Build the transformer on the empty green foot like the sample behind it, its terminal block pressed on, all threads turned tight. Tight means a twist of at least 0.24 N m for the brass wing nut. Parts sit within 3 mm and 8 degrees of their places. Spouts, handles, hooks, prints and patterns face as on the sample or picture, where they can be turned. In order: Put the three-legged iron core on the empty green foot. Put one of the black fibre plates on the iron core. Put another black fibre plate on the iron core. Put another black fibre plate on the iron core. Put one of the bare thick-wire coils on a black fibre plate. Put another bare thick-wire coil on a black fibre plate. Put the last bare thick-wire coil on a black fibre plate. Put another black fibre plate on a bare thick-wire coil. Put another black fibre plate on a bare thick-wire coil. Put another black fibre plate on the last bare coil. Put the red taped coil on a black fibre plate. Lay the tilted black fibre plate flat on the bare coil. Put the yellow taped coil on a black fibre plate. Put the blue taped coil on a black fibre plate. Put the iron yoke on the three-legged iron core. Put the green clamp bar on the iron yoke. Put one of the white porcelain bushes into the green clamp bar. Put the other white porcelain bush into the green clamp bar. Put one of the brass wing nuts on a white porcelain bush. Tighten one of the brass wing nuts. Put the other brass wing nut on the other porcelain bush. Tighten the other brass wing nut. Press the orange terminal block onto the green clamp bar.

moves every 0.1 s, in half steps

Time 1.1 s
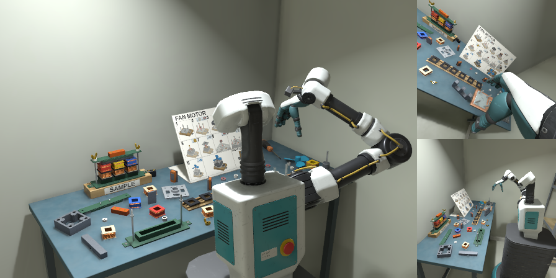C521 R574633620500600500448500586096t515488623i521606624m504606625r487607622l472604602e644631565

R496494499
R496490499e499502504
R497482497e500488498
R497470495e503468488
R497458495e505448481
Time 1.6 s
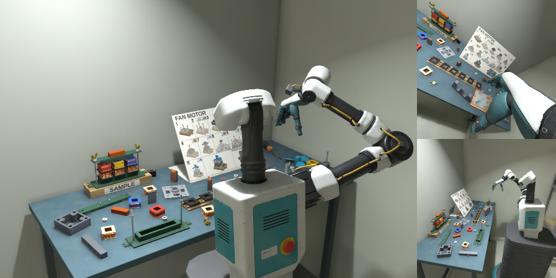C521 R575631620500600500448500586096t515488623i521606624m504606625r487607622l472604602e644627563

R497448497502500500500e505426472
R496438499e502396451
R494438499e498392450
R494440499e496406464
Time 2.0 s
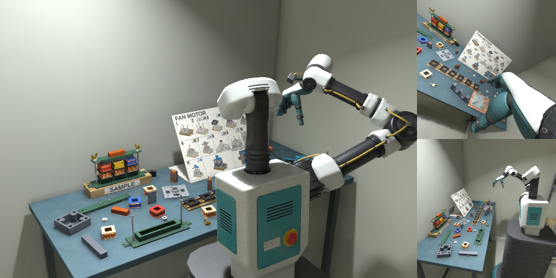C521 R575621620500600501448499586096t515488623i521606624m504606625r487607622l472604602e645607553

R494448499e499436485
R496454501e503450497
R496456501e503458503
R496454501e502452500
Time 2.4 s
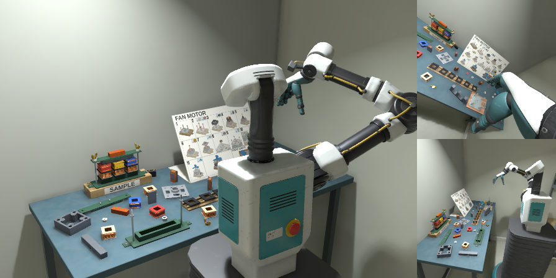C521 R575612620500600501448499585096t515488623i521606624m504606625r487607622l472604602e644593549

R496454501e502452499
R496454501e500452498
R494456501e502456500
R496456501e503458503
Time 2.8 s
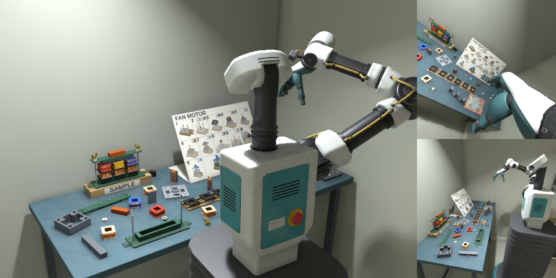C521 R575603620499600501448499586096t515488623i521606624m504606625r487607622l472604602e644582547

R496454501e500452498
R496454501e500454500
R494456501e503458503
R494456501e504462507
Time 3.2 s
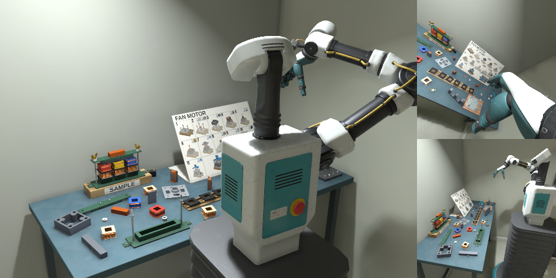C521 R575595620499600501448499586096t515488623i521606624m504606625r487607622l472604602e643571546

R496456501e504462507
R496458501e503462505
R496460501e503464505
R496460501e504468507
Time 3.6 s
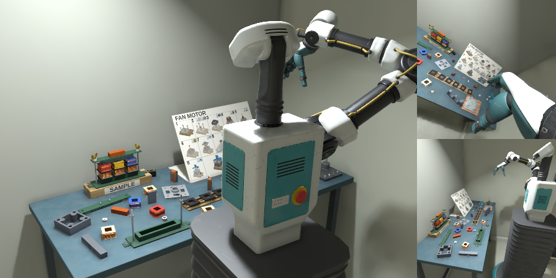C521 R575587620500600501448499586096t515488623i521606624m504606625r487607622l472604602e643562545

R496460501498500500500e504468509
R494460501e505468512
R494462501e512480519
R494470501e515498524
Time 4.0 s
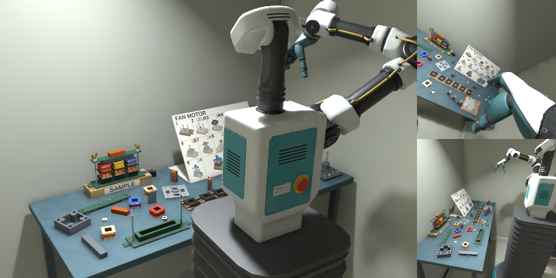C521 R574580620500600500448500586096t515488623i521606624m504606625r487607622l472604602e643554546

R496482501e512506519
hold
R496498501
hold
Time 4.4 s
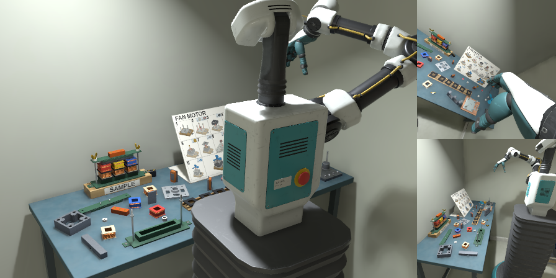C521 R574579620499600500448500585096t515488623i521606624m504606625r487607622l472604602e644554548

hold
hold
hold
R495496503
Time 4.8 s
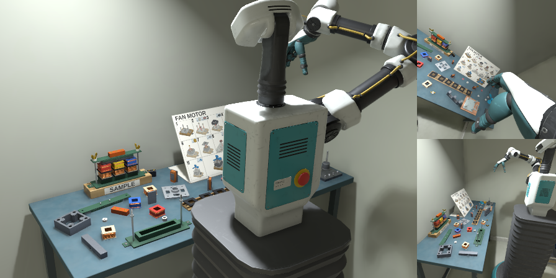C521 R575578620500600500448500586096t515488623i521606624m504606625r487607622l472604602e644554547

R495500505500500498500
R496504509
R494508515502498499500
R493514521502496499500
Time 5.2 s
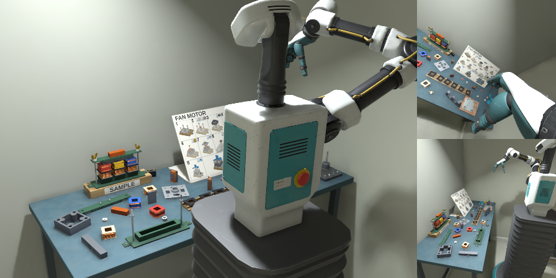C521 R574580622500600501448500585096t515488623i521606624m504606625r487607622l472604602e644555549

R494520525502496499500
R493526529502496499500
R492530533502496499500
R489536534503496497500
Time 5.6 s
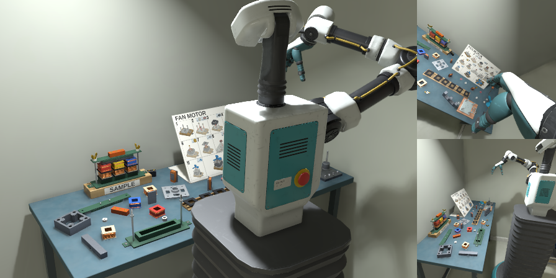C521 R574586628501600502445499584096t515488623i521606624m504606625r487607622l472604602e645563557

R487542538505496497500
R484546539505496497500
R484552541504496499500
R484556541504498499500
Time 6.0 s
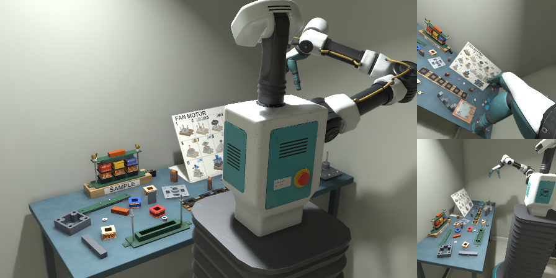C521 R572597636502600505443497582096t515488623i521606624m504606625r487607622l472604602e645575566

R480562540504498501500e483608553
R480566538504500499500e476606546
R477568536504500501500e472610540
R476572531504502501500e468606529
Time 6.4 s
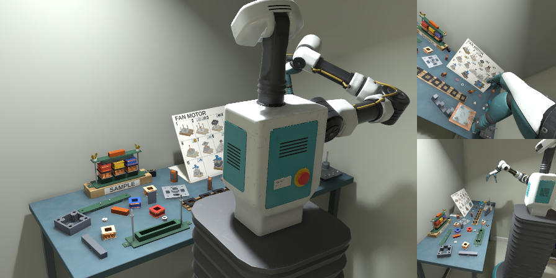C521 R569611644501600507443495582096t515488623i521606624m504606625r487607622l472604602e640596575

R475576527504504501500e464606522
R474576520502506500500e463606516
R473576516502508500500
R475576510501508502500
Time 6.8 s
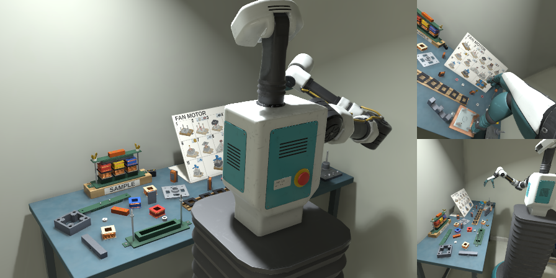C521 R564627648501600508447493584096t515488623i521606624m504606625r487607622l472604602e632619579

R474576504500510502500
R478576499500510502500
R475574494498512501500
R478570490498512501500
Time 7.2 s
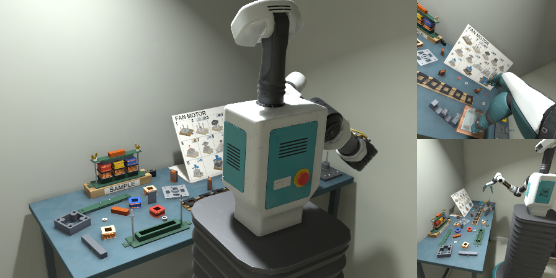C521 R560642648500600507453494588096t515488623i521606624m504606625r487607622l472604602e623636576

R479566487496512501500
R481560483496512499500
R482556481496512499500
R482550479496512499500
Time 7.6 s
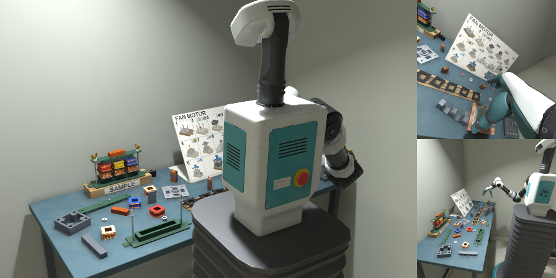C521 R557655645500600504461496592096t515488623i521606624m504606625r487607622l472604602e612651571

R486544480496510501500
R488538481496508501500
R490530481496508499500
R490524483496506499500
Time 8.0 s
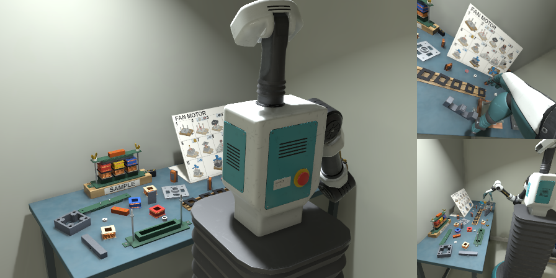C521 R555662641500600501466499594096t515488623i521606624m504606625r487607622l472604602e605659565

R491516487496506499500
R494512490
hold
R499500498
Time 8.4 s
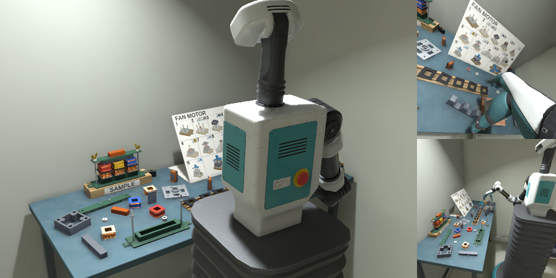C521 R554665639500600500468500595096t515488623i521606624m504606625r487607622l472604602e601661563

hold
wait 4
R495494497
hold
hold
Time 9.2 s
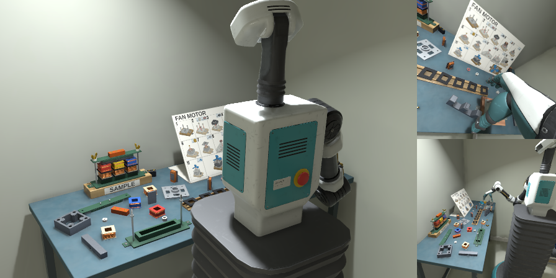C521 R554665639500600500468500595096t515488623i521606624m504606625r487607622l472604602e601662563

R497496497
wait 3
Ri499500500m500493500r500499500
Ri497500500m500467494r500480501l501492504
Ri495500500m501445473r501448487l503463506
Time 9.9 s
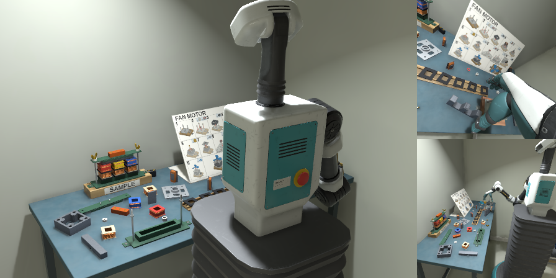C521 R554665639500600500468500595092t515488623i519606624m504583623r487593623l472599605e601662563

Ri495500500m502450457r502438457l507439486
Rm502473461r502459447l506447460
Rr502486461l504474456
Rm500498493r501499488l500496474
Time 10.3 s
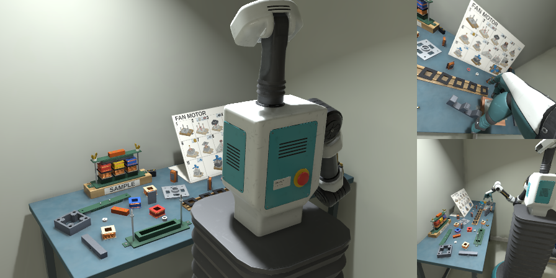C521 R554665639500600500468500595072t515488623i515605624m506544579r490540569l479538567e601662563

Rm500499495r500500498l500500492
Rr500500498l501500498
Rm500500497r500500496l501501496
Rr500500498l501500498
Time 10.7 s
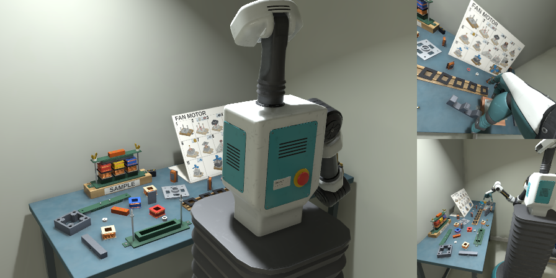C521 R554665639500600500468500595072t515488623i515605624m506544575r490540567l479539561e601662563

Rr500500499l500500498
Rl500500499
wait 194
R498502500t500501501i500498501
R498524500t500512502i500483502
R499552498t500512501
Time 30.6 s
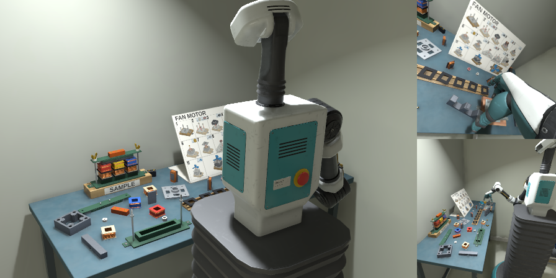C521 R554668639500600500468500595061t515493624i515595626m506544575r490540566l479539560e600662562

R499576498t500513501i500487500
R499586498i500491499
R499580498i500489500
R499564498t500503498i500488500
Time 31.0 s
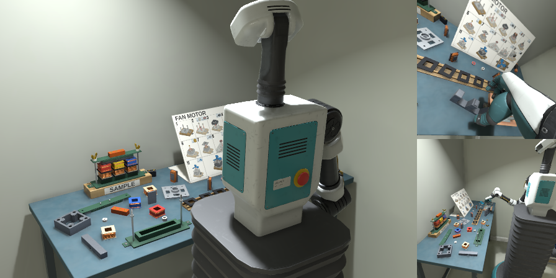C521 R554684639500600500468500595043t515504625i515580625m506544575r490540566l479539560e599667554

R498536500t500507499i500495500
R498514500t500510500i500495500
Rt500511500
Rt500506500i500499500
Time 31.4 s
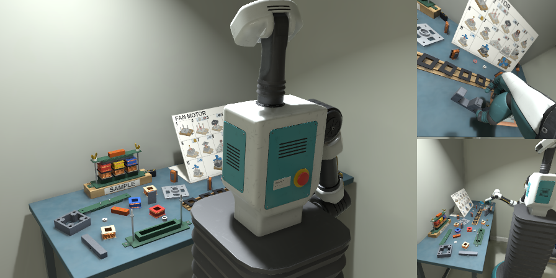C521 R554687639500600500468500595029t515515625i515574626m506543574r490540566l479539560e598668551

Rt500510499i501488498m500500499r500500499l500500499
Rt500503500i500499500m501500500
Rt500503500i500497500
R499512498i499505501m500500501
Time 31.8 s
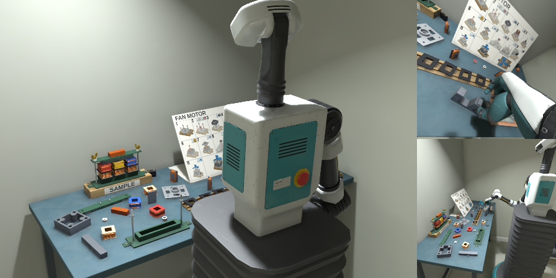C521 R554688639500600500468500595022t515520624i516571625m507543574r490540566l479539559e598668551

R499536498r500500501
R499552496500502498500
R499548498
R499532498
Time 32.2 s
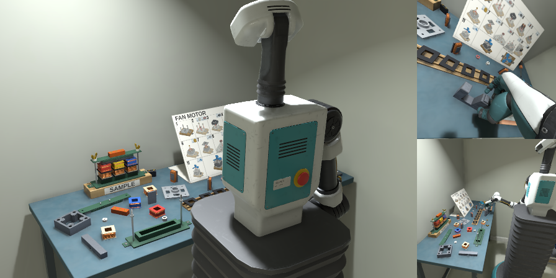C521 R554697639501600500469500595023t515520624i515573626m506543575r490540566l479539559e596670547

hold
R498502500
hold
Rt500505500i500494500
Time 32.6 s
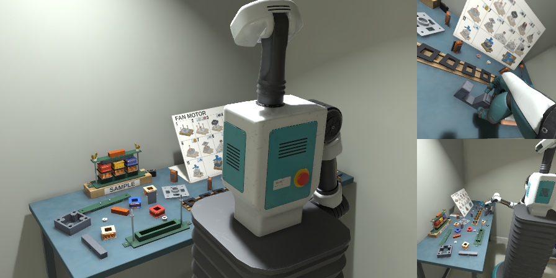C521 R554698639501600500469500595023t515520624i515573626m506543575r490540566l479539559e596670547

hold
R499496498t500505500i500494500
Rt500504500i500493500
Rt499504500i500494500
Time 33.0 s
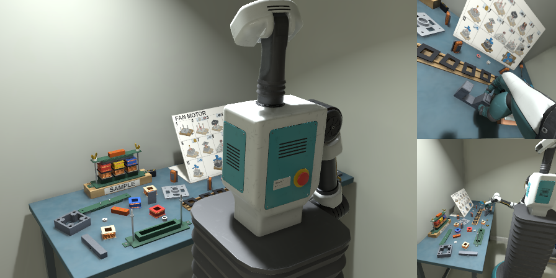C521 R554698639501600500469500595013t515526624i515565626m506543575r490540566l479539559e596670547

Rt500504500i501493500
Rt500504500i500498499
Rt500504500i500498499
Rt500507498i501489497m500500499r500501499
Rt502523491i505473489m500500497r500500498l500500498
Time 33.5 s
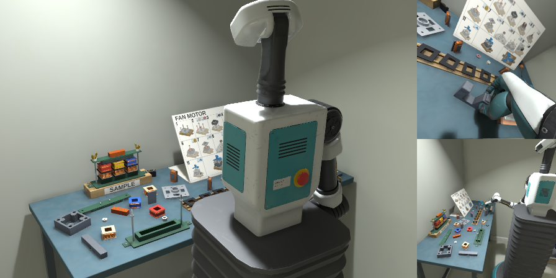C521 R554698639501600500469500595008t515530625i515563626m506544575r490540566l479539559e596670547

Rt504537482i508460479r500500497l501500497
Rt505541479i509458475m500500497r500500497
Rm500500497r500500497l501501497
Rm500500497r500500497
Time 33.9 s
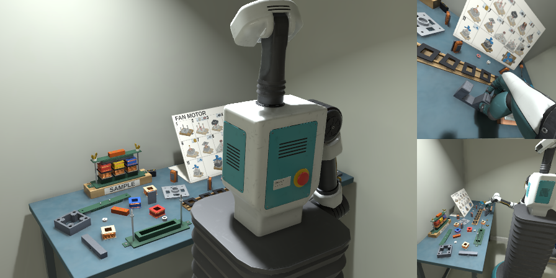C521 R554698639501600500469500595006t515531624i516561626m506544571r490540563l479539556e596670547

Rm500500497r500500497l500500498
Rm500500497r500500497l500500498
hold
Rm500500497r500501497l500501498
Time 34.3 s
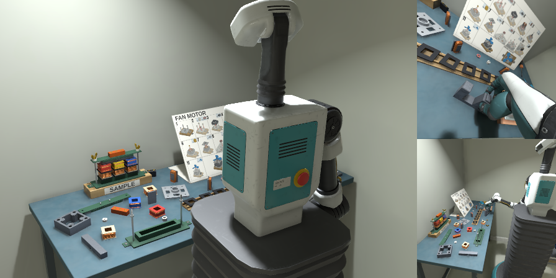C521 R554698639501600500469500595006t515532624i516561626m506544567r490540559l479540553e596670547

hold
Rm500500497
Rr499501499l500501499
hold
Rm500501499r499501499l500501499
R498494500
R498474501
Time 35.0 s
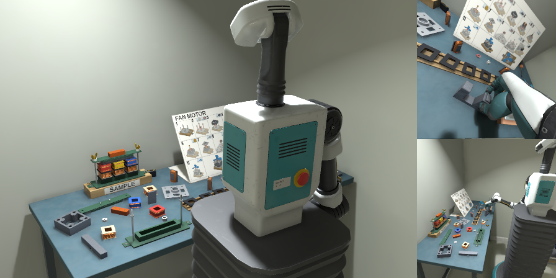C521 R554698639501600500469500595006t515532624i516561626m507545563r490542556l478542551e596670547

R497450505500502500500r500502499
R493412513502508500500
R490388514502512500500
R490368516502514500500
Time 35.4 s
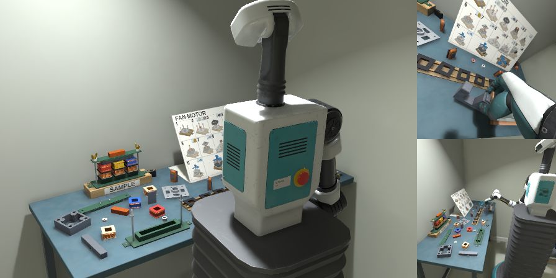C521 R553686641500600500473500596006t515532624i516561626m507545563r490543556l478542551e595669552

R491368518500514500500
R492386517500512500500
R493414511500510500500
R495448505500506500500
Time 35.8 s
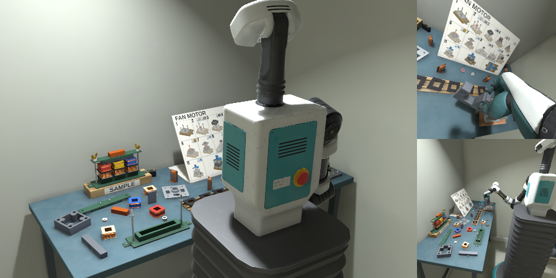C521 R552665645500600500481500598006t515532624i516561626m507545563r490543556l478542551e588664565

R498474500
hold
hold
hold
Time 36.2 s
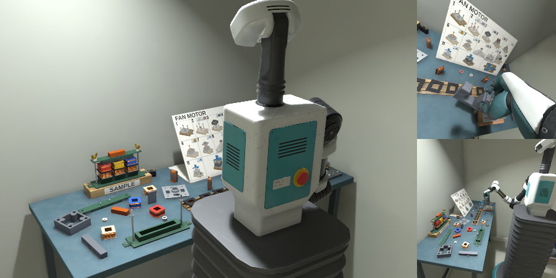C521 R552663645500600500483500598006t515532624i516561626m507545563r490543556l478542551e587664566

hold
R497490497
B497502506
B492505518
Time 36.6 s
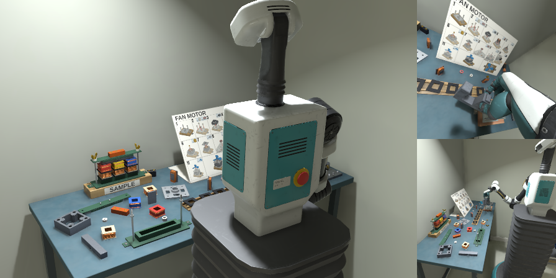C521 R551663645500600500482500598006t515532624i516561626m507545563r490543556l478542551e586664566

Rt507540479 B486509531
B481513542
B476516552
B471517561
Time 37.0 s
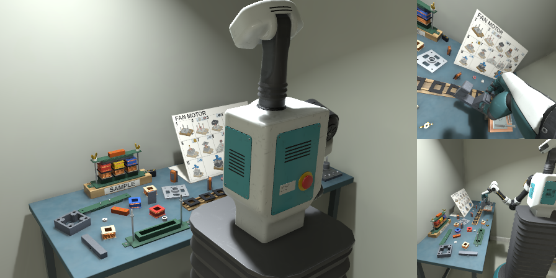C521 R534663636500600500470500596006t515532624i516561626m507545563r490543556l478542551e578664562

B468519569
B466520574
B464521577
B463522578
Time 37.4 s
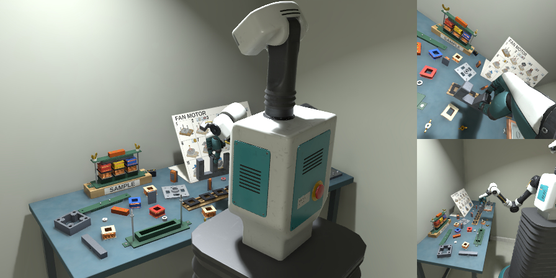C521 R505663615500600500451500587006t516532624i516561626m507545563r490543556l478542551e565664553

B465521576
B467520572
B469519568
B473517559
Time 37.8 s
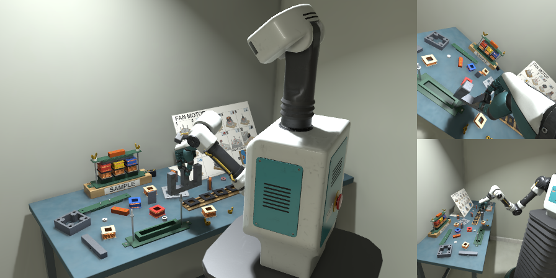C521 R481663588500600500433500574006t516532624i516561626m507545563r490543556l478542551e553664540

B477514550
B482511539
B487508528
B494504514
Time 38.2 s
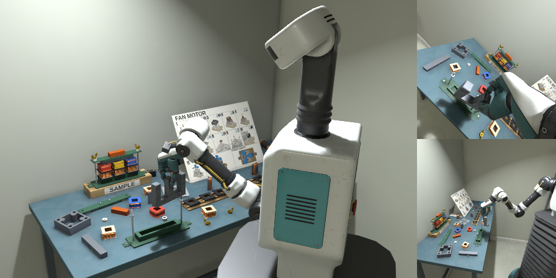C521 R471663571500600500424500565006t516532624i516561626m507545563r490543556l478542551e548664532

hold
hold
R491492502499504498500 B500500500
R485496502498508493500
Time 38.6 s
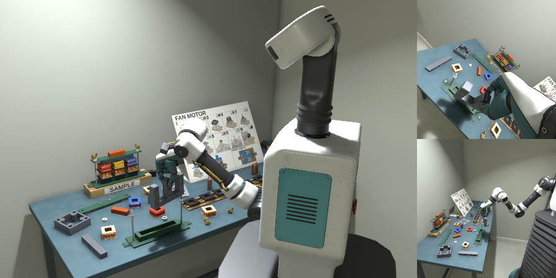C521 R469663571501600500424501565006t516532624i516561626m507545563r490543556l478542551e546664532

R476518506497514489500
R468550513494520482500
R458580521493524480500
R455592524491526479500
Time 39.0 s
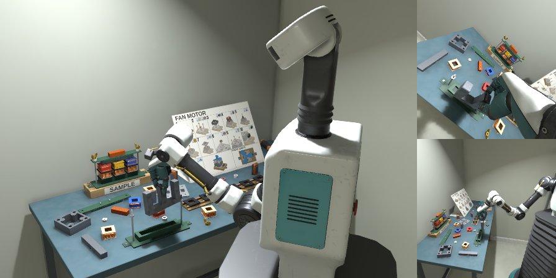C521 R464673574511599495433511574006t516532624i516561626m507545563r490543556l478542551e535663525

R462586520492524482500
R474568514495518486500
R488536507498510493500
R498508501
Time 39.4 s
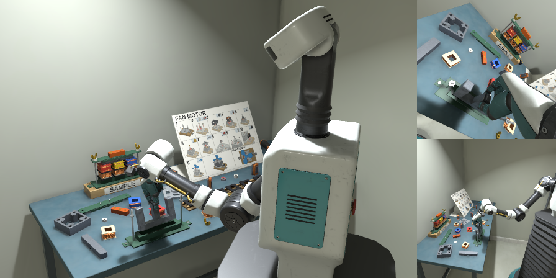C521 R458689577520597488445521580006t517532624i516561626m507545563r490543556l478542551e527661522

hold
hold
hold
hold
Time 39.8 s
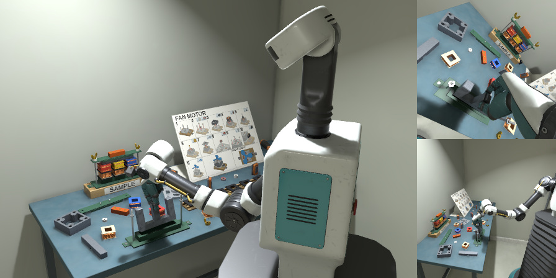C521 R458689577520597488445521581006t517532624i516561626m507545563r490543556l478542551e527660522

hold
R500490498t504540479
R502488499
hold
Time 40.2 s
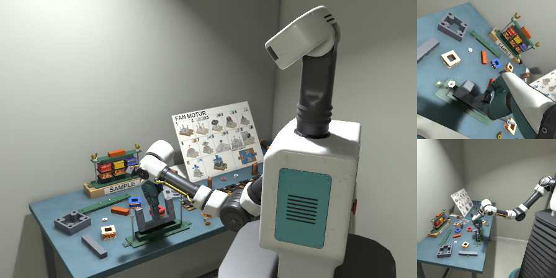C521 R458689577520597488445521581006t516532624i516561626m507545563r490543556l478542551e527660522

hold
hold
R505492497500498500500
R509494498500496500500
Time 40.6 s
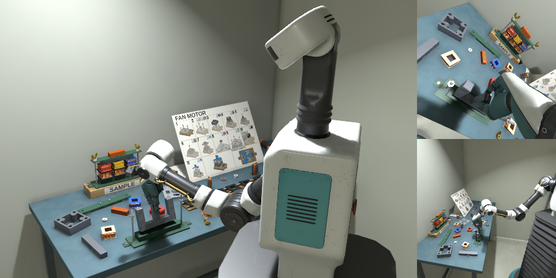C521 R458689577520597488444521581006t516532624i516561626m507545563r490543556l478542551e527661522

R509496498
R504498499
R500500498
R500500498
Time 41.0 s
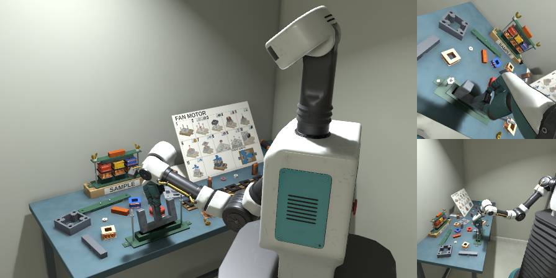C521 R459690577520597489443521580006t516532624i516561626m507545563r490543556l478542551e529661523

R499498498
R497496497
R495494497502500500500
R495494495503500503500
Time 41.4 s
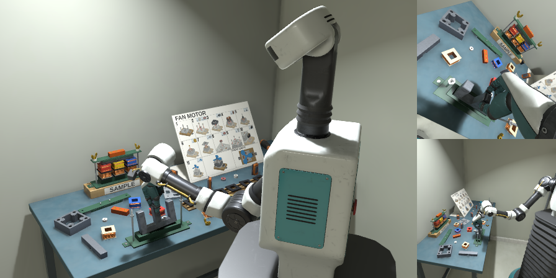C521 R458692577520597489443521580006t516532624i516561626m507545563r490543556l478542551e528661522

R500496492509500506500
R507500487512500511500
R514502487513500514500
R515504487513500515500
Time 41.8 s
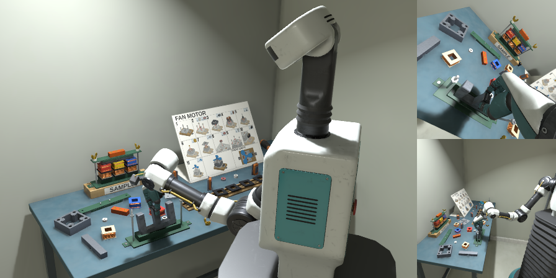C521 R459693576513599495442512581006t516532624i516561626m507545563r490543556l478542551e533665519

R515506489511500515500
R513508489509500513500
R508506492506500508500
R505502495
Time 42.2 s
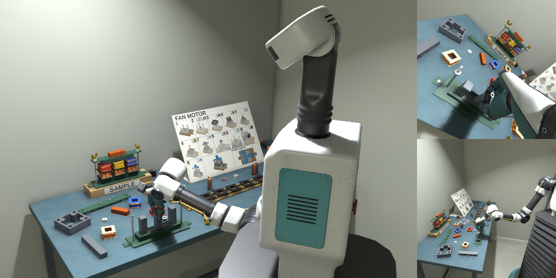C521 R461696575505600502442501581006t516532624i516561626m507545563r490543556l478542551e540669515

hold
hold
R500490498500500500500
hold
hold
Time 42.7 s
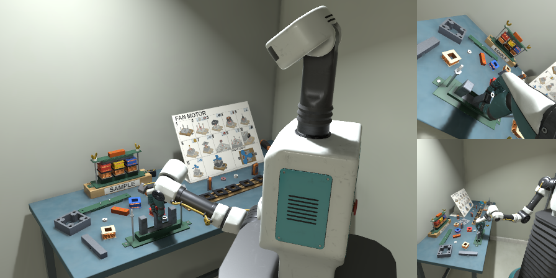C521 R461696575504600502442501581006t516532624i516561626m507545563r490543556l478542551e541669516

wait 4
Rt504540479
hold
R501496496t502531486i506466483
Rt501511497i502488496
Rt500499500i500501500
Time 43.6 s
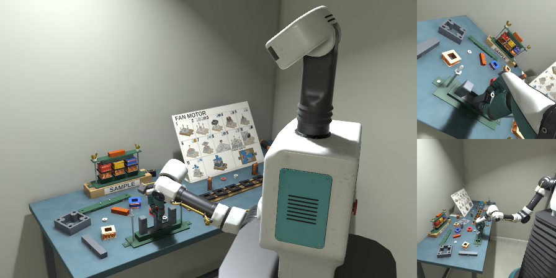C521 R461696575504600502442500581007t516531624i516561626m507545563r490543556l478542551e541669515

Rt500497500i499503500
R502496499t500496500i499505500
Rt500489499i500512499m500498503r500498504l500498504
Rt500491500i500510499m500498505l500499503
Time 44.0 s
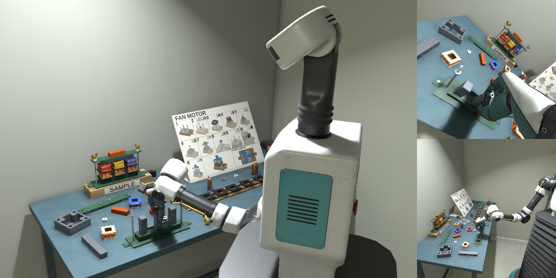C521 R461696575504600502442500581016t516525624i515568626m507544564r490543556l478541551e541669516

Rt500494500i500506500m500499509r500498507l501498506
Rt500499500m500500506r500500504l501500503
Ri500499500m500501505r500500502l500500503
Rr500500502l500500502
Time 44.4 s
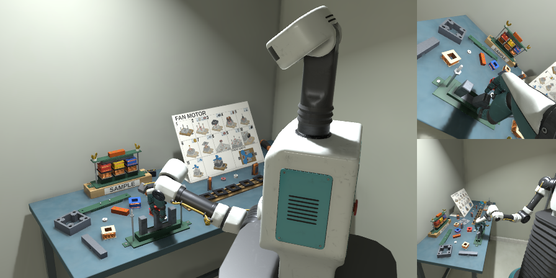C521 R461696575504600502442501581024t515520624i515573625m507543573r490541563l478540557e541669516

Rm500500502
Rr500500502
R501500496r500500502l501500501
hold
R501482496r500499501
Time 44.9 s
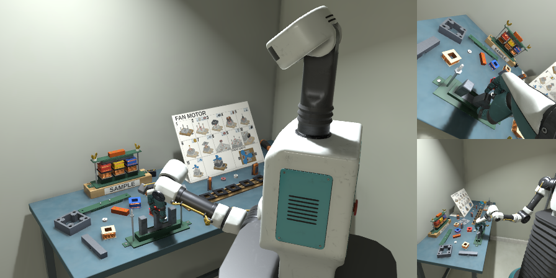C521 R461697575504600502442501581023t515520624i515573625m507543574r490541565l479540559e541669516

R500458498l500499501
R500428498
R500410498
R499412498
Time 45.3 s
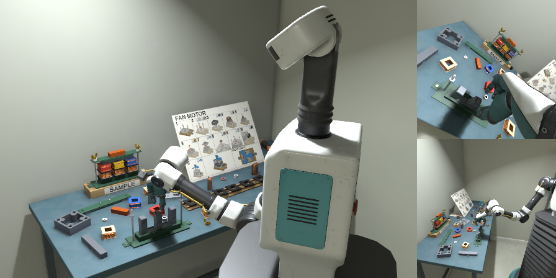C521 R461683575504600502442500581023t515520624i515573625m507543574r490540566l478539560e538667518

R500430498
R501460496
hold
hold
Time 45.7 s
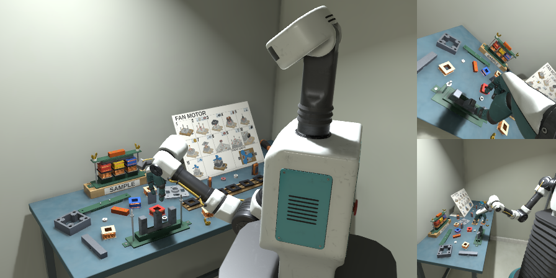C521 R461676575504600502442501581023t515520624i515573625m507543574r490540566l478539560e535665520

R500496498
hold
Rt499500501i500502501m500500501
Rt499493502i500510502m499501512r500499505l501500501
Rt499481502i503518502m498512533r499501525l501498514
Rt500473499i503525499m497542546r497527550l499510538
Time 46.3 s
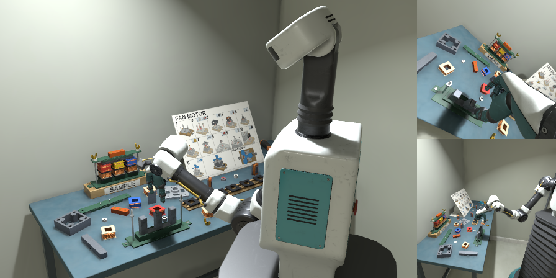C521 R461676575504600502442501581046t514507626i517588628m505548599r489538583l480536569e535665520

Rt501476497i502521497m498554537r497560548l494542546
Ri504514497m500544516r499559528l493563527
Rm500527502r500535507l494554504
Rr501515498l499524495
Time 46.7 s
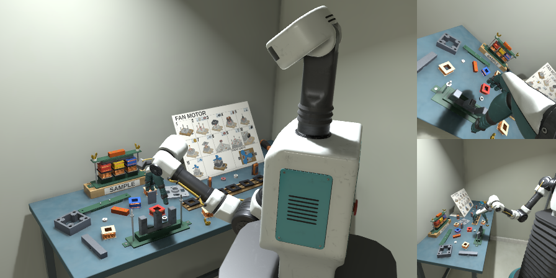C521 R461676575504600502442501581096t515488623i521606624m504603625r488599623l472600605e535665520

Rr500509498l500508496
Rm500502500l500504498
hold
hold
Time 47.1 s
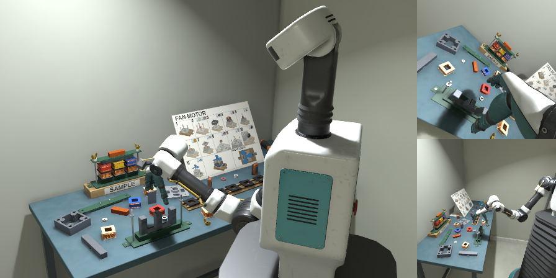C521 R461676575504600502442501581096t515488623i521606624m504606625r488607621l472604603e535665520

B500499499
B499494496
B498487492
B497479488
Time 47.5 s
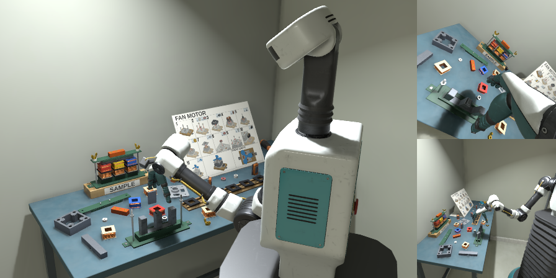C521 R464676579505600502443501582096t515488623i521606624m504606625r488607621l472604602e537665522

B496472484
B495466481
B495461478
B494458475
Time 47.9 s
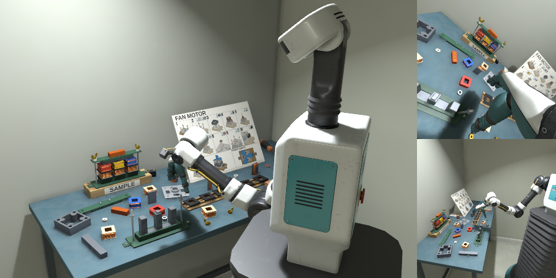C521 R480676598505600502448501585096t515488623i521606624m504606625r488607621l472604602e548665536

B493455473
B493453472
B493452472
B493453472
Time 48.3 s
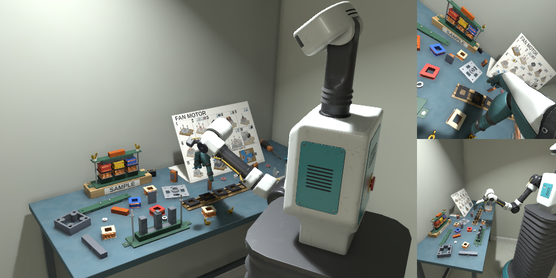C521 R503677622505600501455501590096t515488623i521606624m504606625r488607621l472604602e565665553

B493455474
B493457475
B494462478
B495467480
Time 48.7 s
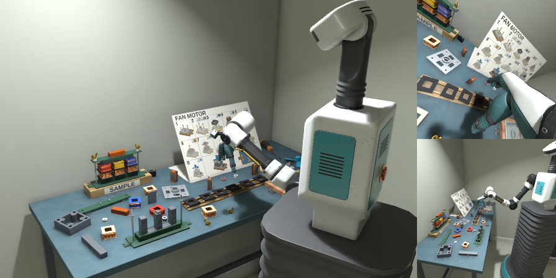C521 R524677640505600501462501592096t515488623i521606624m504606625r488607621l472604602e581665568

B497474484
B498480488
B498487493
hold
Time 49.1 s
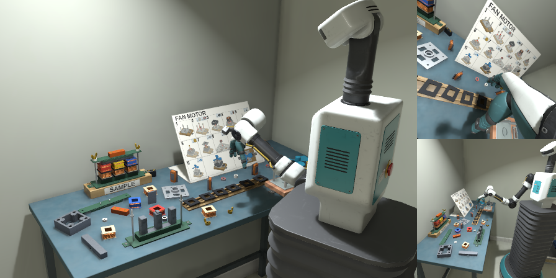C521 R533677648505600501465501594096t515488623i521606624m504606625r488607621l472604602e589665575

hold
hold
hold
hold
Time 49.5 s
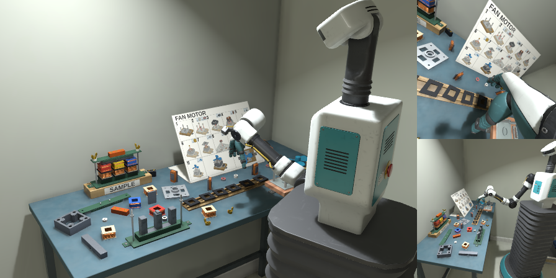C521 R533676647505600501465501594096t515488623i521606624m504606625r488607621l472604602e590665575

hold
hold
hold
hold
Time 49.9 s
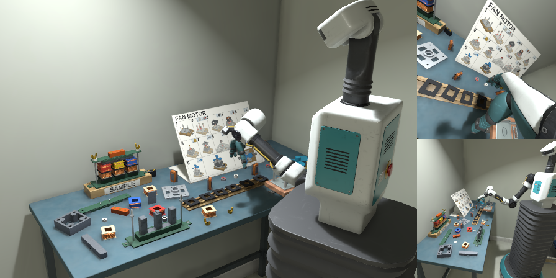C521 R533677648505600501465501594096t515488623i521606624m504606625r488607621l472604602e590665575

hold
hold
hold
hold
R517490514500494500500t500504501i500496501m500497500r500497500l500498501
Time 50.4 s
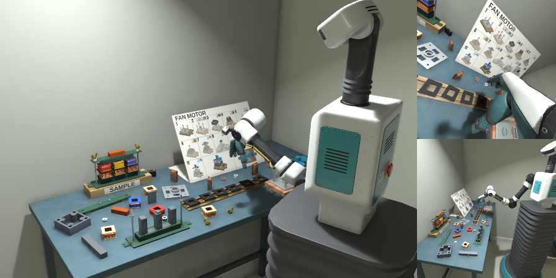C521 R533676648505600501465501594096t515488623i521606624m504606625r488607621l472604602e590665575

R531484532500488498500t500516501i500485501m500487500r500487500l500491505
R543480543502484499500t499516501i500485501r500487500l500490505
R543482543502484499500t499513500i500488500m500488500r500488500l500489504
R543482542502486499500t500510500i500490500m500488500r500487500l500490502
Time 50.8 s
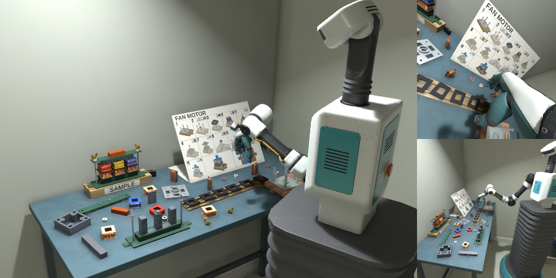C521 R540674655506600502456500590072t515504624i521590625m504593625r488593621l472592608e600663584

R541480541500486498500t500506500i500495500m500489500r500494500l500495501
R541480541500484498500t500505500i500495500m500495500r500495500l500497500
R541480541502484499500t500503500i500499500m500501500r500497500
R541482543502484499500t500511499i500494500m500499500
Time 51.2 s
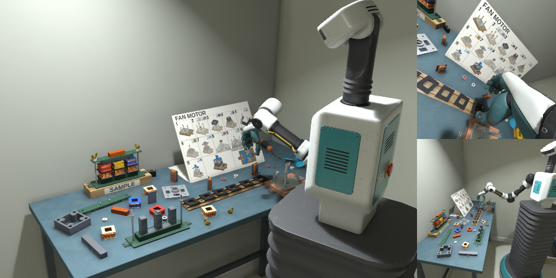C521 R548671664507600504447501585058t515511624i521583625m504584625r488585621l472585609e613656594

R541482541502486499500t500503500i500498500
R541484541502486499500t500498500i499500500
R539488541502486500500i500502500
R537508536500486500500
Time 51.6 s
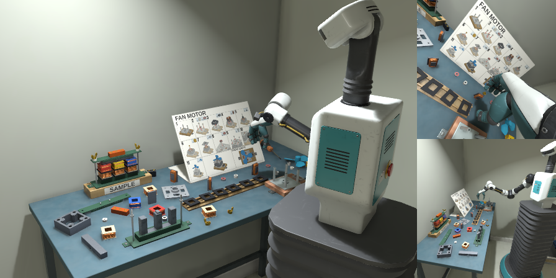C521 R556669673507600506439500579054t515513624i521582626m504583625r488583621l472585609e625648601

R530528530500488500500
R517546516t500499500
R507554506
R500558498
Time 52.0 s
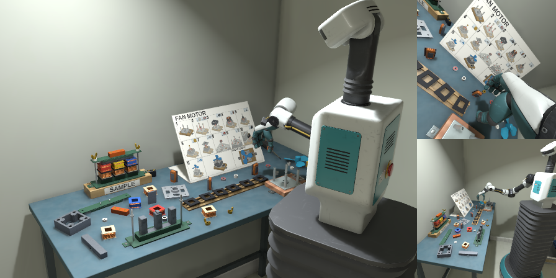C521 R561677678507600506434500576056t515512624i521582626m504583625r488583621l472585609e629647601

R499560498
R499562498
R499560498
R501556496
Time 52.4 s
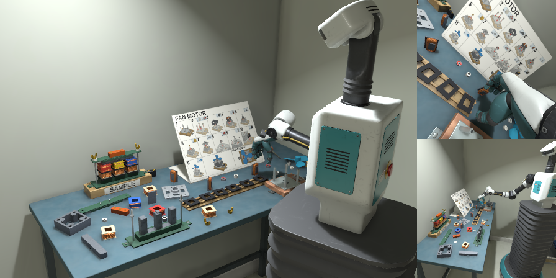C521 R560689678507600506434500576056t515512624i521582626m504583625r488583621l472585609e626652597

R501548496
R499530496
R499512498
hold
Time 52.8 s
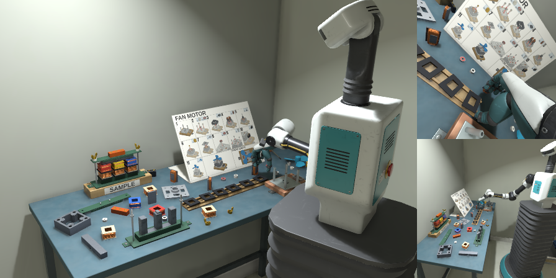C521 R561697677507600506435500576056t515512624i521582626m504583625r488583621l472585609e624654595

hold
R500496498
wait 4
R499498498
hold
hold
hold
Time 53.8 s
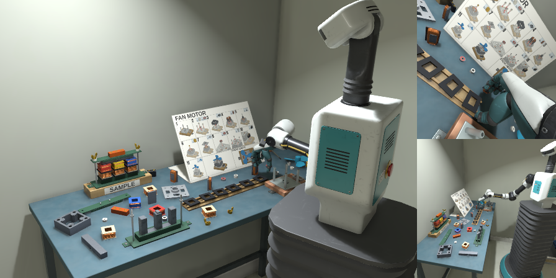C521 R561697678507600506435500576056t515512624i521582626m504583625r488583621l472585609e624655595

R500502498504500501500t500501500r500498500l500498500
R501510496506500501500t500506500i500497500m500499500
R501520494505500503500t500501500i500499500m501500500
R501524496507500506500t500506500i500496500m500498500
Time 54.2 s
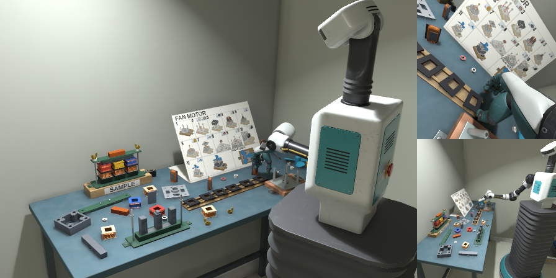C521 R561700677505599509435497576052t515514624i521581626m504582625r488581621l472583609e625656593

R500528498507500506500t500498500i499500500
R499528498507500506500i500501500
R499522498t500497500i500501500
R499516498
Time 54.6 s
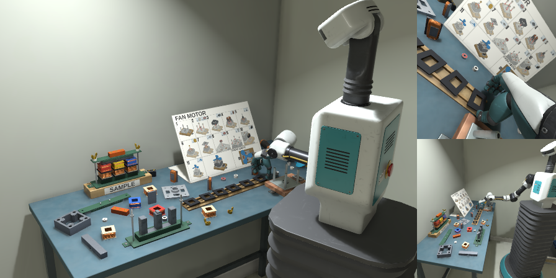C521 R560706678502599513435492575052t515513624i521580626m504581625r488581621l472583609e625658591

R498510500
R498504500
R498500500
R496500499
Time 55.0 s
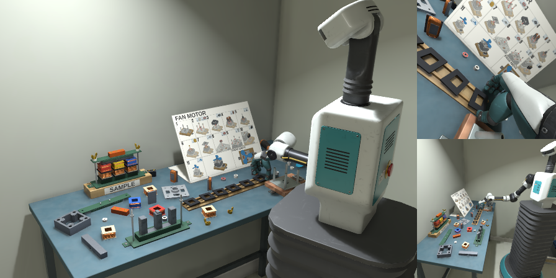C521 R560707678502599513435492575052t515513624i521580626m504581625r488581621l472583609e624658590

R496500501
R493498502
R495498503
R496498501
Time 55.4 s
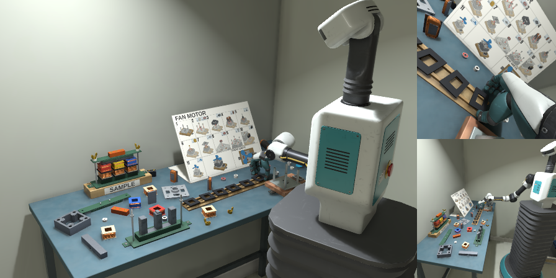C521 R559708679502599512435492575052t515513624i521580626m504581625r488581621l472583609e622658590

hold
hold
hold
R501496496499500498500
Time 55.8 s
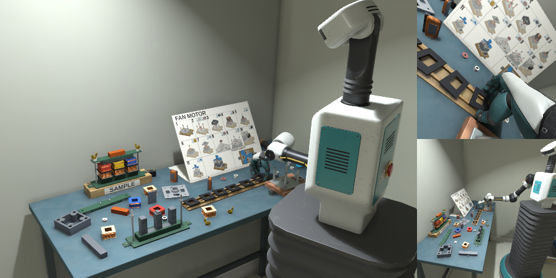C521 R559708679502599512435492575052t515513624i521580626m504581625r488581621l472583609e622658590

hold
R501496496
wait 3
R499500498498500500500
R499504498497500497500
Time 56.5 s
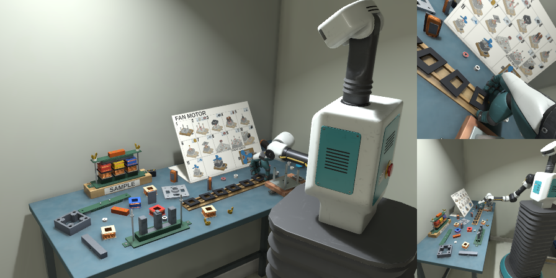C521 R559708679503599511435493575052t515513624i521580626m504581625r488581621l472583609e622658591

R499506498
R499504498
hold
hold
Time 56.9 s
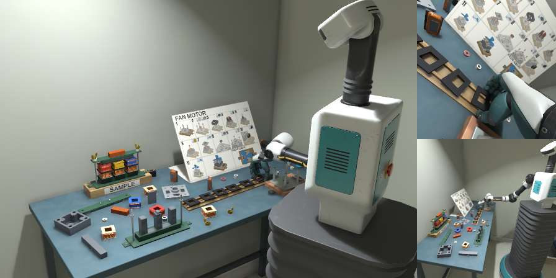C521 R559709679504599510435495576052t515513624i521580626m504581625r488581621l472583609e620659591

hold
Rt500505500i500495500m500495500r500495500l500494500
hold
Rt500505500i500495500m500495500r500495500l500494500
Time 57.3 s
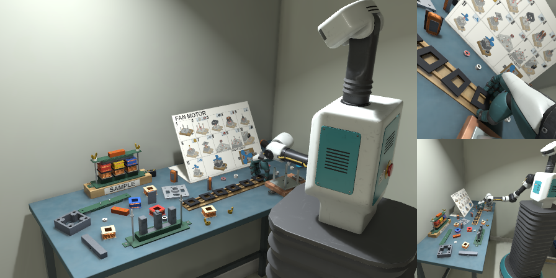C521 R559709679504599510435495576047t515515624i521577626m504577625r488577621l472578609e620659591

Rt500501500i500499500m501500500r500494500l500495500
Rt500505500i500498500m500499500
Rt501510498i500495499m500498499
Rt501512498i500494499m500497499
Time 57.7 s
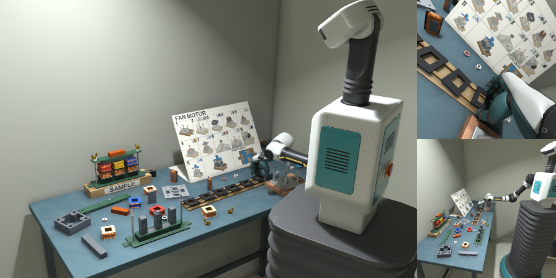C521 R559709679504599510435495576045t515517624i521576626m504577625r488572621l472574609e620659591

hold
Rt501512499i500493499m500495500r500499500l500499500
hold
Rm500495499
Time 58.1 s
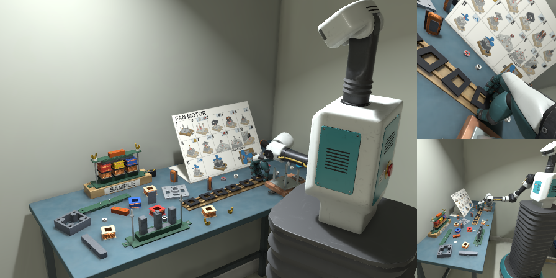C521 R559709679504599510435495576044t515517624i521576625m504577626r488571621l472573609e620659591

hold
hold
R500476498
R500452498
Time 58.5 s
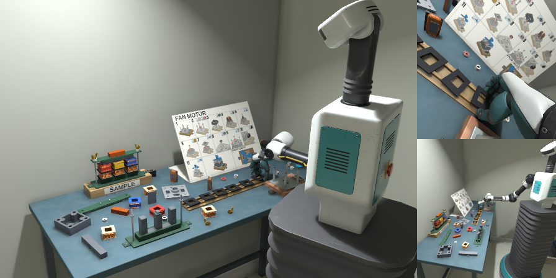C521 R559707679504599510435495576044t515517625i521576625m504576625r488571621l472573609e621658591

R500422498
R500402498
R499390498
R497388497
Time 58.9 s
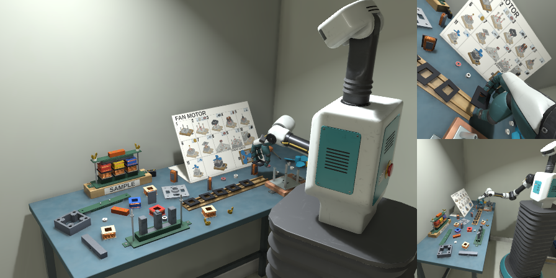C521 R559689679504599510435495576044t515517625i521576625m504576625r488571621l472573609e626653596

R493390494498502500500
R484404488498506500500
R464454473500518500500
R444512459500528500500
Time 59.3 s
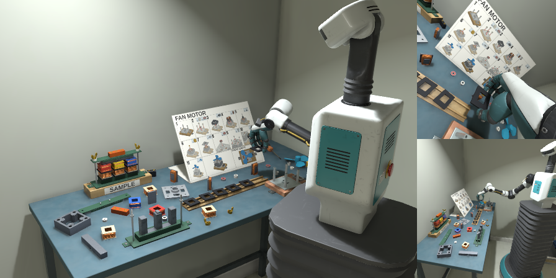C521 R555675675505599510441495581044t515517625i521576625m504576625r488571621l472573609e624650599

R439544456500530500500
R447544464500524500500
R472528479500514500500
R490510491500506500500
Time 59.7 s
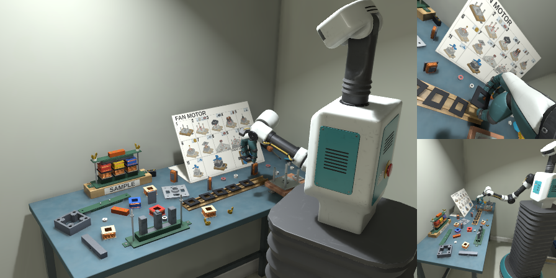C521 R546683670506599508453495588044t515517625i521576625m504576625r488571621l472573609e609660590

hold
hold
hold
B500501503
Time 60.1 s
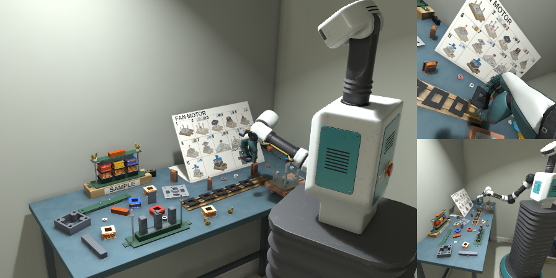C521 R546683670506599508453495588044t515517625i521576625m504576625r488571621l472573609e608660589

B499505513
B497510527
R499494494 B495515541
B494519553
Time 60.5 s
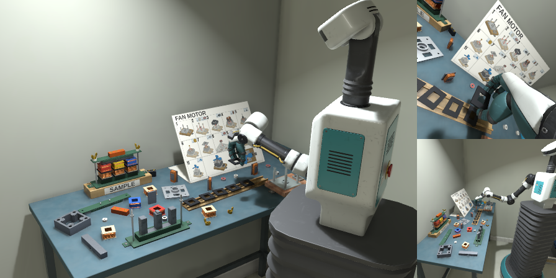C521 R530683661505599509445495583044t515517625i521576625m504576625r488571621l472573609e601660587

B493522563
B492525569
Rt500512498m500496499 B492526573
B491526575
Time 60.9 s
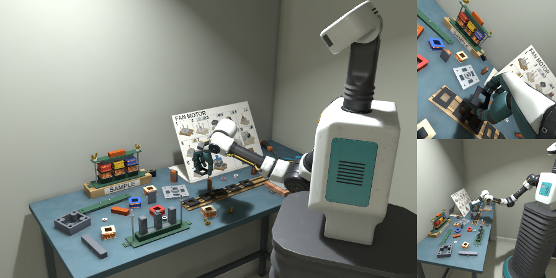C521 R495683634503599510429495570044t515517625i521576625m504577625r488571621l472573609e581660577

B491525572
B492524568
B493521560
B495518550
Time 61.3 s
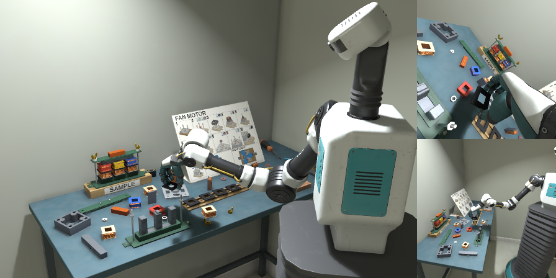C521 R469683603502599511417495555044t515517624i521576625m504577625r488571621l472573609e563660564

B496514538
B498509524
hold
hold
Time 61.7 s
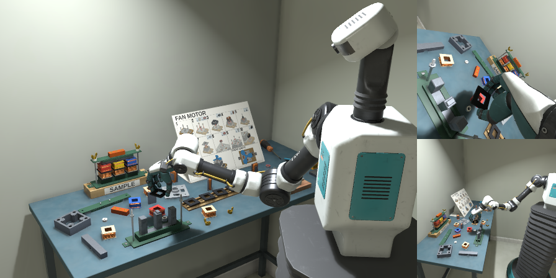C521 R462683593501599511414495550044t515517624i521576625m504577625r488571621l472573609e557660558

hold
hold
hold
hold
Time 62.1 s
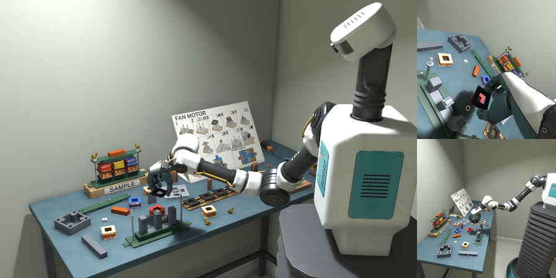C521 R462683593501599510414495550044t515517624i521576625m504577625r488571621l472573609e557660558

hold
hold
hold
R497484489500504500500
R492474475500510500500
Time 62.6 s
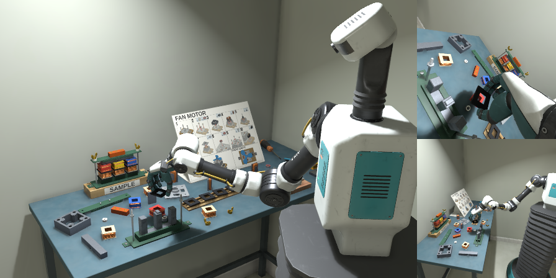C521 R462682593501599510414496551044t515517624i521576625m504577625r488571621l472573609e557660557

R482476454500520500500
R474490438500530500500
R469500426502536500500
R467504424502536499500
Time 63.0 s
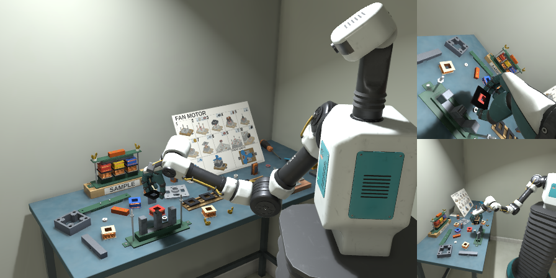C521 R457680582502599510425495566044t515517624i521576625m504577625r488571621l472573609e547662543

R467512424500536498500
R470522429500534500500
R480536448502524500500
R491546471502514500500
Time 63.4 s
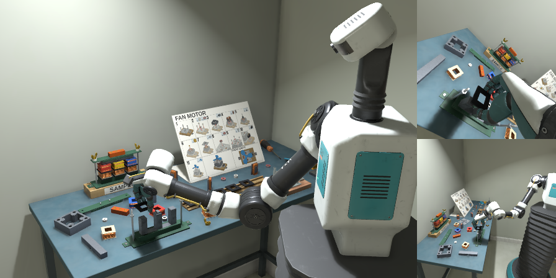C521 R451685569505599510441495580044t515517624i521576625m504577625r488571621l472573609e538661527

R499536489
hold
hold
hold
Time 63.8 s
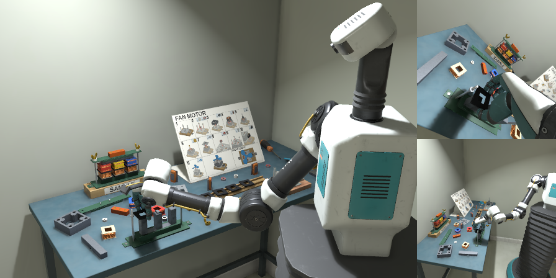C521 R451690568505599510443495582044t515517624i521576625m504577625r488571621l472573609e539661525

R501504494
R502512492502498499500
R501518494
R501522496
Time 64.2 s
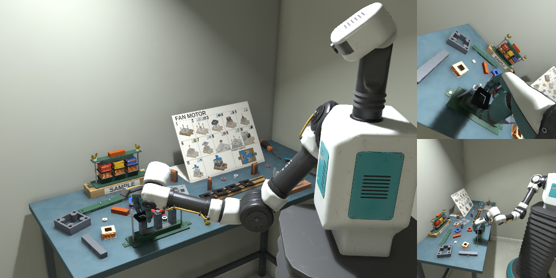C521 R451692567506599511442495581044t515517624i521576625m504577625r488571621l472573609e539661525

R502532499
R502544499
R502548499
R500548498
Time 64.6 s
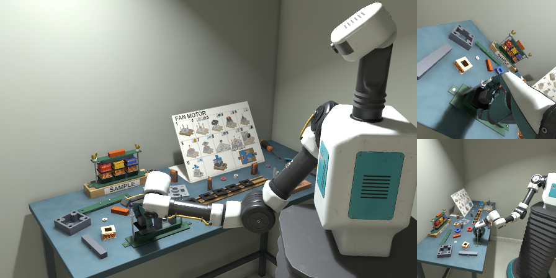C521 R451701567506599511442495581044t515517624i521576625m504577625r488571621l472573609e540662524

R500538498
R502526499t500509499i500495499m500496499
R503510497t500503500i500498500m500499500
Rt500499500i500501500m500501500r500501500l500501500
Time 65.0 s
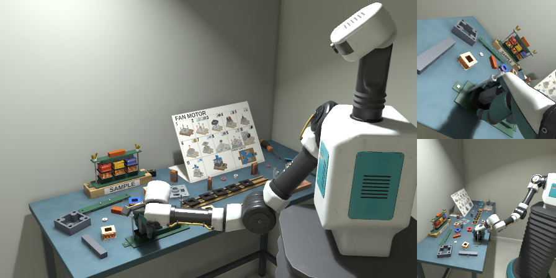C521 R451707567506599511442495581045t515517625i521576625m504577625r488571621l472573609e541663524

Rt500497500i500503500m500503500r500504500l500504500
R502498499t500495500i500505500m500505500r500506500l500506500
Rt500490500i500510500m500510500r500514500l501513500
Rt500492500i500507500m500507500r500512500
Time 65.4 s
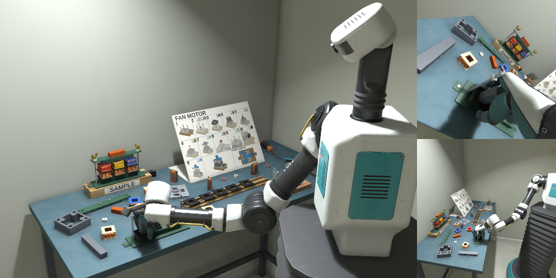C521 R451707567506599511442495581057t515511625i521583626m504583626r488578622l472580609e541663524

Rt500496500m500503500r500509500l501506500
Rl500501500
Rl500502500
hold
hold
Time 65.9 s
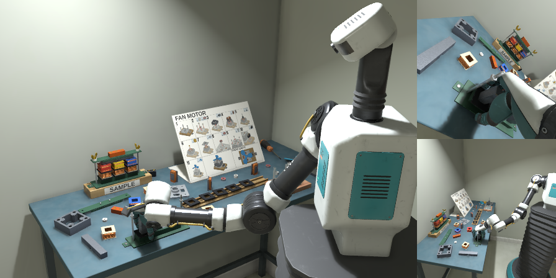C521 R451707567506599511442495581064t515507625i521587625m504586626r488587622l473589609e541663524

R500474498
R500448498
R502416500
R507404506
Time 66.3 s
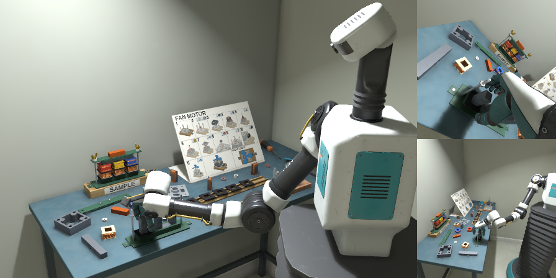C521 R451696568506599511442494581064t515507625i521587625m504586626r488587622l473589609e540662525

R517410533500498500500
R528434561500494498500
R541460586500492498500
R546478598500492500500
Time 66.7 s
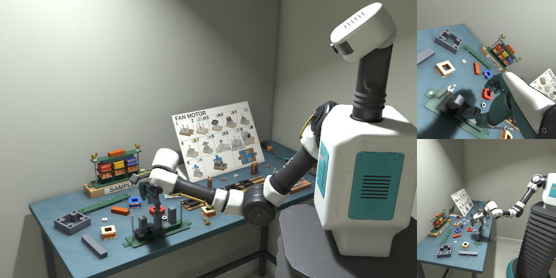C521 R456685581506599511439495579064t515507625i521587625m504586626r488587622l473589609e542662534

R547486600500492500500
R547488600500490500500
R546488598500490500500
R545490595502490500500
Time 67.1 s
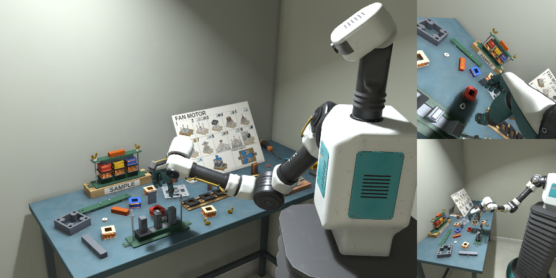C521 R465684601505599511434495575064t515507625i521587625m504586626r488587622l473589609e552660553

R540502582502492500500
R530512563
R517512533500498500500
hold
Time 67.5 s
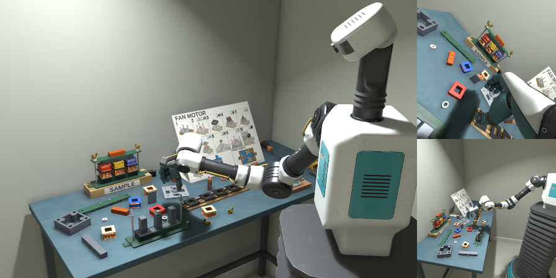C521 R470686612505599512432495573064t515507625i521587625m504586626r488587622l473589609e560657564

hold
R501496496
R502496499
B498498495
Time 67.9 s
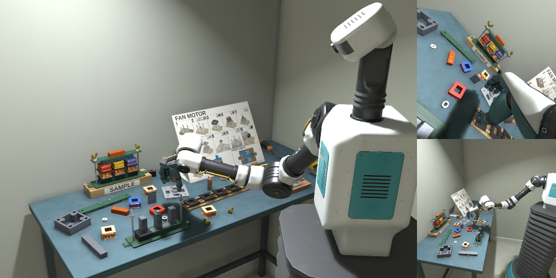C521 R470686612505599512432495573064t515507625i521587625m504586626r488587622l473589609e560657565

B494494483
B488489465
B482484449
B478481439
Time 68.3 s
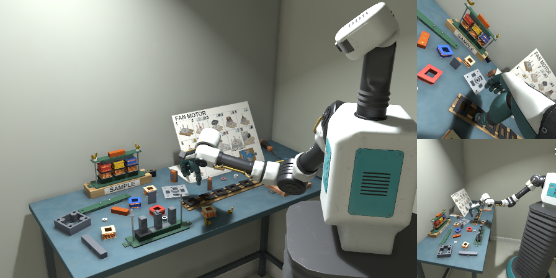C521 R493686629507599512441495580064t515507625i521587625m504586626r488587622l473589609e574656571

B477480438
B478482441
B482485450
B488490467
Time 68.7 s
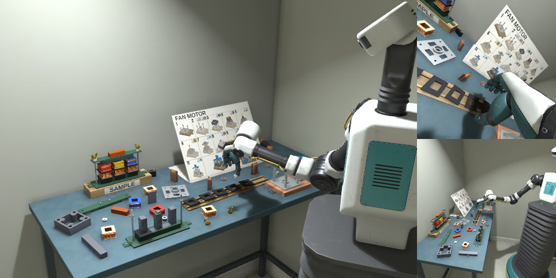C521 R530686649508599510454495589064t515507625i521587625m504586626r488587622l473589609e601657578

B495495485
hold
hold
R498498501500500500500
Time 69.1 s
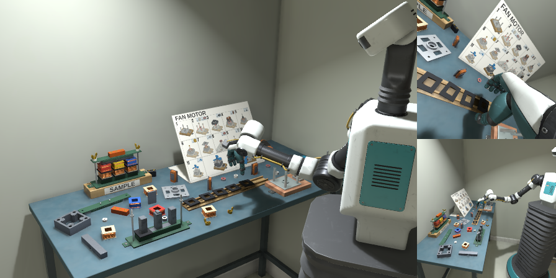C521 R532686650508599510456495589064t515507625i521587625m504586626r488587622l473589609e604657579

R504498501
hold
hold
hold
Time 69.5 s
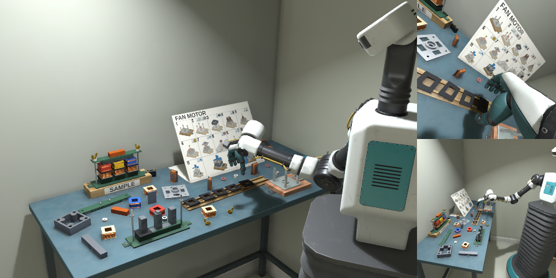C521 R533686650508599510456495589064t515507625i521587625m504586626r488587622l473589609e605657579

hold
R516512518498498500500
R535530542496496499500
R555546563494494499500
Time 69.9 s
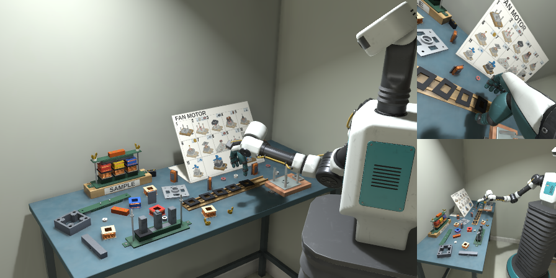C521 R536690656509599508454497589064t515507625i521587625m504586626r488587622l473589609e607655581

R558550568494492501500
R546550555494494501500
R531546534496496501500
R515530516
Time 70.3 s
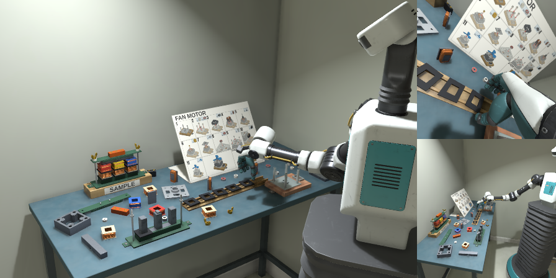C521 R545701666508600504450500587064t515507625i521587625m504586626r488587622l473589609e611651586

hold
R500498498
hold
hold
R502518499500498498500
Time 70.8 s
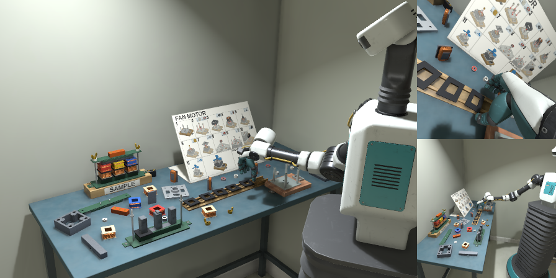C521 R545701666508600505450500587064t515507625i521587625m504586626r488587622l473589609e611651586

R502536500
R500540498
R499530498
R501516496
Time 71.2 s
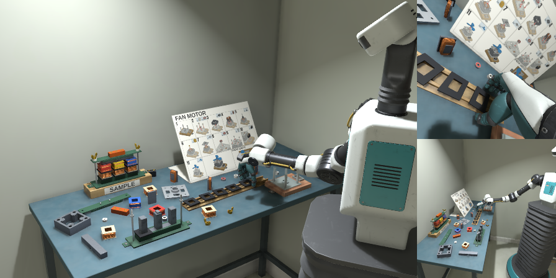C521 R545709667509600505450500586064t515507625i521587625m504586626r488587622l473589609e608653584

hold
hold
Rt500504500i500495500m500495500r500495500l500495500
hold
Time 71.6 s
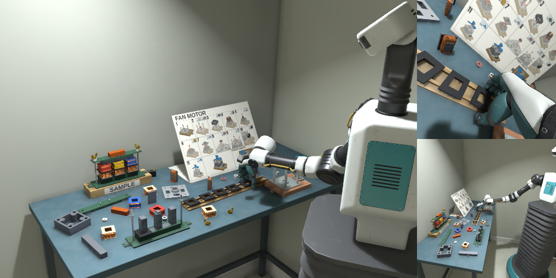C521 R545710666509600505450500586060t515509625i521584625m504584626r488584622l473585610e608653583

Ri500495500m500495500r500495500l500496500
Rt500504500i500495500m500495500r500495500l500496500
Ri500495500m500495500r500495500l500496500
Rt500504500i500495500m500494500r500495500l500496500
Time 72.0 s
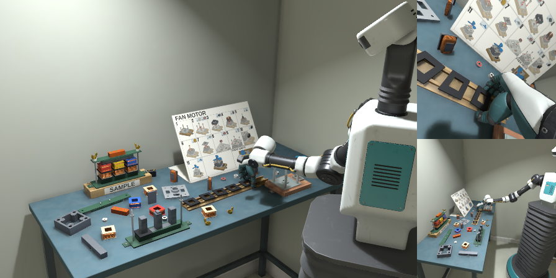C521 R545710666509600505450500586050t515513625i521578626m504577626r488578622l473580609e608653583

Rt500504500i500495500m500494500r500495500l500496500
Rt500504500i500495500m500494500r500495500l500496500
Rt500499500i500498500m500500499r500495500l500496500
Rt500505499m500499499r500495500l500494500
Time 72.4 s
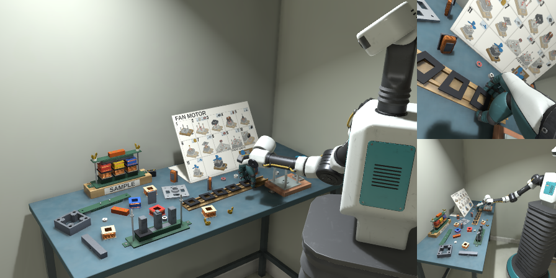C521 R545710666509600505450500586047t515513625i521575626m504575625r488572622l473575609e608653583

Rt501510499i500497499m500498499
Rt501514498i499495499m500496499r500499500
Rt501512499i499494499r500498500
Rt501512499i500492499m500494499l500499500
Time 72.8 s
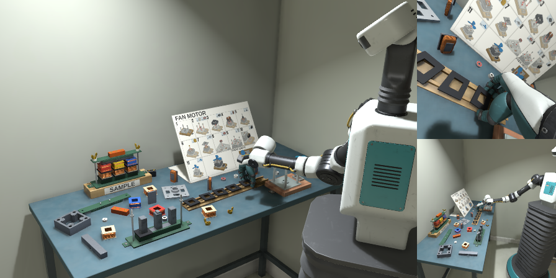C521 R545710666509600505450500586044t515516624i521575625m504575625r488570622l473571609e608653583

hold
Rt500512498r500498499
hold
hold
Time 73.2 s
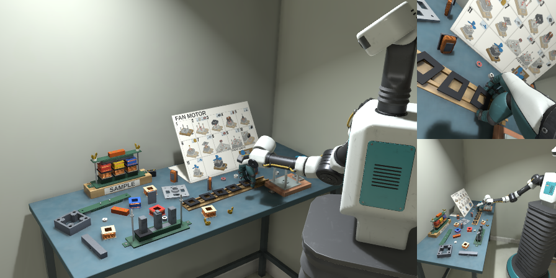C521 R545710666509600505450500586044t515515624i521574625m504574625r488568621l473571609e608653583

hold
R497472495
R491448487
R469434466
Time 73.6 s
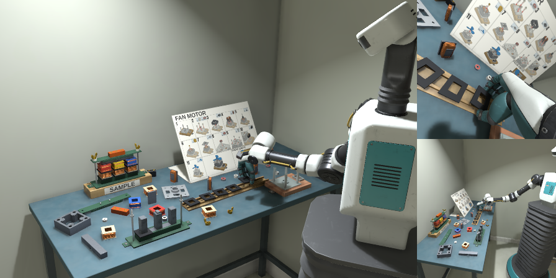C521 R544704665509600505450500586044t515515624i521574625m504574625r488568621l473571609e609653584

R449438440500498500500
R429446421
R423454413500498500500
R419462410500498500500
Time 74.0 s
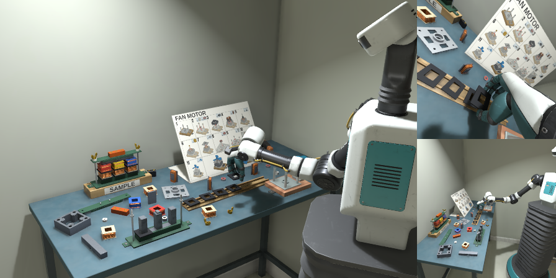C521 R530694650508600505449500586044t515515624i521574625m504574625r488568621l473571609e604656579

R419464410500496500500
R419464410
R421464411500496498500
R419462410
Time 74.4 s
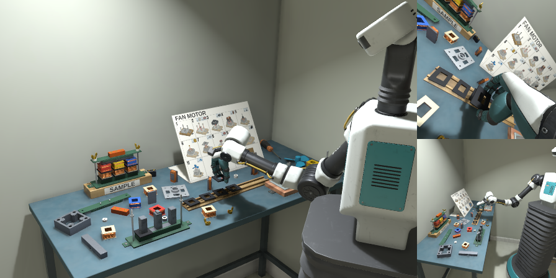C521 R514688633509599506447500585044t515515624i521574625m504574625r488568621l473571609e590660568

R419462410
R419464410500498500500
R421464411500496500500
R421464411
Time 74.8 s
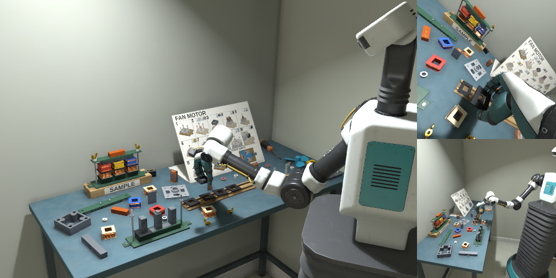C521 R498681615509599506445500584044t515515624i521574625m504574625r488568621l473571609e574660555

R421464411
R422470409498498501500
R420476408498496501500
R420492408500496500500
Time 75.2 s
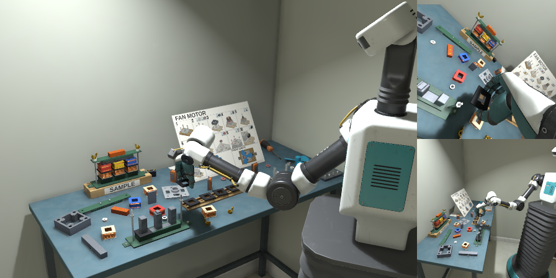C521 R482676598509599505444501583044t515515624i521574625m504574625r488568621l473571609e561654542

R420508408
R421526411500498500500
R426540416500496502500
R441548430
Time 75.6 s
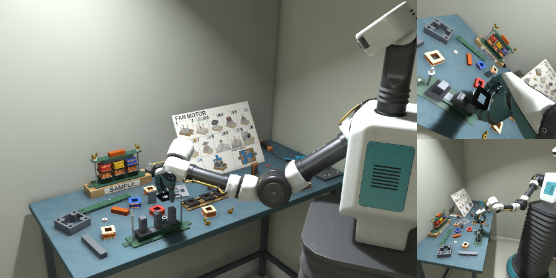C521 R467683581509599506442501581044t515515624i521574625m504574625r488568621l473571609e552646531

R459548449
R478532472
R493514488
hold
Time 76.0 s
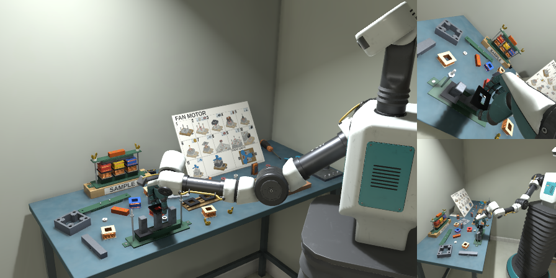C521 R462689576509599506442500581044t515515624i521574625m504574625r488568621l473571609e549643529

R500496498
hold
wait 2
R500504498502498499500
R500510500503496497500
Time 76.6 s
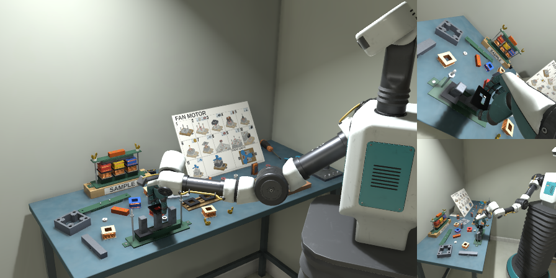C521 R462689576509599506442500581044t515515624i521574625m504574625r488568621l473571609e549643529

R500516500503496497500
R500518498
R501528496
R503540497
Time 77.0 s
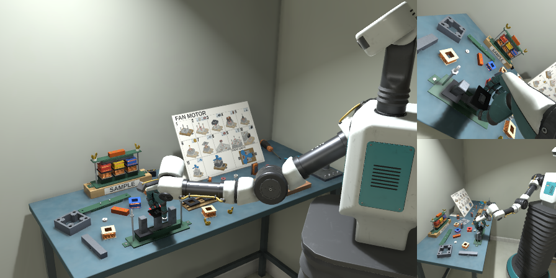C521 R462694576510599507440500580044t515515624i521574625m504574625r488568621l473571609e549643530

R502552499
R502556499
R500548498
R501534496t500509499i499495499m501496499
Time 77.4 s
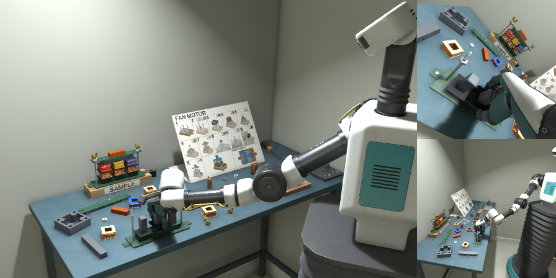C521 R462705577510599507440500580044t515515624i521574625m504574625r488568621l473571609e548641532

R501516496t500503500i500498500m500499500
Rt500499500i500501500m500501500r500501500l500501500
Rt500497500i500503500m500503500r500504500l500504500
Rt500495500i500505500m500505500r500506500l500506500
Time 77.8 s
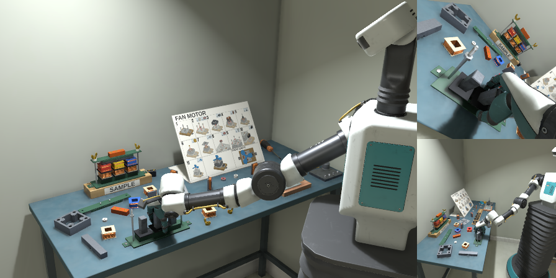C521 R462707576510599507440500580048t515513624i521576626m504576626r488569621l473572609e548641532

Rt500490500i500511500m500511500r500514501l500517500
Rt500495500i500509500r500515501
hold
hold
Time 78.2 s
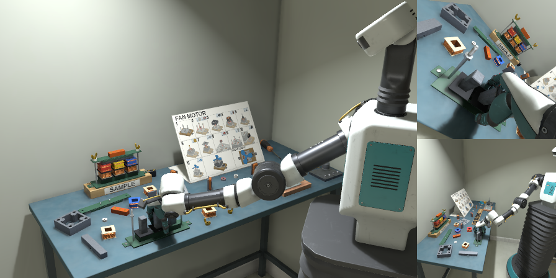C521 R462707576510599507440500580065t515506624i521586626m504586626r488585622l472589609e548641532

hold
R502464499t500501500
R507430504
R519404517
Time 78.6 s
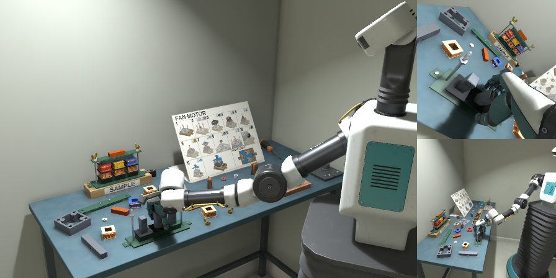C521 R462701577510599507440500580064t515507624i521586625m504587626r488586622l473589609e549643531

R533402533500500498500
R544406548
R550412556
R557422563
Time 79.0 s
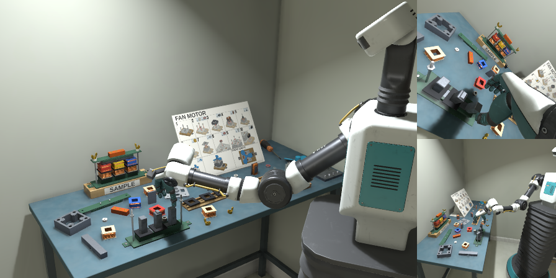C521 R470684585510599507440500580064t515507624i521586625m504587626r488586622l473589609e553648533

R561430569502500499500
R568450574
R573472580
R575498582500502498500
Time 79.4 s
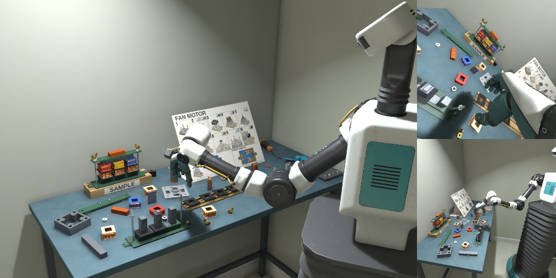C521 R483674600511599508440500580064t515507624i521586625m504587626r488586622l473589609e559652542

R575518582
R573530580501502496500
R571534579
R570536577502500499500
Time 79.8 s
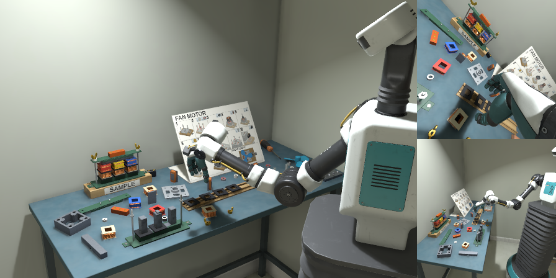C521 R497679617513599508441501581064t515507624i521586625m504587626r488586622l473589609e570657554

R572534577
R572534577
R571534579502502499500
R573536580
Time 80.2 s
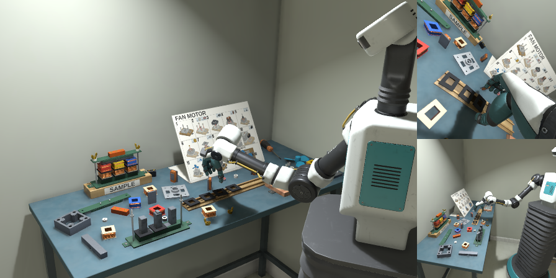C521 R511687633513599509441500581064t515507624i521586625m504587626r488586622l473589609e584659566

R573536580
R572536577
R568536574502500499500
R555540561
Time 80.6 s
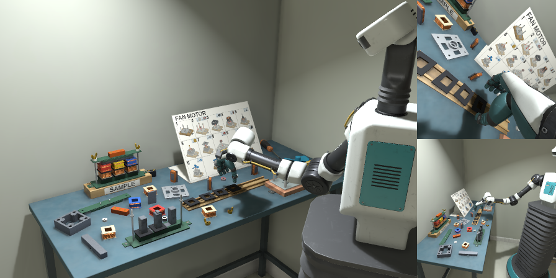C521 R525695649514599510441500581064t515507624i521586625m504587626r488586622l473589609e595657575

R539540541
R522528520
R509510506
hold
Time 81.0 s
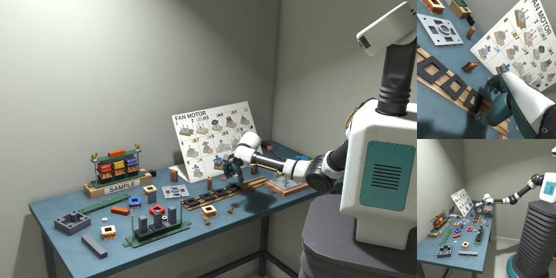C521 R530701655514598510441500581064t515507624i521586625m504587626r488586622l473589609e598656578

hold
hold
hold
R501518496500502500500
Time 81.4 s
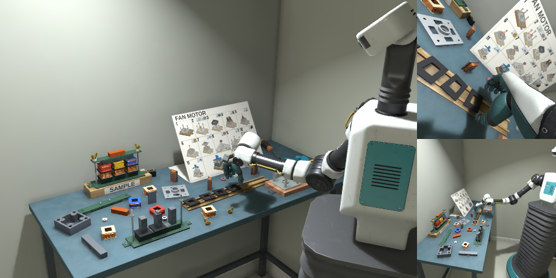C521 R530701655514598511441500581064t515507624i521586625m504587626r488586622l473589609e598656578

R501536494500504502500
R501542494
R501530496
R501514496
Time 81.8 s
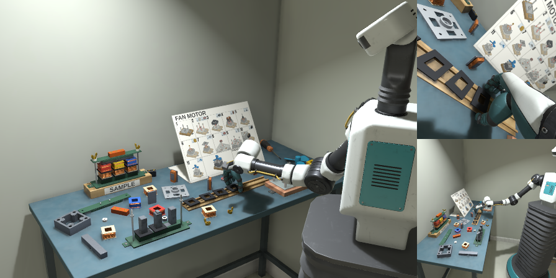C521 R530709655514599510443500582064t515507624i521586625m504587626r488586622l473589609e597658576

hold
hold
Rt500505500i500495500m500495500r500495500l500497500
hold
Rt500505500i500495500m500495500r500495500l500497500
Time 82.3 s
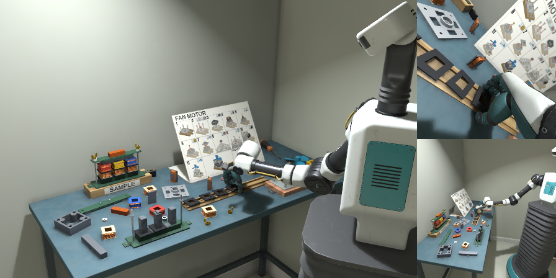C521 R530710655514599510443500582057t515511624i521583625m504583626r488583622l473586610e597658575

Rt500504500i500495500m500495500r500495500l500497500
Rt500504500i500495500m500495500r500495500l500496500
Rt500504500i500495500m500494500r500495500
Rt500504500i500495500m500494500r500495500l500497500
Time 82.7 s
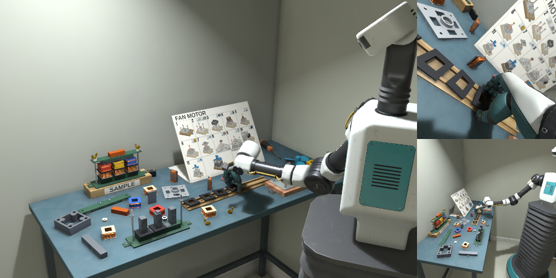C521 R530710655514599510443500582047t515515624i521577626m504577626r488577622l473582610e597658575

Rt500499500i500495500m500498500r500494500l500497500
Rt500504499i500499499m500499499l500492500
Rt501509499i500498499m500499499
Rt501514498i500496499m500498499
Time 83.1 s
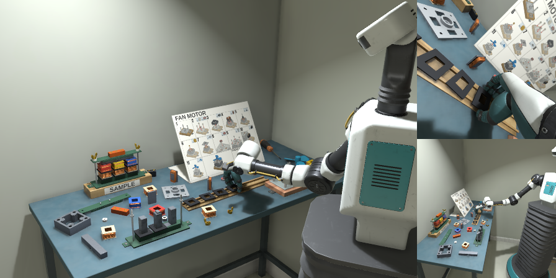C521 R530710655514599510443500582046t515515624i521576625m504576625r488571622l473574610e597658575

Rt501512499
Ri499493499m500495499r500499500l500498500
hold
hold
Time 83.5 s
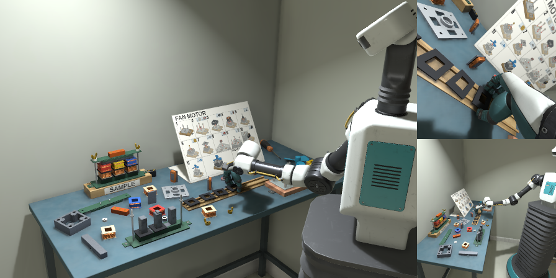C521 R530710655514599510443500582045t515517624i521576625m504576625r488570622l473572610e597658575

R500474498
R500446498
R502412499
R502394499
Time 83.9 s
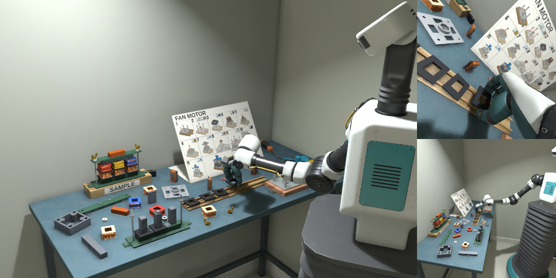C521 R530701655514599510443500582045t515516624i521576625m504576625r488570622l473572610e599657577

R500398498
R500418498t499511498
R501454496
hold
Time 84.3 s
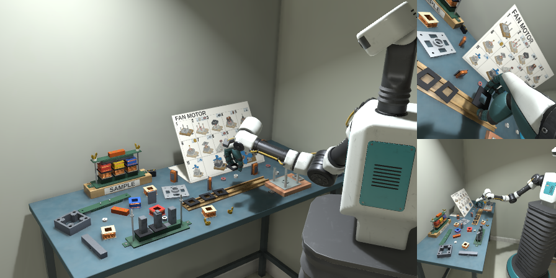C521 R530685655514599510443499582044t515517624i521576625m504576625r488570622l473572610e600653582

hold
R500496498
hold
B502501502
B508503508
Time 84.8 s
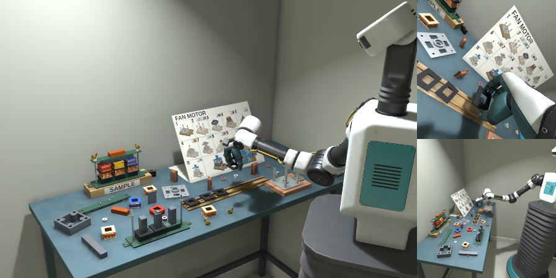C521 R529685655514599510442500582044t514516624i521576625m504576625r488570622l473572610e600653582

B517506516
B527509524
B534511531
B539513537
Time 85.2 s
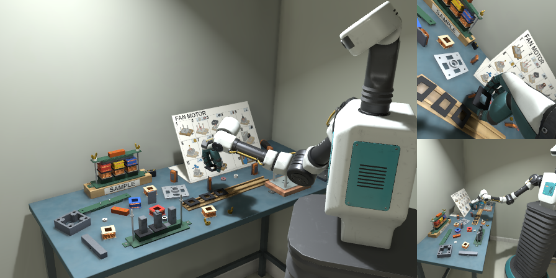C521 R503685648513599511436500577044t514516624i521576625m504576625r488570622l473572610e582653581

R494498499500500498500 B542515540
B545516543
B544516542
R503496497 B541515539
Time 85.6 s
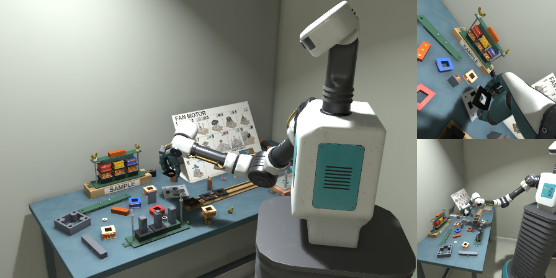C521 R463685634512598513427500568044t514516624i521576625m504576625r488570622l473572610e551653577

B537514535
B531511529
B523508522
B514504514
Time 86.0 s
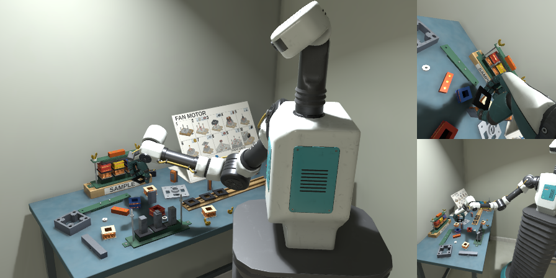C521 R438685622511598514422500562044t514516624i521576625m504576625r488570622l473572610e529653572

hold
hold
hold
hold
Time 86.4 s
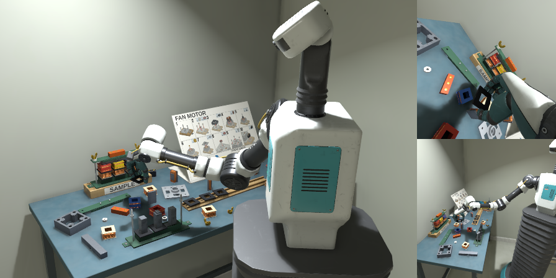C521 R439685622511598514422500562044t514516624i521576625m504576625r488570622l473572610e527653572

hold
hold
hold
hold
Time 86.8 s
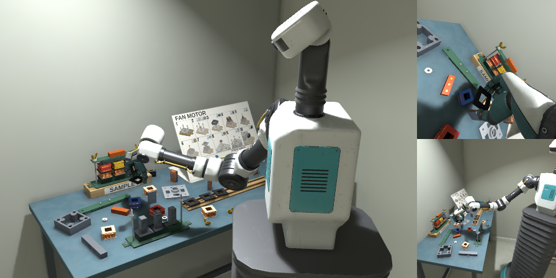C521 R438685622511598514422500562044t514516624i521576625m504576625r488570622l473572610e526653572

Rt501511499i501493500
hold
hold
R509482488500502500500
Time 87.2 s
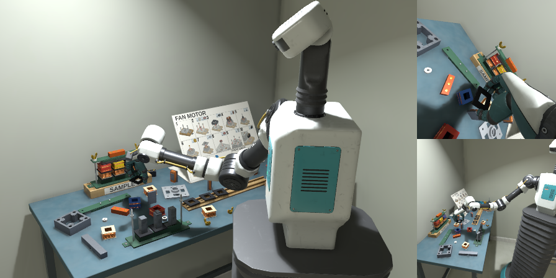C521 R438685622511598514422500562045t514516624i522575626m504576625r488570622l473572610e526653572

R520468476500504500500
R542464455500510500500
R561472435500514500500
R573478421500518500500
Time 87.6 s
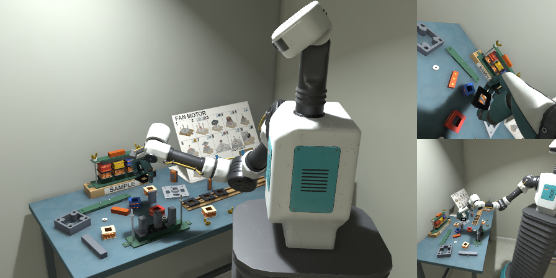C521 R447680612511598513426499568045t514516624i522575626m504576625r488570622l473572610e533656573

R578482418500518500500
R576484416500518500500
R576486418498518500500
R574486417498518500500
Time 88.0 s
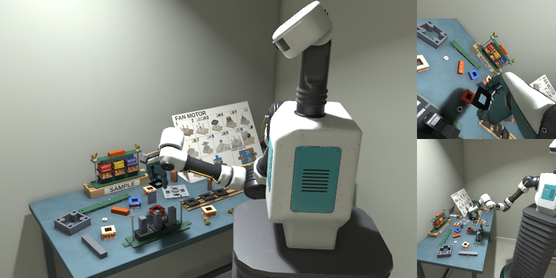C521 R462677596512599512435499576045t514516624i522575626m504576625r488570622l473572610e545661570

R571492421499518498500t502512498
R560520430499514498500
R546552447500512498500
R526566469
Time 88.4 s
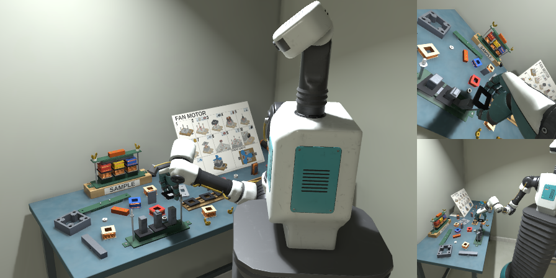C521 R473683584513599511443499582044t516517624i522576626m504576625r488570622l473572610e552669557

R510560486
R500538498
R498516500
hold
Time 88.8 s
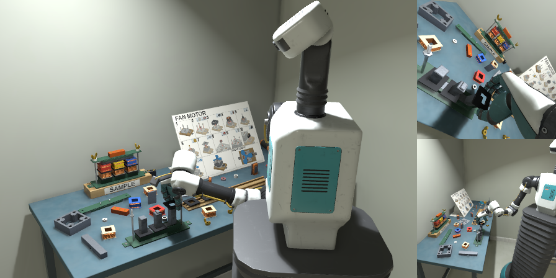C521 R474690584514598511443499582044t516517624i522576626m504576625r488570622l473572610e556671553

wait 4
R499498498
hold
hold
R499498498
hold
hold
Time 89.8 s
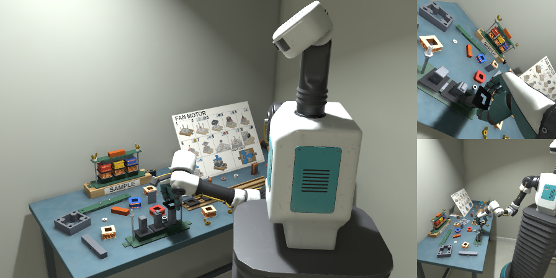C521 R473690584514598511443499582044t516517624i522576626m504576625r488570622l473572610e555671552

R499504496500498498500
R499510496500494498500
R499516496
R499522498500498498500t500511498i499493498
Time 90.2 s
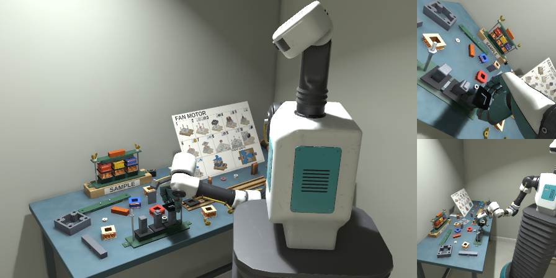C521 R473692584514598511441500580044t516517624i522576626m504576625r488570622l473572610e556671552

R499532498503500495500
R497542495507500489500
R497550495509500488500
R497550495509500488500
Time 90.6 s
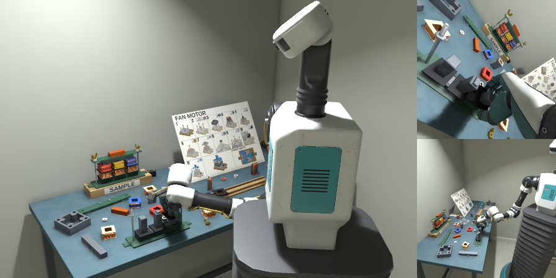C521 R473701583521597515441500581044t515517624i521575625m504576625r488570622l473572610e555673546

R499542496
R499530498t500508499i500495499m500497499
R500514498t500503500i500498500m500499500
Rt500499500i500501500m500501500r500501500l500501500
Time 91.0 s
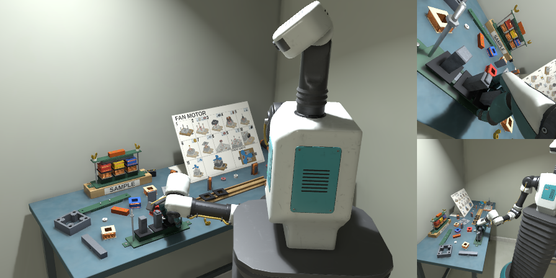C521 R473707583523596517441500581046t515516624i521576625m504576625r488570622l473572610e554674542

Rt500497500i500503500m500503500r500504500l500504500
Rt500495500i500505500m500505500r500506500l500506500
Rt500491500i500510500m500509500r500514500l500514500
Rt500494500i500508500r500514500
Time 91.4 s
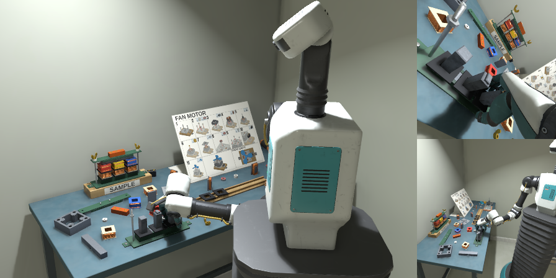C521 R473707583523596517441500580060t515509624i521584625m504584625r488581622l472583610e555674542

hold
Ri500501500r500504499l500504499
hold
hold
hold
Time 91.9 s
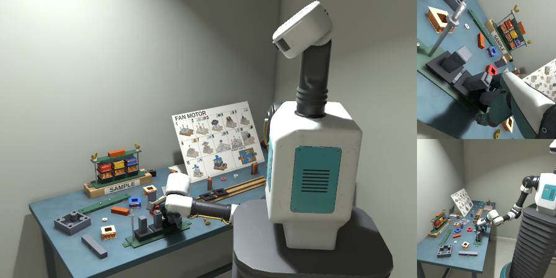C521 R473707583523596517441500580064t515507624i521586625m504586625r488587621l472589609e555674542

R499466498
R498432500
R498400501
R496394509
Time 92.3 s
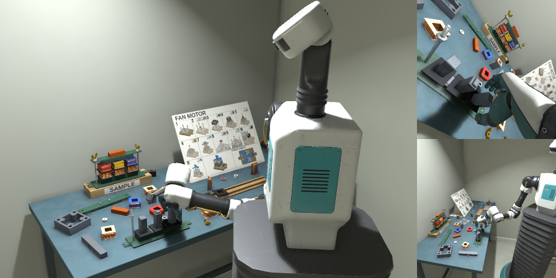C521 R473696584523596517441500581064t515507624i521586625m504586625r488587621l472589609e552673545

R484400531500502502500
R474416557497504503500
R463444582497504505500
R459470593495504505500
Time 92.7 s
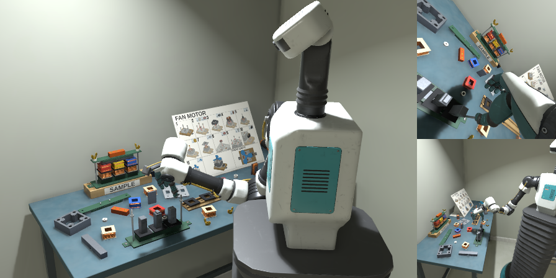C521 R468680594521597515442500582064t515507624i521586625m504586625r488587621l472589609e545666561

R455492598494504507500
R455504600496504509500
R455514598496504509500
R455516600496506507500
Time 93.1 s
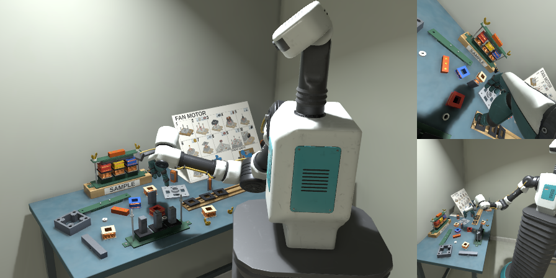C521 R459681614517598510444501583064t515507624i521586625m504586625r488587621l472589609e541656575

R455518598496506507500
R455520598498504508500
R455522598498504510500
R458524595498504510500
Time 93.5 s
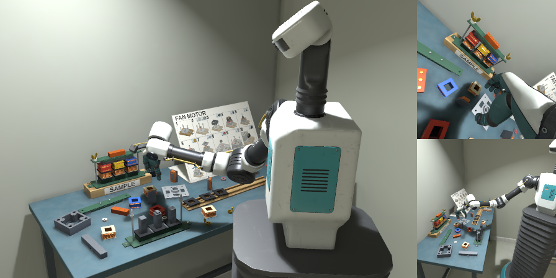C521 R450685634513599506448501585064t515507624i521586625m504586625r488587621l472589609e531650578

R463540582
R470560563501502506500
R482570533
R493564511501500502500
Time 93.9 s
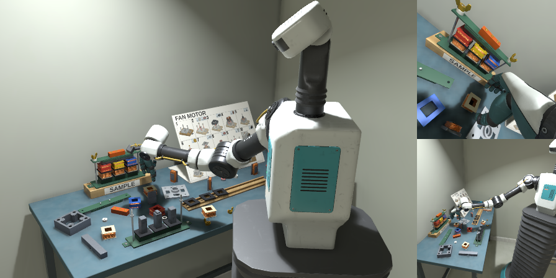C521 R444695648509599504450501586064t515507624i521586625m504586625r488587621l472589609e517645575

R501544496
R503520495
hold
R501498496
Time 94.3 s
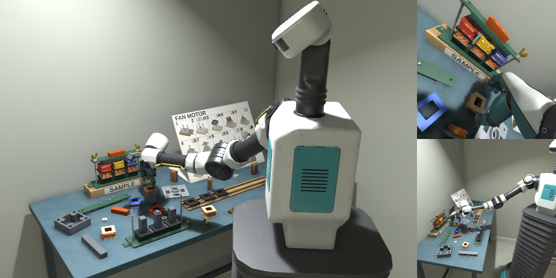C521 R444701648509599505449500586064t515507624i521586625m504586625r488587621l472589609e515645574

R501498496
hold
hold
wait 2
R505494497
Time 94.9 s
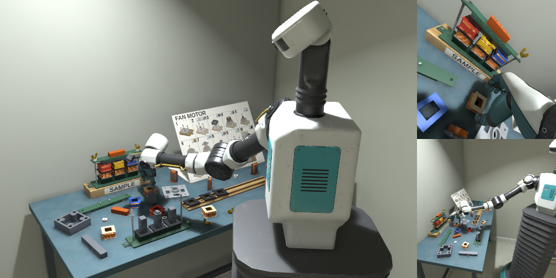C521 R444702647509599505449500586064t515507624i521586625m504586625r488587621l472589609e515645573

R507494496
hold
R505494497
hold
hold
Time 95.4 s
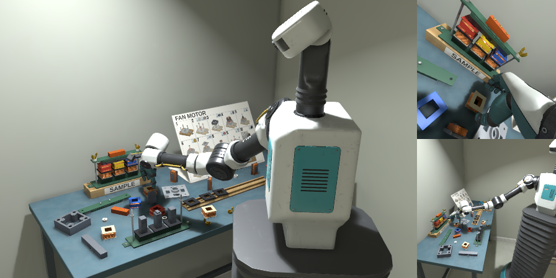C521 R444701647509599505449500586064t515507624i521586625m504586625r488587621l472589609e516645574

R500516498
R500534498
R501540496
R502528499502500500500
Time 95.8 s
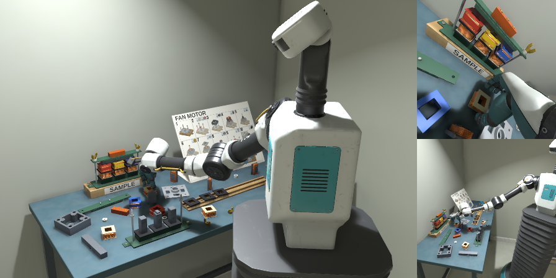C521 R444707648509599505449501586064t515507624i521586625m504586625r488587621l472589609e513645572

R503514497
hold
hold
Rt500507500i500494500m500495500r500495500l500494500
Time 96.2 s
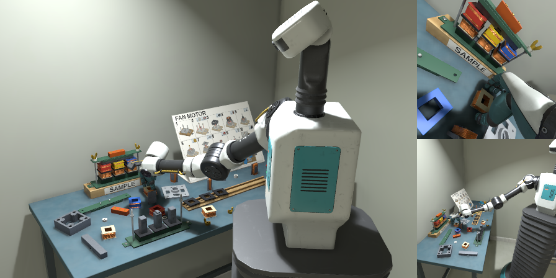C521 R444709648509599505449500586064t515507624i521586625m504586625r488587621l472589609e512644571

hold
Ri500494500m500495500r500495500l500495500
Rt500504500i500495500m500495500r500495500l500494500
Rt500504500i500495500m500495500r500495500l500494500
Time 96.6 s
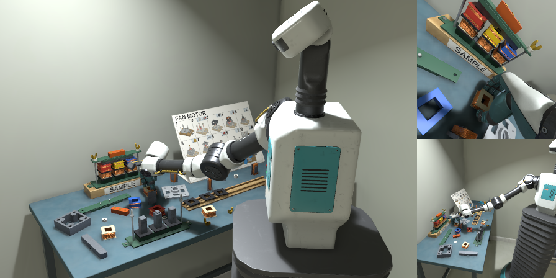C521 R444710648509599505449500586049t515515624i521578625m504579625r488580621l472580609e512644571

Rt500504500i500495500m500495500r500495500l500494500
Rt500504500i500495500m500495500r500495500l500494500
Rt500504500i500495500m500495500r500496500l500494500
Rt500499500i500501500m500495500r500496500l500494500
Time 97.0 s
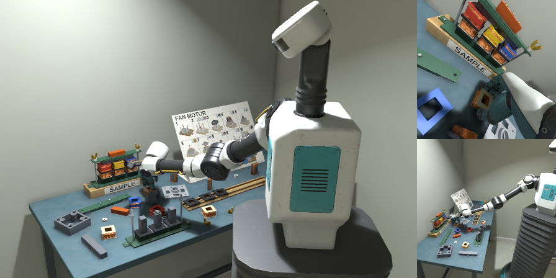C521 R444709648509599505449500586042t515517624i521574625m504574626r488574621l472572609e512644571

Rt500505500i500498500m500499500r500494500l500498500
Rt501515498i500493499m501497499
Rt502526495i499488498m501495498r500497500
Rt502526493i499488497
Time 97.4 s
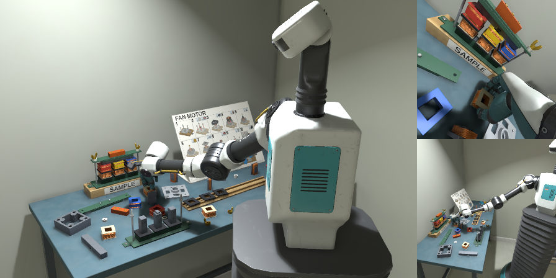C521 R444709648509599505449500586040t516519624i521574625m504574626r488572622l472571609e512644571

Rt501527493i499485497m500491498r500496499l500498500
hold
hold
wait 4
R503472497
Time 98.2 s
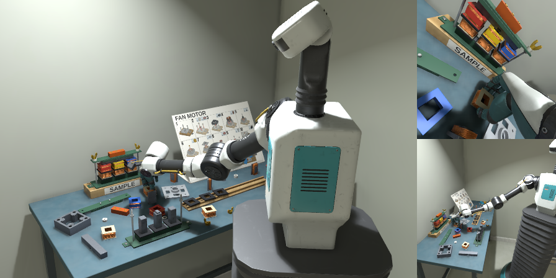C521 R444709648509599505449500586039t516519624i521573625m504573626r487572622l472569609e512644571

R503446497
R503412495
R504396484
R505406454500498500500
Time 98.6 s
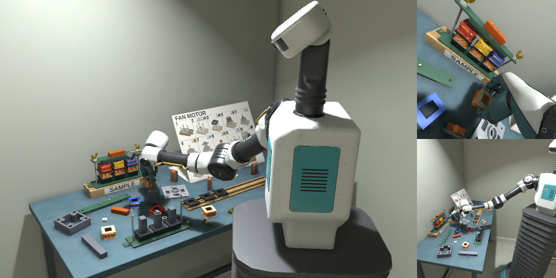C521 R444696647509599506449500586039t516519624i521573626m504573626r487572621l472569609e518646575

R505430421t499526493
R507458395500496500500
R507470386
R508478383498496500500
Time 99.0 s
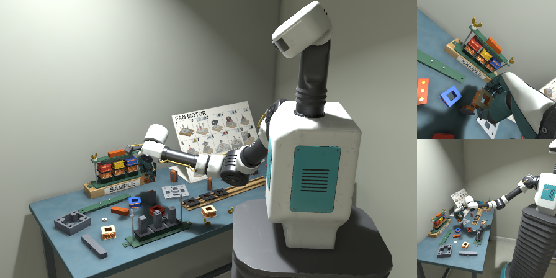C521 R445686629508599506447499585039t515519624i521573626m504573626r487572622l472569609e528652574

R508480383
R506480382498496500500
R506480382
R506480382500496500500
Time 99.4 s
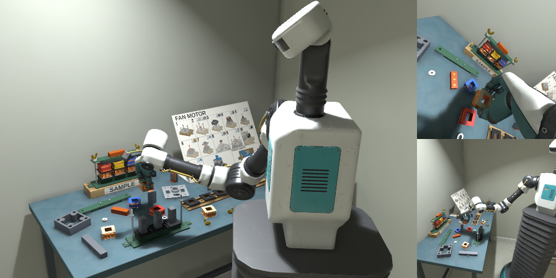C521 R447683607508599506446499584039t515519624i521573626m504573626r487572622l472569609e531660565

R506482382
R506480384500496498500
R506480384
R506486382498496500500
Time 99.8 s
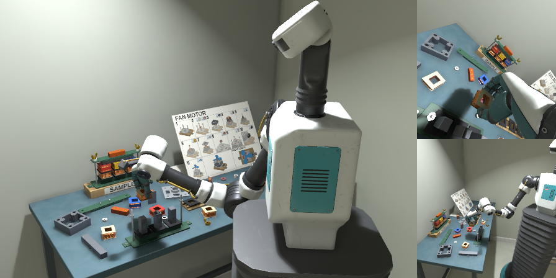C521 R448680584509599507444499583039t515519624i521573626m504573626r487572622l472569609e528668547

R507496388
R507520419
R505538454500498500500
R503536480
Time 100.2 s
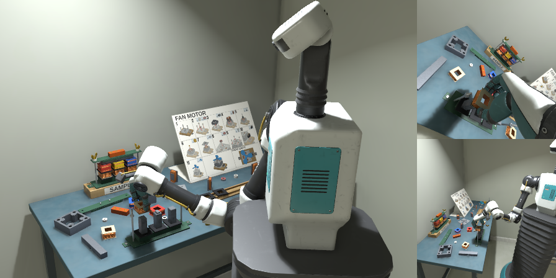C521 R449683568508599506443500582039t515519624i521573626m504573626r487572622l472569609e529671529

hold
R500500498
hold
hold
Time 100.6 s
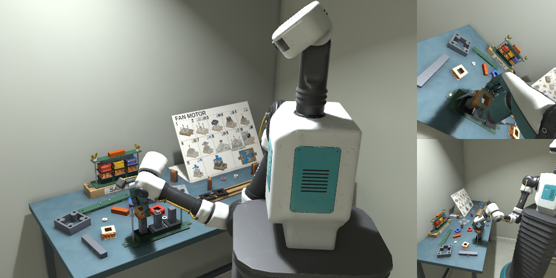C521 R449686567508599506442500582039t515519624i521573626m504573626r487572622l472569609e530672528

hold
R500496498
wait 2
R500496498
hold
R500496498
hold
R500500498
R501508496500498500500
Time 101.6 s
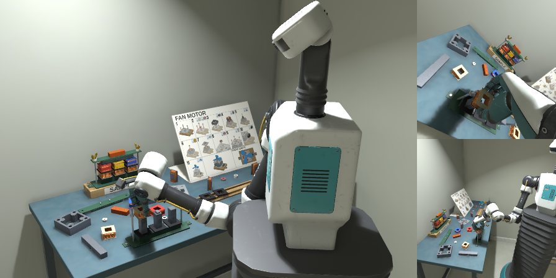C521 R449686567508599506442500582039t515519624i521573626m504573626r487572622l472569609e530672528

R503520497498498500500
R503530497
R503540497
R501552496t499526493r501496499
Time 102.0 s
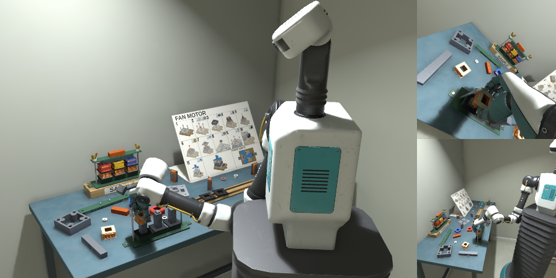C521 R449693567509599505442501581039t515519624i521573626m504573626r487572622l472569609e532672528

R500550498
R502542499
R502526499t499514498i500492499m500496499r500498500
Rt501500500i500501500m500499500r500499500
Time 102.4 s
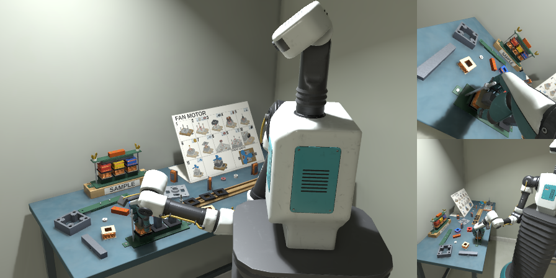C521 R449702567509600505442501581040t514519624i521573626m504573626r488572622l472569609e535673528

Rt500498500i500502500m500502500r500502500l500502500
Rt500497500i500505500m500504500r500504500l500505500
Rt500492500i500510500m500511500r500509500l500516500
Rt500489499i500511499m500512499r500513500l501515501
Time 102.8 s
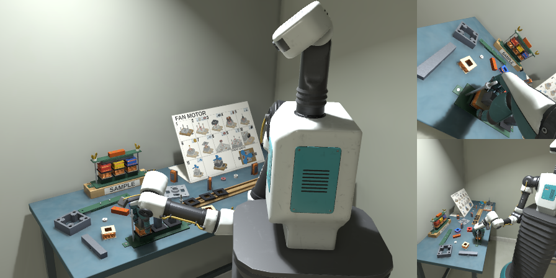C521 R449702567508600505442501581050t515514625i521579626m504579626r487577622l472576609e536673528

Rt500492500i500508500
Rt500497500i500503500m500503500l501503500
Rl500502499
Rm500499500
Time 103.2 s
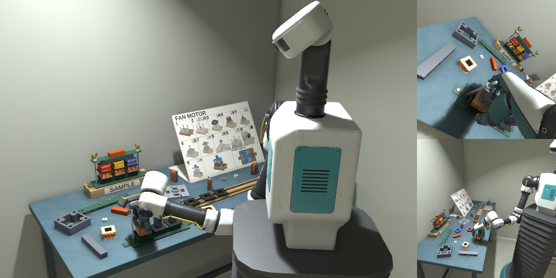C521 R449702567508600505442501581065t515507624i521587626m504587626r487587622l473587610e536673528

hold
Rl500501500
hold
hold
R500464498
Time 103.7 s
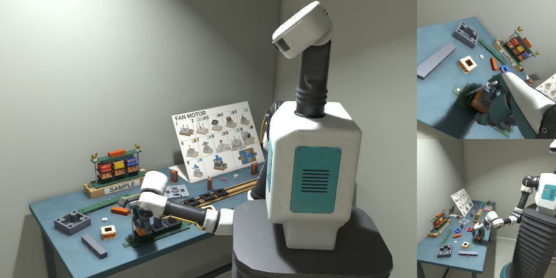C521 R449702567509599505442501581064t515507624i521586626m504586625r487587622l472589609e536673528

R499430498
R490400500500502500500
R481394502500506498500
R460396505502510499500
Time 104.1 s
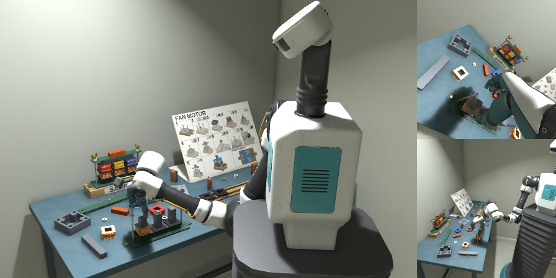C521 R446683567509599505444501583064t515507624i521586626m504586625r487587622l472589609e528671529

R440408508502516500500
R421444510500520500500
R413484512500522500500
R421534511500520500500
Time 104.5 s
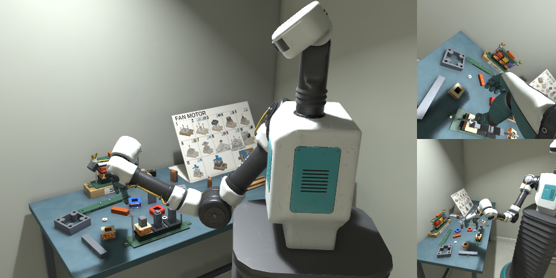C521 R431675570510599504455501589064t515507624i521586626m504586625r487587622l472589609e510661529

R436570509502516500500
R451594507502514500500
R458598504501512502500
R468588503500508502500
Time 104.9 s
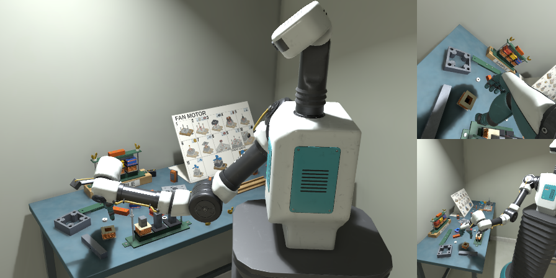C521 R420693571511599504464500593064t515507624i521586626m504586625r487587622l472589609e503656529

R480574499500506502500
R490546500
hold
R500500498
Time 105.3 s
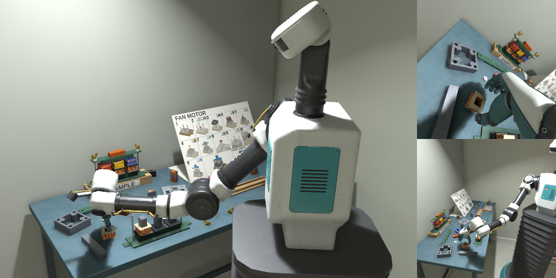C521 R418701572510599503466500594064t515507624i521586626m504586625r487587622l472589609e501655529

hold
hold
R503518497
R503536497
R505542497
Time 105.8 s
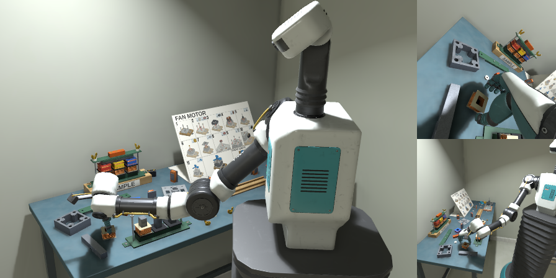C521 R418705571510599503466500594064t515507624i521586626m504586625r487587622l472589609e501655528

R502530499
R502514499
R502502499
hold
Rt500505500i500496500m500495500r500495500l500495500
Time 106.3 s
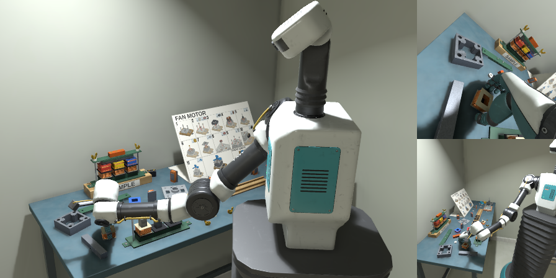C521 R418709571510599503466500594064t515507624i521586626m504586625r487587622l472589609e501655528

hold
Ri500496500m500495500r500495500l500496500
Rt500504500i500495500m500495500r500495500l500496500
Rt500504500i500495500m500495500r500495500l500496500
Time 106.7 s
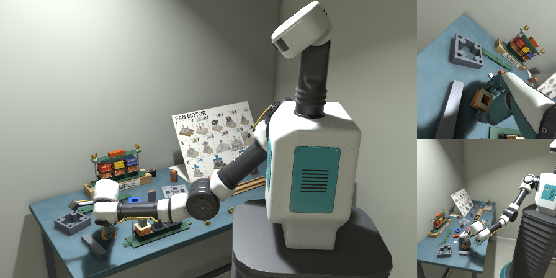C521 R418710571510599503466500594054t515512624i521581626m504580625r487581622l473583609e501655528

Rt500504500i500495500m500495500r500495500l500496500
Rt500504500i500495500m500495500r500495500l500496500
Rt500504500i500495500m500495500r500495500l500496500
Rt500504500i500494500m500495500r500495500l500496500
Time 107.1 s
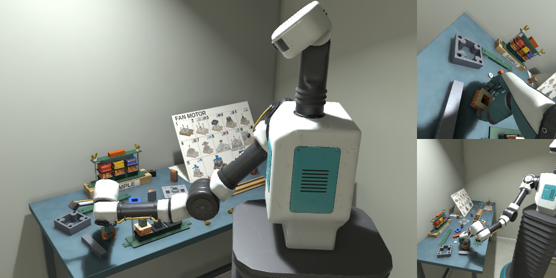C521 R418709571510599503466500594043t515516625i521575626m504574626r487574622l473577609e501655528

Rt500499500i500494500m501500500r500495500l500496500
Rt500505499i500497499m500499499r500495500l500494500
Rt501516497i500494498m500496498
Rt502527494i500490497m500493498r500497499
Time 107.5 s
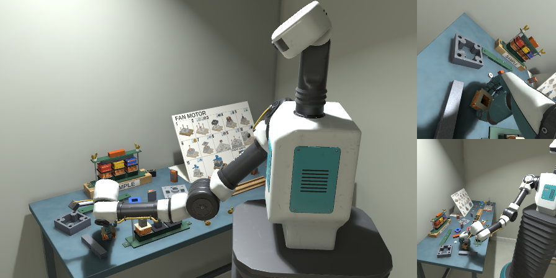C521 R418710571510599503466500594041t515516624i521572625m504573625r487570622l472571609e501655528

Rt502528493i500488497r500496499
Ri499486497m500492498l500499500
Rt501526494m500491498r501497499
Rr501497499
Ri500485497
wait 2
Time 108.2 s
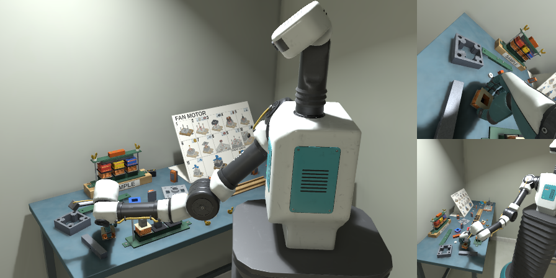C521 R418710571510599503466500594039t516519624i521573625m504573625r487567621l472569609e501655528

hold
hold
R505476497
R511452499500498500500
R525422500502496500500
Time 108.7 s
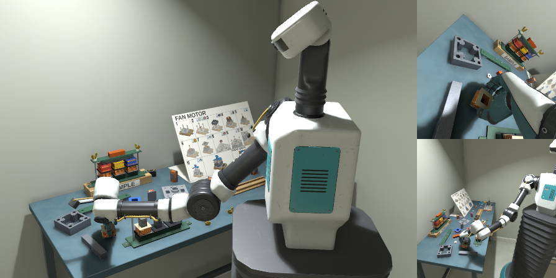C521 R419706571510599503465500594039t516519624i521573625m504573625r487567621l472569609e502656528

R543406502502492500500
R553398503500492500500
R557400502500490500500
R561402503500490500500
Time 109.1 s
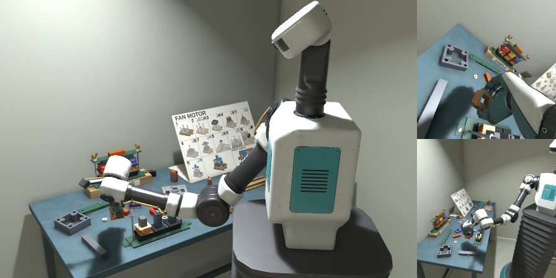C521 R428688572509600504460500592039t516519624i521573625m504573625r487567621l472569609e509661530

R567408504500488498500
R583432506500486498500
R595462507500484498500
R603502507500482500500
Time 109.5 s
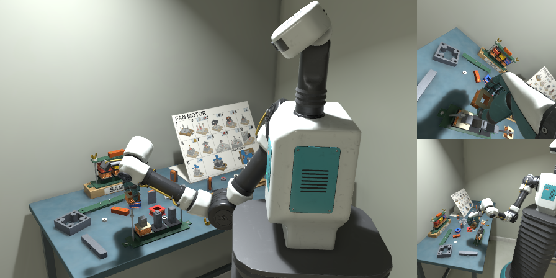C521 R443675573509599506452499588039t516519624i521573625m504573625r487567621l472569609e519666534

R598532505498484500500t500526493r501499500
R580548503499486498500
R557544502500490498500
R531526499
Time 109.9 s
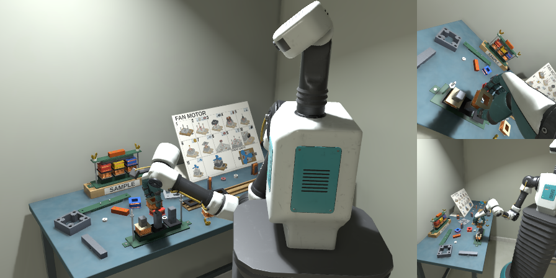C521 R459683575509599506443500582039t515519624i521573625m504573625r488568622l472569609e539672540

R513510499
hold
hold
hold
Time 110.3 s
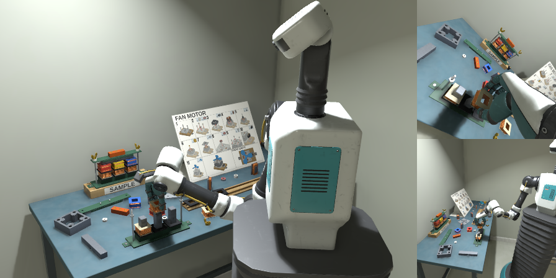C521 R461685575509599506443500582039t515519624i521573625m504573625r488568622l472569609e541673540

hold
R499504498498500501500
R499510498497500503500
R500516498
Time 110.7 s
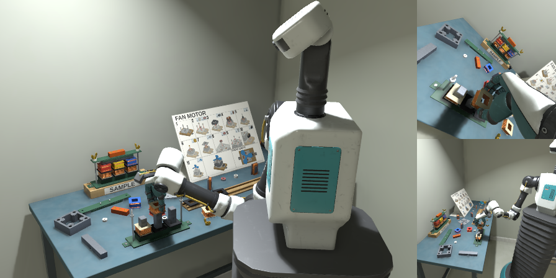C521 R461687575507600505443500582039t515519624i521573625m504573625r488568622l472569609e542673541

R500518498
R500526498
R501538496
R501548496
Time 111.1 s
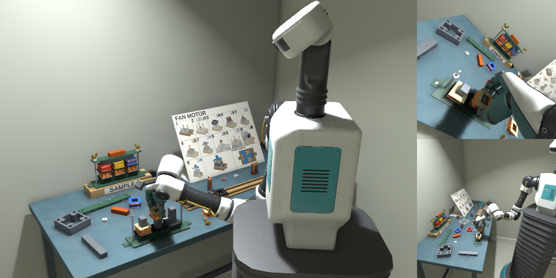C521 R461693575507600505443500582039t515519624i521573625m504573625r488568622l472569609e545674540

R501552496
R500542498
R500530498t501519496i499489498m501492498r500498500
R500514498t500507499i500496499m500497499r500499500
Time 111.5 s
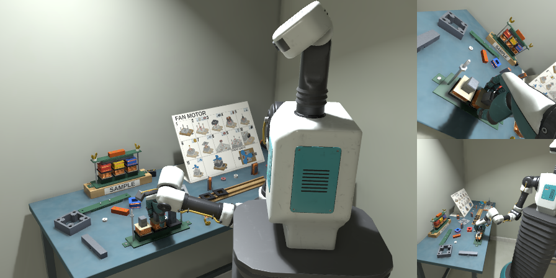C521 R461702575507600505443500582040t515519624i521573626m504573625r487568622l472569609e548674538

R500504498t500499500i500501500m500501500r500501500l500501500
Rt500497500i500503500m499503500r500504500l500504500
Rt500496500i500505500m500505500r500506500l500506500
Rt500488500i500514500m500514500r500519500l500518500
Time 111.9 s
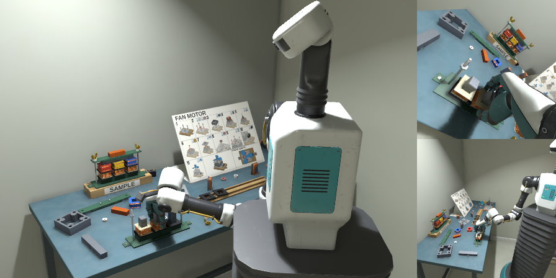C521 R461702575507600505443500582048t515514624i521577626m504578625r487573622l472575610e548674538

Rt500490500i500511500m500511500r500515500
Rt500494500i500506500m500506500r500511500
hold
Rt500501500
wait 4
R498498500
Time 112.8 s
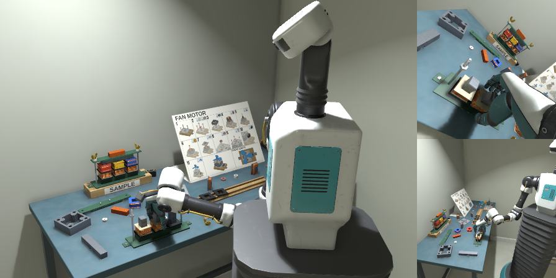C521 R461702575507600505443500582064t515507624i521586626m504586626r487587622l472589609e548674538

hold
hold
hold
R500478498
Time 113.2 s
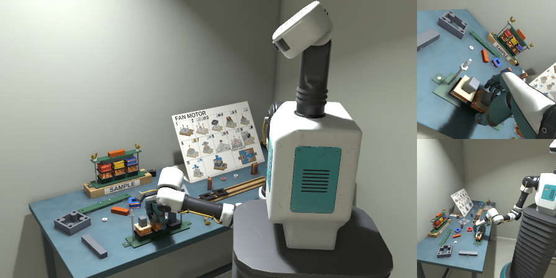C521 R460702575507600505443500582064t515507624i521586626m504586626r487587622l472589609e548674538

R500458498
R498432501500498500500
R496420507
R492412525500498500500
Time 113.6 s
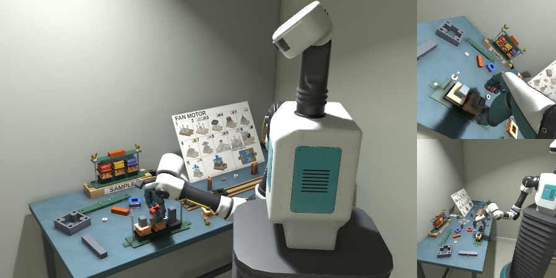C521 R460689576507600505442500582064t515507624i521586626m504586626r487587622l472589609e544673541

R489420538500498500500
R488450542500498500500
R491480537500498500500
R495498521
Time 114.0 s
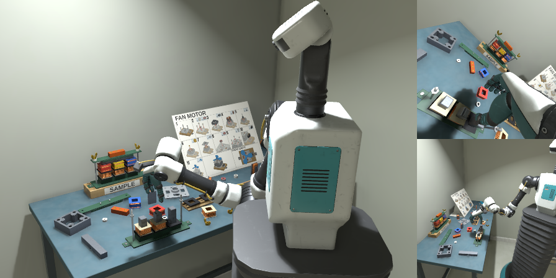C521 R458681584507600505441500581064t515507624i521586626m504586626r487587622l472589609e540669553

hold
hold
hold
hold
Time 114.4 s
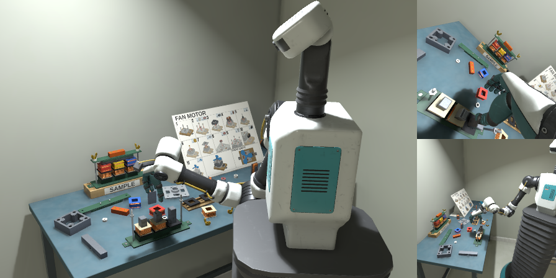C521 R457681585507600505441500581064t515507624i521586626m504586626r487587622l472589609e540669554

B500501499
B496504490
B489511473
B482519456
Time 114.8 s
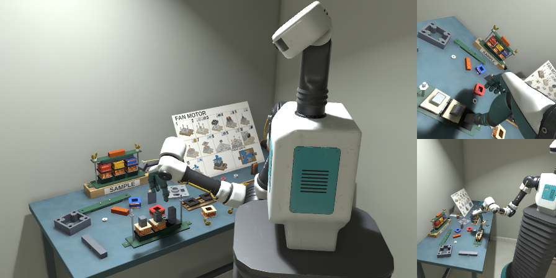C521 R465682588508600504445501584064t515507624i521586626m504586626r487587622l472589609e545669552

B478525444
B476527439
B476526440
B480521450
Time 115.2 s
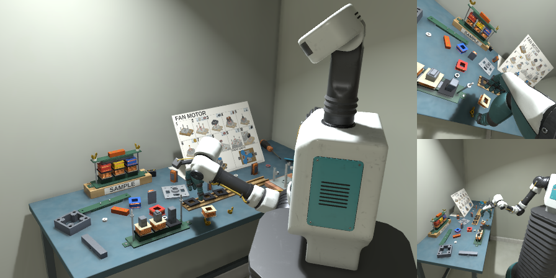C521 R496681588507600503461500592064t515507624i521586626m504586626r487587622l472589609e567669541

B487514466
B495507484
hold
hold
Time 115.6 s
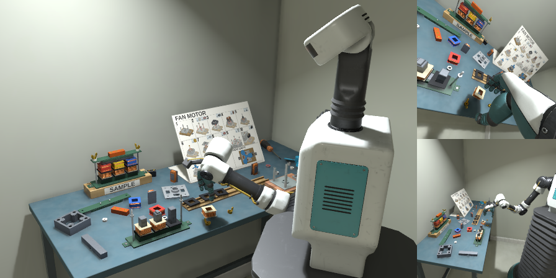C521 R502682589508600503465500594064t515507624i521586626m504586626r487587622l472589609e574668537

hold
hold
hold
hold
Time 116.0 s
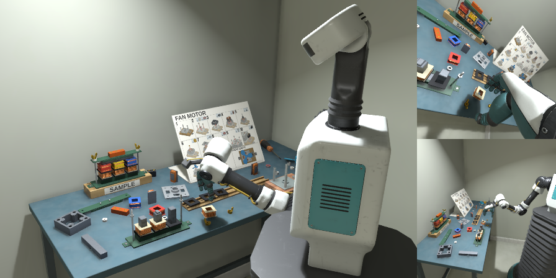C521 R502681589508600503465500594064t515507624i521586626m504586626r487587622l472589609e574669537

hold
hold
R500520527501498496500
R504544552504498493500
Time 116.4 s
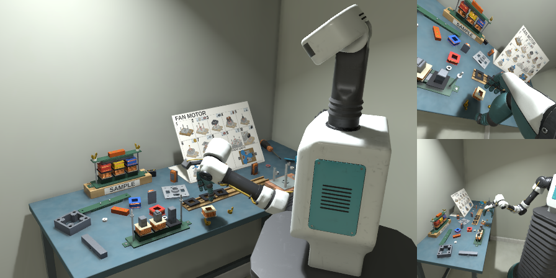C521 R502684592509600503464500593064t515507624i521586626m504586626r487587622l472589609e574668538

R506564576504496491500
R505570580504496491500
R504568567504498493500
R503562546503498495500
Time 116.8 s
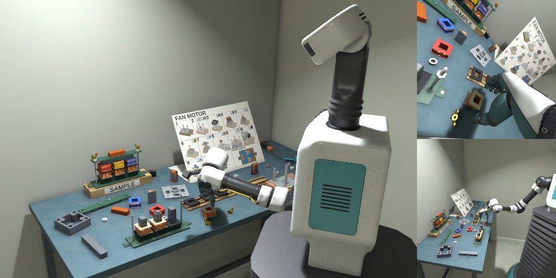C521 R504698606515599505462501593064t515507624i521586626m504586626r487587622l472589609e576665543

R501538523
R500514508
hold
hold
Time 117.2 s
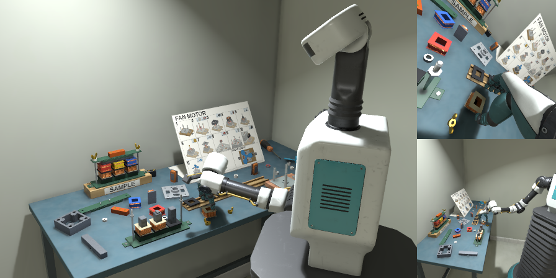C521 R504702609516599506462500592064t515507624i521586626m504586626r487587622l472589609e575665543

hold
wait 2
R501516496
R501534496
R501540496
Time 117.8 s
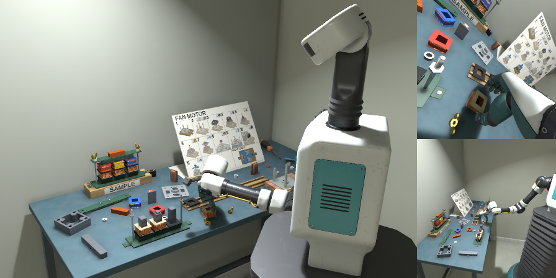C521 R504705608516599506462500592064t515507624i521586626m504586626r487587622l472589609e575666542

R499530496
R499516496
R500504498
hold
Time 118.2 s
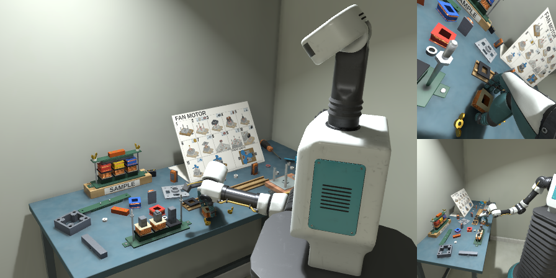C521 R504710608516599506462500592064t515507624i521586626m504586626r487587622l472589609e575667541

Rt500505500i500496500m500495500r500496500l500497500
hold
Rt500505500i500496500m500495500r500495500l500497500
Rt500504500i500495500m500495500r500495500l500497500
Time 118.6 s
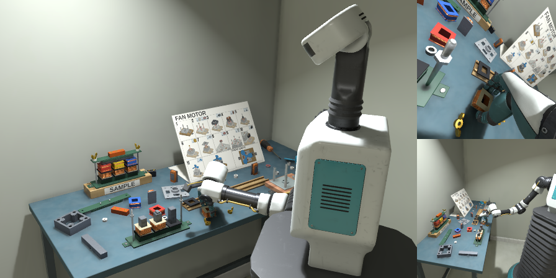C521 R504710608516599506462500592054t515512624i521582626m504581626r487582622l472585610e575667541

Rt500504500m500495500r500495500l500496500
Rt500504500i500495500m500494500r500495500
Rt500504500i500495500m500494500r500495500l500497499
Rt500504500i500494500m500494500r500494500l500497500
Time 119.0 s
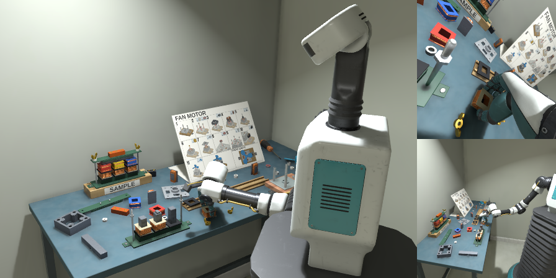C521 R504709608516599506462500592044t515516624i521575626m504574626r487576622l472580609e575667541

Rt500499500i500494500m500494500r500494500l500496500
Ri500494500m500500499r500494499l500495500
Rt500507499i500497499m500498499r500495500l500491500
Rt501519497i499495498m500497498
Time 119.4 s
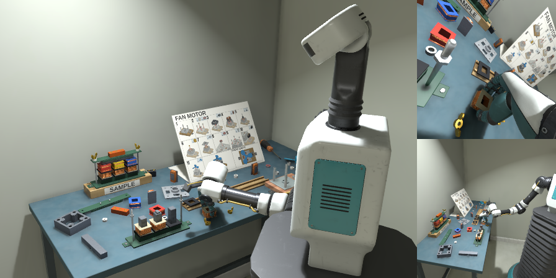C521 R504709608516599506462500592042t515515624i521572626m504572625r487570622l472572609e575667541

Rt502528494i499490497m500493498r500497499
Rt502528494i499488497r501495498
Ri500486497m500491498l500499500
Rt501526494r501496499l500499500
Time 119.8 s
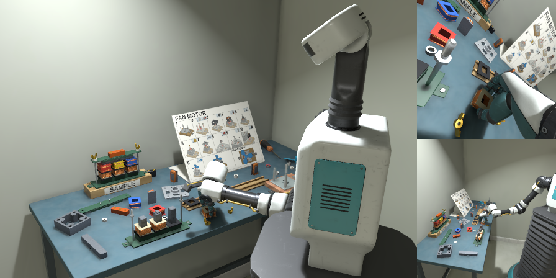C521 R504709608516599506462500592039t516518624i521572625m504572625r487570622l472569609e575667541

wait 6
Rt499526493
hold
hold
hold
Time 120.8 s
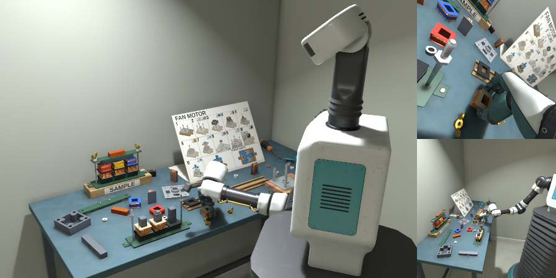C521 R504709608516599506462500592039t515518624i521572625m504572625r487570622l472569609e575667541

R498476493
R491454487500498498500
R475428477502494500500
R461414468500492500500
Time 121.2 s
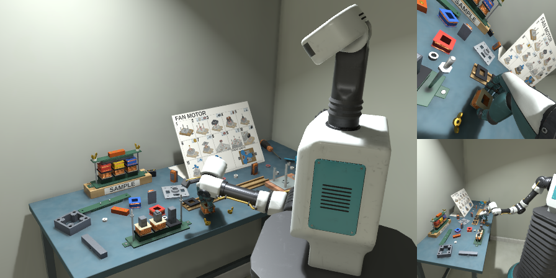C521 R502703606516598507460500592039t515518624i521572625m504572625r487570622l472569609e574667541

R450404461500490500500
R447402456500490500500
R447406456500490500500
R445408454500490500500
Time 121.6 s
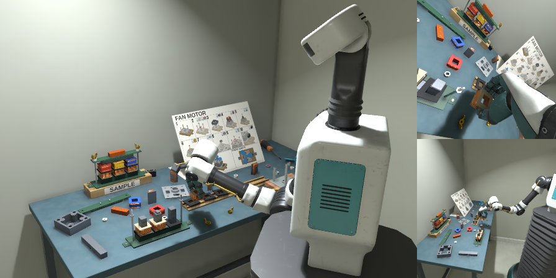C521 R492685599515598508454500589039t515518624i521572625m504572625r487570622l472569609e562666538

R440414450500488500500
R435424445500488500500
R428444441500486500500
R427472439500486500500
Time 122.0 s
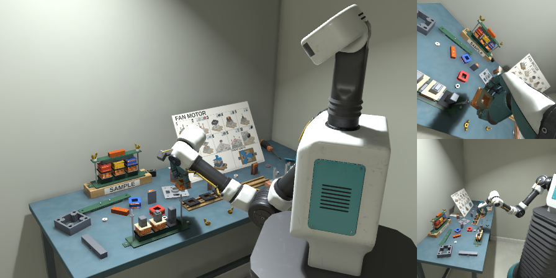C521 R479670589515598509447500585039t515518624i521572625m504572625r487570622l472569609e545663531

R449526455500490500500
R475572475500494500500
R496584493
R500568498
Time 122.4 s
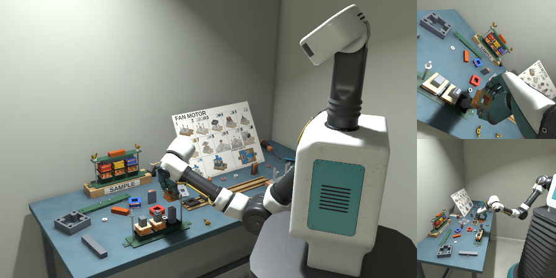C521 R472681583515598510443500582039t515518624i521572625m504572625r487570622l472569609e543664523

R502538499
R501514496
Rt498526494m501491497
R501496496
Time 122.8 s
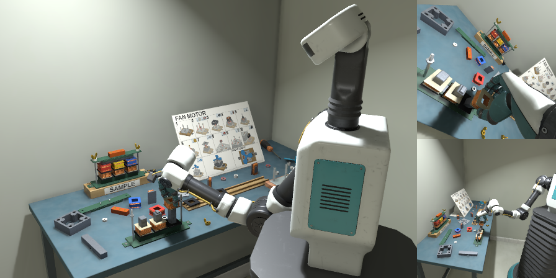C521 R472686583514598510443500582039t515518624i521572625m504572625r487570622l472569609e545665522

hold
hold
hold
hold
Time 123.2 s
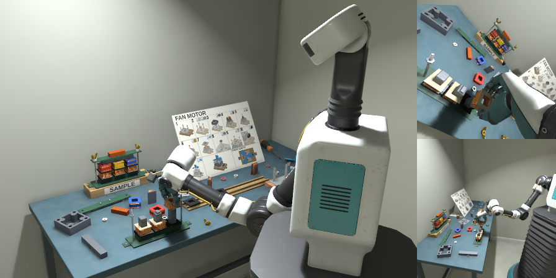C521 R472686583514598510443500582039t513517624i521571625m504572625r487570622l472569609e545665522

R500502498498502500500t501527493i499488497
R500510500496504499500
R500522500
R500532498
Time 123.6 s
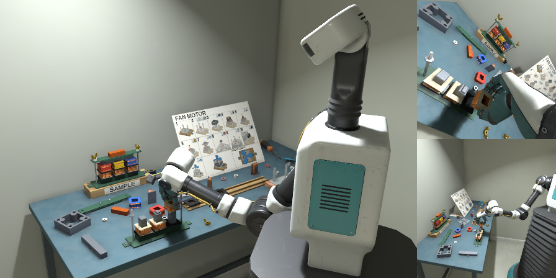C521 R472690583515599508444502583039t513517624i521571625m504572625r487570622l472569609e545665523

R501548496
R501554496t502527493
R501548496
R500534498t501520496i500491498m500493498r500497499
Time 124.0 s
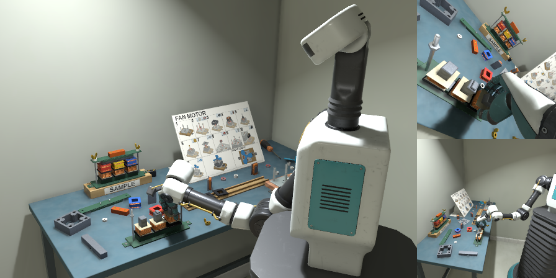C521 R472700583515599508444502583039t514518624i521572625m504572625r487570622l472569609e547667521

R502518499t500507499i500497499m500498499r500499500
Rt499499500i500501500m500501500r500501500l500501500
Rt499497500i500503500m500503500r500503500l500504500
Rt499495500i500505500m500505500r500505500l500506500
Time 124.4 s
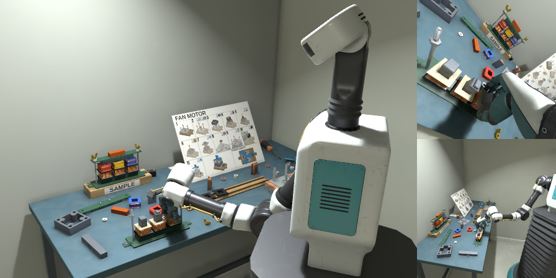C521 R472702583515599508444502583045t514515624i521574625m504574625r487572622l472571609e548667521

Rt500489499i500514500m500514500r501515500l500517500
Rt501492500i500511500m500511500r500514500l501515500
Rt501496500
Rl500504499
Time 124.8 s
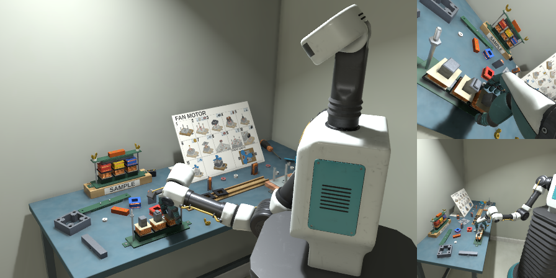C521 R472702583515599508444502583064t514507624i521586625m504586625r487587622l473588609e548667521

hold
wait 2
R502464499
R505428503
R514404520501502502500
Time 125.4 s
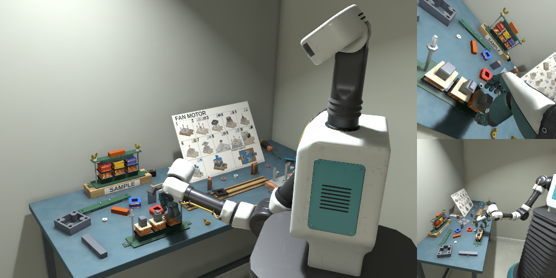C521 R472696584515599508444501583064t514507624i521586625m504586625r487587622l472589609e547666522

R530404536
R546416557500502502500
R555430571499504504500
R564454584
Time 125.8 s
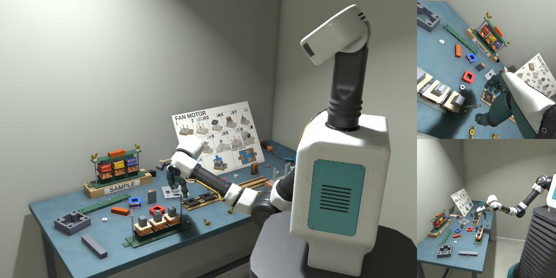C521 R480680594513599508446500584064t514507624i521586625m504586625r487587622l472589609e551664534

R567472587501506504500
R571488589
R569496589501506504500
R570500591
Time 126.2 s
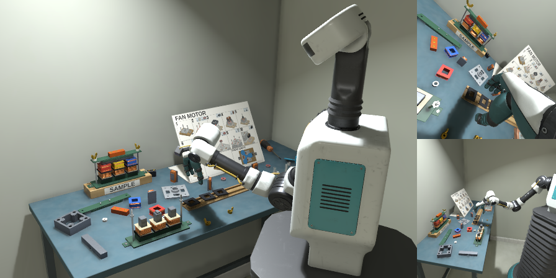C521 R493677612511599508449499586064t514507624i521586625m504586625r487587622l472589609e566659552

R570502591501506504500
R571502589501506504500
R569504589501506504500
R568506591501504504500
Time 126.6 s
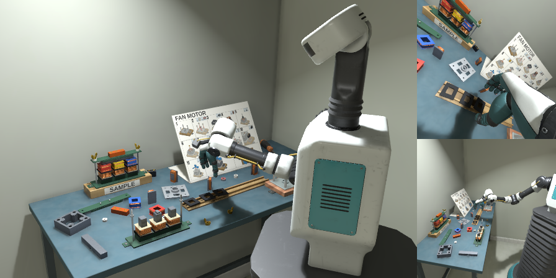C521 R507678631509599507452498588064t514507624i521586625m504586625r487587622l472589609e583648566

R565514586501504504500
R552544566501504502500
R533574541
R515584516502502500500
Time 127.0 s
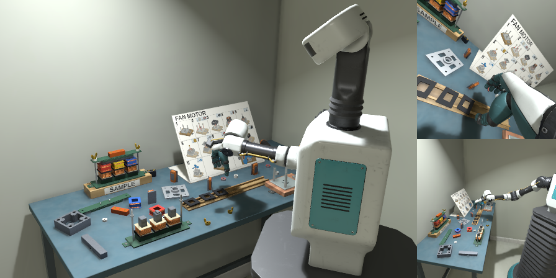C521 R517687645507600507454497589064t514507624i521586625m504586625r487587622l472589609e589643569

R503568503
R499540498
hold
R501500496
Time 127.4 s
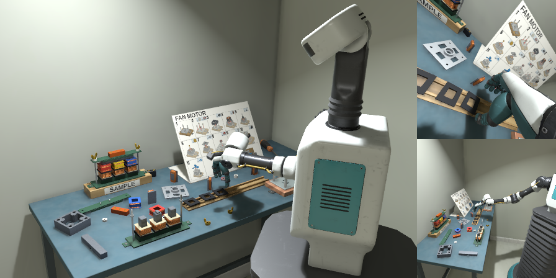C521 R517697646507599508454496589064t514507624i521586625m504586625r487587622l472589609e586647566

hold
hold
R499496498
hold
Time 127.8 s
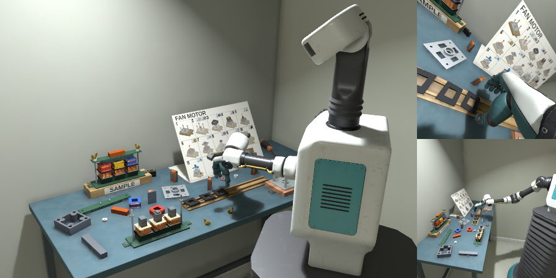C521 R517697646507599508454496589064t514507624i521586625m504586625r487587622l472589609e586647566

hold
R501518496
R499538496
R499550496
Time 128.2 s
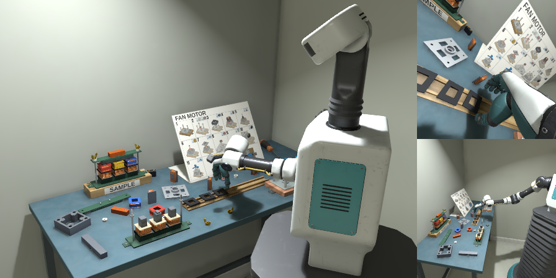C521 R517701645507599508454496589064t514507624i521586625m504586625r487587622l472589609e585649564

R499544498
R499536498
R500526498
R501512496
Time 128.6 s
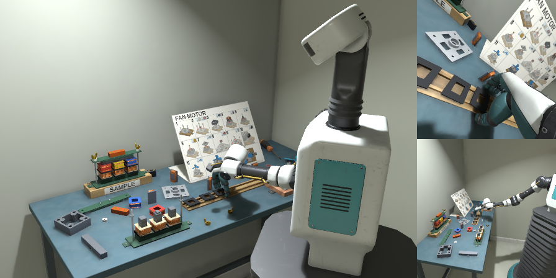C521 R517709645507599508454496589064t514507624i521586625m504586625r487587622l472589609e581652561

hold
hold
R500496498t501506500i500494500m500495500r501495500l500494500
hold
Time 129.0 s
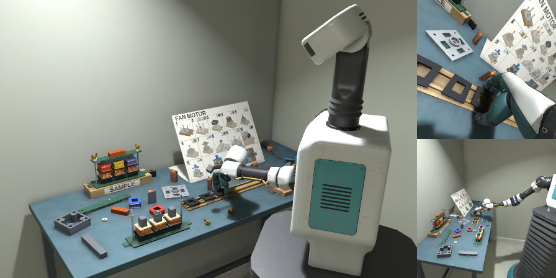C521 R517709645507599508454496589059t515510624i521583625m504584625r487585622l472585609e581652561

Ri500495500m500495500r500495500l500494500
Rt500505500i500495500m500495500r500495500l500494500
Rt500504500i500495500m500495500r500495500l500494500
Rt500504500i500495500m500495500r500495500l500494500
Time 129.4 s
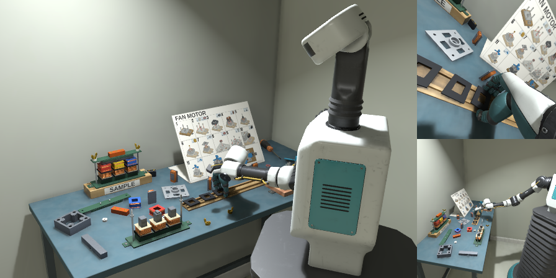C521 R517710645507599508454496589048t515515624i521577625m504577625r488578622l472577609e581652561

Rt500504500i500495500m500495500r500495500l500494500
Rt500499500i500501500m500495500r500495500l500494500
Rt500504500i500499500m499500500r500495500l500499500
Rt500509499i499497499m500500499
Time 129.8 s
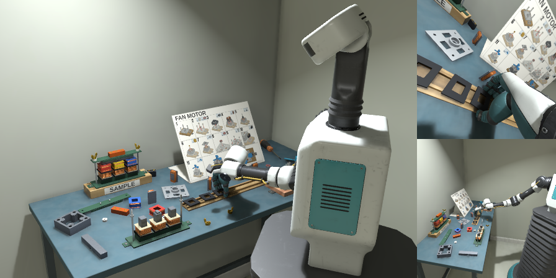C521 R517709645507599508454496589047t515514625i521576625m504576626r488572622l472572609e581652561

Rt501514498i499494499m500499499
Rt500511498
Rt500511498i500492499m500495499r500498500l500498500
Rt500511499
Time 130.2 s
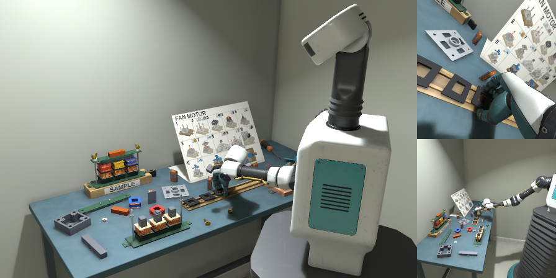C521 R517710645507599508454496589045t515517624i521576625m504576625r488570622l472572609e581652561

hold
hold
R500474498
R501448496
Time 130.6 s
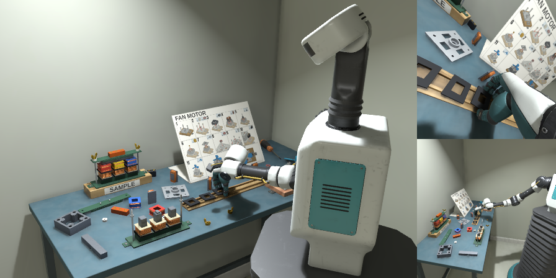C521 R517707645507599508454496589045t515516624i521575625m504576625r488570622l472571609e581652562

R497416495
R493402488
R473408467500498500500
R453428441500496500500
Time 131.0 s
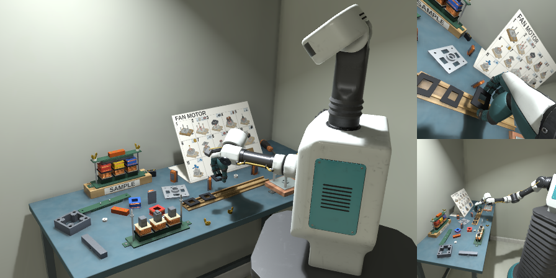C521 R514690642506599508454495589045t515516624i521575625m504576625r488570622l472571609e587647566

R435450422500496500500
R426462416500496500500
R424470413498496500500
R426470414498496500500
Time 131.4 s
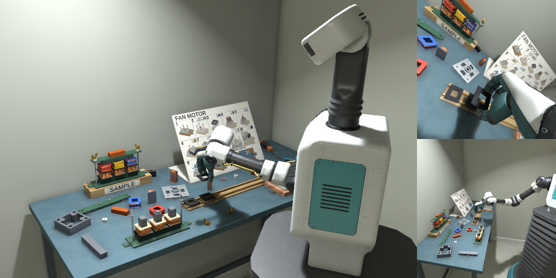C521 R500683625506599508452496587045t515516624i521575625m504576625r488570622l472571609e579653561

R428470414500494500500
R428470414
R428472414500496500500
R427476412500496500500
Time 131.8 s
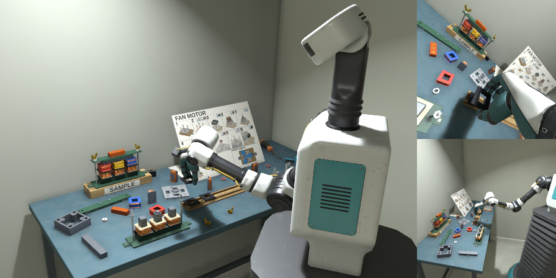C521 R485678609506599509449495586045t515516624i521575625m504576625r488570622l472571609e563660549

R427482412500494500500
R427490412
R428500414500496500500
R428508414500496500500
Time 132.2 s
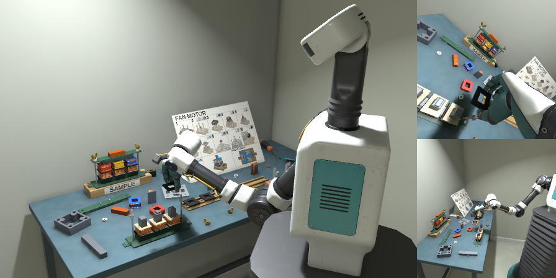C521 R471677592506599509446495584045t515516624i521575625m504576625r488570622l472571609e547663533

R429514412500494500500
R429518412500494500500
R431524413
R434528418500496500500
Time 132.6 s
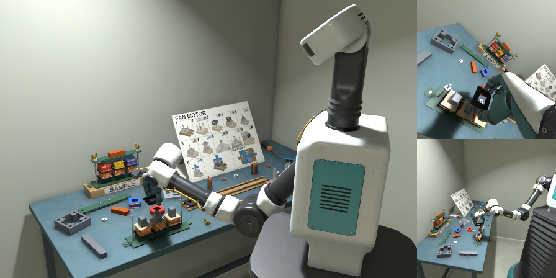C521 R456682575506599509444496583045t515516624i521575625m504576625r488570622l472571609e536661517

R449538438
R466544461
R486534480500498502500
R496516491
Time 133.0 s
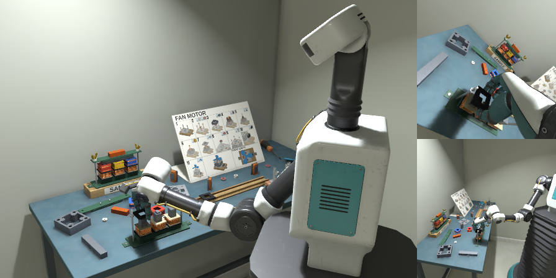C521 R450690568505599509442496581045t515516624i521575625m504576625r488570622l472571609e533660510

hold
hold
hold
R503504497
R503514497500502498500
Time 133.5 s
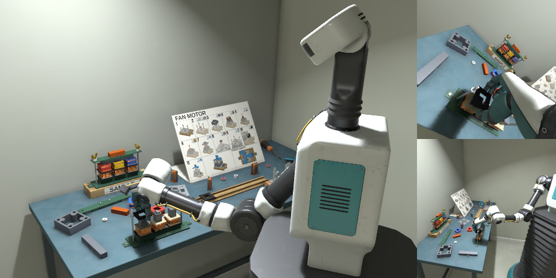C521 R450690568505599509442496581045t515516624i521575625m504576625r488570622l472571609e533660510

R503528497
R501534496
R503536497
R502530499t501509499i500495500m500497500
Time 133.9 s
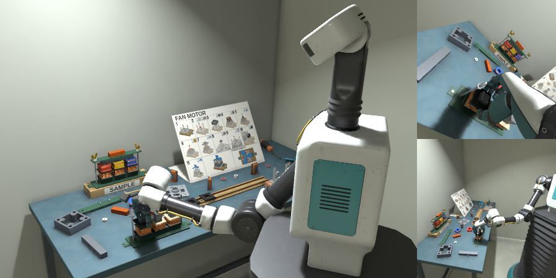C521 R450697568506599509443496582045t515516624i521575625m504576625r488570622l472571609e534661510

R502516499t500503500i500498500m500499500
Rt500499500i500501500m500501500r500501500l500501500
Rt500497500i500503500m500503500r500504500l500504500
Rt500495500i500505500m500505500r500506500l500506500
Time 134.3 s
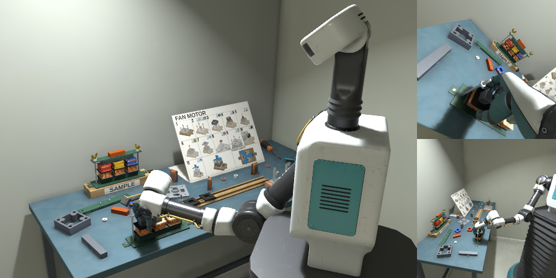C521 R451700568506599509443496582048t515514625i521577625m504578625r488571622l472573609e534661510

Rt500491500i500510500m500509500r500516500l501513501
Rt500493500i500507500m500507500l500514500
Rt500496500
Ri500501500l500503499
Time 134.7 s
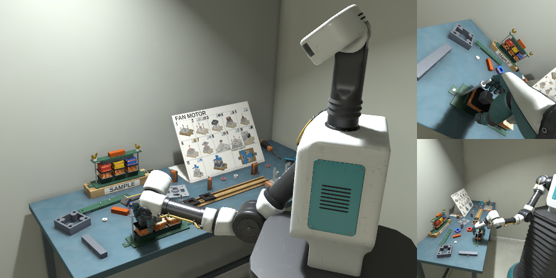C521 R451700568506599509443496582064t515507625i521586626m504586625r488586622l472588609e534661510

Rt500501500
hold
hold
R500464498
R503432503
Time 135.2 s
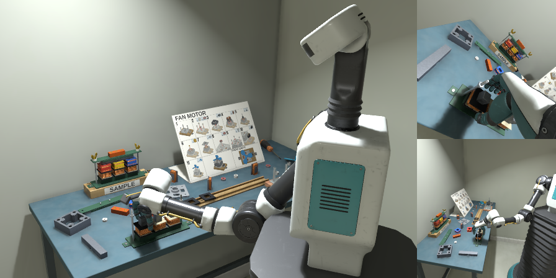C521 R451696568506599509443496582064t515507625i521586626m504586625r488587622l472588609e534661510

R518410521
R537416542
R553430562498500500500
R562446575498502500500
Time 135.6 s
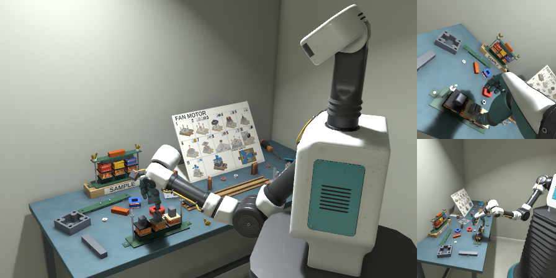C521 R458681577506599508443496582064t515507625i521586626m504586625r488587622l472588609e535661516

R566460582
R568468583499502498500
R572480586
R570494585
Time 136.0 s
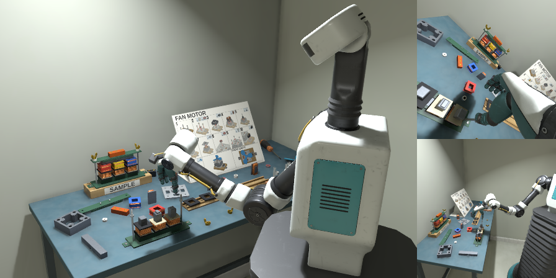C521 R471677594507600507444498583064t515507625i521586626m504586625r488587622l472588609e544661532

R570508585500502500500
R570520583
R568528583500502500500
R568532583499502498500
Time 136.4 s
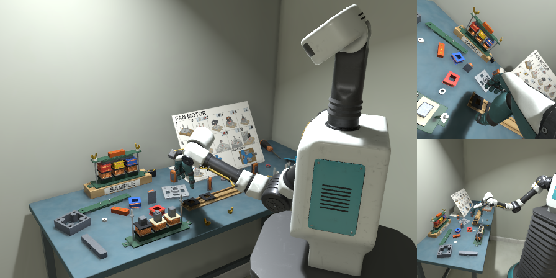C521 R485682612507600507445499583064t515507625i521586626m504586625r488587622l472588609e559660547

R567534580
R567534580
R567536580500502500500
R563536579
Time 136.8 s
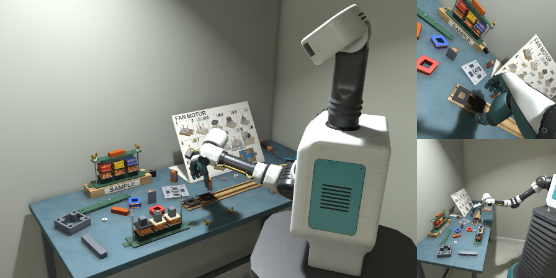C521 R498689628508600505445500584064t515507625i521586626m504586625r488587622l472588609e572655558

R551540562
R535542542
R518530519500500500500
R507512506
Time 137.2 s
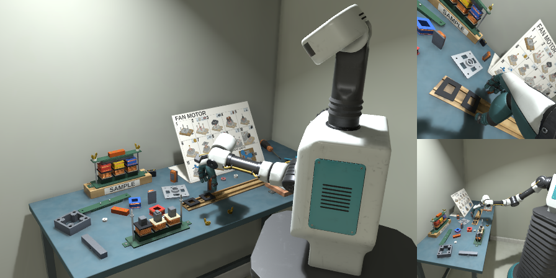C521 R504697636508600505445500584064t515507625i521586626m504586625r488587622l472588609e576652561

R500500498
hold
hold
hold
R501516496
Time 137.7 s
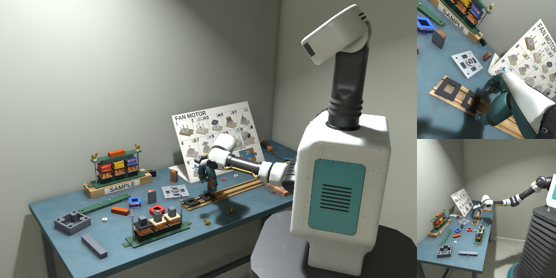C521 R504697636508600505445500584064t515507625i521586626m504586625r488587622l472588609e576652561

R501536496500502500500
R499548496
R499546498
R500536498
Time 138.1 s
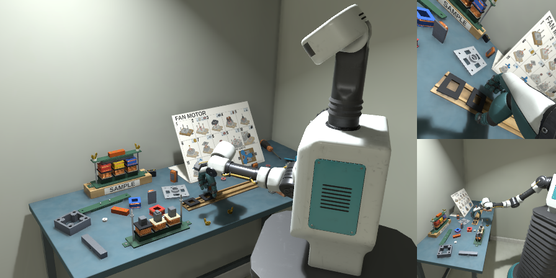C521 R504706636508600505446501584064t515507625i521586626m504586625r488587622l472588609e573655558

R501524496
R500510498
hold
hold
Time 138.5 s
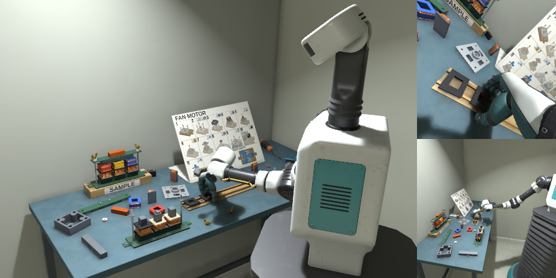C521 R504710636508600505446500584064t515507625i521586626m504586625r488587622l472588609e572655557

Rt500504500i500496500m500495500r500495500l500494500
R501496496
Rt500504500i500496500m500495500r500495500l500495500
Rt500504500i500495500m500495500r500495500l500495500
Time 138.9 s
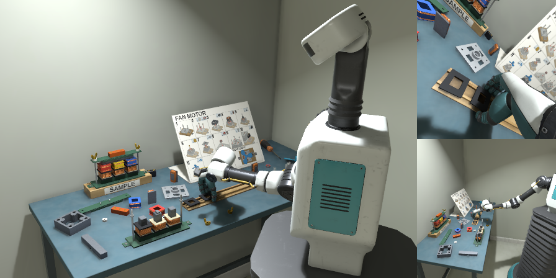C521 R504710636508600505446500584055t515511625i521582626m504581625r488581622l472582609e572655557

Rt500504500i500495500m500495500r500495500l500494500
Rt500504500i500495500m500495500r500495500l500495500
Rt500504500i500495500m500495500r500495500l500495500
Rt500504500i500494500m500495500r500495500l500494500
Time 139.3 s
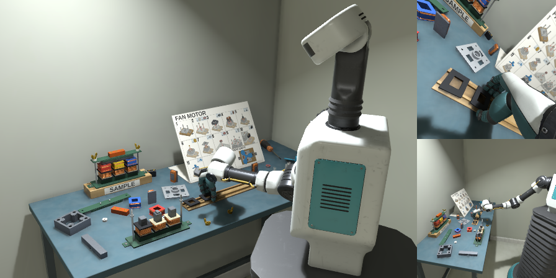C521 R504710636508600505446500584046t515514625i521576626m504576626r488575622l472575609e572655557

Rt500499500i500498500m500500499r500495500l500494500
Rt500505499i500498499m500499499r500496500l500498500
Rt501510498i500497499m500498499
Rt501514498i500495499m500497500
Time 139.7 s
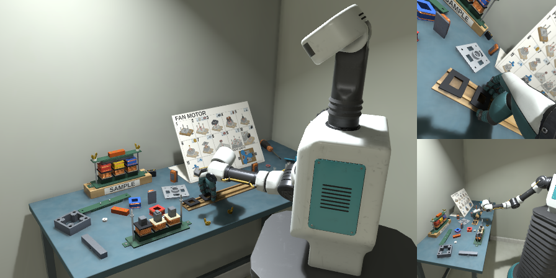C521 R504710636508600505446500584045t515516624i521576625m504576625r488570622l472571609e572655557

hold
Ri499492499m500495499r500499500l501499500
hold
hold
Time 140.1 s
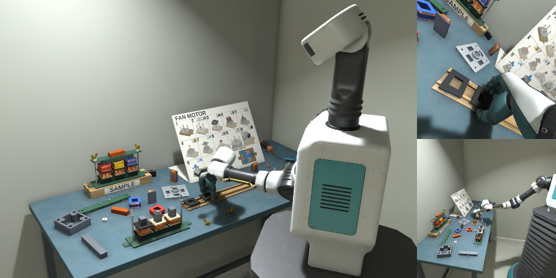C521 R504710636508600505446500584044t515516624i521575625m503576625r488569622l473571609e572655557

R497472495
R495446488
R480424470
R467420449500498500500
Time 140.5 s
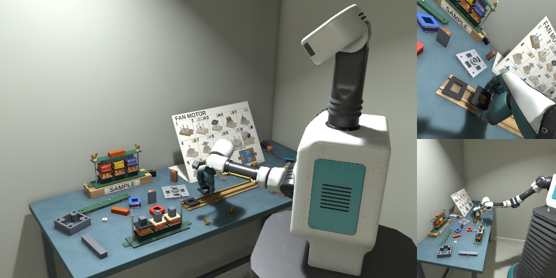C521 R501699632508600505446500584044t515516624i521575625m503575625r488569622l473571609e574655558

R455424433
R449432424
R446436419
R444436418500498500500
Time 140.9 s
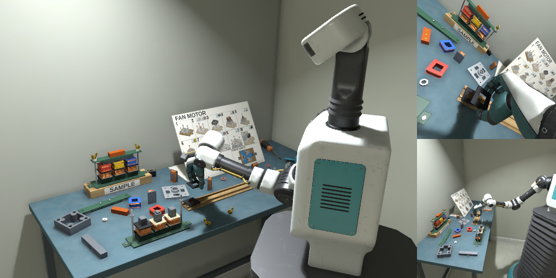C521 R491686618508600505446500584044t515516624i521575625m503575625r488569622l473571609e569657554

R445438421
R444442418
R443454414t499511499i500493499m501495499
R439470411498498500500
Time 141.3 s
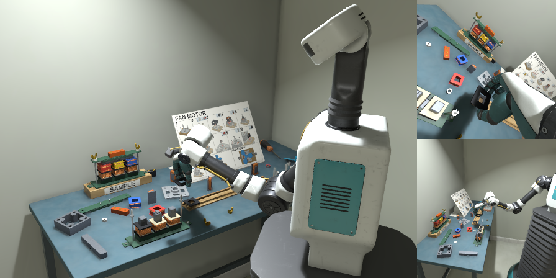C521 R480677601508600505445500583044t515516624i521575625m504575625r488569622l473571609e556661544

R438492409
R438512409500498498500
R439530411
R442540416500498500500
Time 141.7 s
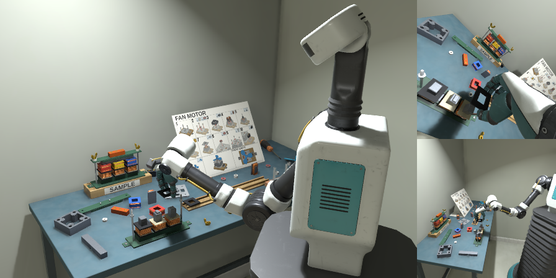C521 R468680584509599505444500583045t514516624i521575625m504575625r488569622l473571609e543663527

R457546434
R472546454
R487532476t501512498m500495499
R497512489
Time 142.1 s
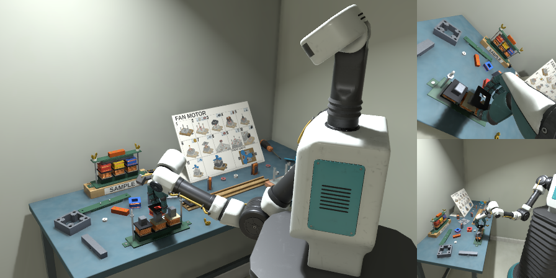C521 R462688576509599505443501582044t514516624i521575625m504575625r488569622l473571609e540664518

hold
R501496496
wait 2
R500496498
R500500498502498500500
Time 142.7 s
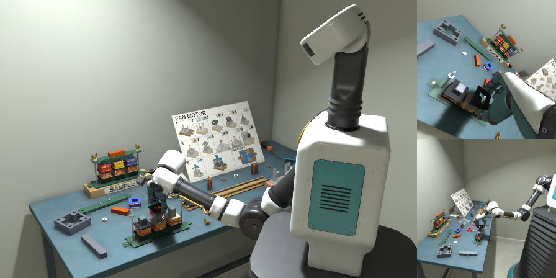C521 R462688576508600505443501582044t514516624i521575625m504575625r488569622l473571609e540664517

R500508498
R501514496504498499500t502512499i500493499
R499516496
R501522496
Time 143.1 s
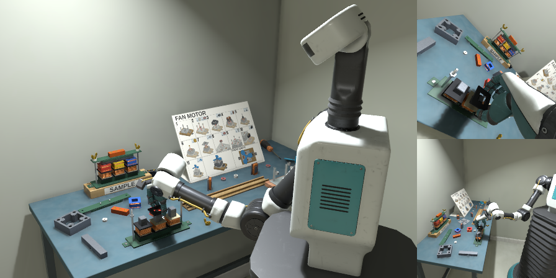C521 R462691576509599507442499582044t515516624i521575625m504575625r488569622l473571609e540664517

R500532498
R502536499
R500534498
R501520496t501506500i500497500m500498500
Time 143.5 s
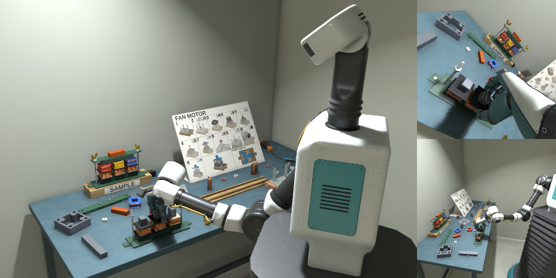C521 R462698576509599507442499582044t515516624i521575625m504575625r488569622l473571609e542665516

R501508496t499500500i500499500m500500501
Rt500498500i500502500m500502500r500502500l500502500
Rt500496500i500504500m500504500r500505500l500505500
Rt500491500i500511500m500511499r500516500l500515500
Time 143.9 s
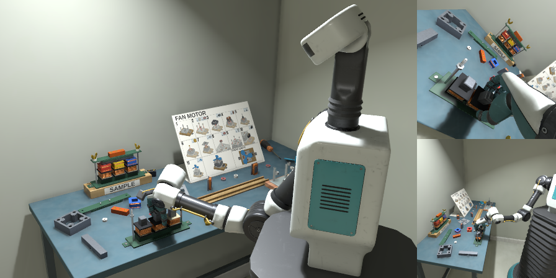C521 R462700576509599507442499582049t515513625i521577626m504578626r488571622l473573609e542665516

Rt500492500r500514500
Rt500496500i500506500m500506500r500511500l500509500
Rm500501500
Rl500501500
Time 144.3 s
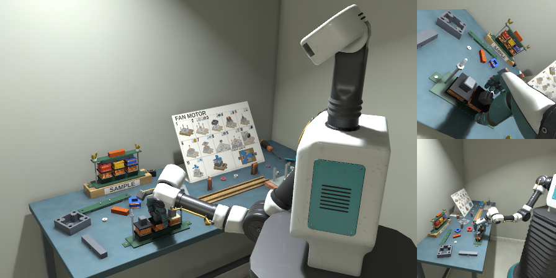C521 R462700576509599507442499582065t515507625i521587626m504586625r488587622l473587609e542665516

Rl500502500
hold
Rl500502500
hold
R502492499
R504464501
R506434508
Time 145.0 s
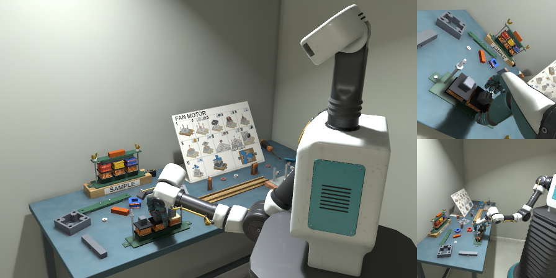C521 R462698576509599507442499582065t515507625i521587626m504586625r488587622l472589609e542665516

R513412524500498500500
R525408541
R535414558498498500500
R541424570498496500500
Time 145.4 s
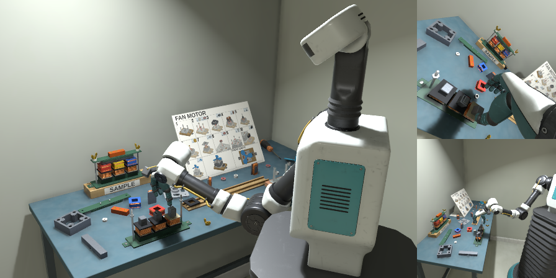C521 R466681584508599507442499581065t515507625i521587626m504586625r488587622l472589609e542663525

R546454581500496500500
R550484589500496500500
R553518587500496500500
R549540584500496502500
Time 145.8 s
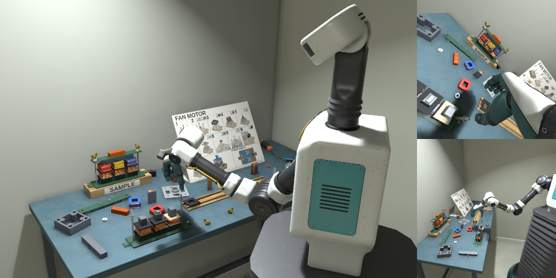C521 R475677601508599507439500579065t515507625i521587626m504586625r488587622l472589609e550660541

R546554579
R546560579500498500500
R545562575500496500500
R542562570
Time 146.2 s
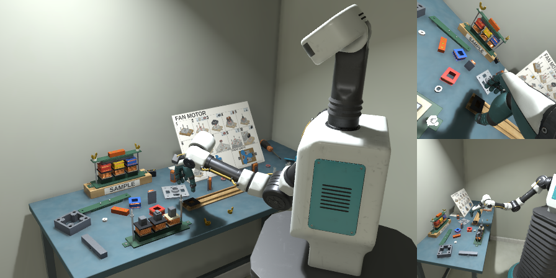C521 R484689617508600506437500578065t515507625i521587626m504586625r488587622l472589609e561658551

R533562551
R519558531
R507538512
R503516503502498500500
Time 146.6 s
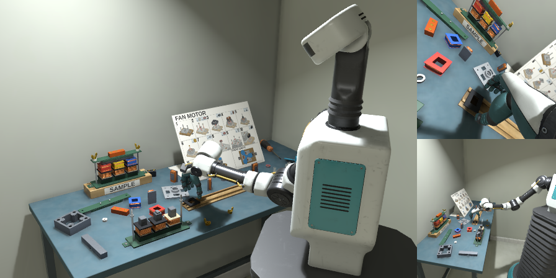C521 R489701625508600506437500578065t515507625i521587626m504586625r488587622l472589609e563657553

hold
hold
hold
hold
R501516496500502500500
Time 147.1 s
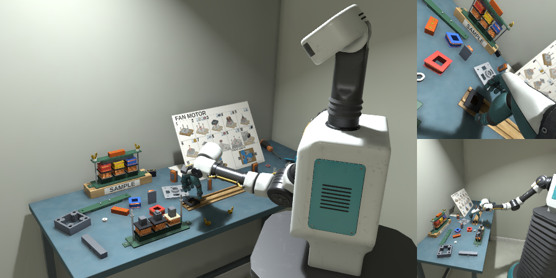C521 R489702625507600507436500577065t515507625i521587626m504586625r488587622l472589609e564657553

R501534494498502500500
R499540494
R499528498
R500514498
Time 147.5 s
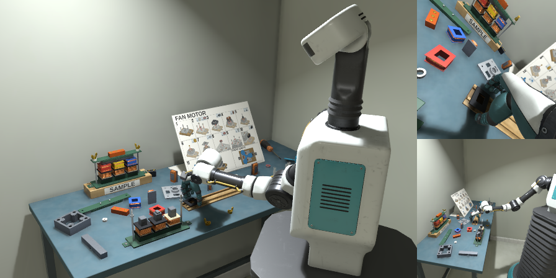C521 R489709625508600505437501578065t515507625i521587626m504586625r488587622l472589609e562658551

hold
hold
Rt500503500i500496500m500495500r500496500l500497500
hold
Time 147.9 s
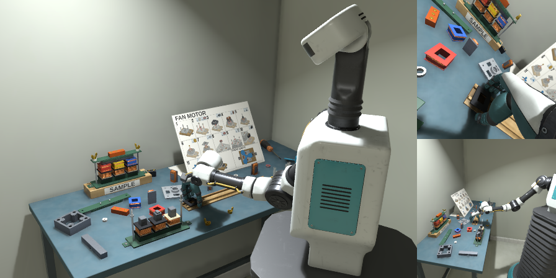C521 R489709625508600506437501578061t515508625i521584626m504584626r488585622l473587610e562658551

Rt500503500i500496500m500495500r500495500l500497500
Rt500503500i500495500m500495500r500495500l500496500
Rt500503500m500495500r500495500l500496500
R501496496t500503500i500495500m500495500r500495500l500496500
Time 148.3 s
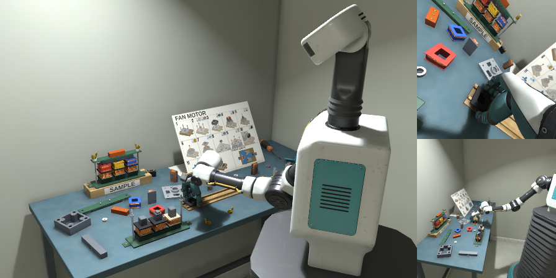C521 R489709625508600506437501578052t515511625i521579626m504578626r488579622l473582610e562658551

Rt500504500i500495500m500495500r500494500l500497500
Rt500504500i500494500m500495500r500494500l500496500
Rt500504500i500494500m500495500r500494499
Rt500500499i500499500m500499500r500494499l500496500
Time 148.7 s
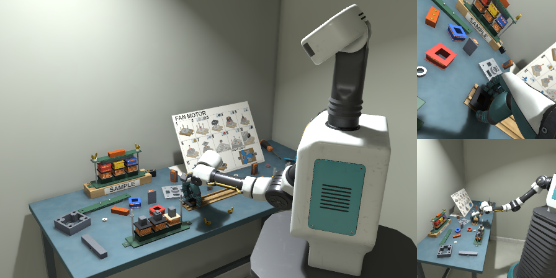C521 R489709625508600506437501578046t515513625i521574626m504573626r488571622l473578609e562658551

Rt500505499i500498499m500499499r500496500l500492500
Rt501511499i500496499m500498499
Rt501513499i500494499m500497499
R500496498
Rt500513499i500492499m500495499r500499500l500498500
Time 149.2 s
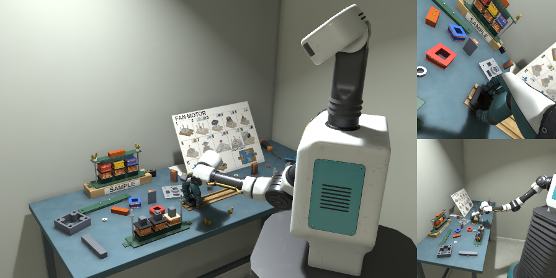C521 R489709625508600506437501578045t515515624i521574626m504574625r488568622l472570610e562658551

hold
hold
hold
R499476494
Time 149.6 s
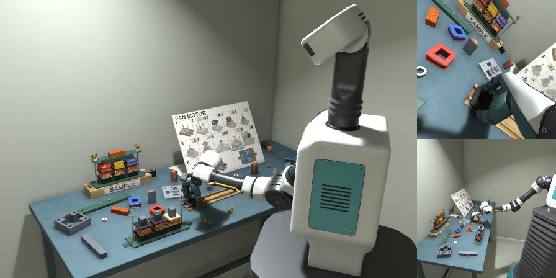C521 R489709625508600506437501578044t515515625i522574626m504574626r488567622l472569610e562658551

R497454487
R491430471500502500500
R484420449500504500500
R475416432500504500500
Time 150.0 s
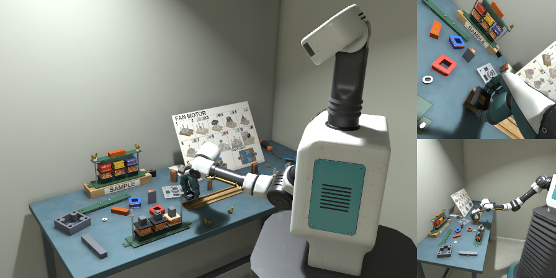C521 R487698620508600506438500578044t515515625i522574626m504574626r488567622l472569610e563659551

R472418421500504500500
R470418421500504500500
R471420419498504500500
R471424417498504500500
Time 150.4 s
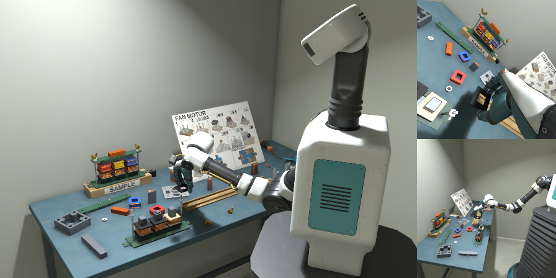C521 R481683605507600506440500580044t515515625i522574626m504574626r488567622l472569610e558661545

R470430414
R467448409500504498500
R466472411500504498500
R477526435498504500500
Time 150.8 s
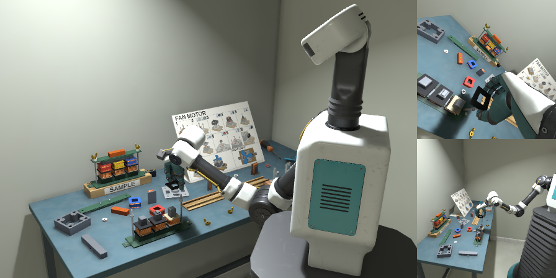C521 R475673588508600505442500582044t515515625i522574626m504574626r488567622l472569610e547663532

R490572467
R500586490
R502570499
R502538499
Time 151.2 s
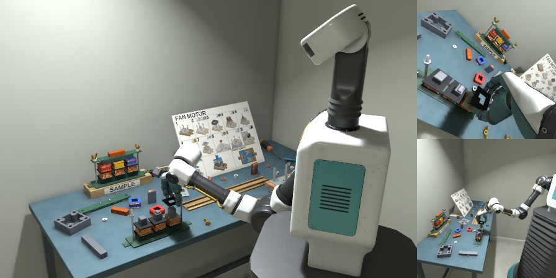C521 R473687584508600504443501582044t515515625i522574626m504574626r488567622l472569610e550666526

R501516496
hold
Rt502512499i499492499
hold
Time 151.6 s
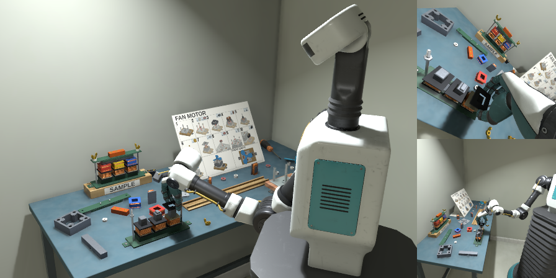C521 R473690584508600504443501582044t515515625i521574626m504574626r488567622l472569610e550667525

hold
hold
R501498502502494500500
R503502505502488500500t500513498
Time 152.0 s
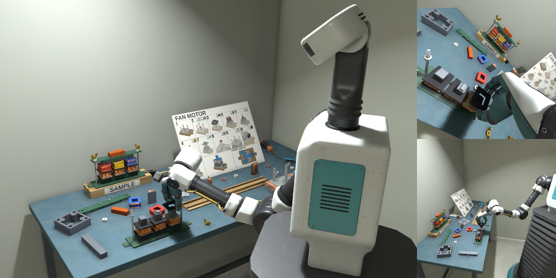C521 R473690584508600505442501581044t516514625i521574626m504573625r488567622l472569610e551667525

R503508503
R502514500
R500526498
R501534496
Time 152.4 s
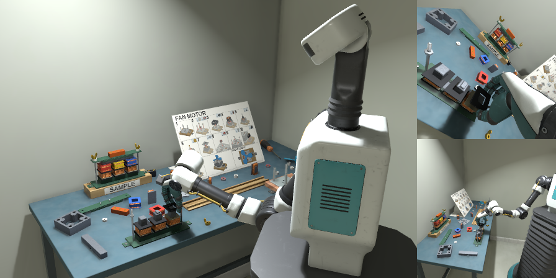C521 R474693585508600505439500579044t516514625i521574626m504573626r488567622l472569610e552667526

R501536496
R500528498t499509499i500497499m500496499
R500518500t499502500i500502500m500498500
Rt500494500i500506501m500502500r500501500l500501500
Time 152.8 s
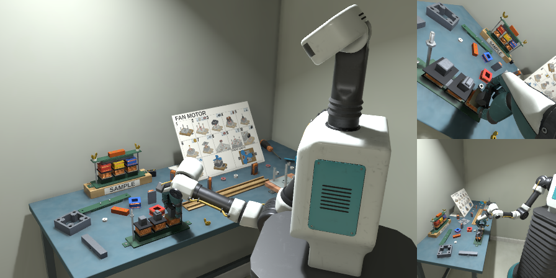C521 R473699585507600506439500579034t516520624i521567624m504572625r488567622l472569610e553668525

R503504497500500500500t500491500i500509501m500505500r500504500l500504500
Rt500491500i500511501m500507500r500506500l500506500
Rt500490500i500522501m500512500r500514500l500517500
Rt500494500i500517500r500514500l501515500
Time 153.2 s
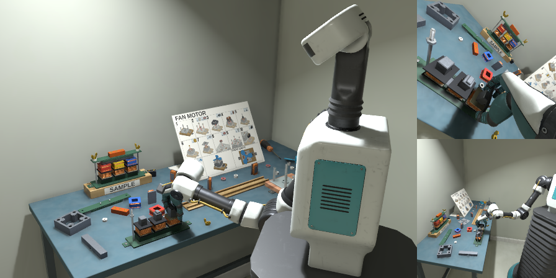C521 R474700585507600506439500579056t516509624i521580626m504580625r488575622l472577610e554668525

Rt500497500i500508500r500512500
Ri500499500l500504499
R500494498t500501500
hold
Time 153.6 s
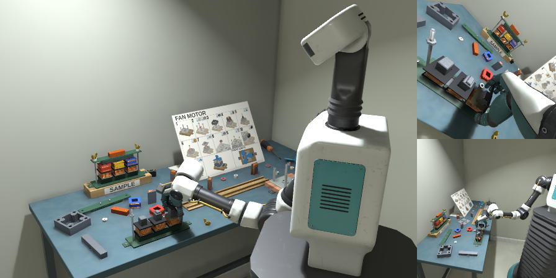C521 R474700585507600506439500579065t515507624i521587626m504586625r488586622l473588609e554668525

hold
hold
R500468498
R500436498
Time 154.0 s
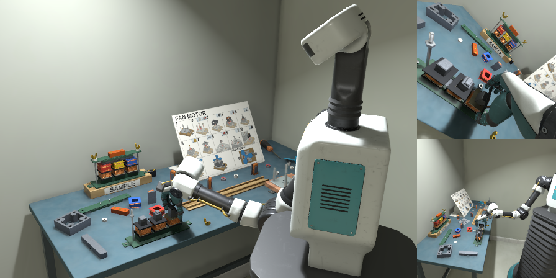C521 R474696585507600506439500579064t515507624i521586626m504586625r488586622l472589609e554668525

R498410500
R494408507500498500500
R476438531500494500500
R458482554500490498500
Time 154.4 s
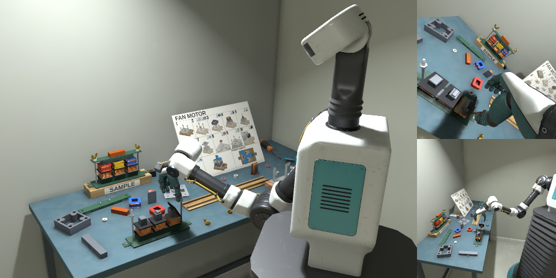C521 R471682589507600506437500577064t515507624i521586626m504586625r488586622l472589609e549665530

R446524567500488498500
R444544569502488499500
R449558564502490500500
R456562555502490500500
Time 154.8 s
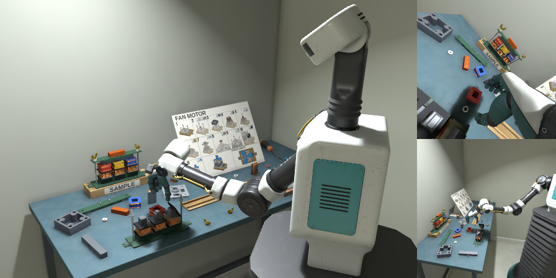C521 R460692602508599506431501572064t515507624i521586626m504586625r488587622l472589609e540657537

R467560541
R479552528502496500500
R491534512501498502500
R498514501
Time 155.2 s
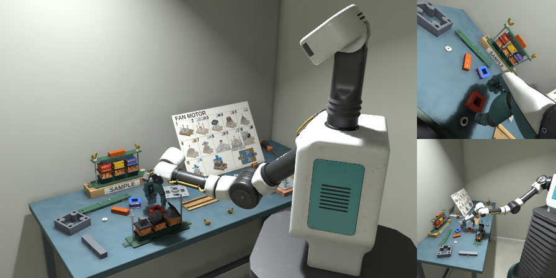C521 R456701608508599507429501570064t515507624i521586626m504586625r488587622l472589609e534651539

hold
hold
hold
hold
R501516496
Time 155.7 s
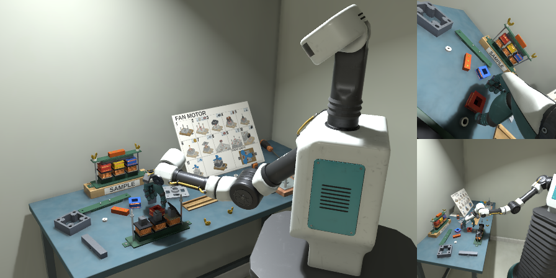C521 R456701608507599507429500570064t515507624i521586626m504586625r488587622l472589609e534651539

R501534496
R501540496
R500528498
R501514496
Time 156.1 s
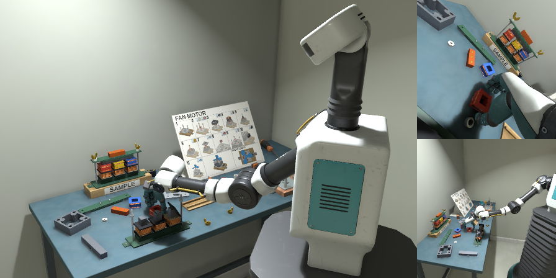C521 R456709607508599507429500570064t515507624i521586626m504586625r488587622l472589609e533651539

hold
hold
Rt500506500i500496500m500495500r500496500l500494500
hold
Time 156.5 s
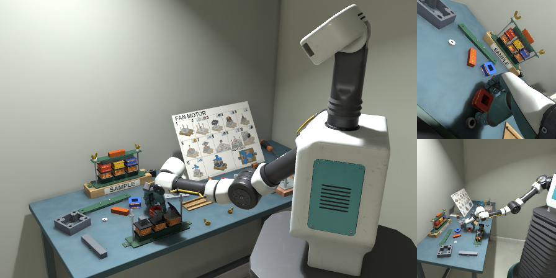C521 R456709607507599507429500570059t516510624i521584626m504584625r488585622l472585609e533651538

Rt500506500i500496500m500495500r500495500l500495500
Rt499505500i501495500m500495500r500495500l500495500
Rm500495500r500495500l500494500
Rt500504500i500495500m500495500r500495500l500495500
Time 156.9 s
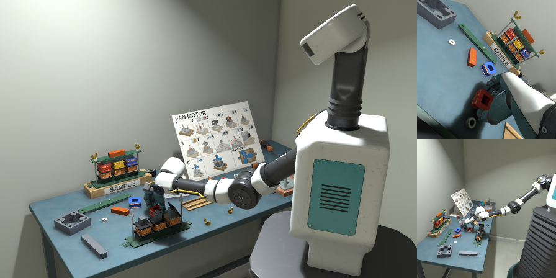C521 R456709607507599507429500570048t515516624i521579626m504578625r488578622l472578609e533651538

Rt500503500i500495500m500495500r500495500l500495500
Rt500504500i500494500m500495500r500495500l500495500
Rt500499500i500494500m500498500r500494500l500495500
Rt500500501i500499500r500494500
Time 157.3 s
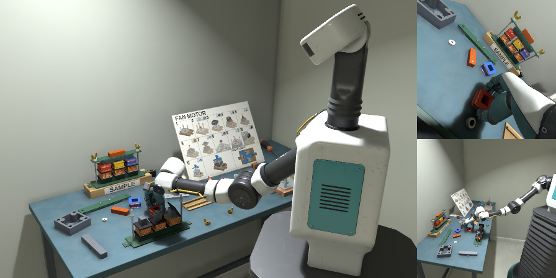C521 R456709607507599507429500570043t515516624i521573626m504574626r488572622l472572609e533651538

Rt501511499i500496499m500498499
Rt502522496i500492498m500495498r500497499
Rt502527493i499487497m500493498r500495498
Rt500518496i499490498m500495499
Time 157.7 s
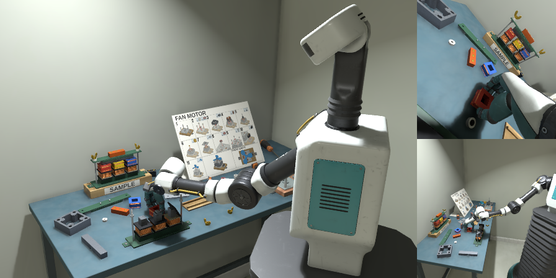C521 R456709607507599507429500570039t516519624i521574625m504573625r487571622l472571609e533651538

Rt499516497r500496499
R500496498i500490498
hold
hold
hold
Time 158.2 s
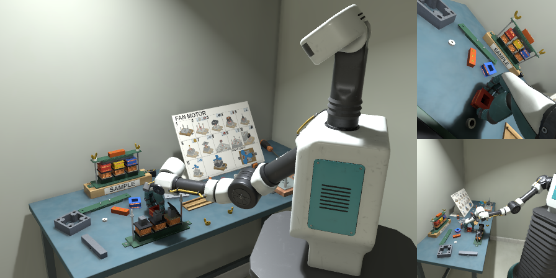C521 R456709607507599507429500570040t516518624i521573625m503573625r487571622l472571609e533651539

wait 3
R503496497
hold
Rt498517497m501496499r501497499
hold
R502496499
hold
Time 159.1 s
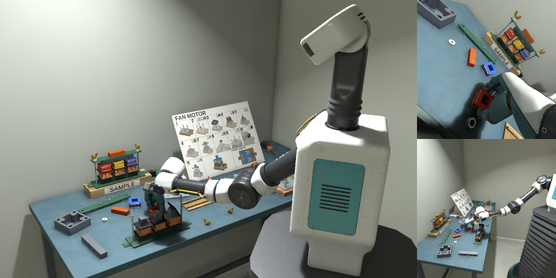C521 R456709607507599507429500570040t515518624i521573625m504573625r487571622l472571609e533651538

hold
hold
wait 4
R500476490
R498456481502502500500
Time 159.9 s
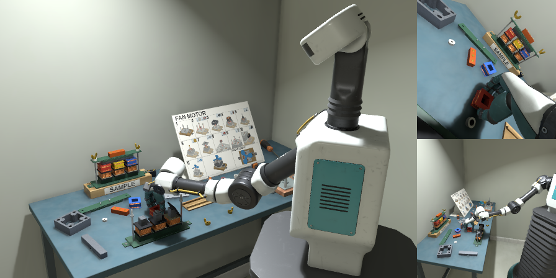C521 R456709607508599507429500571040t514518624i521573625m504573625r487571622l472571609e533651538

R494436459502504500500t501519496m500495499
R491428436500508498500
R487420419500510500500t501521495i500489497
R486420414500510500500t501524494i500488497m500494498
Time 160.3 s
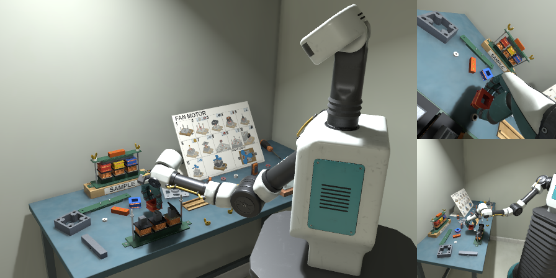C521 R454696597508599508432500574040t515518624i521573625m504573625r487571622l472571609e535655532

R487426410500510500500t501525494i499487497m500493498
R486430408500510500500r501496499
R485444402500512500500
R483460401500512498500
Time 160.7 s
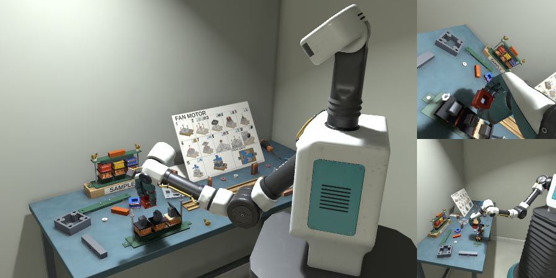C521 R451683579508599507438499578039t515519624i521573625m504573625r488571622l472571609e531657520

R487496419499510498500
R491522444498506500500
R498528473
R501512488500502500500
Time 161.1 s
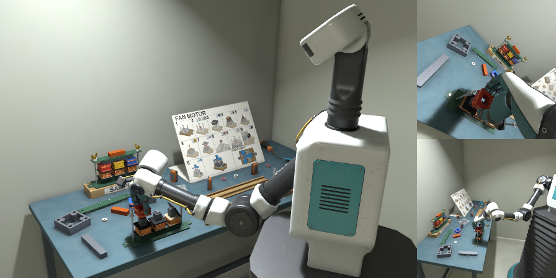C521 R449686567509599506442500581040t515519624i521573625m504573625r488571622l472571609e529658511

hold
hold
hold
hold
R499502498500496500500
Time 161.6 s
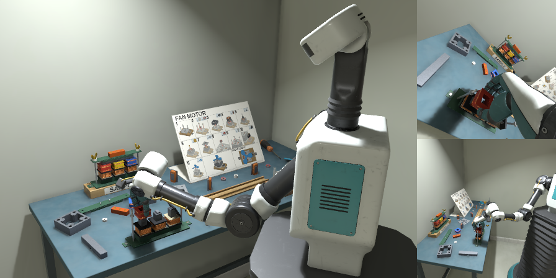C521 R449686567509599506442500582040t515519624i521573625m504573625r488571622l472571609e529658511

R497512497500494500500
R499522498
R500528498
R500530498
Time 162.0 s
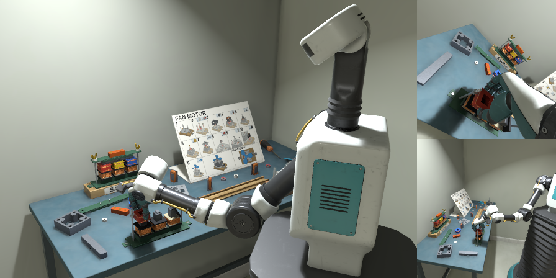C521 R448690567509599506440500580040t515519624i521573625m504573625r488571622l472571609e530658511

R503528497t501519496i500490498m500495499r500497499
R503516497t500506499i500497499m500498499r500499500
Rt500499500i500501500m500501500r500501500l500501500
R500496498t500497500i500503500m500503500r500503500l500504500
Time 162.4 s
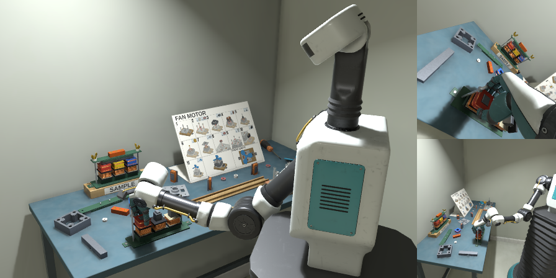C521 R449695567509599506440500580042t515517624i521574625m504574625r487572622l472571609e531659511

Rt500496500i500505500m500505500r500505500l500506500
Rt500489500i500513500m500513500r500515500l501513501
Rt500491500i500510500m500510500r500513500
Rt500494500r500508500
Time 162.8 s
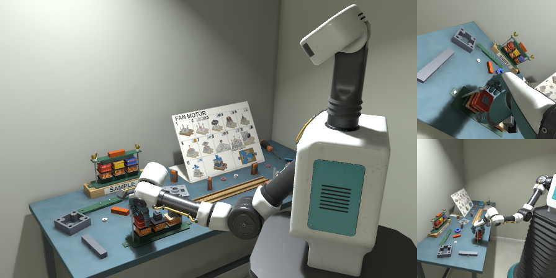C521 R449695567509599506440500580062t515508624i521585625m504585625r487585622l473585610e531659511

Rt500499500l500504499
hold
hold
hold
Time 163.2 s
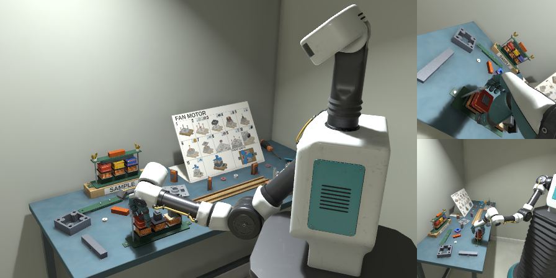C521 R449695567509599506440500580064t515507624i521586625m504586625r487587622l473588609e531659511

R511478505494500509500t500503500i500497500m500499500r500498500l500499500
R523462514487500518500t501509500i500494500m500498500
R536466523481500526500t500504500i500497500m500499500l500499500
R541486527476500531500t500499500i500501500
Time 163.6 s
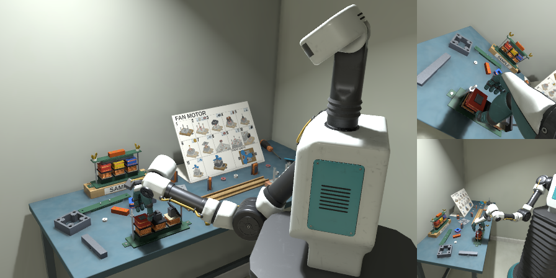C521 R452690569499600499440500580055t515513625i521582625m504585625r487585622l473587609e536662514

R545498527475502535500
R545500527475502535500
R543502525475500535500
R543502527475500535500
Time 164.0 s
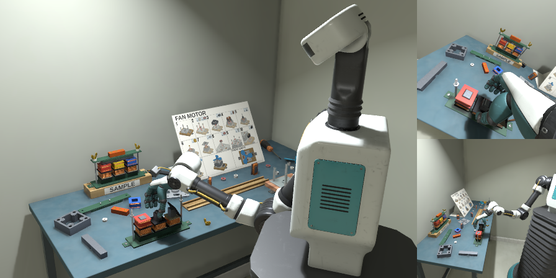C521 R459690574475595482441500581060t515509624i521584625m504585625r487585622l473587609e554668526

R543504527475500535500
R543504527475500533500
R543504525475500535500
R543504525475502535500
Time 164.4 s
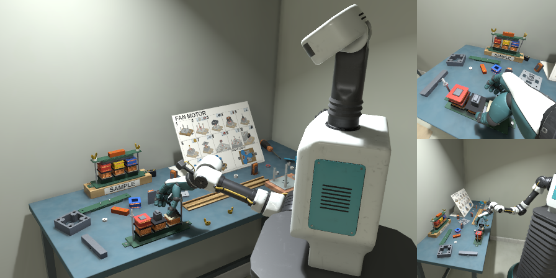C521 R467691579454583467441499581060t515509624i521584625m504585625r487585622l473587609e574668539

R543506525473502535500
R539504526475500533500
R534504523481500528500
R525502516485502521500
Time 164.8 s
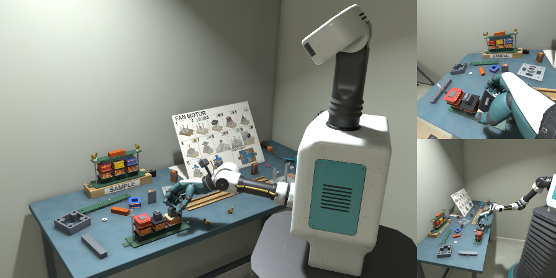C521 R474692584438564455441500581060t515509624i521584625m504585625r487585622l473587609e591662549

R515500508491502512500
hold
hold
R499498498
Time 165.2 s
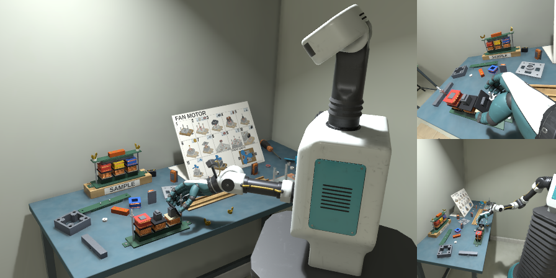C521 R476692585434559453442500581060t515509624i521584625m504585625r487585622l473587609e594660550

hold
hold
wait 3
R497498497
hold
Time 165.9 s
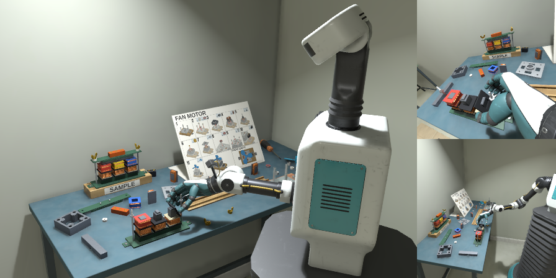C521 R475692585434559453442500581060t515509624i521584625m504585625r487585622l473587609e593660550

hold
hold
R500504498500498500500
R502512499498498500500
R502516499
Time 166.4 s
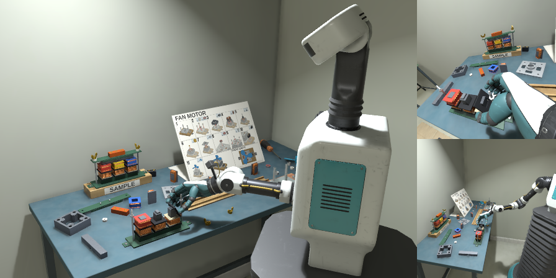C521 R475694585435559452441500581060t515509624i521584625m504585625r487585622l473587609e593660550

R503516497
R501510496
hold
hold
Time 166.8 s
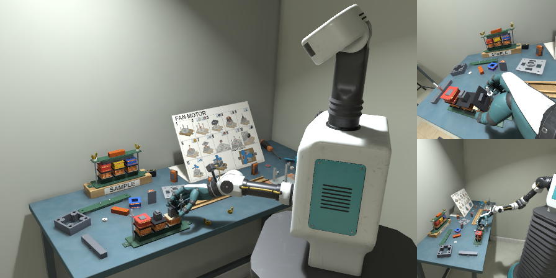C521 R476696585435559452441501581060t515509624i521584625m504585625r487585622l473587609e593661549

hold
Rt500505500i500494500m500495500r500495500l500495500
hold
Ri500494500m500495500r500495500l500496500
Rt500504500i500495500m500495500r500495500l500496500
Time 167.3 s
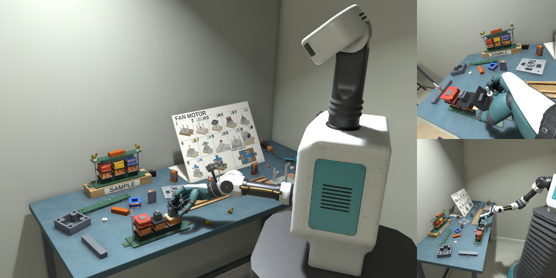C521 R476696585435559452441501581050t515514625i521578625m504579625r487579622l473582609e593661549

Rt500504500i500495500m500495500r500495500l500496500
Rt500504500i500501500m500495500r500495500l500496500
Rt500501500i500500501m501500500r500495500l500495500
Rt500505499i500497500
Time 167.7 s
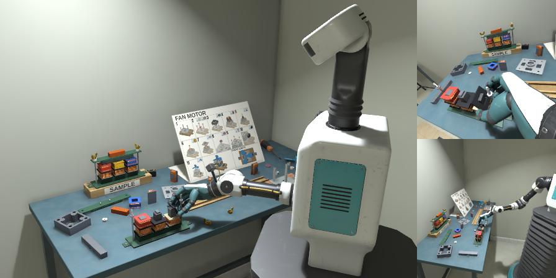C521 R476696585435559452441501581047t515515625i521577626m504577625r488573622l473576609e593661549

Rt500510498i500494499m500499499
Rt500511498i500494499m500497499
Rt501510499m500496499
Rt501510499i500493499m500495499r500499500l500498500
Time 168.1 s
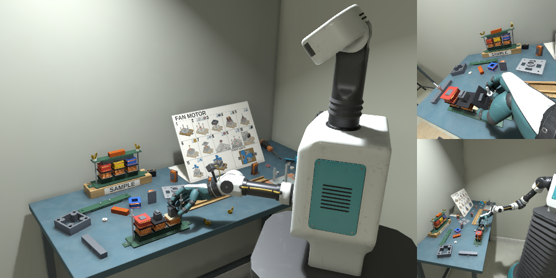C521 R476696585435559452441501581045t515517624i521577625m504577625r488572622l473574609e593661549

hold
hold
R502490499502502499500
R504484499505504495500
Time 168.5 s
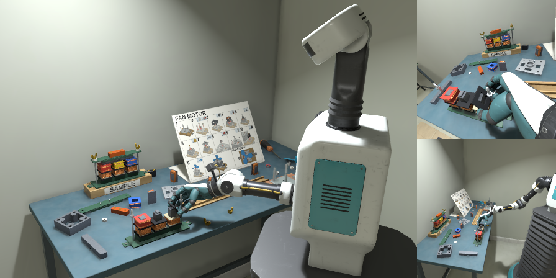C521 R476696586435560453442500581045t515517624i521576625m504577625r488571622l473573609e593661549

R504482499509504488500
R499482496515502481500
R494482492519502474500
R492482492522502468500
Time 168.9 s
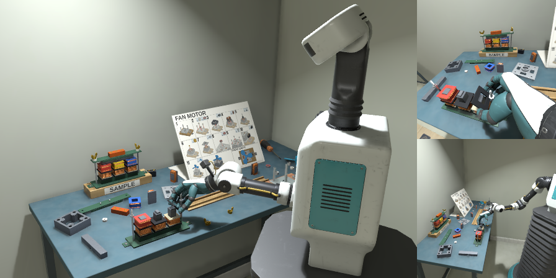C521 R476693585443573461443500582045t515517624i521576625m504577625r488571622l473573609e591662548

R492482492523500466500
R492484492525500467500
R492486492525500467500
R490488491523500464500
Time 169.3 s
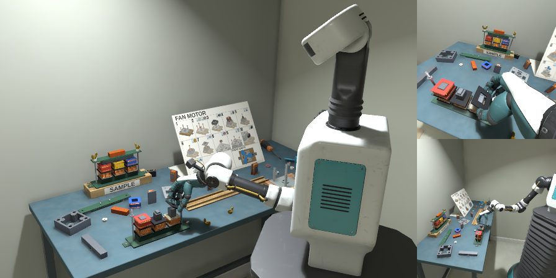C521 R476692585462589475444499583045t515517624i521576625m504577625r488571622l473573609e581666543

R490488491523500464500
R490488491525498465500
R490492491525498467500
R490492491525500467500
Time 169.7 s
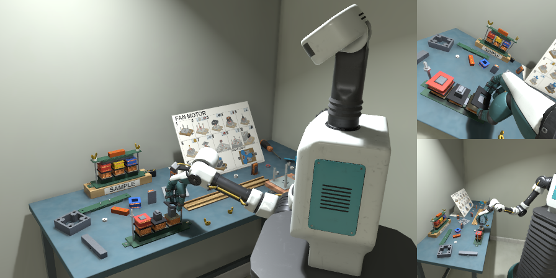C521 R474691584484598490443499582045t515517624i521576625m504577625r488571622l473573609e566668535

R490494491523500466500
R490492491523500466500
R494494492519500472500t502511498
R495496495515500481500
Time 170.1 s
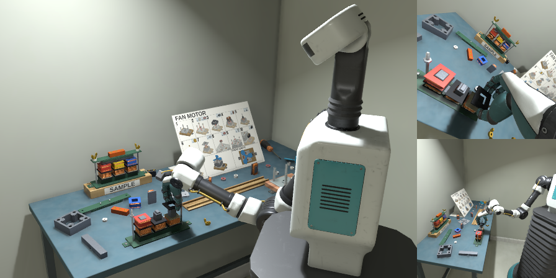C521 R473690584505600504443500582045t516517624i521576625m504577625r488571622l473573609e553668526

R499496496509500490500
R500496498503500495500
hold
R500496498
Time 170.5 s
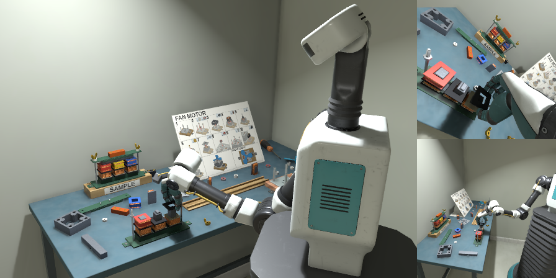C521 R473690584508599506443500582044t516517624i521576625m504577625r488571622l473573609e550667524

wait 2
Rt500511499
R501498496502500500500
R501504496502496499500
R503510497504494499500
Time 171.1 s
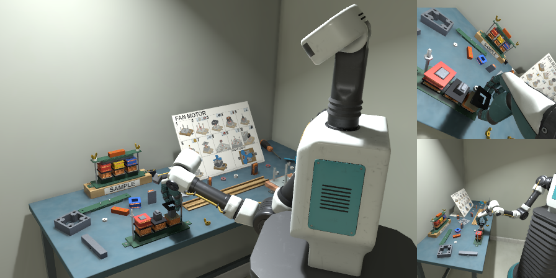C521 R473690583508599507442499582045t516517624i521576625m504577625r488571622l473573609e550667524

R502510499
R502506499
R500502498
R501502496
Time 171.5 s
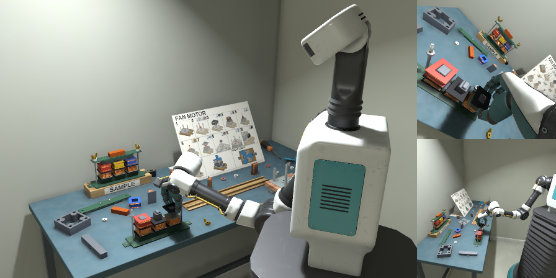C521 R473692584508599508441498581045t516517624i521576625m504577625r488571622l473573609e551668523

hold
hold
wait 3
R502496499
Rt499511498
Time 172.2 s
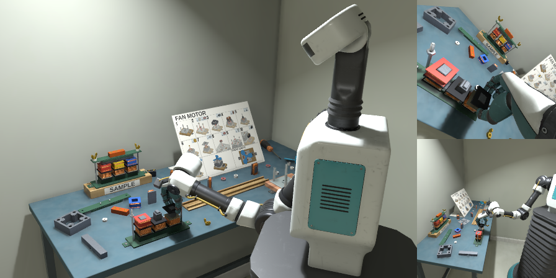C521 R474693584508599508441498581045t516517624i521576625m504577625r488571622l473573609e551668523

hold
hold
R500496498500498498500
R500496500
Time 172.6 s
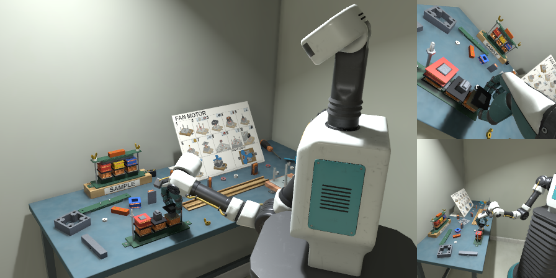C521 R473693584509599508440499580044t515517624i521576625m504577625r488571622l473573609e552668523

R500498500
R500502498
R500504498
R500508498
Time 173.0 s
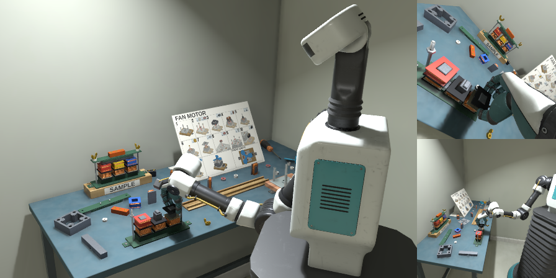C521 R473694584509599508440499580045t515517624i521576625m504577625r488571622l473573609e551668524

R502512499
R503516497
R501516496
R500516498
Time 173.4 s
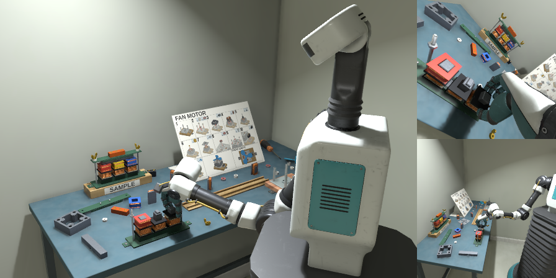C521 R473697584509599508440499580045t515517624i521576625m504577625r488571622l473573609e552668523

R500512498
R502508499
hold
R500500498
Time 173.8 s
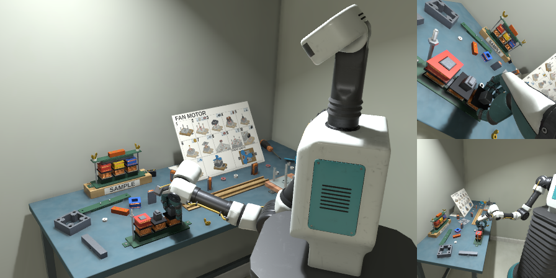C521 R473699584509599508440499580044t515517624i521576625m504577625r488571622l473573609e553669523

Rt501511498
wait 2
Rt501505500i500497500m500498500
Rt499500500i500499500m500499500
Rt500498500i500502500m500502500r500502500l500502500
Rt500496500i500504500m500504500r500505500l500505500
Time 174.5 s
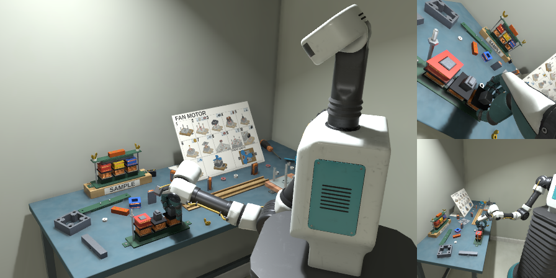C521 R473699584509599508440499580047t515515624i521577625m504577625r488571622l473573609e553668523

Rt500491500i500510500m500510500r500514500l500514500
Ri500508500m500507500r500514500l500514500
Rt500495500
Rm500501500
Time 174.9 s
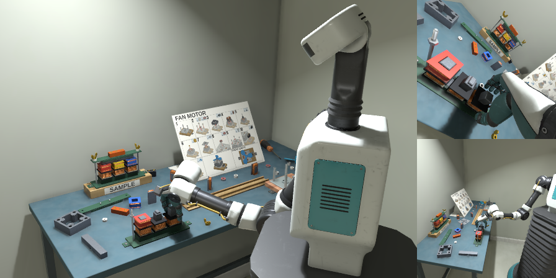C521 R473700584509599508440499580064t515507624i521586625m504586625r487586622l472589609e553668523

hold
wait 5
R503484497
R503464497
R500438498
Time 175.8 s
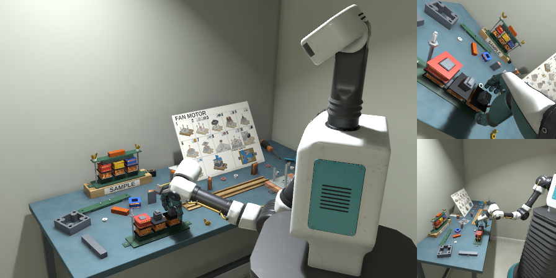C521 R474697584509599508440499580064t515507624i521586625m504586625r487587622l472589609e552668523

R500414500
R511406507500506500500
R528418519500518500500
R547446534500528498500
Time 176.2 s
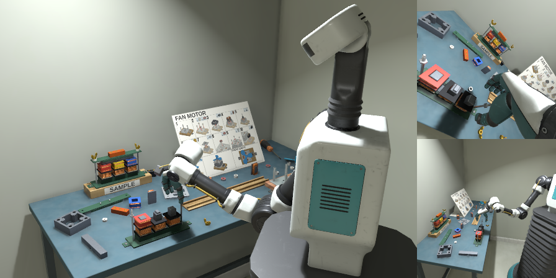C521 R476681586509599508444498583064t515507624i521586625m504586625r487587622l472589609e549666527

R557476545500534498500
R562496548500536500500
R564504549500536500500
R559502543500534500500
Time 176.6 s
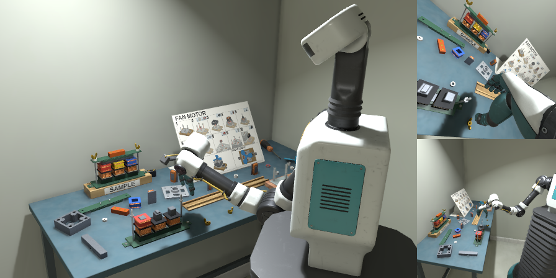C521 R487679595511599505466499594064t515507624i521586625m504586625r487587622l472589609e555665535

R549502537500530500500
R536502523500520498500
R516500510500510498500
hold
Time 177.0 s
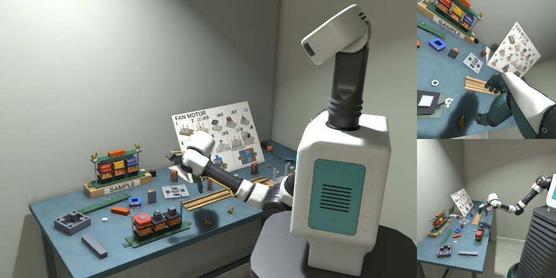C521 R495680601512599503480499598064t515507624i521586625m504586625r487587622l472589609e559664540

hold
hold
hold
B500497499
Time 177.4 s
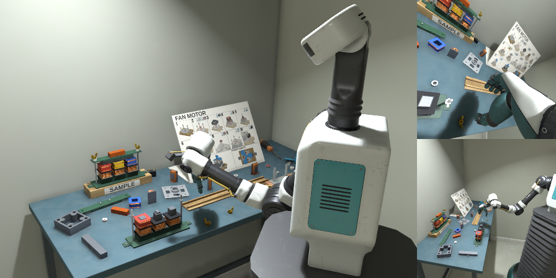C521 R495680601513599504480499598064t515507624i521586625m504586625r487587622l472589609e559664540

B500491496
B500484493
B500478490
B500473488
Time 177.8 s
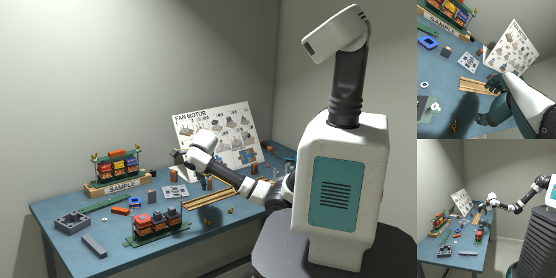C521 R499680608513599503482499598064t515507624i521586625m504586625r487587622l472589609e562664546

R504498501 B500467485
B500462483
B500458481
B500455480
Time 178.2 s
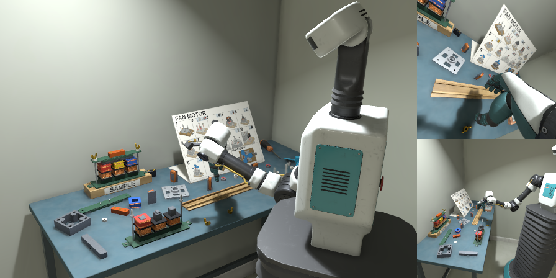C521 R512680626513599503487499599064t515507624i521586625m504586625r487587622l472589609e572664562

B500452479
B500450478
B500447476
B500446476
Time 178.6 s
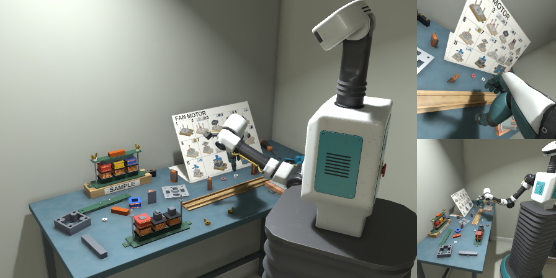C521 R530680650513599502494499600064t515507624i521586625m504586625r487587622l472589609e586664581

B500448476
B500449477
B500450478
B499453479
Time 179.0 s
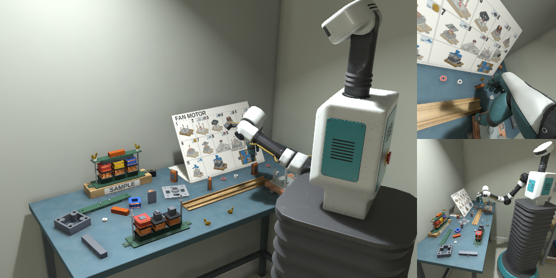C521 R551680674513599501501499600064t515507624i521586625m504586625r487587622l472589609e601664601

B499455480
B500460482
B500464484
B500469486
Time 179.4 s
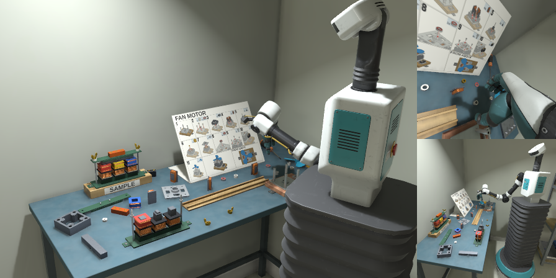C521 R569680691513599500506499600064t515507624i521586625m504586625r487587622l472589609e615664615

B500475488
B501481491
B500487494
hold
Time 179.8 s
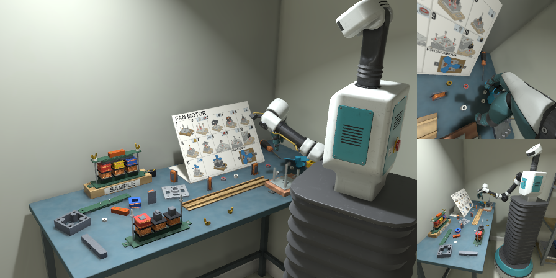C521 R578680699513599500509499600064t515507624i521586625m504586625r487587622l472589609e621664622

hold
hold
hold
hold
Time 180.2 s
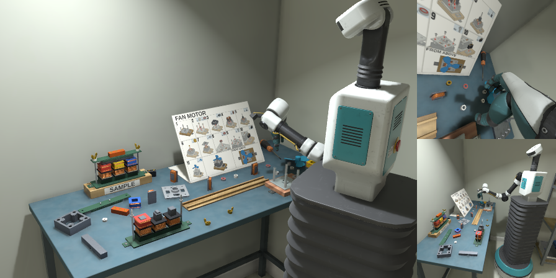C521 R578680699513599500509499600064t515507624i521586625m504586625r487587622l472589609e622664622

R505500503500502500500
R523504508500510500500
R544510515500522500500
R563518522500532502500
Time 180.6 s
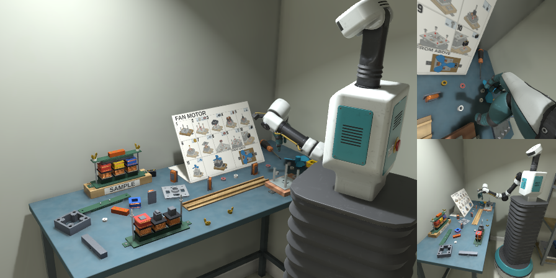C521 R582681701513599499516499599064t515507624i521586625m504586625r487587622l472589609e625664624

R572522526500536502500
R577522529500538502500
R577522529500538500500
R577522529502538500500
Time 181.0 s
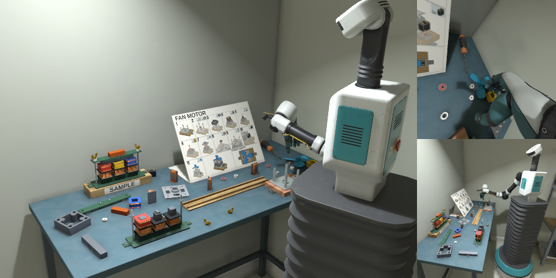C521 R597686707511599495540500592064t515507624i521586625m504586625r487587622l472589609e634661629

R575522529502538500500
R575522529500538500500
R575522529500538500500
R577522529502538500500
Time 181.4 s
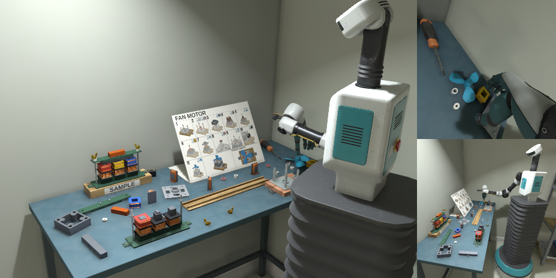C521 R612692713509599493563500578064t515507624i521586625m504586625r487587622l472589609e642657634

R573524528502536500500
R561532521500530500500
R544536515500522500500
R523524508502512500500
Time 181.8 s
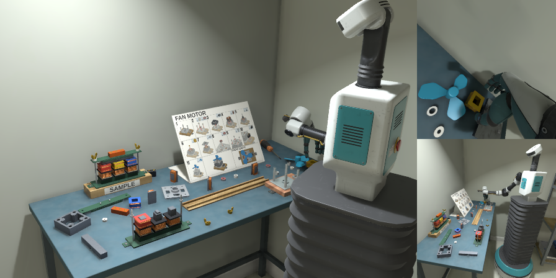C521 R624698718507599491578500563064t515507624i521586625m504586625r487587622l472589609e644654637

R508508502
hold
hold
hold
hold
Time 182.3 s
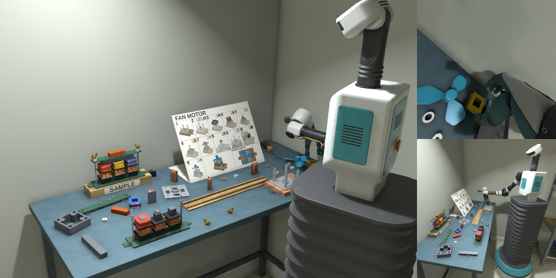C521 R625700719506599492579500562064t515507624i521586625m504586625r487587622l472589609e644654637

R499520496
R497542495498500500500
R497550495
R497536497
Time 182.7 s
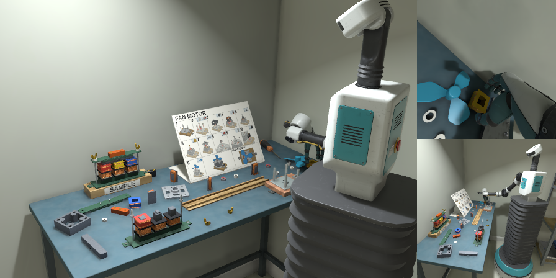C521 R625707718506599491579501562064t515507624i521586625m504586625r487587622l472589609e641655635

R499518496
R499504496
hold
R500496498t500506500i500495500m500495500r500495500l500497500
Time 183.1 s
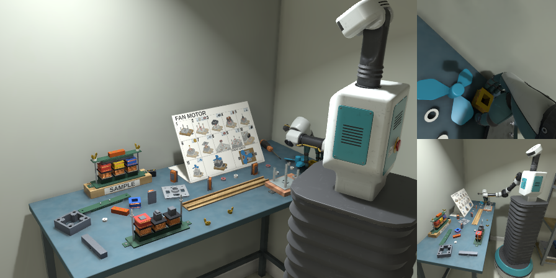C521 R625709718506599491579500562064t515507624i521586625m504586625r487587622l472589609e640656635

hold
Rt500506500i500495500m500495500r500495500l500497499
Rt500505500i500495500m500495500r500495500l500497499
Rt500504500i500495500m500495500r500495500l500496500
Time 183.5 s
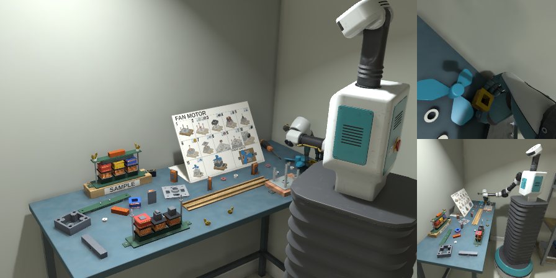C521 R625710718506599491579500562051t515514624i521580625m504580625r488581622l473584609e640656635

Rt500504500i500495500m500495500r500495500l500494500
Rt500504500i500495500m500495500r500495500l500494500
Rt500504500i500495500m500495500r500495500l500495500
Rt500499500i500495500m500498500r500495500l500495500
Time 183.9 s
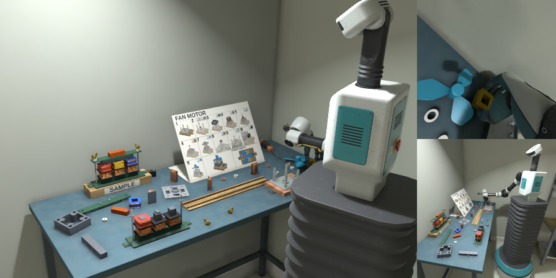C521 R625709718506599491579500562043t515517624i521575625m504574625r488574622l473577609e640656635

Rt500505500i500498500r500495500l500495500
Rt501516498i499494499m500497499
Rt502526494i499490497m500495498r500498500
Rt502526493i499488497m500494498r500496499
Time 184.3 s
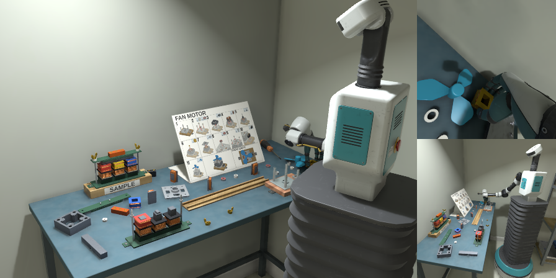C521 R625709718506599491579500562040t516519624i521574625m504574625r487572622l472572609e640656635

Rt501526493i500485497m500491498r500495498l500497500
Ri500484497
hold
hold
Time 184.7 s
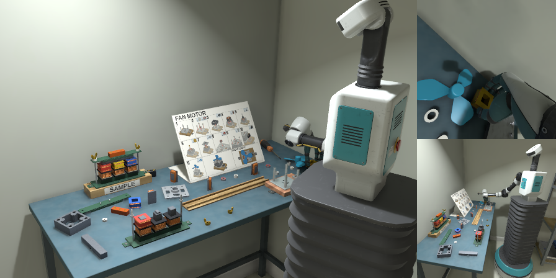C521 R625710718506599491579500562039t516520624i521574625m504574625r487570621l472569609e640656635

hold
hold
Rt499525493r501498500
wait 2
R500474498
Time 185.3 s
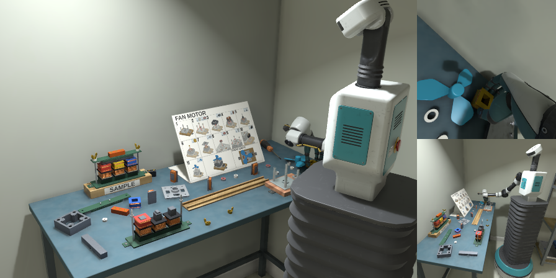C521 R625709718506599491579500562039t515519624i521573625m504574625r487570622l472569609e640656635

R500448498
R500414498
R499396496
R490388489500494500500
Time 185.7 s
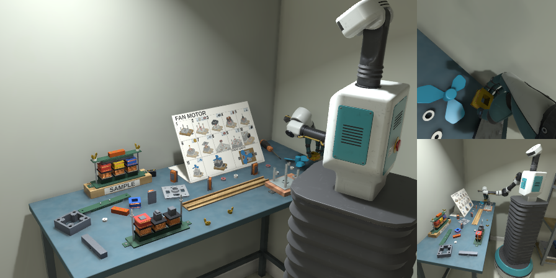C521 R625696718506599492579500562039t515519624i521573625m504574625r487570622l472569609e645653637

R481398477500486500500
R467430459500476500500
R456464446500466500500
R449486438500462500500
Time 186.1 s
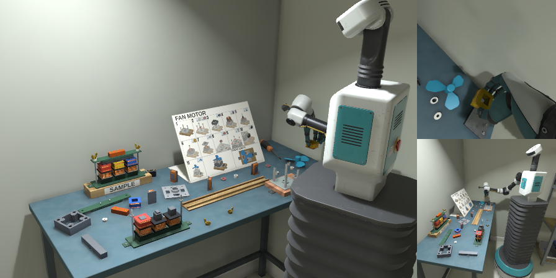C521 R619682711508599493569500573039t515519624i521573626m504574625r487570622l472569609e652651638

R449490438500462500500
R447492440498462500500
R447492440498460500500
R447492440500460502500
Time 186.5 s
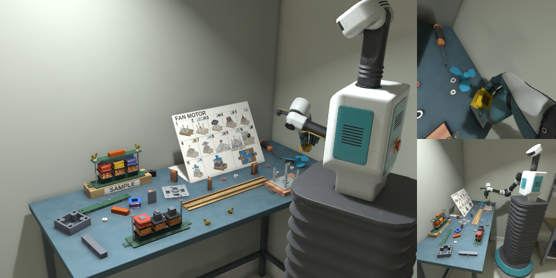C521 R609681700510599495547500588039t515519624i521573626m504574625r487570622l472569609e653656631

R449492440500462502500
R455498448500468500500
R463504458500474500500
R478504474500484500500
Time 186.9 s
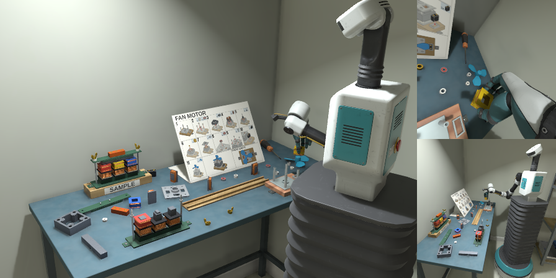C521 R600681690510599497526500597039t515519624i521573626m504574625r487570622l472569609e650662623

hold
hold
hold
hold
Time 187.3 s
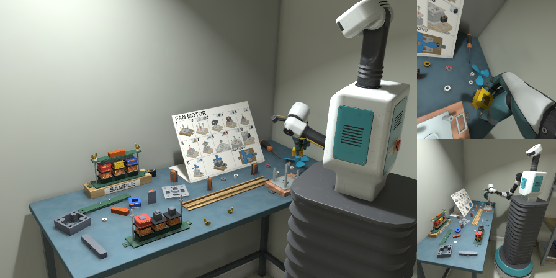C521 R599681689510599498523500597039t515519624i521573626m504574625r487570622l472569609e650663622

hold
R497498497
hold
hold
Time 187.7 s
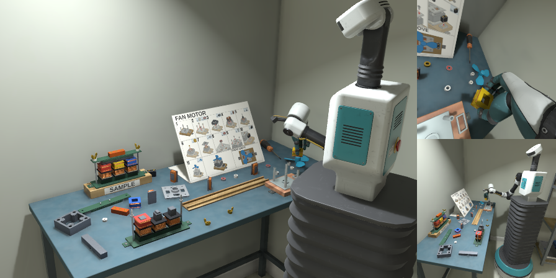C521 R599682688510599497523500597039t515519624i521573626m504574625r487570622l472569609e650663622

hold
hold
B502505504
B505514512
R493494496 B509524521
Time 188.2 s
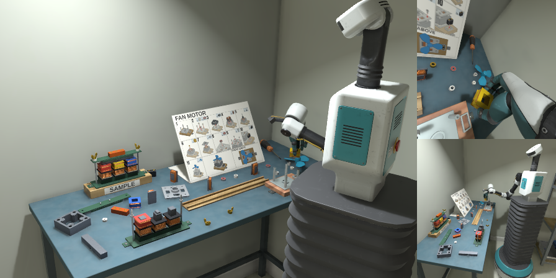C521 R594682686510599497521500598039t515519624i521573626m504574625r487570622l472569609e646663621

B513533529
B516541537
B518549543
B520555548
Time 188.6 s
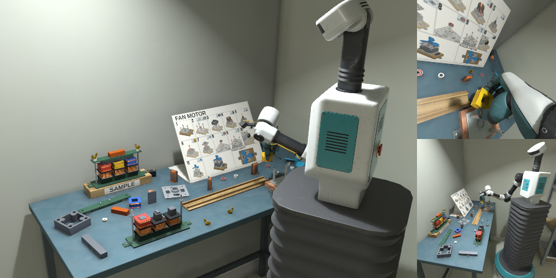C521 R560682671510599499510500600039t515519624i521573626m504574625r487570622l472569609e622664613

B521559552
B522563556
B523564557
B523565557
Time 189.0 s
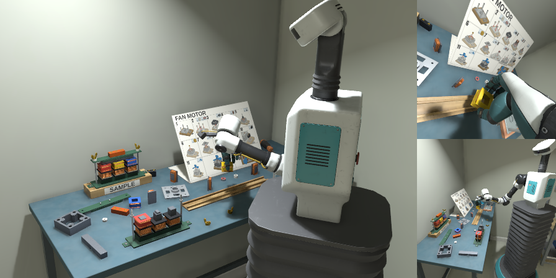C521 R516682644511599501493500600039t515519624i521573625m504574625r487570622l472569609e589664598

B522564557
B521560554
B520555549
B518550544
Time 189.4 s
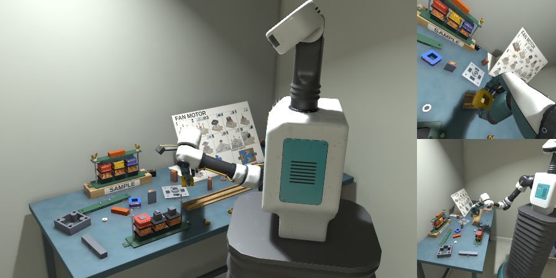C521 R480682612511599502477500597039t515519624i521573626m504574625r487570622l472569609e558663577

B516542537
B513533530
B510525522
B505515514
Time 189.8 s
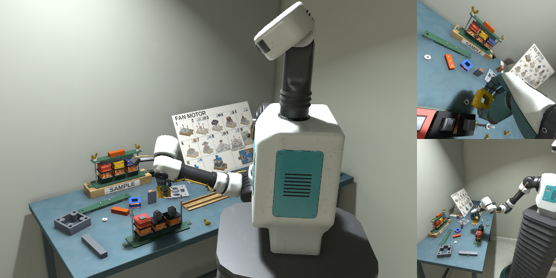C521 R463682593510599503470500595039t515519624i521573625m504574625r487570622l472569609e542663564

hold
hold
hold
hold
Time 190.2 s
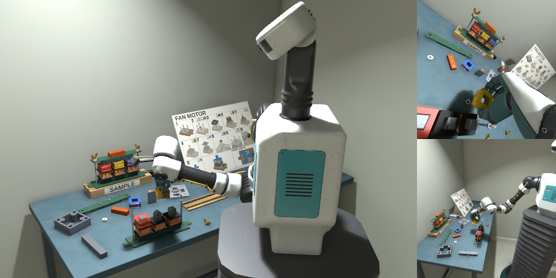C521 R463682593510599503469500595039t515519624i521573626m504574625r487570622l472569609e541663562

hold
hold
R497486487500496500500
R498478481500492500500
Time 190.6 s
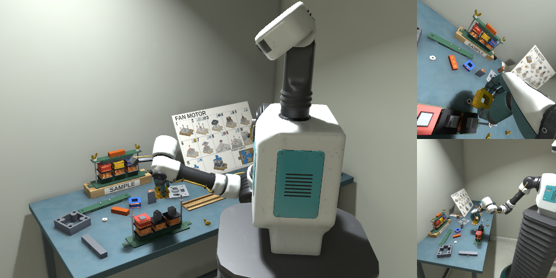C521 R463680591510599503468500595039t515519624i521573626m504574625r487570622l472569609e540664561

R496484464500484500500
R494496449500476500500
R491508436500470500500
R490512432500470498500t502526493m500490497r501497499
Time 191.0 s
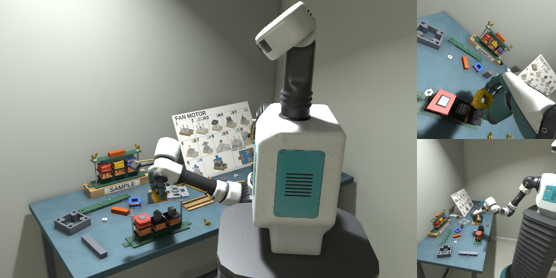C521 R461681582509599505452500588039t515519624i521573626m504574625r487570622l472569609e540668554

R490518440500476498500
R493518455500482500500
R496514476500488502500
R499506489
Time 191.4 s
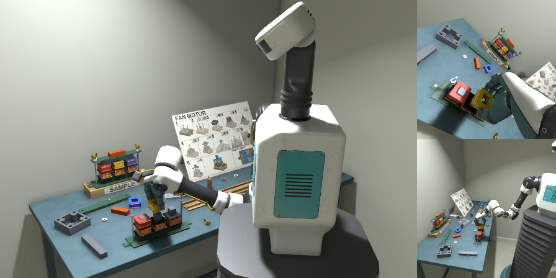C521 R460684574509599506443500582039t516519624i521573625m504574625r487570621l472569609e541672543

hold
hold
hold
R502502499
R504510501500498500500
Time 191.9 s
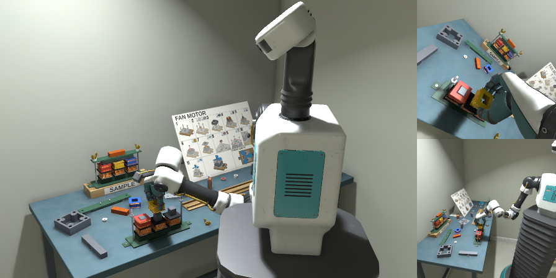C521 R460685574509599506442500582039t516519624i521573625m504574625r487570621l472569609e542672543

R503516503
R502516500
R500522498
R500530498
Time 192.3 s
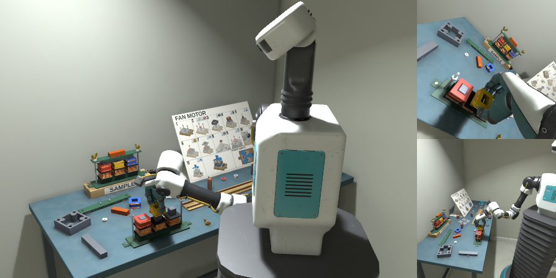C521 R461689575509599506442500581039t516519624i521573625m504574625r487570621l472569609e544672543

R500530498t500526493r501498500
R500526498t500520496i499488498m500493498
R499514498t500507499i500496499m500498499r500499500
Rt500499500i500501500m500501500r500501500l500501500
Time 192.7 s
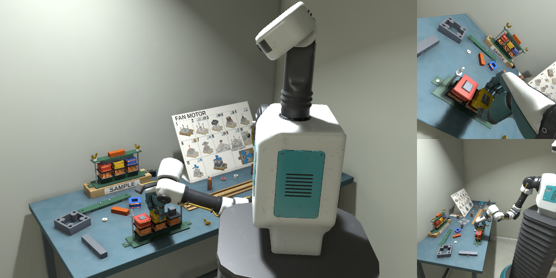C521 R461695575509599506442500581040t515519624i521574626m504574625r487570622l472569609e546673542

Rt500497500i500503500m500503500r500503500l500504500
R501498496t500496500i500505500m500505500r500505500l500506500
Rt500488500i500513500m500513500r500516500l500518500
Rt500490500i500510500m500510500
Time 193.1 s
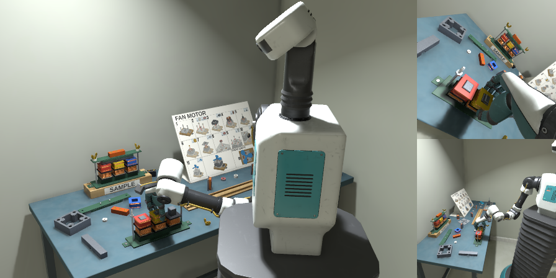C521 R461695575509599506442500581053t515513624i521580626m504581625r487577622l472578610e546673541

Rt500494500
Rm500501500
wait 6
R500496500
hold
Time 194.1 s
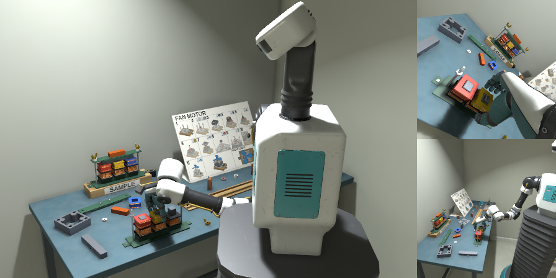C521 R461695575509599506442500581065t515507624i521586626m504587625r487587622l472588609e546673542

hold
R499498498
hold
R499492498
R500462498
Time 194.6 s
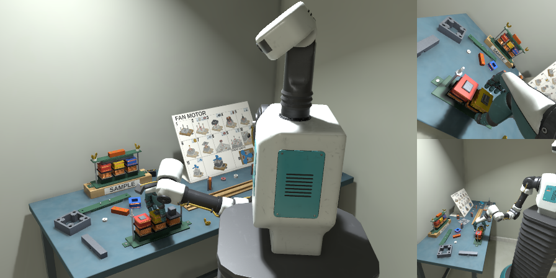C521 R461694575509599506442500581065t515507624i521586626m504587625r487587622l472588609e546673542

R498430501
R487416521500506500500
R473428545500512498500
R456468571500518498500
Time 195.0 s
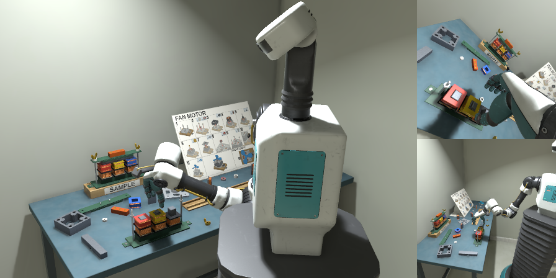C521 R458681579509599506445500583065t515507624i521586626m504587625r487587622l472588609e539669550

R446508588500522500500
R443532597500524500500
R443534597502526500500
R443534597502526500500
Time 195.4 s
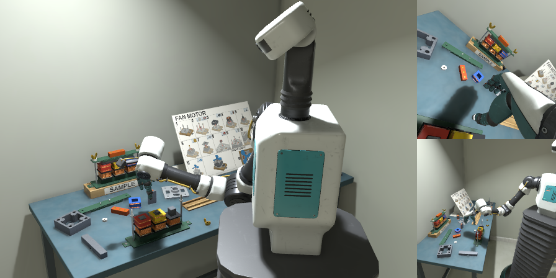C521 R447685598511599504459501591065t515507624i521587626m504587625r487587622l472588609e527663558

R444534595502524500500
R447536592502522500500
R447536588503522503500
R459544568503518503500r500499500
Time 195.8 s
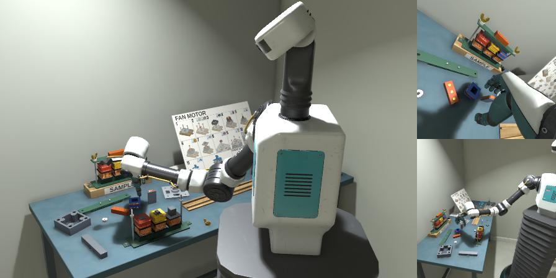C521 R437692616511599502474501597065t515507624i521587626m504587625r487587622l472588609e511656559

R472554547504512501500
R487548521502506500500
R495526505
hold
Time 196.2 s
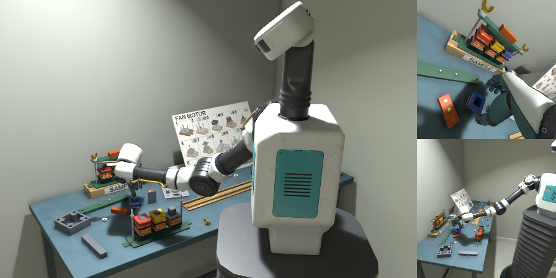C521 R432701623511599502480501598065t515507624i521587626m504587625r487587622l472588609e503651557

R502498499
hold
hold
R501496496
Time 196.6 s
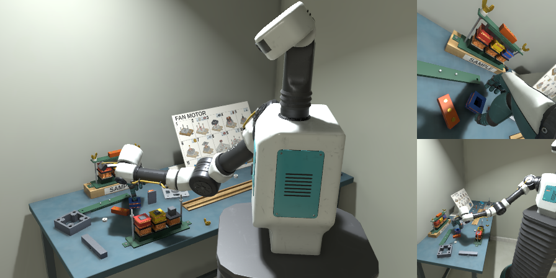C521 R432702623511599502480500598065t515507624i521587626m504587625r487587622l472588609e503651557

hold
hold
R505494497
hold
hold
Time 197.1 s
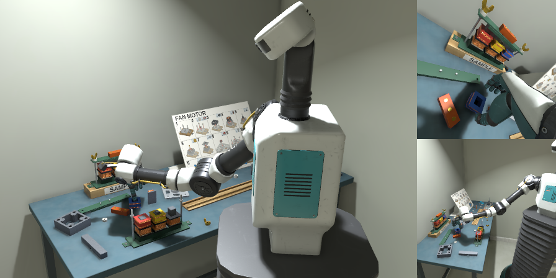C521 R433701623511599502480500598065t515507624i521587626m504587625r487587622l472588609e503652557

R503496497
hold
hold
R501516496
R500534498
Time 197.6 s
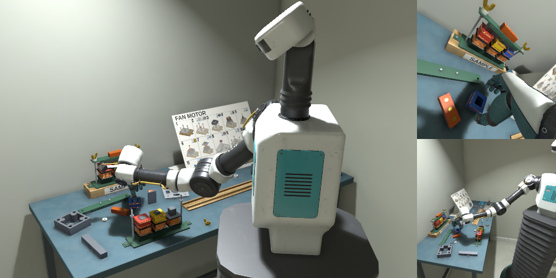C521 R433704623511599502480500598065t515507624i521587626m504587625r487587622l472588609e503652557

R503540497
R502530499
R503514497
hold
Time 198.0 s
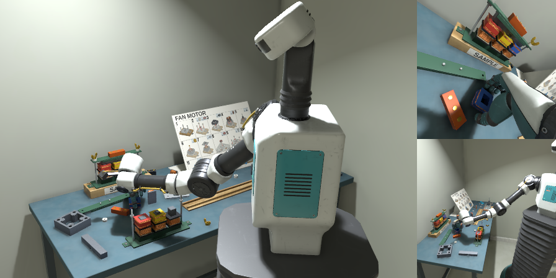C521 R433709623511599502480500598065t515507624i521587626m504587625r487587622l472588609e502651555

hold
Rt500505500i500496500m500495500r500495500l500495500
R500496498
Ri500496500m500495500r500495500l500495500
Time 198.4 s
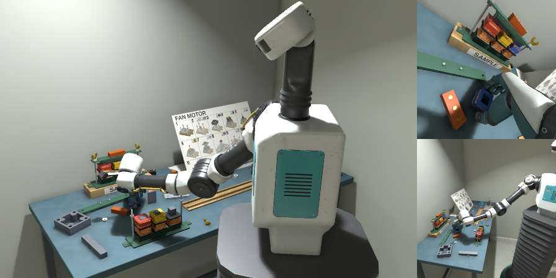C521 R433709623511599502480500598057t515511624i521583626m504582625r487582622l472583609e502651555

Rt500504500i500495500m500495500r500495500l500495500
Rt500504500i500495500m500495500r500495500l500495500
Rt500504500i500495500m500495500r500495500l500495500
Rt500504500i500495500m500495500r500495500l500495500
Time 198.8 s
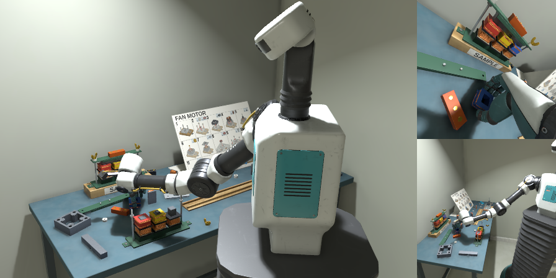C521 R432709623511599502480500598047t515515624i521577626m504576625r487576622l472577609e502651555

Rt500504500i500494500m500495500r500494500l500495500
Rt500504500i500494500m500495500r500494500l500495500
Rt499500500i500494500m501500500r500494500l500495500
Rt500510499i500496499m500498499r500497500
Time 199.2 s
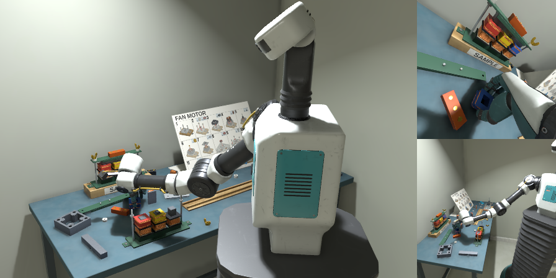C521 R433709623511599502480500598043t515515625i521572626m504573626r487570622l472571609e502651555

Rt501520496i500492498m500496498r501497499
Rt502525494i499491497m500494498r501497499
Rt501519496i499492498m500496499
Ri499491498
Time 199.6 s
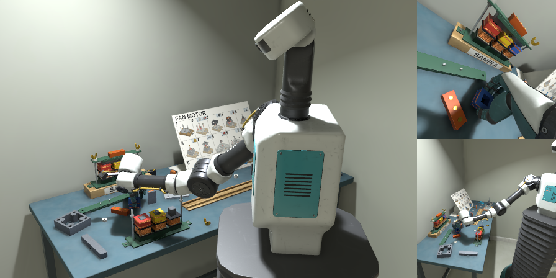C521 R433710623511599502480500598040t517518624i521573625m504573625r487571622l472570609e502651555

Rt499517497i500490498m500495499
hold
hold
hold
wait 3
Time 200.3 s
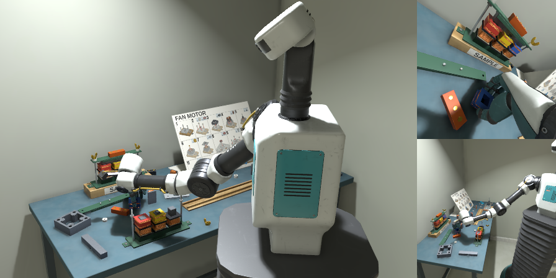C521 R433710623511599502480500598040t516518624i521573625m504573625r487571622l472570609e502651555

R502494500
hold
hold
hold
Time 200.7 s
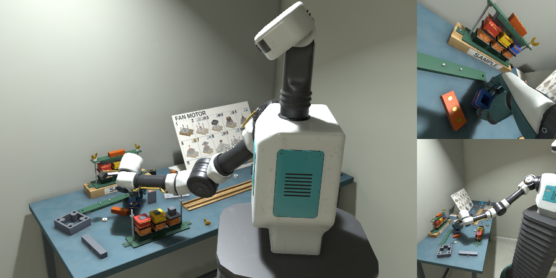C521 R432709623511599502480500598040t516518624i521573625m504573625r487571622l472570609e501651555

R503472497t498517497
R505448497
R502416499
R508402494500498500500t499519496
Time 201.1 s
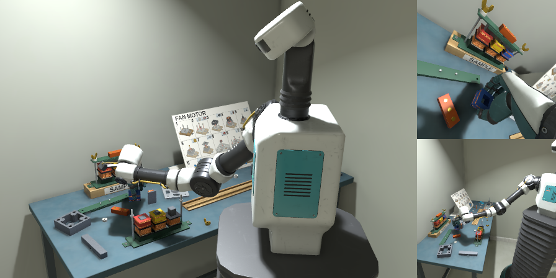C521 R433699623510599502480500598040t515518624i521573625m504573625r487571622l472570609e504652557

R522402479500494500500t500522495i500489498m501494499
R541418459500488500500t500526493i500487497m501493498r500496499
R560444439500484500500t500525494
R574466425500478500500i499487497
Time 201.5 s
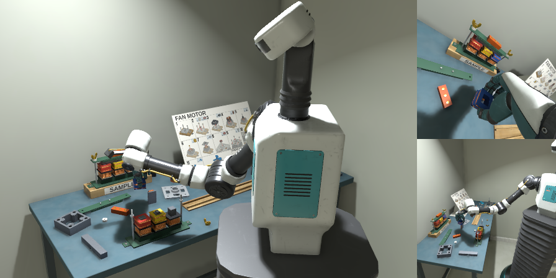C521 R441685615510599504471499596039t515519624i522573625m505573625r487570622l472570609e515656562

R582480417498476500500r501496499
R580484417498476500500
R580484417499478498500
R580484417499476498500
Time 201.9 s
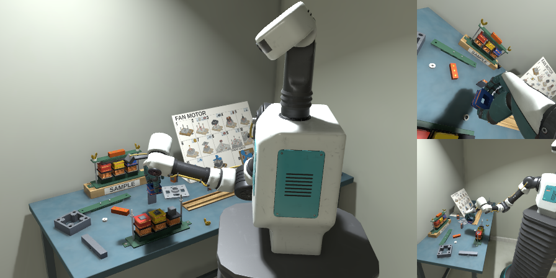C521 R457682599509599505456499590039t515518624i521573625m505573625r487570622l472570609e537660566

R578486416499476498500
R576490418498478500500
R561510435500482500500
R542530455498488500500
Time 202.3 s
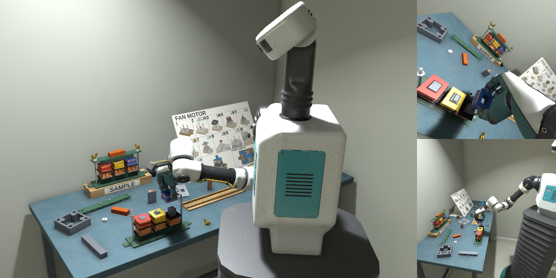C521 R471682585509599507444499583039t515518624i521573625m505573625r487570622l472570609e556658569

R518530476498494500500t502525494
R505516487
R499504496
R499500498500500498500
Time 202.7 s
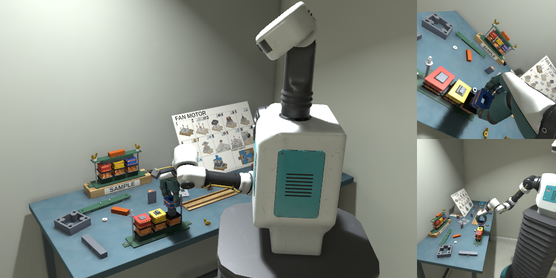C521 R472686583509599506443500582039t515518624i521573625m505573625r487570622l472570609e560660566

hold
hold
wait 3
R497498497
R495500497
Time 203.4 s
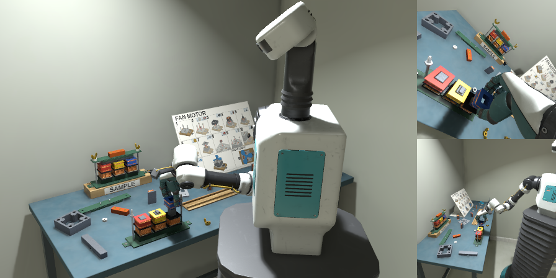C521 R472686583509599506443500582039t515518624i521573625m505573625r487570622l472570609e559660566

hold
hold
hold
R501504496500498500500
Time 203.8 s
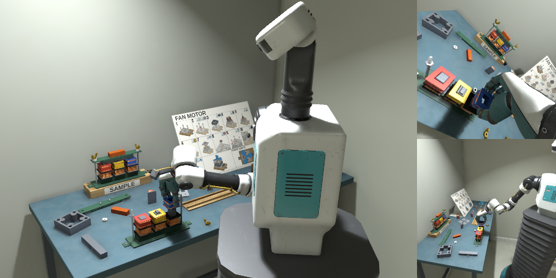C521 R472686583509599506443500582039t515518624i521573625m505573625r487570622l472570609e559661565

R501512496498498501500
R501524496
R499530498
R499532496
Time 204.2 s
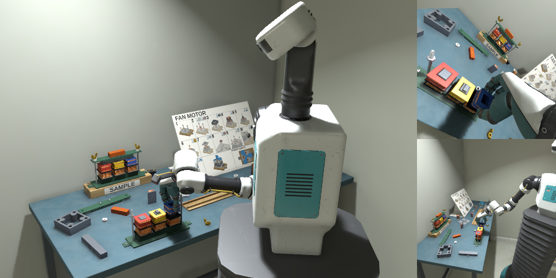C521 R472692583508600505442501581039t515518624i521573625m505573625r487570622l472570609e561661563

R499526496t501519496i499490498m500494499r501497499
R499514496t500506499i500497499m500498499r500499500
R499504498t500499500i500501500m500501500r500501500l500501500
Rt500497500i500503500m500503500r500504500l500504500
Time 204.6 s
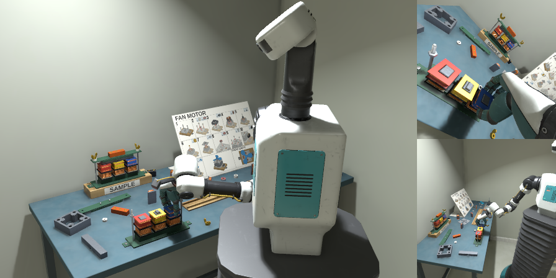C521 R472695583508599505442500581043t516517624i521574625m505574625r487571622l472570609e561663560

Rt500495500i500505500m500505500r500506500l500506500
Rt500488500i500513500m500513500r500517500l500518500
Rt500491500i500510500m500510500r500514500
Rt500495500
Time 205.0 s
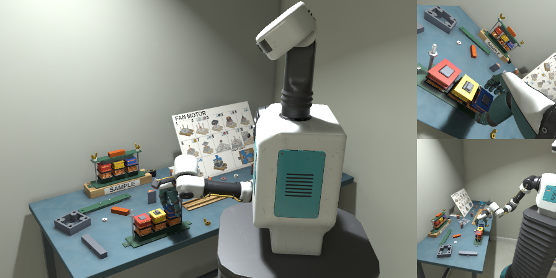C521 R472695583508600505442501581064t515507624i521586625m505586625r487586622l472589609e561663560

Rr501502500
Rm499500500
Rt500501500
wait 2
R499484498
R499470498
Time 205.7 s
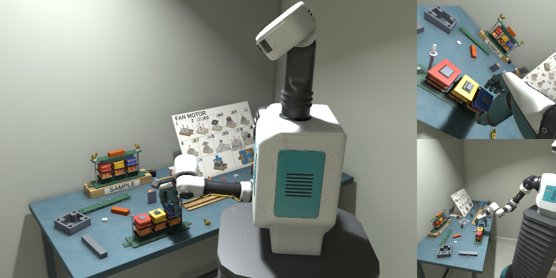C521 R472694583508600505442501581064t515507624i521586625m504586625r488587622l472589609e561663561

R498460500
R499462498
R499474498
hold
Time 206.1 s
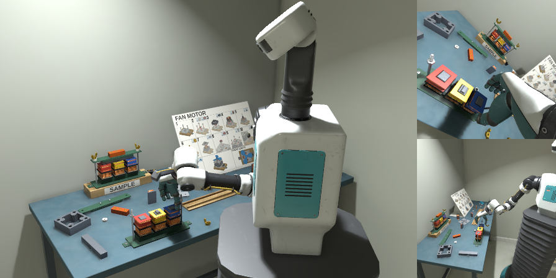C521 R472687583508600505442500581064t515507624i521586625m504586625r488587622l472589609e560660565

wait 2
Rt500499500i500501500
Rt500495501i500506501m501504501r500493499
Rt500489500i501510501m501510501r500472489l503481501
Rt500484499i502515499m502516500r501456466l507455487
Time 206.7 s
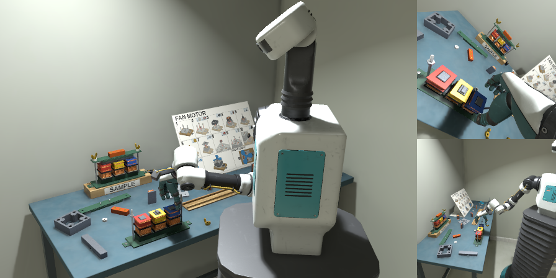C521 R472687583508600505442501581075t515502625i522592626m504590626r488576619l473584610e560660565

Rt500486498i502510499m502516499r502464450l506452462
Ri501509498r502483458l502473453
Rr501497479l500494468
Rl500503488
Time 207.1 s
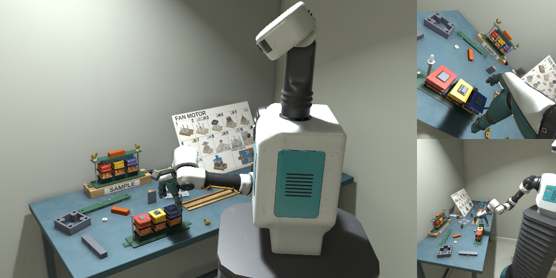C521 R472687583508600505442501581096t515488623i523605624m506606625r490540568l478538565e560660565

Rr500500498l501500497
R491494494500494500500t500511501i500484501m500488500l501500496
R477486486500482500500
R462480478500470502500t500514500i500487500m500488500
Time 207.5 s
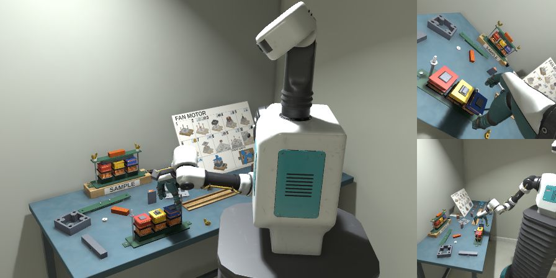C521 R470687582508600506438501578083t515497624i523592625m506597625r490540566l479539560e559660565

R451476474500462502500t500512500i500488500m500488500
R447474471498460501500t500513500i500487500m500488500
R446474470498458501500t500514500i500487500m500488500
R447474471498458501500t500512500i500495500m500488500
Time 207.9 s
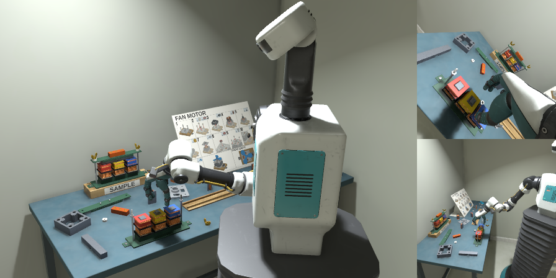C521 R461682577506600506420501559053t515512624i523578625m506583625r490540566l479539560e553662565

R447474471498458501500t500503500i500497500m500495500
R447474471498460501500t500502500m500495500
R447474471498460501500m500499500
R447474473498460501500t500510499i500495500m500495499r500501498l500500499
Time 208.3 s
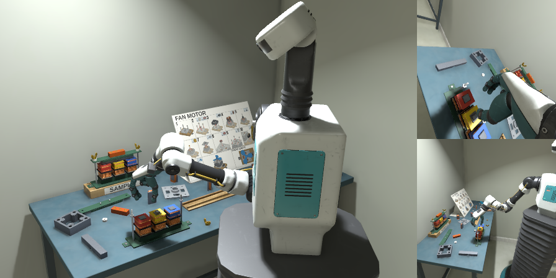C521 R450678572503600506406501534043t515517624i523575625m506575625r490540566l479539560e544662564

R447474473498460501500t500504500i500498500m500498500r500501500l500501500
R447474473498458501500t500511498i500494499m500494499r500501498l500501498
R449472471498458501500t500496500i500502500m500502500r500500501l500500501
R449476471498460501500
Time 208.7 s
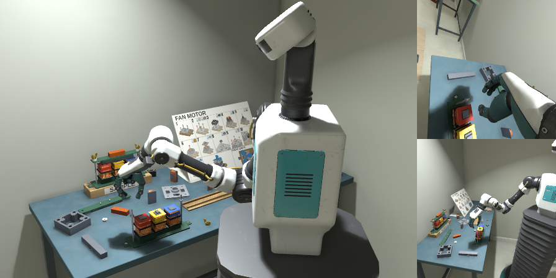C521 R440673567501600505400501507030t515526623i523570625m506571624r490541565l479540558e534661563

R449482471498460501500
R447496471498458501500m500501501
R449510471498458501500
R447528473498460500500
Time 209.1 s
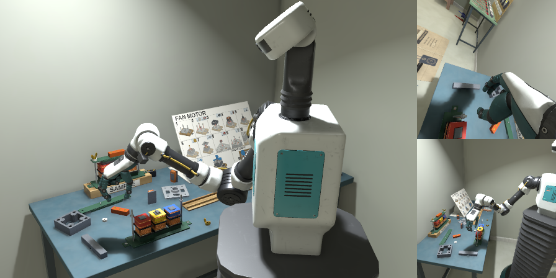C521 R429672561500600504402500478040t515519624i523574625m506575625r490540566l478539560e522661559

R449546473498460500500
R449558471498460500500
R451564472498460500500
R449568473498460501500
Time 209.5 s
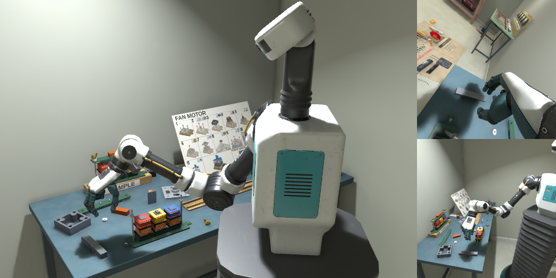C521 R419683556500600502412501452040t515519624i523574625m506575626r490540566l478539560e512660551

R451574474498460501500
R462576478498468500500
R477576484500480500500
R492558492502490500500
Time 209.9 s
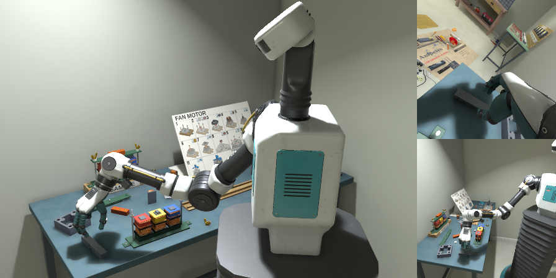C521 R411699552501600500424500434040t515519624i523574625m506575626r490540566l478539560e502657545

R500530498
R502506499
hold
hold
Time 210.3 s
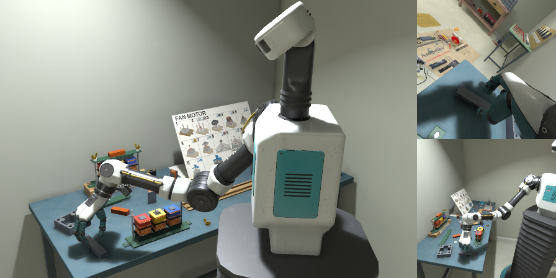C521 R411703552500600501426501433040t515519624i523574625m506575626r490540566l478539560e502657544

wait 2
R502496499
R504494499
hold
R504496499
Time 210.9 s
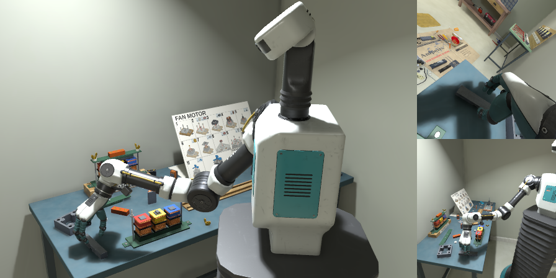C521 R411703552500600501426501433040t515519624i523574625m506575626r490540566l478539560e502657544

hold
hold
hold
R501516496498500501500
R501534496
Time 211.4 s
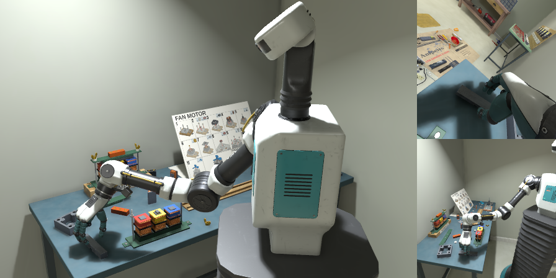C521 R411705552500600500426500433040t515519624i523574625m506575626r490540566l478539560e502657544

R503540497
R500530498
hold
R503502497
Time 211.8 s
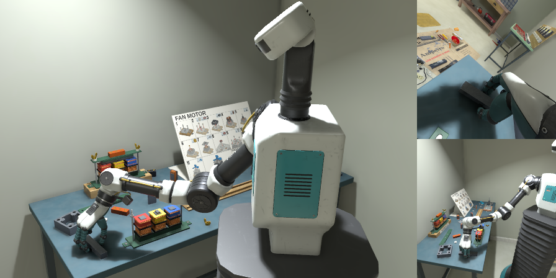C521 R411711552500600500426499433040t515519624i523574625m506575626r490540566l478539560e501657543

hold
Rt500505500i500496500m500494499
hold
Ri500495500m500495500
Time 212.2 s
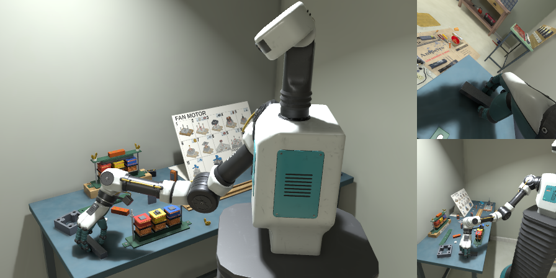C521 R411711552500600500426499433032t515523624i523570625m506569625r490540566l478539560e502657543

Rt500503500i500495500m500496500
Rt500503500i500496500m500496500
Ri500495500m500495500
Rt500503500i500495500m500496500
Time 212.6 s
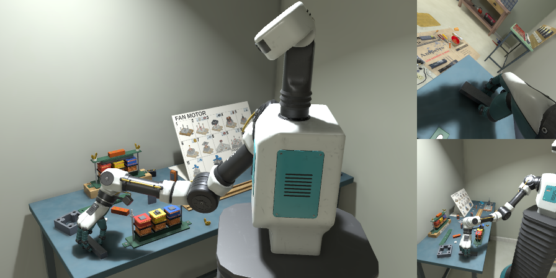C521 R411711552500600500426499433024t516526624i523565625m506565625r490540566l478539560e502657543

Rt500503500i500495500m500495500
Rt499503500i501500500m500501500
Rt500504499i500498499m500498499
Rt501515496i499493498m500493497r500500498l501500498
Rt502524492i498487496m499488495r500500497l501500497
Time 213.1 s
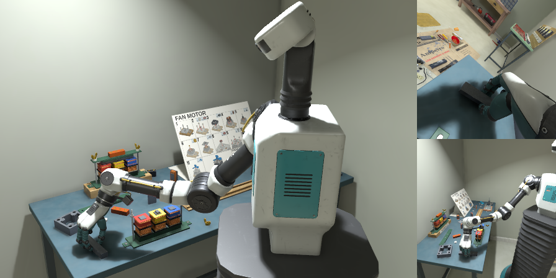C521 R411711552500600500426499433019t515529624i524562625m506563625r490540565l479539559e502657543

Rt503526490i498486495m499487494
R500496498t503527490i498485495m499487494r500500497l501500497
Rr500500497
Rl501500498
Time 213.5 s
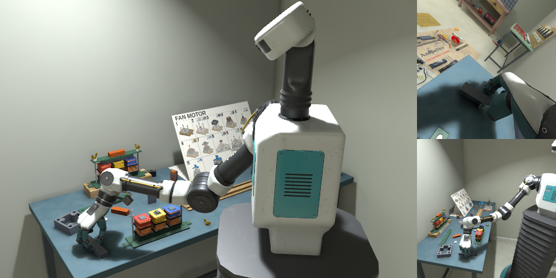C521 R411711552500600500426499433018t515529624i524561625m506562625r490540561l479539555e502657543

Rr500500497l500500498
hold
Rm500487495r500501497l500500498
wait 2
R502474499500502500500r499501498l500501499
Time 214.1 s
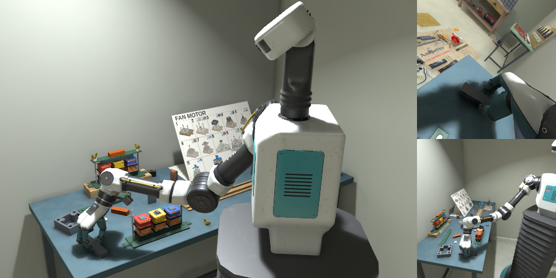C521 R411711552500600500425500433018t515529624i524561625m507562625r490541558l479539553e502657543

R506450499500504500500
R513424505500514500500
R526414511500524500500r500502499l500501499
R537422515500534500500
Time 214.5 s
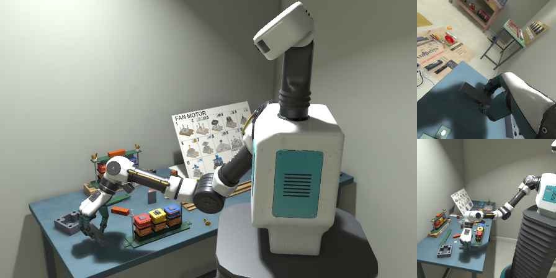C521 R414698554500600500418500442018t515529624i525561625m507562625r490542556l478541551e506659546

R541438516500538500500
R544450515500540500500
R542452514500540500500
R541452516500540500500
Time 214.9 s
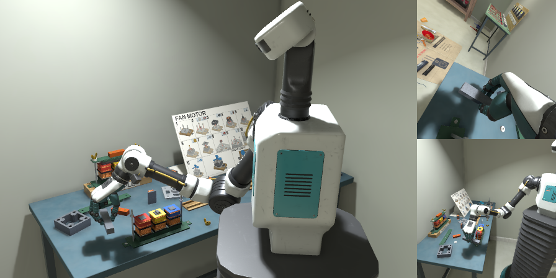C521 R422689557499600500406499467018t515529624i525561625m507562625r490543556l478541551e518663550

R541450516500540500500
R541450516500538500500
R542452514500538500500
R541452516500540500500
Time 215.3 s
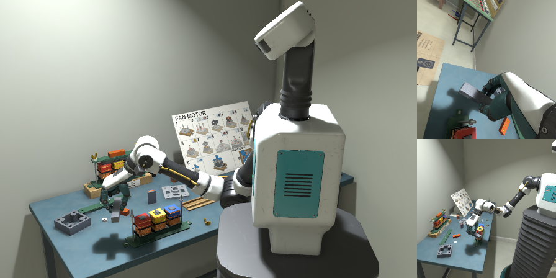C521 R430680561499600499400499493018t515529624i525561625m507562625r490543556l478541551e526664554

R541452516500540500500
R541452516500540500500
R542454514500540498500
R542456514500540498500
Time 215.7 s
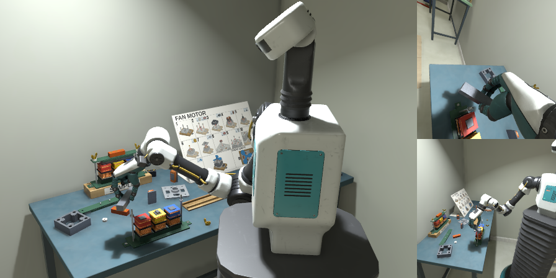C521 R438672564499600500402499521018t515529624i525561625m507562625r490543556l478541551e531664558

R541460516500540500500t504527490l500501500
R541472516502538500500
R541486516500538498500
R542504514500540498500
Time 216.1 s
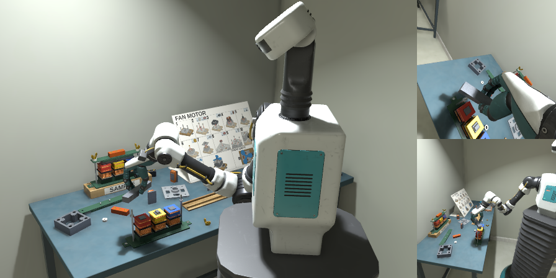C521 R446668568499600500411499546018t516529624i525561625m507562625r490543556l478542551e535664559

R541516516500540498500
R542530514500540500500
R541534516502538500500
R541540516502540500500
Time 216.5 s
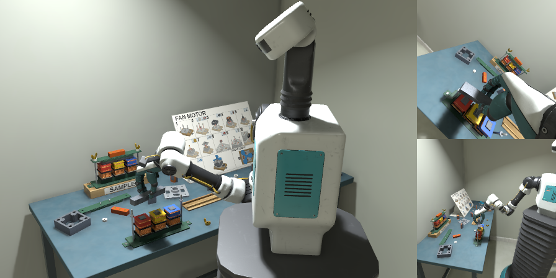C521 R455675572499600501427499568018t516529624i525561625m507562625r490543556l478542551e542667556

R540540514500538498500
R533546510500532498500
R523548508500522498500
R512534503500512500500
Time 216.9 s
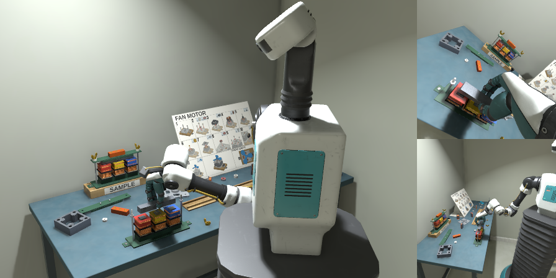C521 R461685575500600501442499581018t516529624i525561625m507562625r490543556l478542551e548669551

hold
R500498498
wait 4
R499494498
hold
hold
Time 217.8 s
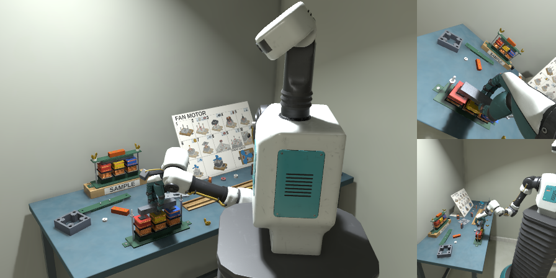C521 R461686575499600500442499582018t516529624i525561625m507562625r490543556l478542551e549670550

hold
R499502498502500499500
R499508498
R499510498
R499508498
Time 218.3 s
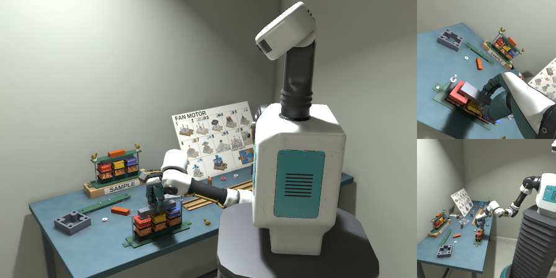C521 R460688575500600501442499582018t516529624i525561625m507562625r490543556l478542551e549670548

R500504498
R500502498
hold
hold
R499498496t503521493i497489496m499490496
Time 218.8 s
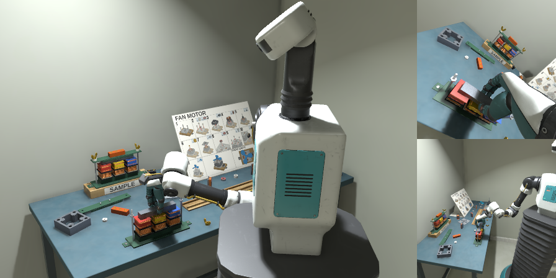C521 R460689575500600501442499582018t516529624i525561625m507562625r490543556l478542551e550670548

Rt501507498i499496499m500497499
Rt500499500i500501500m500501500
R500498498t500497500i501503500m500503500
Rt500496500i501505500m500505500
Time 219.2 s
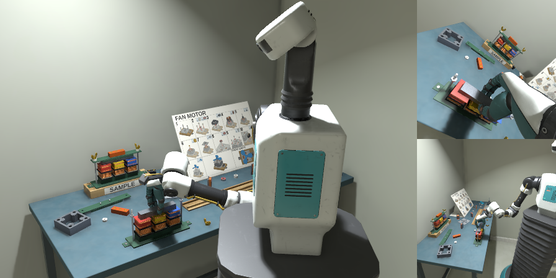C521 R460689575500600501442499582022t516526624i524563626m507563626r490543556l478542551e550670548

Rt500489500i500513500m500513500r500498504l501498502
Rt499492500i499510500m500510500r500499503l500499503
Rt499496500r500498507l500499504
Rr500499504l500499503
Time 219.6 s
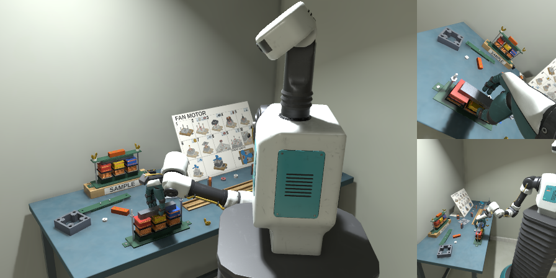C521 R460690575500600501442499582042t515518624i524574626m507574626r490542560l478541554e550670548

Rr500500504l501498504
Rt500501500r500500502
Rr500500502l501499503
Rm499500500r500500502
Rr500500502
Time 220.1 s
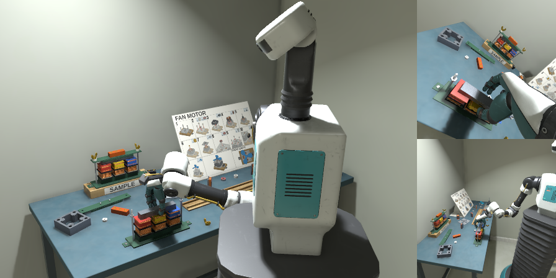C521 R460690575500600501442499582041t515519624i524575626m506575626r490541565l479538559e550670548

R499494498r500499501l500501501
R499482498
R499468498
R500458498
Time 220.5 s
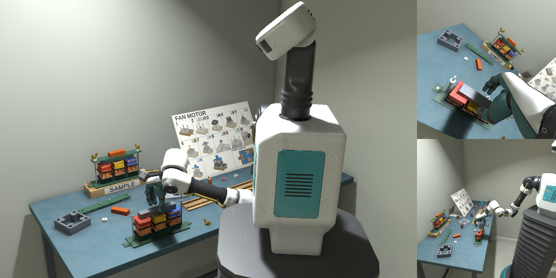C521 R460686575500600501442499582041t515519624i524575626m506575626r490540566l479539560e549670549

R500458498
R500470498
hold
hold
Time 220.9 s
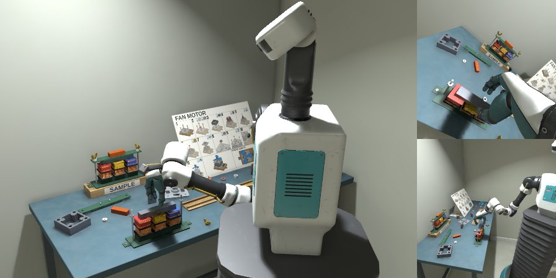C521 R460681575500600501442499582041t515519624i524575626m506575626r490540566l479539560e547669551

hold
B503498500
B512493501
B523486501
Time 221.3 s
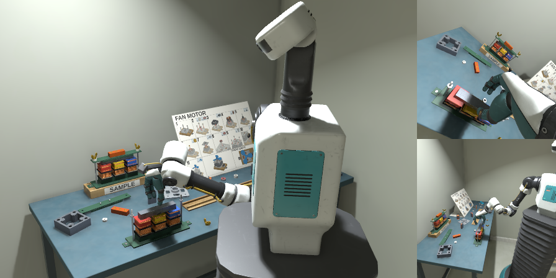C521 R459681576499600502442498582041t515519624i524575626m506575626r490540566l479539560e545669553

B533481502
B538478502
B537479502
B531483502
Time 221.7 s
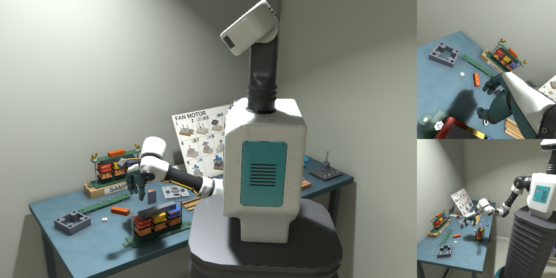C521 R441682587500600501442499581041t515519624i524575626m506575626r490540566l479539560e530669562

B519490502
B507496501
hold
hold
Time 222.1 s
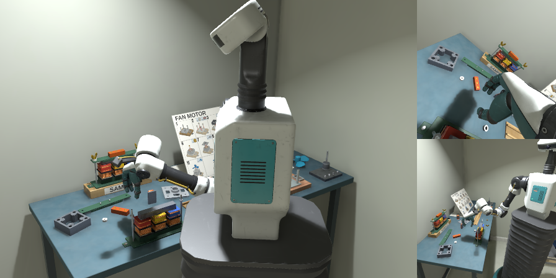C521 R439681587500600502442499581041t515519624i524575626m506575626r490540566l479539560e526669565

hold
hold
hold
hold
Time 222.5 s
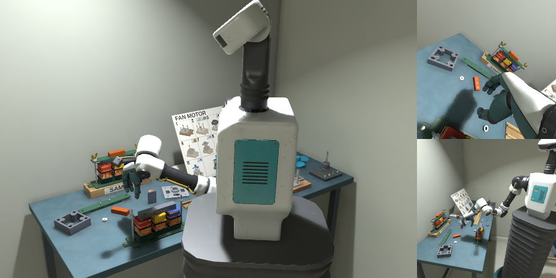C521 R438682588500600501441499581041t515519624i524575626m506575626r490540566l479539560e525669565

hold
hold
R476498521500498500500t500497500i500503500m500503500
R449504549500496500500
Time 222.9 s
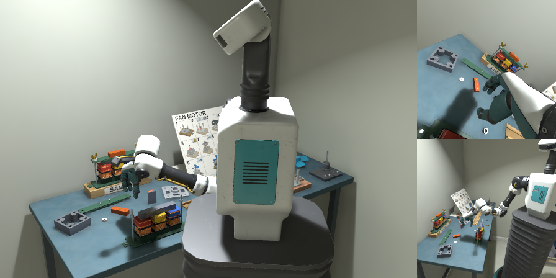C521 R436682590500600501441499581043t515518624i524576626m506576626r490540566l479539560e524669566

R427508573500494500500
R420510581500494500500
R416508582500494500500
R416508580500494502500
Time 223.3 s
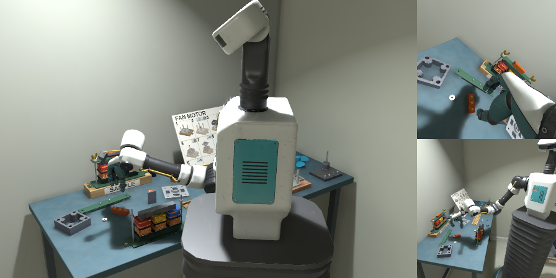C521 R420684607501600501438500578046t515516624i524578626m506578626r490540566l479539560e513663575

R419510579500494502500
R424516576500494502500
R438544561
R457572541
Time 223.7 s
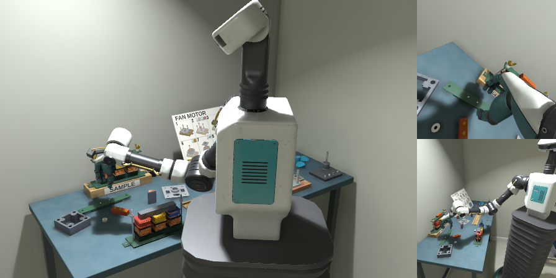C521 R406691620501600499435501576046t515516624i524578626m506578626r490540566l479539560e498657576

R479582519502498500500
R493568504
R500540498
R503516497
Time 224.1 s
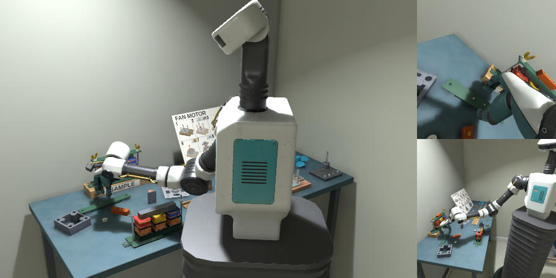C521 R404703622501600500435500576046t515516624i524578626m506578626r490540566l479539560e495658572

hold
hold
hold
R500516498500500502500
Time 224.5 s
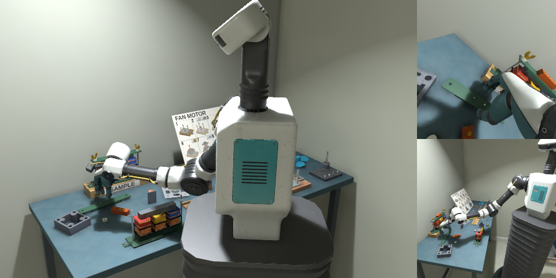C521 R404703622500600500435500576046t515516624i524578626m506578626r490540566l479539560e495659572

R500534498
R502540499
R500530498
R500516498
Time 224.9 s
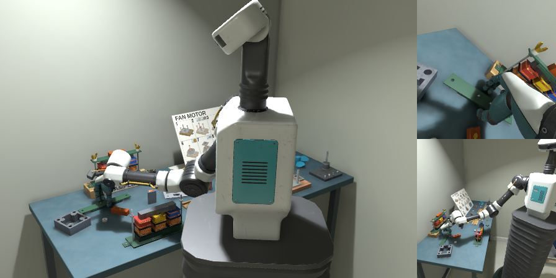C521 R404711622500600500435500576046t515516624i524578626m506578626r490540566l479539560e494659570

hold
hold
Rt500505500i500495500m500494500
hold
Rt500505500i500495500m500494500
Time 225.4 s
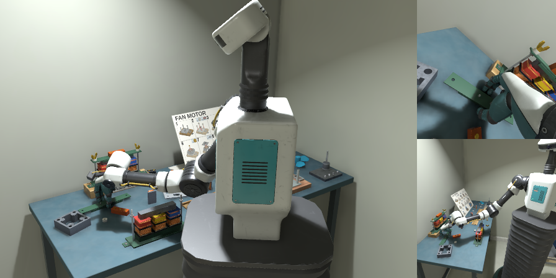C521 R404711622500600500435500576039t515520624i524574626m506573626r490540566l479539560e494659570

Rt500504500i500494500m500494500
Rt500503500i500494500m500494500
Rt500503500i500494500m500494500
Rt500499500i500494500m500500499
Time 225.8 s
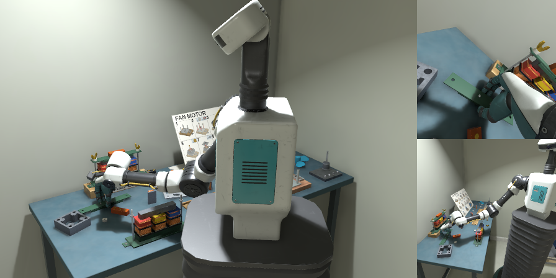C521 R404711622500600500435500576030t515522624i524568626m506567626r490540566l479539560e494659570

Rt500504499i500497499m500497498
R503496497t501516497i499494498m500492497r500501498l500500498
Rt502527492i498489496m500488495r500500497l501500497
Rt503529491i498487496m500487495r500500497
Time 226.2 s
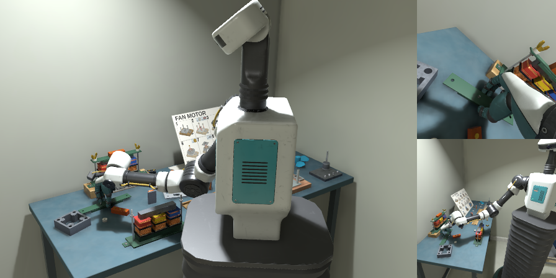C521 R404711622500600500435500576027t515524624i524566625m506566625r490541564l479539558e494660570

Ri498486496m499486495r500500497l501501497
Rr500500497
Rr500500497l500500498
Rr500500497l500500498
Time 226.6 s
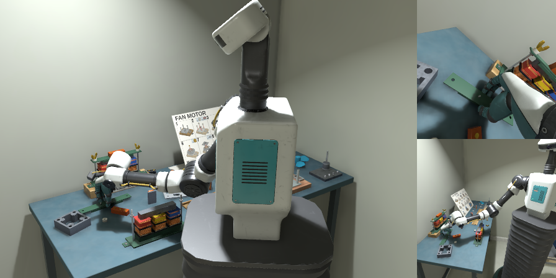C521 R404711622500600500435500576026t515524624i523566625m506566625r490540561l479540555e494660570

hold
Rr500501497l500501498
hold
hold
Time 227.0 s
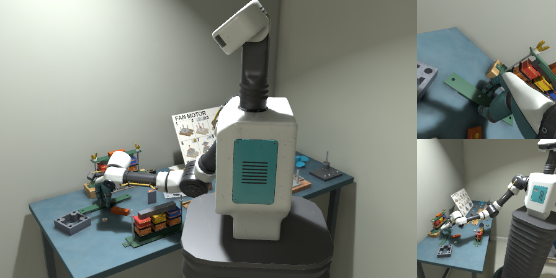C521 R404711622500600500435500576026t516524624i523566625m506565625r490541557l479541552e494660570

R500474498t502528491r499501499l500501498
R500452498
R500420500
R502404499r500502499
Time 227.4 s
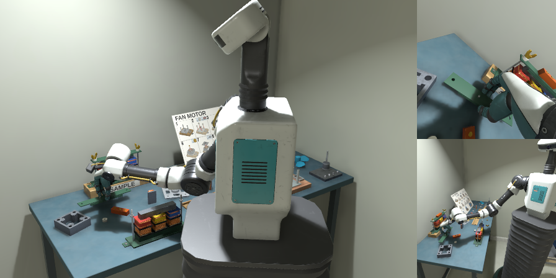C521 R404702622500600500435500576025t516525624i523565625m506565625r490542556l478542551e495659572

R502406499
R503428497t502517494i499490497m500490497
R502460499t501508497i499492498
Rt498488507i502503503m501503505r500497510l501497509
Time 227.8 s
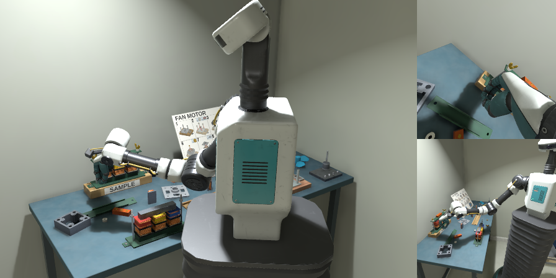C521 R404690622499600500435500576000t517546619i522555623m505551621r490543556l478542551e495656576

Rt498490506i501502503m501503505
R501498496t499493504i501500501m501501503
R502496499t500503501i500495500m500496501
R503500497500502500500t500492500i500507500m500510500r500500501
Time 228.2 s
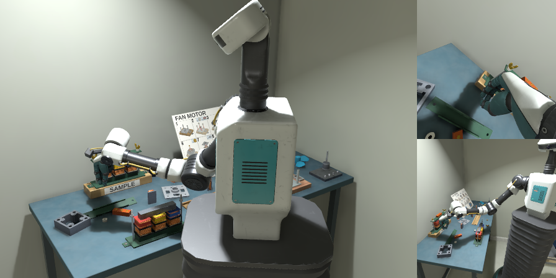C521 R404690623500600500435500576000t515539624i524555625m506553626r490540566l479539559e495656576

R504512493500506500500t500481500i500519500m500521500
R506528485500512500500
R512542484500514498500
R518548486502516499500
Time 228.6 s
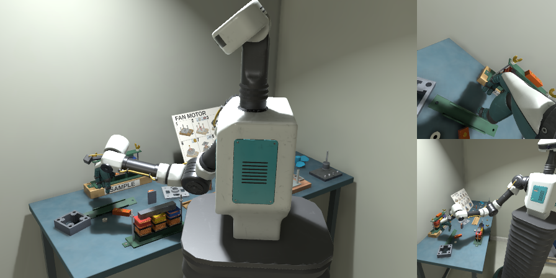C521 R406696621500600500441501580039t515520624i524574625m507574626r490540566l479539560e495658573

R519546490502514500500
R516542492500514500500
R510534492500510500500
R505526495500506500500
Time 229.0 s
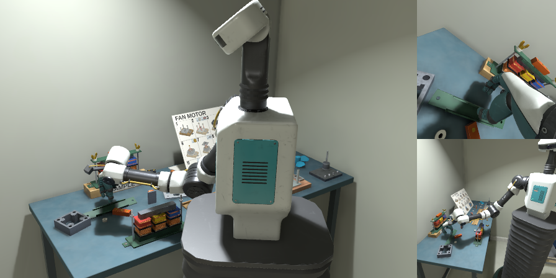C521 R408705619500600500448500585040t515519624i524574625m507574626r490540566l479539560e497661569

R502516499
R500510502500502500500
R495506505
R489504510
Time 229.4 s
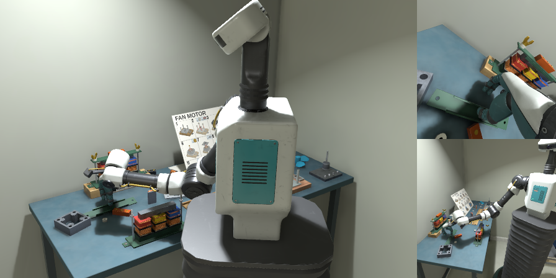C521 R407708620500600500449500586040t515519624i524574625m507574626r490540566l479539560e496661568

R489504512
R491504510
R494504509
R496502507
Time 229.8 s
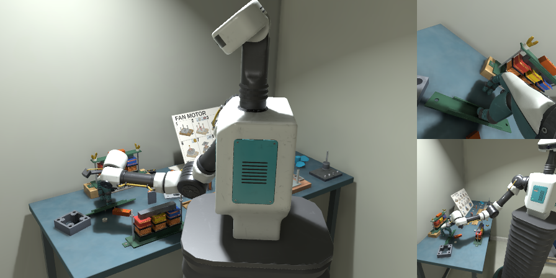C521 R405709623501600500449500586040t515519624i524574625m507574626r490540566l479539560e492660568

hold
R500492498
R503482495
R509472490
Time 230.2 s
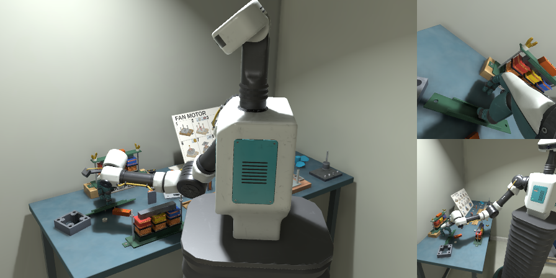C521 R405708623500600500449500586040t515519624i524574625m507574626r490540566l479539560e492659568

R513470481
R519476472
R518486467
R517496471
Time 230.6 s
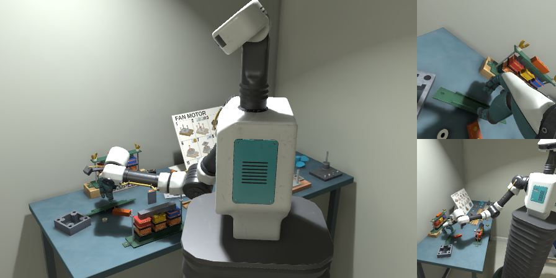C521 R408704618500600500449500586040t515519624i524574625m507574626r490540566l479539560e497661568

R512504478
R507506487
R502502492
R501500496
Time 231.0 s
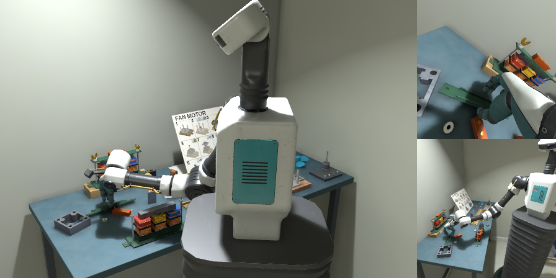C521 R409706616500600500449500586040t515519624i524574625m507574626r490540566l479539560e498663567

hold
hold
hold
R501506496
R499514496
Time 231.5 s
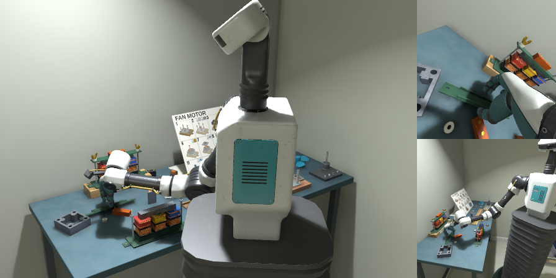C521 R409707615500600500449500586040t515519624i524574625m507574626r490540566l479539560e498663567

R499522496500498502500
R499520498
R500516498
hold
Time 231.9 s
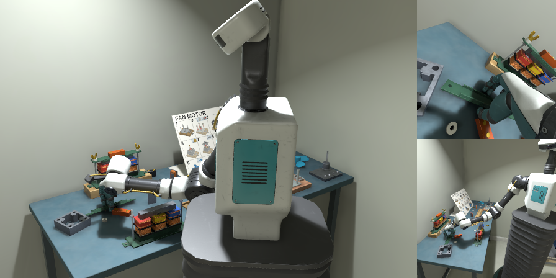C521 R409711615500600500448500585040t515519624i524574625m507574626r490540566l479539560e498664566

R501500502
R500498508
R501496511
R501496511
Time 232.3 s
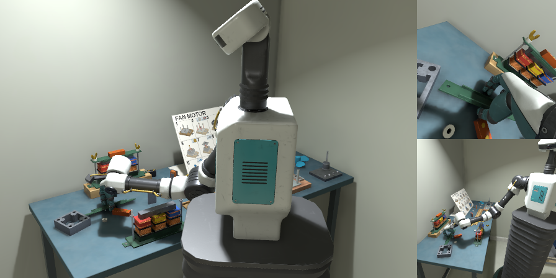C521 R409711617499600500448500585040t515519624i524574625m507574625r490540566l479539560e498663566

R501494506
R501490504
R500488502
R499486504
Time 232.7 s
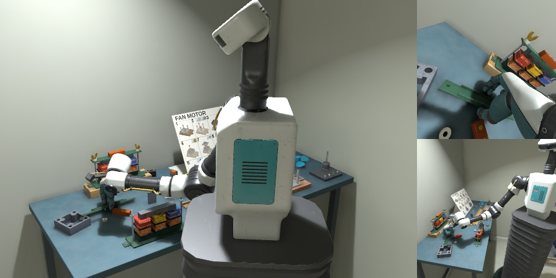C521 R409711618499600500448500585040t515519624i524574625m507574625r490540566l479539560e498663567

R497484505
R496482507
R494484507
R492486508
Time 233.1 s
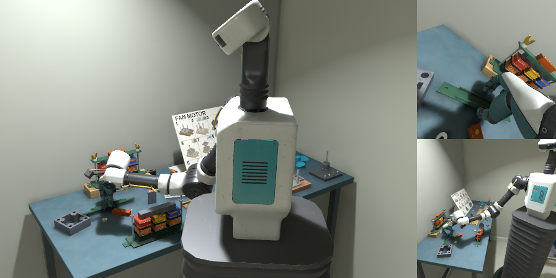C521 R408708620500600500448500585040t515519624i524574625m507574625r490540566l479539560e496661568

R492488508
R492488508
R494492509
R494492509
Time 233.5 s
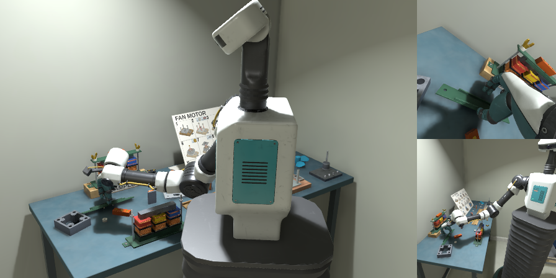C521 R406707622500600500448500585040t515519624i524574625m507574625r490540566l479539560e494660569

R492492508
R491492510
R491492510
R491492512
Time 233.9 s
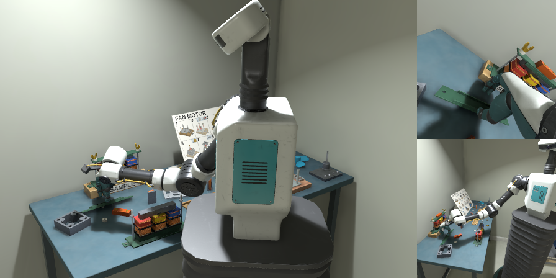C521 R404706624500600500448500585040t515519624i524574625m507574625r490540566l479539560e491658569

R491494510
R491496510t500501500
R492494508
R496492507t500498500i500504500m500504500
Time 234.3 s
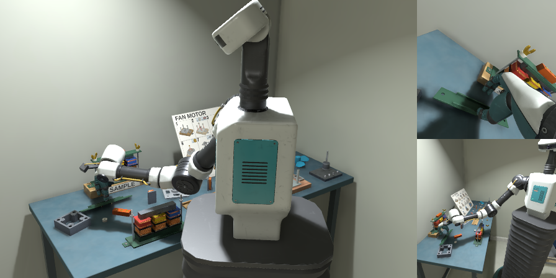C521 R402706627500600500448500585041t515518624i524574625m507574625r490540566l479539560e488656570

R501488494502492500500t500497500
R510486484502484500500
R513486479500480500500
R513486481500482500500
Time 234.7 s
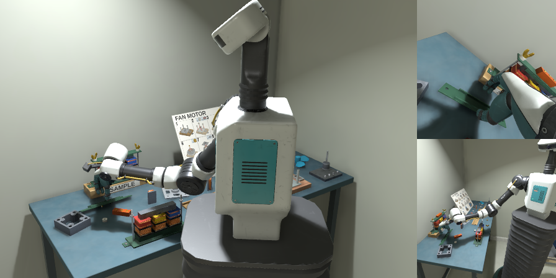C521 R403704624500600500440500580047t515516624i524578625m507578625r490540566l479539560e492658571

R508490485
R504494491500496500500
R501496496
hold
hold
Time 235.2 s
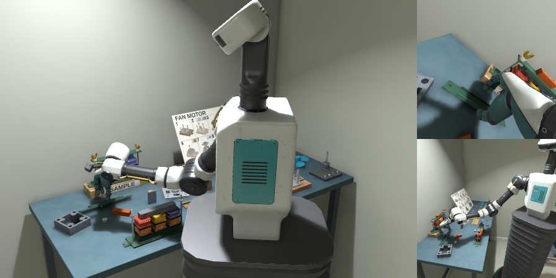C521 R404703623500600500437500578047t515516624i524578625m507578625r490540566l479539560e494658572

hold
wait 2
R507502496493502494500t500506500i500495500m500495500
R514510493488504491500
R515512491486504488500t500506500i500495500m500495500
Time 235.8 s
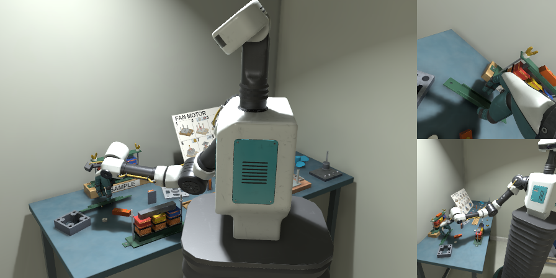C521 R405705622504600495438506579038t515520624i524574625m507573625r490540566l479539560e493658572

R511510490488502491500t500504500i500495500m500495500
R504506493491500494500i500498500m500498500
R503508497495500495500t501512498i499494499m500494498r500500498l500501498
R503506497497500497500t500504499i500498499m500497499r500500499l500501500
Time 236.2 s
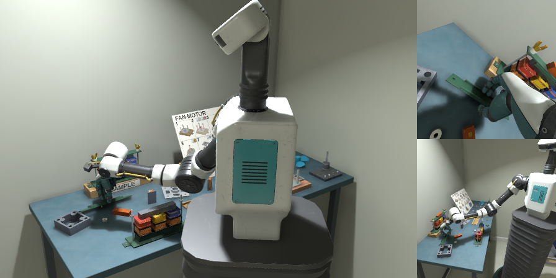C521 R406707621508599489439514578025t516528624i523568625m506568624r490540565l479539559e491656572

R503506497t501510498i500494499m500494499r500500498l500500498
R503502497t499495501i501502501m500502501r500500501l500500501
R502502499
R500500500
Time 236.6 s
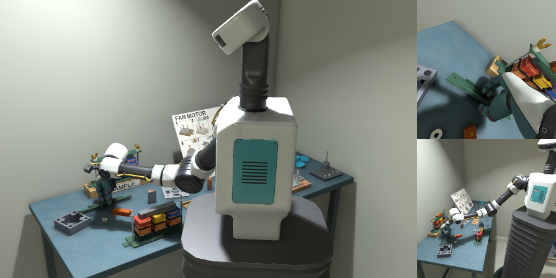C521 R406709621508599489439514578027t515526624i524568625m506568625r490540566l478539559e490656572

R498502501
R498502501t500499500
R498504501i500502500m500502501
R497504503
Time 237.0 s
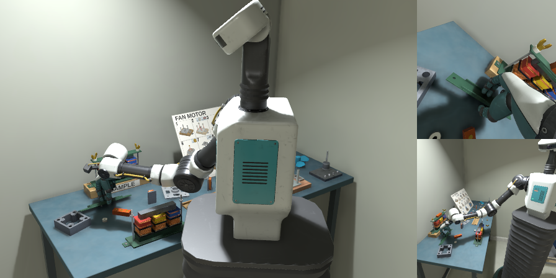C521 R405709622508599489439514578028t515525624i524567625m506568625r490540566l478540559e489656572

R499506504i500503500m500503501
R499506504
R498504501
R498502500m500502501
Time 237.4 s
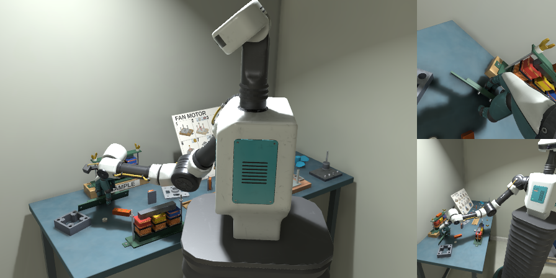C521 R405710623508599489439514578030t515525624i524569625m506570625r490540566l478540559e488655572

R500502500i500502501
Ri500501501
R503500497
R507500489
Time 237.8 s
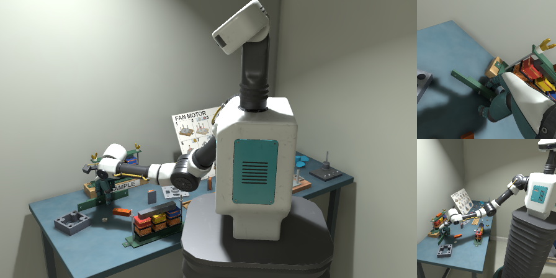C521 R404710623508599489439514578031t515525624i524570626m506571626r490540566l478540559e487655571

R512500484m499500500
R517500480499500498500i500499500m500499500
R520500476497500497500
R518500476495500497500
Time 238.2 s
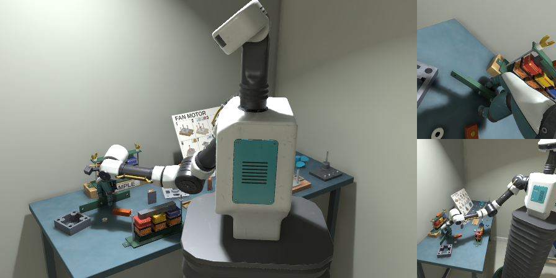C521 R407710620509599488439515578030t515524624i524569626m506570626r490540566l478540559e490657571

R518498478495500497500
R512496484m500499499
R506494493
R497492503500500500500
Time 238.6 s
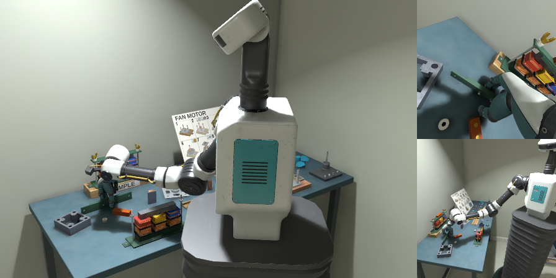C521 R409710618510599486440517578030t515524624i524569626m506569625r490540566l478540559e493658571

R491490510503500503500
R491482512
R494474509505500503500
R497462503507500504500
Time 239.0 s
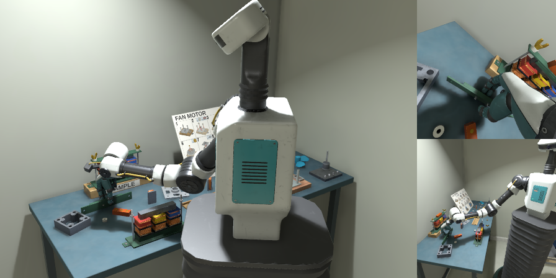C521 R407707620508599489439514578030t515524624i524569626m506569625r490540566l478540559e491657572

R503456497507500506500
R509464490509500506500
R512478484507500506500
R515494481505500503500
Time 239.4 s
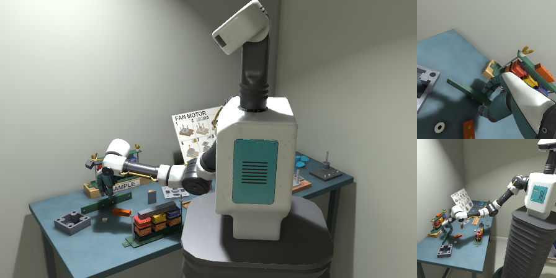C521 R408701619505600494439507579030t515524624i524569626m506569625r490540566l478540559e496659573

R513500482
R509502488
R504500493
R503498497
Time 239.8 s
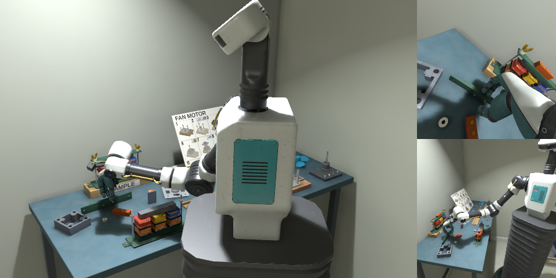C521 R409702617504600495439507579030t515524624i524569626m506569625r490540566l478540559e498660572

hold
hold
R500500500500498500500
R498504501500496500500
R498504501
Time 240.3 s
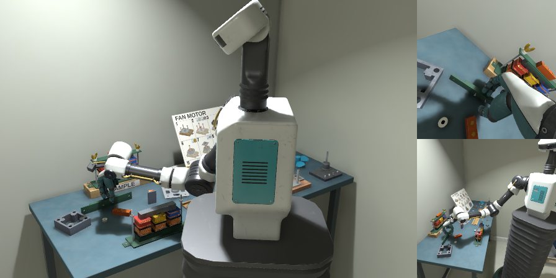C521 R409703617505600495438507578030t515524624i524569626m506569625r490540566l478540559e498660572

R500504500
R500502498
R500502500
R498500501
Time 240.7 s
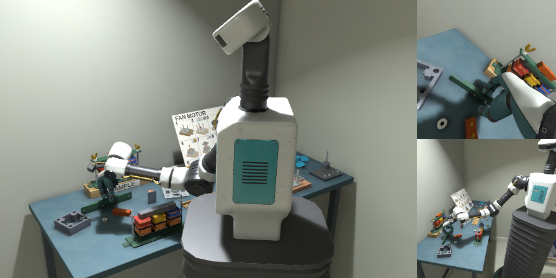C521 R409703618504600495437507578029t515524624i523568625m506569625r490540566l478540559e498660572

R497500503
R494502507i501503500
R494502509
R492502508
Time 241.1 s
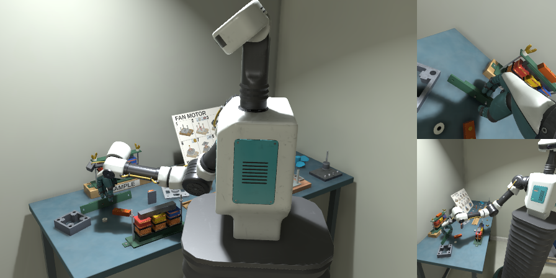C521 R407704620504600495438507578030t515524624i524570625m506568624r490540566l478540559e496659572

R492502508
R492504508m500501501
R494504507i499499500m500502501
R495502505m500501501
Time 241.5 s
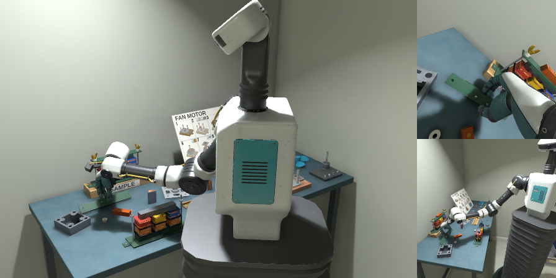C521 R406705622505600495438507578030t515524624i524570625m506570625r490540566l478540559e493658572

R497496505
R497486505501500502500
R497478505503500503500t500496500i500504500m500503500
R494476507505500505500
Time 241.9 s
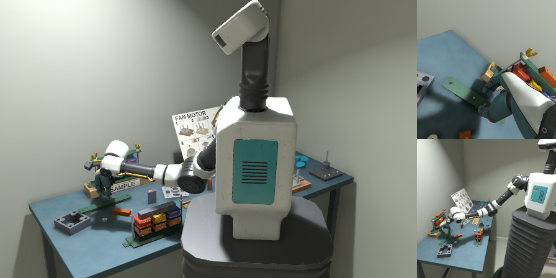C521 R405703623503600496437505578034t515523624i523571625m506571626r490540566l478540559e492657572

R494482507505500505500t500494500i500506500m500505500
R494492509505500505500t500494500i500506500m500506500
R494502507505500503500
R497504503505500503500
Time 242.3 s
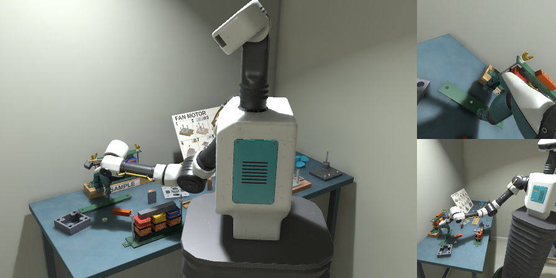C521 R403703625500600499437501578046t514516624i523578625m506578626r490540566l478540559e492657573

R500504500
hold
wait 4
R503496497
hold
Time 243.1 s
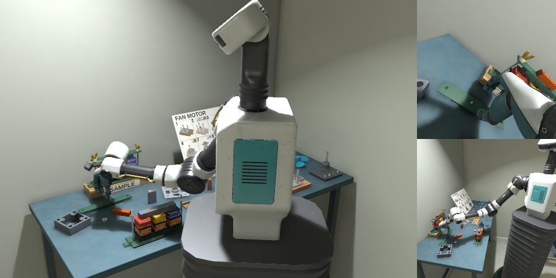C521 R403703625500600500437500578047t514516624i523578625m506578626r490540566l478540559e492657572

hold
R502494499
hold
hold
R509514488
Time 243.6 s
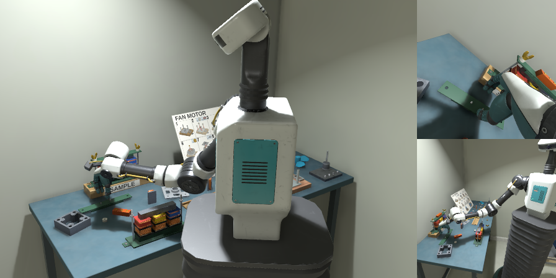C521 R403703625500600500437500578047t514516624i523578625m506578626r490540566l478540559e492657572

R515532479500502500500
R515540481
R506534491
R503520497
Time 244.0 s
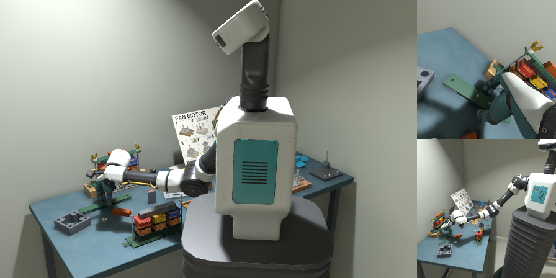C521 R405710623500600500438500579047t514516624i523578625m506578626r490540566l478540559e494660570

hold
R500496498
Rt501506500i500495500m500495500
hold
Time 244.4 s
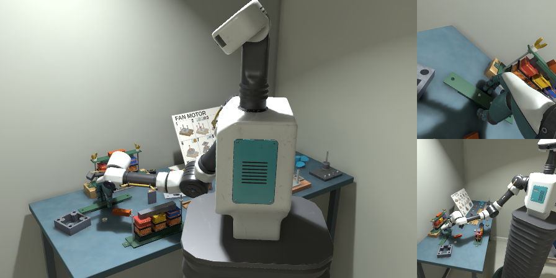C521 R405711623500600500438500578042t515519624i523576625m506575626r490540566l478540559e494660570

Rm500495500
Rt500504500i500496500m500494500
Rt500503500i500496500m500494500
Rt500503500i500496500m500494500
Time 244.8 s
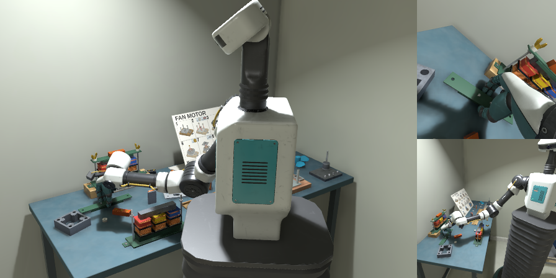C521 R405711623500600500438500578031t515523624i523570625m506569626r490540566l478540559e494660569

Rt500504500i500496500m500499499
Rt500499500i500496500
Ri500496500
Rt500510498i500496499m500494499r500500499l501500499
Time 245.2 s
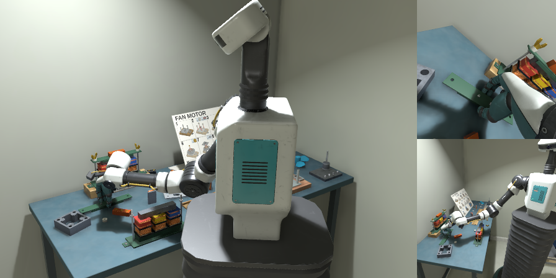C521 R405711623500600500438500578031t515522624i524567626m506568625r490540566l478540559e494660570

Rt502523494i499493498m500489497r500500497l500500498
Rt503531490i499489496m499486495l501500497
Rt503528490i498488496r500500497
Rt503528490i498487496m499485494r500500497l501501498
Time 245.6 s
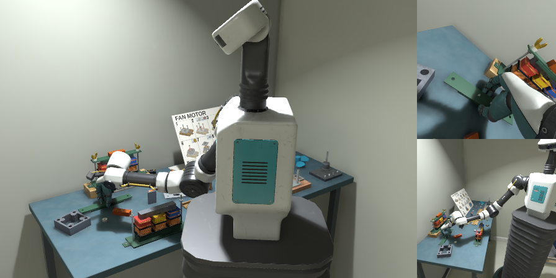C521 R405711623500600500438500578026t516526624i523567625m506567625r490540562l479540556e494660570

Rl500500498
Rt502527491i499486496r500500497l500500498
hold
Rr500501497l500501498
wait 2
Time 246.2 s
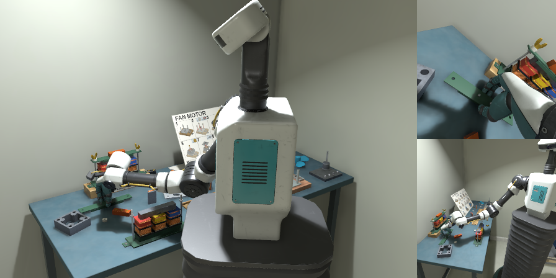C521 R405711623500600500438500578026t516526624i524567625m506567625r490541558l479541553e494660569

R500476498r500501498l500501498
R500452498
R502420500
R502402499r499501499
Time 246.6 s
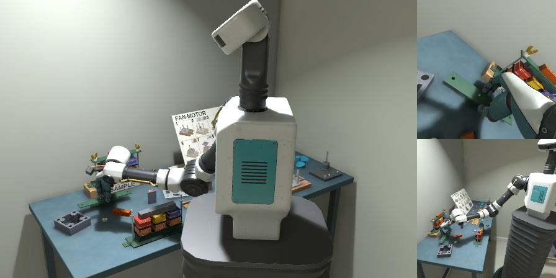C521 R405704623500600500438500579026t516526624i524567625m506567625r490542556l478542551e495659572

R503406497
R503426497
R500456498
R500478498
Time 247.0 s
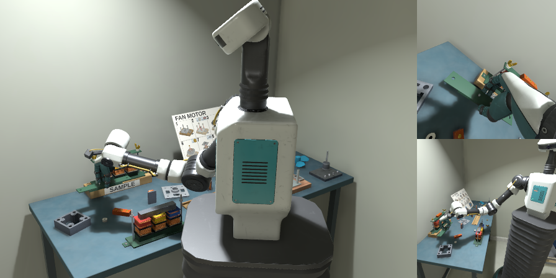C521 R405690623500600500438500578026t516526624i524567625m506567625r490542556l478542551e495657575

hold
hold
hold
B496502500
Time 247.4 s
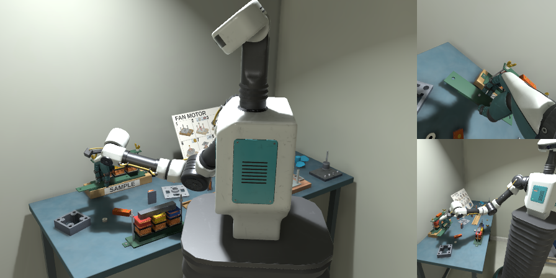C521 R405690623500600500438500578026t516526624i524567625m506567625r490542556l478542551e495657575

B486508500
B473516499
R510488492502500500500 B462522499
B458524499
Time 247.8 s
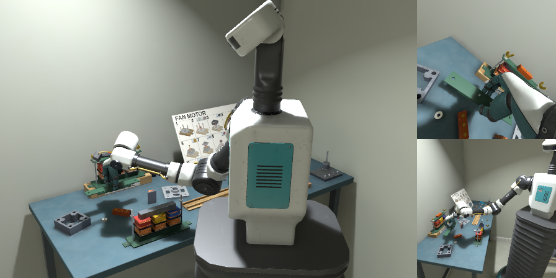C521 R417690615500600500438500579026t516526624i524567625m506567625r490542556l478542551e506657569

R507490496 B462522499
B473516499
B488507500
hold
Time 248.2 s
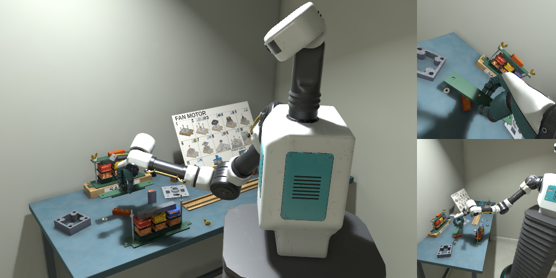C521 R428689608499600500438499579026t516526624i524567625m506567625r490542556l478542551e516656561

hold
hold
hold
hold
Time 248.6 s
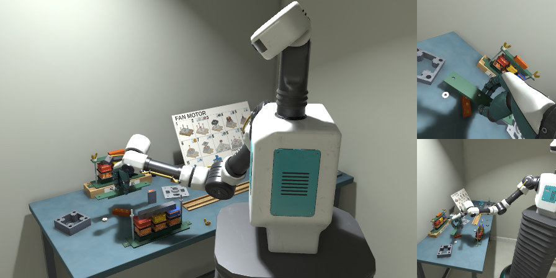C521 R426690610500600500438500579026t516526624i524567625m506567625r490542556l478542551e516657562

hold
Rt501527491r500501500
hold
hold
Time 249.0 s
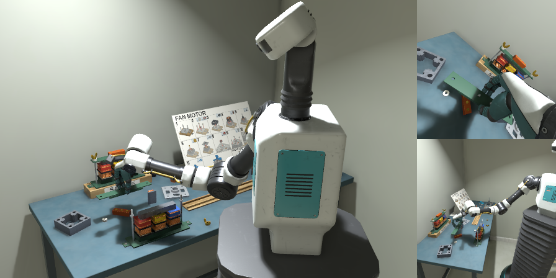C521 R426690609500600500438500579026t515526624i524567625m506567625r490543556l478542551e516657562

hold
R511478488
R522460477
R544454455500502500500
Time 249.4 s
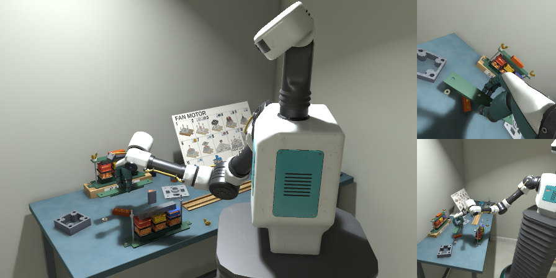C521 R429686607500600500438500579026t515526624i524567625m506567625r490543556l478542551e518657563

R563458437
R573464427500504500500
R576464424
R577466422498504500500
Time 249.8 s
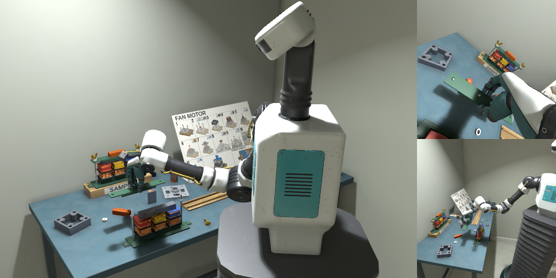C521 R443679593499600501440499580026t515526624i524567625m506567625r490543556l478542551e531660564

R577464420498504500500
R577468420
R574476424
R558504440498502500500
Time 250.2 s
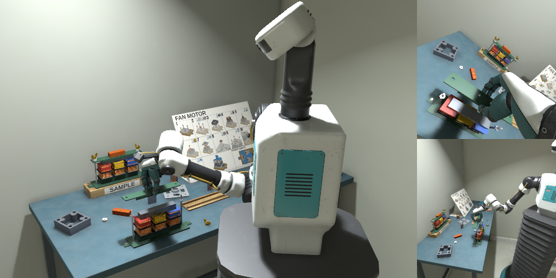C521 R458674579499600500442499581026t515526624i524567625m506567625r490543556l478542551e543663562

R537530460
R517532480500502498500
R504514491
hold
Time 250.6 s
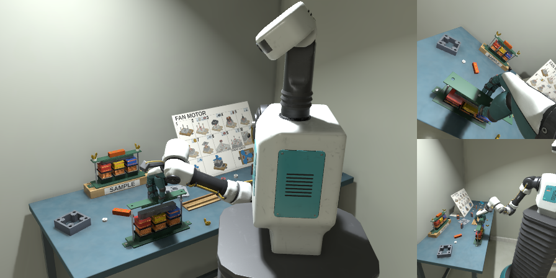C521 R461680575500600500442499582026t515526624i524567625m506567625r490543556l478542551e548667555

R499498498
hold
hold
hold
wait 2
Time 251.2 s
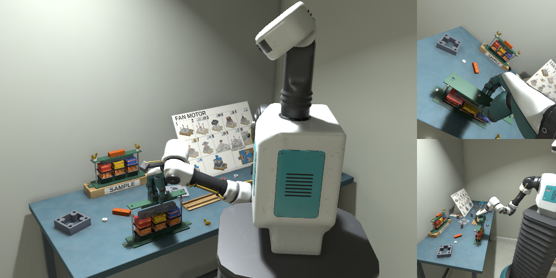C521 R461680575500600500442500582026t515526624i524567625m506567625r490543556l478542551e548667555

R497496495
hold
hold
hold
R500504498
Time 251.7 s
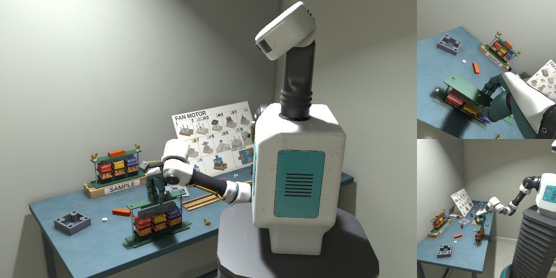C521 R461680575500600500442500582026t515526624i524567625m506567625r490543556l478542551e547668554

R500514500500498500500
R500522500
R499524498
R499524496
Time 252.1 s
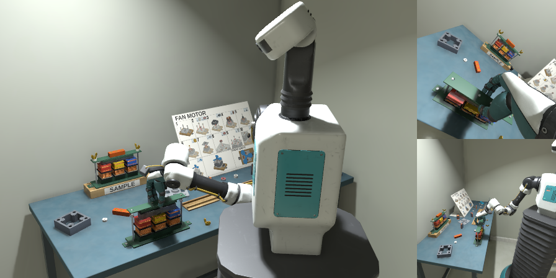C521 R461684575500600500442500581026t515526624i524567625m506567625r490543556l478542551e549668553

R499520496
R500512498
R500504498i498487496m500484493
hold
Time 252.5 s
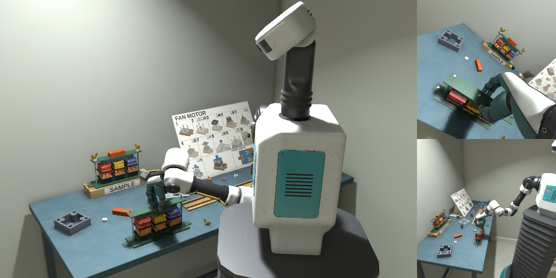C521 R461687575500600500442500581026t515526624i523567625m506567625r490543556l478542551e550669552

hold
R499502498t501514496i499494498m499492497
Rt500501500i501500500m499500500
Rt500498500i500502500m499502500
Rt500496500i500504500m500504500
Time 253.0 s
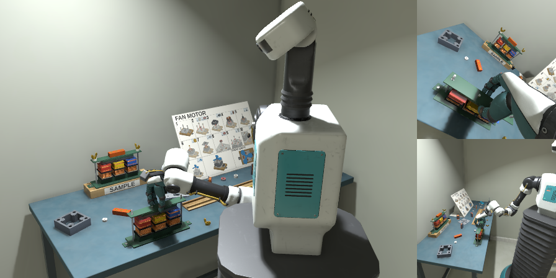C521 R461687575500600500442500581031t515523624i523569625m506569625r490543556l478542551e550669552

Rt500490500i500511500m500510500r500499502l500499501
Rm500510500r500500504l500500503
Rt500495500i500505500m500506500r500499504l500499503
Rr500498506l501498506
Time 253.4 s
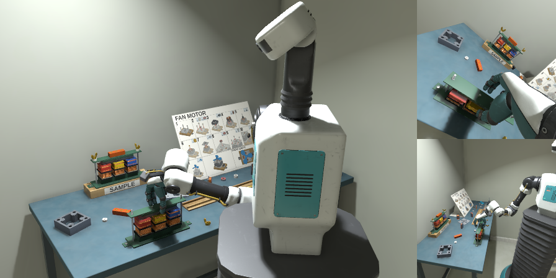C521 R461688575500600500442500581048t515515624i523578625m506578625r490542560l478541554e550669552

Rt500501500r500498505
Rr500499504l500500503
Rr500500502l500500502
Rr500500502
R500490498
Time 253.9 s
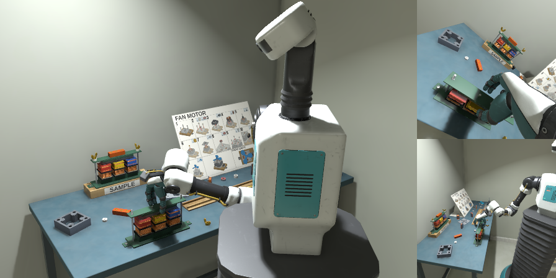C521 R461688575500600500442500581047t515516624i523578625m506578625r490540565l478539559e550669552

R500478498
R499468498
R499466498
R499472498
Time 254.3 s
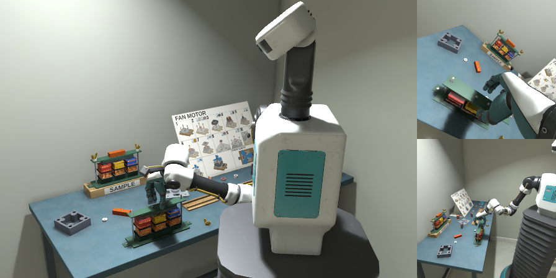C521 R461683575500600500442500581047t515516624i523578625m506578625r490540566l478539559e549668554

hold
hold
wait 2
Rt500497500i500504501m500495499
Rt500489501i497514502m499483489
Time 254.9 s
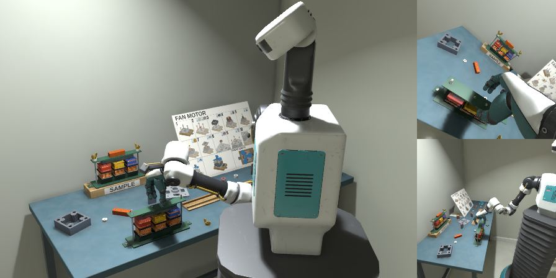C521 R461681575500600500442500581048t515515624i523579625m506577625r490540566l478539559e548668555

Rt500479500i495522500m499470471
Rt500477499i494521498m500472456
Rt500483498i494514497m501485463
Rm501495483
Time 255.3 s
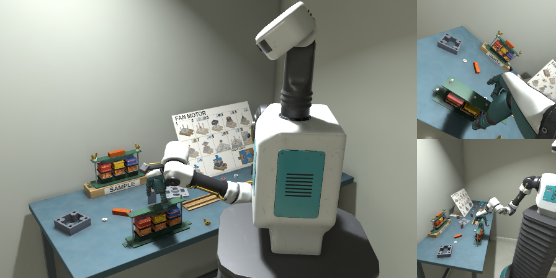C521 R461681575500600500442500581068t515491624i517604624m506544581r490540566l478539559e548668555

Rm500499494
Rm500500497
R494496499500498500500t500505501i500495501
R471492509500488500500t500515501i500488502
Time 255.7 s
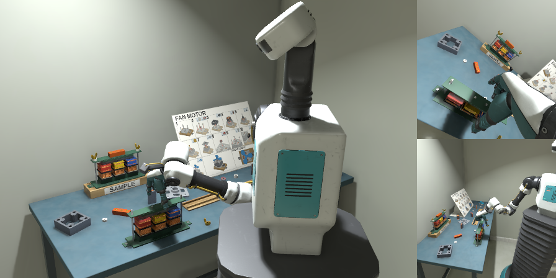C521 R461681575500600500441500581069t515489623i515604624m506543574r490540566l478539559e548668555

R441490521500478500500t500515499i500488501
R416488531500468500500t500512495i500493499
R405492534500464500500t500510490
R400500537500462500500t501511485i500493489
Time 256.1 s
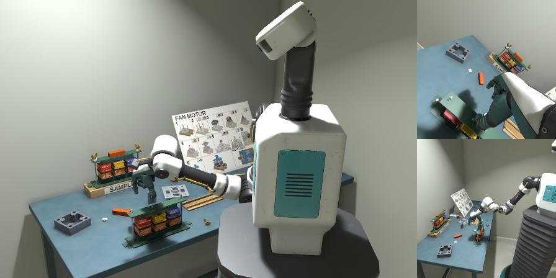C521 R446680581500600500427500568044t515508619i515590626m506544574r490540566l478539559e538664560

R401512535500462502500t502511487i501489482
R403526534500462502500t501513492i501490484
R405540534501462502500t501509497i502491492
R409554533501464502500t500505499i501491498
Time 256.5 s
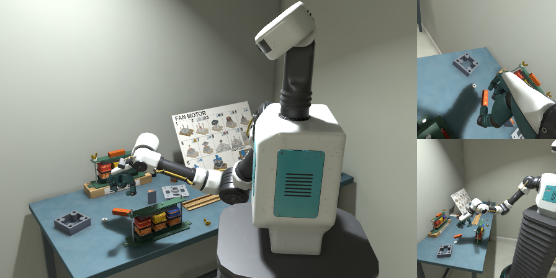C521 R427685588501600499412501547023t517522607i516576608m506544574r490540566l478539559e523660560

R414562532501466502500t500501500i500495500
R425572527501470502500i500497500
R439580520502476500500
R465576510502486500500t500498500l501500500
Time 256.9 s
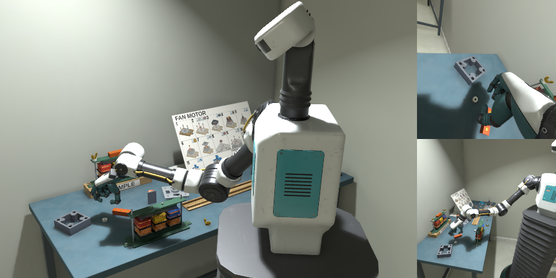C521 R412699594501600499404501529018t517524607i517570608m506544574r490540566l478539559e508656557

R485564502t500501499i500496499m500500499r500500499
R500538498501498502500t500500499i500499500m501500500r500499500
R503514497t500503499i500497499m500500499r500500499
R502500499t501501500i500501500m500500501r500500501
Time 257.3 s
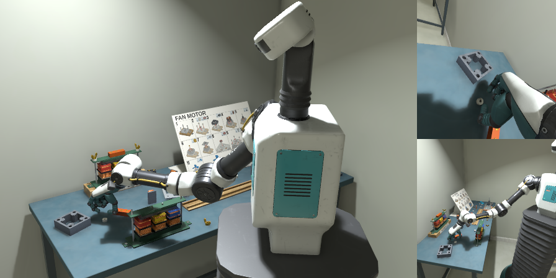C521 R410708595500600500403500526017t517524606i517568608m507544574r490540566l479539559e505655554

hold
Rt500499501
Ri500501500
hold
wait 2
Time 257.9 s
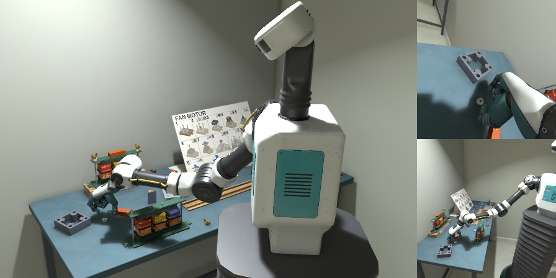C521 R410709595500600500403500526017t517524607i517569607m506544575r490540566l479539559e505655554

R505494497
hold
hold
hold
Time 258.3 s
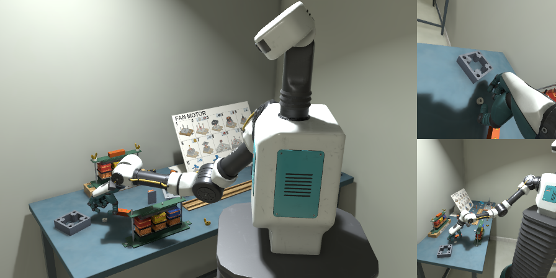C521 R410708595500600500403500526017t517524607i517569607m506544575r490540566l479539559e505655554

R504516499
R504536499
R503540497
R501530496
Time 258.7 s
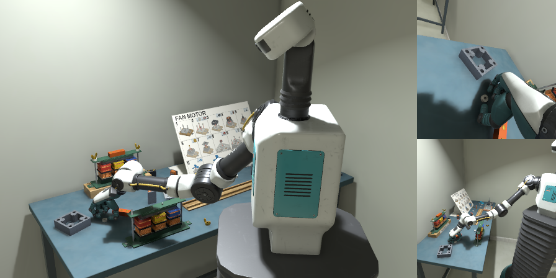C521 R410715595500600500403500526017t517524607i517569607m506544575r490540566l479539559e504655553

R500514498
hold
hold
Rt500505500i500496501
hold
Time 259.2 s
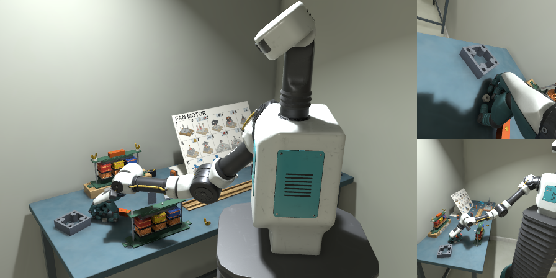C521 R410716595500600500403500526016t517525607i517569607m506544575r490540566l479539559e503655553

Ri501495501
Rt501502500i501495500
Rt501502500i501495500
Ri500495500
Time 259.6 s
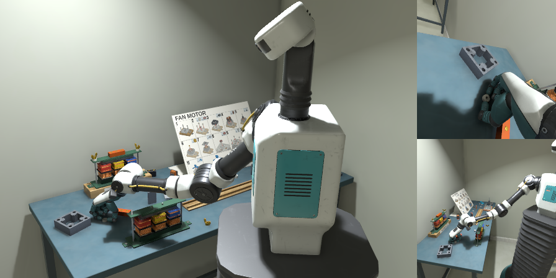C521 R410716595500600500403500526008t518530607i518562608m506544575r490540566l479539559e503655553

R503498497t500503500i500495501
Rt500503500i500495501
Rt500500499i500499499
Rt500502498i500498498m500500498r500500498l500500499
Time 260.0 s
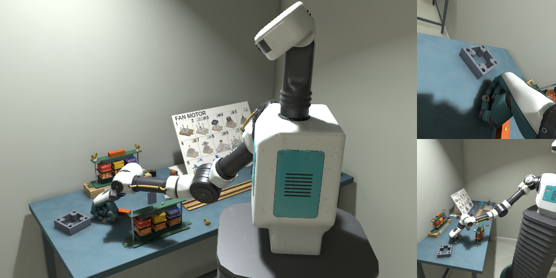C521 R410716595500600500403500526006t518531607i518559608m506543574r490540566l479539559e503655553

Ri501497498m500500497r500500497l500500497
Rt501504499m500500497
Rt500503499m500500497r500500497l501500497
Ri500496499m500500497r500500497
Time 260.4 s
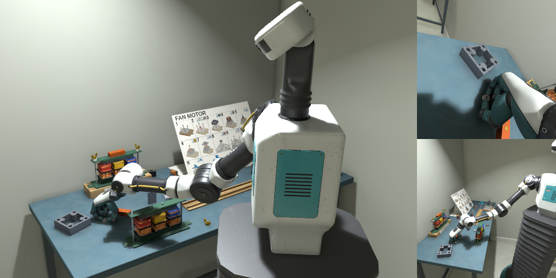C521 R410716595500600500403500526004t518532606i519559607m506544571r490540563l479539556e504655553

Rm500500497l501501498
Rm500500497r500500497l500500498
hold
Rm500500497r500501498l500501498
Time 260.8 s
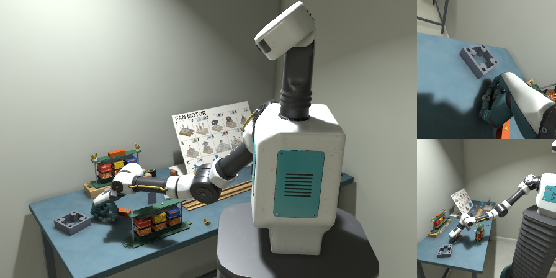C521 R410716595500600500403500526004t518532606i518559608m506544567r490540560l479539554e504655553

R502486499
R502466499
R502436499i501495498m500501499r500501499
R503408497
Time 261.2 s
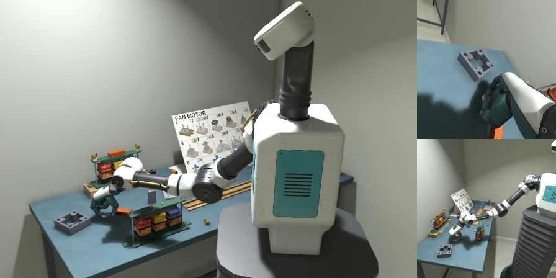C521 R410709595500600500403500526004t518533606i518559608m506544565r490541558l479541553e505655554

R512400486500508500500
R530406468500518500500
R547426450500528500500
R556446440500534500500
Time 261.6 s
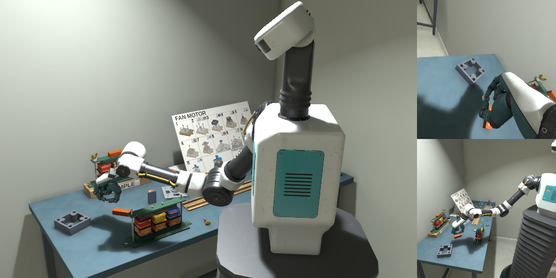C521 R417692589500600500408499539005t518533606i518559608m506545565r490541558l479541552e513659556

R559460436498536500500
R561466435499538498500
R561466435500538498500
R561466435500538500500
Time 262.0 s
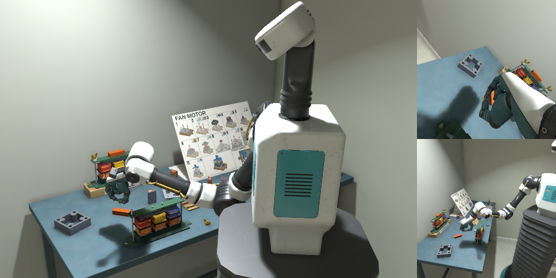C521 R429686577500600500421499561005t518533606i518559608m506545565r490541558l479541552e521666548

R561466435498538500500
R561466435498538500500
R556476440500534498500
R543498451500528498500
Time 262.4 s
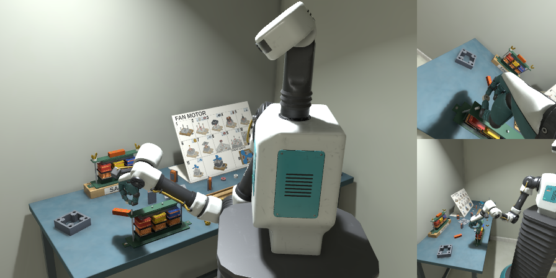C521 R440681565499600500438499578005t518533606i518559608m506545565r490541558l479541552e524671534

R527512467500518498500
R512510484
R505504495
hold
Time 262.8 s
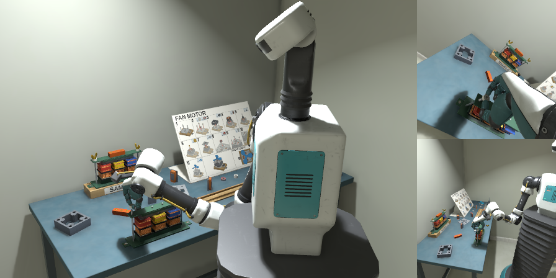C521 R443683562500600500442500582005t518533606i518559608m506545565r490541558l479541552e526673527

R501498496498500500500
R499496496
hold
hold
hold
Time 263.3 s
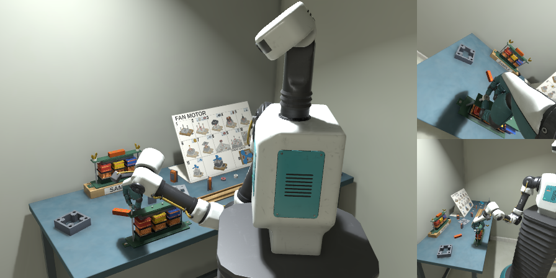C521 R442683562500600499442500582005t518533606i518559608m506545565r490541558l479541552e526673527

R500498498
hold
R499498498
hold
R500498498
hold
R500498498502500500500
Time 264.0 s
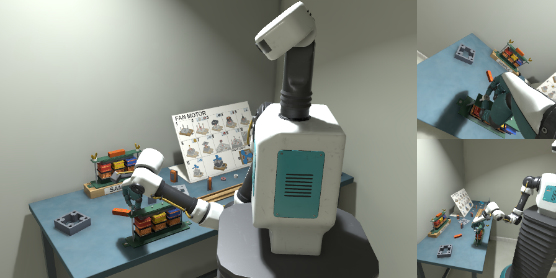C521 R442683562500600499442501582005t518533606i518559608m506545565r490541558l479541552e526673527

R500504498504500499500
R500512498507500498500
R500518498
R500518498
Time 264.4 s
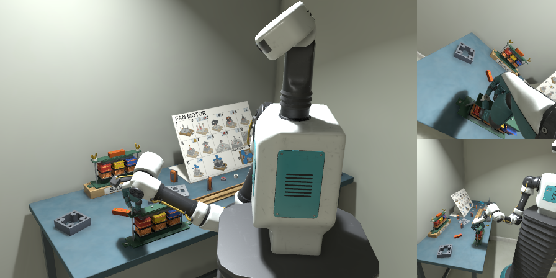C521 R442685562501600502442499582005t518533606i518559608m506545565r490541558l479541552e526673526

R500520498
R502518499t500501500i501496498r500501499
R502512499i500499499r500500499
Rt500499500i500501500r500499500
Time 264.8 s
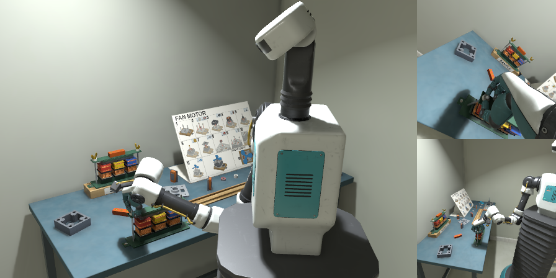C521 R442689562501600503442498582005t518532607i518560608m506545565r490542558l479541552e528673525

Rt500496501i499503500r500500501
Rt500494501i500505500
Rt499490501i498511500m500499504r500500502l500500502
Rt499490502i499511500m500499507l500499503
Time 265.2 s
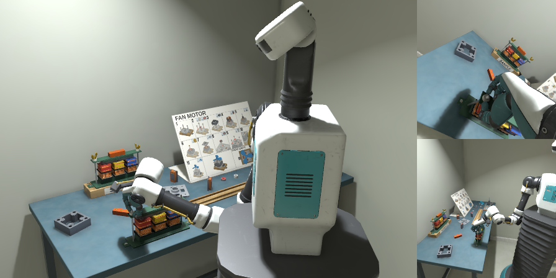C521 R442689562501600503442498582013t517527607i518565608m506544565r490542559l479541553e528673526

Rt499491501i499509500m500499507r500497504
Rt500495500i500501500m500500505r500498504
Rt500501499i500497500m500500503l500500502
Rt500505499r500500502
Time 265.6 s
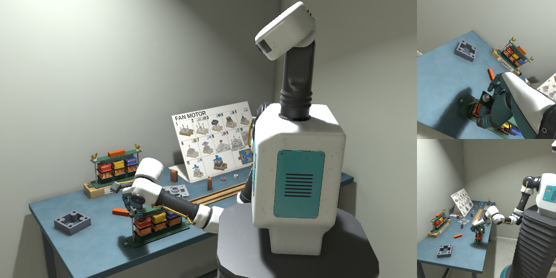C521 R442689562501600502442499582023t517520607i517572608m506543573r491539563l479540556e528673525

Rr500500502l500500502
Rl500500502
Rr500501501
R500482498r499501501l501499502
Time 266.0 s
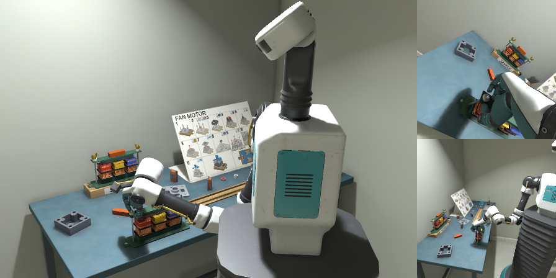C521 R443689562501600502442498582017t517524607i517570608m506543574r491540565l478540558e528673525

R500458498
R499436506500496500500
R499424522500488500500
R499448547500478500500
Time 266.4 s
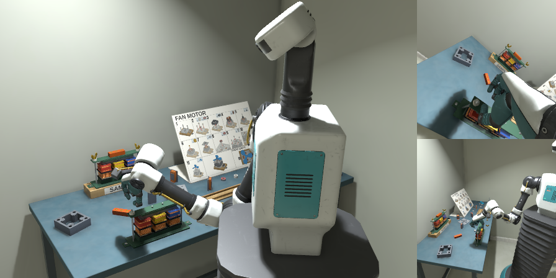C521 R442677565500600503438498579017t517524606i517570608m506543574r490540566l479539560e524672529

R499496570500468500500
R501534579500464500500
R501544570500466500500
R501534546500476502500
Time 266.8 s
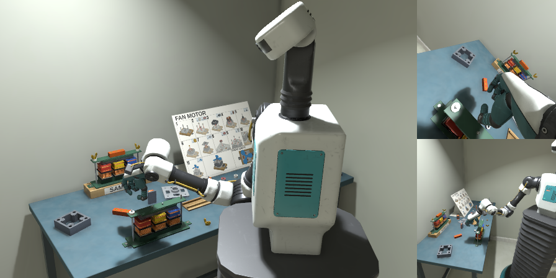C521 R442683580501600503422499563017t517524606i517570608m506543574r490540566l479539560e534667554

R499516520500488502500
hold
R499498496
hold
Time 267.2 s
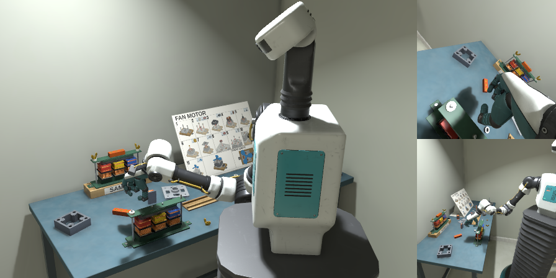C521 R442685581500600502420498560017t517524606i517570608m506543574r490540566l479539560e537665558

hold
hold
R500498500
R500498500
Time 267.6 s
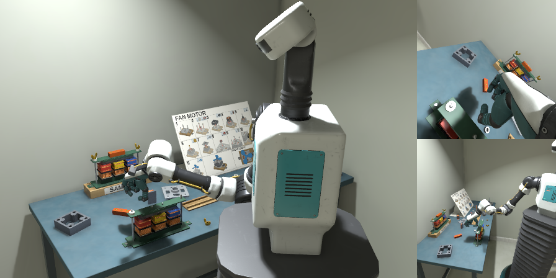C521 R442685582500600502420498560017t517524606i517570608m506543574r490540566l479539560e537665558

hold
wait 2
B499499499
B498497496
B496493493
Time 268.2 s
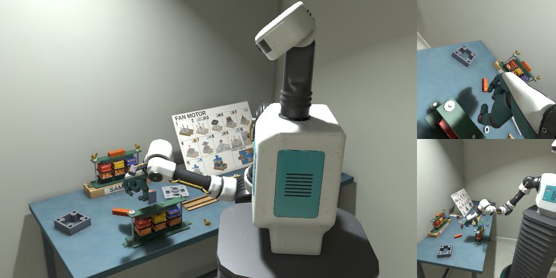C521 R442685582500600502420498561017t517524606i517570608m506543574r490540566l479539560e538665559

B493488489
B491484485
B489480480
B486477477
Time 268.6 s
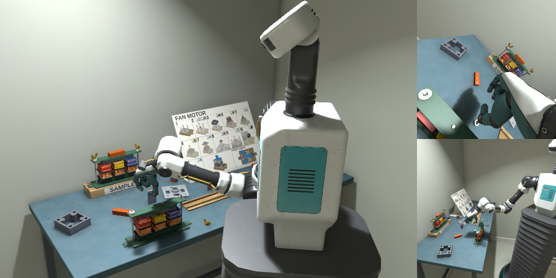C521 R451685593500600502423498564017t517524606i517570608m506543574r490540566l479539560e546665566

B484474474
B483471471
B482468469
B480466467
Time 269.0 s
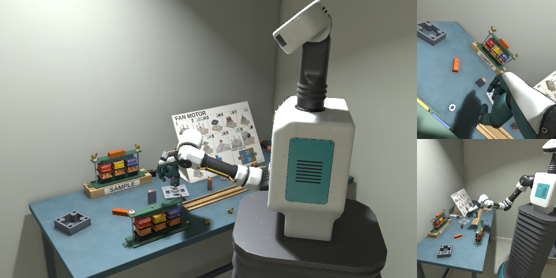C521 R470685612500600502429498570017t517524606i517570608m506543574r490540566l479539560e561665577

B478464464
B478464463
B477462462
B477462461
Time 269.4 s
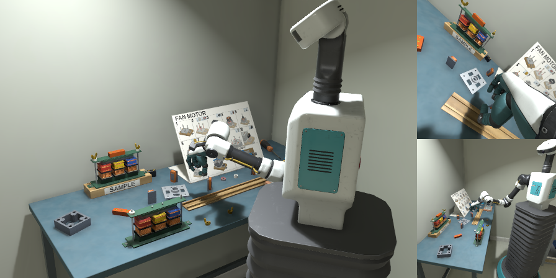C521 R496685635500600502437498578017t517524606i517570608m506543574r490540566l479539560e583665590

B476461461
B476461461
B477462462
B478463463
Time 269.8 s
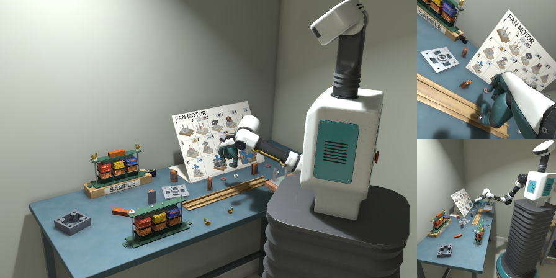C521 R527685656500600502446498584017t517524606i517570608m506543574r490540566l479539560e608665601

B479464465
B480467467
B481469468
B483472471
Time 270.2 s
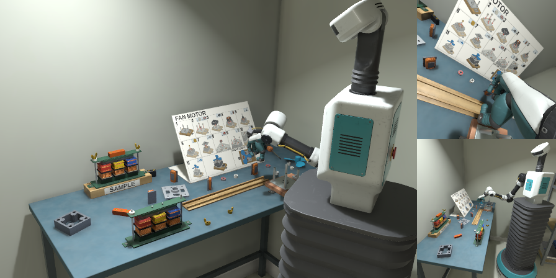C521 R555685671501600502455498589017t517524606i517570608m506543574r490540566l479539560e630665608

B485474474
B487477478
B489480481
B491484484
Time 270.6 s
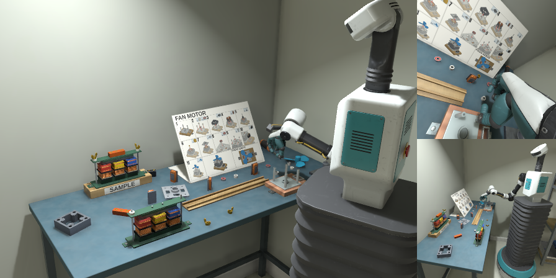C521 R576685680501600502462498592017t517524606i517570608m506543574r490540566l479539560e646665611

B493489488
B495493493
B498496497
hold
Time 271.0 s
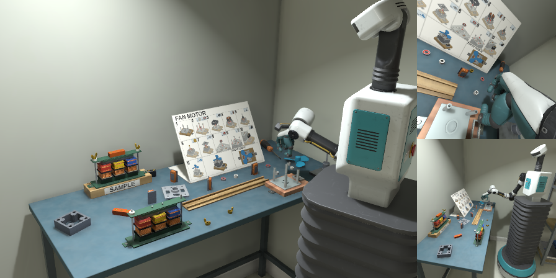C521 R583685682501600502464498593017t517524606i517570608m506543574r490540566l479539560e652665612

hold
hold
hold
hold
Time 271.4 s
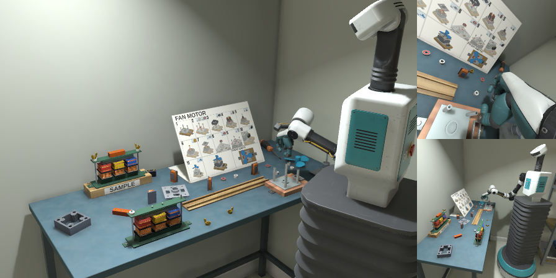C521 R583685682501600502464498593017t517524606i517570608m506543574r490540566l479539560e652665612

hold
hold
hold
R510510519500488500500
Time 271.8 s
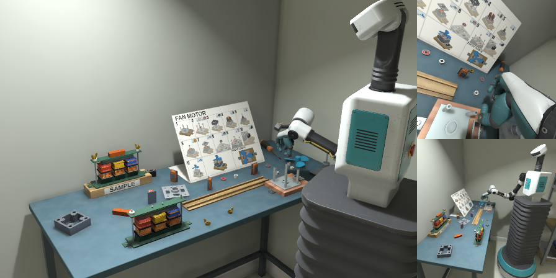C521 R583685682501600502463498593017t517524606i517570608m506543574r490540566l479539560e652665612

R523526541500476500500
R535538560498466500500
R539542567498462501500
R541542570498460501500
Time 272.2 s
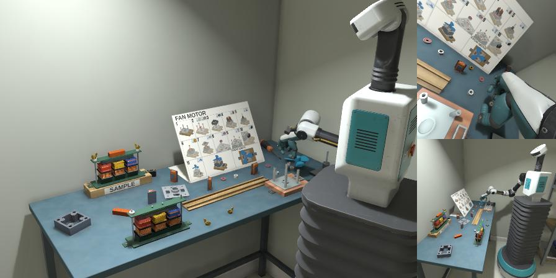C521 R590693695501600501443500582017t517524606i517570608m506543574r490540566l479539560e663656621

R541542570500460502500
R539542569500460502500
R537542569500462502500
R529546557500468500500
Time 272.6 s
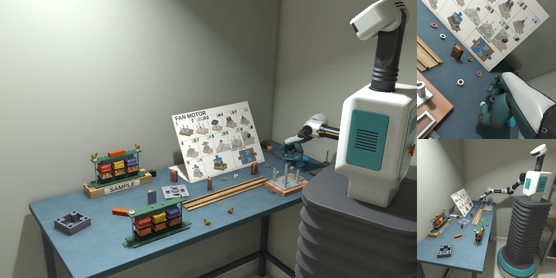C521 R598703708500600500423500564017t517524606i517570608m506543574r490540566l479539560e666648629

R523548541502476500500
R512532519502486500500
R505512505
hold
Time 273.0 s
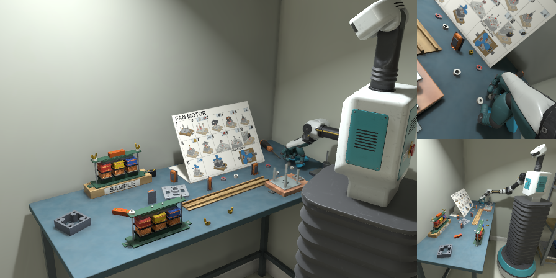C521 R600709713500600500418500557017t517524606i517570608m506543574r490540566l479539560e660648631

hold
hold
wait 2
R497496495
R497494495
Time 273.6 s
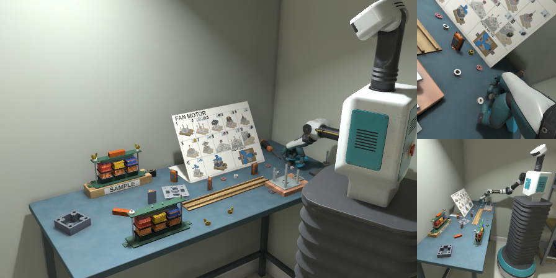C521 R600709712500600500418500557017t517524606i517570608m506543574r490540566l479539560e660648631

hold
hold
hold
R500518498
R502536499
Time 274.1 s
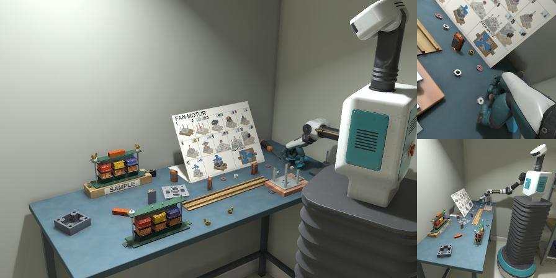C521 R600709713500600500418500557017t517524606i517570608m506543574r490540566l479539560e660649631

R500542498498500500500
R499530498
R499514498
hold
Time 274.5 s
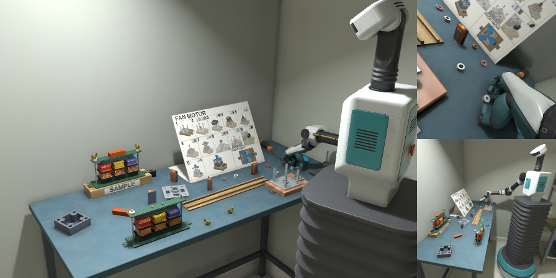C521 R600716713500600499418500557017t517524606i517569607m506543574r490540566l479539560e655651630

hold
Rt501505500i501495501
hold
hold
Rt500502500i500495500
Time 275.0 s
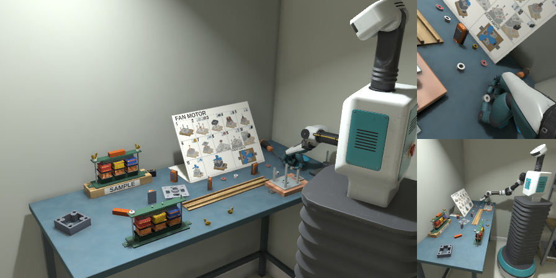C521 R600716713500600499418500557010t518529607i518565608m506543574r490540566l479539560e656651630

Ri500495500
Rt500502500i500495500
Rt500503500i500495500
Rt500504500i500495500
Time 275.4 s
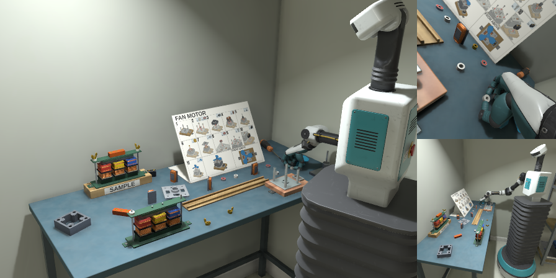C521 R600716713500600499418500557006t517531607i518560608m506543574r490540566l479539560e656651630

Rt500500499i500499499
Rt501502498i501497498m500500498r500501498l500500498
Rm500500497r500500497
Rt501504498i501496499m500500497l501500497
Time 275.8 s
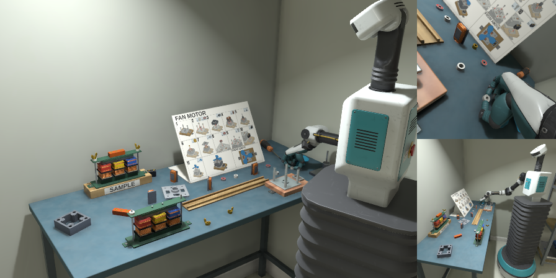C521 R600716713500600499418500557005t518532606i519559607m506543572r490540564l479539558e656651630

Rt500503499m500500497r500500497
Rm500500497r500500497l501501497
Rm500500497
Rm500500497r500500497l500500498
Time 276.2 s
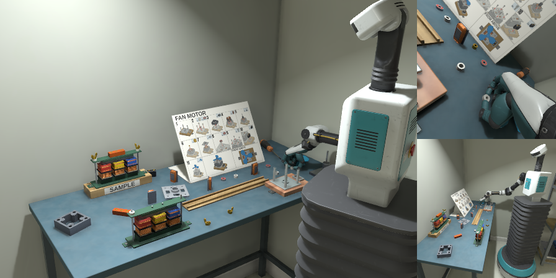C521 R600716713500600499418500557004t518532606i519559608m506543568r490540561l479540555e656651630

Rm500500497l500500498
R499496498
R495482495500502500500m500501498r500501499l500501499
R488462491500504500500
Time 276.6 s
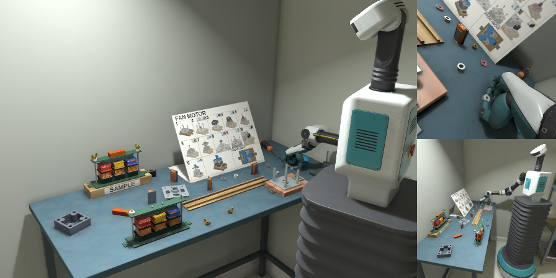C521 R600716712500600499418500558004t518532606i519559608m507544565r490540559l479540553e656651630

R471438483502512499500
R457424473500518498500r500501499l500501499
R447420466500522500500
R441418463500524500500
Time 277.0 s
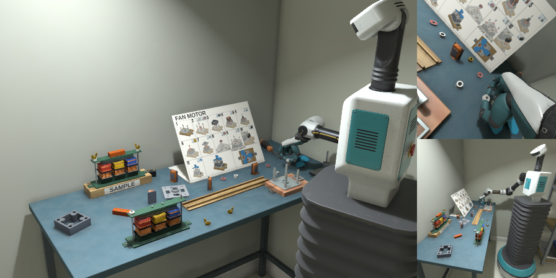C521 R593703708500600500425500566005t518532606i519559608m506544564r490541558l478541552e659651629

R437420462500526500500
R441422465500524500500
R449432471500520500500
R463448476500516500500
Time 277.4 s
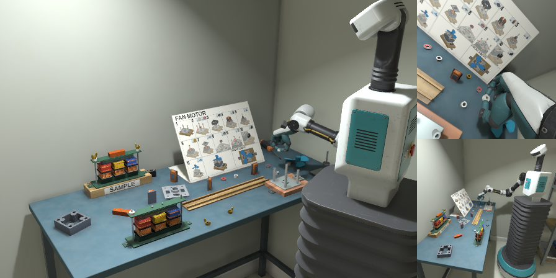C521 R581688702500600500437500577005t518532606i519559608m506544564r490541558l478541552e652655626

R479470485500510500500
hold
hold
hold
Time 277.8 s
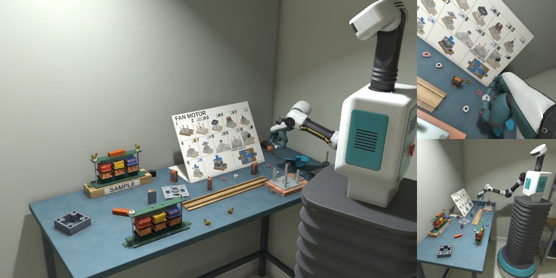C521 R579685700500600500440500580005t518532606i519559608m506544564r490541558l478541552e649656626

hold
R499496498 B500500501
B499502507
B497506519
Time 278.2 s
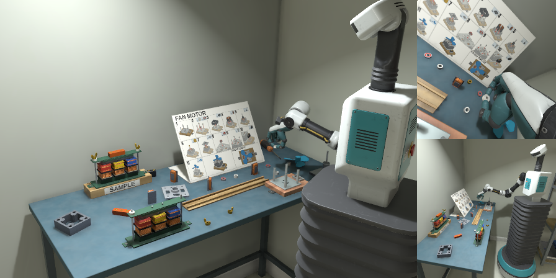C521 R576685699500600500439500579005t518532606i519559608m506544564r490541558l478541552e648656626

B494510534
B492513547
B490516558
B488519566
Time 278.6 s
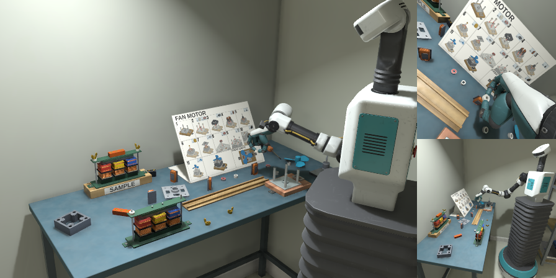C521 R552685684500600500428500569005t518532606i519559608m506544564r490541558l478541552e636656623

B486520572
B486520574
B487520574
B488519570
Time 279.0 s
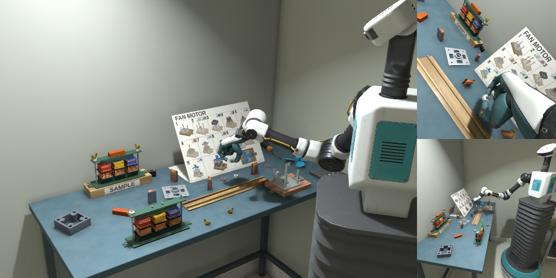C521 R521685656500600500414500552005t518532606i519559608m506544564r490541558l478541552e616656615

B488518565
B490516556
B492512545
B494509533
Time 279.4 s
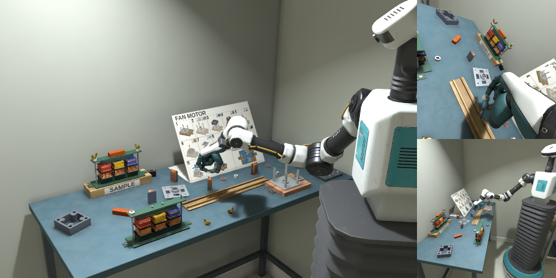C521 R503685632500600500407500538005t518532606i519559608m506544564r490541558l478541552e602656606

B497505518
hold
hold
hold
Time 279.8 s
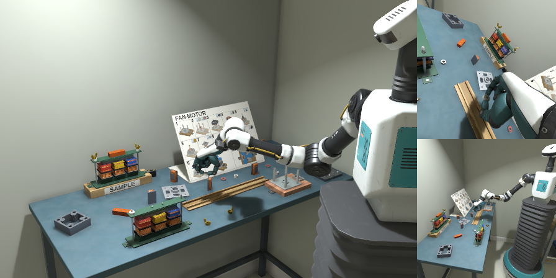C521 R501685630500600500407500536005t518532606i519559608m506544564r490541558l478541552e600656604

hold
hold
R497482487500504500500
R490474475500510500500
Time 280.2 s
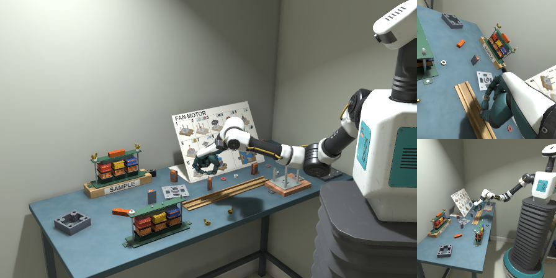C521 R501683628500600500407500537005t518532606i519559608m506544564r490541558l478541552e600656604

R477474453500518500500
R467484432500528500500t500502499i501495497r500501500
R459490416500534500500
R458494411500536500500
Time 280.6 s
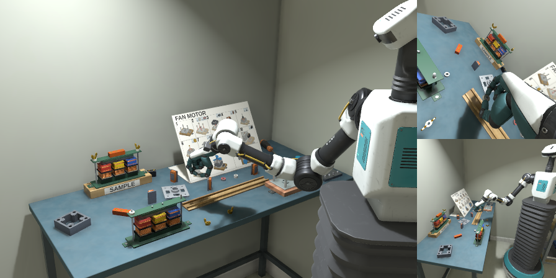C521 R494681615500600499416500555005t518532607i519559608m506544564r490542558l478541552e589662588

R456496409500536500500
R458496411502536500500
R457496413502536500500
R461496416500534500500
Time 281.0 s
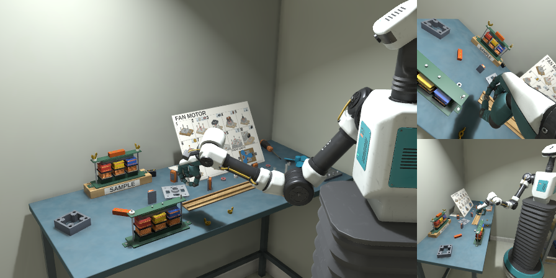C521 R485681598500600500432500574005t518532607i519559608m506544564r490542558l478541552e576662565

R466502428500528500500
R475508444502522500500
R485508468502514500500
R497502487
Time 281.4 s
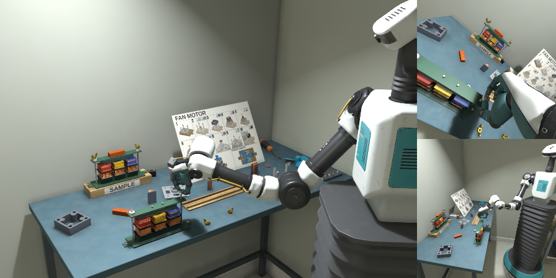C521 R480682588500600500443500582005t518532607i519559608m506544564r490542558l478541552e570659553

hold
hold
hold
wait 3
R502506500500500498500
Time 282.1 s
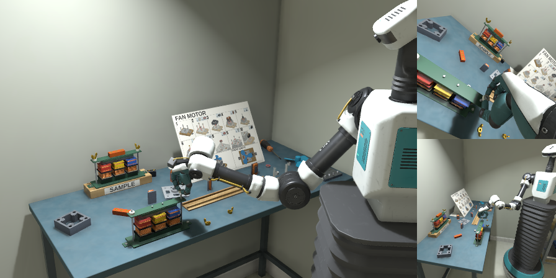C521 R480682588500600500443500582005t518532607i519559608m506544564r490542558l478541552e570659553

R504514501
R502520500
R502520499
R502520499
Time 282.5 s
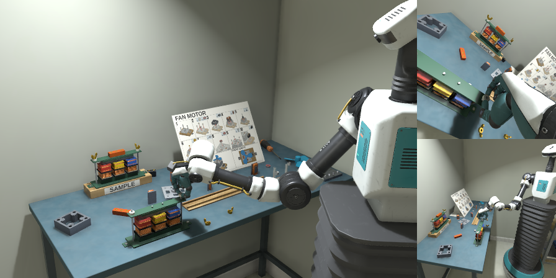C521 R481686589501600500443500582005t518532607i519559608m506544564r490542558l478541552e571660553

R502518499i500497498
Rt500501500i500499500
Rt500499500i500501500
R503498497t500496500i500503500
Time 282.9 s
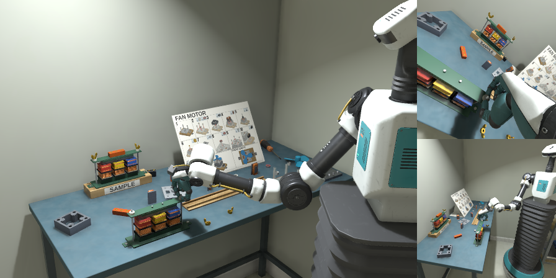C521 R481689589500600500443500582005t518532607i519560608m506544564r490542558l478541552e571660553

Rt500494500i500505500
Rt499491500i499510500m500499504r500498503l500500502
Rt499492500i498510500m500500506r500497504l500500503
Rt499494500i498509500m500500506r500499506l501498505
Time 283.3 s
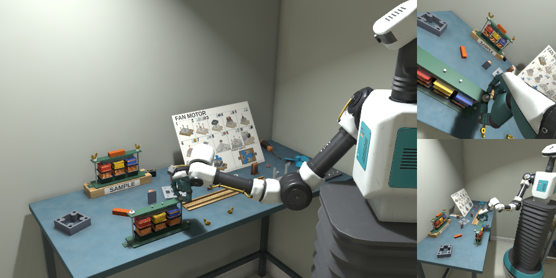C521 R481689589500600500443500582019t517523607i518569607m506544568r490540560l478541554e571660553

Rt499500500i499503500m500500505l500499503
Rt500503500i500499500m500499504r500501503
Ri500497500r500500502l500500502
hold
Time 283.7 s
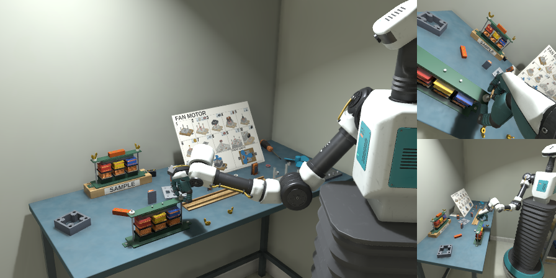C521 R481689589501600500443500582019t517524607i517571607m506543574r490541565l478540557e571660553

Rr500500501
Rl500500501
R500486498
R500464498
R500458498l501499501
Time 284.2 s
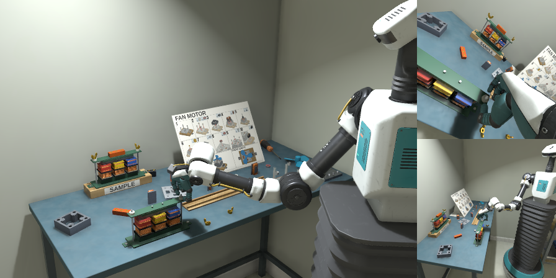C521 R481687589501600500443500582017t517524607i517570607m506543574r490540566l478540559e571660553

R502472499
hold
hold
hold
Rt500499501i500501502
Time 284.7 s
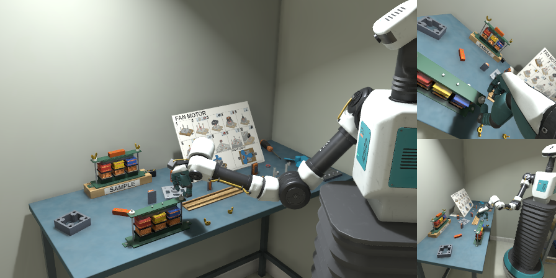C521 R481684589501600500443500582017t517524607i517570607m506543574r490540566l479539560e570659553

Rt501494509i499508511
Rt501482516i498521517
Rt501471515i499528513
Rt498471507i500522505
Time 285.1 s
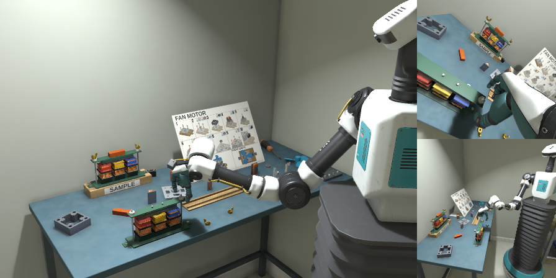C521 R481684589501600500443500582054t518501624i515596625m506543574r490540566l479539560e570659553

Rt498482501i500512500
Rt497492499i500506499
hold
hold
R501464496t500512501i500489501
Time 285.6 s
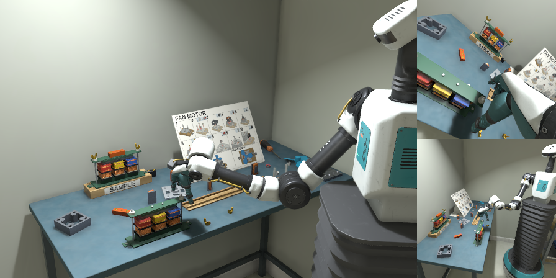C521 R481684589501600500443500582071t515488623i515605624m506543574r490540566l479539560e570659553

R506436499t500511501
R528434511502494500500t500514501i500487501
R557466526502490499500t500511500i500487500
R577506538500486500500t500512500i500487500
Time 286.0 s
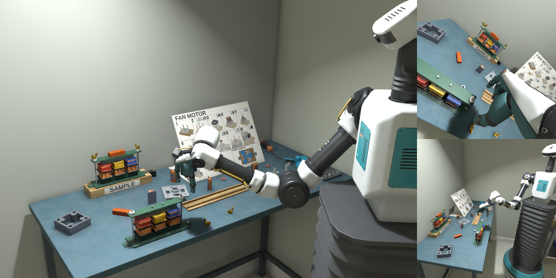C521 R485674591501600501440500580047t515504625i515589626m506543574r490540566l479539560e571660555

R585536541500484500500t500512500i500489500
R587554542500482500500t500511500i500488500
R585556541500484500500t500510500i500488500
R587556540500484500500t500509500i500495500
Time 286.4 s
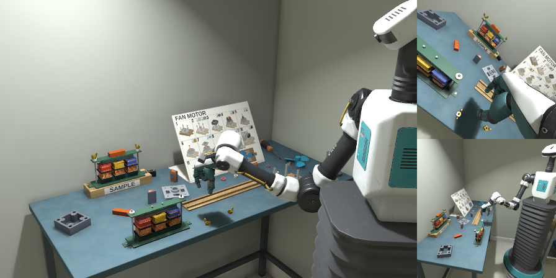C521 R502684600500600501431499573025t515518625i515573625m506543574r490540566l479539560e590669566

R587558540500484500500t500508500i500495500
R585558539500484500500t500501499i500495499l500500499
R581558538500484500500t500503500i500497500l500500499
R565556530500488500500t500503499i500497499
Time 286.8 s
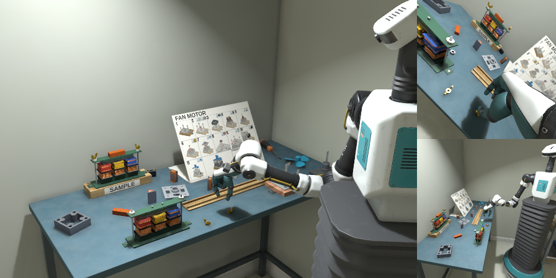C521 R519696608500600501424499565017t515523624i515567625m507543574r490540566l479539559e614671582

R544552521498492500500t500502500i500500501l500500501
R520534509498496500500t500502500i500497500l500500501
R508516502500498500500t500499500i500501500
Rt500500501
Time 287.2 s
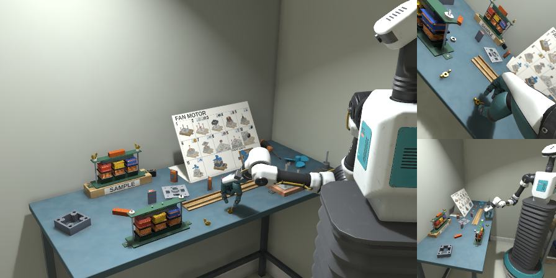C521 R525703612500600500421500561014t515526624i515566625m507543574r490540566l479539560e623669587

hold
hold
Rt500500499
Rt500500499
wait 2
R498498500
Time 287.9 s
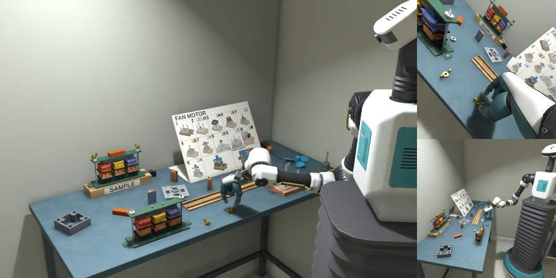C521 R525704612500600500421500562015t515526624i515568625m507543574r490540566l479539560e623669587

R496498499
hold
hold
hold
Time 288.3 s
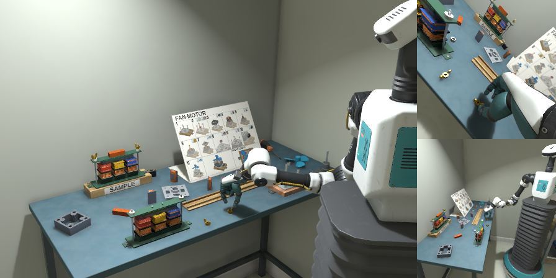C521 R524704612500600500421500562015t515526624i515568625m507543574r490540566l479539560e623669587

R501516496500502500500
R503534497500504500500
R503540497
R500530498
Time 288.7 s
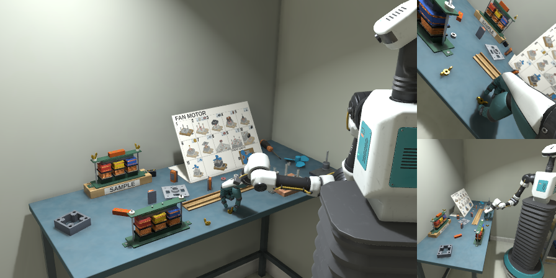C521 R525709611500600500422500563015t515526624i515568625m507543574r490540566l479539560e623670584

R499516498
R500506498
hold
Rt500504500i500497500
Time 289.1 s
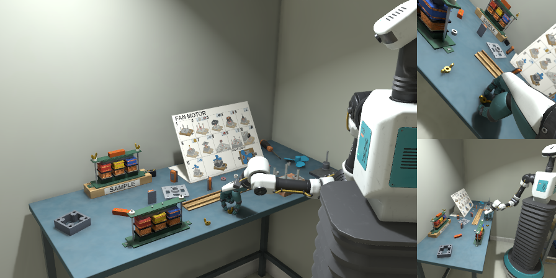C521 R525712611500600500422500563015t515526624i515568625m507543574r490540566l479539560e623670583

hold
Rt500504500i500496500
Rt500503500i500496500
Rt500503500i500496500
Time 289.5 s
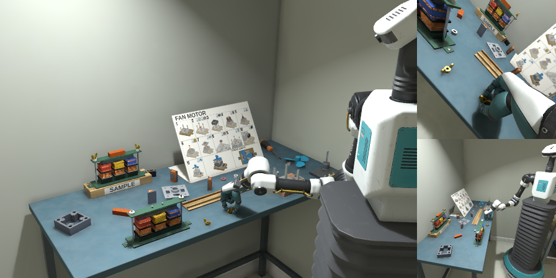C521 R525712611500600500422500563008t515530624i516564625m507543574r490540566l479539560e623670583

Rt500503500i500496500
Rt499503500i500496500
Rt499503500i500496500
Rt500499500i500499500
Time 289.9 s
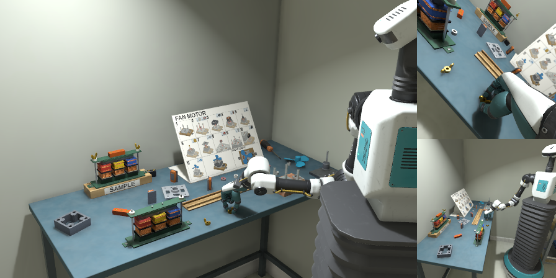C521 R525711611500600500422500563004t515533624i516560626m507543574r490540566l479539560e623670583

Rt501504499i501496499m500500499r500500499l500500499
Rt501507498i501494498m500500497r500500497l501500497
hold
Rt501507498i501494498m500500497r500500497l501500497
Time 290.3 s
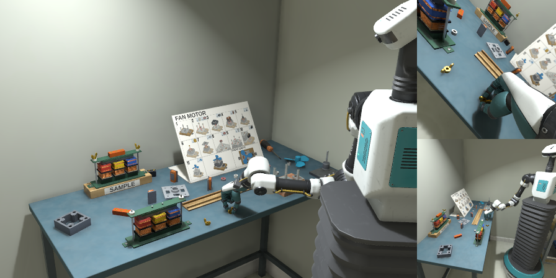C521 R525712611500600500422500563003t515534624i516559625m507543572r490540563l479539557e623670583

Rm500500497r500500497l500500497
Rm500500497
Rm500500497r500500497l500500498
hold
Rm500500497r499501498l500501498
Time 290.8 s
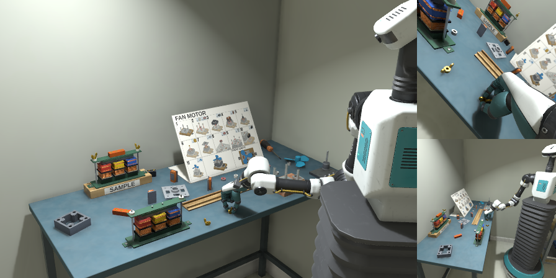C521 R525712611500600500422500563002t515534624i516559625m507543567r491540559l479539554e623670583

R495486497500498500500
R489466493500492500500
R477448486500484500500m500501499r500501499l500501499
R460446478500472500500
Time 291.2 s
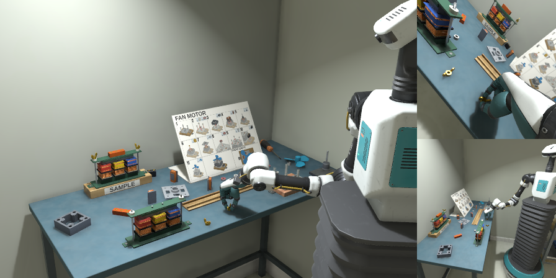C521 R523706610500600500419500559002t515534624i516559625m507544565r490541558l479540552e622670585

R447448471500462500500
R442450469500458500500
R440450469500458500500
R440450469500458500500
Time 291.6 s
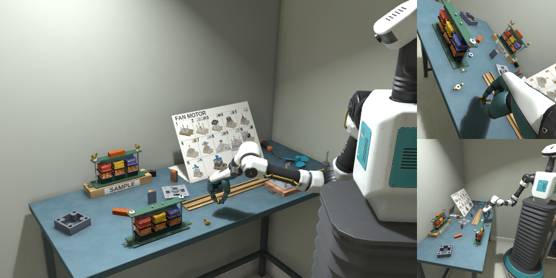C521 R512697605500600500407500535003t515534624i516559625m507544565r490542558l478541552e612669586

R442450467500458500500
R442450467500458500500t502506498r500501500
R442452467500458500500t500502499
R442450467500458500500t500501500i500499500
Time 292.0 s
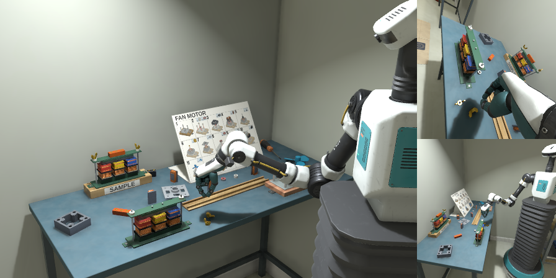C521 R500688599500600501400500507000t516540622i517554624m507544565r490542558l478541552e598667585

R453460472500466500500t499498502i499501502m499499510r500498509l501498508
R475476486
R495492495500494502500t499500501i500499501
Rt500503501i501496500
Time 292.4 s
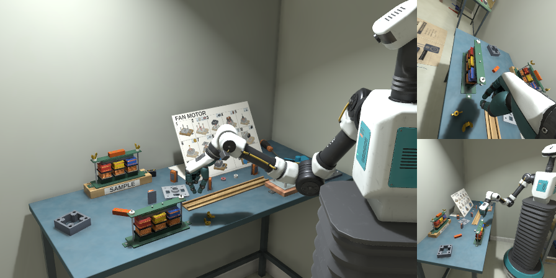C521 R494683596500600500400500492000t515538624i516555626m506543574r490540566l479539560e590664585

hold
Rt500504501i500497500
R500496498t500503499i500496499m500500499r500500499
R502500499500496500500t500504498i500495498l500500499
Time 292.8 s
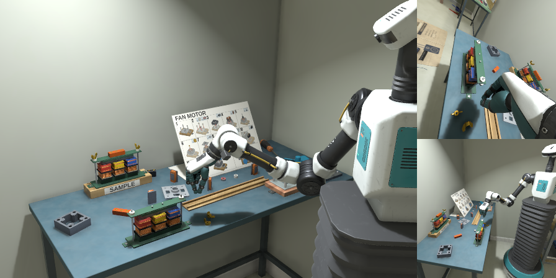C521 R494683596499600500400500491000t515540625i516553626m506543574r490540566l479539560e591664585

R509508504500486500500t500498499i500501500
R518520511500474498500t500489500i499512500
R525528516500466498500t500485500i498517500m500500501r500500501
R526530519500462498500l500500501
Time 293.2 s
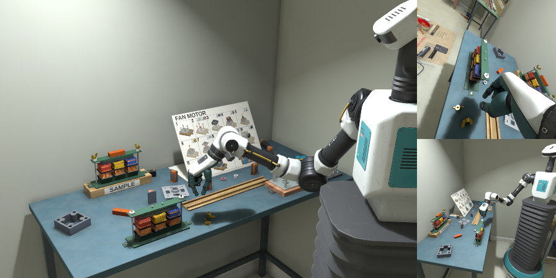C521 R497687598500600501403501477006t515531625i516561626m506543574r490540566l479539559e594663590

R528532519500460498500
R527532517501460496500i500503500
R527532517501460496500
R527532517501460496500
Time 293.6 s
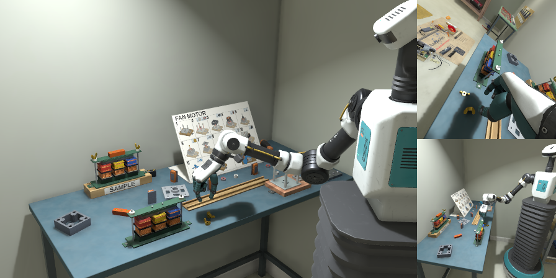C521 R502694602502600502413503451016t515525624i515569626m506543575r490540566l479539560e597659598

R527532517500460498500
R525532516502462499500
R521532513502468499500
R516528510502476499500
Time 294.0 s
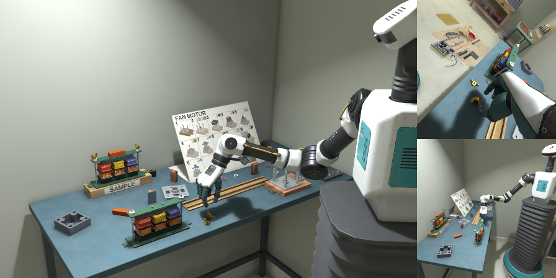C521 R507701605503600503428505431017t515525624i515569626m506543575r490540567l479539560e597657601

R509516504500486498500
R504504501500494500500
hold
R502496499
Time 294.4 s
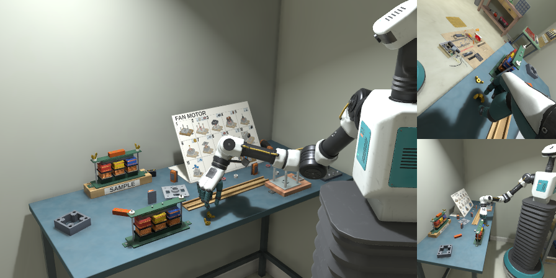C521 R508703606503600504433505426017t515525624i515569626m506543575r490540567l479539560e596657601

hold
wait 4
R503496497
hold
hold
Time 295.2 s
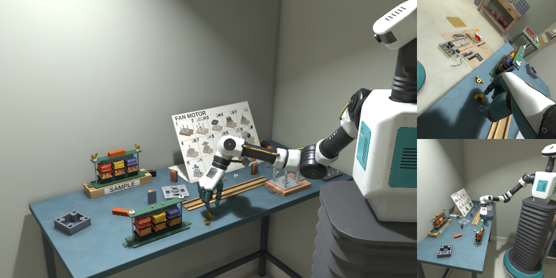C521 R508703606503600504433505426017t515525624i515569626m506543575r490540567l479539560e596657601

hold
R500504498500496500500
R500512498500494500500
R500516498
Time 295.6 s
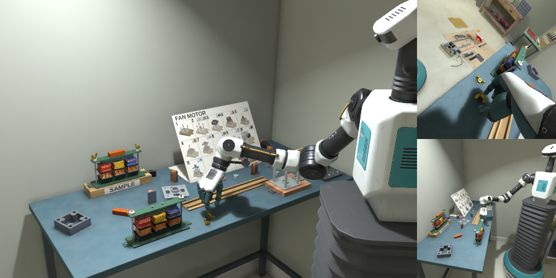C521 R508705606503600504434505425017t515525624i515569626m506543575r490540567l479539560e596657601

R500516498
R500512498
R500510498
hold
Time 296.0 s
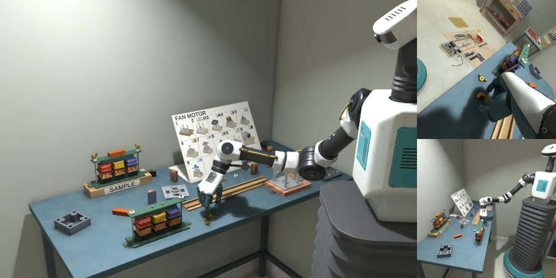C521 R508708606503600504435505425017t515525624i515569626m506543575r490540567l479539560e595658599

hold
R501498496
R498498493
R496498491
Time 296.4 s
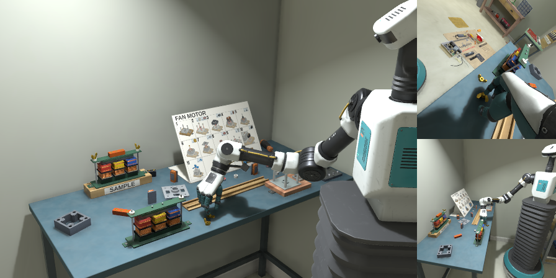C521 R507708606503600504435505424016t515525624i515569625m506543575r490540567l479539560e595658599

R494498490
R494498490i499501500
R494498490
R494500490i500501500
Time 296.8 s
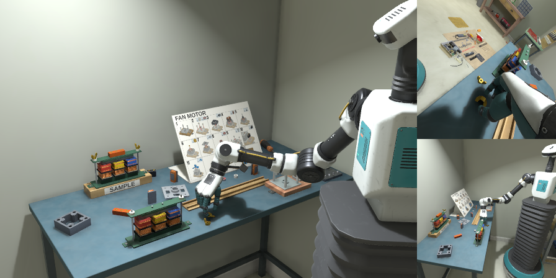C521 R506709604503600504435505425017t515524624i515569625m506543575r490540567l479539560e593658597

R494502490
R493502488
R493498488502498500500
R494490490500494500500
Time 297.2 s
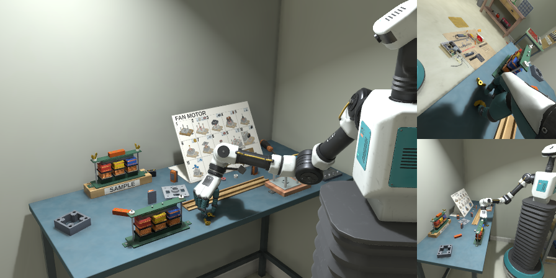C521 R504709602503600504435505424017t515524624i515569625m506543575r490540567l479539560e591659595

R494480492500488500500
R495472497498482501500
R495470497495478505500
R496474499493476504500
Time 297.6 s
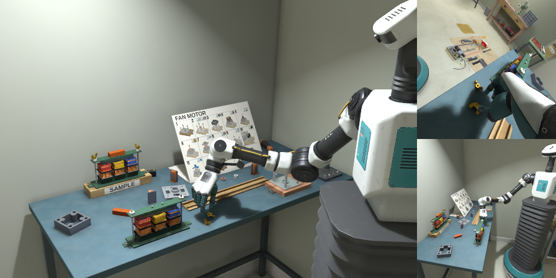C521 R503705602501600502445502416017t515524624i515569625m506543575r490540567l479539560e588657596

R498480500495480503500
R500488500498488501500
hold
hold
hold
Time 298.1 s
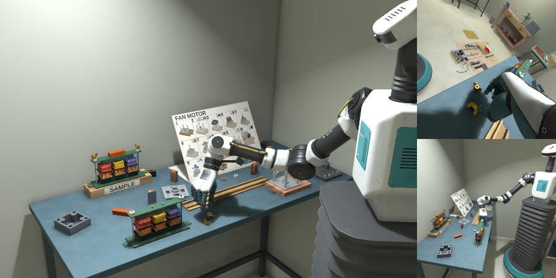C521 R503703602500600500452500412017t515524624i515569625m506543575r490540567l479539560e586655597

R502496500497510495500t500492500i500507500
R503496503496522493500
R505496505492532490500
R507498506491536487500
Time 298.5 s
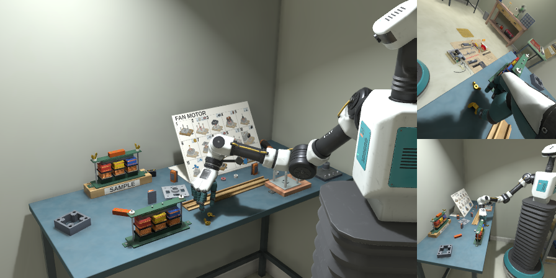C521 R503703603504600497441500419027t515517624i515576626m506543575r490540567l479539560e587655598

R507498506489538487500
R507498506488538489500
R507498506488538491500
R509498506488538491500
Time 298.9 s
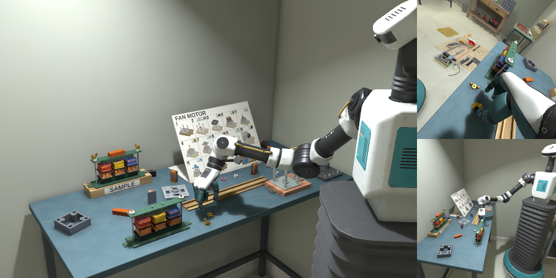C521 R504704604511599487422500437028t515517624i515576626m506543575r490540567l479539560e591655600

R509498506488536491500
R508498508487536493500
R509498506485538492500
R509498506485538494500
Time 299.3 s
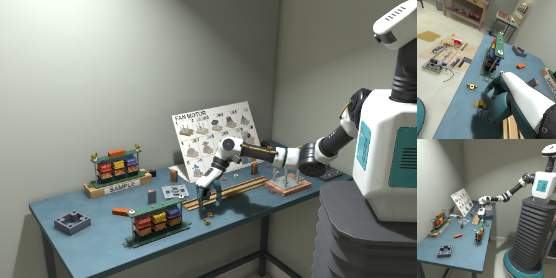C521 R506704605511596475409500459028t515517624i515576626m506543575r490540567l479539560e597656603

R509498506485538494500
R509500506484536496500
R510498509484538496500
R511500507484538498500
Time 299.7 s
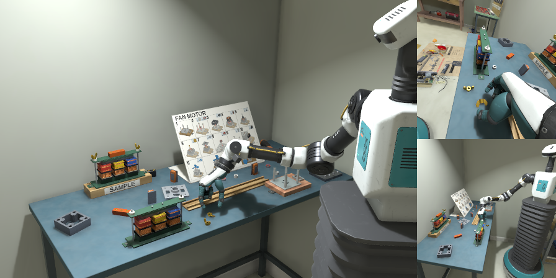C521 R507704607506592462401500483028t515517624i515576626m506543575r490540567l479539560e604655606

R511498507486538499500
R511500507485538501500
R511500507483538502500
R511500507483538502500
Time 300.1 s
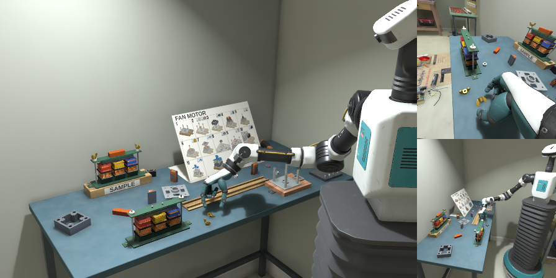C521 R508704608495588452400500509028t515517624i515576626m506543575r490540567l479539560e613654609

R509498504485538502500
R509498504484536504500
R511500505484536506500
R511500505484538506500
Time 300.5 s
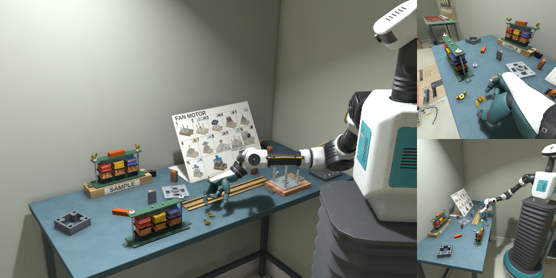C521 R510704609480582446406500534028t515517624i515576626m506543575r490540567l479539560e621654610

R512500503486538507500
R512500503486538507500
R512500503485538509500
R510502502487538509500
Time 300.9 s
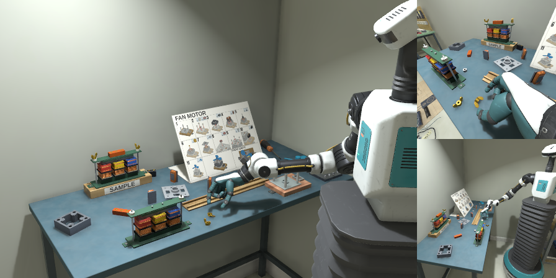C521 R511705611462575446418500557028t515517624i515576626m506543575r490540567l479539560e629656607

R508504500489532510500
R506508499492526508500
R504508499495516505500
hold
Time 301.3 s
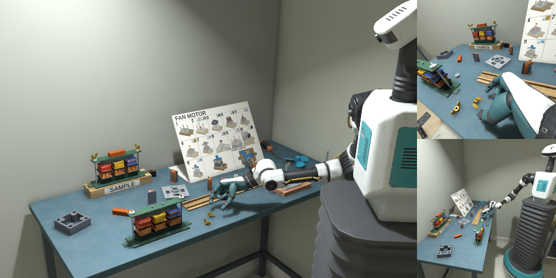C521 R512706611449570450430500571028t515517624i515576626m506543575r490540567l479539560e633660602

hold
hold
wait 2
R498496500
hold
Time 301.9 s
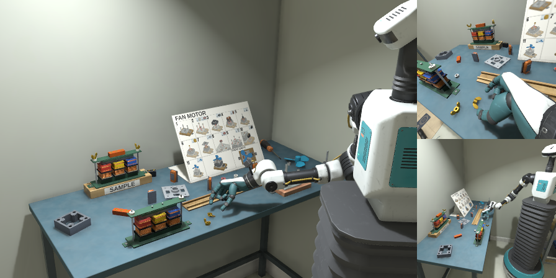C521 R512706611448569450430500572028t515517624i515576626m506543575r490540567l479539560e633660601

R498498500
hold
hold
hold
R489514487
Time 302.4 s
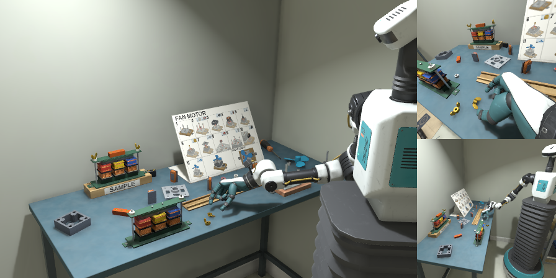C521 R512706611448569450430500571028t515517624i515576626m506543575r490540567l479539560e632660601

R477528476500502498500
R476532473
R481522479
R489512487
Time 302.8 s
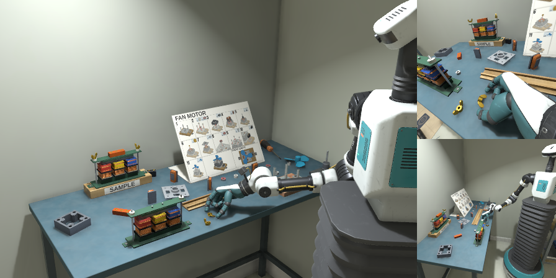C521 R508712607448570450431500572028t515517624i515576626m506543575r490540567l479539560e628665594

hold
hold
R500500498500500500500t499506500i499495500
hold
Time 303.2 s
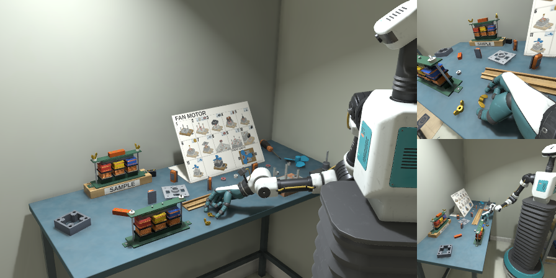C521 R508712607448570450431500572025t516519624i515575626m506543575r490540567l479539560e627666593

hold
Rt499505500i500494500
Rt499504500i500494500
Rt499504500i500494500
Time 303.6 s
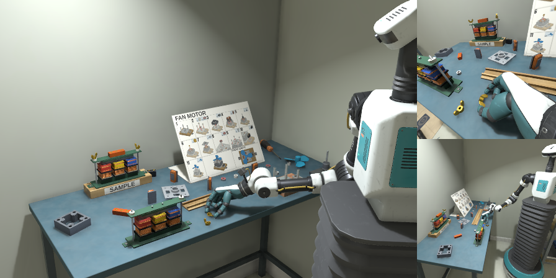C521 R507712607448570450431500572018t516524625i515571626m506543574r490540567l479539560e627666593

Rt499505500
Rt499504499i500494499m500500499r500500499l500500499
Rt500508498i501490497m500500497r500500497l500500498
Rt500510497i501488497l501500497
Rt500508498i501490498m500500497r500500497
Rt499506499i500493499m500500497r500500497l501501497
Rm500500497r500500497
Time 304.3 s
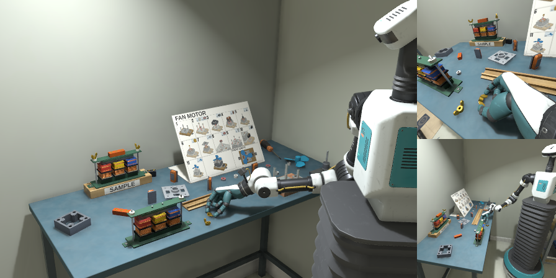C521 R508712607448570450431500572016t516525624i515569626m506543570r490540562l479539556e627666593

Rm500500497r500500497l500500498
Rm500500497r500501498l500501498
hold
hold
R499498498500500500500
hold
hold
hold
R499498498
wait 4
Rt500503499i501497499
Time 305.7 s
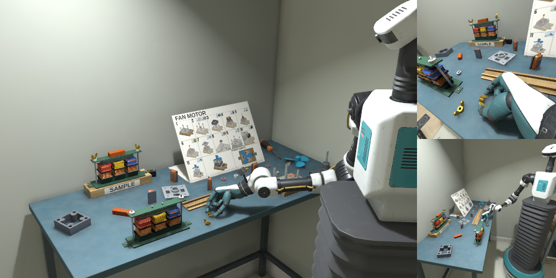C521 R507712607448569450431500572016t516525624i515568626m506543566r490541560l479541554e627666593

Rt501500500i500501500
Rt500498500i500502500
Rt500496500i500504500
hold
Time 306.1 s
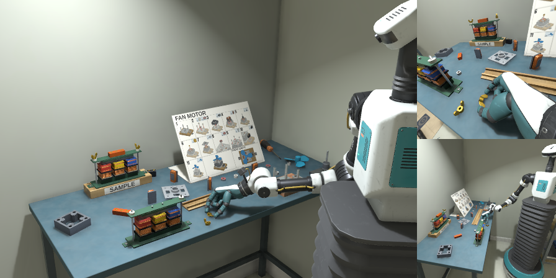C521 R507712607448570450431500572021t516522624i515572626m506543566r490541560l479541554e627666593

hold
Ri500502500
R500496498i500501500
R500498498m500500502r500500502l500499501
R502502499i500499500m500500505r500499503l500499504
R504506499m500500506r500498503
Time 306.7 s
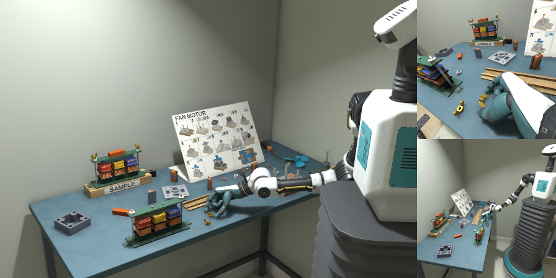C521 R507712607448569450431500572023t516520624i515574626m506543568r490541561l479540555e627666593

Rt499500500r500499503l500499503
R502506499
Rt498500500
Rt498504500i499494500m500500502r500501502l500500502
hold
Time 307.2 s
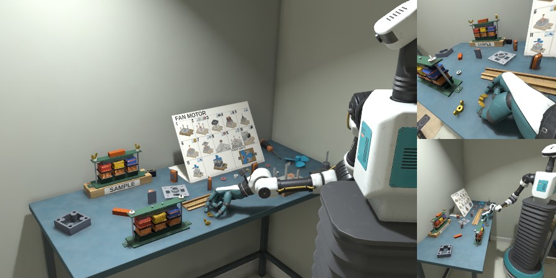C521 R508712607448569450430499572023t517521624i516574626m506543573r491540564l478539558e627666593

Rt498505500
Rt499505500i500492499
Ri500492499
Rt499501499i500496499
Rt499506498i500493498m500500499r500500499l501500499
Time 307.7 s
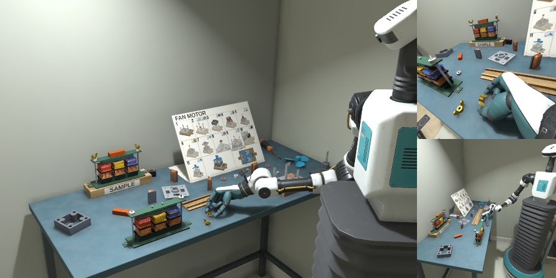C521 R508712607448569450430499572017t517524624i516570626m506543574r491541566l478539560e627666593

Rt499510497i501488497m500500497r499500497l501500497
Rt499510498
Rt499507499i500492498m500500497r500500497l501500497
Rm500500497r500500497l500500497
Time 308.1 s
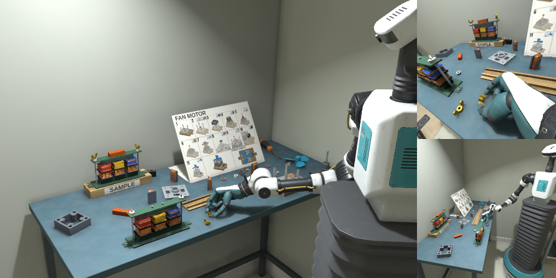C521 R508712607448569450431499572015t517526624i515569625m506543571r490540562l479539556e627666593

Rm500500497
Rm500500497r500501498l500501498
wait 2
R500500498
R499496498t499506499i501492499m500501499r500501499l500501499
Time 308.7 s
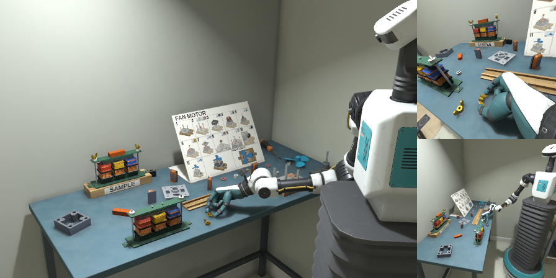C521 R508712607448569450431499572015t516526624i515569625m506543567r490541560l479540554e627666593

R499490498501500496500
R499488498503500495500m500501499
R500486498509500490500m500500499r499500499
R501488496514500485500
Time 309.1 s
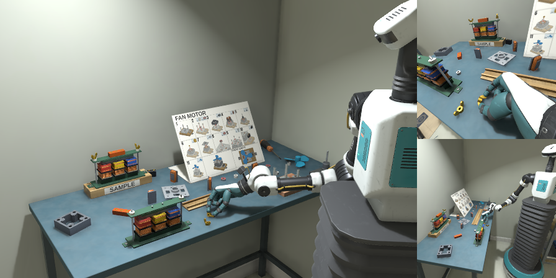C521 R508711607450572452431500572009t516530624i516563625m506544566r490542559l478541553e627666594

R499488496521500481500t500501500i500499500m500500501r500500501
R499488496525500475500l501499501
R500490498528500472500m500500502
R500490498528500470500t500502500i500498500
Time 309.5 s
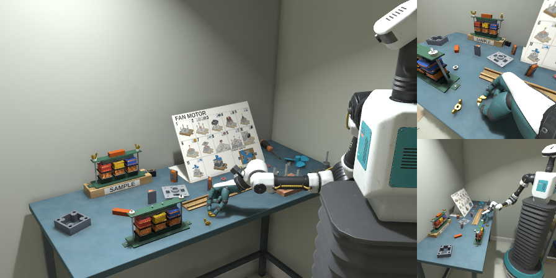C521 R508709607463586464431500572008t516530624i516563625m506544567r490542560l479540554e623667591

R500492498530500468500l500500501
R499490496530500468500
R499492496530500470500r500499501
R499492496530500470500
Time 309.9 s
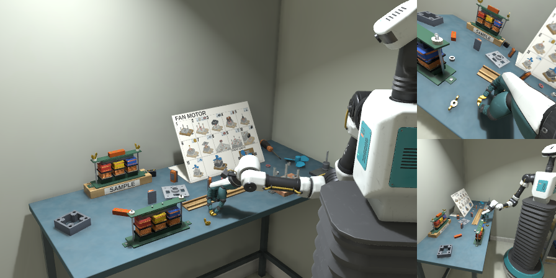C521 R509709608482597483431500572008t516530624i516563625m506544567r490542560l479540555e614671582

R499492498530500470500
R499492496528500470500
R499494496528500468500
R501496496530500468500
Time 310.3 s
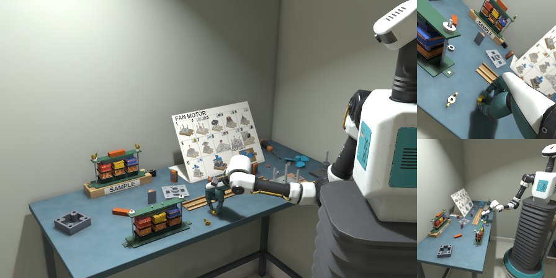C521 R510708608503600502431500572008t516530624i516563625m506544567r490541561l479540555e603672572

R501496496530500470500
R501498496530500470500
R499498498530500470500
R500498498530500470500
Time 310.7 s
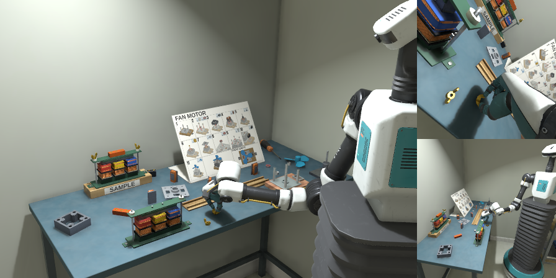C521 R511708609523595522431500572007t516531624i516562625m506544567r490541561l479540555e594671564

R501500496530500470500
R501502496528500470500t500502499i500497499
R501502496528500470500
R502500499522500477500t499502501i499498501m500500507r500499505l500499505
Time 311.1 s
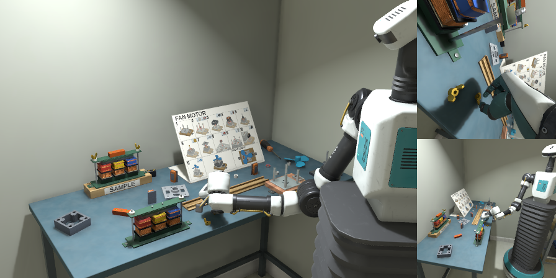C521 R511708609541582540431500572004t516533623i516560624m506544567r490541561l479540555e587669558

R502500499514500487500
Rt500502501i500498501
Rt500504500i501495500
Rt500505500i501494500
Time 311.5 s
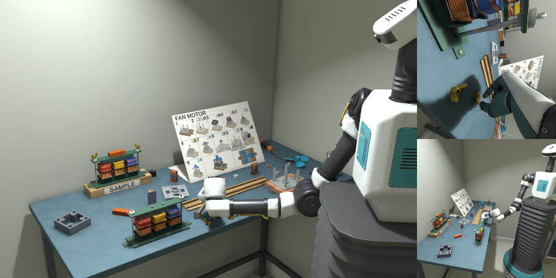C521 R511708610546577544431500572001t515535624i516557626m506544574r490540566l478539560e585668557

Rt500505500i501494500
Rt500501500i500497500
R502482499498494501500t500486500i499515499
R505462497495486505500
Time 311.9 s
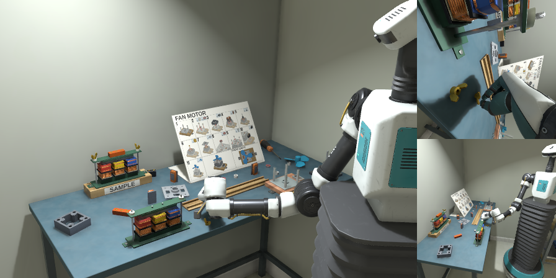C521 R511707610545577545430500571000t515536625i516555626m506544574r490540566l478539560e585668557

R506460499492476508500i499514499
R508476500487470509500
R508492500485466509500
R506496499484466508500
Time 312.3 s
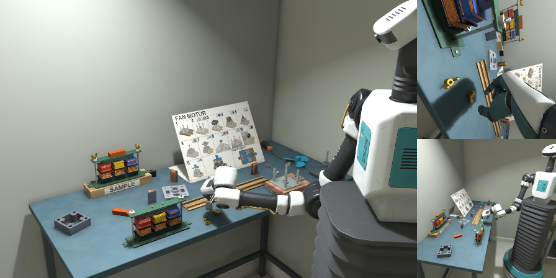C521 R512703610532583546418501557017t515525624i515569625m506544574r490540566l478539560e594672560

R506496499484466508500
R506494499484466508500
R506496499484466506500
R506496501482466506500
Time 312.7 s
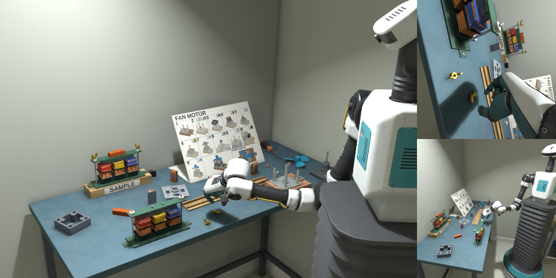C521 R512703610518589542407501536017t515524624i515569625m506544574r490540566l478539560e603673566

R506496501483466504500
R506496501483464504500
R506496501481464502500
R506496501482464500500
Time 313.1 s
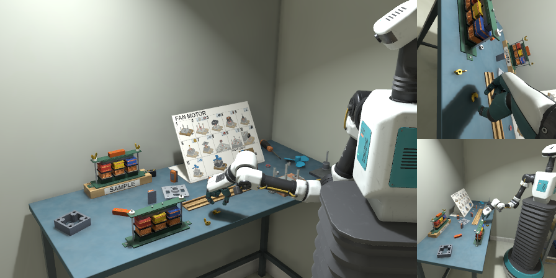C521 R513703610506594534401502512017t515524624i515569625m506544574r490540566l478539560e610672578

R504496501482466500500
R504498501482466498500
R504496501480466497500
R504496501480466497500
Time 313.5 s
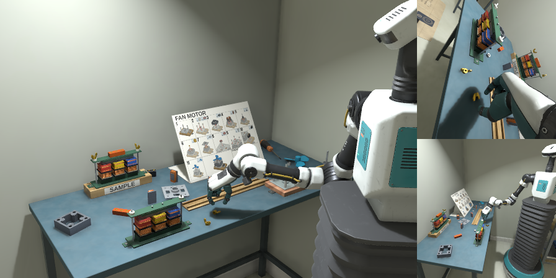C521 R514703611501597523401504488017t515524624i515569625m506544574r490540566l478539560e614666592

R502496500481466495500
R501498502483466494500
R501496502483466494500
R502498500483466492500
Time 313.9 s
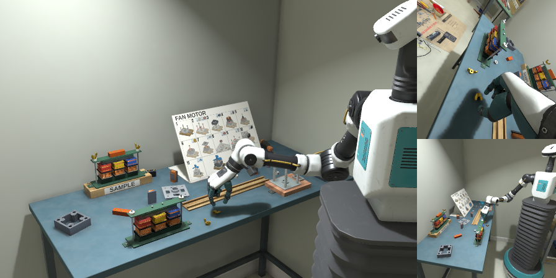C521 R514703611501599511407505465017t515524624i515569625m506544574r490540566l478539560e614659603

R500498500485468492500
R500504500487474493500
R500504500491484496500
R500502498
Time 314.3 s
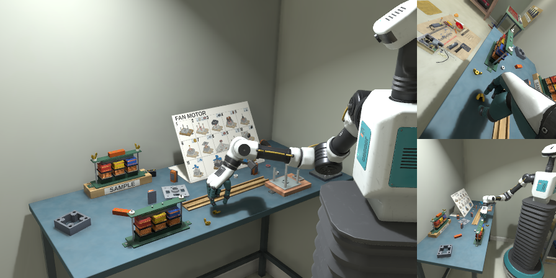C521 R514704611504600503415505448017t515524624i515569625m506544574r490540566l478539560e609656607

R500498498498498500500
hold
hold
hold
R502508499502500500500
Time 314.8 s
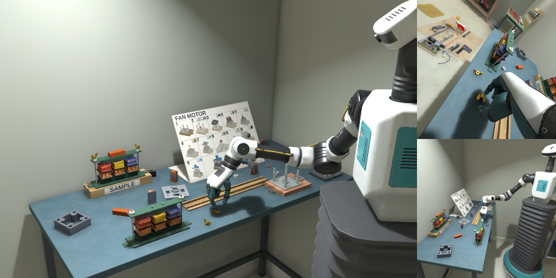C521 R514704611504600502415505447017t515524624i515569625m506544574r490540566l478539560e609656607

R502516499
R502520499
R500514498
R500508498
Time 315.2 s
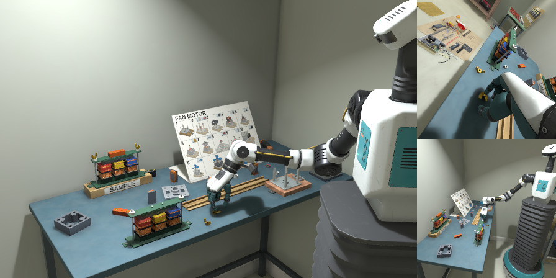C521 R514708611504600503415505447017t515524624i515569625m506544574r490540566l478539560e609657606

R500504498
hold
hold
R502502500500500498500i499502501
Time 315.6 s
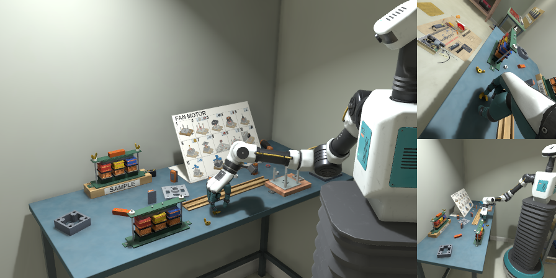C521 R514708611504600503415505447017t515524624i516568625m506544574r490540566l478539560e609657605

R500502498
R499502496
R496504493
R494504490i499503500
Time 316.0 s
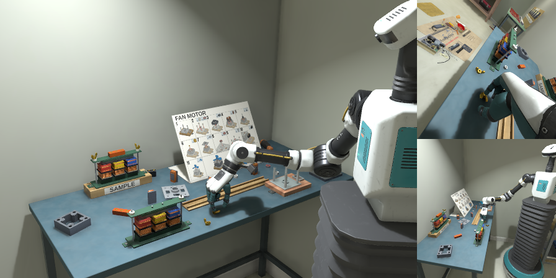C521 R514708611504600503415505447018t515524625i515569626m506544574r490540566l478539560e608657605

R494504490
R494502490
R492502490
R493504488i500499500
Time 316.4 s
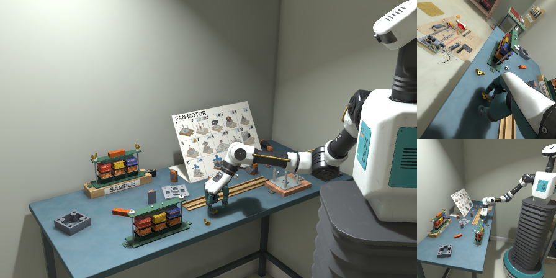C521 R512709609504600503415505447018t515524625i514571626m506544574r490540566l478539560e606659603

R493504488
R492502490
R492496490
R494486490500500502500
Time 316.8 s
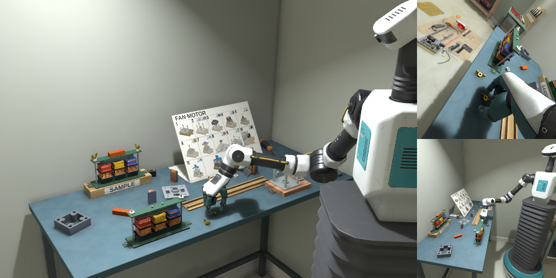C521 R511710607505600503415506447018t515524624i515570626m506544574r490540566l478539560e605660600

R496476493499500504500
R498470493497502505500
R499470496497504505500
R501476496497506505500
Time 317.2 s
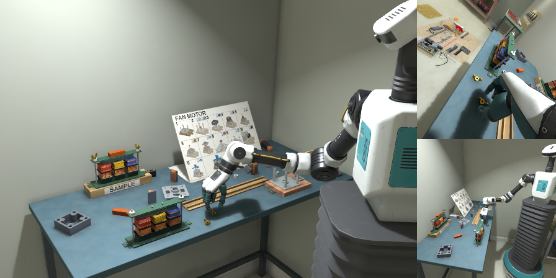C521 R510705606502600501414502448018t515524625i515570626m506544574r490540566l478539560e606659602

R501484496
hold
hold
R500496498
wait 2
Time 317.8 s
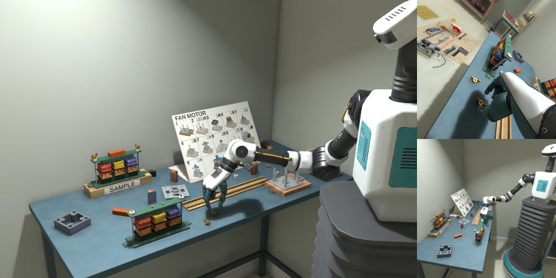C521 R510704606500600500414500450018t515524625i515570626m506544574r490540566l478539560e607659603

hold
R495500503500510502500
R492504506500518502500
R493520504500516500500
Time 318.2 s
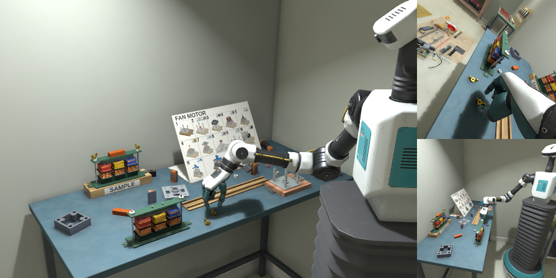C521 R509705607500600500410500456018t515524625i515570626m506544574r490540566l478539560e607659603

R496534501500510500500
R498536500
R499526498
R500512500
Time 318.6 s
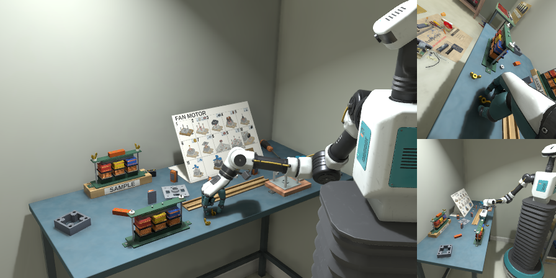C521 R508711607500600500409500459018t515524625i515570626m506544574r490540566l478539560e607661599

R500502498
hold
Rt500505500i501494500
hold
Rt500505500i501494500
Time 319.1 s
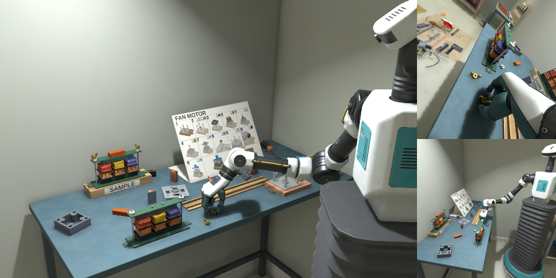C521 R508712607500600500409500459012t515528625i515566626m506544574r490540566l478539560e607661599

Rt500505500i500494500
Rt500504500i500494500
Rt500505500i501493500
Rt500505500i501493500
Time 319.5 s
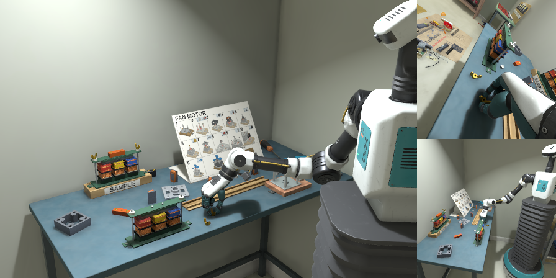C521 R508711607499600500409499459005t515532625i516560626m506544574r490540566l478539560e607661599

Rt500501499i501497499
Rt500505498i501493497m500500499r500500499l501500499
Rt501508497i501492496m500500497r500500497l501500497
R500498498i501492498
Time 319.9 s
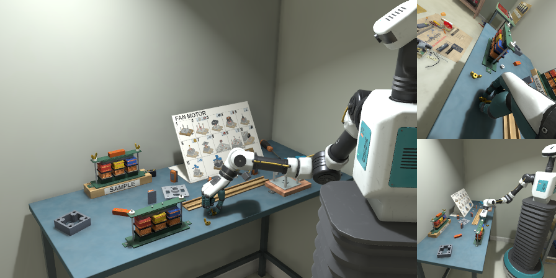C521 R508712607500600500409500459003t515533624i516558625m506544573r490540564l479539559e607661599

Ri501493498m500500497r500500497l501500497
Rm500500497r500500497l500500498
Rm500500497l500500498
Rm500500497r500500497l500500498
hold
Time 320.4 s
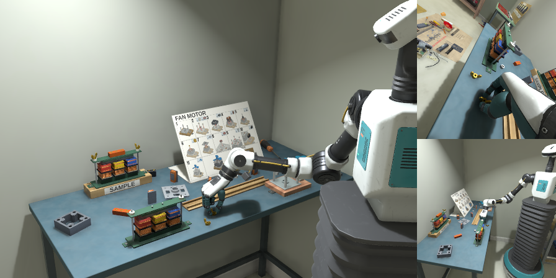C521 R508712607500600500409500459003t515533624i516558625m506544568r491540560l479539554e607661599

Rm500500497r500501498l500501498
hold
hold
R495476495500498500500m500500498r499501499l500501499
R488452491500496500500
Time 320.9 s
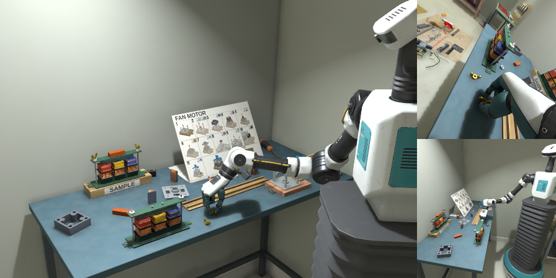C521 R508709607500600500409500458003t515533624i516558626m507544565r490541558l478541552e606661599

R470428480500490500500t502507498i501495498m500500499r499502499
R456418469500484500500t501505499i500496499m500500501r500501501l500500501
R442412459500478500500m500500502r500500502
R437414454500478500500m500500503l501499502
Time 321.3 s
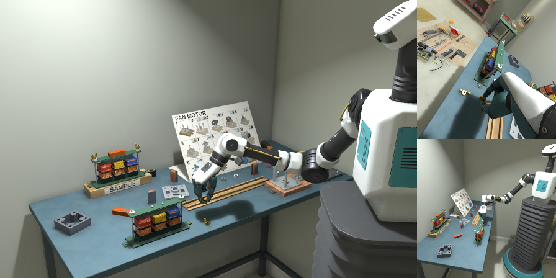C521 R499694601500600500415499448003t516533624i516559626m507544566r490542559l478541553e597659598

R435414453500476500500r500500502
R437414454500476500500
R437414456500476500500
R439422456500478500500
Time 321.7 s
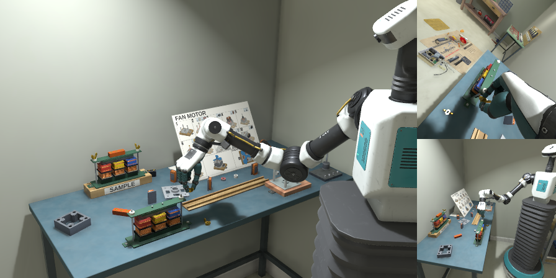C521 R486678592500600499424499435003t515533624i516559626m507544567r490542560l479540554e578654590

R451464463500484500500
R469506476500488500500
R487522486
R495508495501498502500
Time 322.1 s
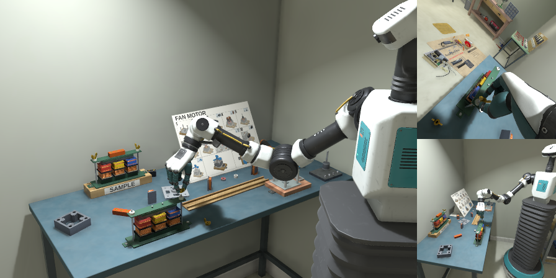C521 R480678588500600499429499430003t515533624i516559626m507544567r490542560l479540554e568650584

hold
hold
hold
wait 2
R505496497
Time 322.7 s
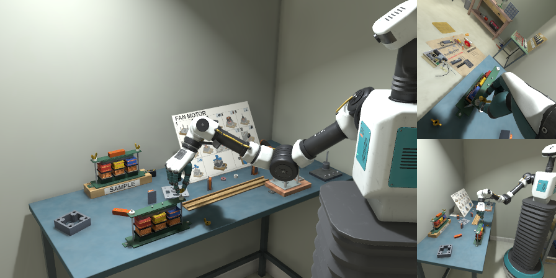C521 R480678588499600500429499430003t515533624i516559626m507544567r490542560l479540554e568650584

hold
hold
R502496499
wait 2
R500504498498500500500
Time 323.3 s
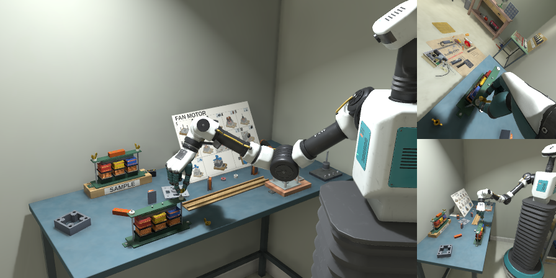C521 R480678588499600500429499430003t515533624i516559626m507544567r490542560l479540554e568651584

R501510496
R503514497498500500500
R503512497
R502508499
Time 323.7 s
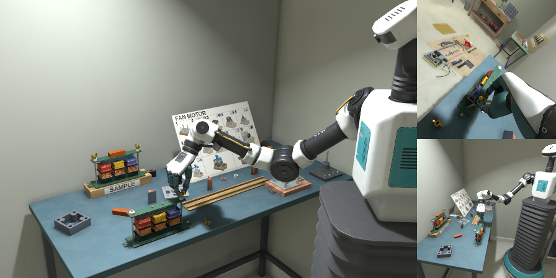C521 R480681588500600498429499430003t515533624i516559626m507544567r490542560l479540554e569651584

hold
hold
R502498499
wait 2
R502498499502500500500t501503499i501496499
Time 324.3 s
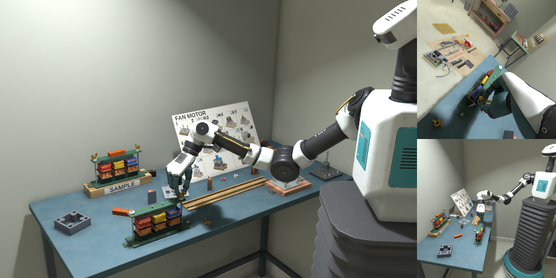C521 R480682588500600498429499430003t516533624i516559626m507544567r490542560l479540554e569651584

Rt500501500i500499500
R503494497502500499500t500499500i500501500
R508490494t500497500i500503500
R519488480t500495500i499505500
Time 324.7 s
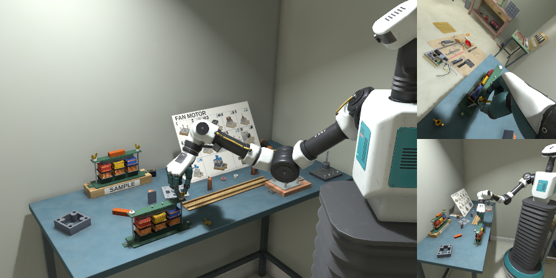C521 R481681588500600500429500430006t516531624i516561626m507544568r490542560l479540554e569651583

R527490464t500489500i499514499m500500502r500500502l500500502
R517492447i499511499r500498503l500499504
R496494441m500500502r500498503l500499504
R465496448m500500502r500499503
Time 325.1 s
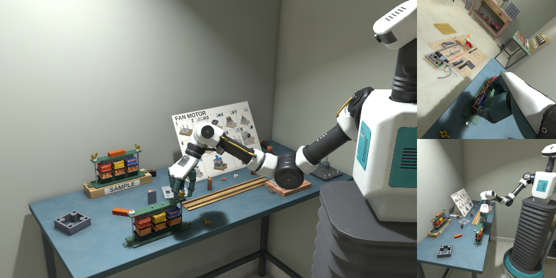C521 R482680578500600500429500430022t515522624i515572625m507544570r490540563l478539558e571655579

R446498468m500500502
R442496502m500500502r500500502l500500501
R453496534m500500502
R471496551
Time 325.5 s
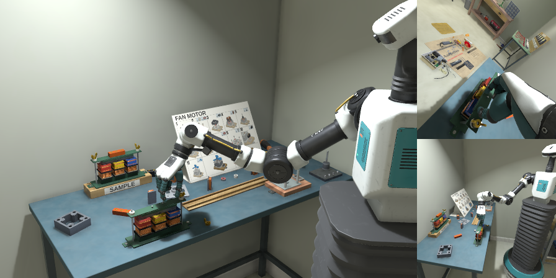C521 R471680580501600499429500430023t515521624i515573625m507544572r490540566l478539559e561648575

R488496550m500500502
R510496544501500502500
R529494534t499500500
R545498517t499498500m499499501
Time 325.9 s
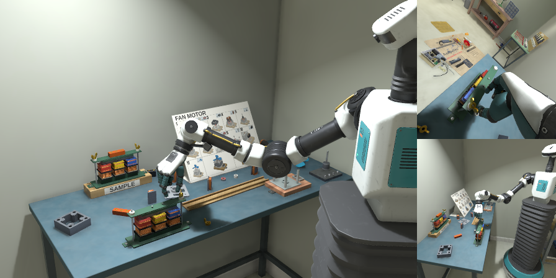C521 R473680588500600500429500430020t515523624i515573625m507544574r490540566l478539559e561645580

R550498496
R542498473
R527498455t501497501
R502496449
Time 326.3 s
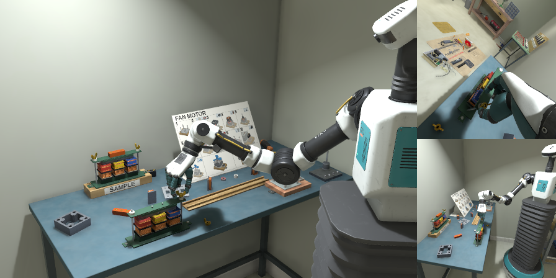C521 R480680584500600500429500430024t513519625i515573625m506543574r490540566l478539559e569652581

R481496452
R462496472t503502500
R454498493
R459496517t501505499
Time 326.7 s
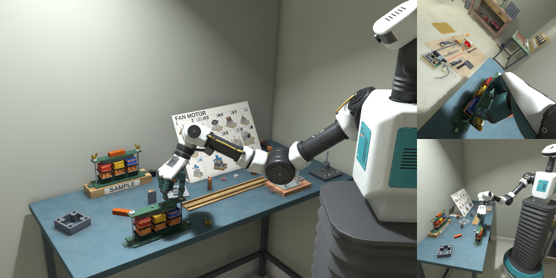C521 R473681579500600500429500430025t517518625i515573625m506543574r490540566l478539559e563649575

R473496536
R495496546t498504499
R518498546
R538498530t497499500
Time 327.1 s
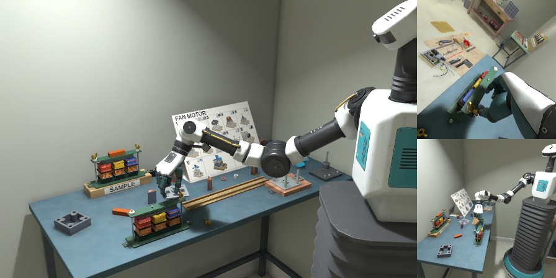C521 R472681588500600500429500430018t516525624i515573625m506543574r490540566l478539559e560645579

R551498510
R549498483t499497501
R538496462t500496501
R514496450t501496501
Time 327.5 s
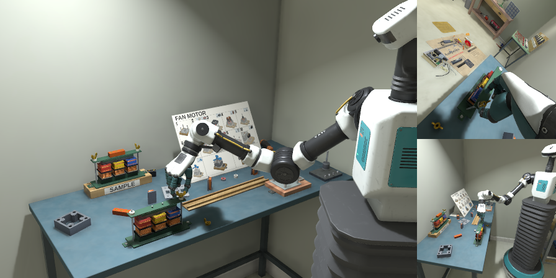C521 R480681585500600500429500430022t512521624i515573625m506543574r490540566l478539559e568652582

R492498449
R470498462t503500500
R456498479t503502500
R453496505
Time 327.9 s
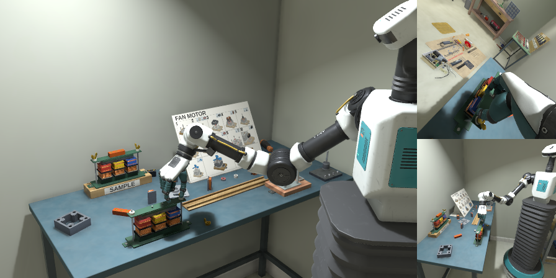C521 R474681579500600500429500430025t516518625i515573625m506543574r490540566l478539559e564650576

R463496526t501504499
R483494543t499504499
R505496548t498503499
R529498540t497501500
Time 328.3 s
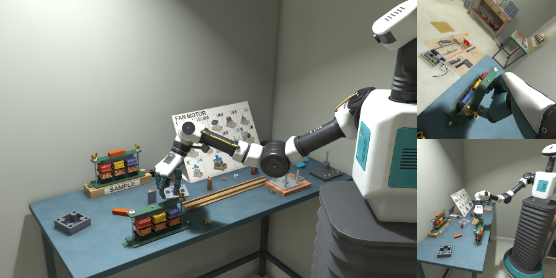C521 R471681587500600500429500430019t517524624i515573625m506543574r490540566l478539559e560644579

R546498524
R552498496t498497501
R545496474t499496501
R527496455
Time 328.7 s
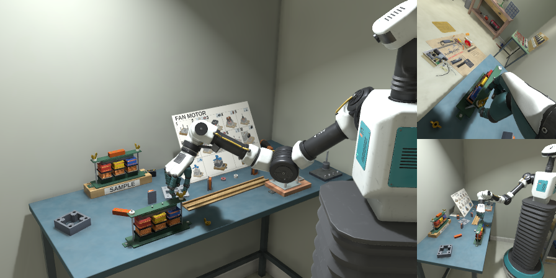C521 R480681586500600500429500430021t512522624i515573625m506543574r490540566l478539559e568651582

R505496448t502497500
R481498452
R465498467t504501500
R454496493
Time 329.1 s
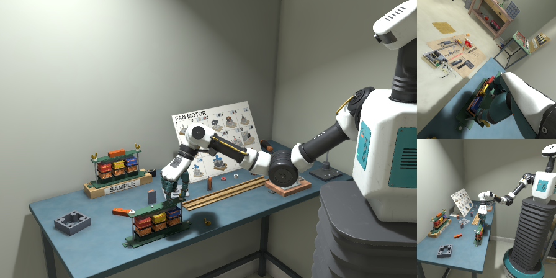C521 R476681579500600500429500430026t515517625i515573625m506543574r490540566l478539559e565651576

R455496514t502504500
R471496536t500505499
R492496548
R518496546t497502500
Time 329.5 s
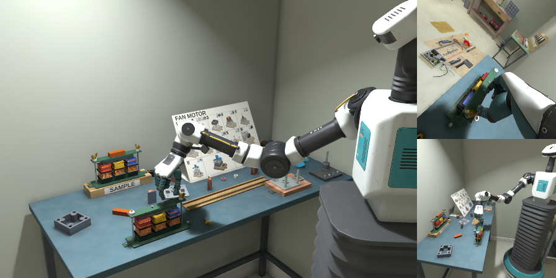C521 R470681585500600500429500430019t518524624i515573625m506543574r490540566l478539559e559645578

R537498532
R549498510t497498501
R550498488t498496500
R537496466
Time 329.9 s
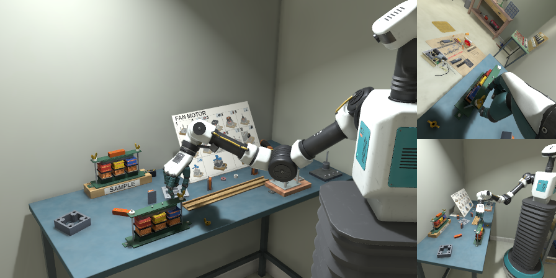C521 R479681587500600500429500430020t512523624i515573625m506543574r490540566l478539559e567650582

R520498451t501496500
R494498449t503497501
R474498456
R457496475t506503500
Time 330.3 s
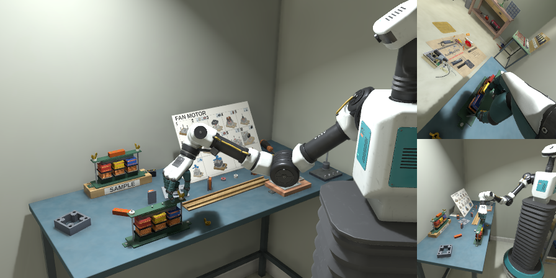C521 R478681580500600501429501430033t512510625i515573625m506543574r490540566l478539559e567652577

R452498494t506509500
R457498516t503517499
R469498534t498523499
R488498542t495527498
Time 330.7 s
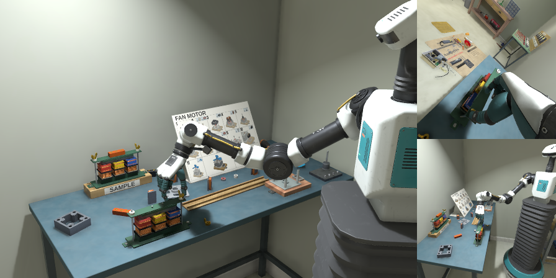C521 R472681584501600500429501430036t530507625i515573625m506543574r490540566l478539559e560646577

R508498543t488529498
R531506524t488524496
R540504506t486518497
R538504480t486511497
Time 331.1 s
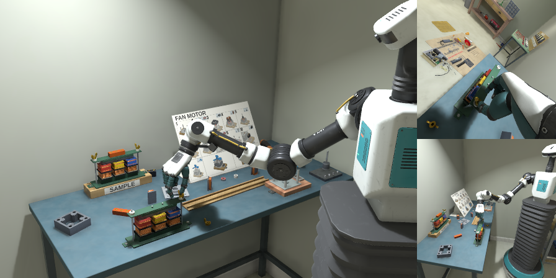C521 R478681588500600500429500430009t516534622i515573625m506543574r490540566l478539559e565649582

R528502462t490504499
R505500454t495498500
R484500455t502497501
R481500467t507499501
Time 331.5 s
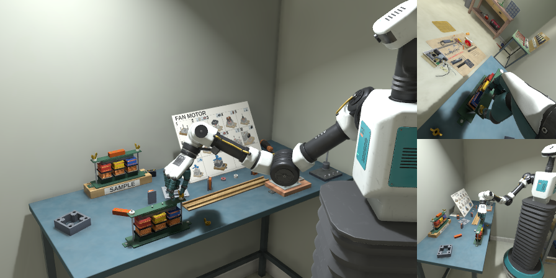C521 R478681582500600501429501430022t501521623i515573625m506543574r490540566l478539559e567652579

Rt510504501
Rt514509500
Rt517511500
Rt519512499
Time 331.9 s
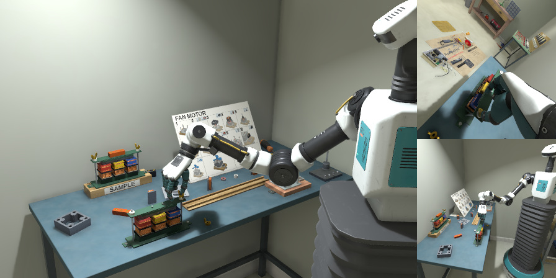C521 R477681581500600501429501430027t505516624i515573625m506543574r490540566l478539559e566652577

R503494488t519514499
R503482486t519515498
R501472486t519516498
R501464486t518517497
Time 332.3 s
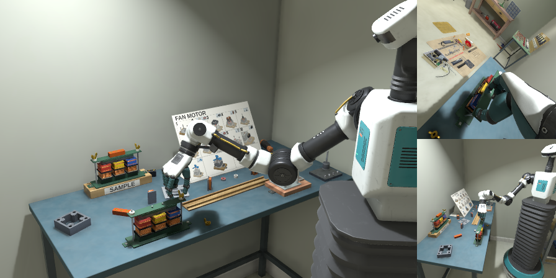C521 R478678581500600500429500429021t522522624i515573625m506543574r490540566l478539559e566651578

R499468487t510518497
R501480496t495499501
Rt490491502
R501496504t490490502
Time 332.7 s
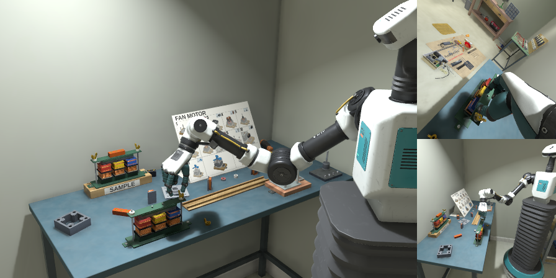C521 R477675580500600500429500430017t519526624i515573625m506543574r490540566l478539559e565651578

Rt494494501
hold
hold
R508496500500490500500
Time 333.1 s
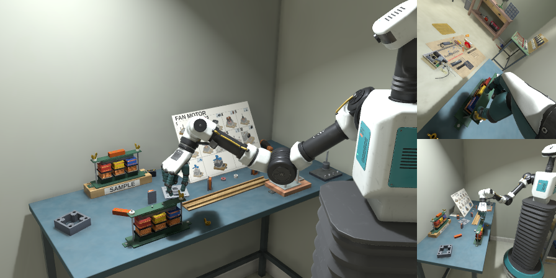C521 R477675580500600500429500429021t515522625i515573625m506543574r490540566l478539559e565650578

R515498508500480500500
R518504513500474500500
R518512513500476500500
R513524505500486500500
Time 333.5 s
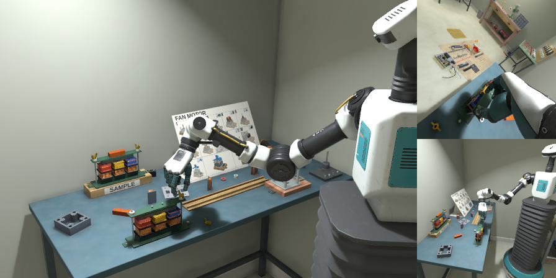C521 R480677583500600500441500419021t515522625i515573625m506543574r490540566l478539559e565649581

R506530501
R503522497
hold
hold
R502496499
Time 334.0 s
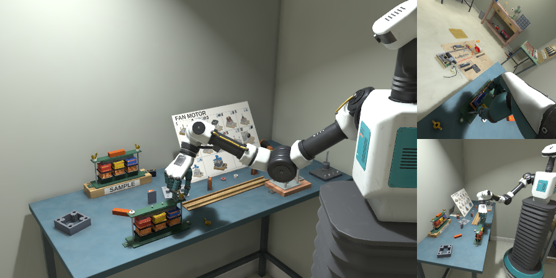C521 R481681583500600500442500419021t515522625i515573625m506543574r490540566l478539559e566650581

hold
hold
R499498487
R495498480
R487496478
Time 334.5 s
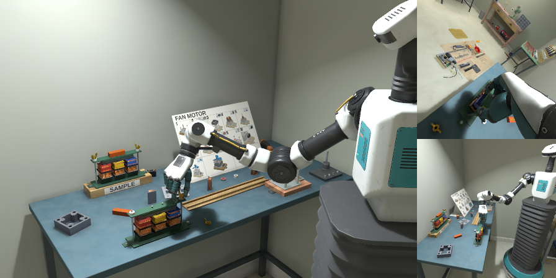C521 R480681581500600500442500419024t515520625i515573625m506543574r490540566l478539559e565650580

R481496483
R484496488
Rt498508499
Rt497511498
R496496493500498502500t496513498
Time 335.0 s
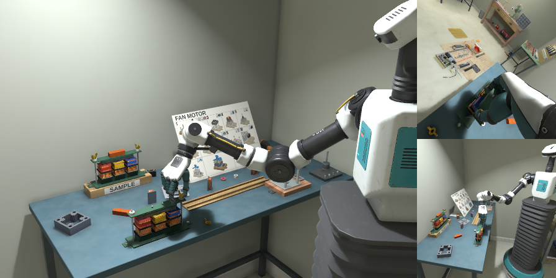C521 R478681580501600500442501419030t518513625i515573625m506543574r490540566l478539559e563648578

Rt496514498
R496496493t495516498
Rt495517498
Rt494518497
Rt494520497
R492496492500500502500t494521496
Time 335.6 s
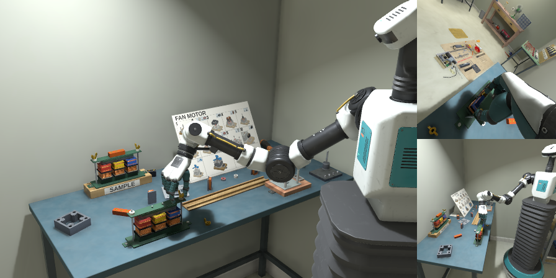C521 R478682580501600500442501419028t517515625i515573625m506543574r490540566l478539559e563648578

R488496489500506502500t494521496
R483496486500510502500t494522496
R481494485500510502500t494522496
R479494485500510502500t494523495
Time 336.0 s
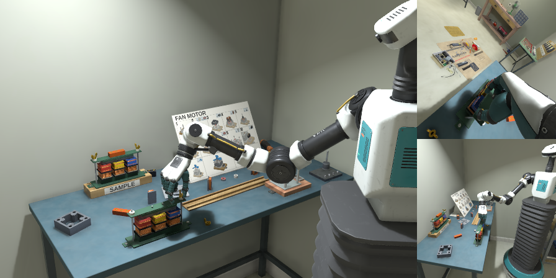C521 R477682580501600501437501422027t517516625i515573625m506543574r490540566l478539559e563649576

Rt494525495
hold
Rt493527494
Rt493528493
Rt493530493
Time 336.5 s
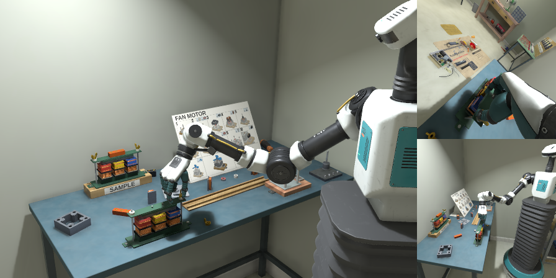C521 R477682579501600501435502424028t516515625i515573625m506543574r490540566l478539559e563649576

hold
Rt494531492
Rt494532492
Rt494532491
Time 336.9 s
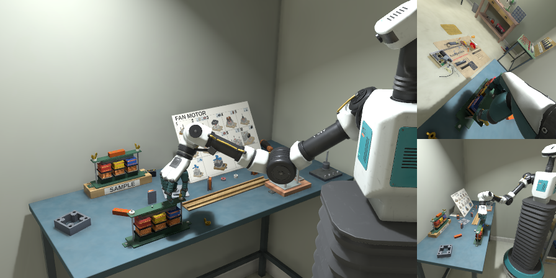C521 R477682579501600501435502424026t516517625i515573625m506543574r490540566l478539559e563649576

Rt494533491
hold
R480494491497504503500t494533490
R475494494497510503500t494533490
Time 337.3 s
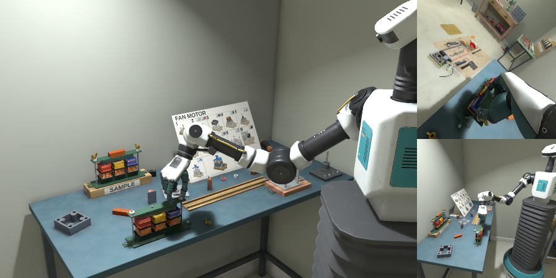C521 R477682580501600501434501425025t516518625i515573625m506543574r490540566l478539559e563649576

R470494497499516504500
R468494496499516504500t494533489
R466494498499518504500t493533489
R466494498499518504500t491534489
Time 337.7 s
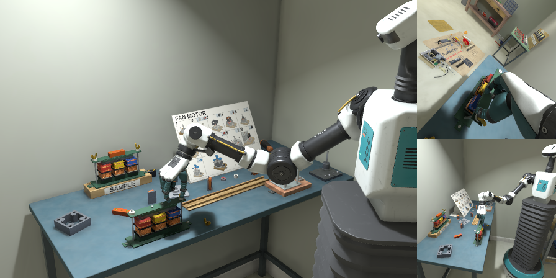C521 R475682581502600501425502434024t518519625i515573625m506543574r490540566l478539559e563649575

R467494498499512504500
Rt488535488
hold
Rt486536488
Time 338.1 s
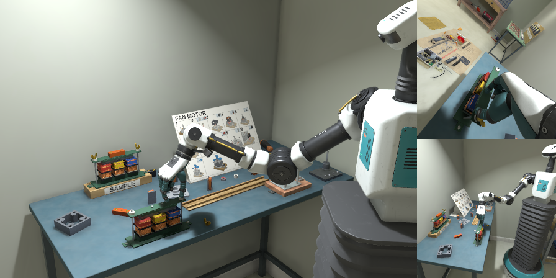C521 R474682581502600500421502439026t520517625i515573625m506543574r490540566l478539559e562649574

hold
Rt485537487
hold
Rt484537487
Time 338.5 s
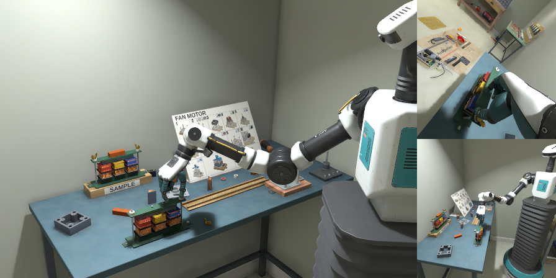C521 R474682581502600500421502439026t520517625i515573625m506543574r490540566l478539559e562649574

hold
hold
R492494492
R507494487
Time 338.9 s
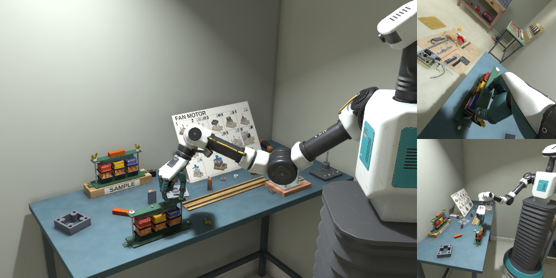C521 R474682581502600500421502439025t517518625i515573625m506543574r490540566l478539559e563650574

R516494485
R517488488t494519495i500496500
R518464494t503503500
R524446504500496502500t507495502i500496500
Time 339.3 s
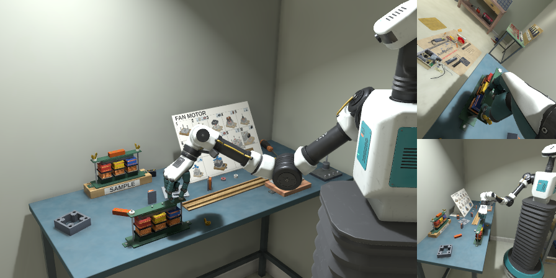C521 R478680579500600500421500439008t509533621i515571625m506543574r490540566l478539559e568654576

R552474521500492500500t506496503m500501500
R582520535500490500500t504504500i501495499m500500497r500501498l501500498
R599552543500490500500t501499500i500501500m500501500r500500501l501500500
R593560541500492500500i500499500m500500501r500500501
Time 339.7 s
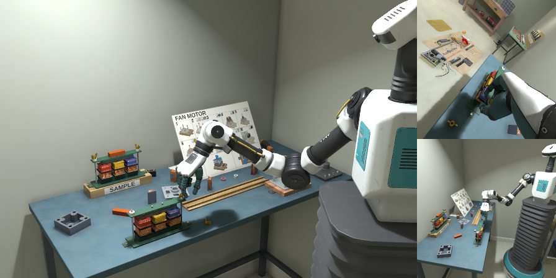C521 R491681585500600500424500435010t515530623i516567625m506543572r490540565l479539558e581659586

R574576533500492500500i499501501l500500501
R551588519500494500500
R529586507
R512570503
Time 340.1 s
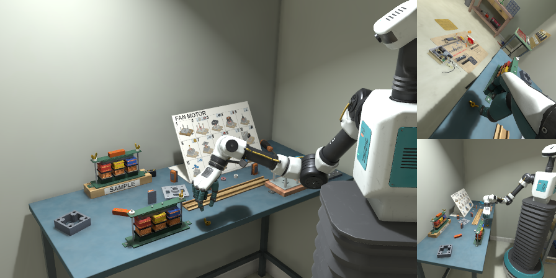C521 R503698590500600500427500432015t515526624i515569626m506543574r490540566l479539560e595662592

R502542499
R500518498
hold
hold
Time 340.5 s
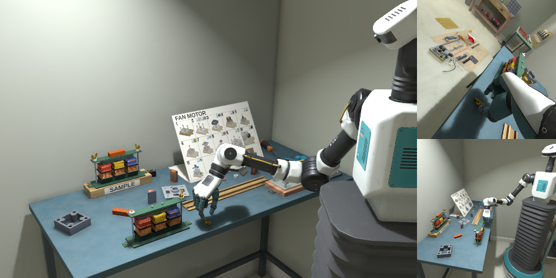C521 R503704591500600500427500432015t515526624i515569626m506543574r490540566l479539560e596663591

hold
R500514498500506500500
R499532498498510500500
R501540496499508498500
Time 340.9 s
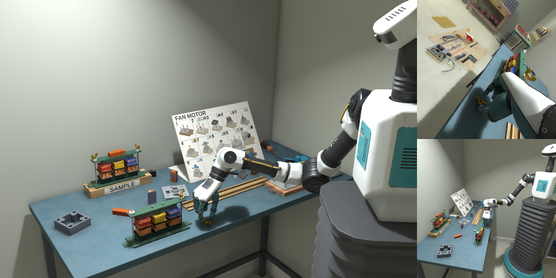C521 R503708590500600499424500435015t515526624i515569626m506543574r490540566l479539560e596664590

R500532498
R500516498
R500504498
hold
Rt500504501i500493500
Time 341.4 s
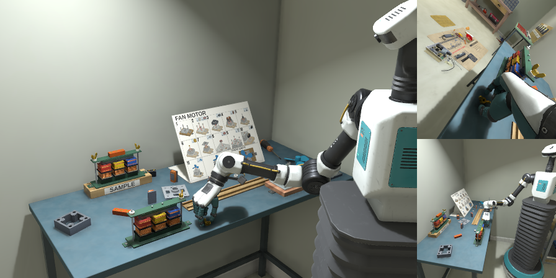C521 R503711590501600500424500435015t515526624i515569626m506543574r490540566l479539560e596665588

hold
Rt500504500i500493499
Rt500505500i501493500
Rt500505500i501494500
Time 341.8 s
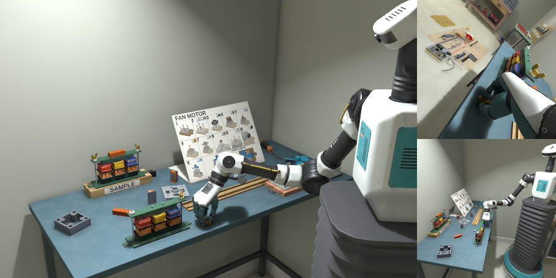C521 R503711590501600500424500435006t515531625i515560626m506543574r490540566l479539560e596665588

Rt500505500i501495500
Rt500503499i500496499
Rt501507497i501492497m500500498r500500498l500500498
Rt501508497i501491497m500500497r500500497l501500497
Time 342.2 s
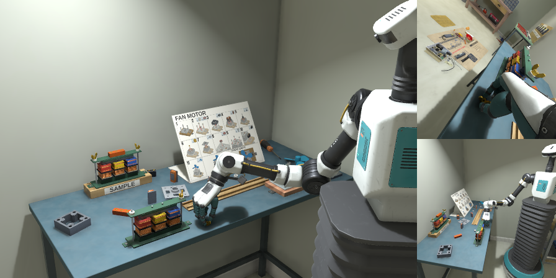C521 R503711590501600500424500435004t515532625i516558626m506543574r490540566l479539559e596665588

Rt501509497i501491497m500500497r500500497
Rt501509498m500500497r500500497l501501497
Rm500500497r500500497
Rm500500497r500500497l500500498
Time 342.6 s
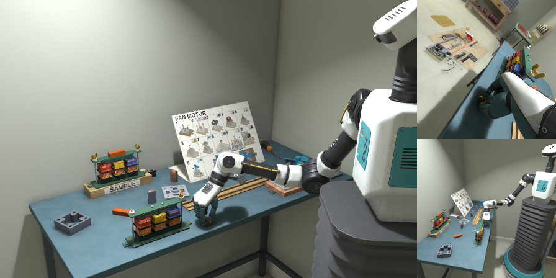C521 R503711590501600500424500435003t515532624i516557626m506544570r490540562l479540555e596665588

Rm500500497r500500497l500500498
hold
Rm500500497r500501498l500501498
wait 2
R500496500m500501498r499501499
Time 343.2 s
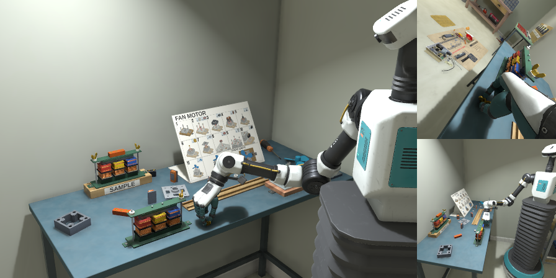C521 R503711590501600500424500435003t515532624i516557626m506544566r490541558l479541552e596665588

hold
hold
hold
R502480499
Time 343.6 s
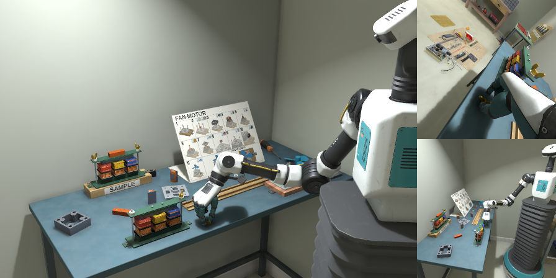C521 R503711591501600500424500435004t515532624i516557626m506545564r490541558l479541552e596665588

R502460499
R500432498
R500416498
R500402498
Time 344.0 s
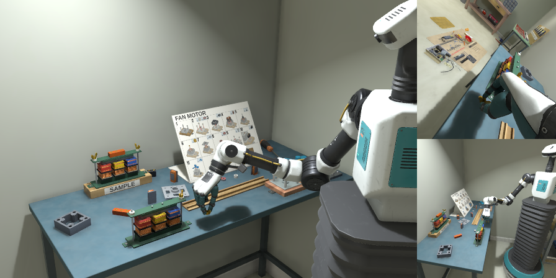C521 R503698591500600500424500435004t515532624i516557626m506545564r490541558l479541552e596663591

R501400496
R500398498
R500402498
R502418499500500500500
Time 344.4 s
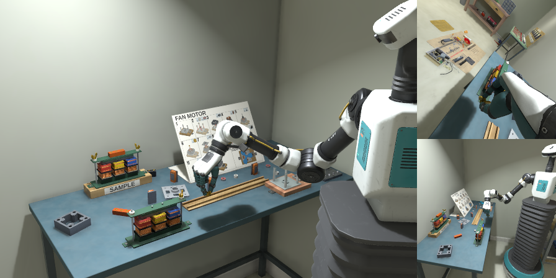C521 R503679591500600500424500435004t515532624i516557626m506545564r490541558l479541552e593659597

R500438498
R500466498
R501484496
hold
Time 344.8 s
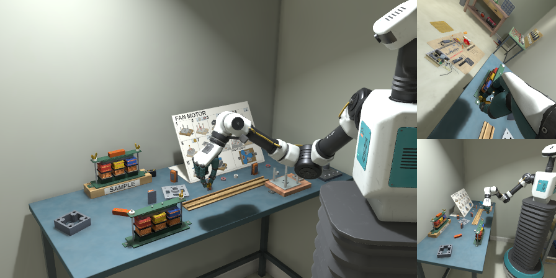C521 R503673591500600500424500435004t515532624i516557626m506545564r490541558l479541552e591656600

hold
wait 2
B500500501
B503496507
B508488519
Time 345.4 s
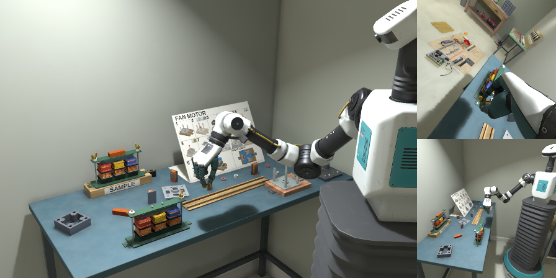C521 R501673589500600500425500434004t515532624i516557626m506545564r490541558l479541552e591656600

B514480534
B519472547
B524466557
B528461566
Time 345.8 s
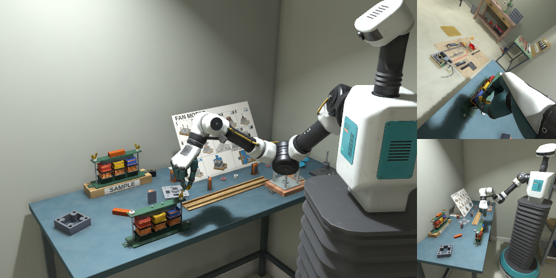C521 R482673584500600500436500424004t515532624i516557626m506545564r490541558l479541552e571656607

B530459572
B531458575
B531458575
B530459571
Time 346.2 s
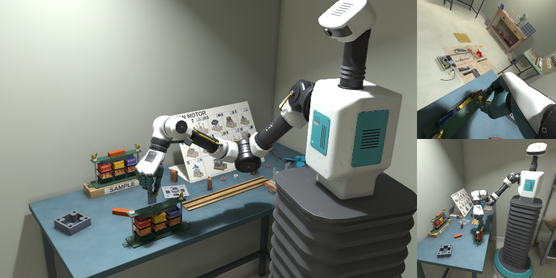C521 R455673570500600500454500411004t515532624i516557626m506545564r490541558l479541552e538656611

B528462566
B524467557
B519474546
B513480534
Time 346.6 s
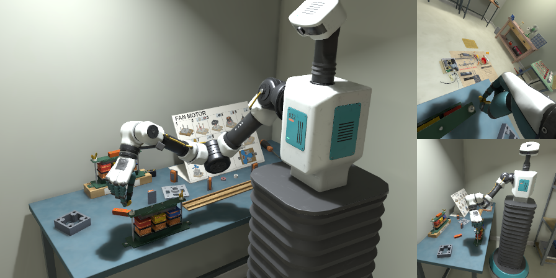C521 R437674556501600500469500405004t515532624i516557626m506545564r490541558l479541552e511656610

B507489519
hold
hold
hold
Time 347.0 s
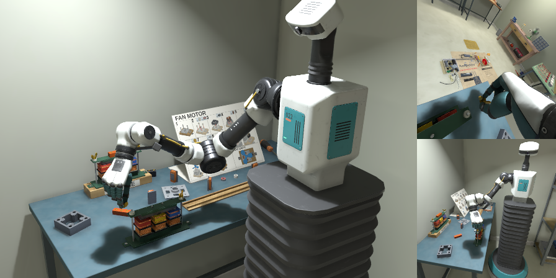C521 R437673554500600500471500404004t515532624i516557626m506545564r490541558l479541552e506656609

hold
hold
hold
hold
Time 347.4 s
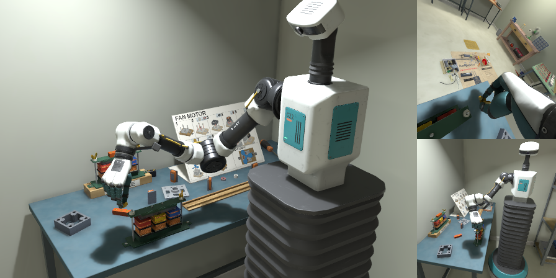C521 R436673554500600500471500404004t515532624i516557626m506545564r490541558l479541552e506656610

hold
hold
R507488504500502500500
R510484511500506500500
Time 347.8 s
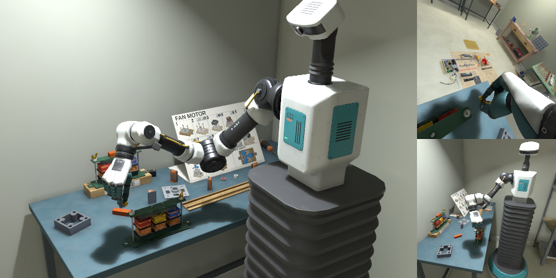C521 R436672555500600500470500405004t515532624i516557626m506545564r490541558l479541552e506656610

R519494523500514500500
R525510531500518500500
R527524531500516500500
R521526522500512500500
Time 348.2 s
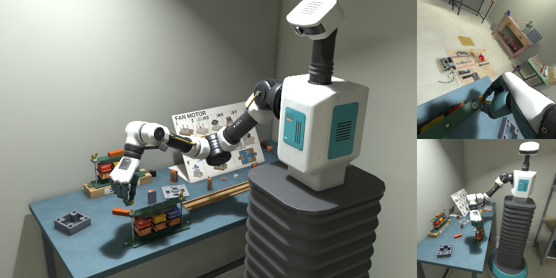C521 R441675560500600500460500408004t515532624i516557626m506545564r490541558l479541552e511655621

R514518512500508500500
R506508501
hold
hold
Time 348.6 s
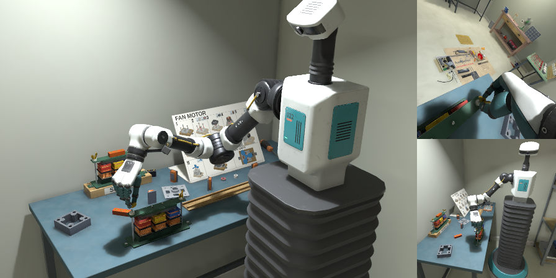C521 R442678561500600500458500409004t515532624i516557626m506545564r490541558l479541552e514655624

hold
hold
R502504499501500502500
R500512498
R501518496501500502500
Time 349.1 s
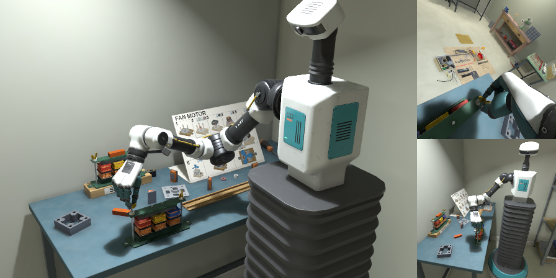C521 R441679561500600500458500409004t515532624i516557626m506545564r490541558l479541552e514655623

R500516498
R502510499
R502504499
hold
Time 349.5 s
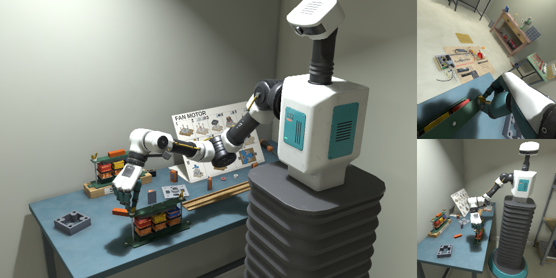C521 R441681561499600501458500409004t515533624i516557626m506545564r490541558l479541552e515657622

hold
Rt501504499i501496499
R500498500499500498500t500499500i500499500
R500494502t500498500i500502500
R503490503t500496500i499504500
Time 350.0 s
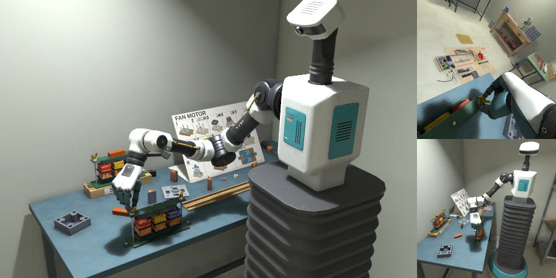C521 R441681561500600500458500409006t515531624i516560626m506545564r490541558l479541552e515656623

R522490493t500490500i499512499m500500502r500500502l500500502
R541492477i499515499m500499505r500498503l501498503
R540494454i500511499m500500504r500499506l500499505
R520494437i500504500m500499506
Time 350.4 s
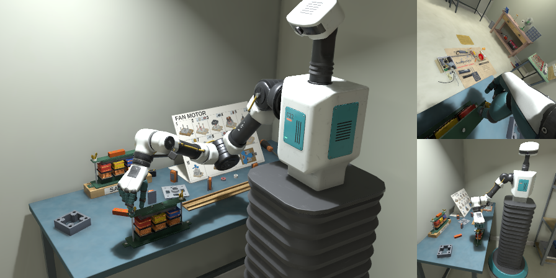C521 R447680556500600500458500409022t515522624i515574625m506544568r490540562l478539556e518659621

R485496435i500499500m500499505r500501503l500500503
R457498448m500499505r500500502
R444498484m500500502r500500502l501500502
R445496515m500500501
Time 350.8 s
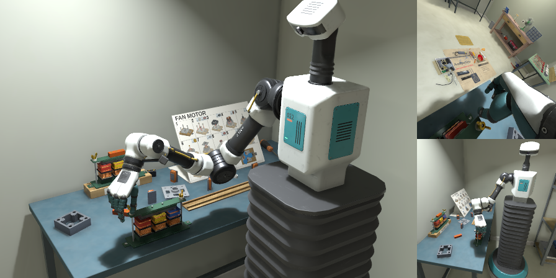C521 R439680549501600500458500409022t515521624i515573625m506543574r490540565l479539559e514663603

R456496539
R471496544
R495496546
R517496541
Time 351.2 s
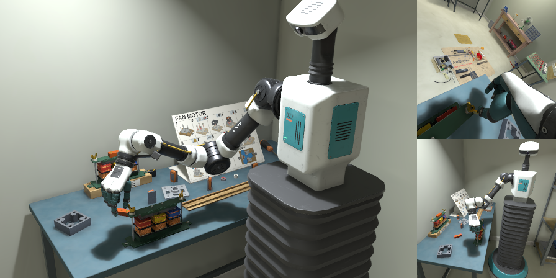C521 R434680558500600500458500409020t515523624i515573625m506543574r490540566l479539560e510658611

R538498528
R551498510
R548498487t501497500
R537496468
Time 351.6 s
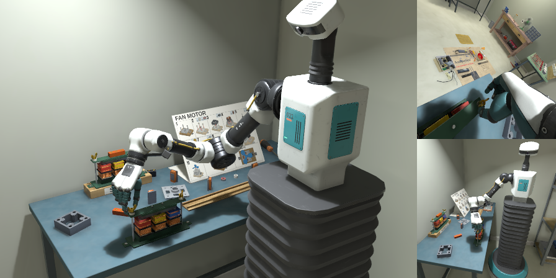C521 R442680559500600500458500409022t513521624i515573625m506543574r490540566l479539560e515657620

R516498452t502498500
R494498449t503500500
R473498460
R458498477t502503500
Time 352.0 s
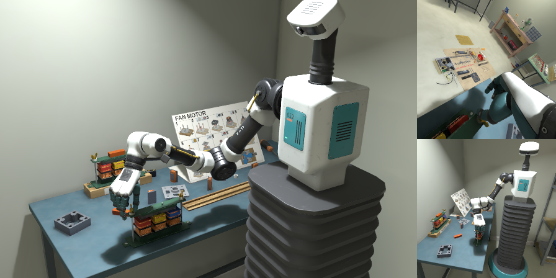C521 R441680551500600500458500409026t516517624i515573625m506543574r490540566l479539560e515662608

R454498503t501504500
R460498527t499505500
R481496543
R502498550t496501500
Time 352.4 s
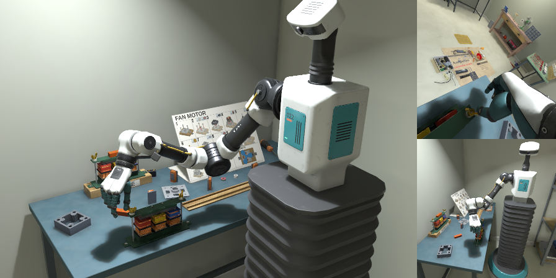C521 R434680556500600500458500409019t518524624i515573625m506543574r490540566l479539560e510659609

R527498542
R543498525t497497500
R552496498
R547498475t500496500
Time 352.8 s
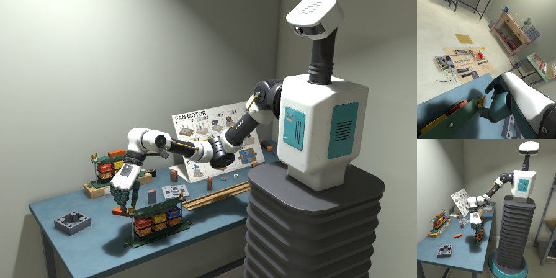C521 R441680560500600500458500409020t512523624i515573625m506543574r490540566l479539560e514657620

R529498458t502497500
R506498450
R480496454t503500500
R465498467t503502500
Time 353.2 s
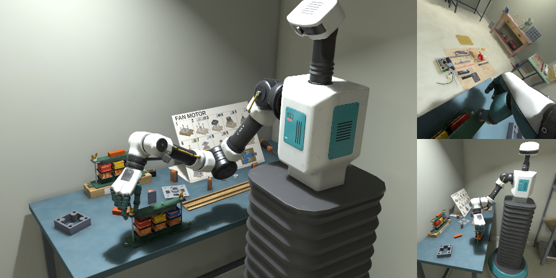C521 R442681552500600500458500409026t515517624i515573625m506543574r490540566l479539560e515662609

R455498491
R455498514t501504500
R469496536t499504500
R489498547t498503500
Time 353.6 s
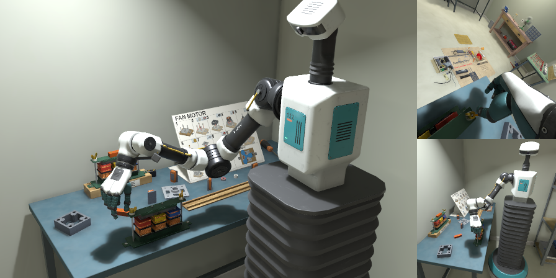C521 R434681555500600500458500409020t518523624i515573625m506543574r490540566l479539560e510660607

R515498547t497501500
R537498536t497499500
R550498512t498497500
R552498488t499496501
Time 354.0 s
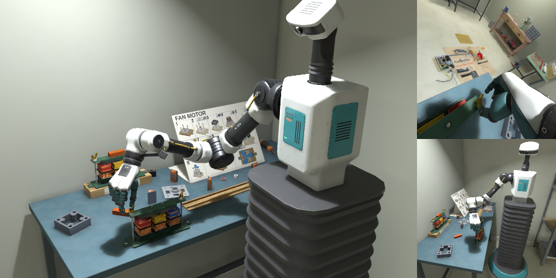C521 R440681560500600500458500409019t513524624i515573625m506543574r490540566l479539560e513657620

R540496464
R520496453t502497501
R493498451t503499500
R473500458t504501500
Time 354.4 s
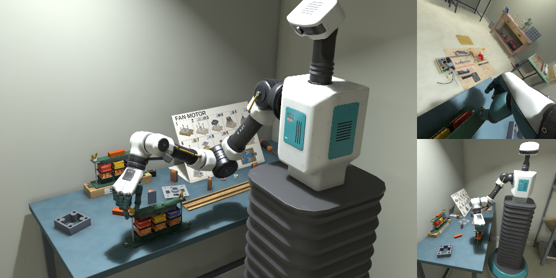C521 R443681553500600500458500409026t514518625i515573625m506543574r490540566l479539560e516662612

R458498477
R452496501t501504499
R461496525t500505499
R475498541t498504499
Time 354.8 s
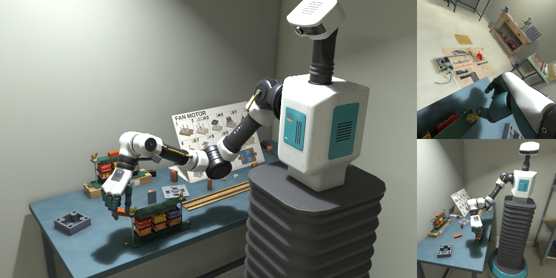C521 R434681553500600500458500409021t518523624i515573625m506543574r490540566l479539560e511660606

R503498548t497502499
R526498544t496499500
R546498524
R551498502t499496501
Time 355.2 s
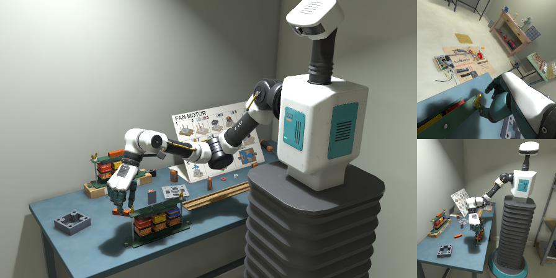C521 R439681561500600500458500409019t513524624i515573625m506543574r490540566l479539560e513657619

R545498476t500496501
R530496460t501496501
R508498450t503497500
R485498451t504500500
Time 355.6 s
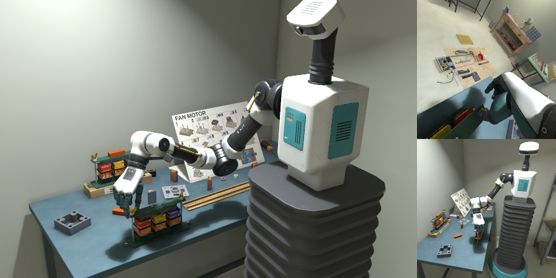C521 R443681554500600500458500409029t511514625i515573625m506543574r490540566l479539560e516661614

R467498465t506504500
R455498483t505510500
R453498507t503517499
R459498525t497523499
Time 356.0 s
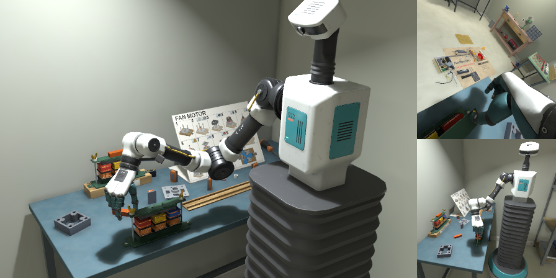C521 R437681553501600500458501409038t527505625i515573625m506543574r490540566l479539560e512661606

R476498537t491527498
R496500542t488527497
R523504532t490522497
R537504517t489516497
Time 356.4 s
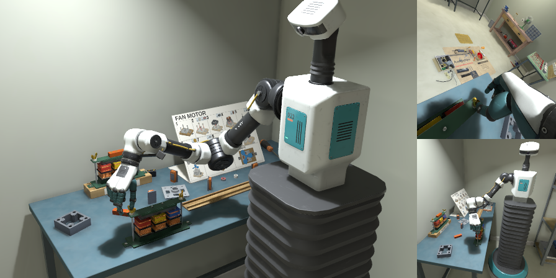C521 R438681560500600500458500409012t521531623i515573625m506543574r490540566l479539560e512657617

R541502492t487508498
R536500470t491501499
R517500457t496496501
R497500454t503495502
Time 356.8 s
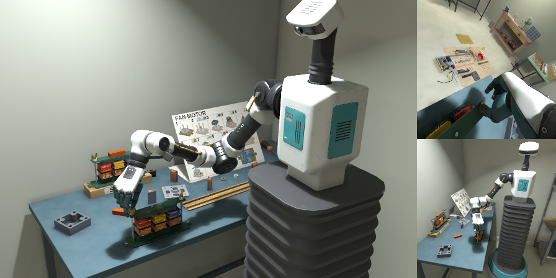C521 R443681556500600500458500409017t502526622i515573625m506543574r490540566l479539560e516660616

R492500465t507498501
R495502478t511504501
Rt515509500
Rt517511500
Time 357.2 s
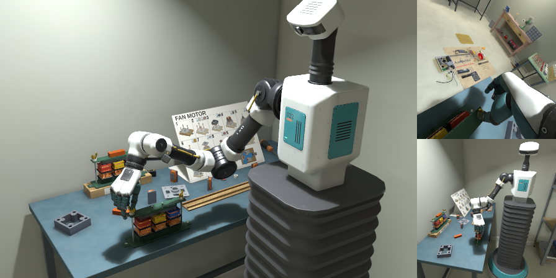C521 R442681554500600501458501409028t504515624i515573625m506543574r490540566l479539560e515662610

Rt518513500
R504494491t519515499
R504482491t519516499
R505470489t519517498
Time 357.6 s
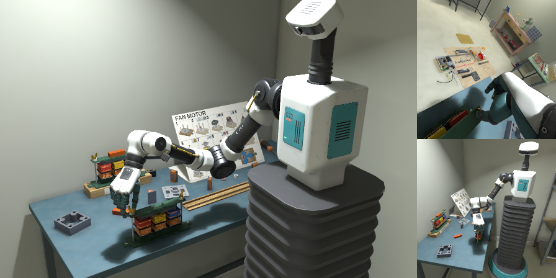C521 R441680554500600501458501409028t512515625i515573625m506543574r490540566l479539560e515662610

R507464487t518518497
R504468491t511519496
R501482496t496500500
R498490501t490491502
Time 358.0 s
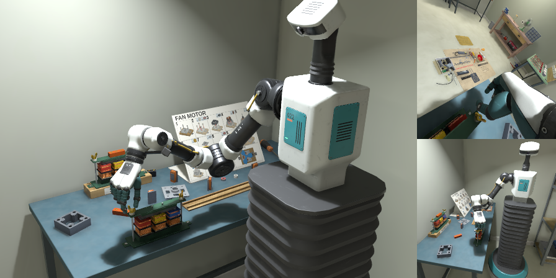C521 R442675552500600500458500409013t524530623i515573625m506543574r490540566l479539560e513661610

Rt489489502
hold
hold
hold
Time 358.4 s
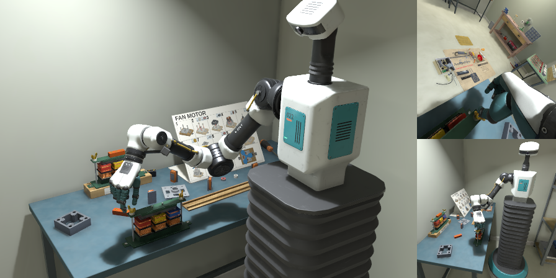C521 R442675553500600500458500409021t515522624i515573625m506543574r490540566l479539560e512660611

hold
hold
R507500506500490500500
R511502515500480500500
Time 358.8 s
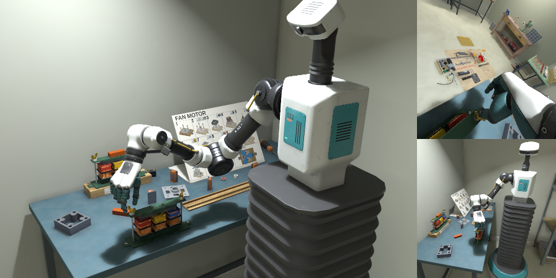C521 R443675553500600500462500408022t515521624i515573625m506543574r490540566l479539560e512660611

R512508519500476500500
R512514517500478500500
R510526511500484500500
R505532503
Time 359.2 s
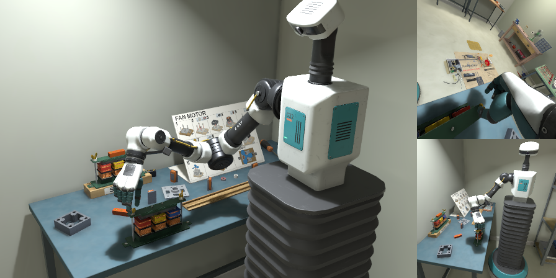C521 R444679557500600500474500403022t515521624i515573625m506543574r490540566l479539560e512657618

R503522497
hold
hold
R502498500
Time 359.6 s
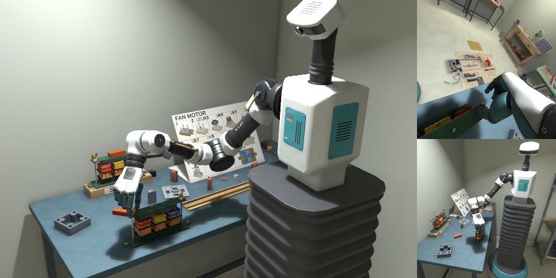C521 R444681556500600500474500403022t515521624i515573625m506543574r490540566l479539560e514658617

hold
R501498494
R502498482
R496496474
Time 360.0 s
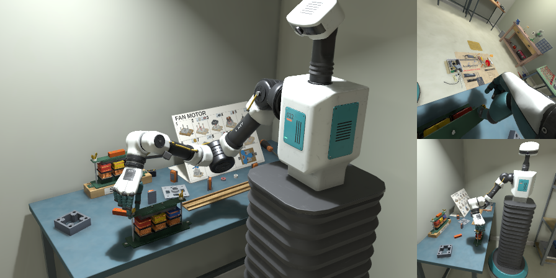C521 R444682555500600500474500403022t515521624i515573625m506543574r490540566l479539560e514659615

R487496476
R486496482t500501500
R490498489t498506500
R494498492500500502500t496509500
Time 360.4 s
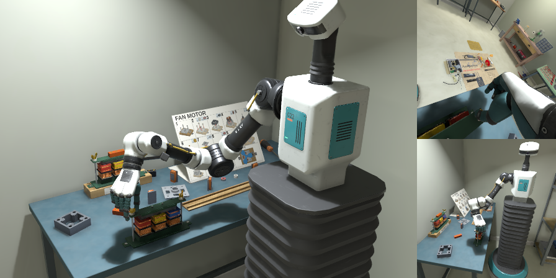C521 R443681553500600500474500403030t519513625i515573625m506543574r490540566l479539560e512660610

Rt495511499
R497498495t494513499
Rt494515498
Rt494516498
Rt493517498
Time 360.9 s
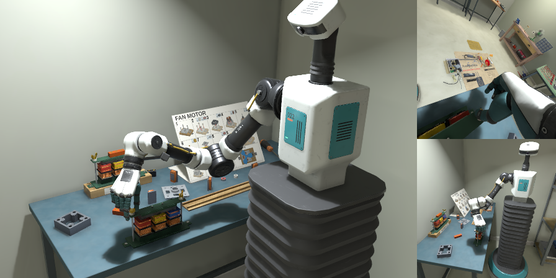C521 R443681553500600500474500403028t518515625i515573625m506543574r490540566l479539560e512660610

Rt493518497
R494498490500502502500t493518497
R491498485500508502500t492519496
R486498482500512502500t492520496
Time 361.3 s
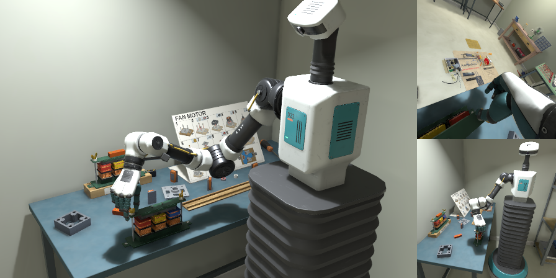C521 R443682553500600501470501405027t517516625i515573625m506543574r490540566l479539560e513661609

R484496482498512500500
R483496484498510501500t492522495
Rt492524495
Rt492525494
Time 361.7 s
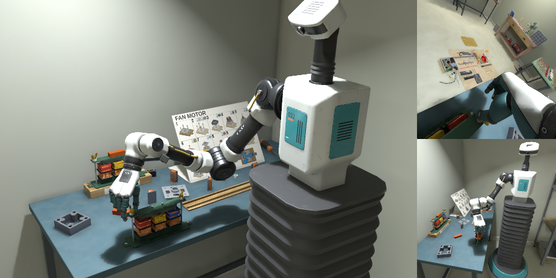C521 R442681552500600501464501407029t517515625i515573625m506543574r490540566l479539560e513662606

Rt492527494
Rt492528493
Rt492529493
Rt492530492
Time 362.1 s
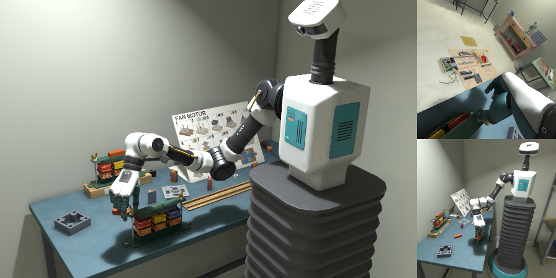C521 R442682552500600501464501407027t517516625i515573625m506543574r490540566l479539560e513662606

Rt491530492
Rt491531492
Rt491532491
hold
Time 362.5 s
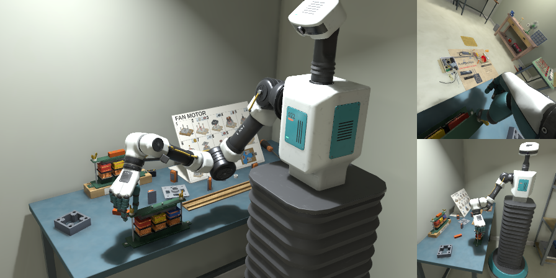C521 R442682552500600501464501407026t516517625i515573625m506543574r490540566l479539560e513662606

Rt492533490
hold
Rt492534490
hold
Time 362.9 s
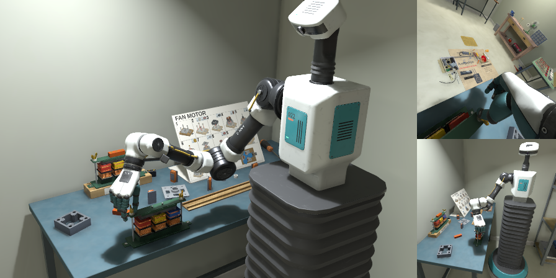C521 R442682552501600501464501407025t516518625i515573625m506543574r490540566l479539560e513662606

R485494486498500501500t491534489
R477494486498506501500
R470494487497512503500
R466494486497516503500
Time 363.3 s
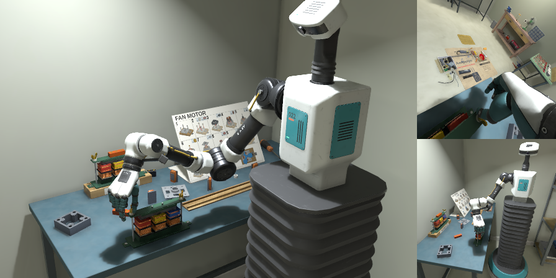C521 R440682552501600501458502409025t518518625i515573625m506543574r490540566l479539560e513662605

R468494486497512503500t489534489
R472494487
Rt487535488
Rt486536488
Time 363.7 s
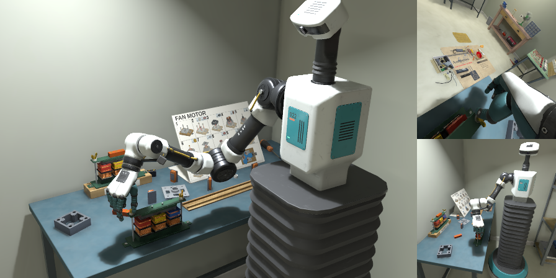C521 R439682552502600501454502411026t519517625i515573625m506543574r490540566l479539560e513663604

Rt485536488
Rt484537487
hold
hold
R496494493
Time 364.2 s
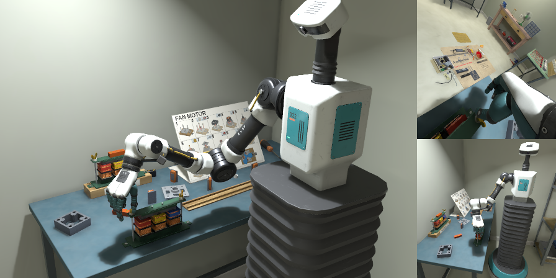C521 R439682552502600501453502412026t519517625i515573625m506543574r490540566l479539560e513663604

R510494494
R519496497
R519492497t490532488
R512480495t494528489
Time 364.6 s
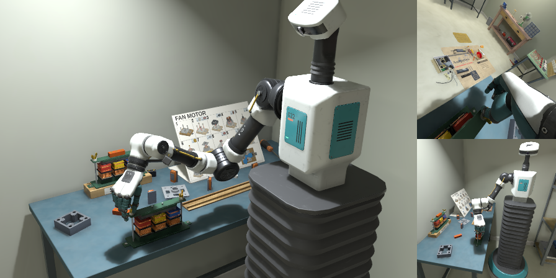C521 R444682553501600501454501411015t507528622i515573625m506543574r490540566l479539560e517663608

R502466492t497523491
R496458491t497518493
R499464496t504488505
R502476500t507476509
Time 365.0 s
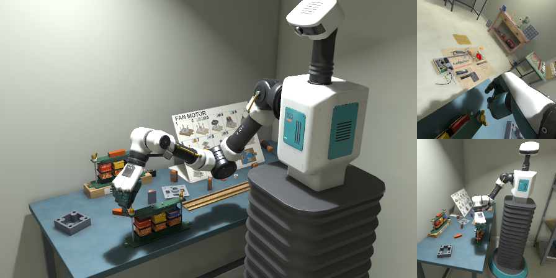C521 R443676552500600500455500411000t505547616i515573625m506543574r490540566l479539560e515662610

R504486501t509475508
Rt507484504
hold
Rt502497501
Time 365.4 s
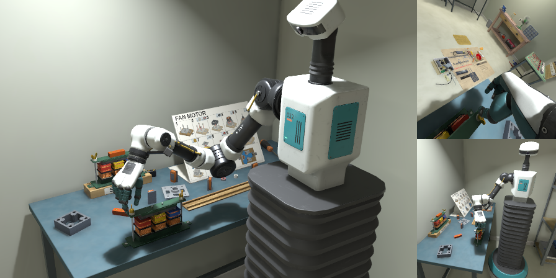C521 R444675552500600500455500411021t514522624i515573625m506543574r490540566l479539560e514661610

hold
hold
Rt500497501i501504501m500500505
Rt500487502i501513502m499504521
Rt500475501i503524501m498525543
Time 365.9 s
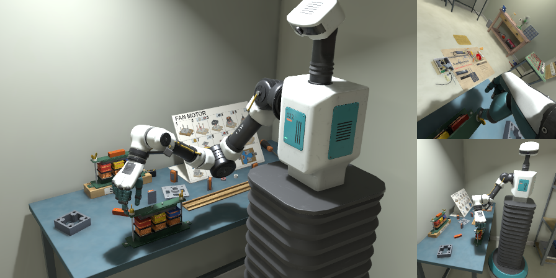C521 R444675552500600500455500411029t515517625i516578627m506543581r490540566l479539560e514661610

Rt500472498i507527498m499549545
Rt500480497i506519497m501559528
Ri505509497m502537507
Rm501518499
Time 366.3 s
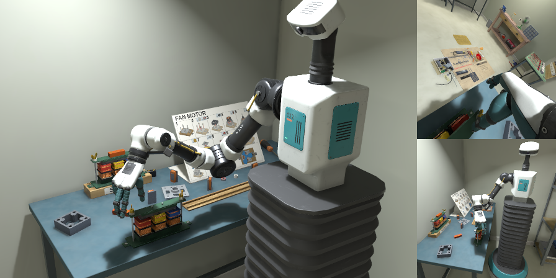C521 R444675552500600500455500411096t515489623i522604625m506601626r490540566l479539560e514661611

hold
Ri501503499m500503500
hold
hold
hold
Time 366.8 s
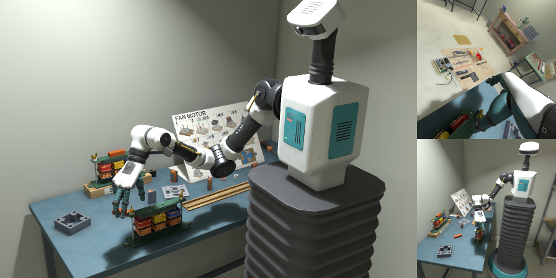C521 R444675552500600500455500411096t515488623i524604625m506606625r490540566l479539560e514661611

R497494512502490500500t500513501i500492500m500492500
R491490527502478500500t500517501i500488500m500488500
R484486541500468500500t500515501i500489500m500488500
R481486553500462500500t500513500i500489500m500488500
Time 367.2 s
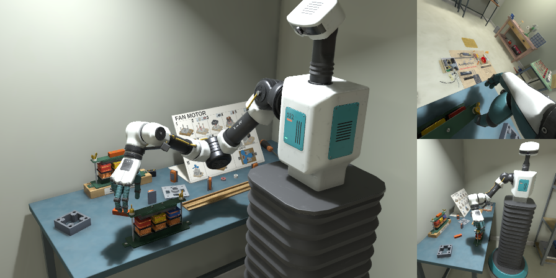C521 R441674558500600501469501405073t515505624i524592625m506594625r490540566l479539560e511656617

R476486564500460500500t500514500i500487500m500488500
R475490570500462500500t500513500i500488500m500488500
R470502581498466500500t500510500i500488500m500488500
R467518591500472500500t500502500i500495500m500489500
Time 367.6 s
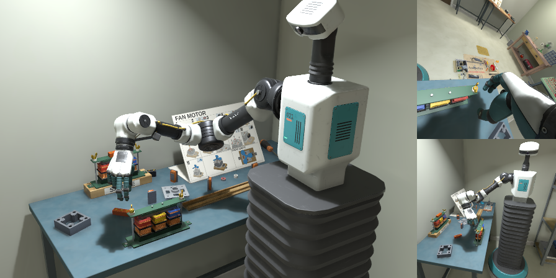C521 R436673573500600500494500400043t515519624i524576626m506578625r490540566l479539560e505644629

R466538595500482500500t500502500i500495500m500495500
R470554589t500499500i500499500m501500500
R471566584500504500500t500505499i500496499m500499499r500500499l500500499
R472570580500514500500t500501500i500499500m500498500r500500501l500499500
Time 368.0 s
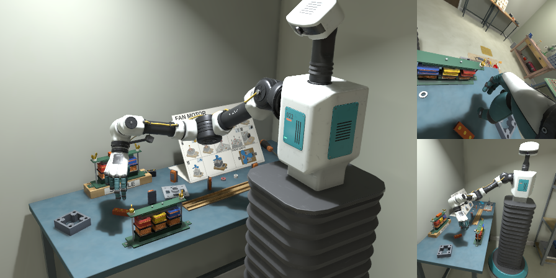C521 R429685591500600500497500400037t515521624i524572625m506574625r490540565l479539559e504640633

R473572578502522500500t501505499i500497499m500496499r500500499l500500499
R474572574502528500500t500501500i500500501m500499500r500500501l500500501
R479568559501526502500t500499500i500501500
R489560538501522502500
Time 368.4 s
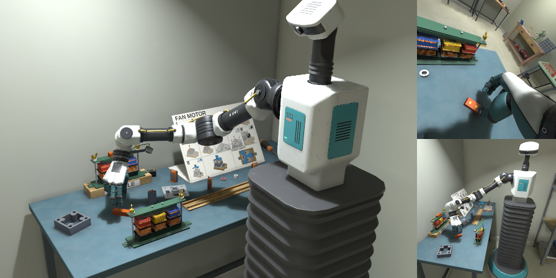C521 R424699605500600500480500402036t515522624i524572625m506573625r490540566l478539560e504640632

R496536517
R501514506
hold
R503496497500500500500
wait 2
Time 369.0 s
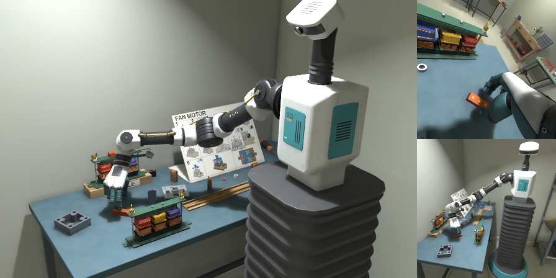C521 R423703606500600500477500403037t515521624i524573625m506573625r490540566l478539560e505642631

hold
R502516499
R503534497
R503538497
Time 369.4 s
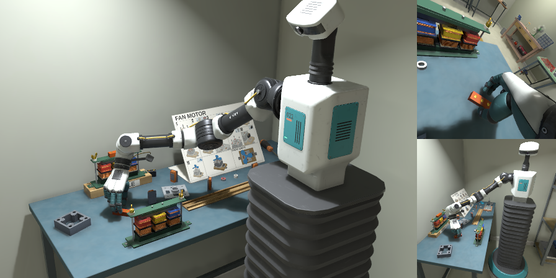C521 R423708606500600500477500403037t515521624i524573625m506573625r490540566l478539560e504643629

R502528499500502500500
R502514500
hold
hold
Rt500504500i500496500m500496500
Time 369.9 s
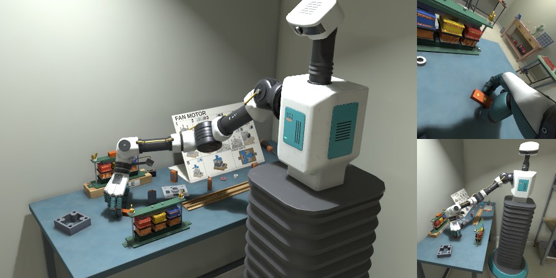C521 R423711606500600500476500403037t515521624i524573625m506573625r490540566l478539560e503644627

hold
Ri500496500m500496500
Rt500503500i500496500m500496500
Rt500503500i500496500m500496500
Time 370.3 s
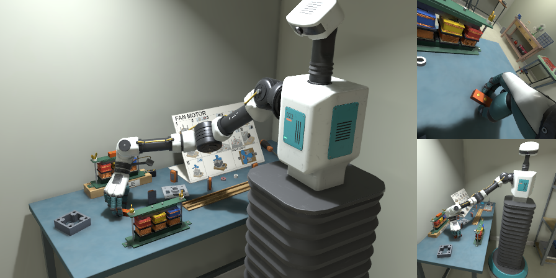C521 R423711606500600500476500403027t515526624i524567625m506567625r490540566l478539560e503644627

Ri500496500m500496500
Rt500503500i500496500m500496500
Rt500503500i500496500m500496500
Rt500503500i500496500m500496500
Rt500499500i500496500m500498500
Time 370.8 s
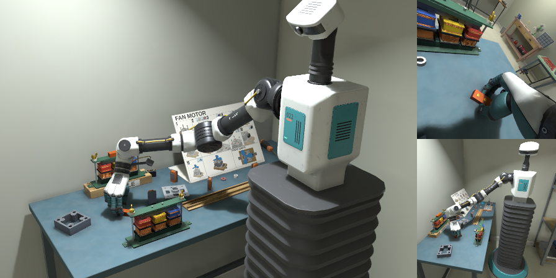C521 R423711606500600500476500403019t515528624i524562625m506562625r490540566l478539560e503644627

Rt500505499i500499499m500499499r500500499l500500499
Rt501515496i499495498m500495498r500500497l501500497
Rt502524492i498492497m500491496
Rt502523492i498490496m499490495r500500497l501501497
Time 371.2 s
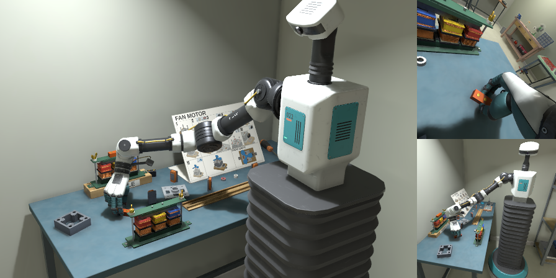C521 R423711606500600500476500403017t515530624i523562625m506562625r490540564l479539558e503644627

Ri498488496m499488495r500500497l501500497
Rl500500498
Rr500500497l500500498
Rl500500498
Rr500501497l500501498
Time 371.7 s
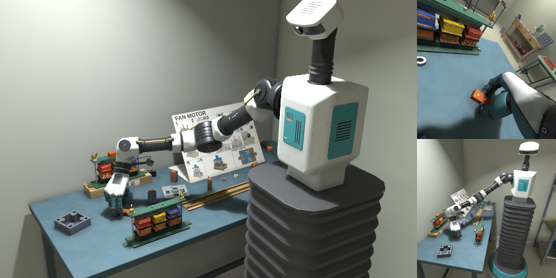C521 R423711606500600500476500403016t515530624i523562625m506561625r490540560l479540554e503644627

hold
Rr500501498l500501498
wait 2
R508478494500496500500r500501499l500501499
R516460485500490500500
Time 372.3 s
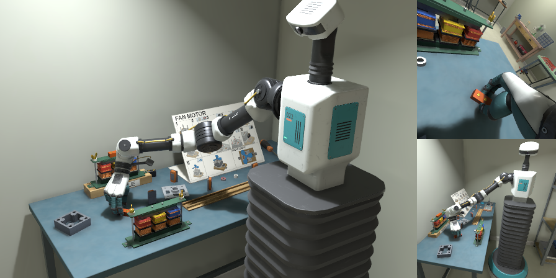C521 R423710606500600500477500403016t515530624i523562625m506561625r490541557l478541551e504644627

R533446475500480500500
R548442464500470500500r499501499
R556440456500464500500
R559442451500462500500
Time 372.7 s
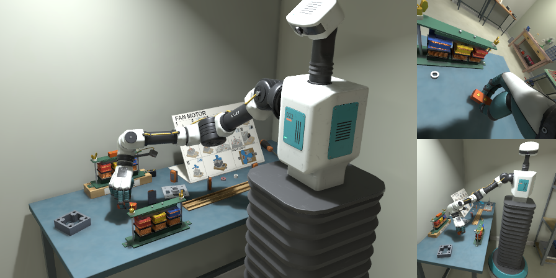C521 R431700600500600500495500400016t515530624i523562625m506561625r490543556l478542551e508642634

R559442451500462500500
R557444452500464498500
R555444454499464498500
R555446452499462498500
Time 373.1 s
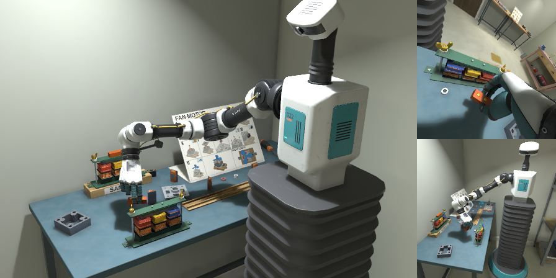C521 R442689590500600500520500402016t515530624i523562625m506561625r489543556l478542551e509638639

R557450452500462500500
R557454452500462500500
R557462452500464500500
R553472453499464498500
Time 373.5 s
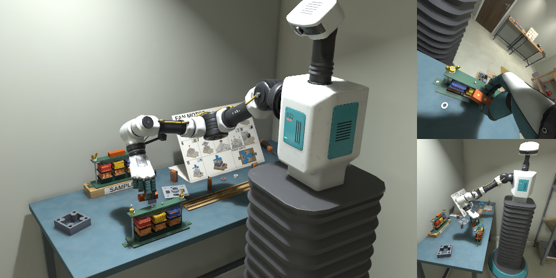C521 R453680581499600500545501411016t515530624i523562625m506561625r489543556l478542551e509639639

R547488460500470498500
R535500467500476500500
R521502481500486500500
R510500492
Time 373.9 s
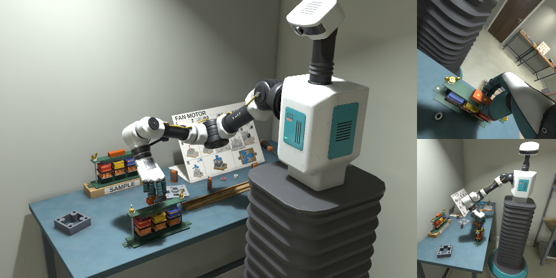C521 R460680575500600500559500420016t515530624i523562625m506561625r489543556l478542551e509644633

hold
R502498499
hold
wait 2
R502504499
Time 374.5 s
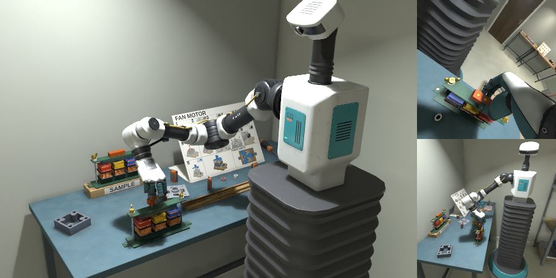C521 R461680575500600500560500420016t515530624i523562625m506561625r489543556l478542551e509645633

R502510499499500498500
R502514499
R500512498
R502508499
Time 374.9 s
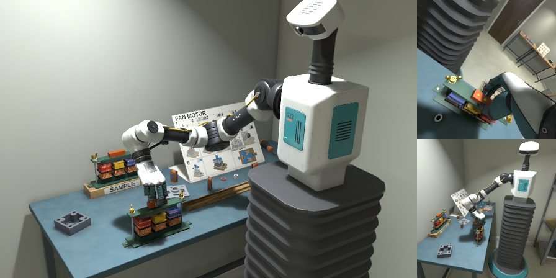C521 R461683575501600499559499420016t515530624i523562625m506561625r489543556l478542551e510646632

R503502497
hold
hold
hold
R502506499t503533486i498484494m499484492
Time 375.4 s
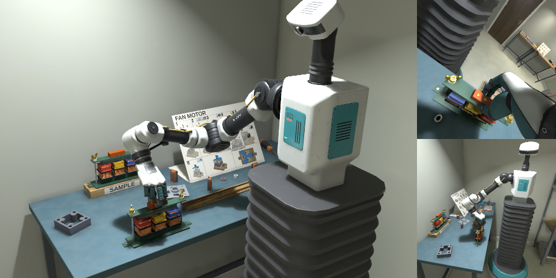C521 R461683575501600499560499420016t515530624i523561625m506561625r489543556l478542551e510647632

R502514499t504539481i497480492m499481490
R502520499t504540480i497479492m499480490
R500526498t505541479
R499534498500500500500t507541479i499479491
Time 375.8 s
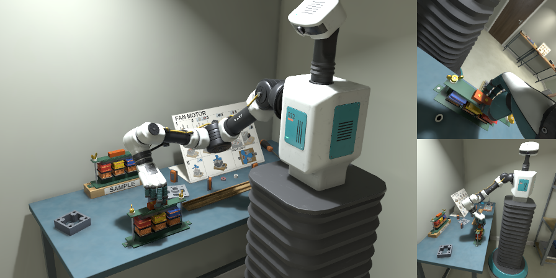C521 R461684575500600499560499420015t513531624i521560625m500560624r489543556l478542551e511647631

R497542497
R499542498
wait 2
Ri495482493
hold
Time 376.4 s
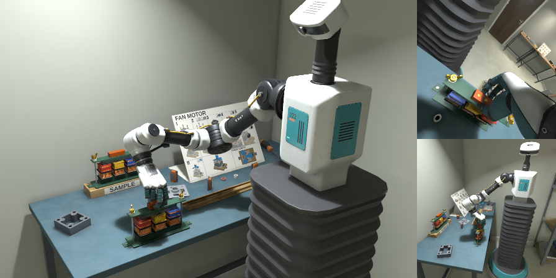C521 R461685574499600499560500420015t515529624i525558624m501558623r489543556l478542551e511648630

R497500497500500500500
R495500497
hold
hold
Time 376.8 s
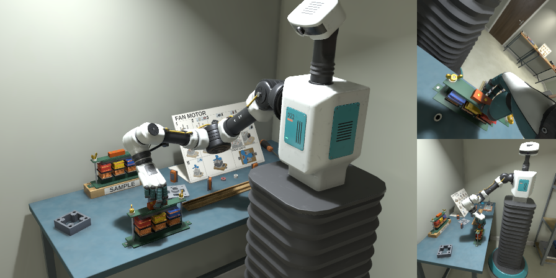C521 R461684575500600499561499421015t515530624i524560625m500559624r489543556l478542551e511648631

hold
R499502496
hold
R501500496
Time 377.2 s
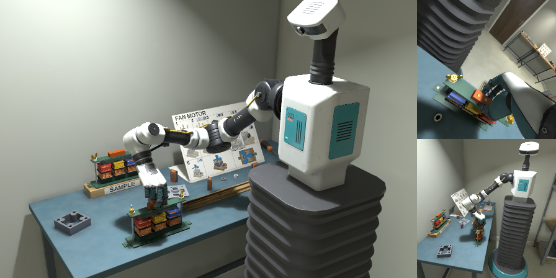C521 R461684574499600499561500420015t515529624i524560625m500559624r489543556l478542551e511647631

R500498498
R500498498
R500496498
R500494498
hold
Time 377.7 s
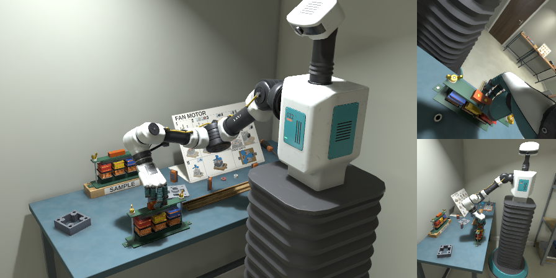C521 R461684575500600499560499420015t515529624i524560625m500559624r489543556l478542551e511647632

hold
Rt503529489i498487495m504486493
R500498498t500507498i499497499m501497499
Rt500499500i500502500m499501500
R500498498t500497500i500504500m498503500
Rt500494500i500507500m499507500r500500501l500500501
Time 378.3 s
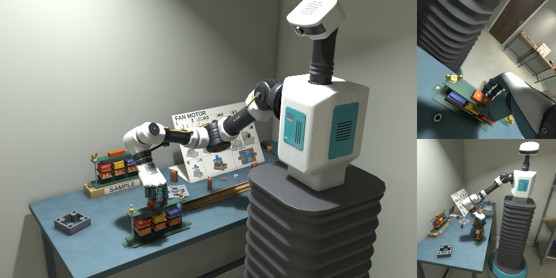C521 R461684575499600499560500420021t515526624i524563625m500562624r489543556l478542551e511647632

Rt500491499i500512500m501513500r500500503l500498504
Rt500494500i500509500m503510501r500499503l500499503
R502494499t500498500m504506500r500498506l501498505
R502484499m504501501r500499504l501500503
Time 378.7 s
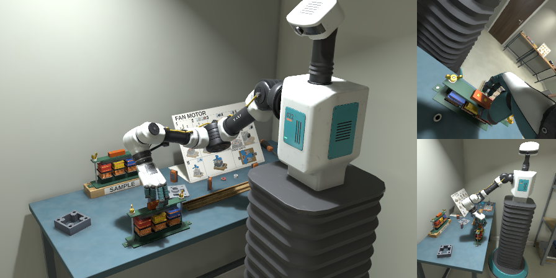C521 R461684574499600499560500420038t515520624i524573625m503573625r490541561l478540556e511647632

R502470499m503500500r500500504l500501503
R502454499m502500500r500500502l500500502
R502442499r500500502
R500428498m501500500r500500502
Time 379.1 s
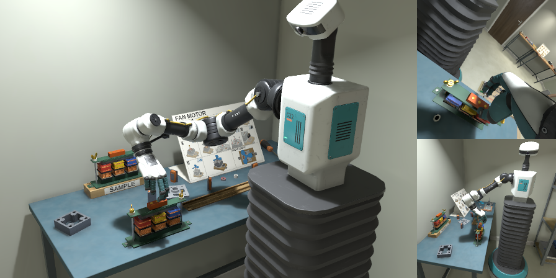C521 R461675575499600499560500420038t515520624i524573625m506573625r490541564l478540558e509642635

R500420498l501500501
R500426498r500499501l501500501
R502444499
R502468499l500499501
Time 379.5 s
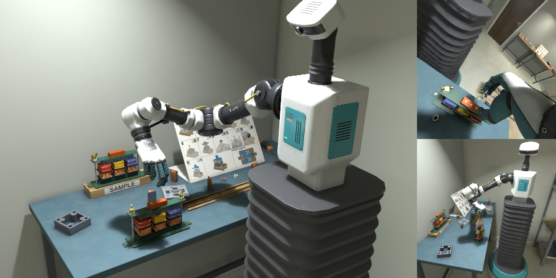C521 R461662575499600499560500420038t515520624i524573625m506573625r490540566l479540559e505634638

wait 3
Rl501500500
hold
R501498496
hold
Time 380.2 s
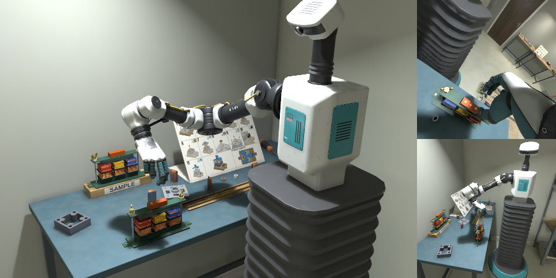C521 R461662575499600499560500420038t515520624i524573625m506573625r490540566l479539560e504633639

hold
hold
hold
hold
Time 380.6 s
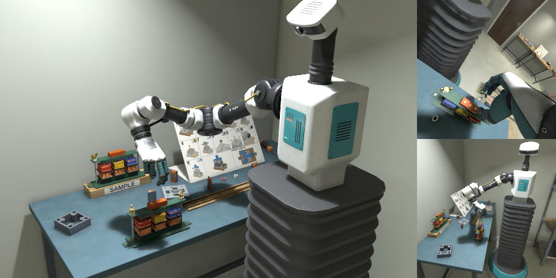C521 R461662574499600499560500420038t515520624i524573625m506573625r490540566l479539560e504634638

hold
hold
hold
hold
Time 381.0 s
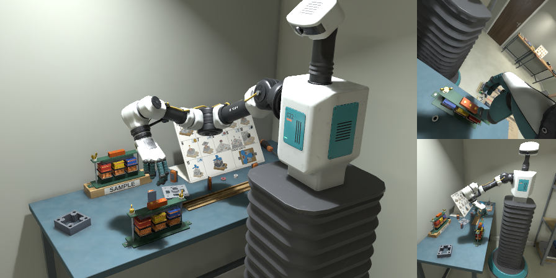C521 R461662574499600499560500420038t515520624i524573625m506573625r490540566l479539560e504634638

done
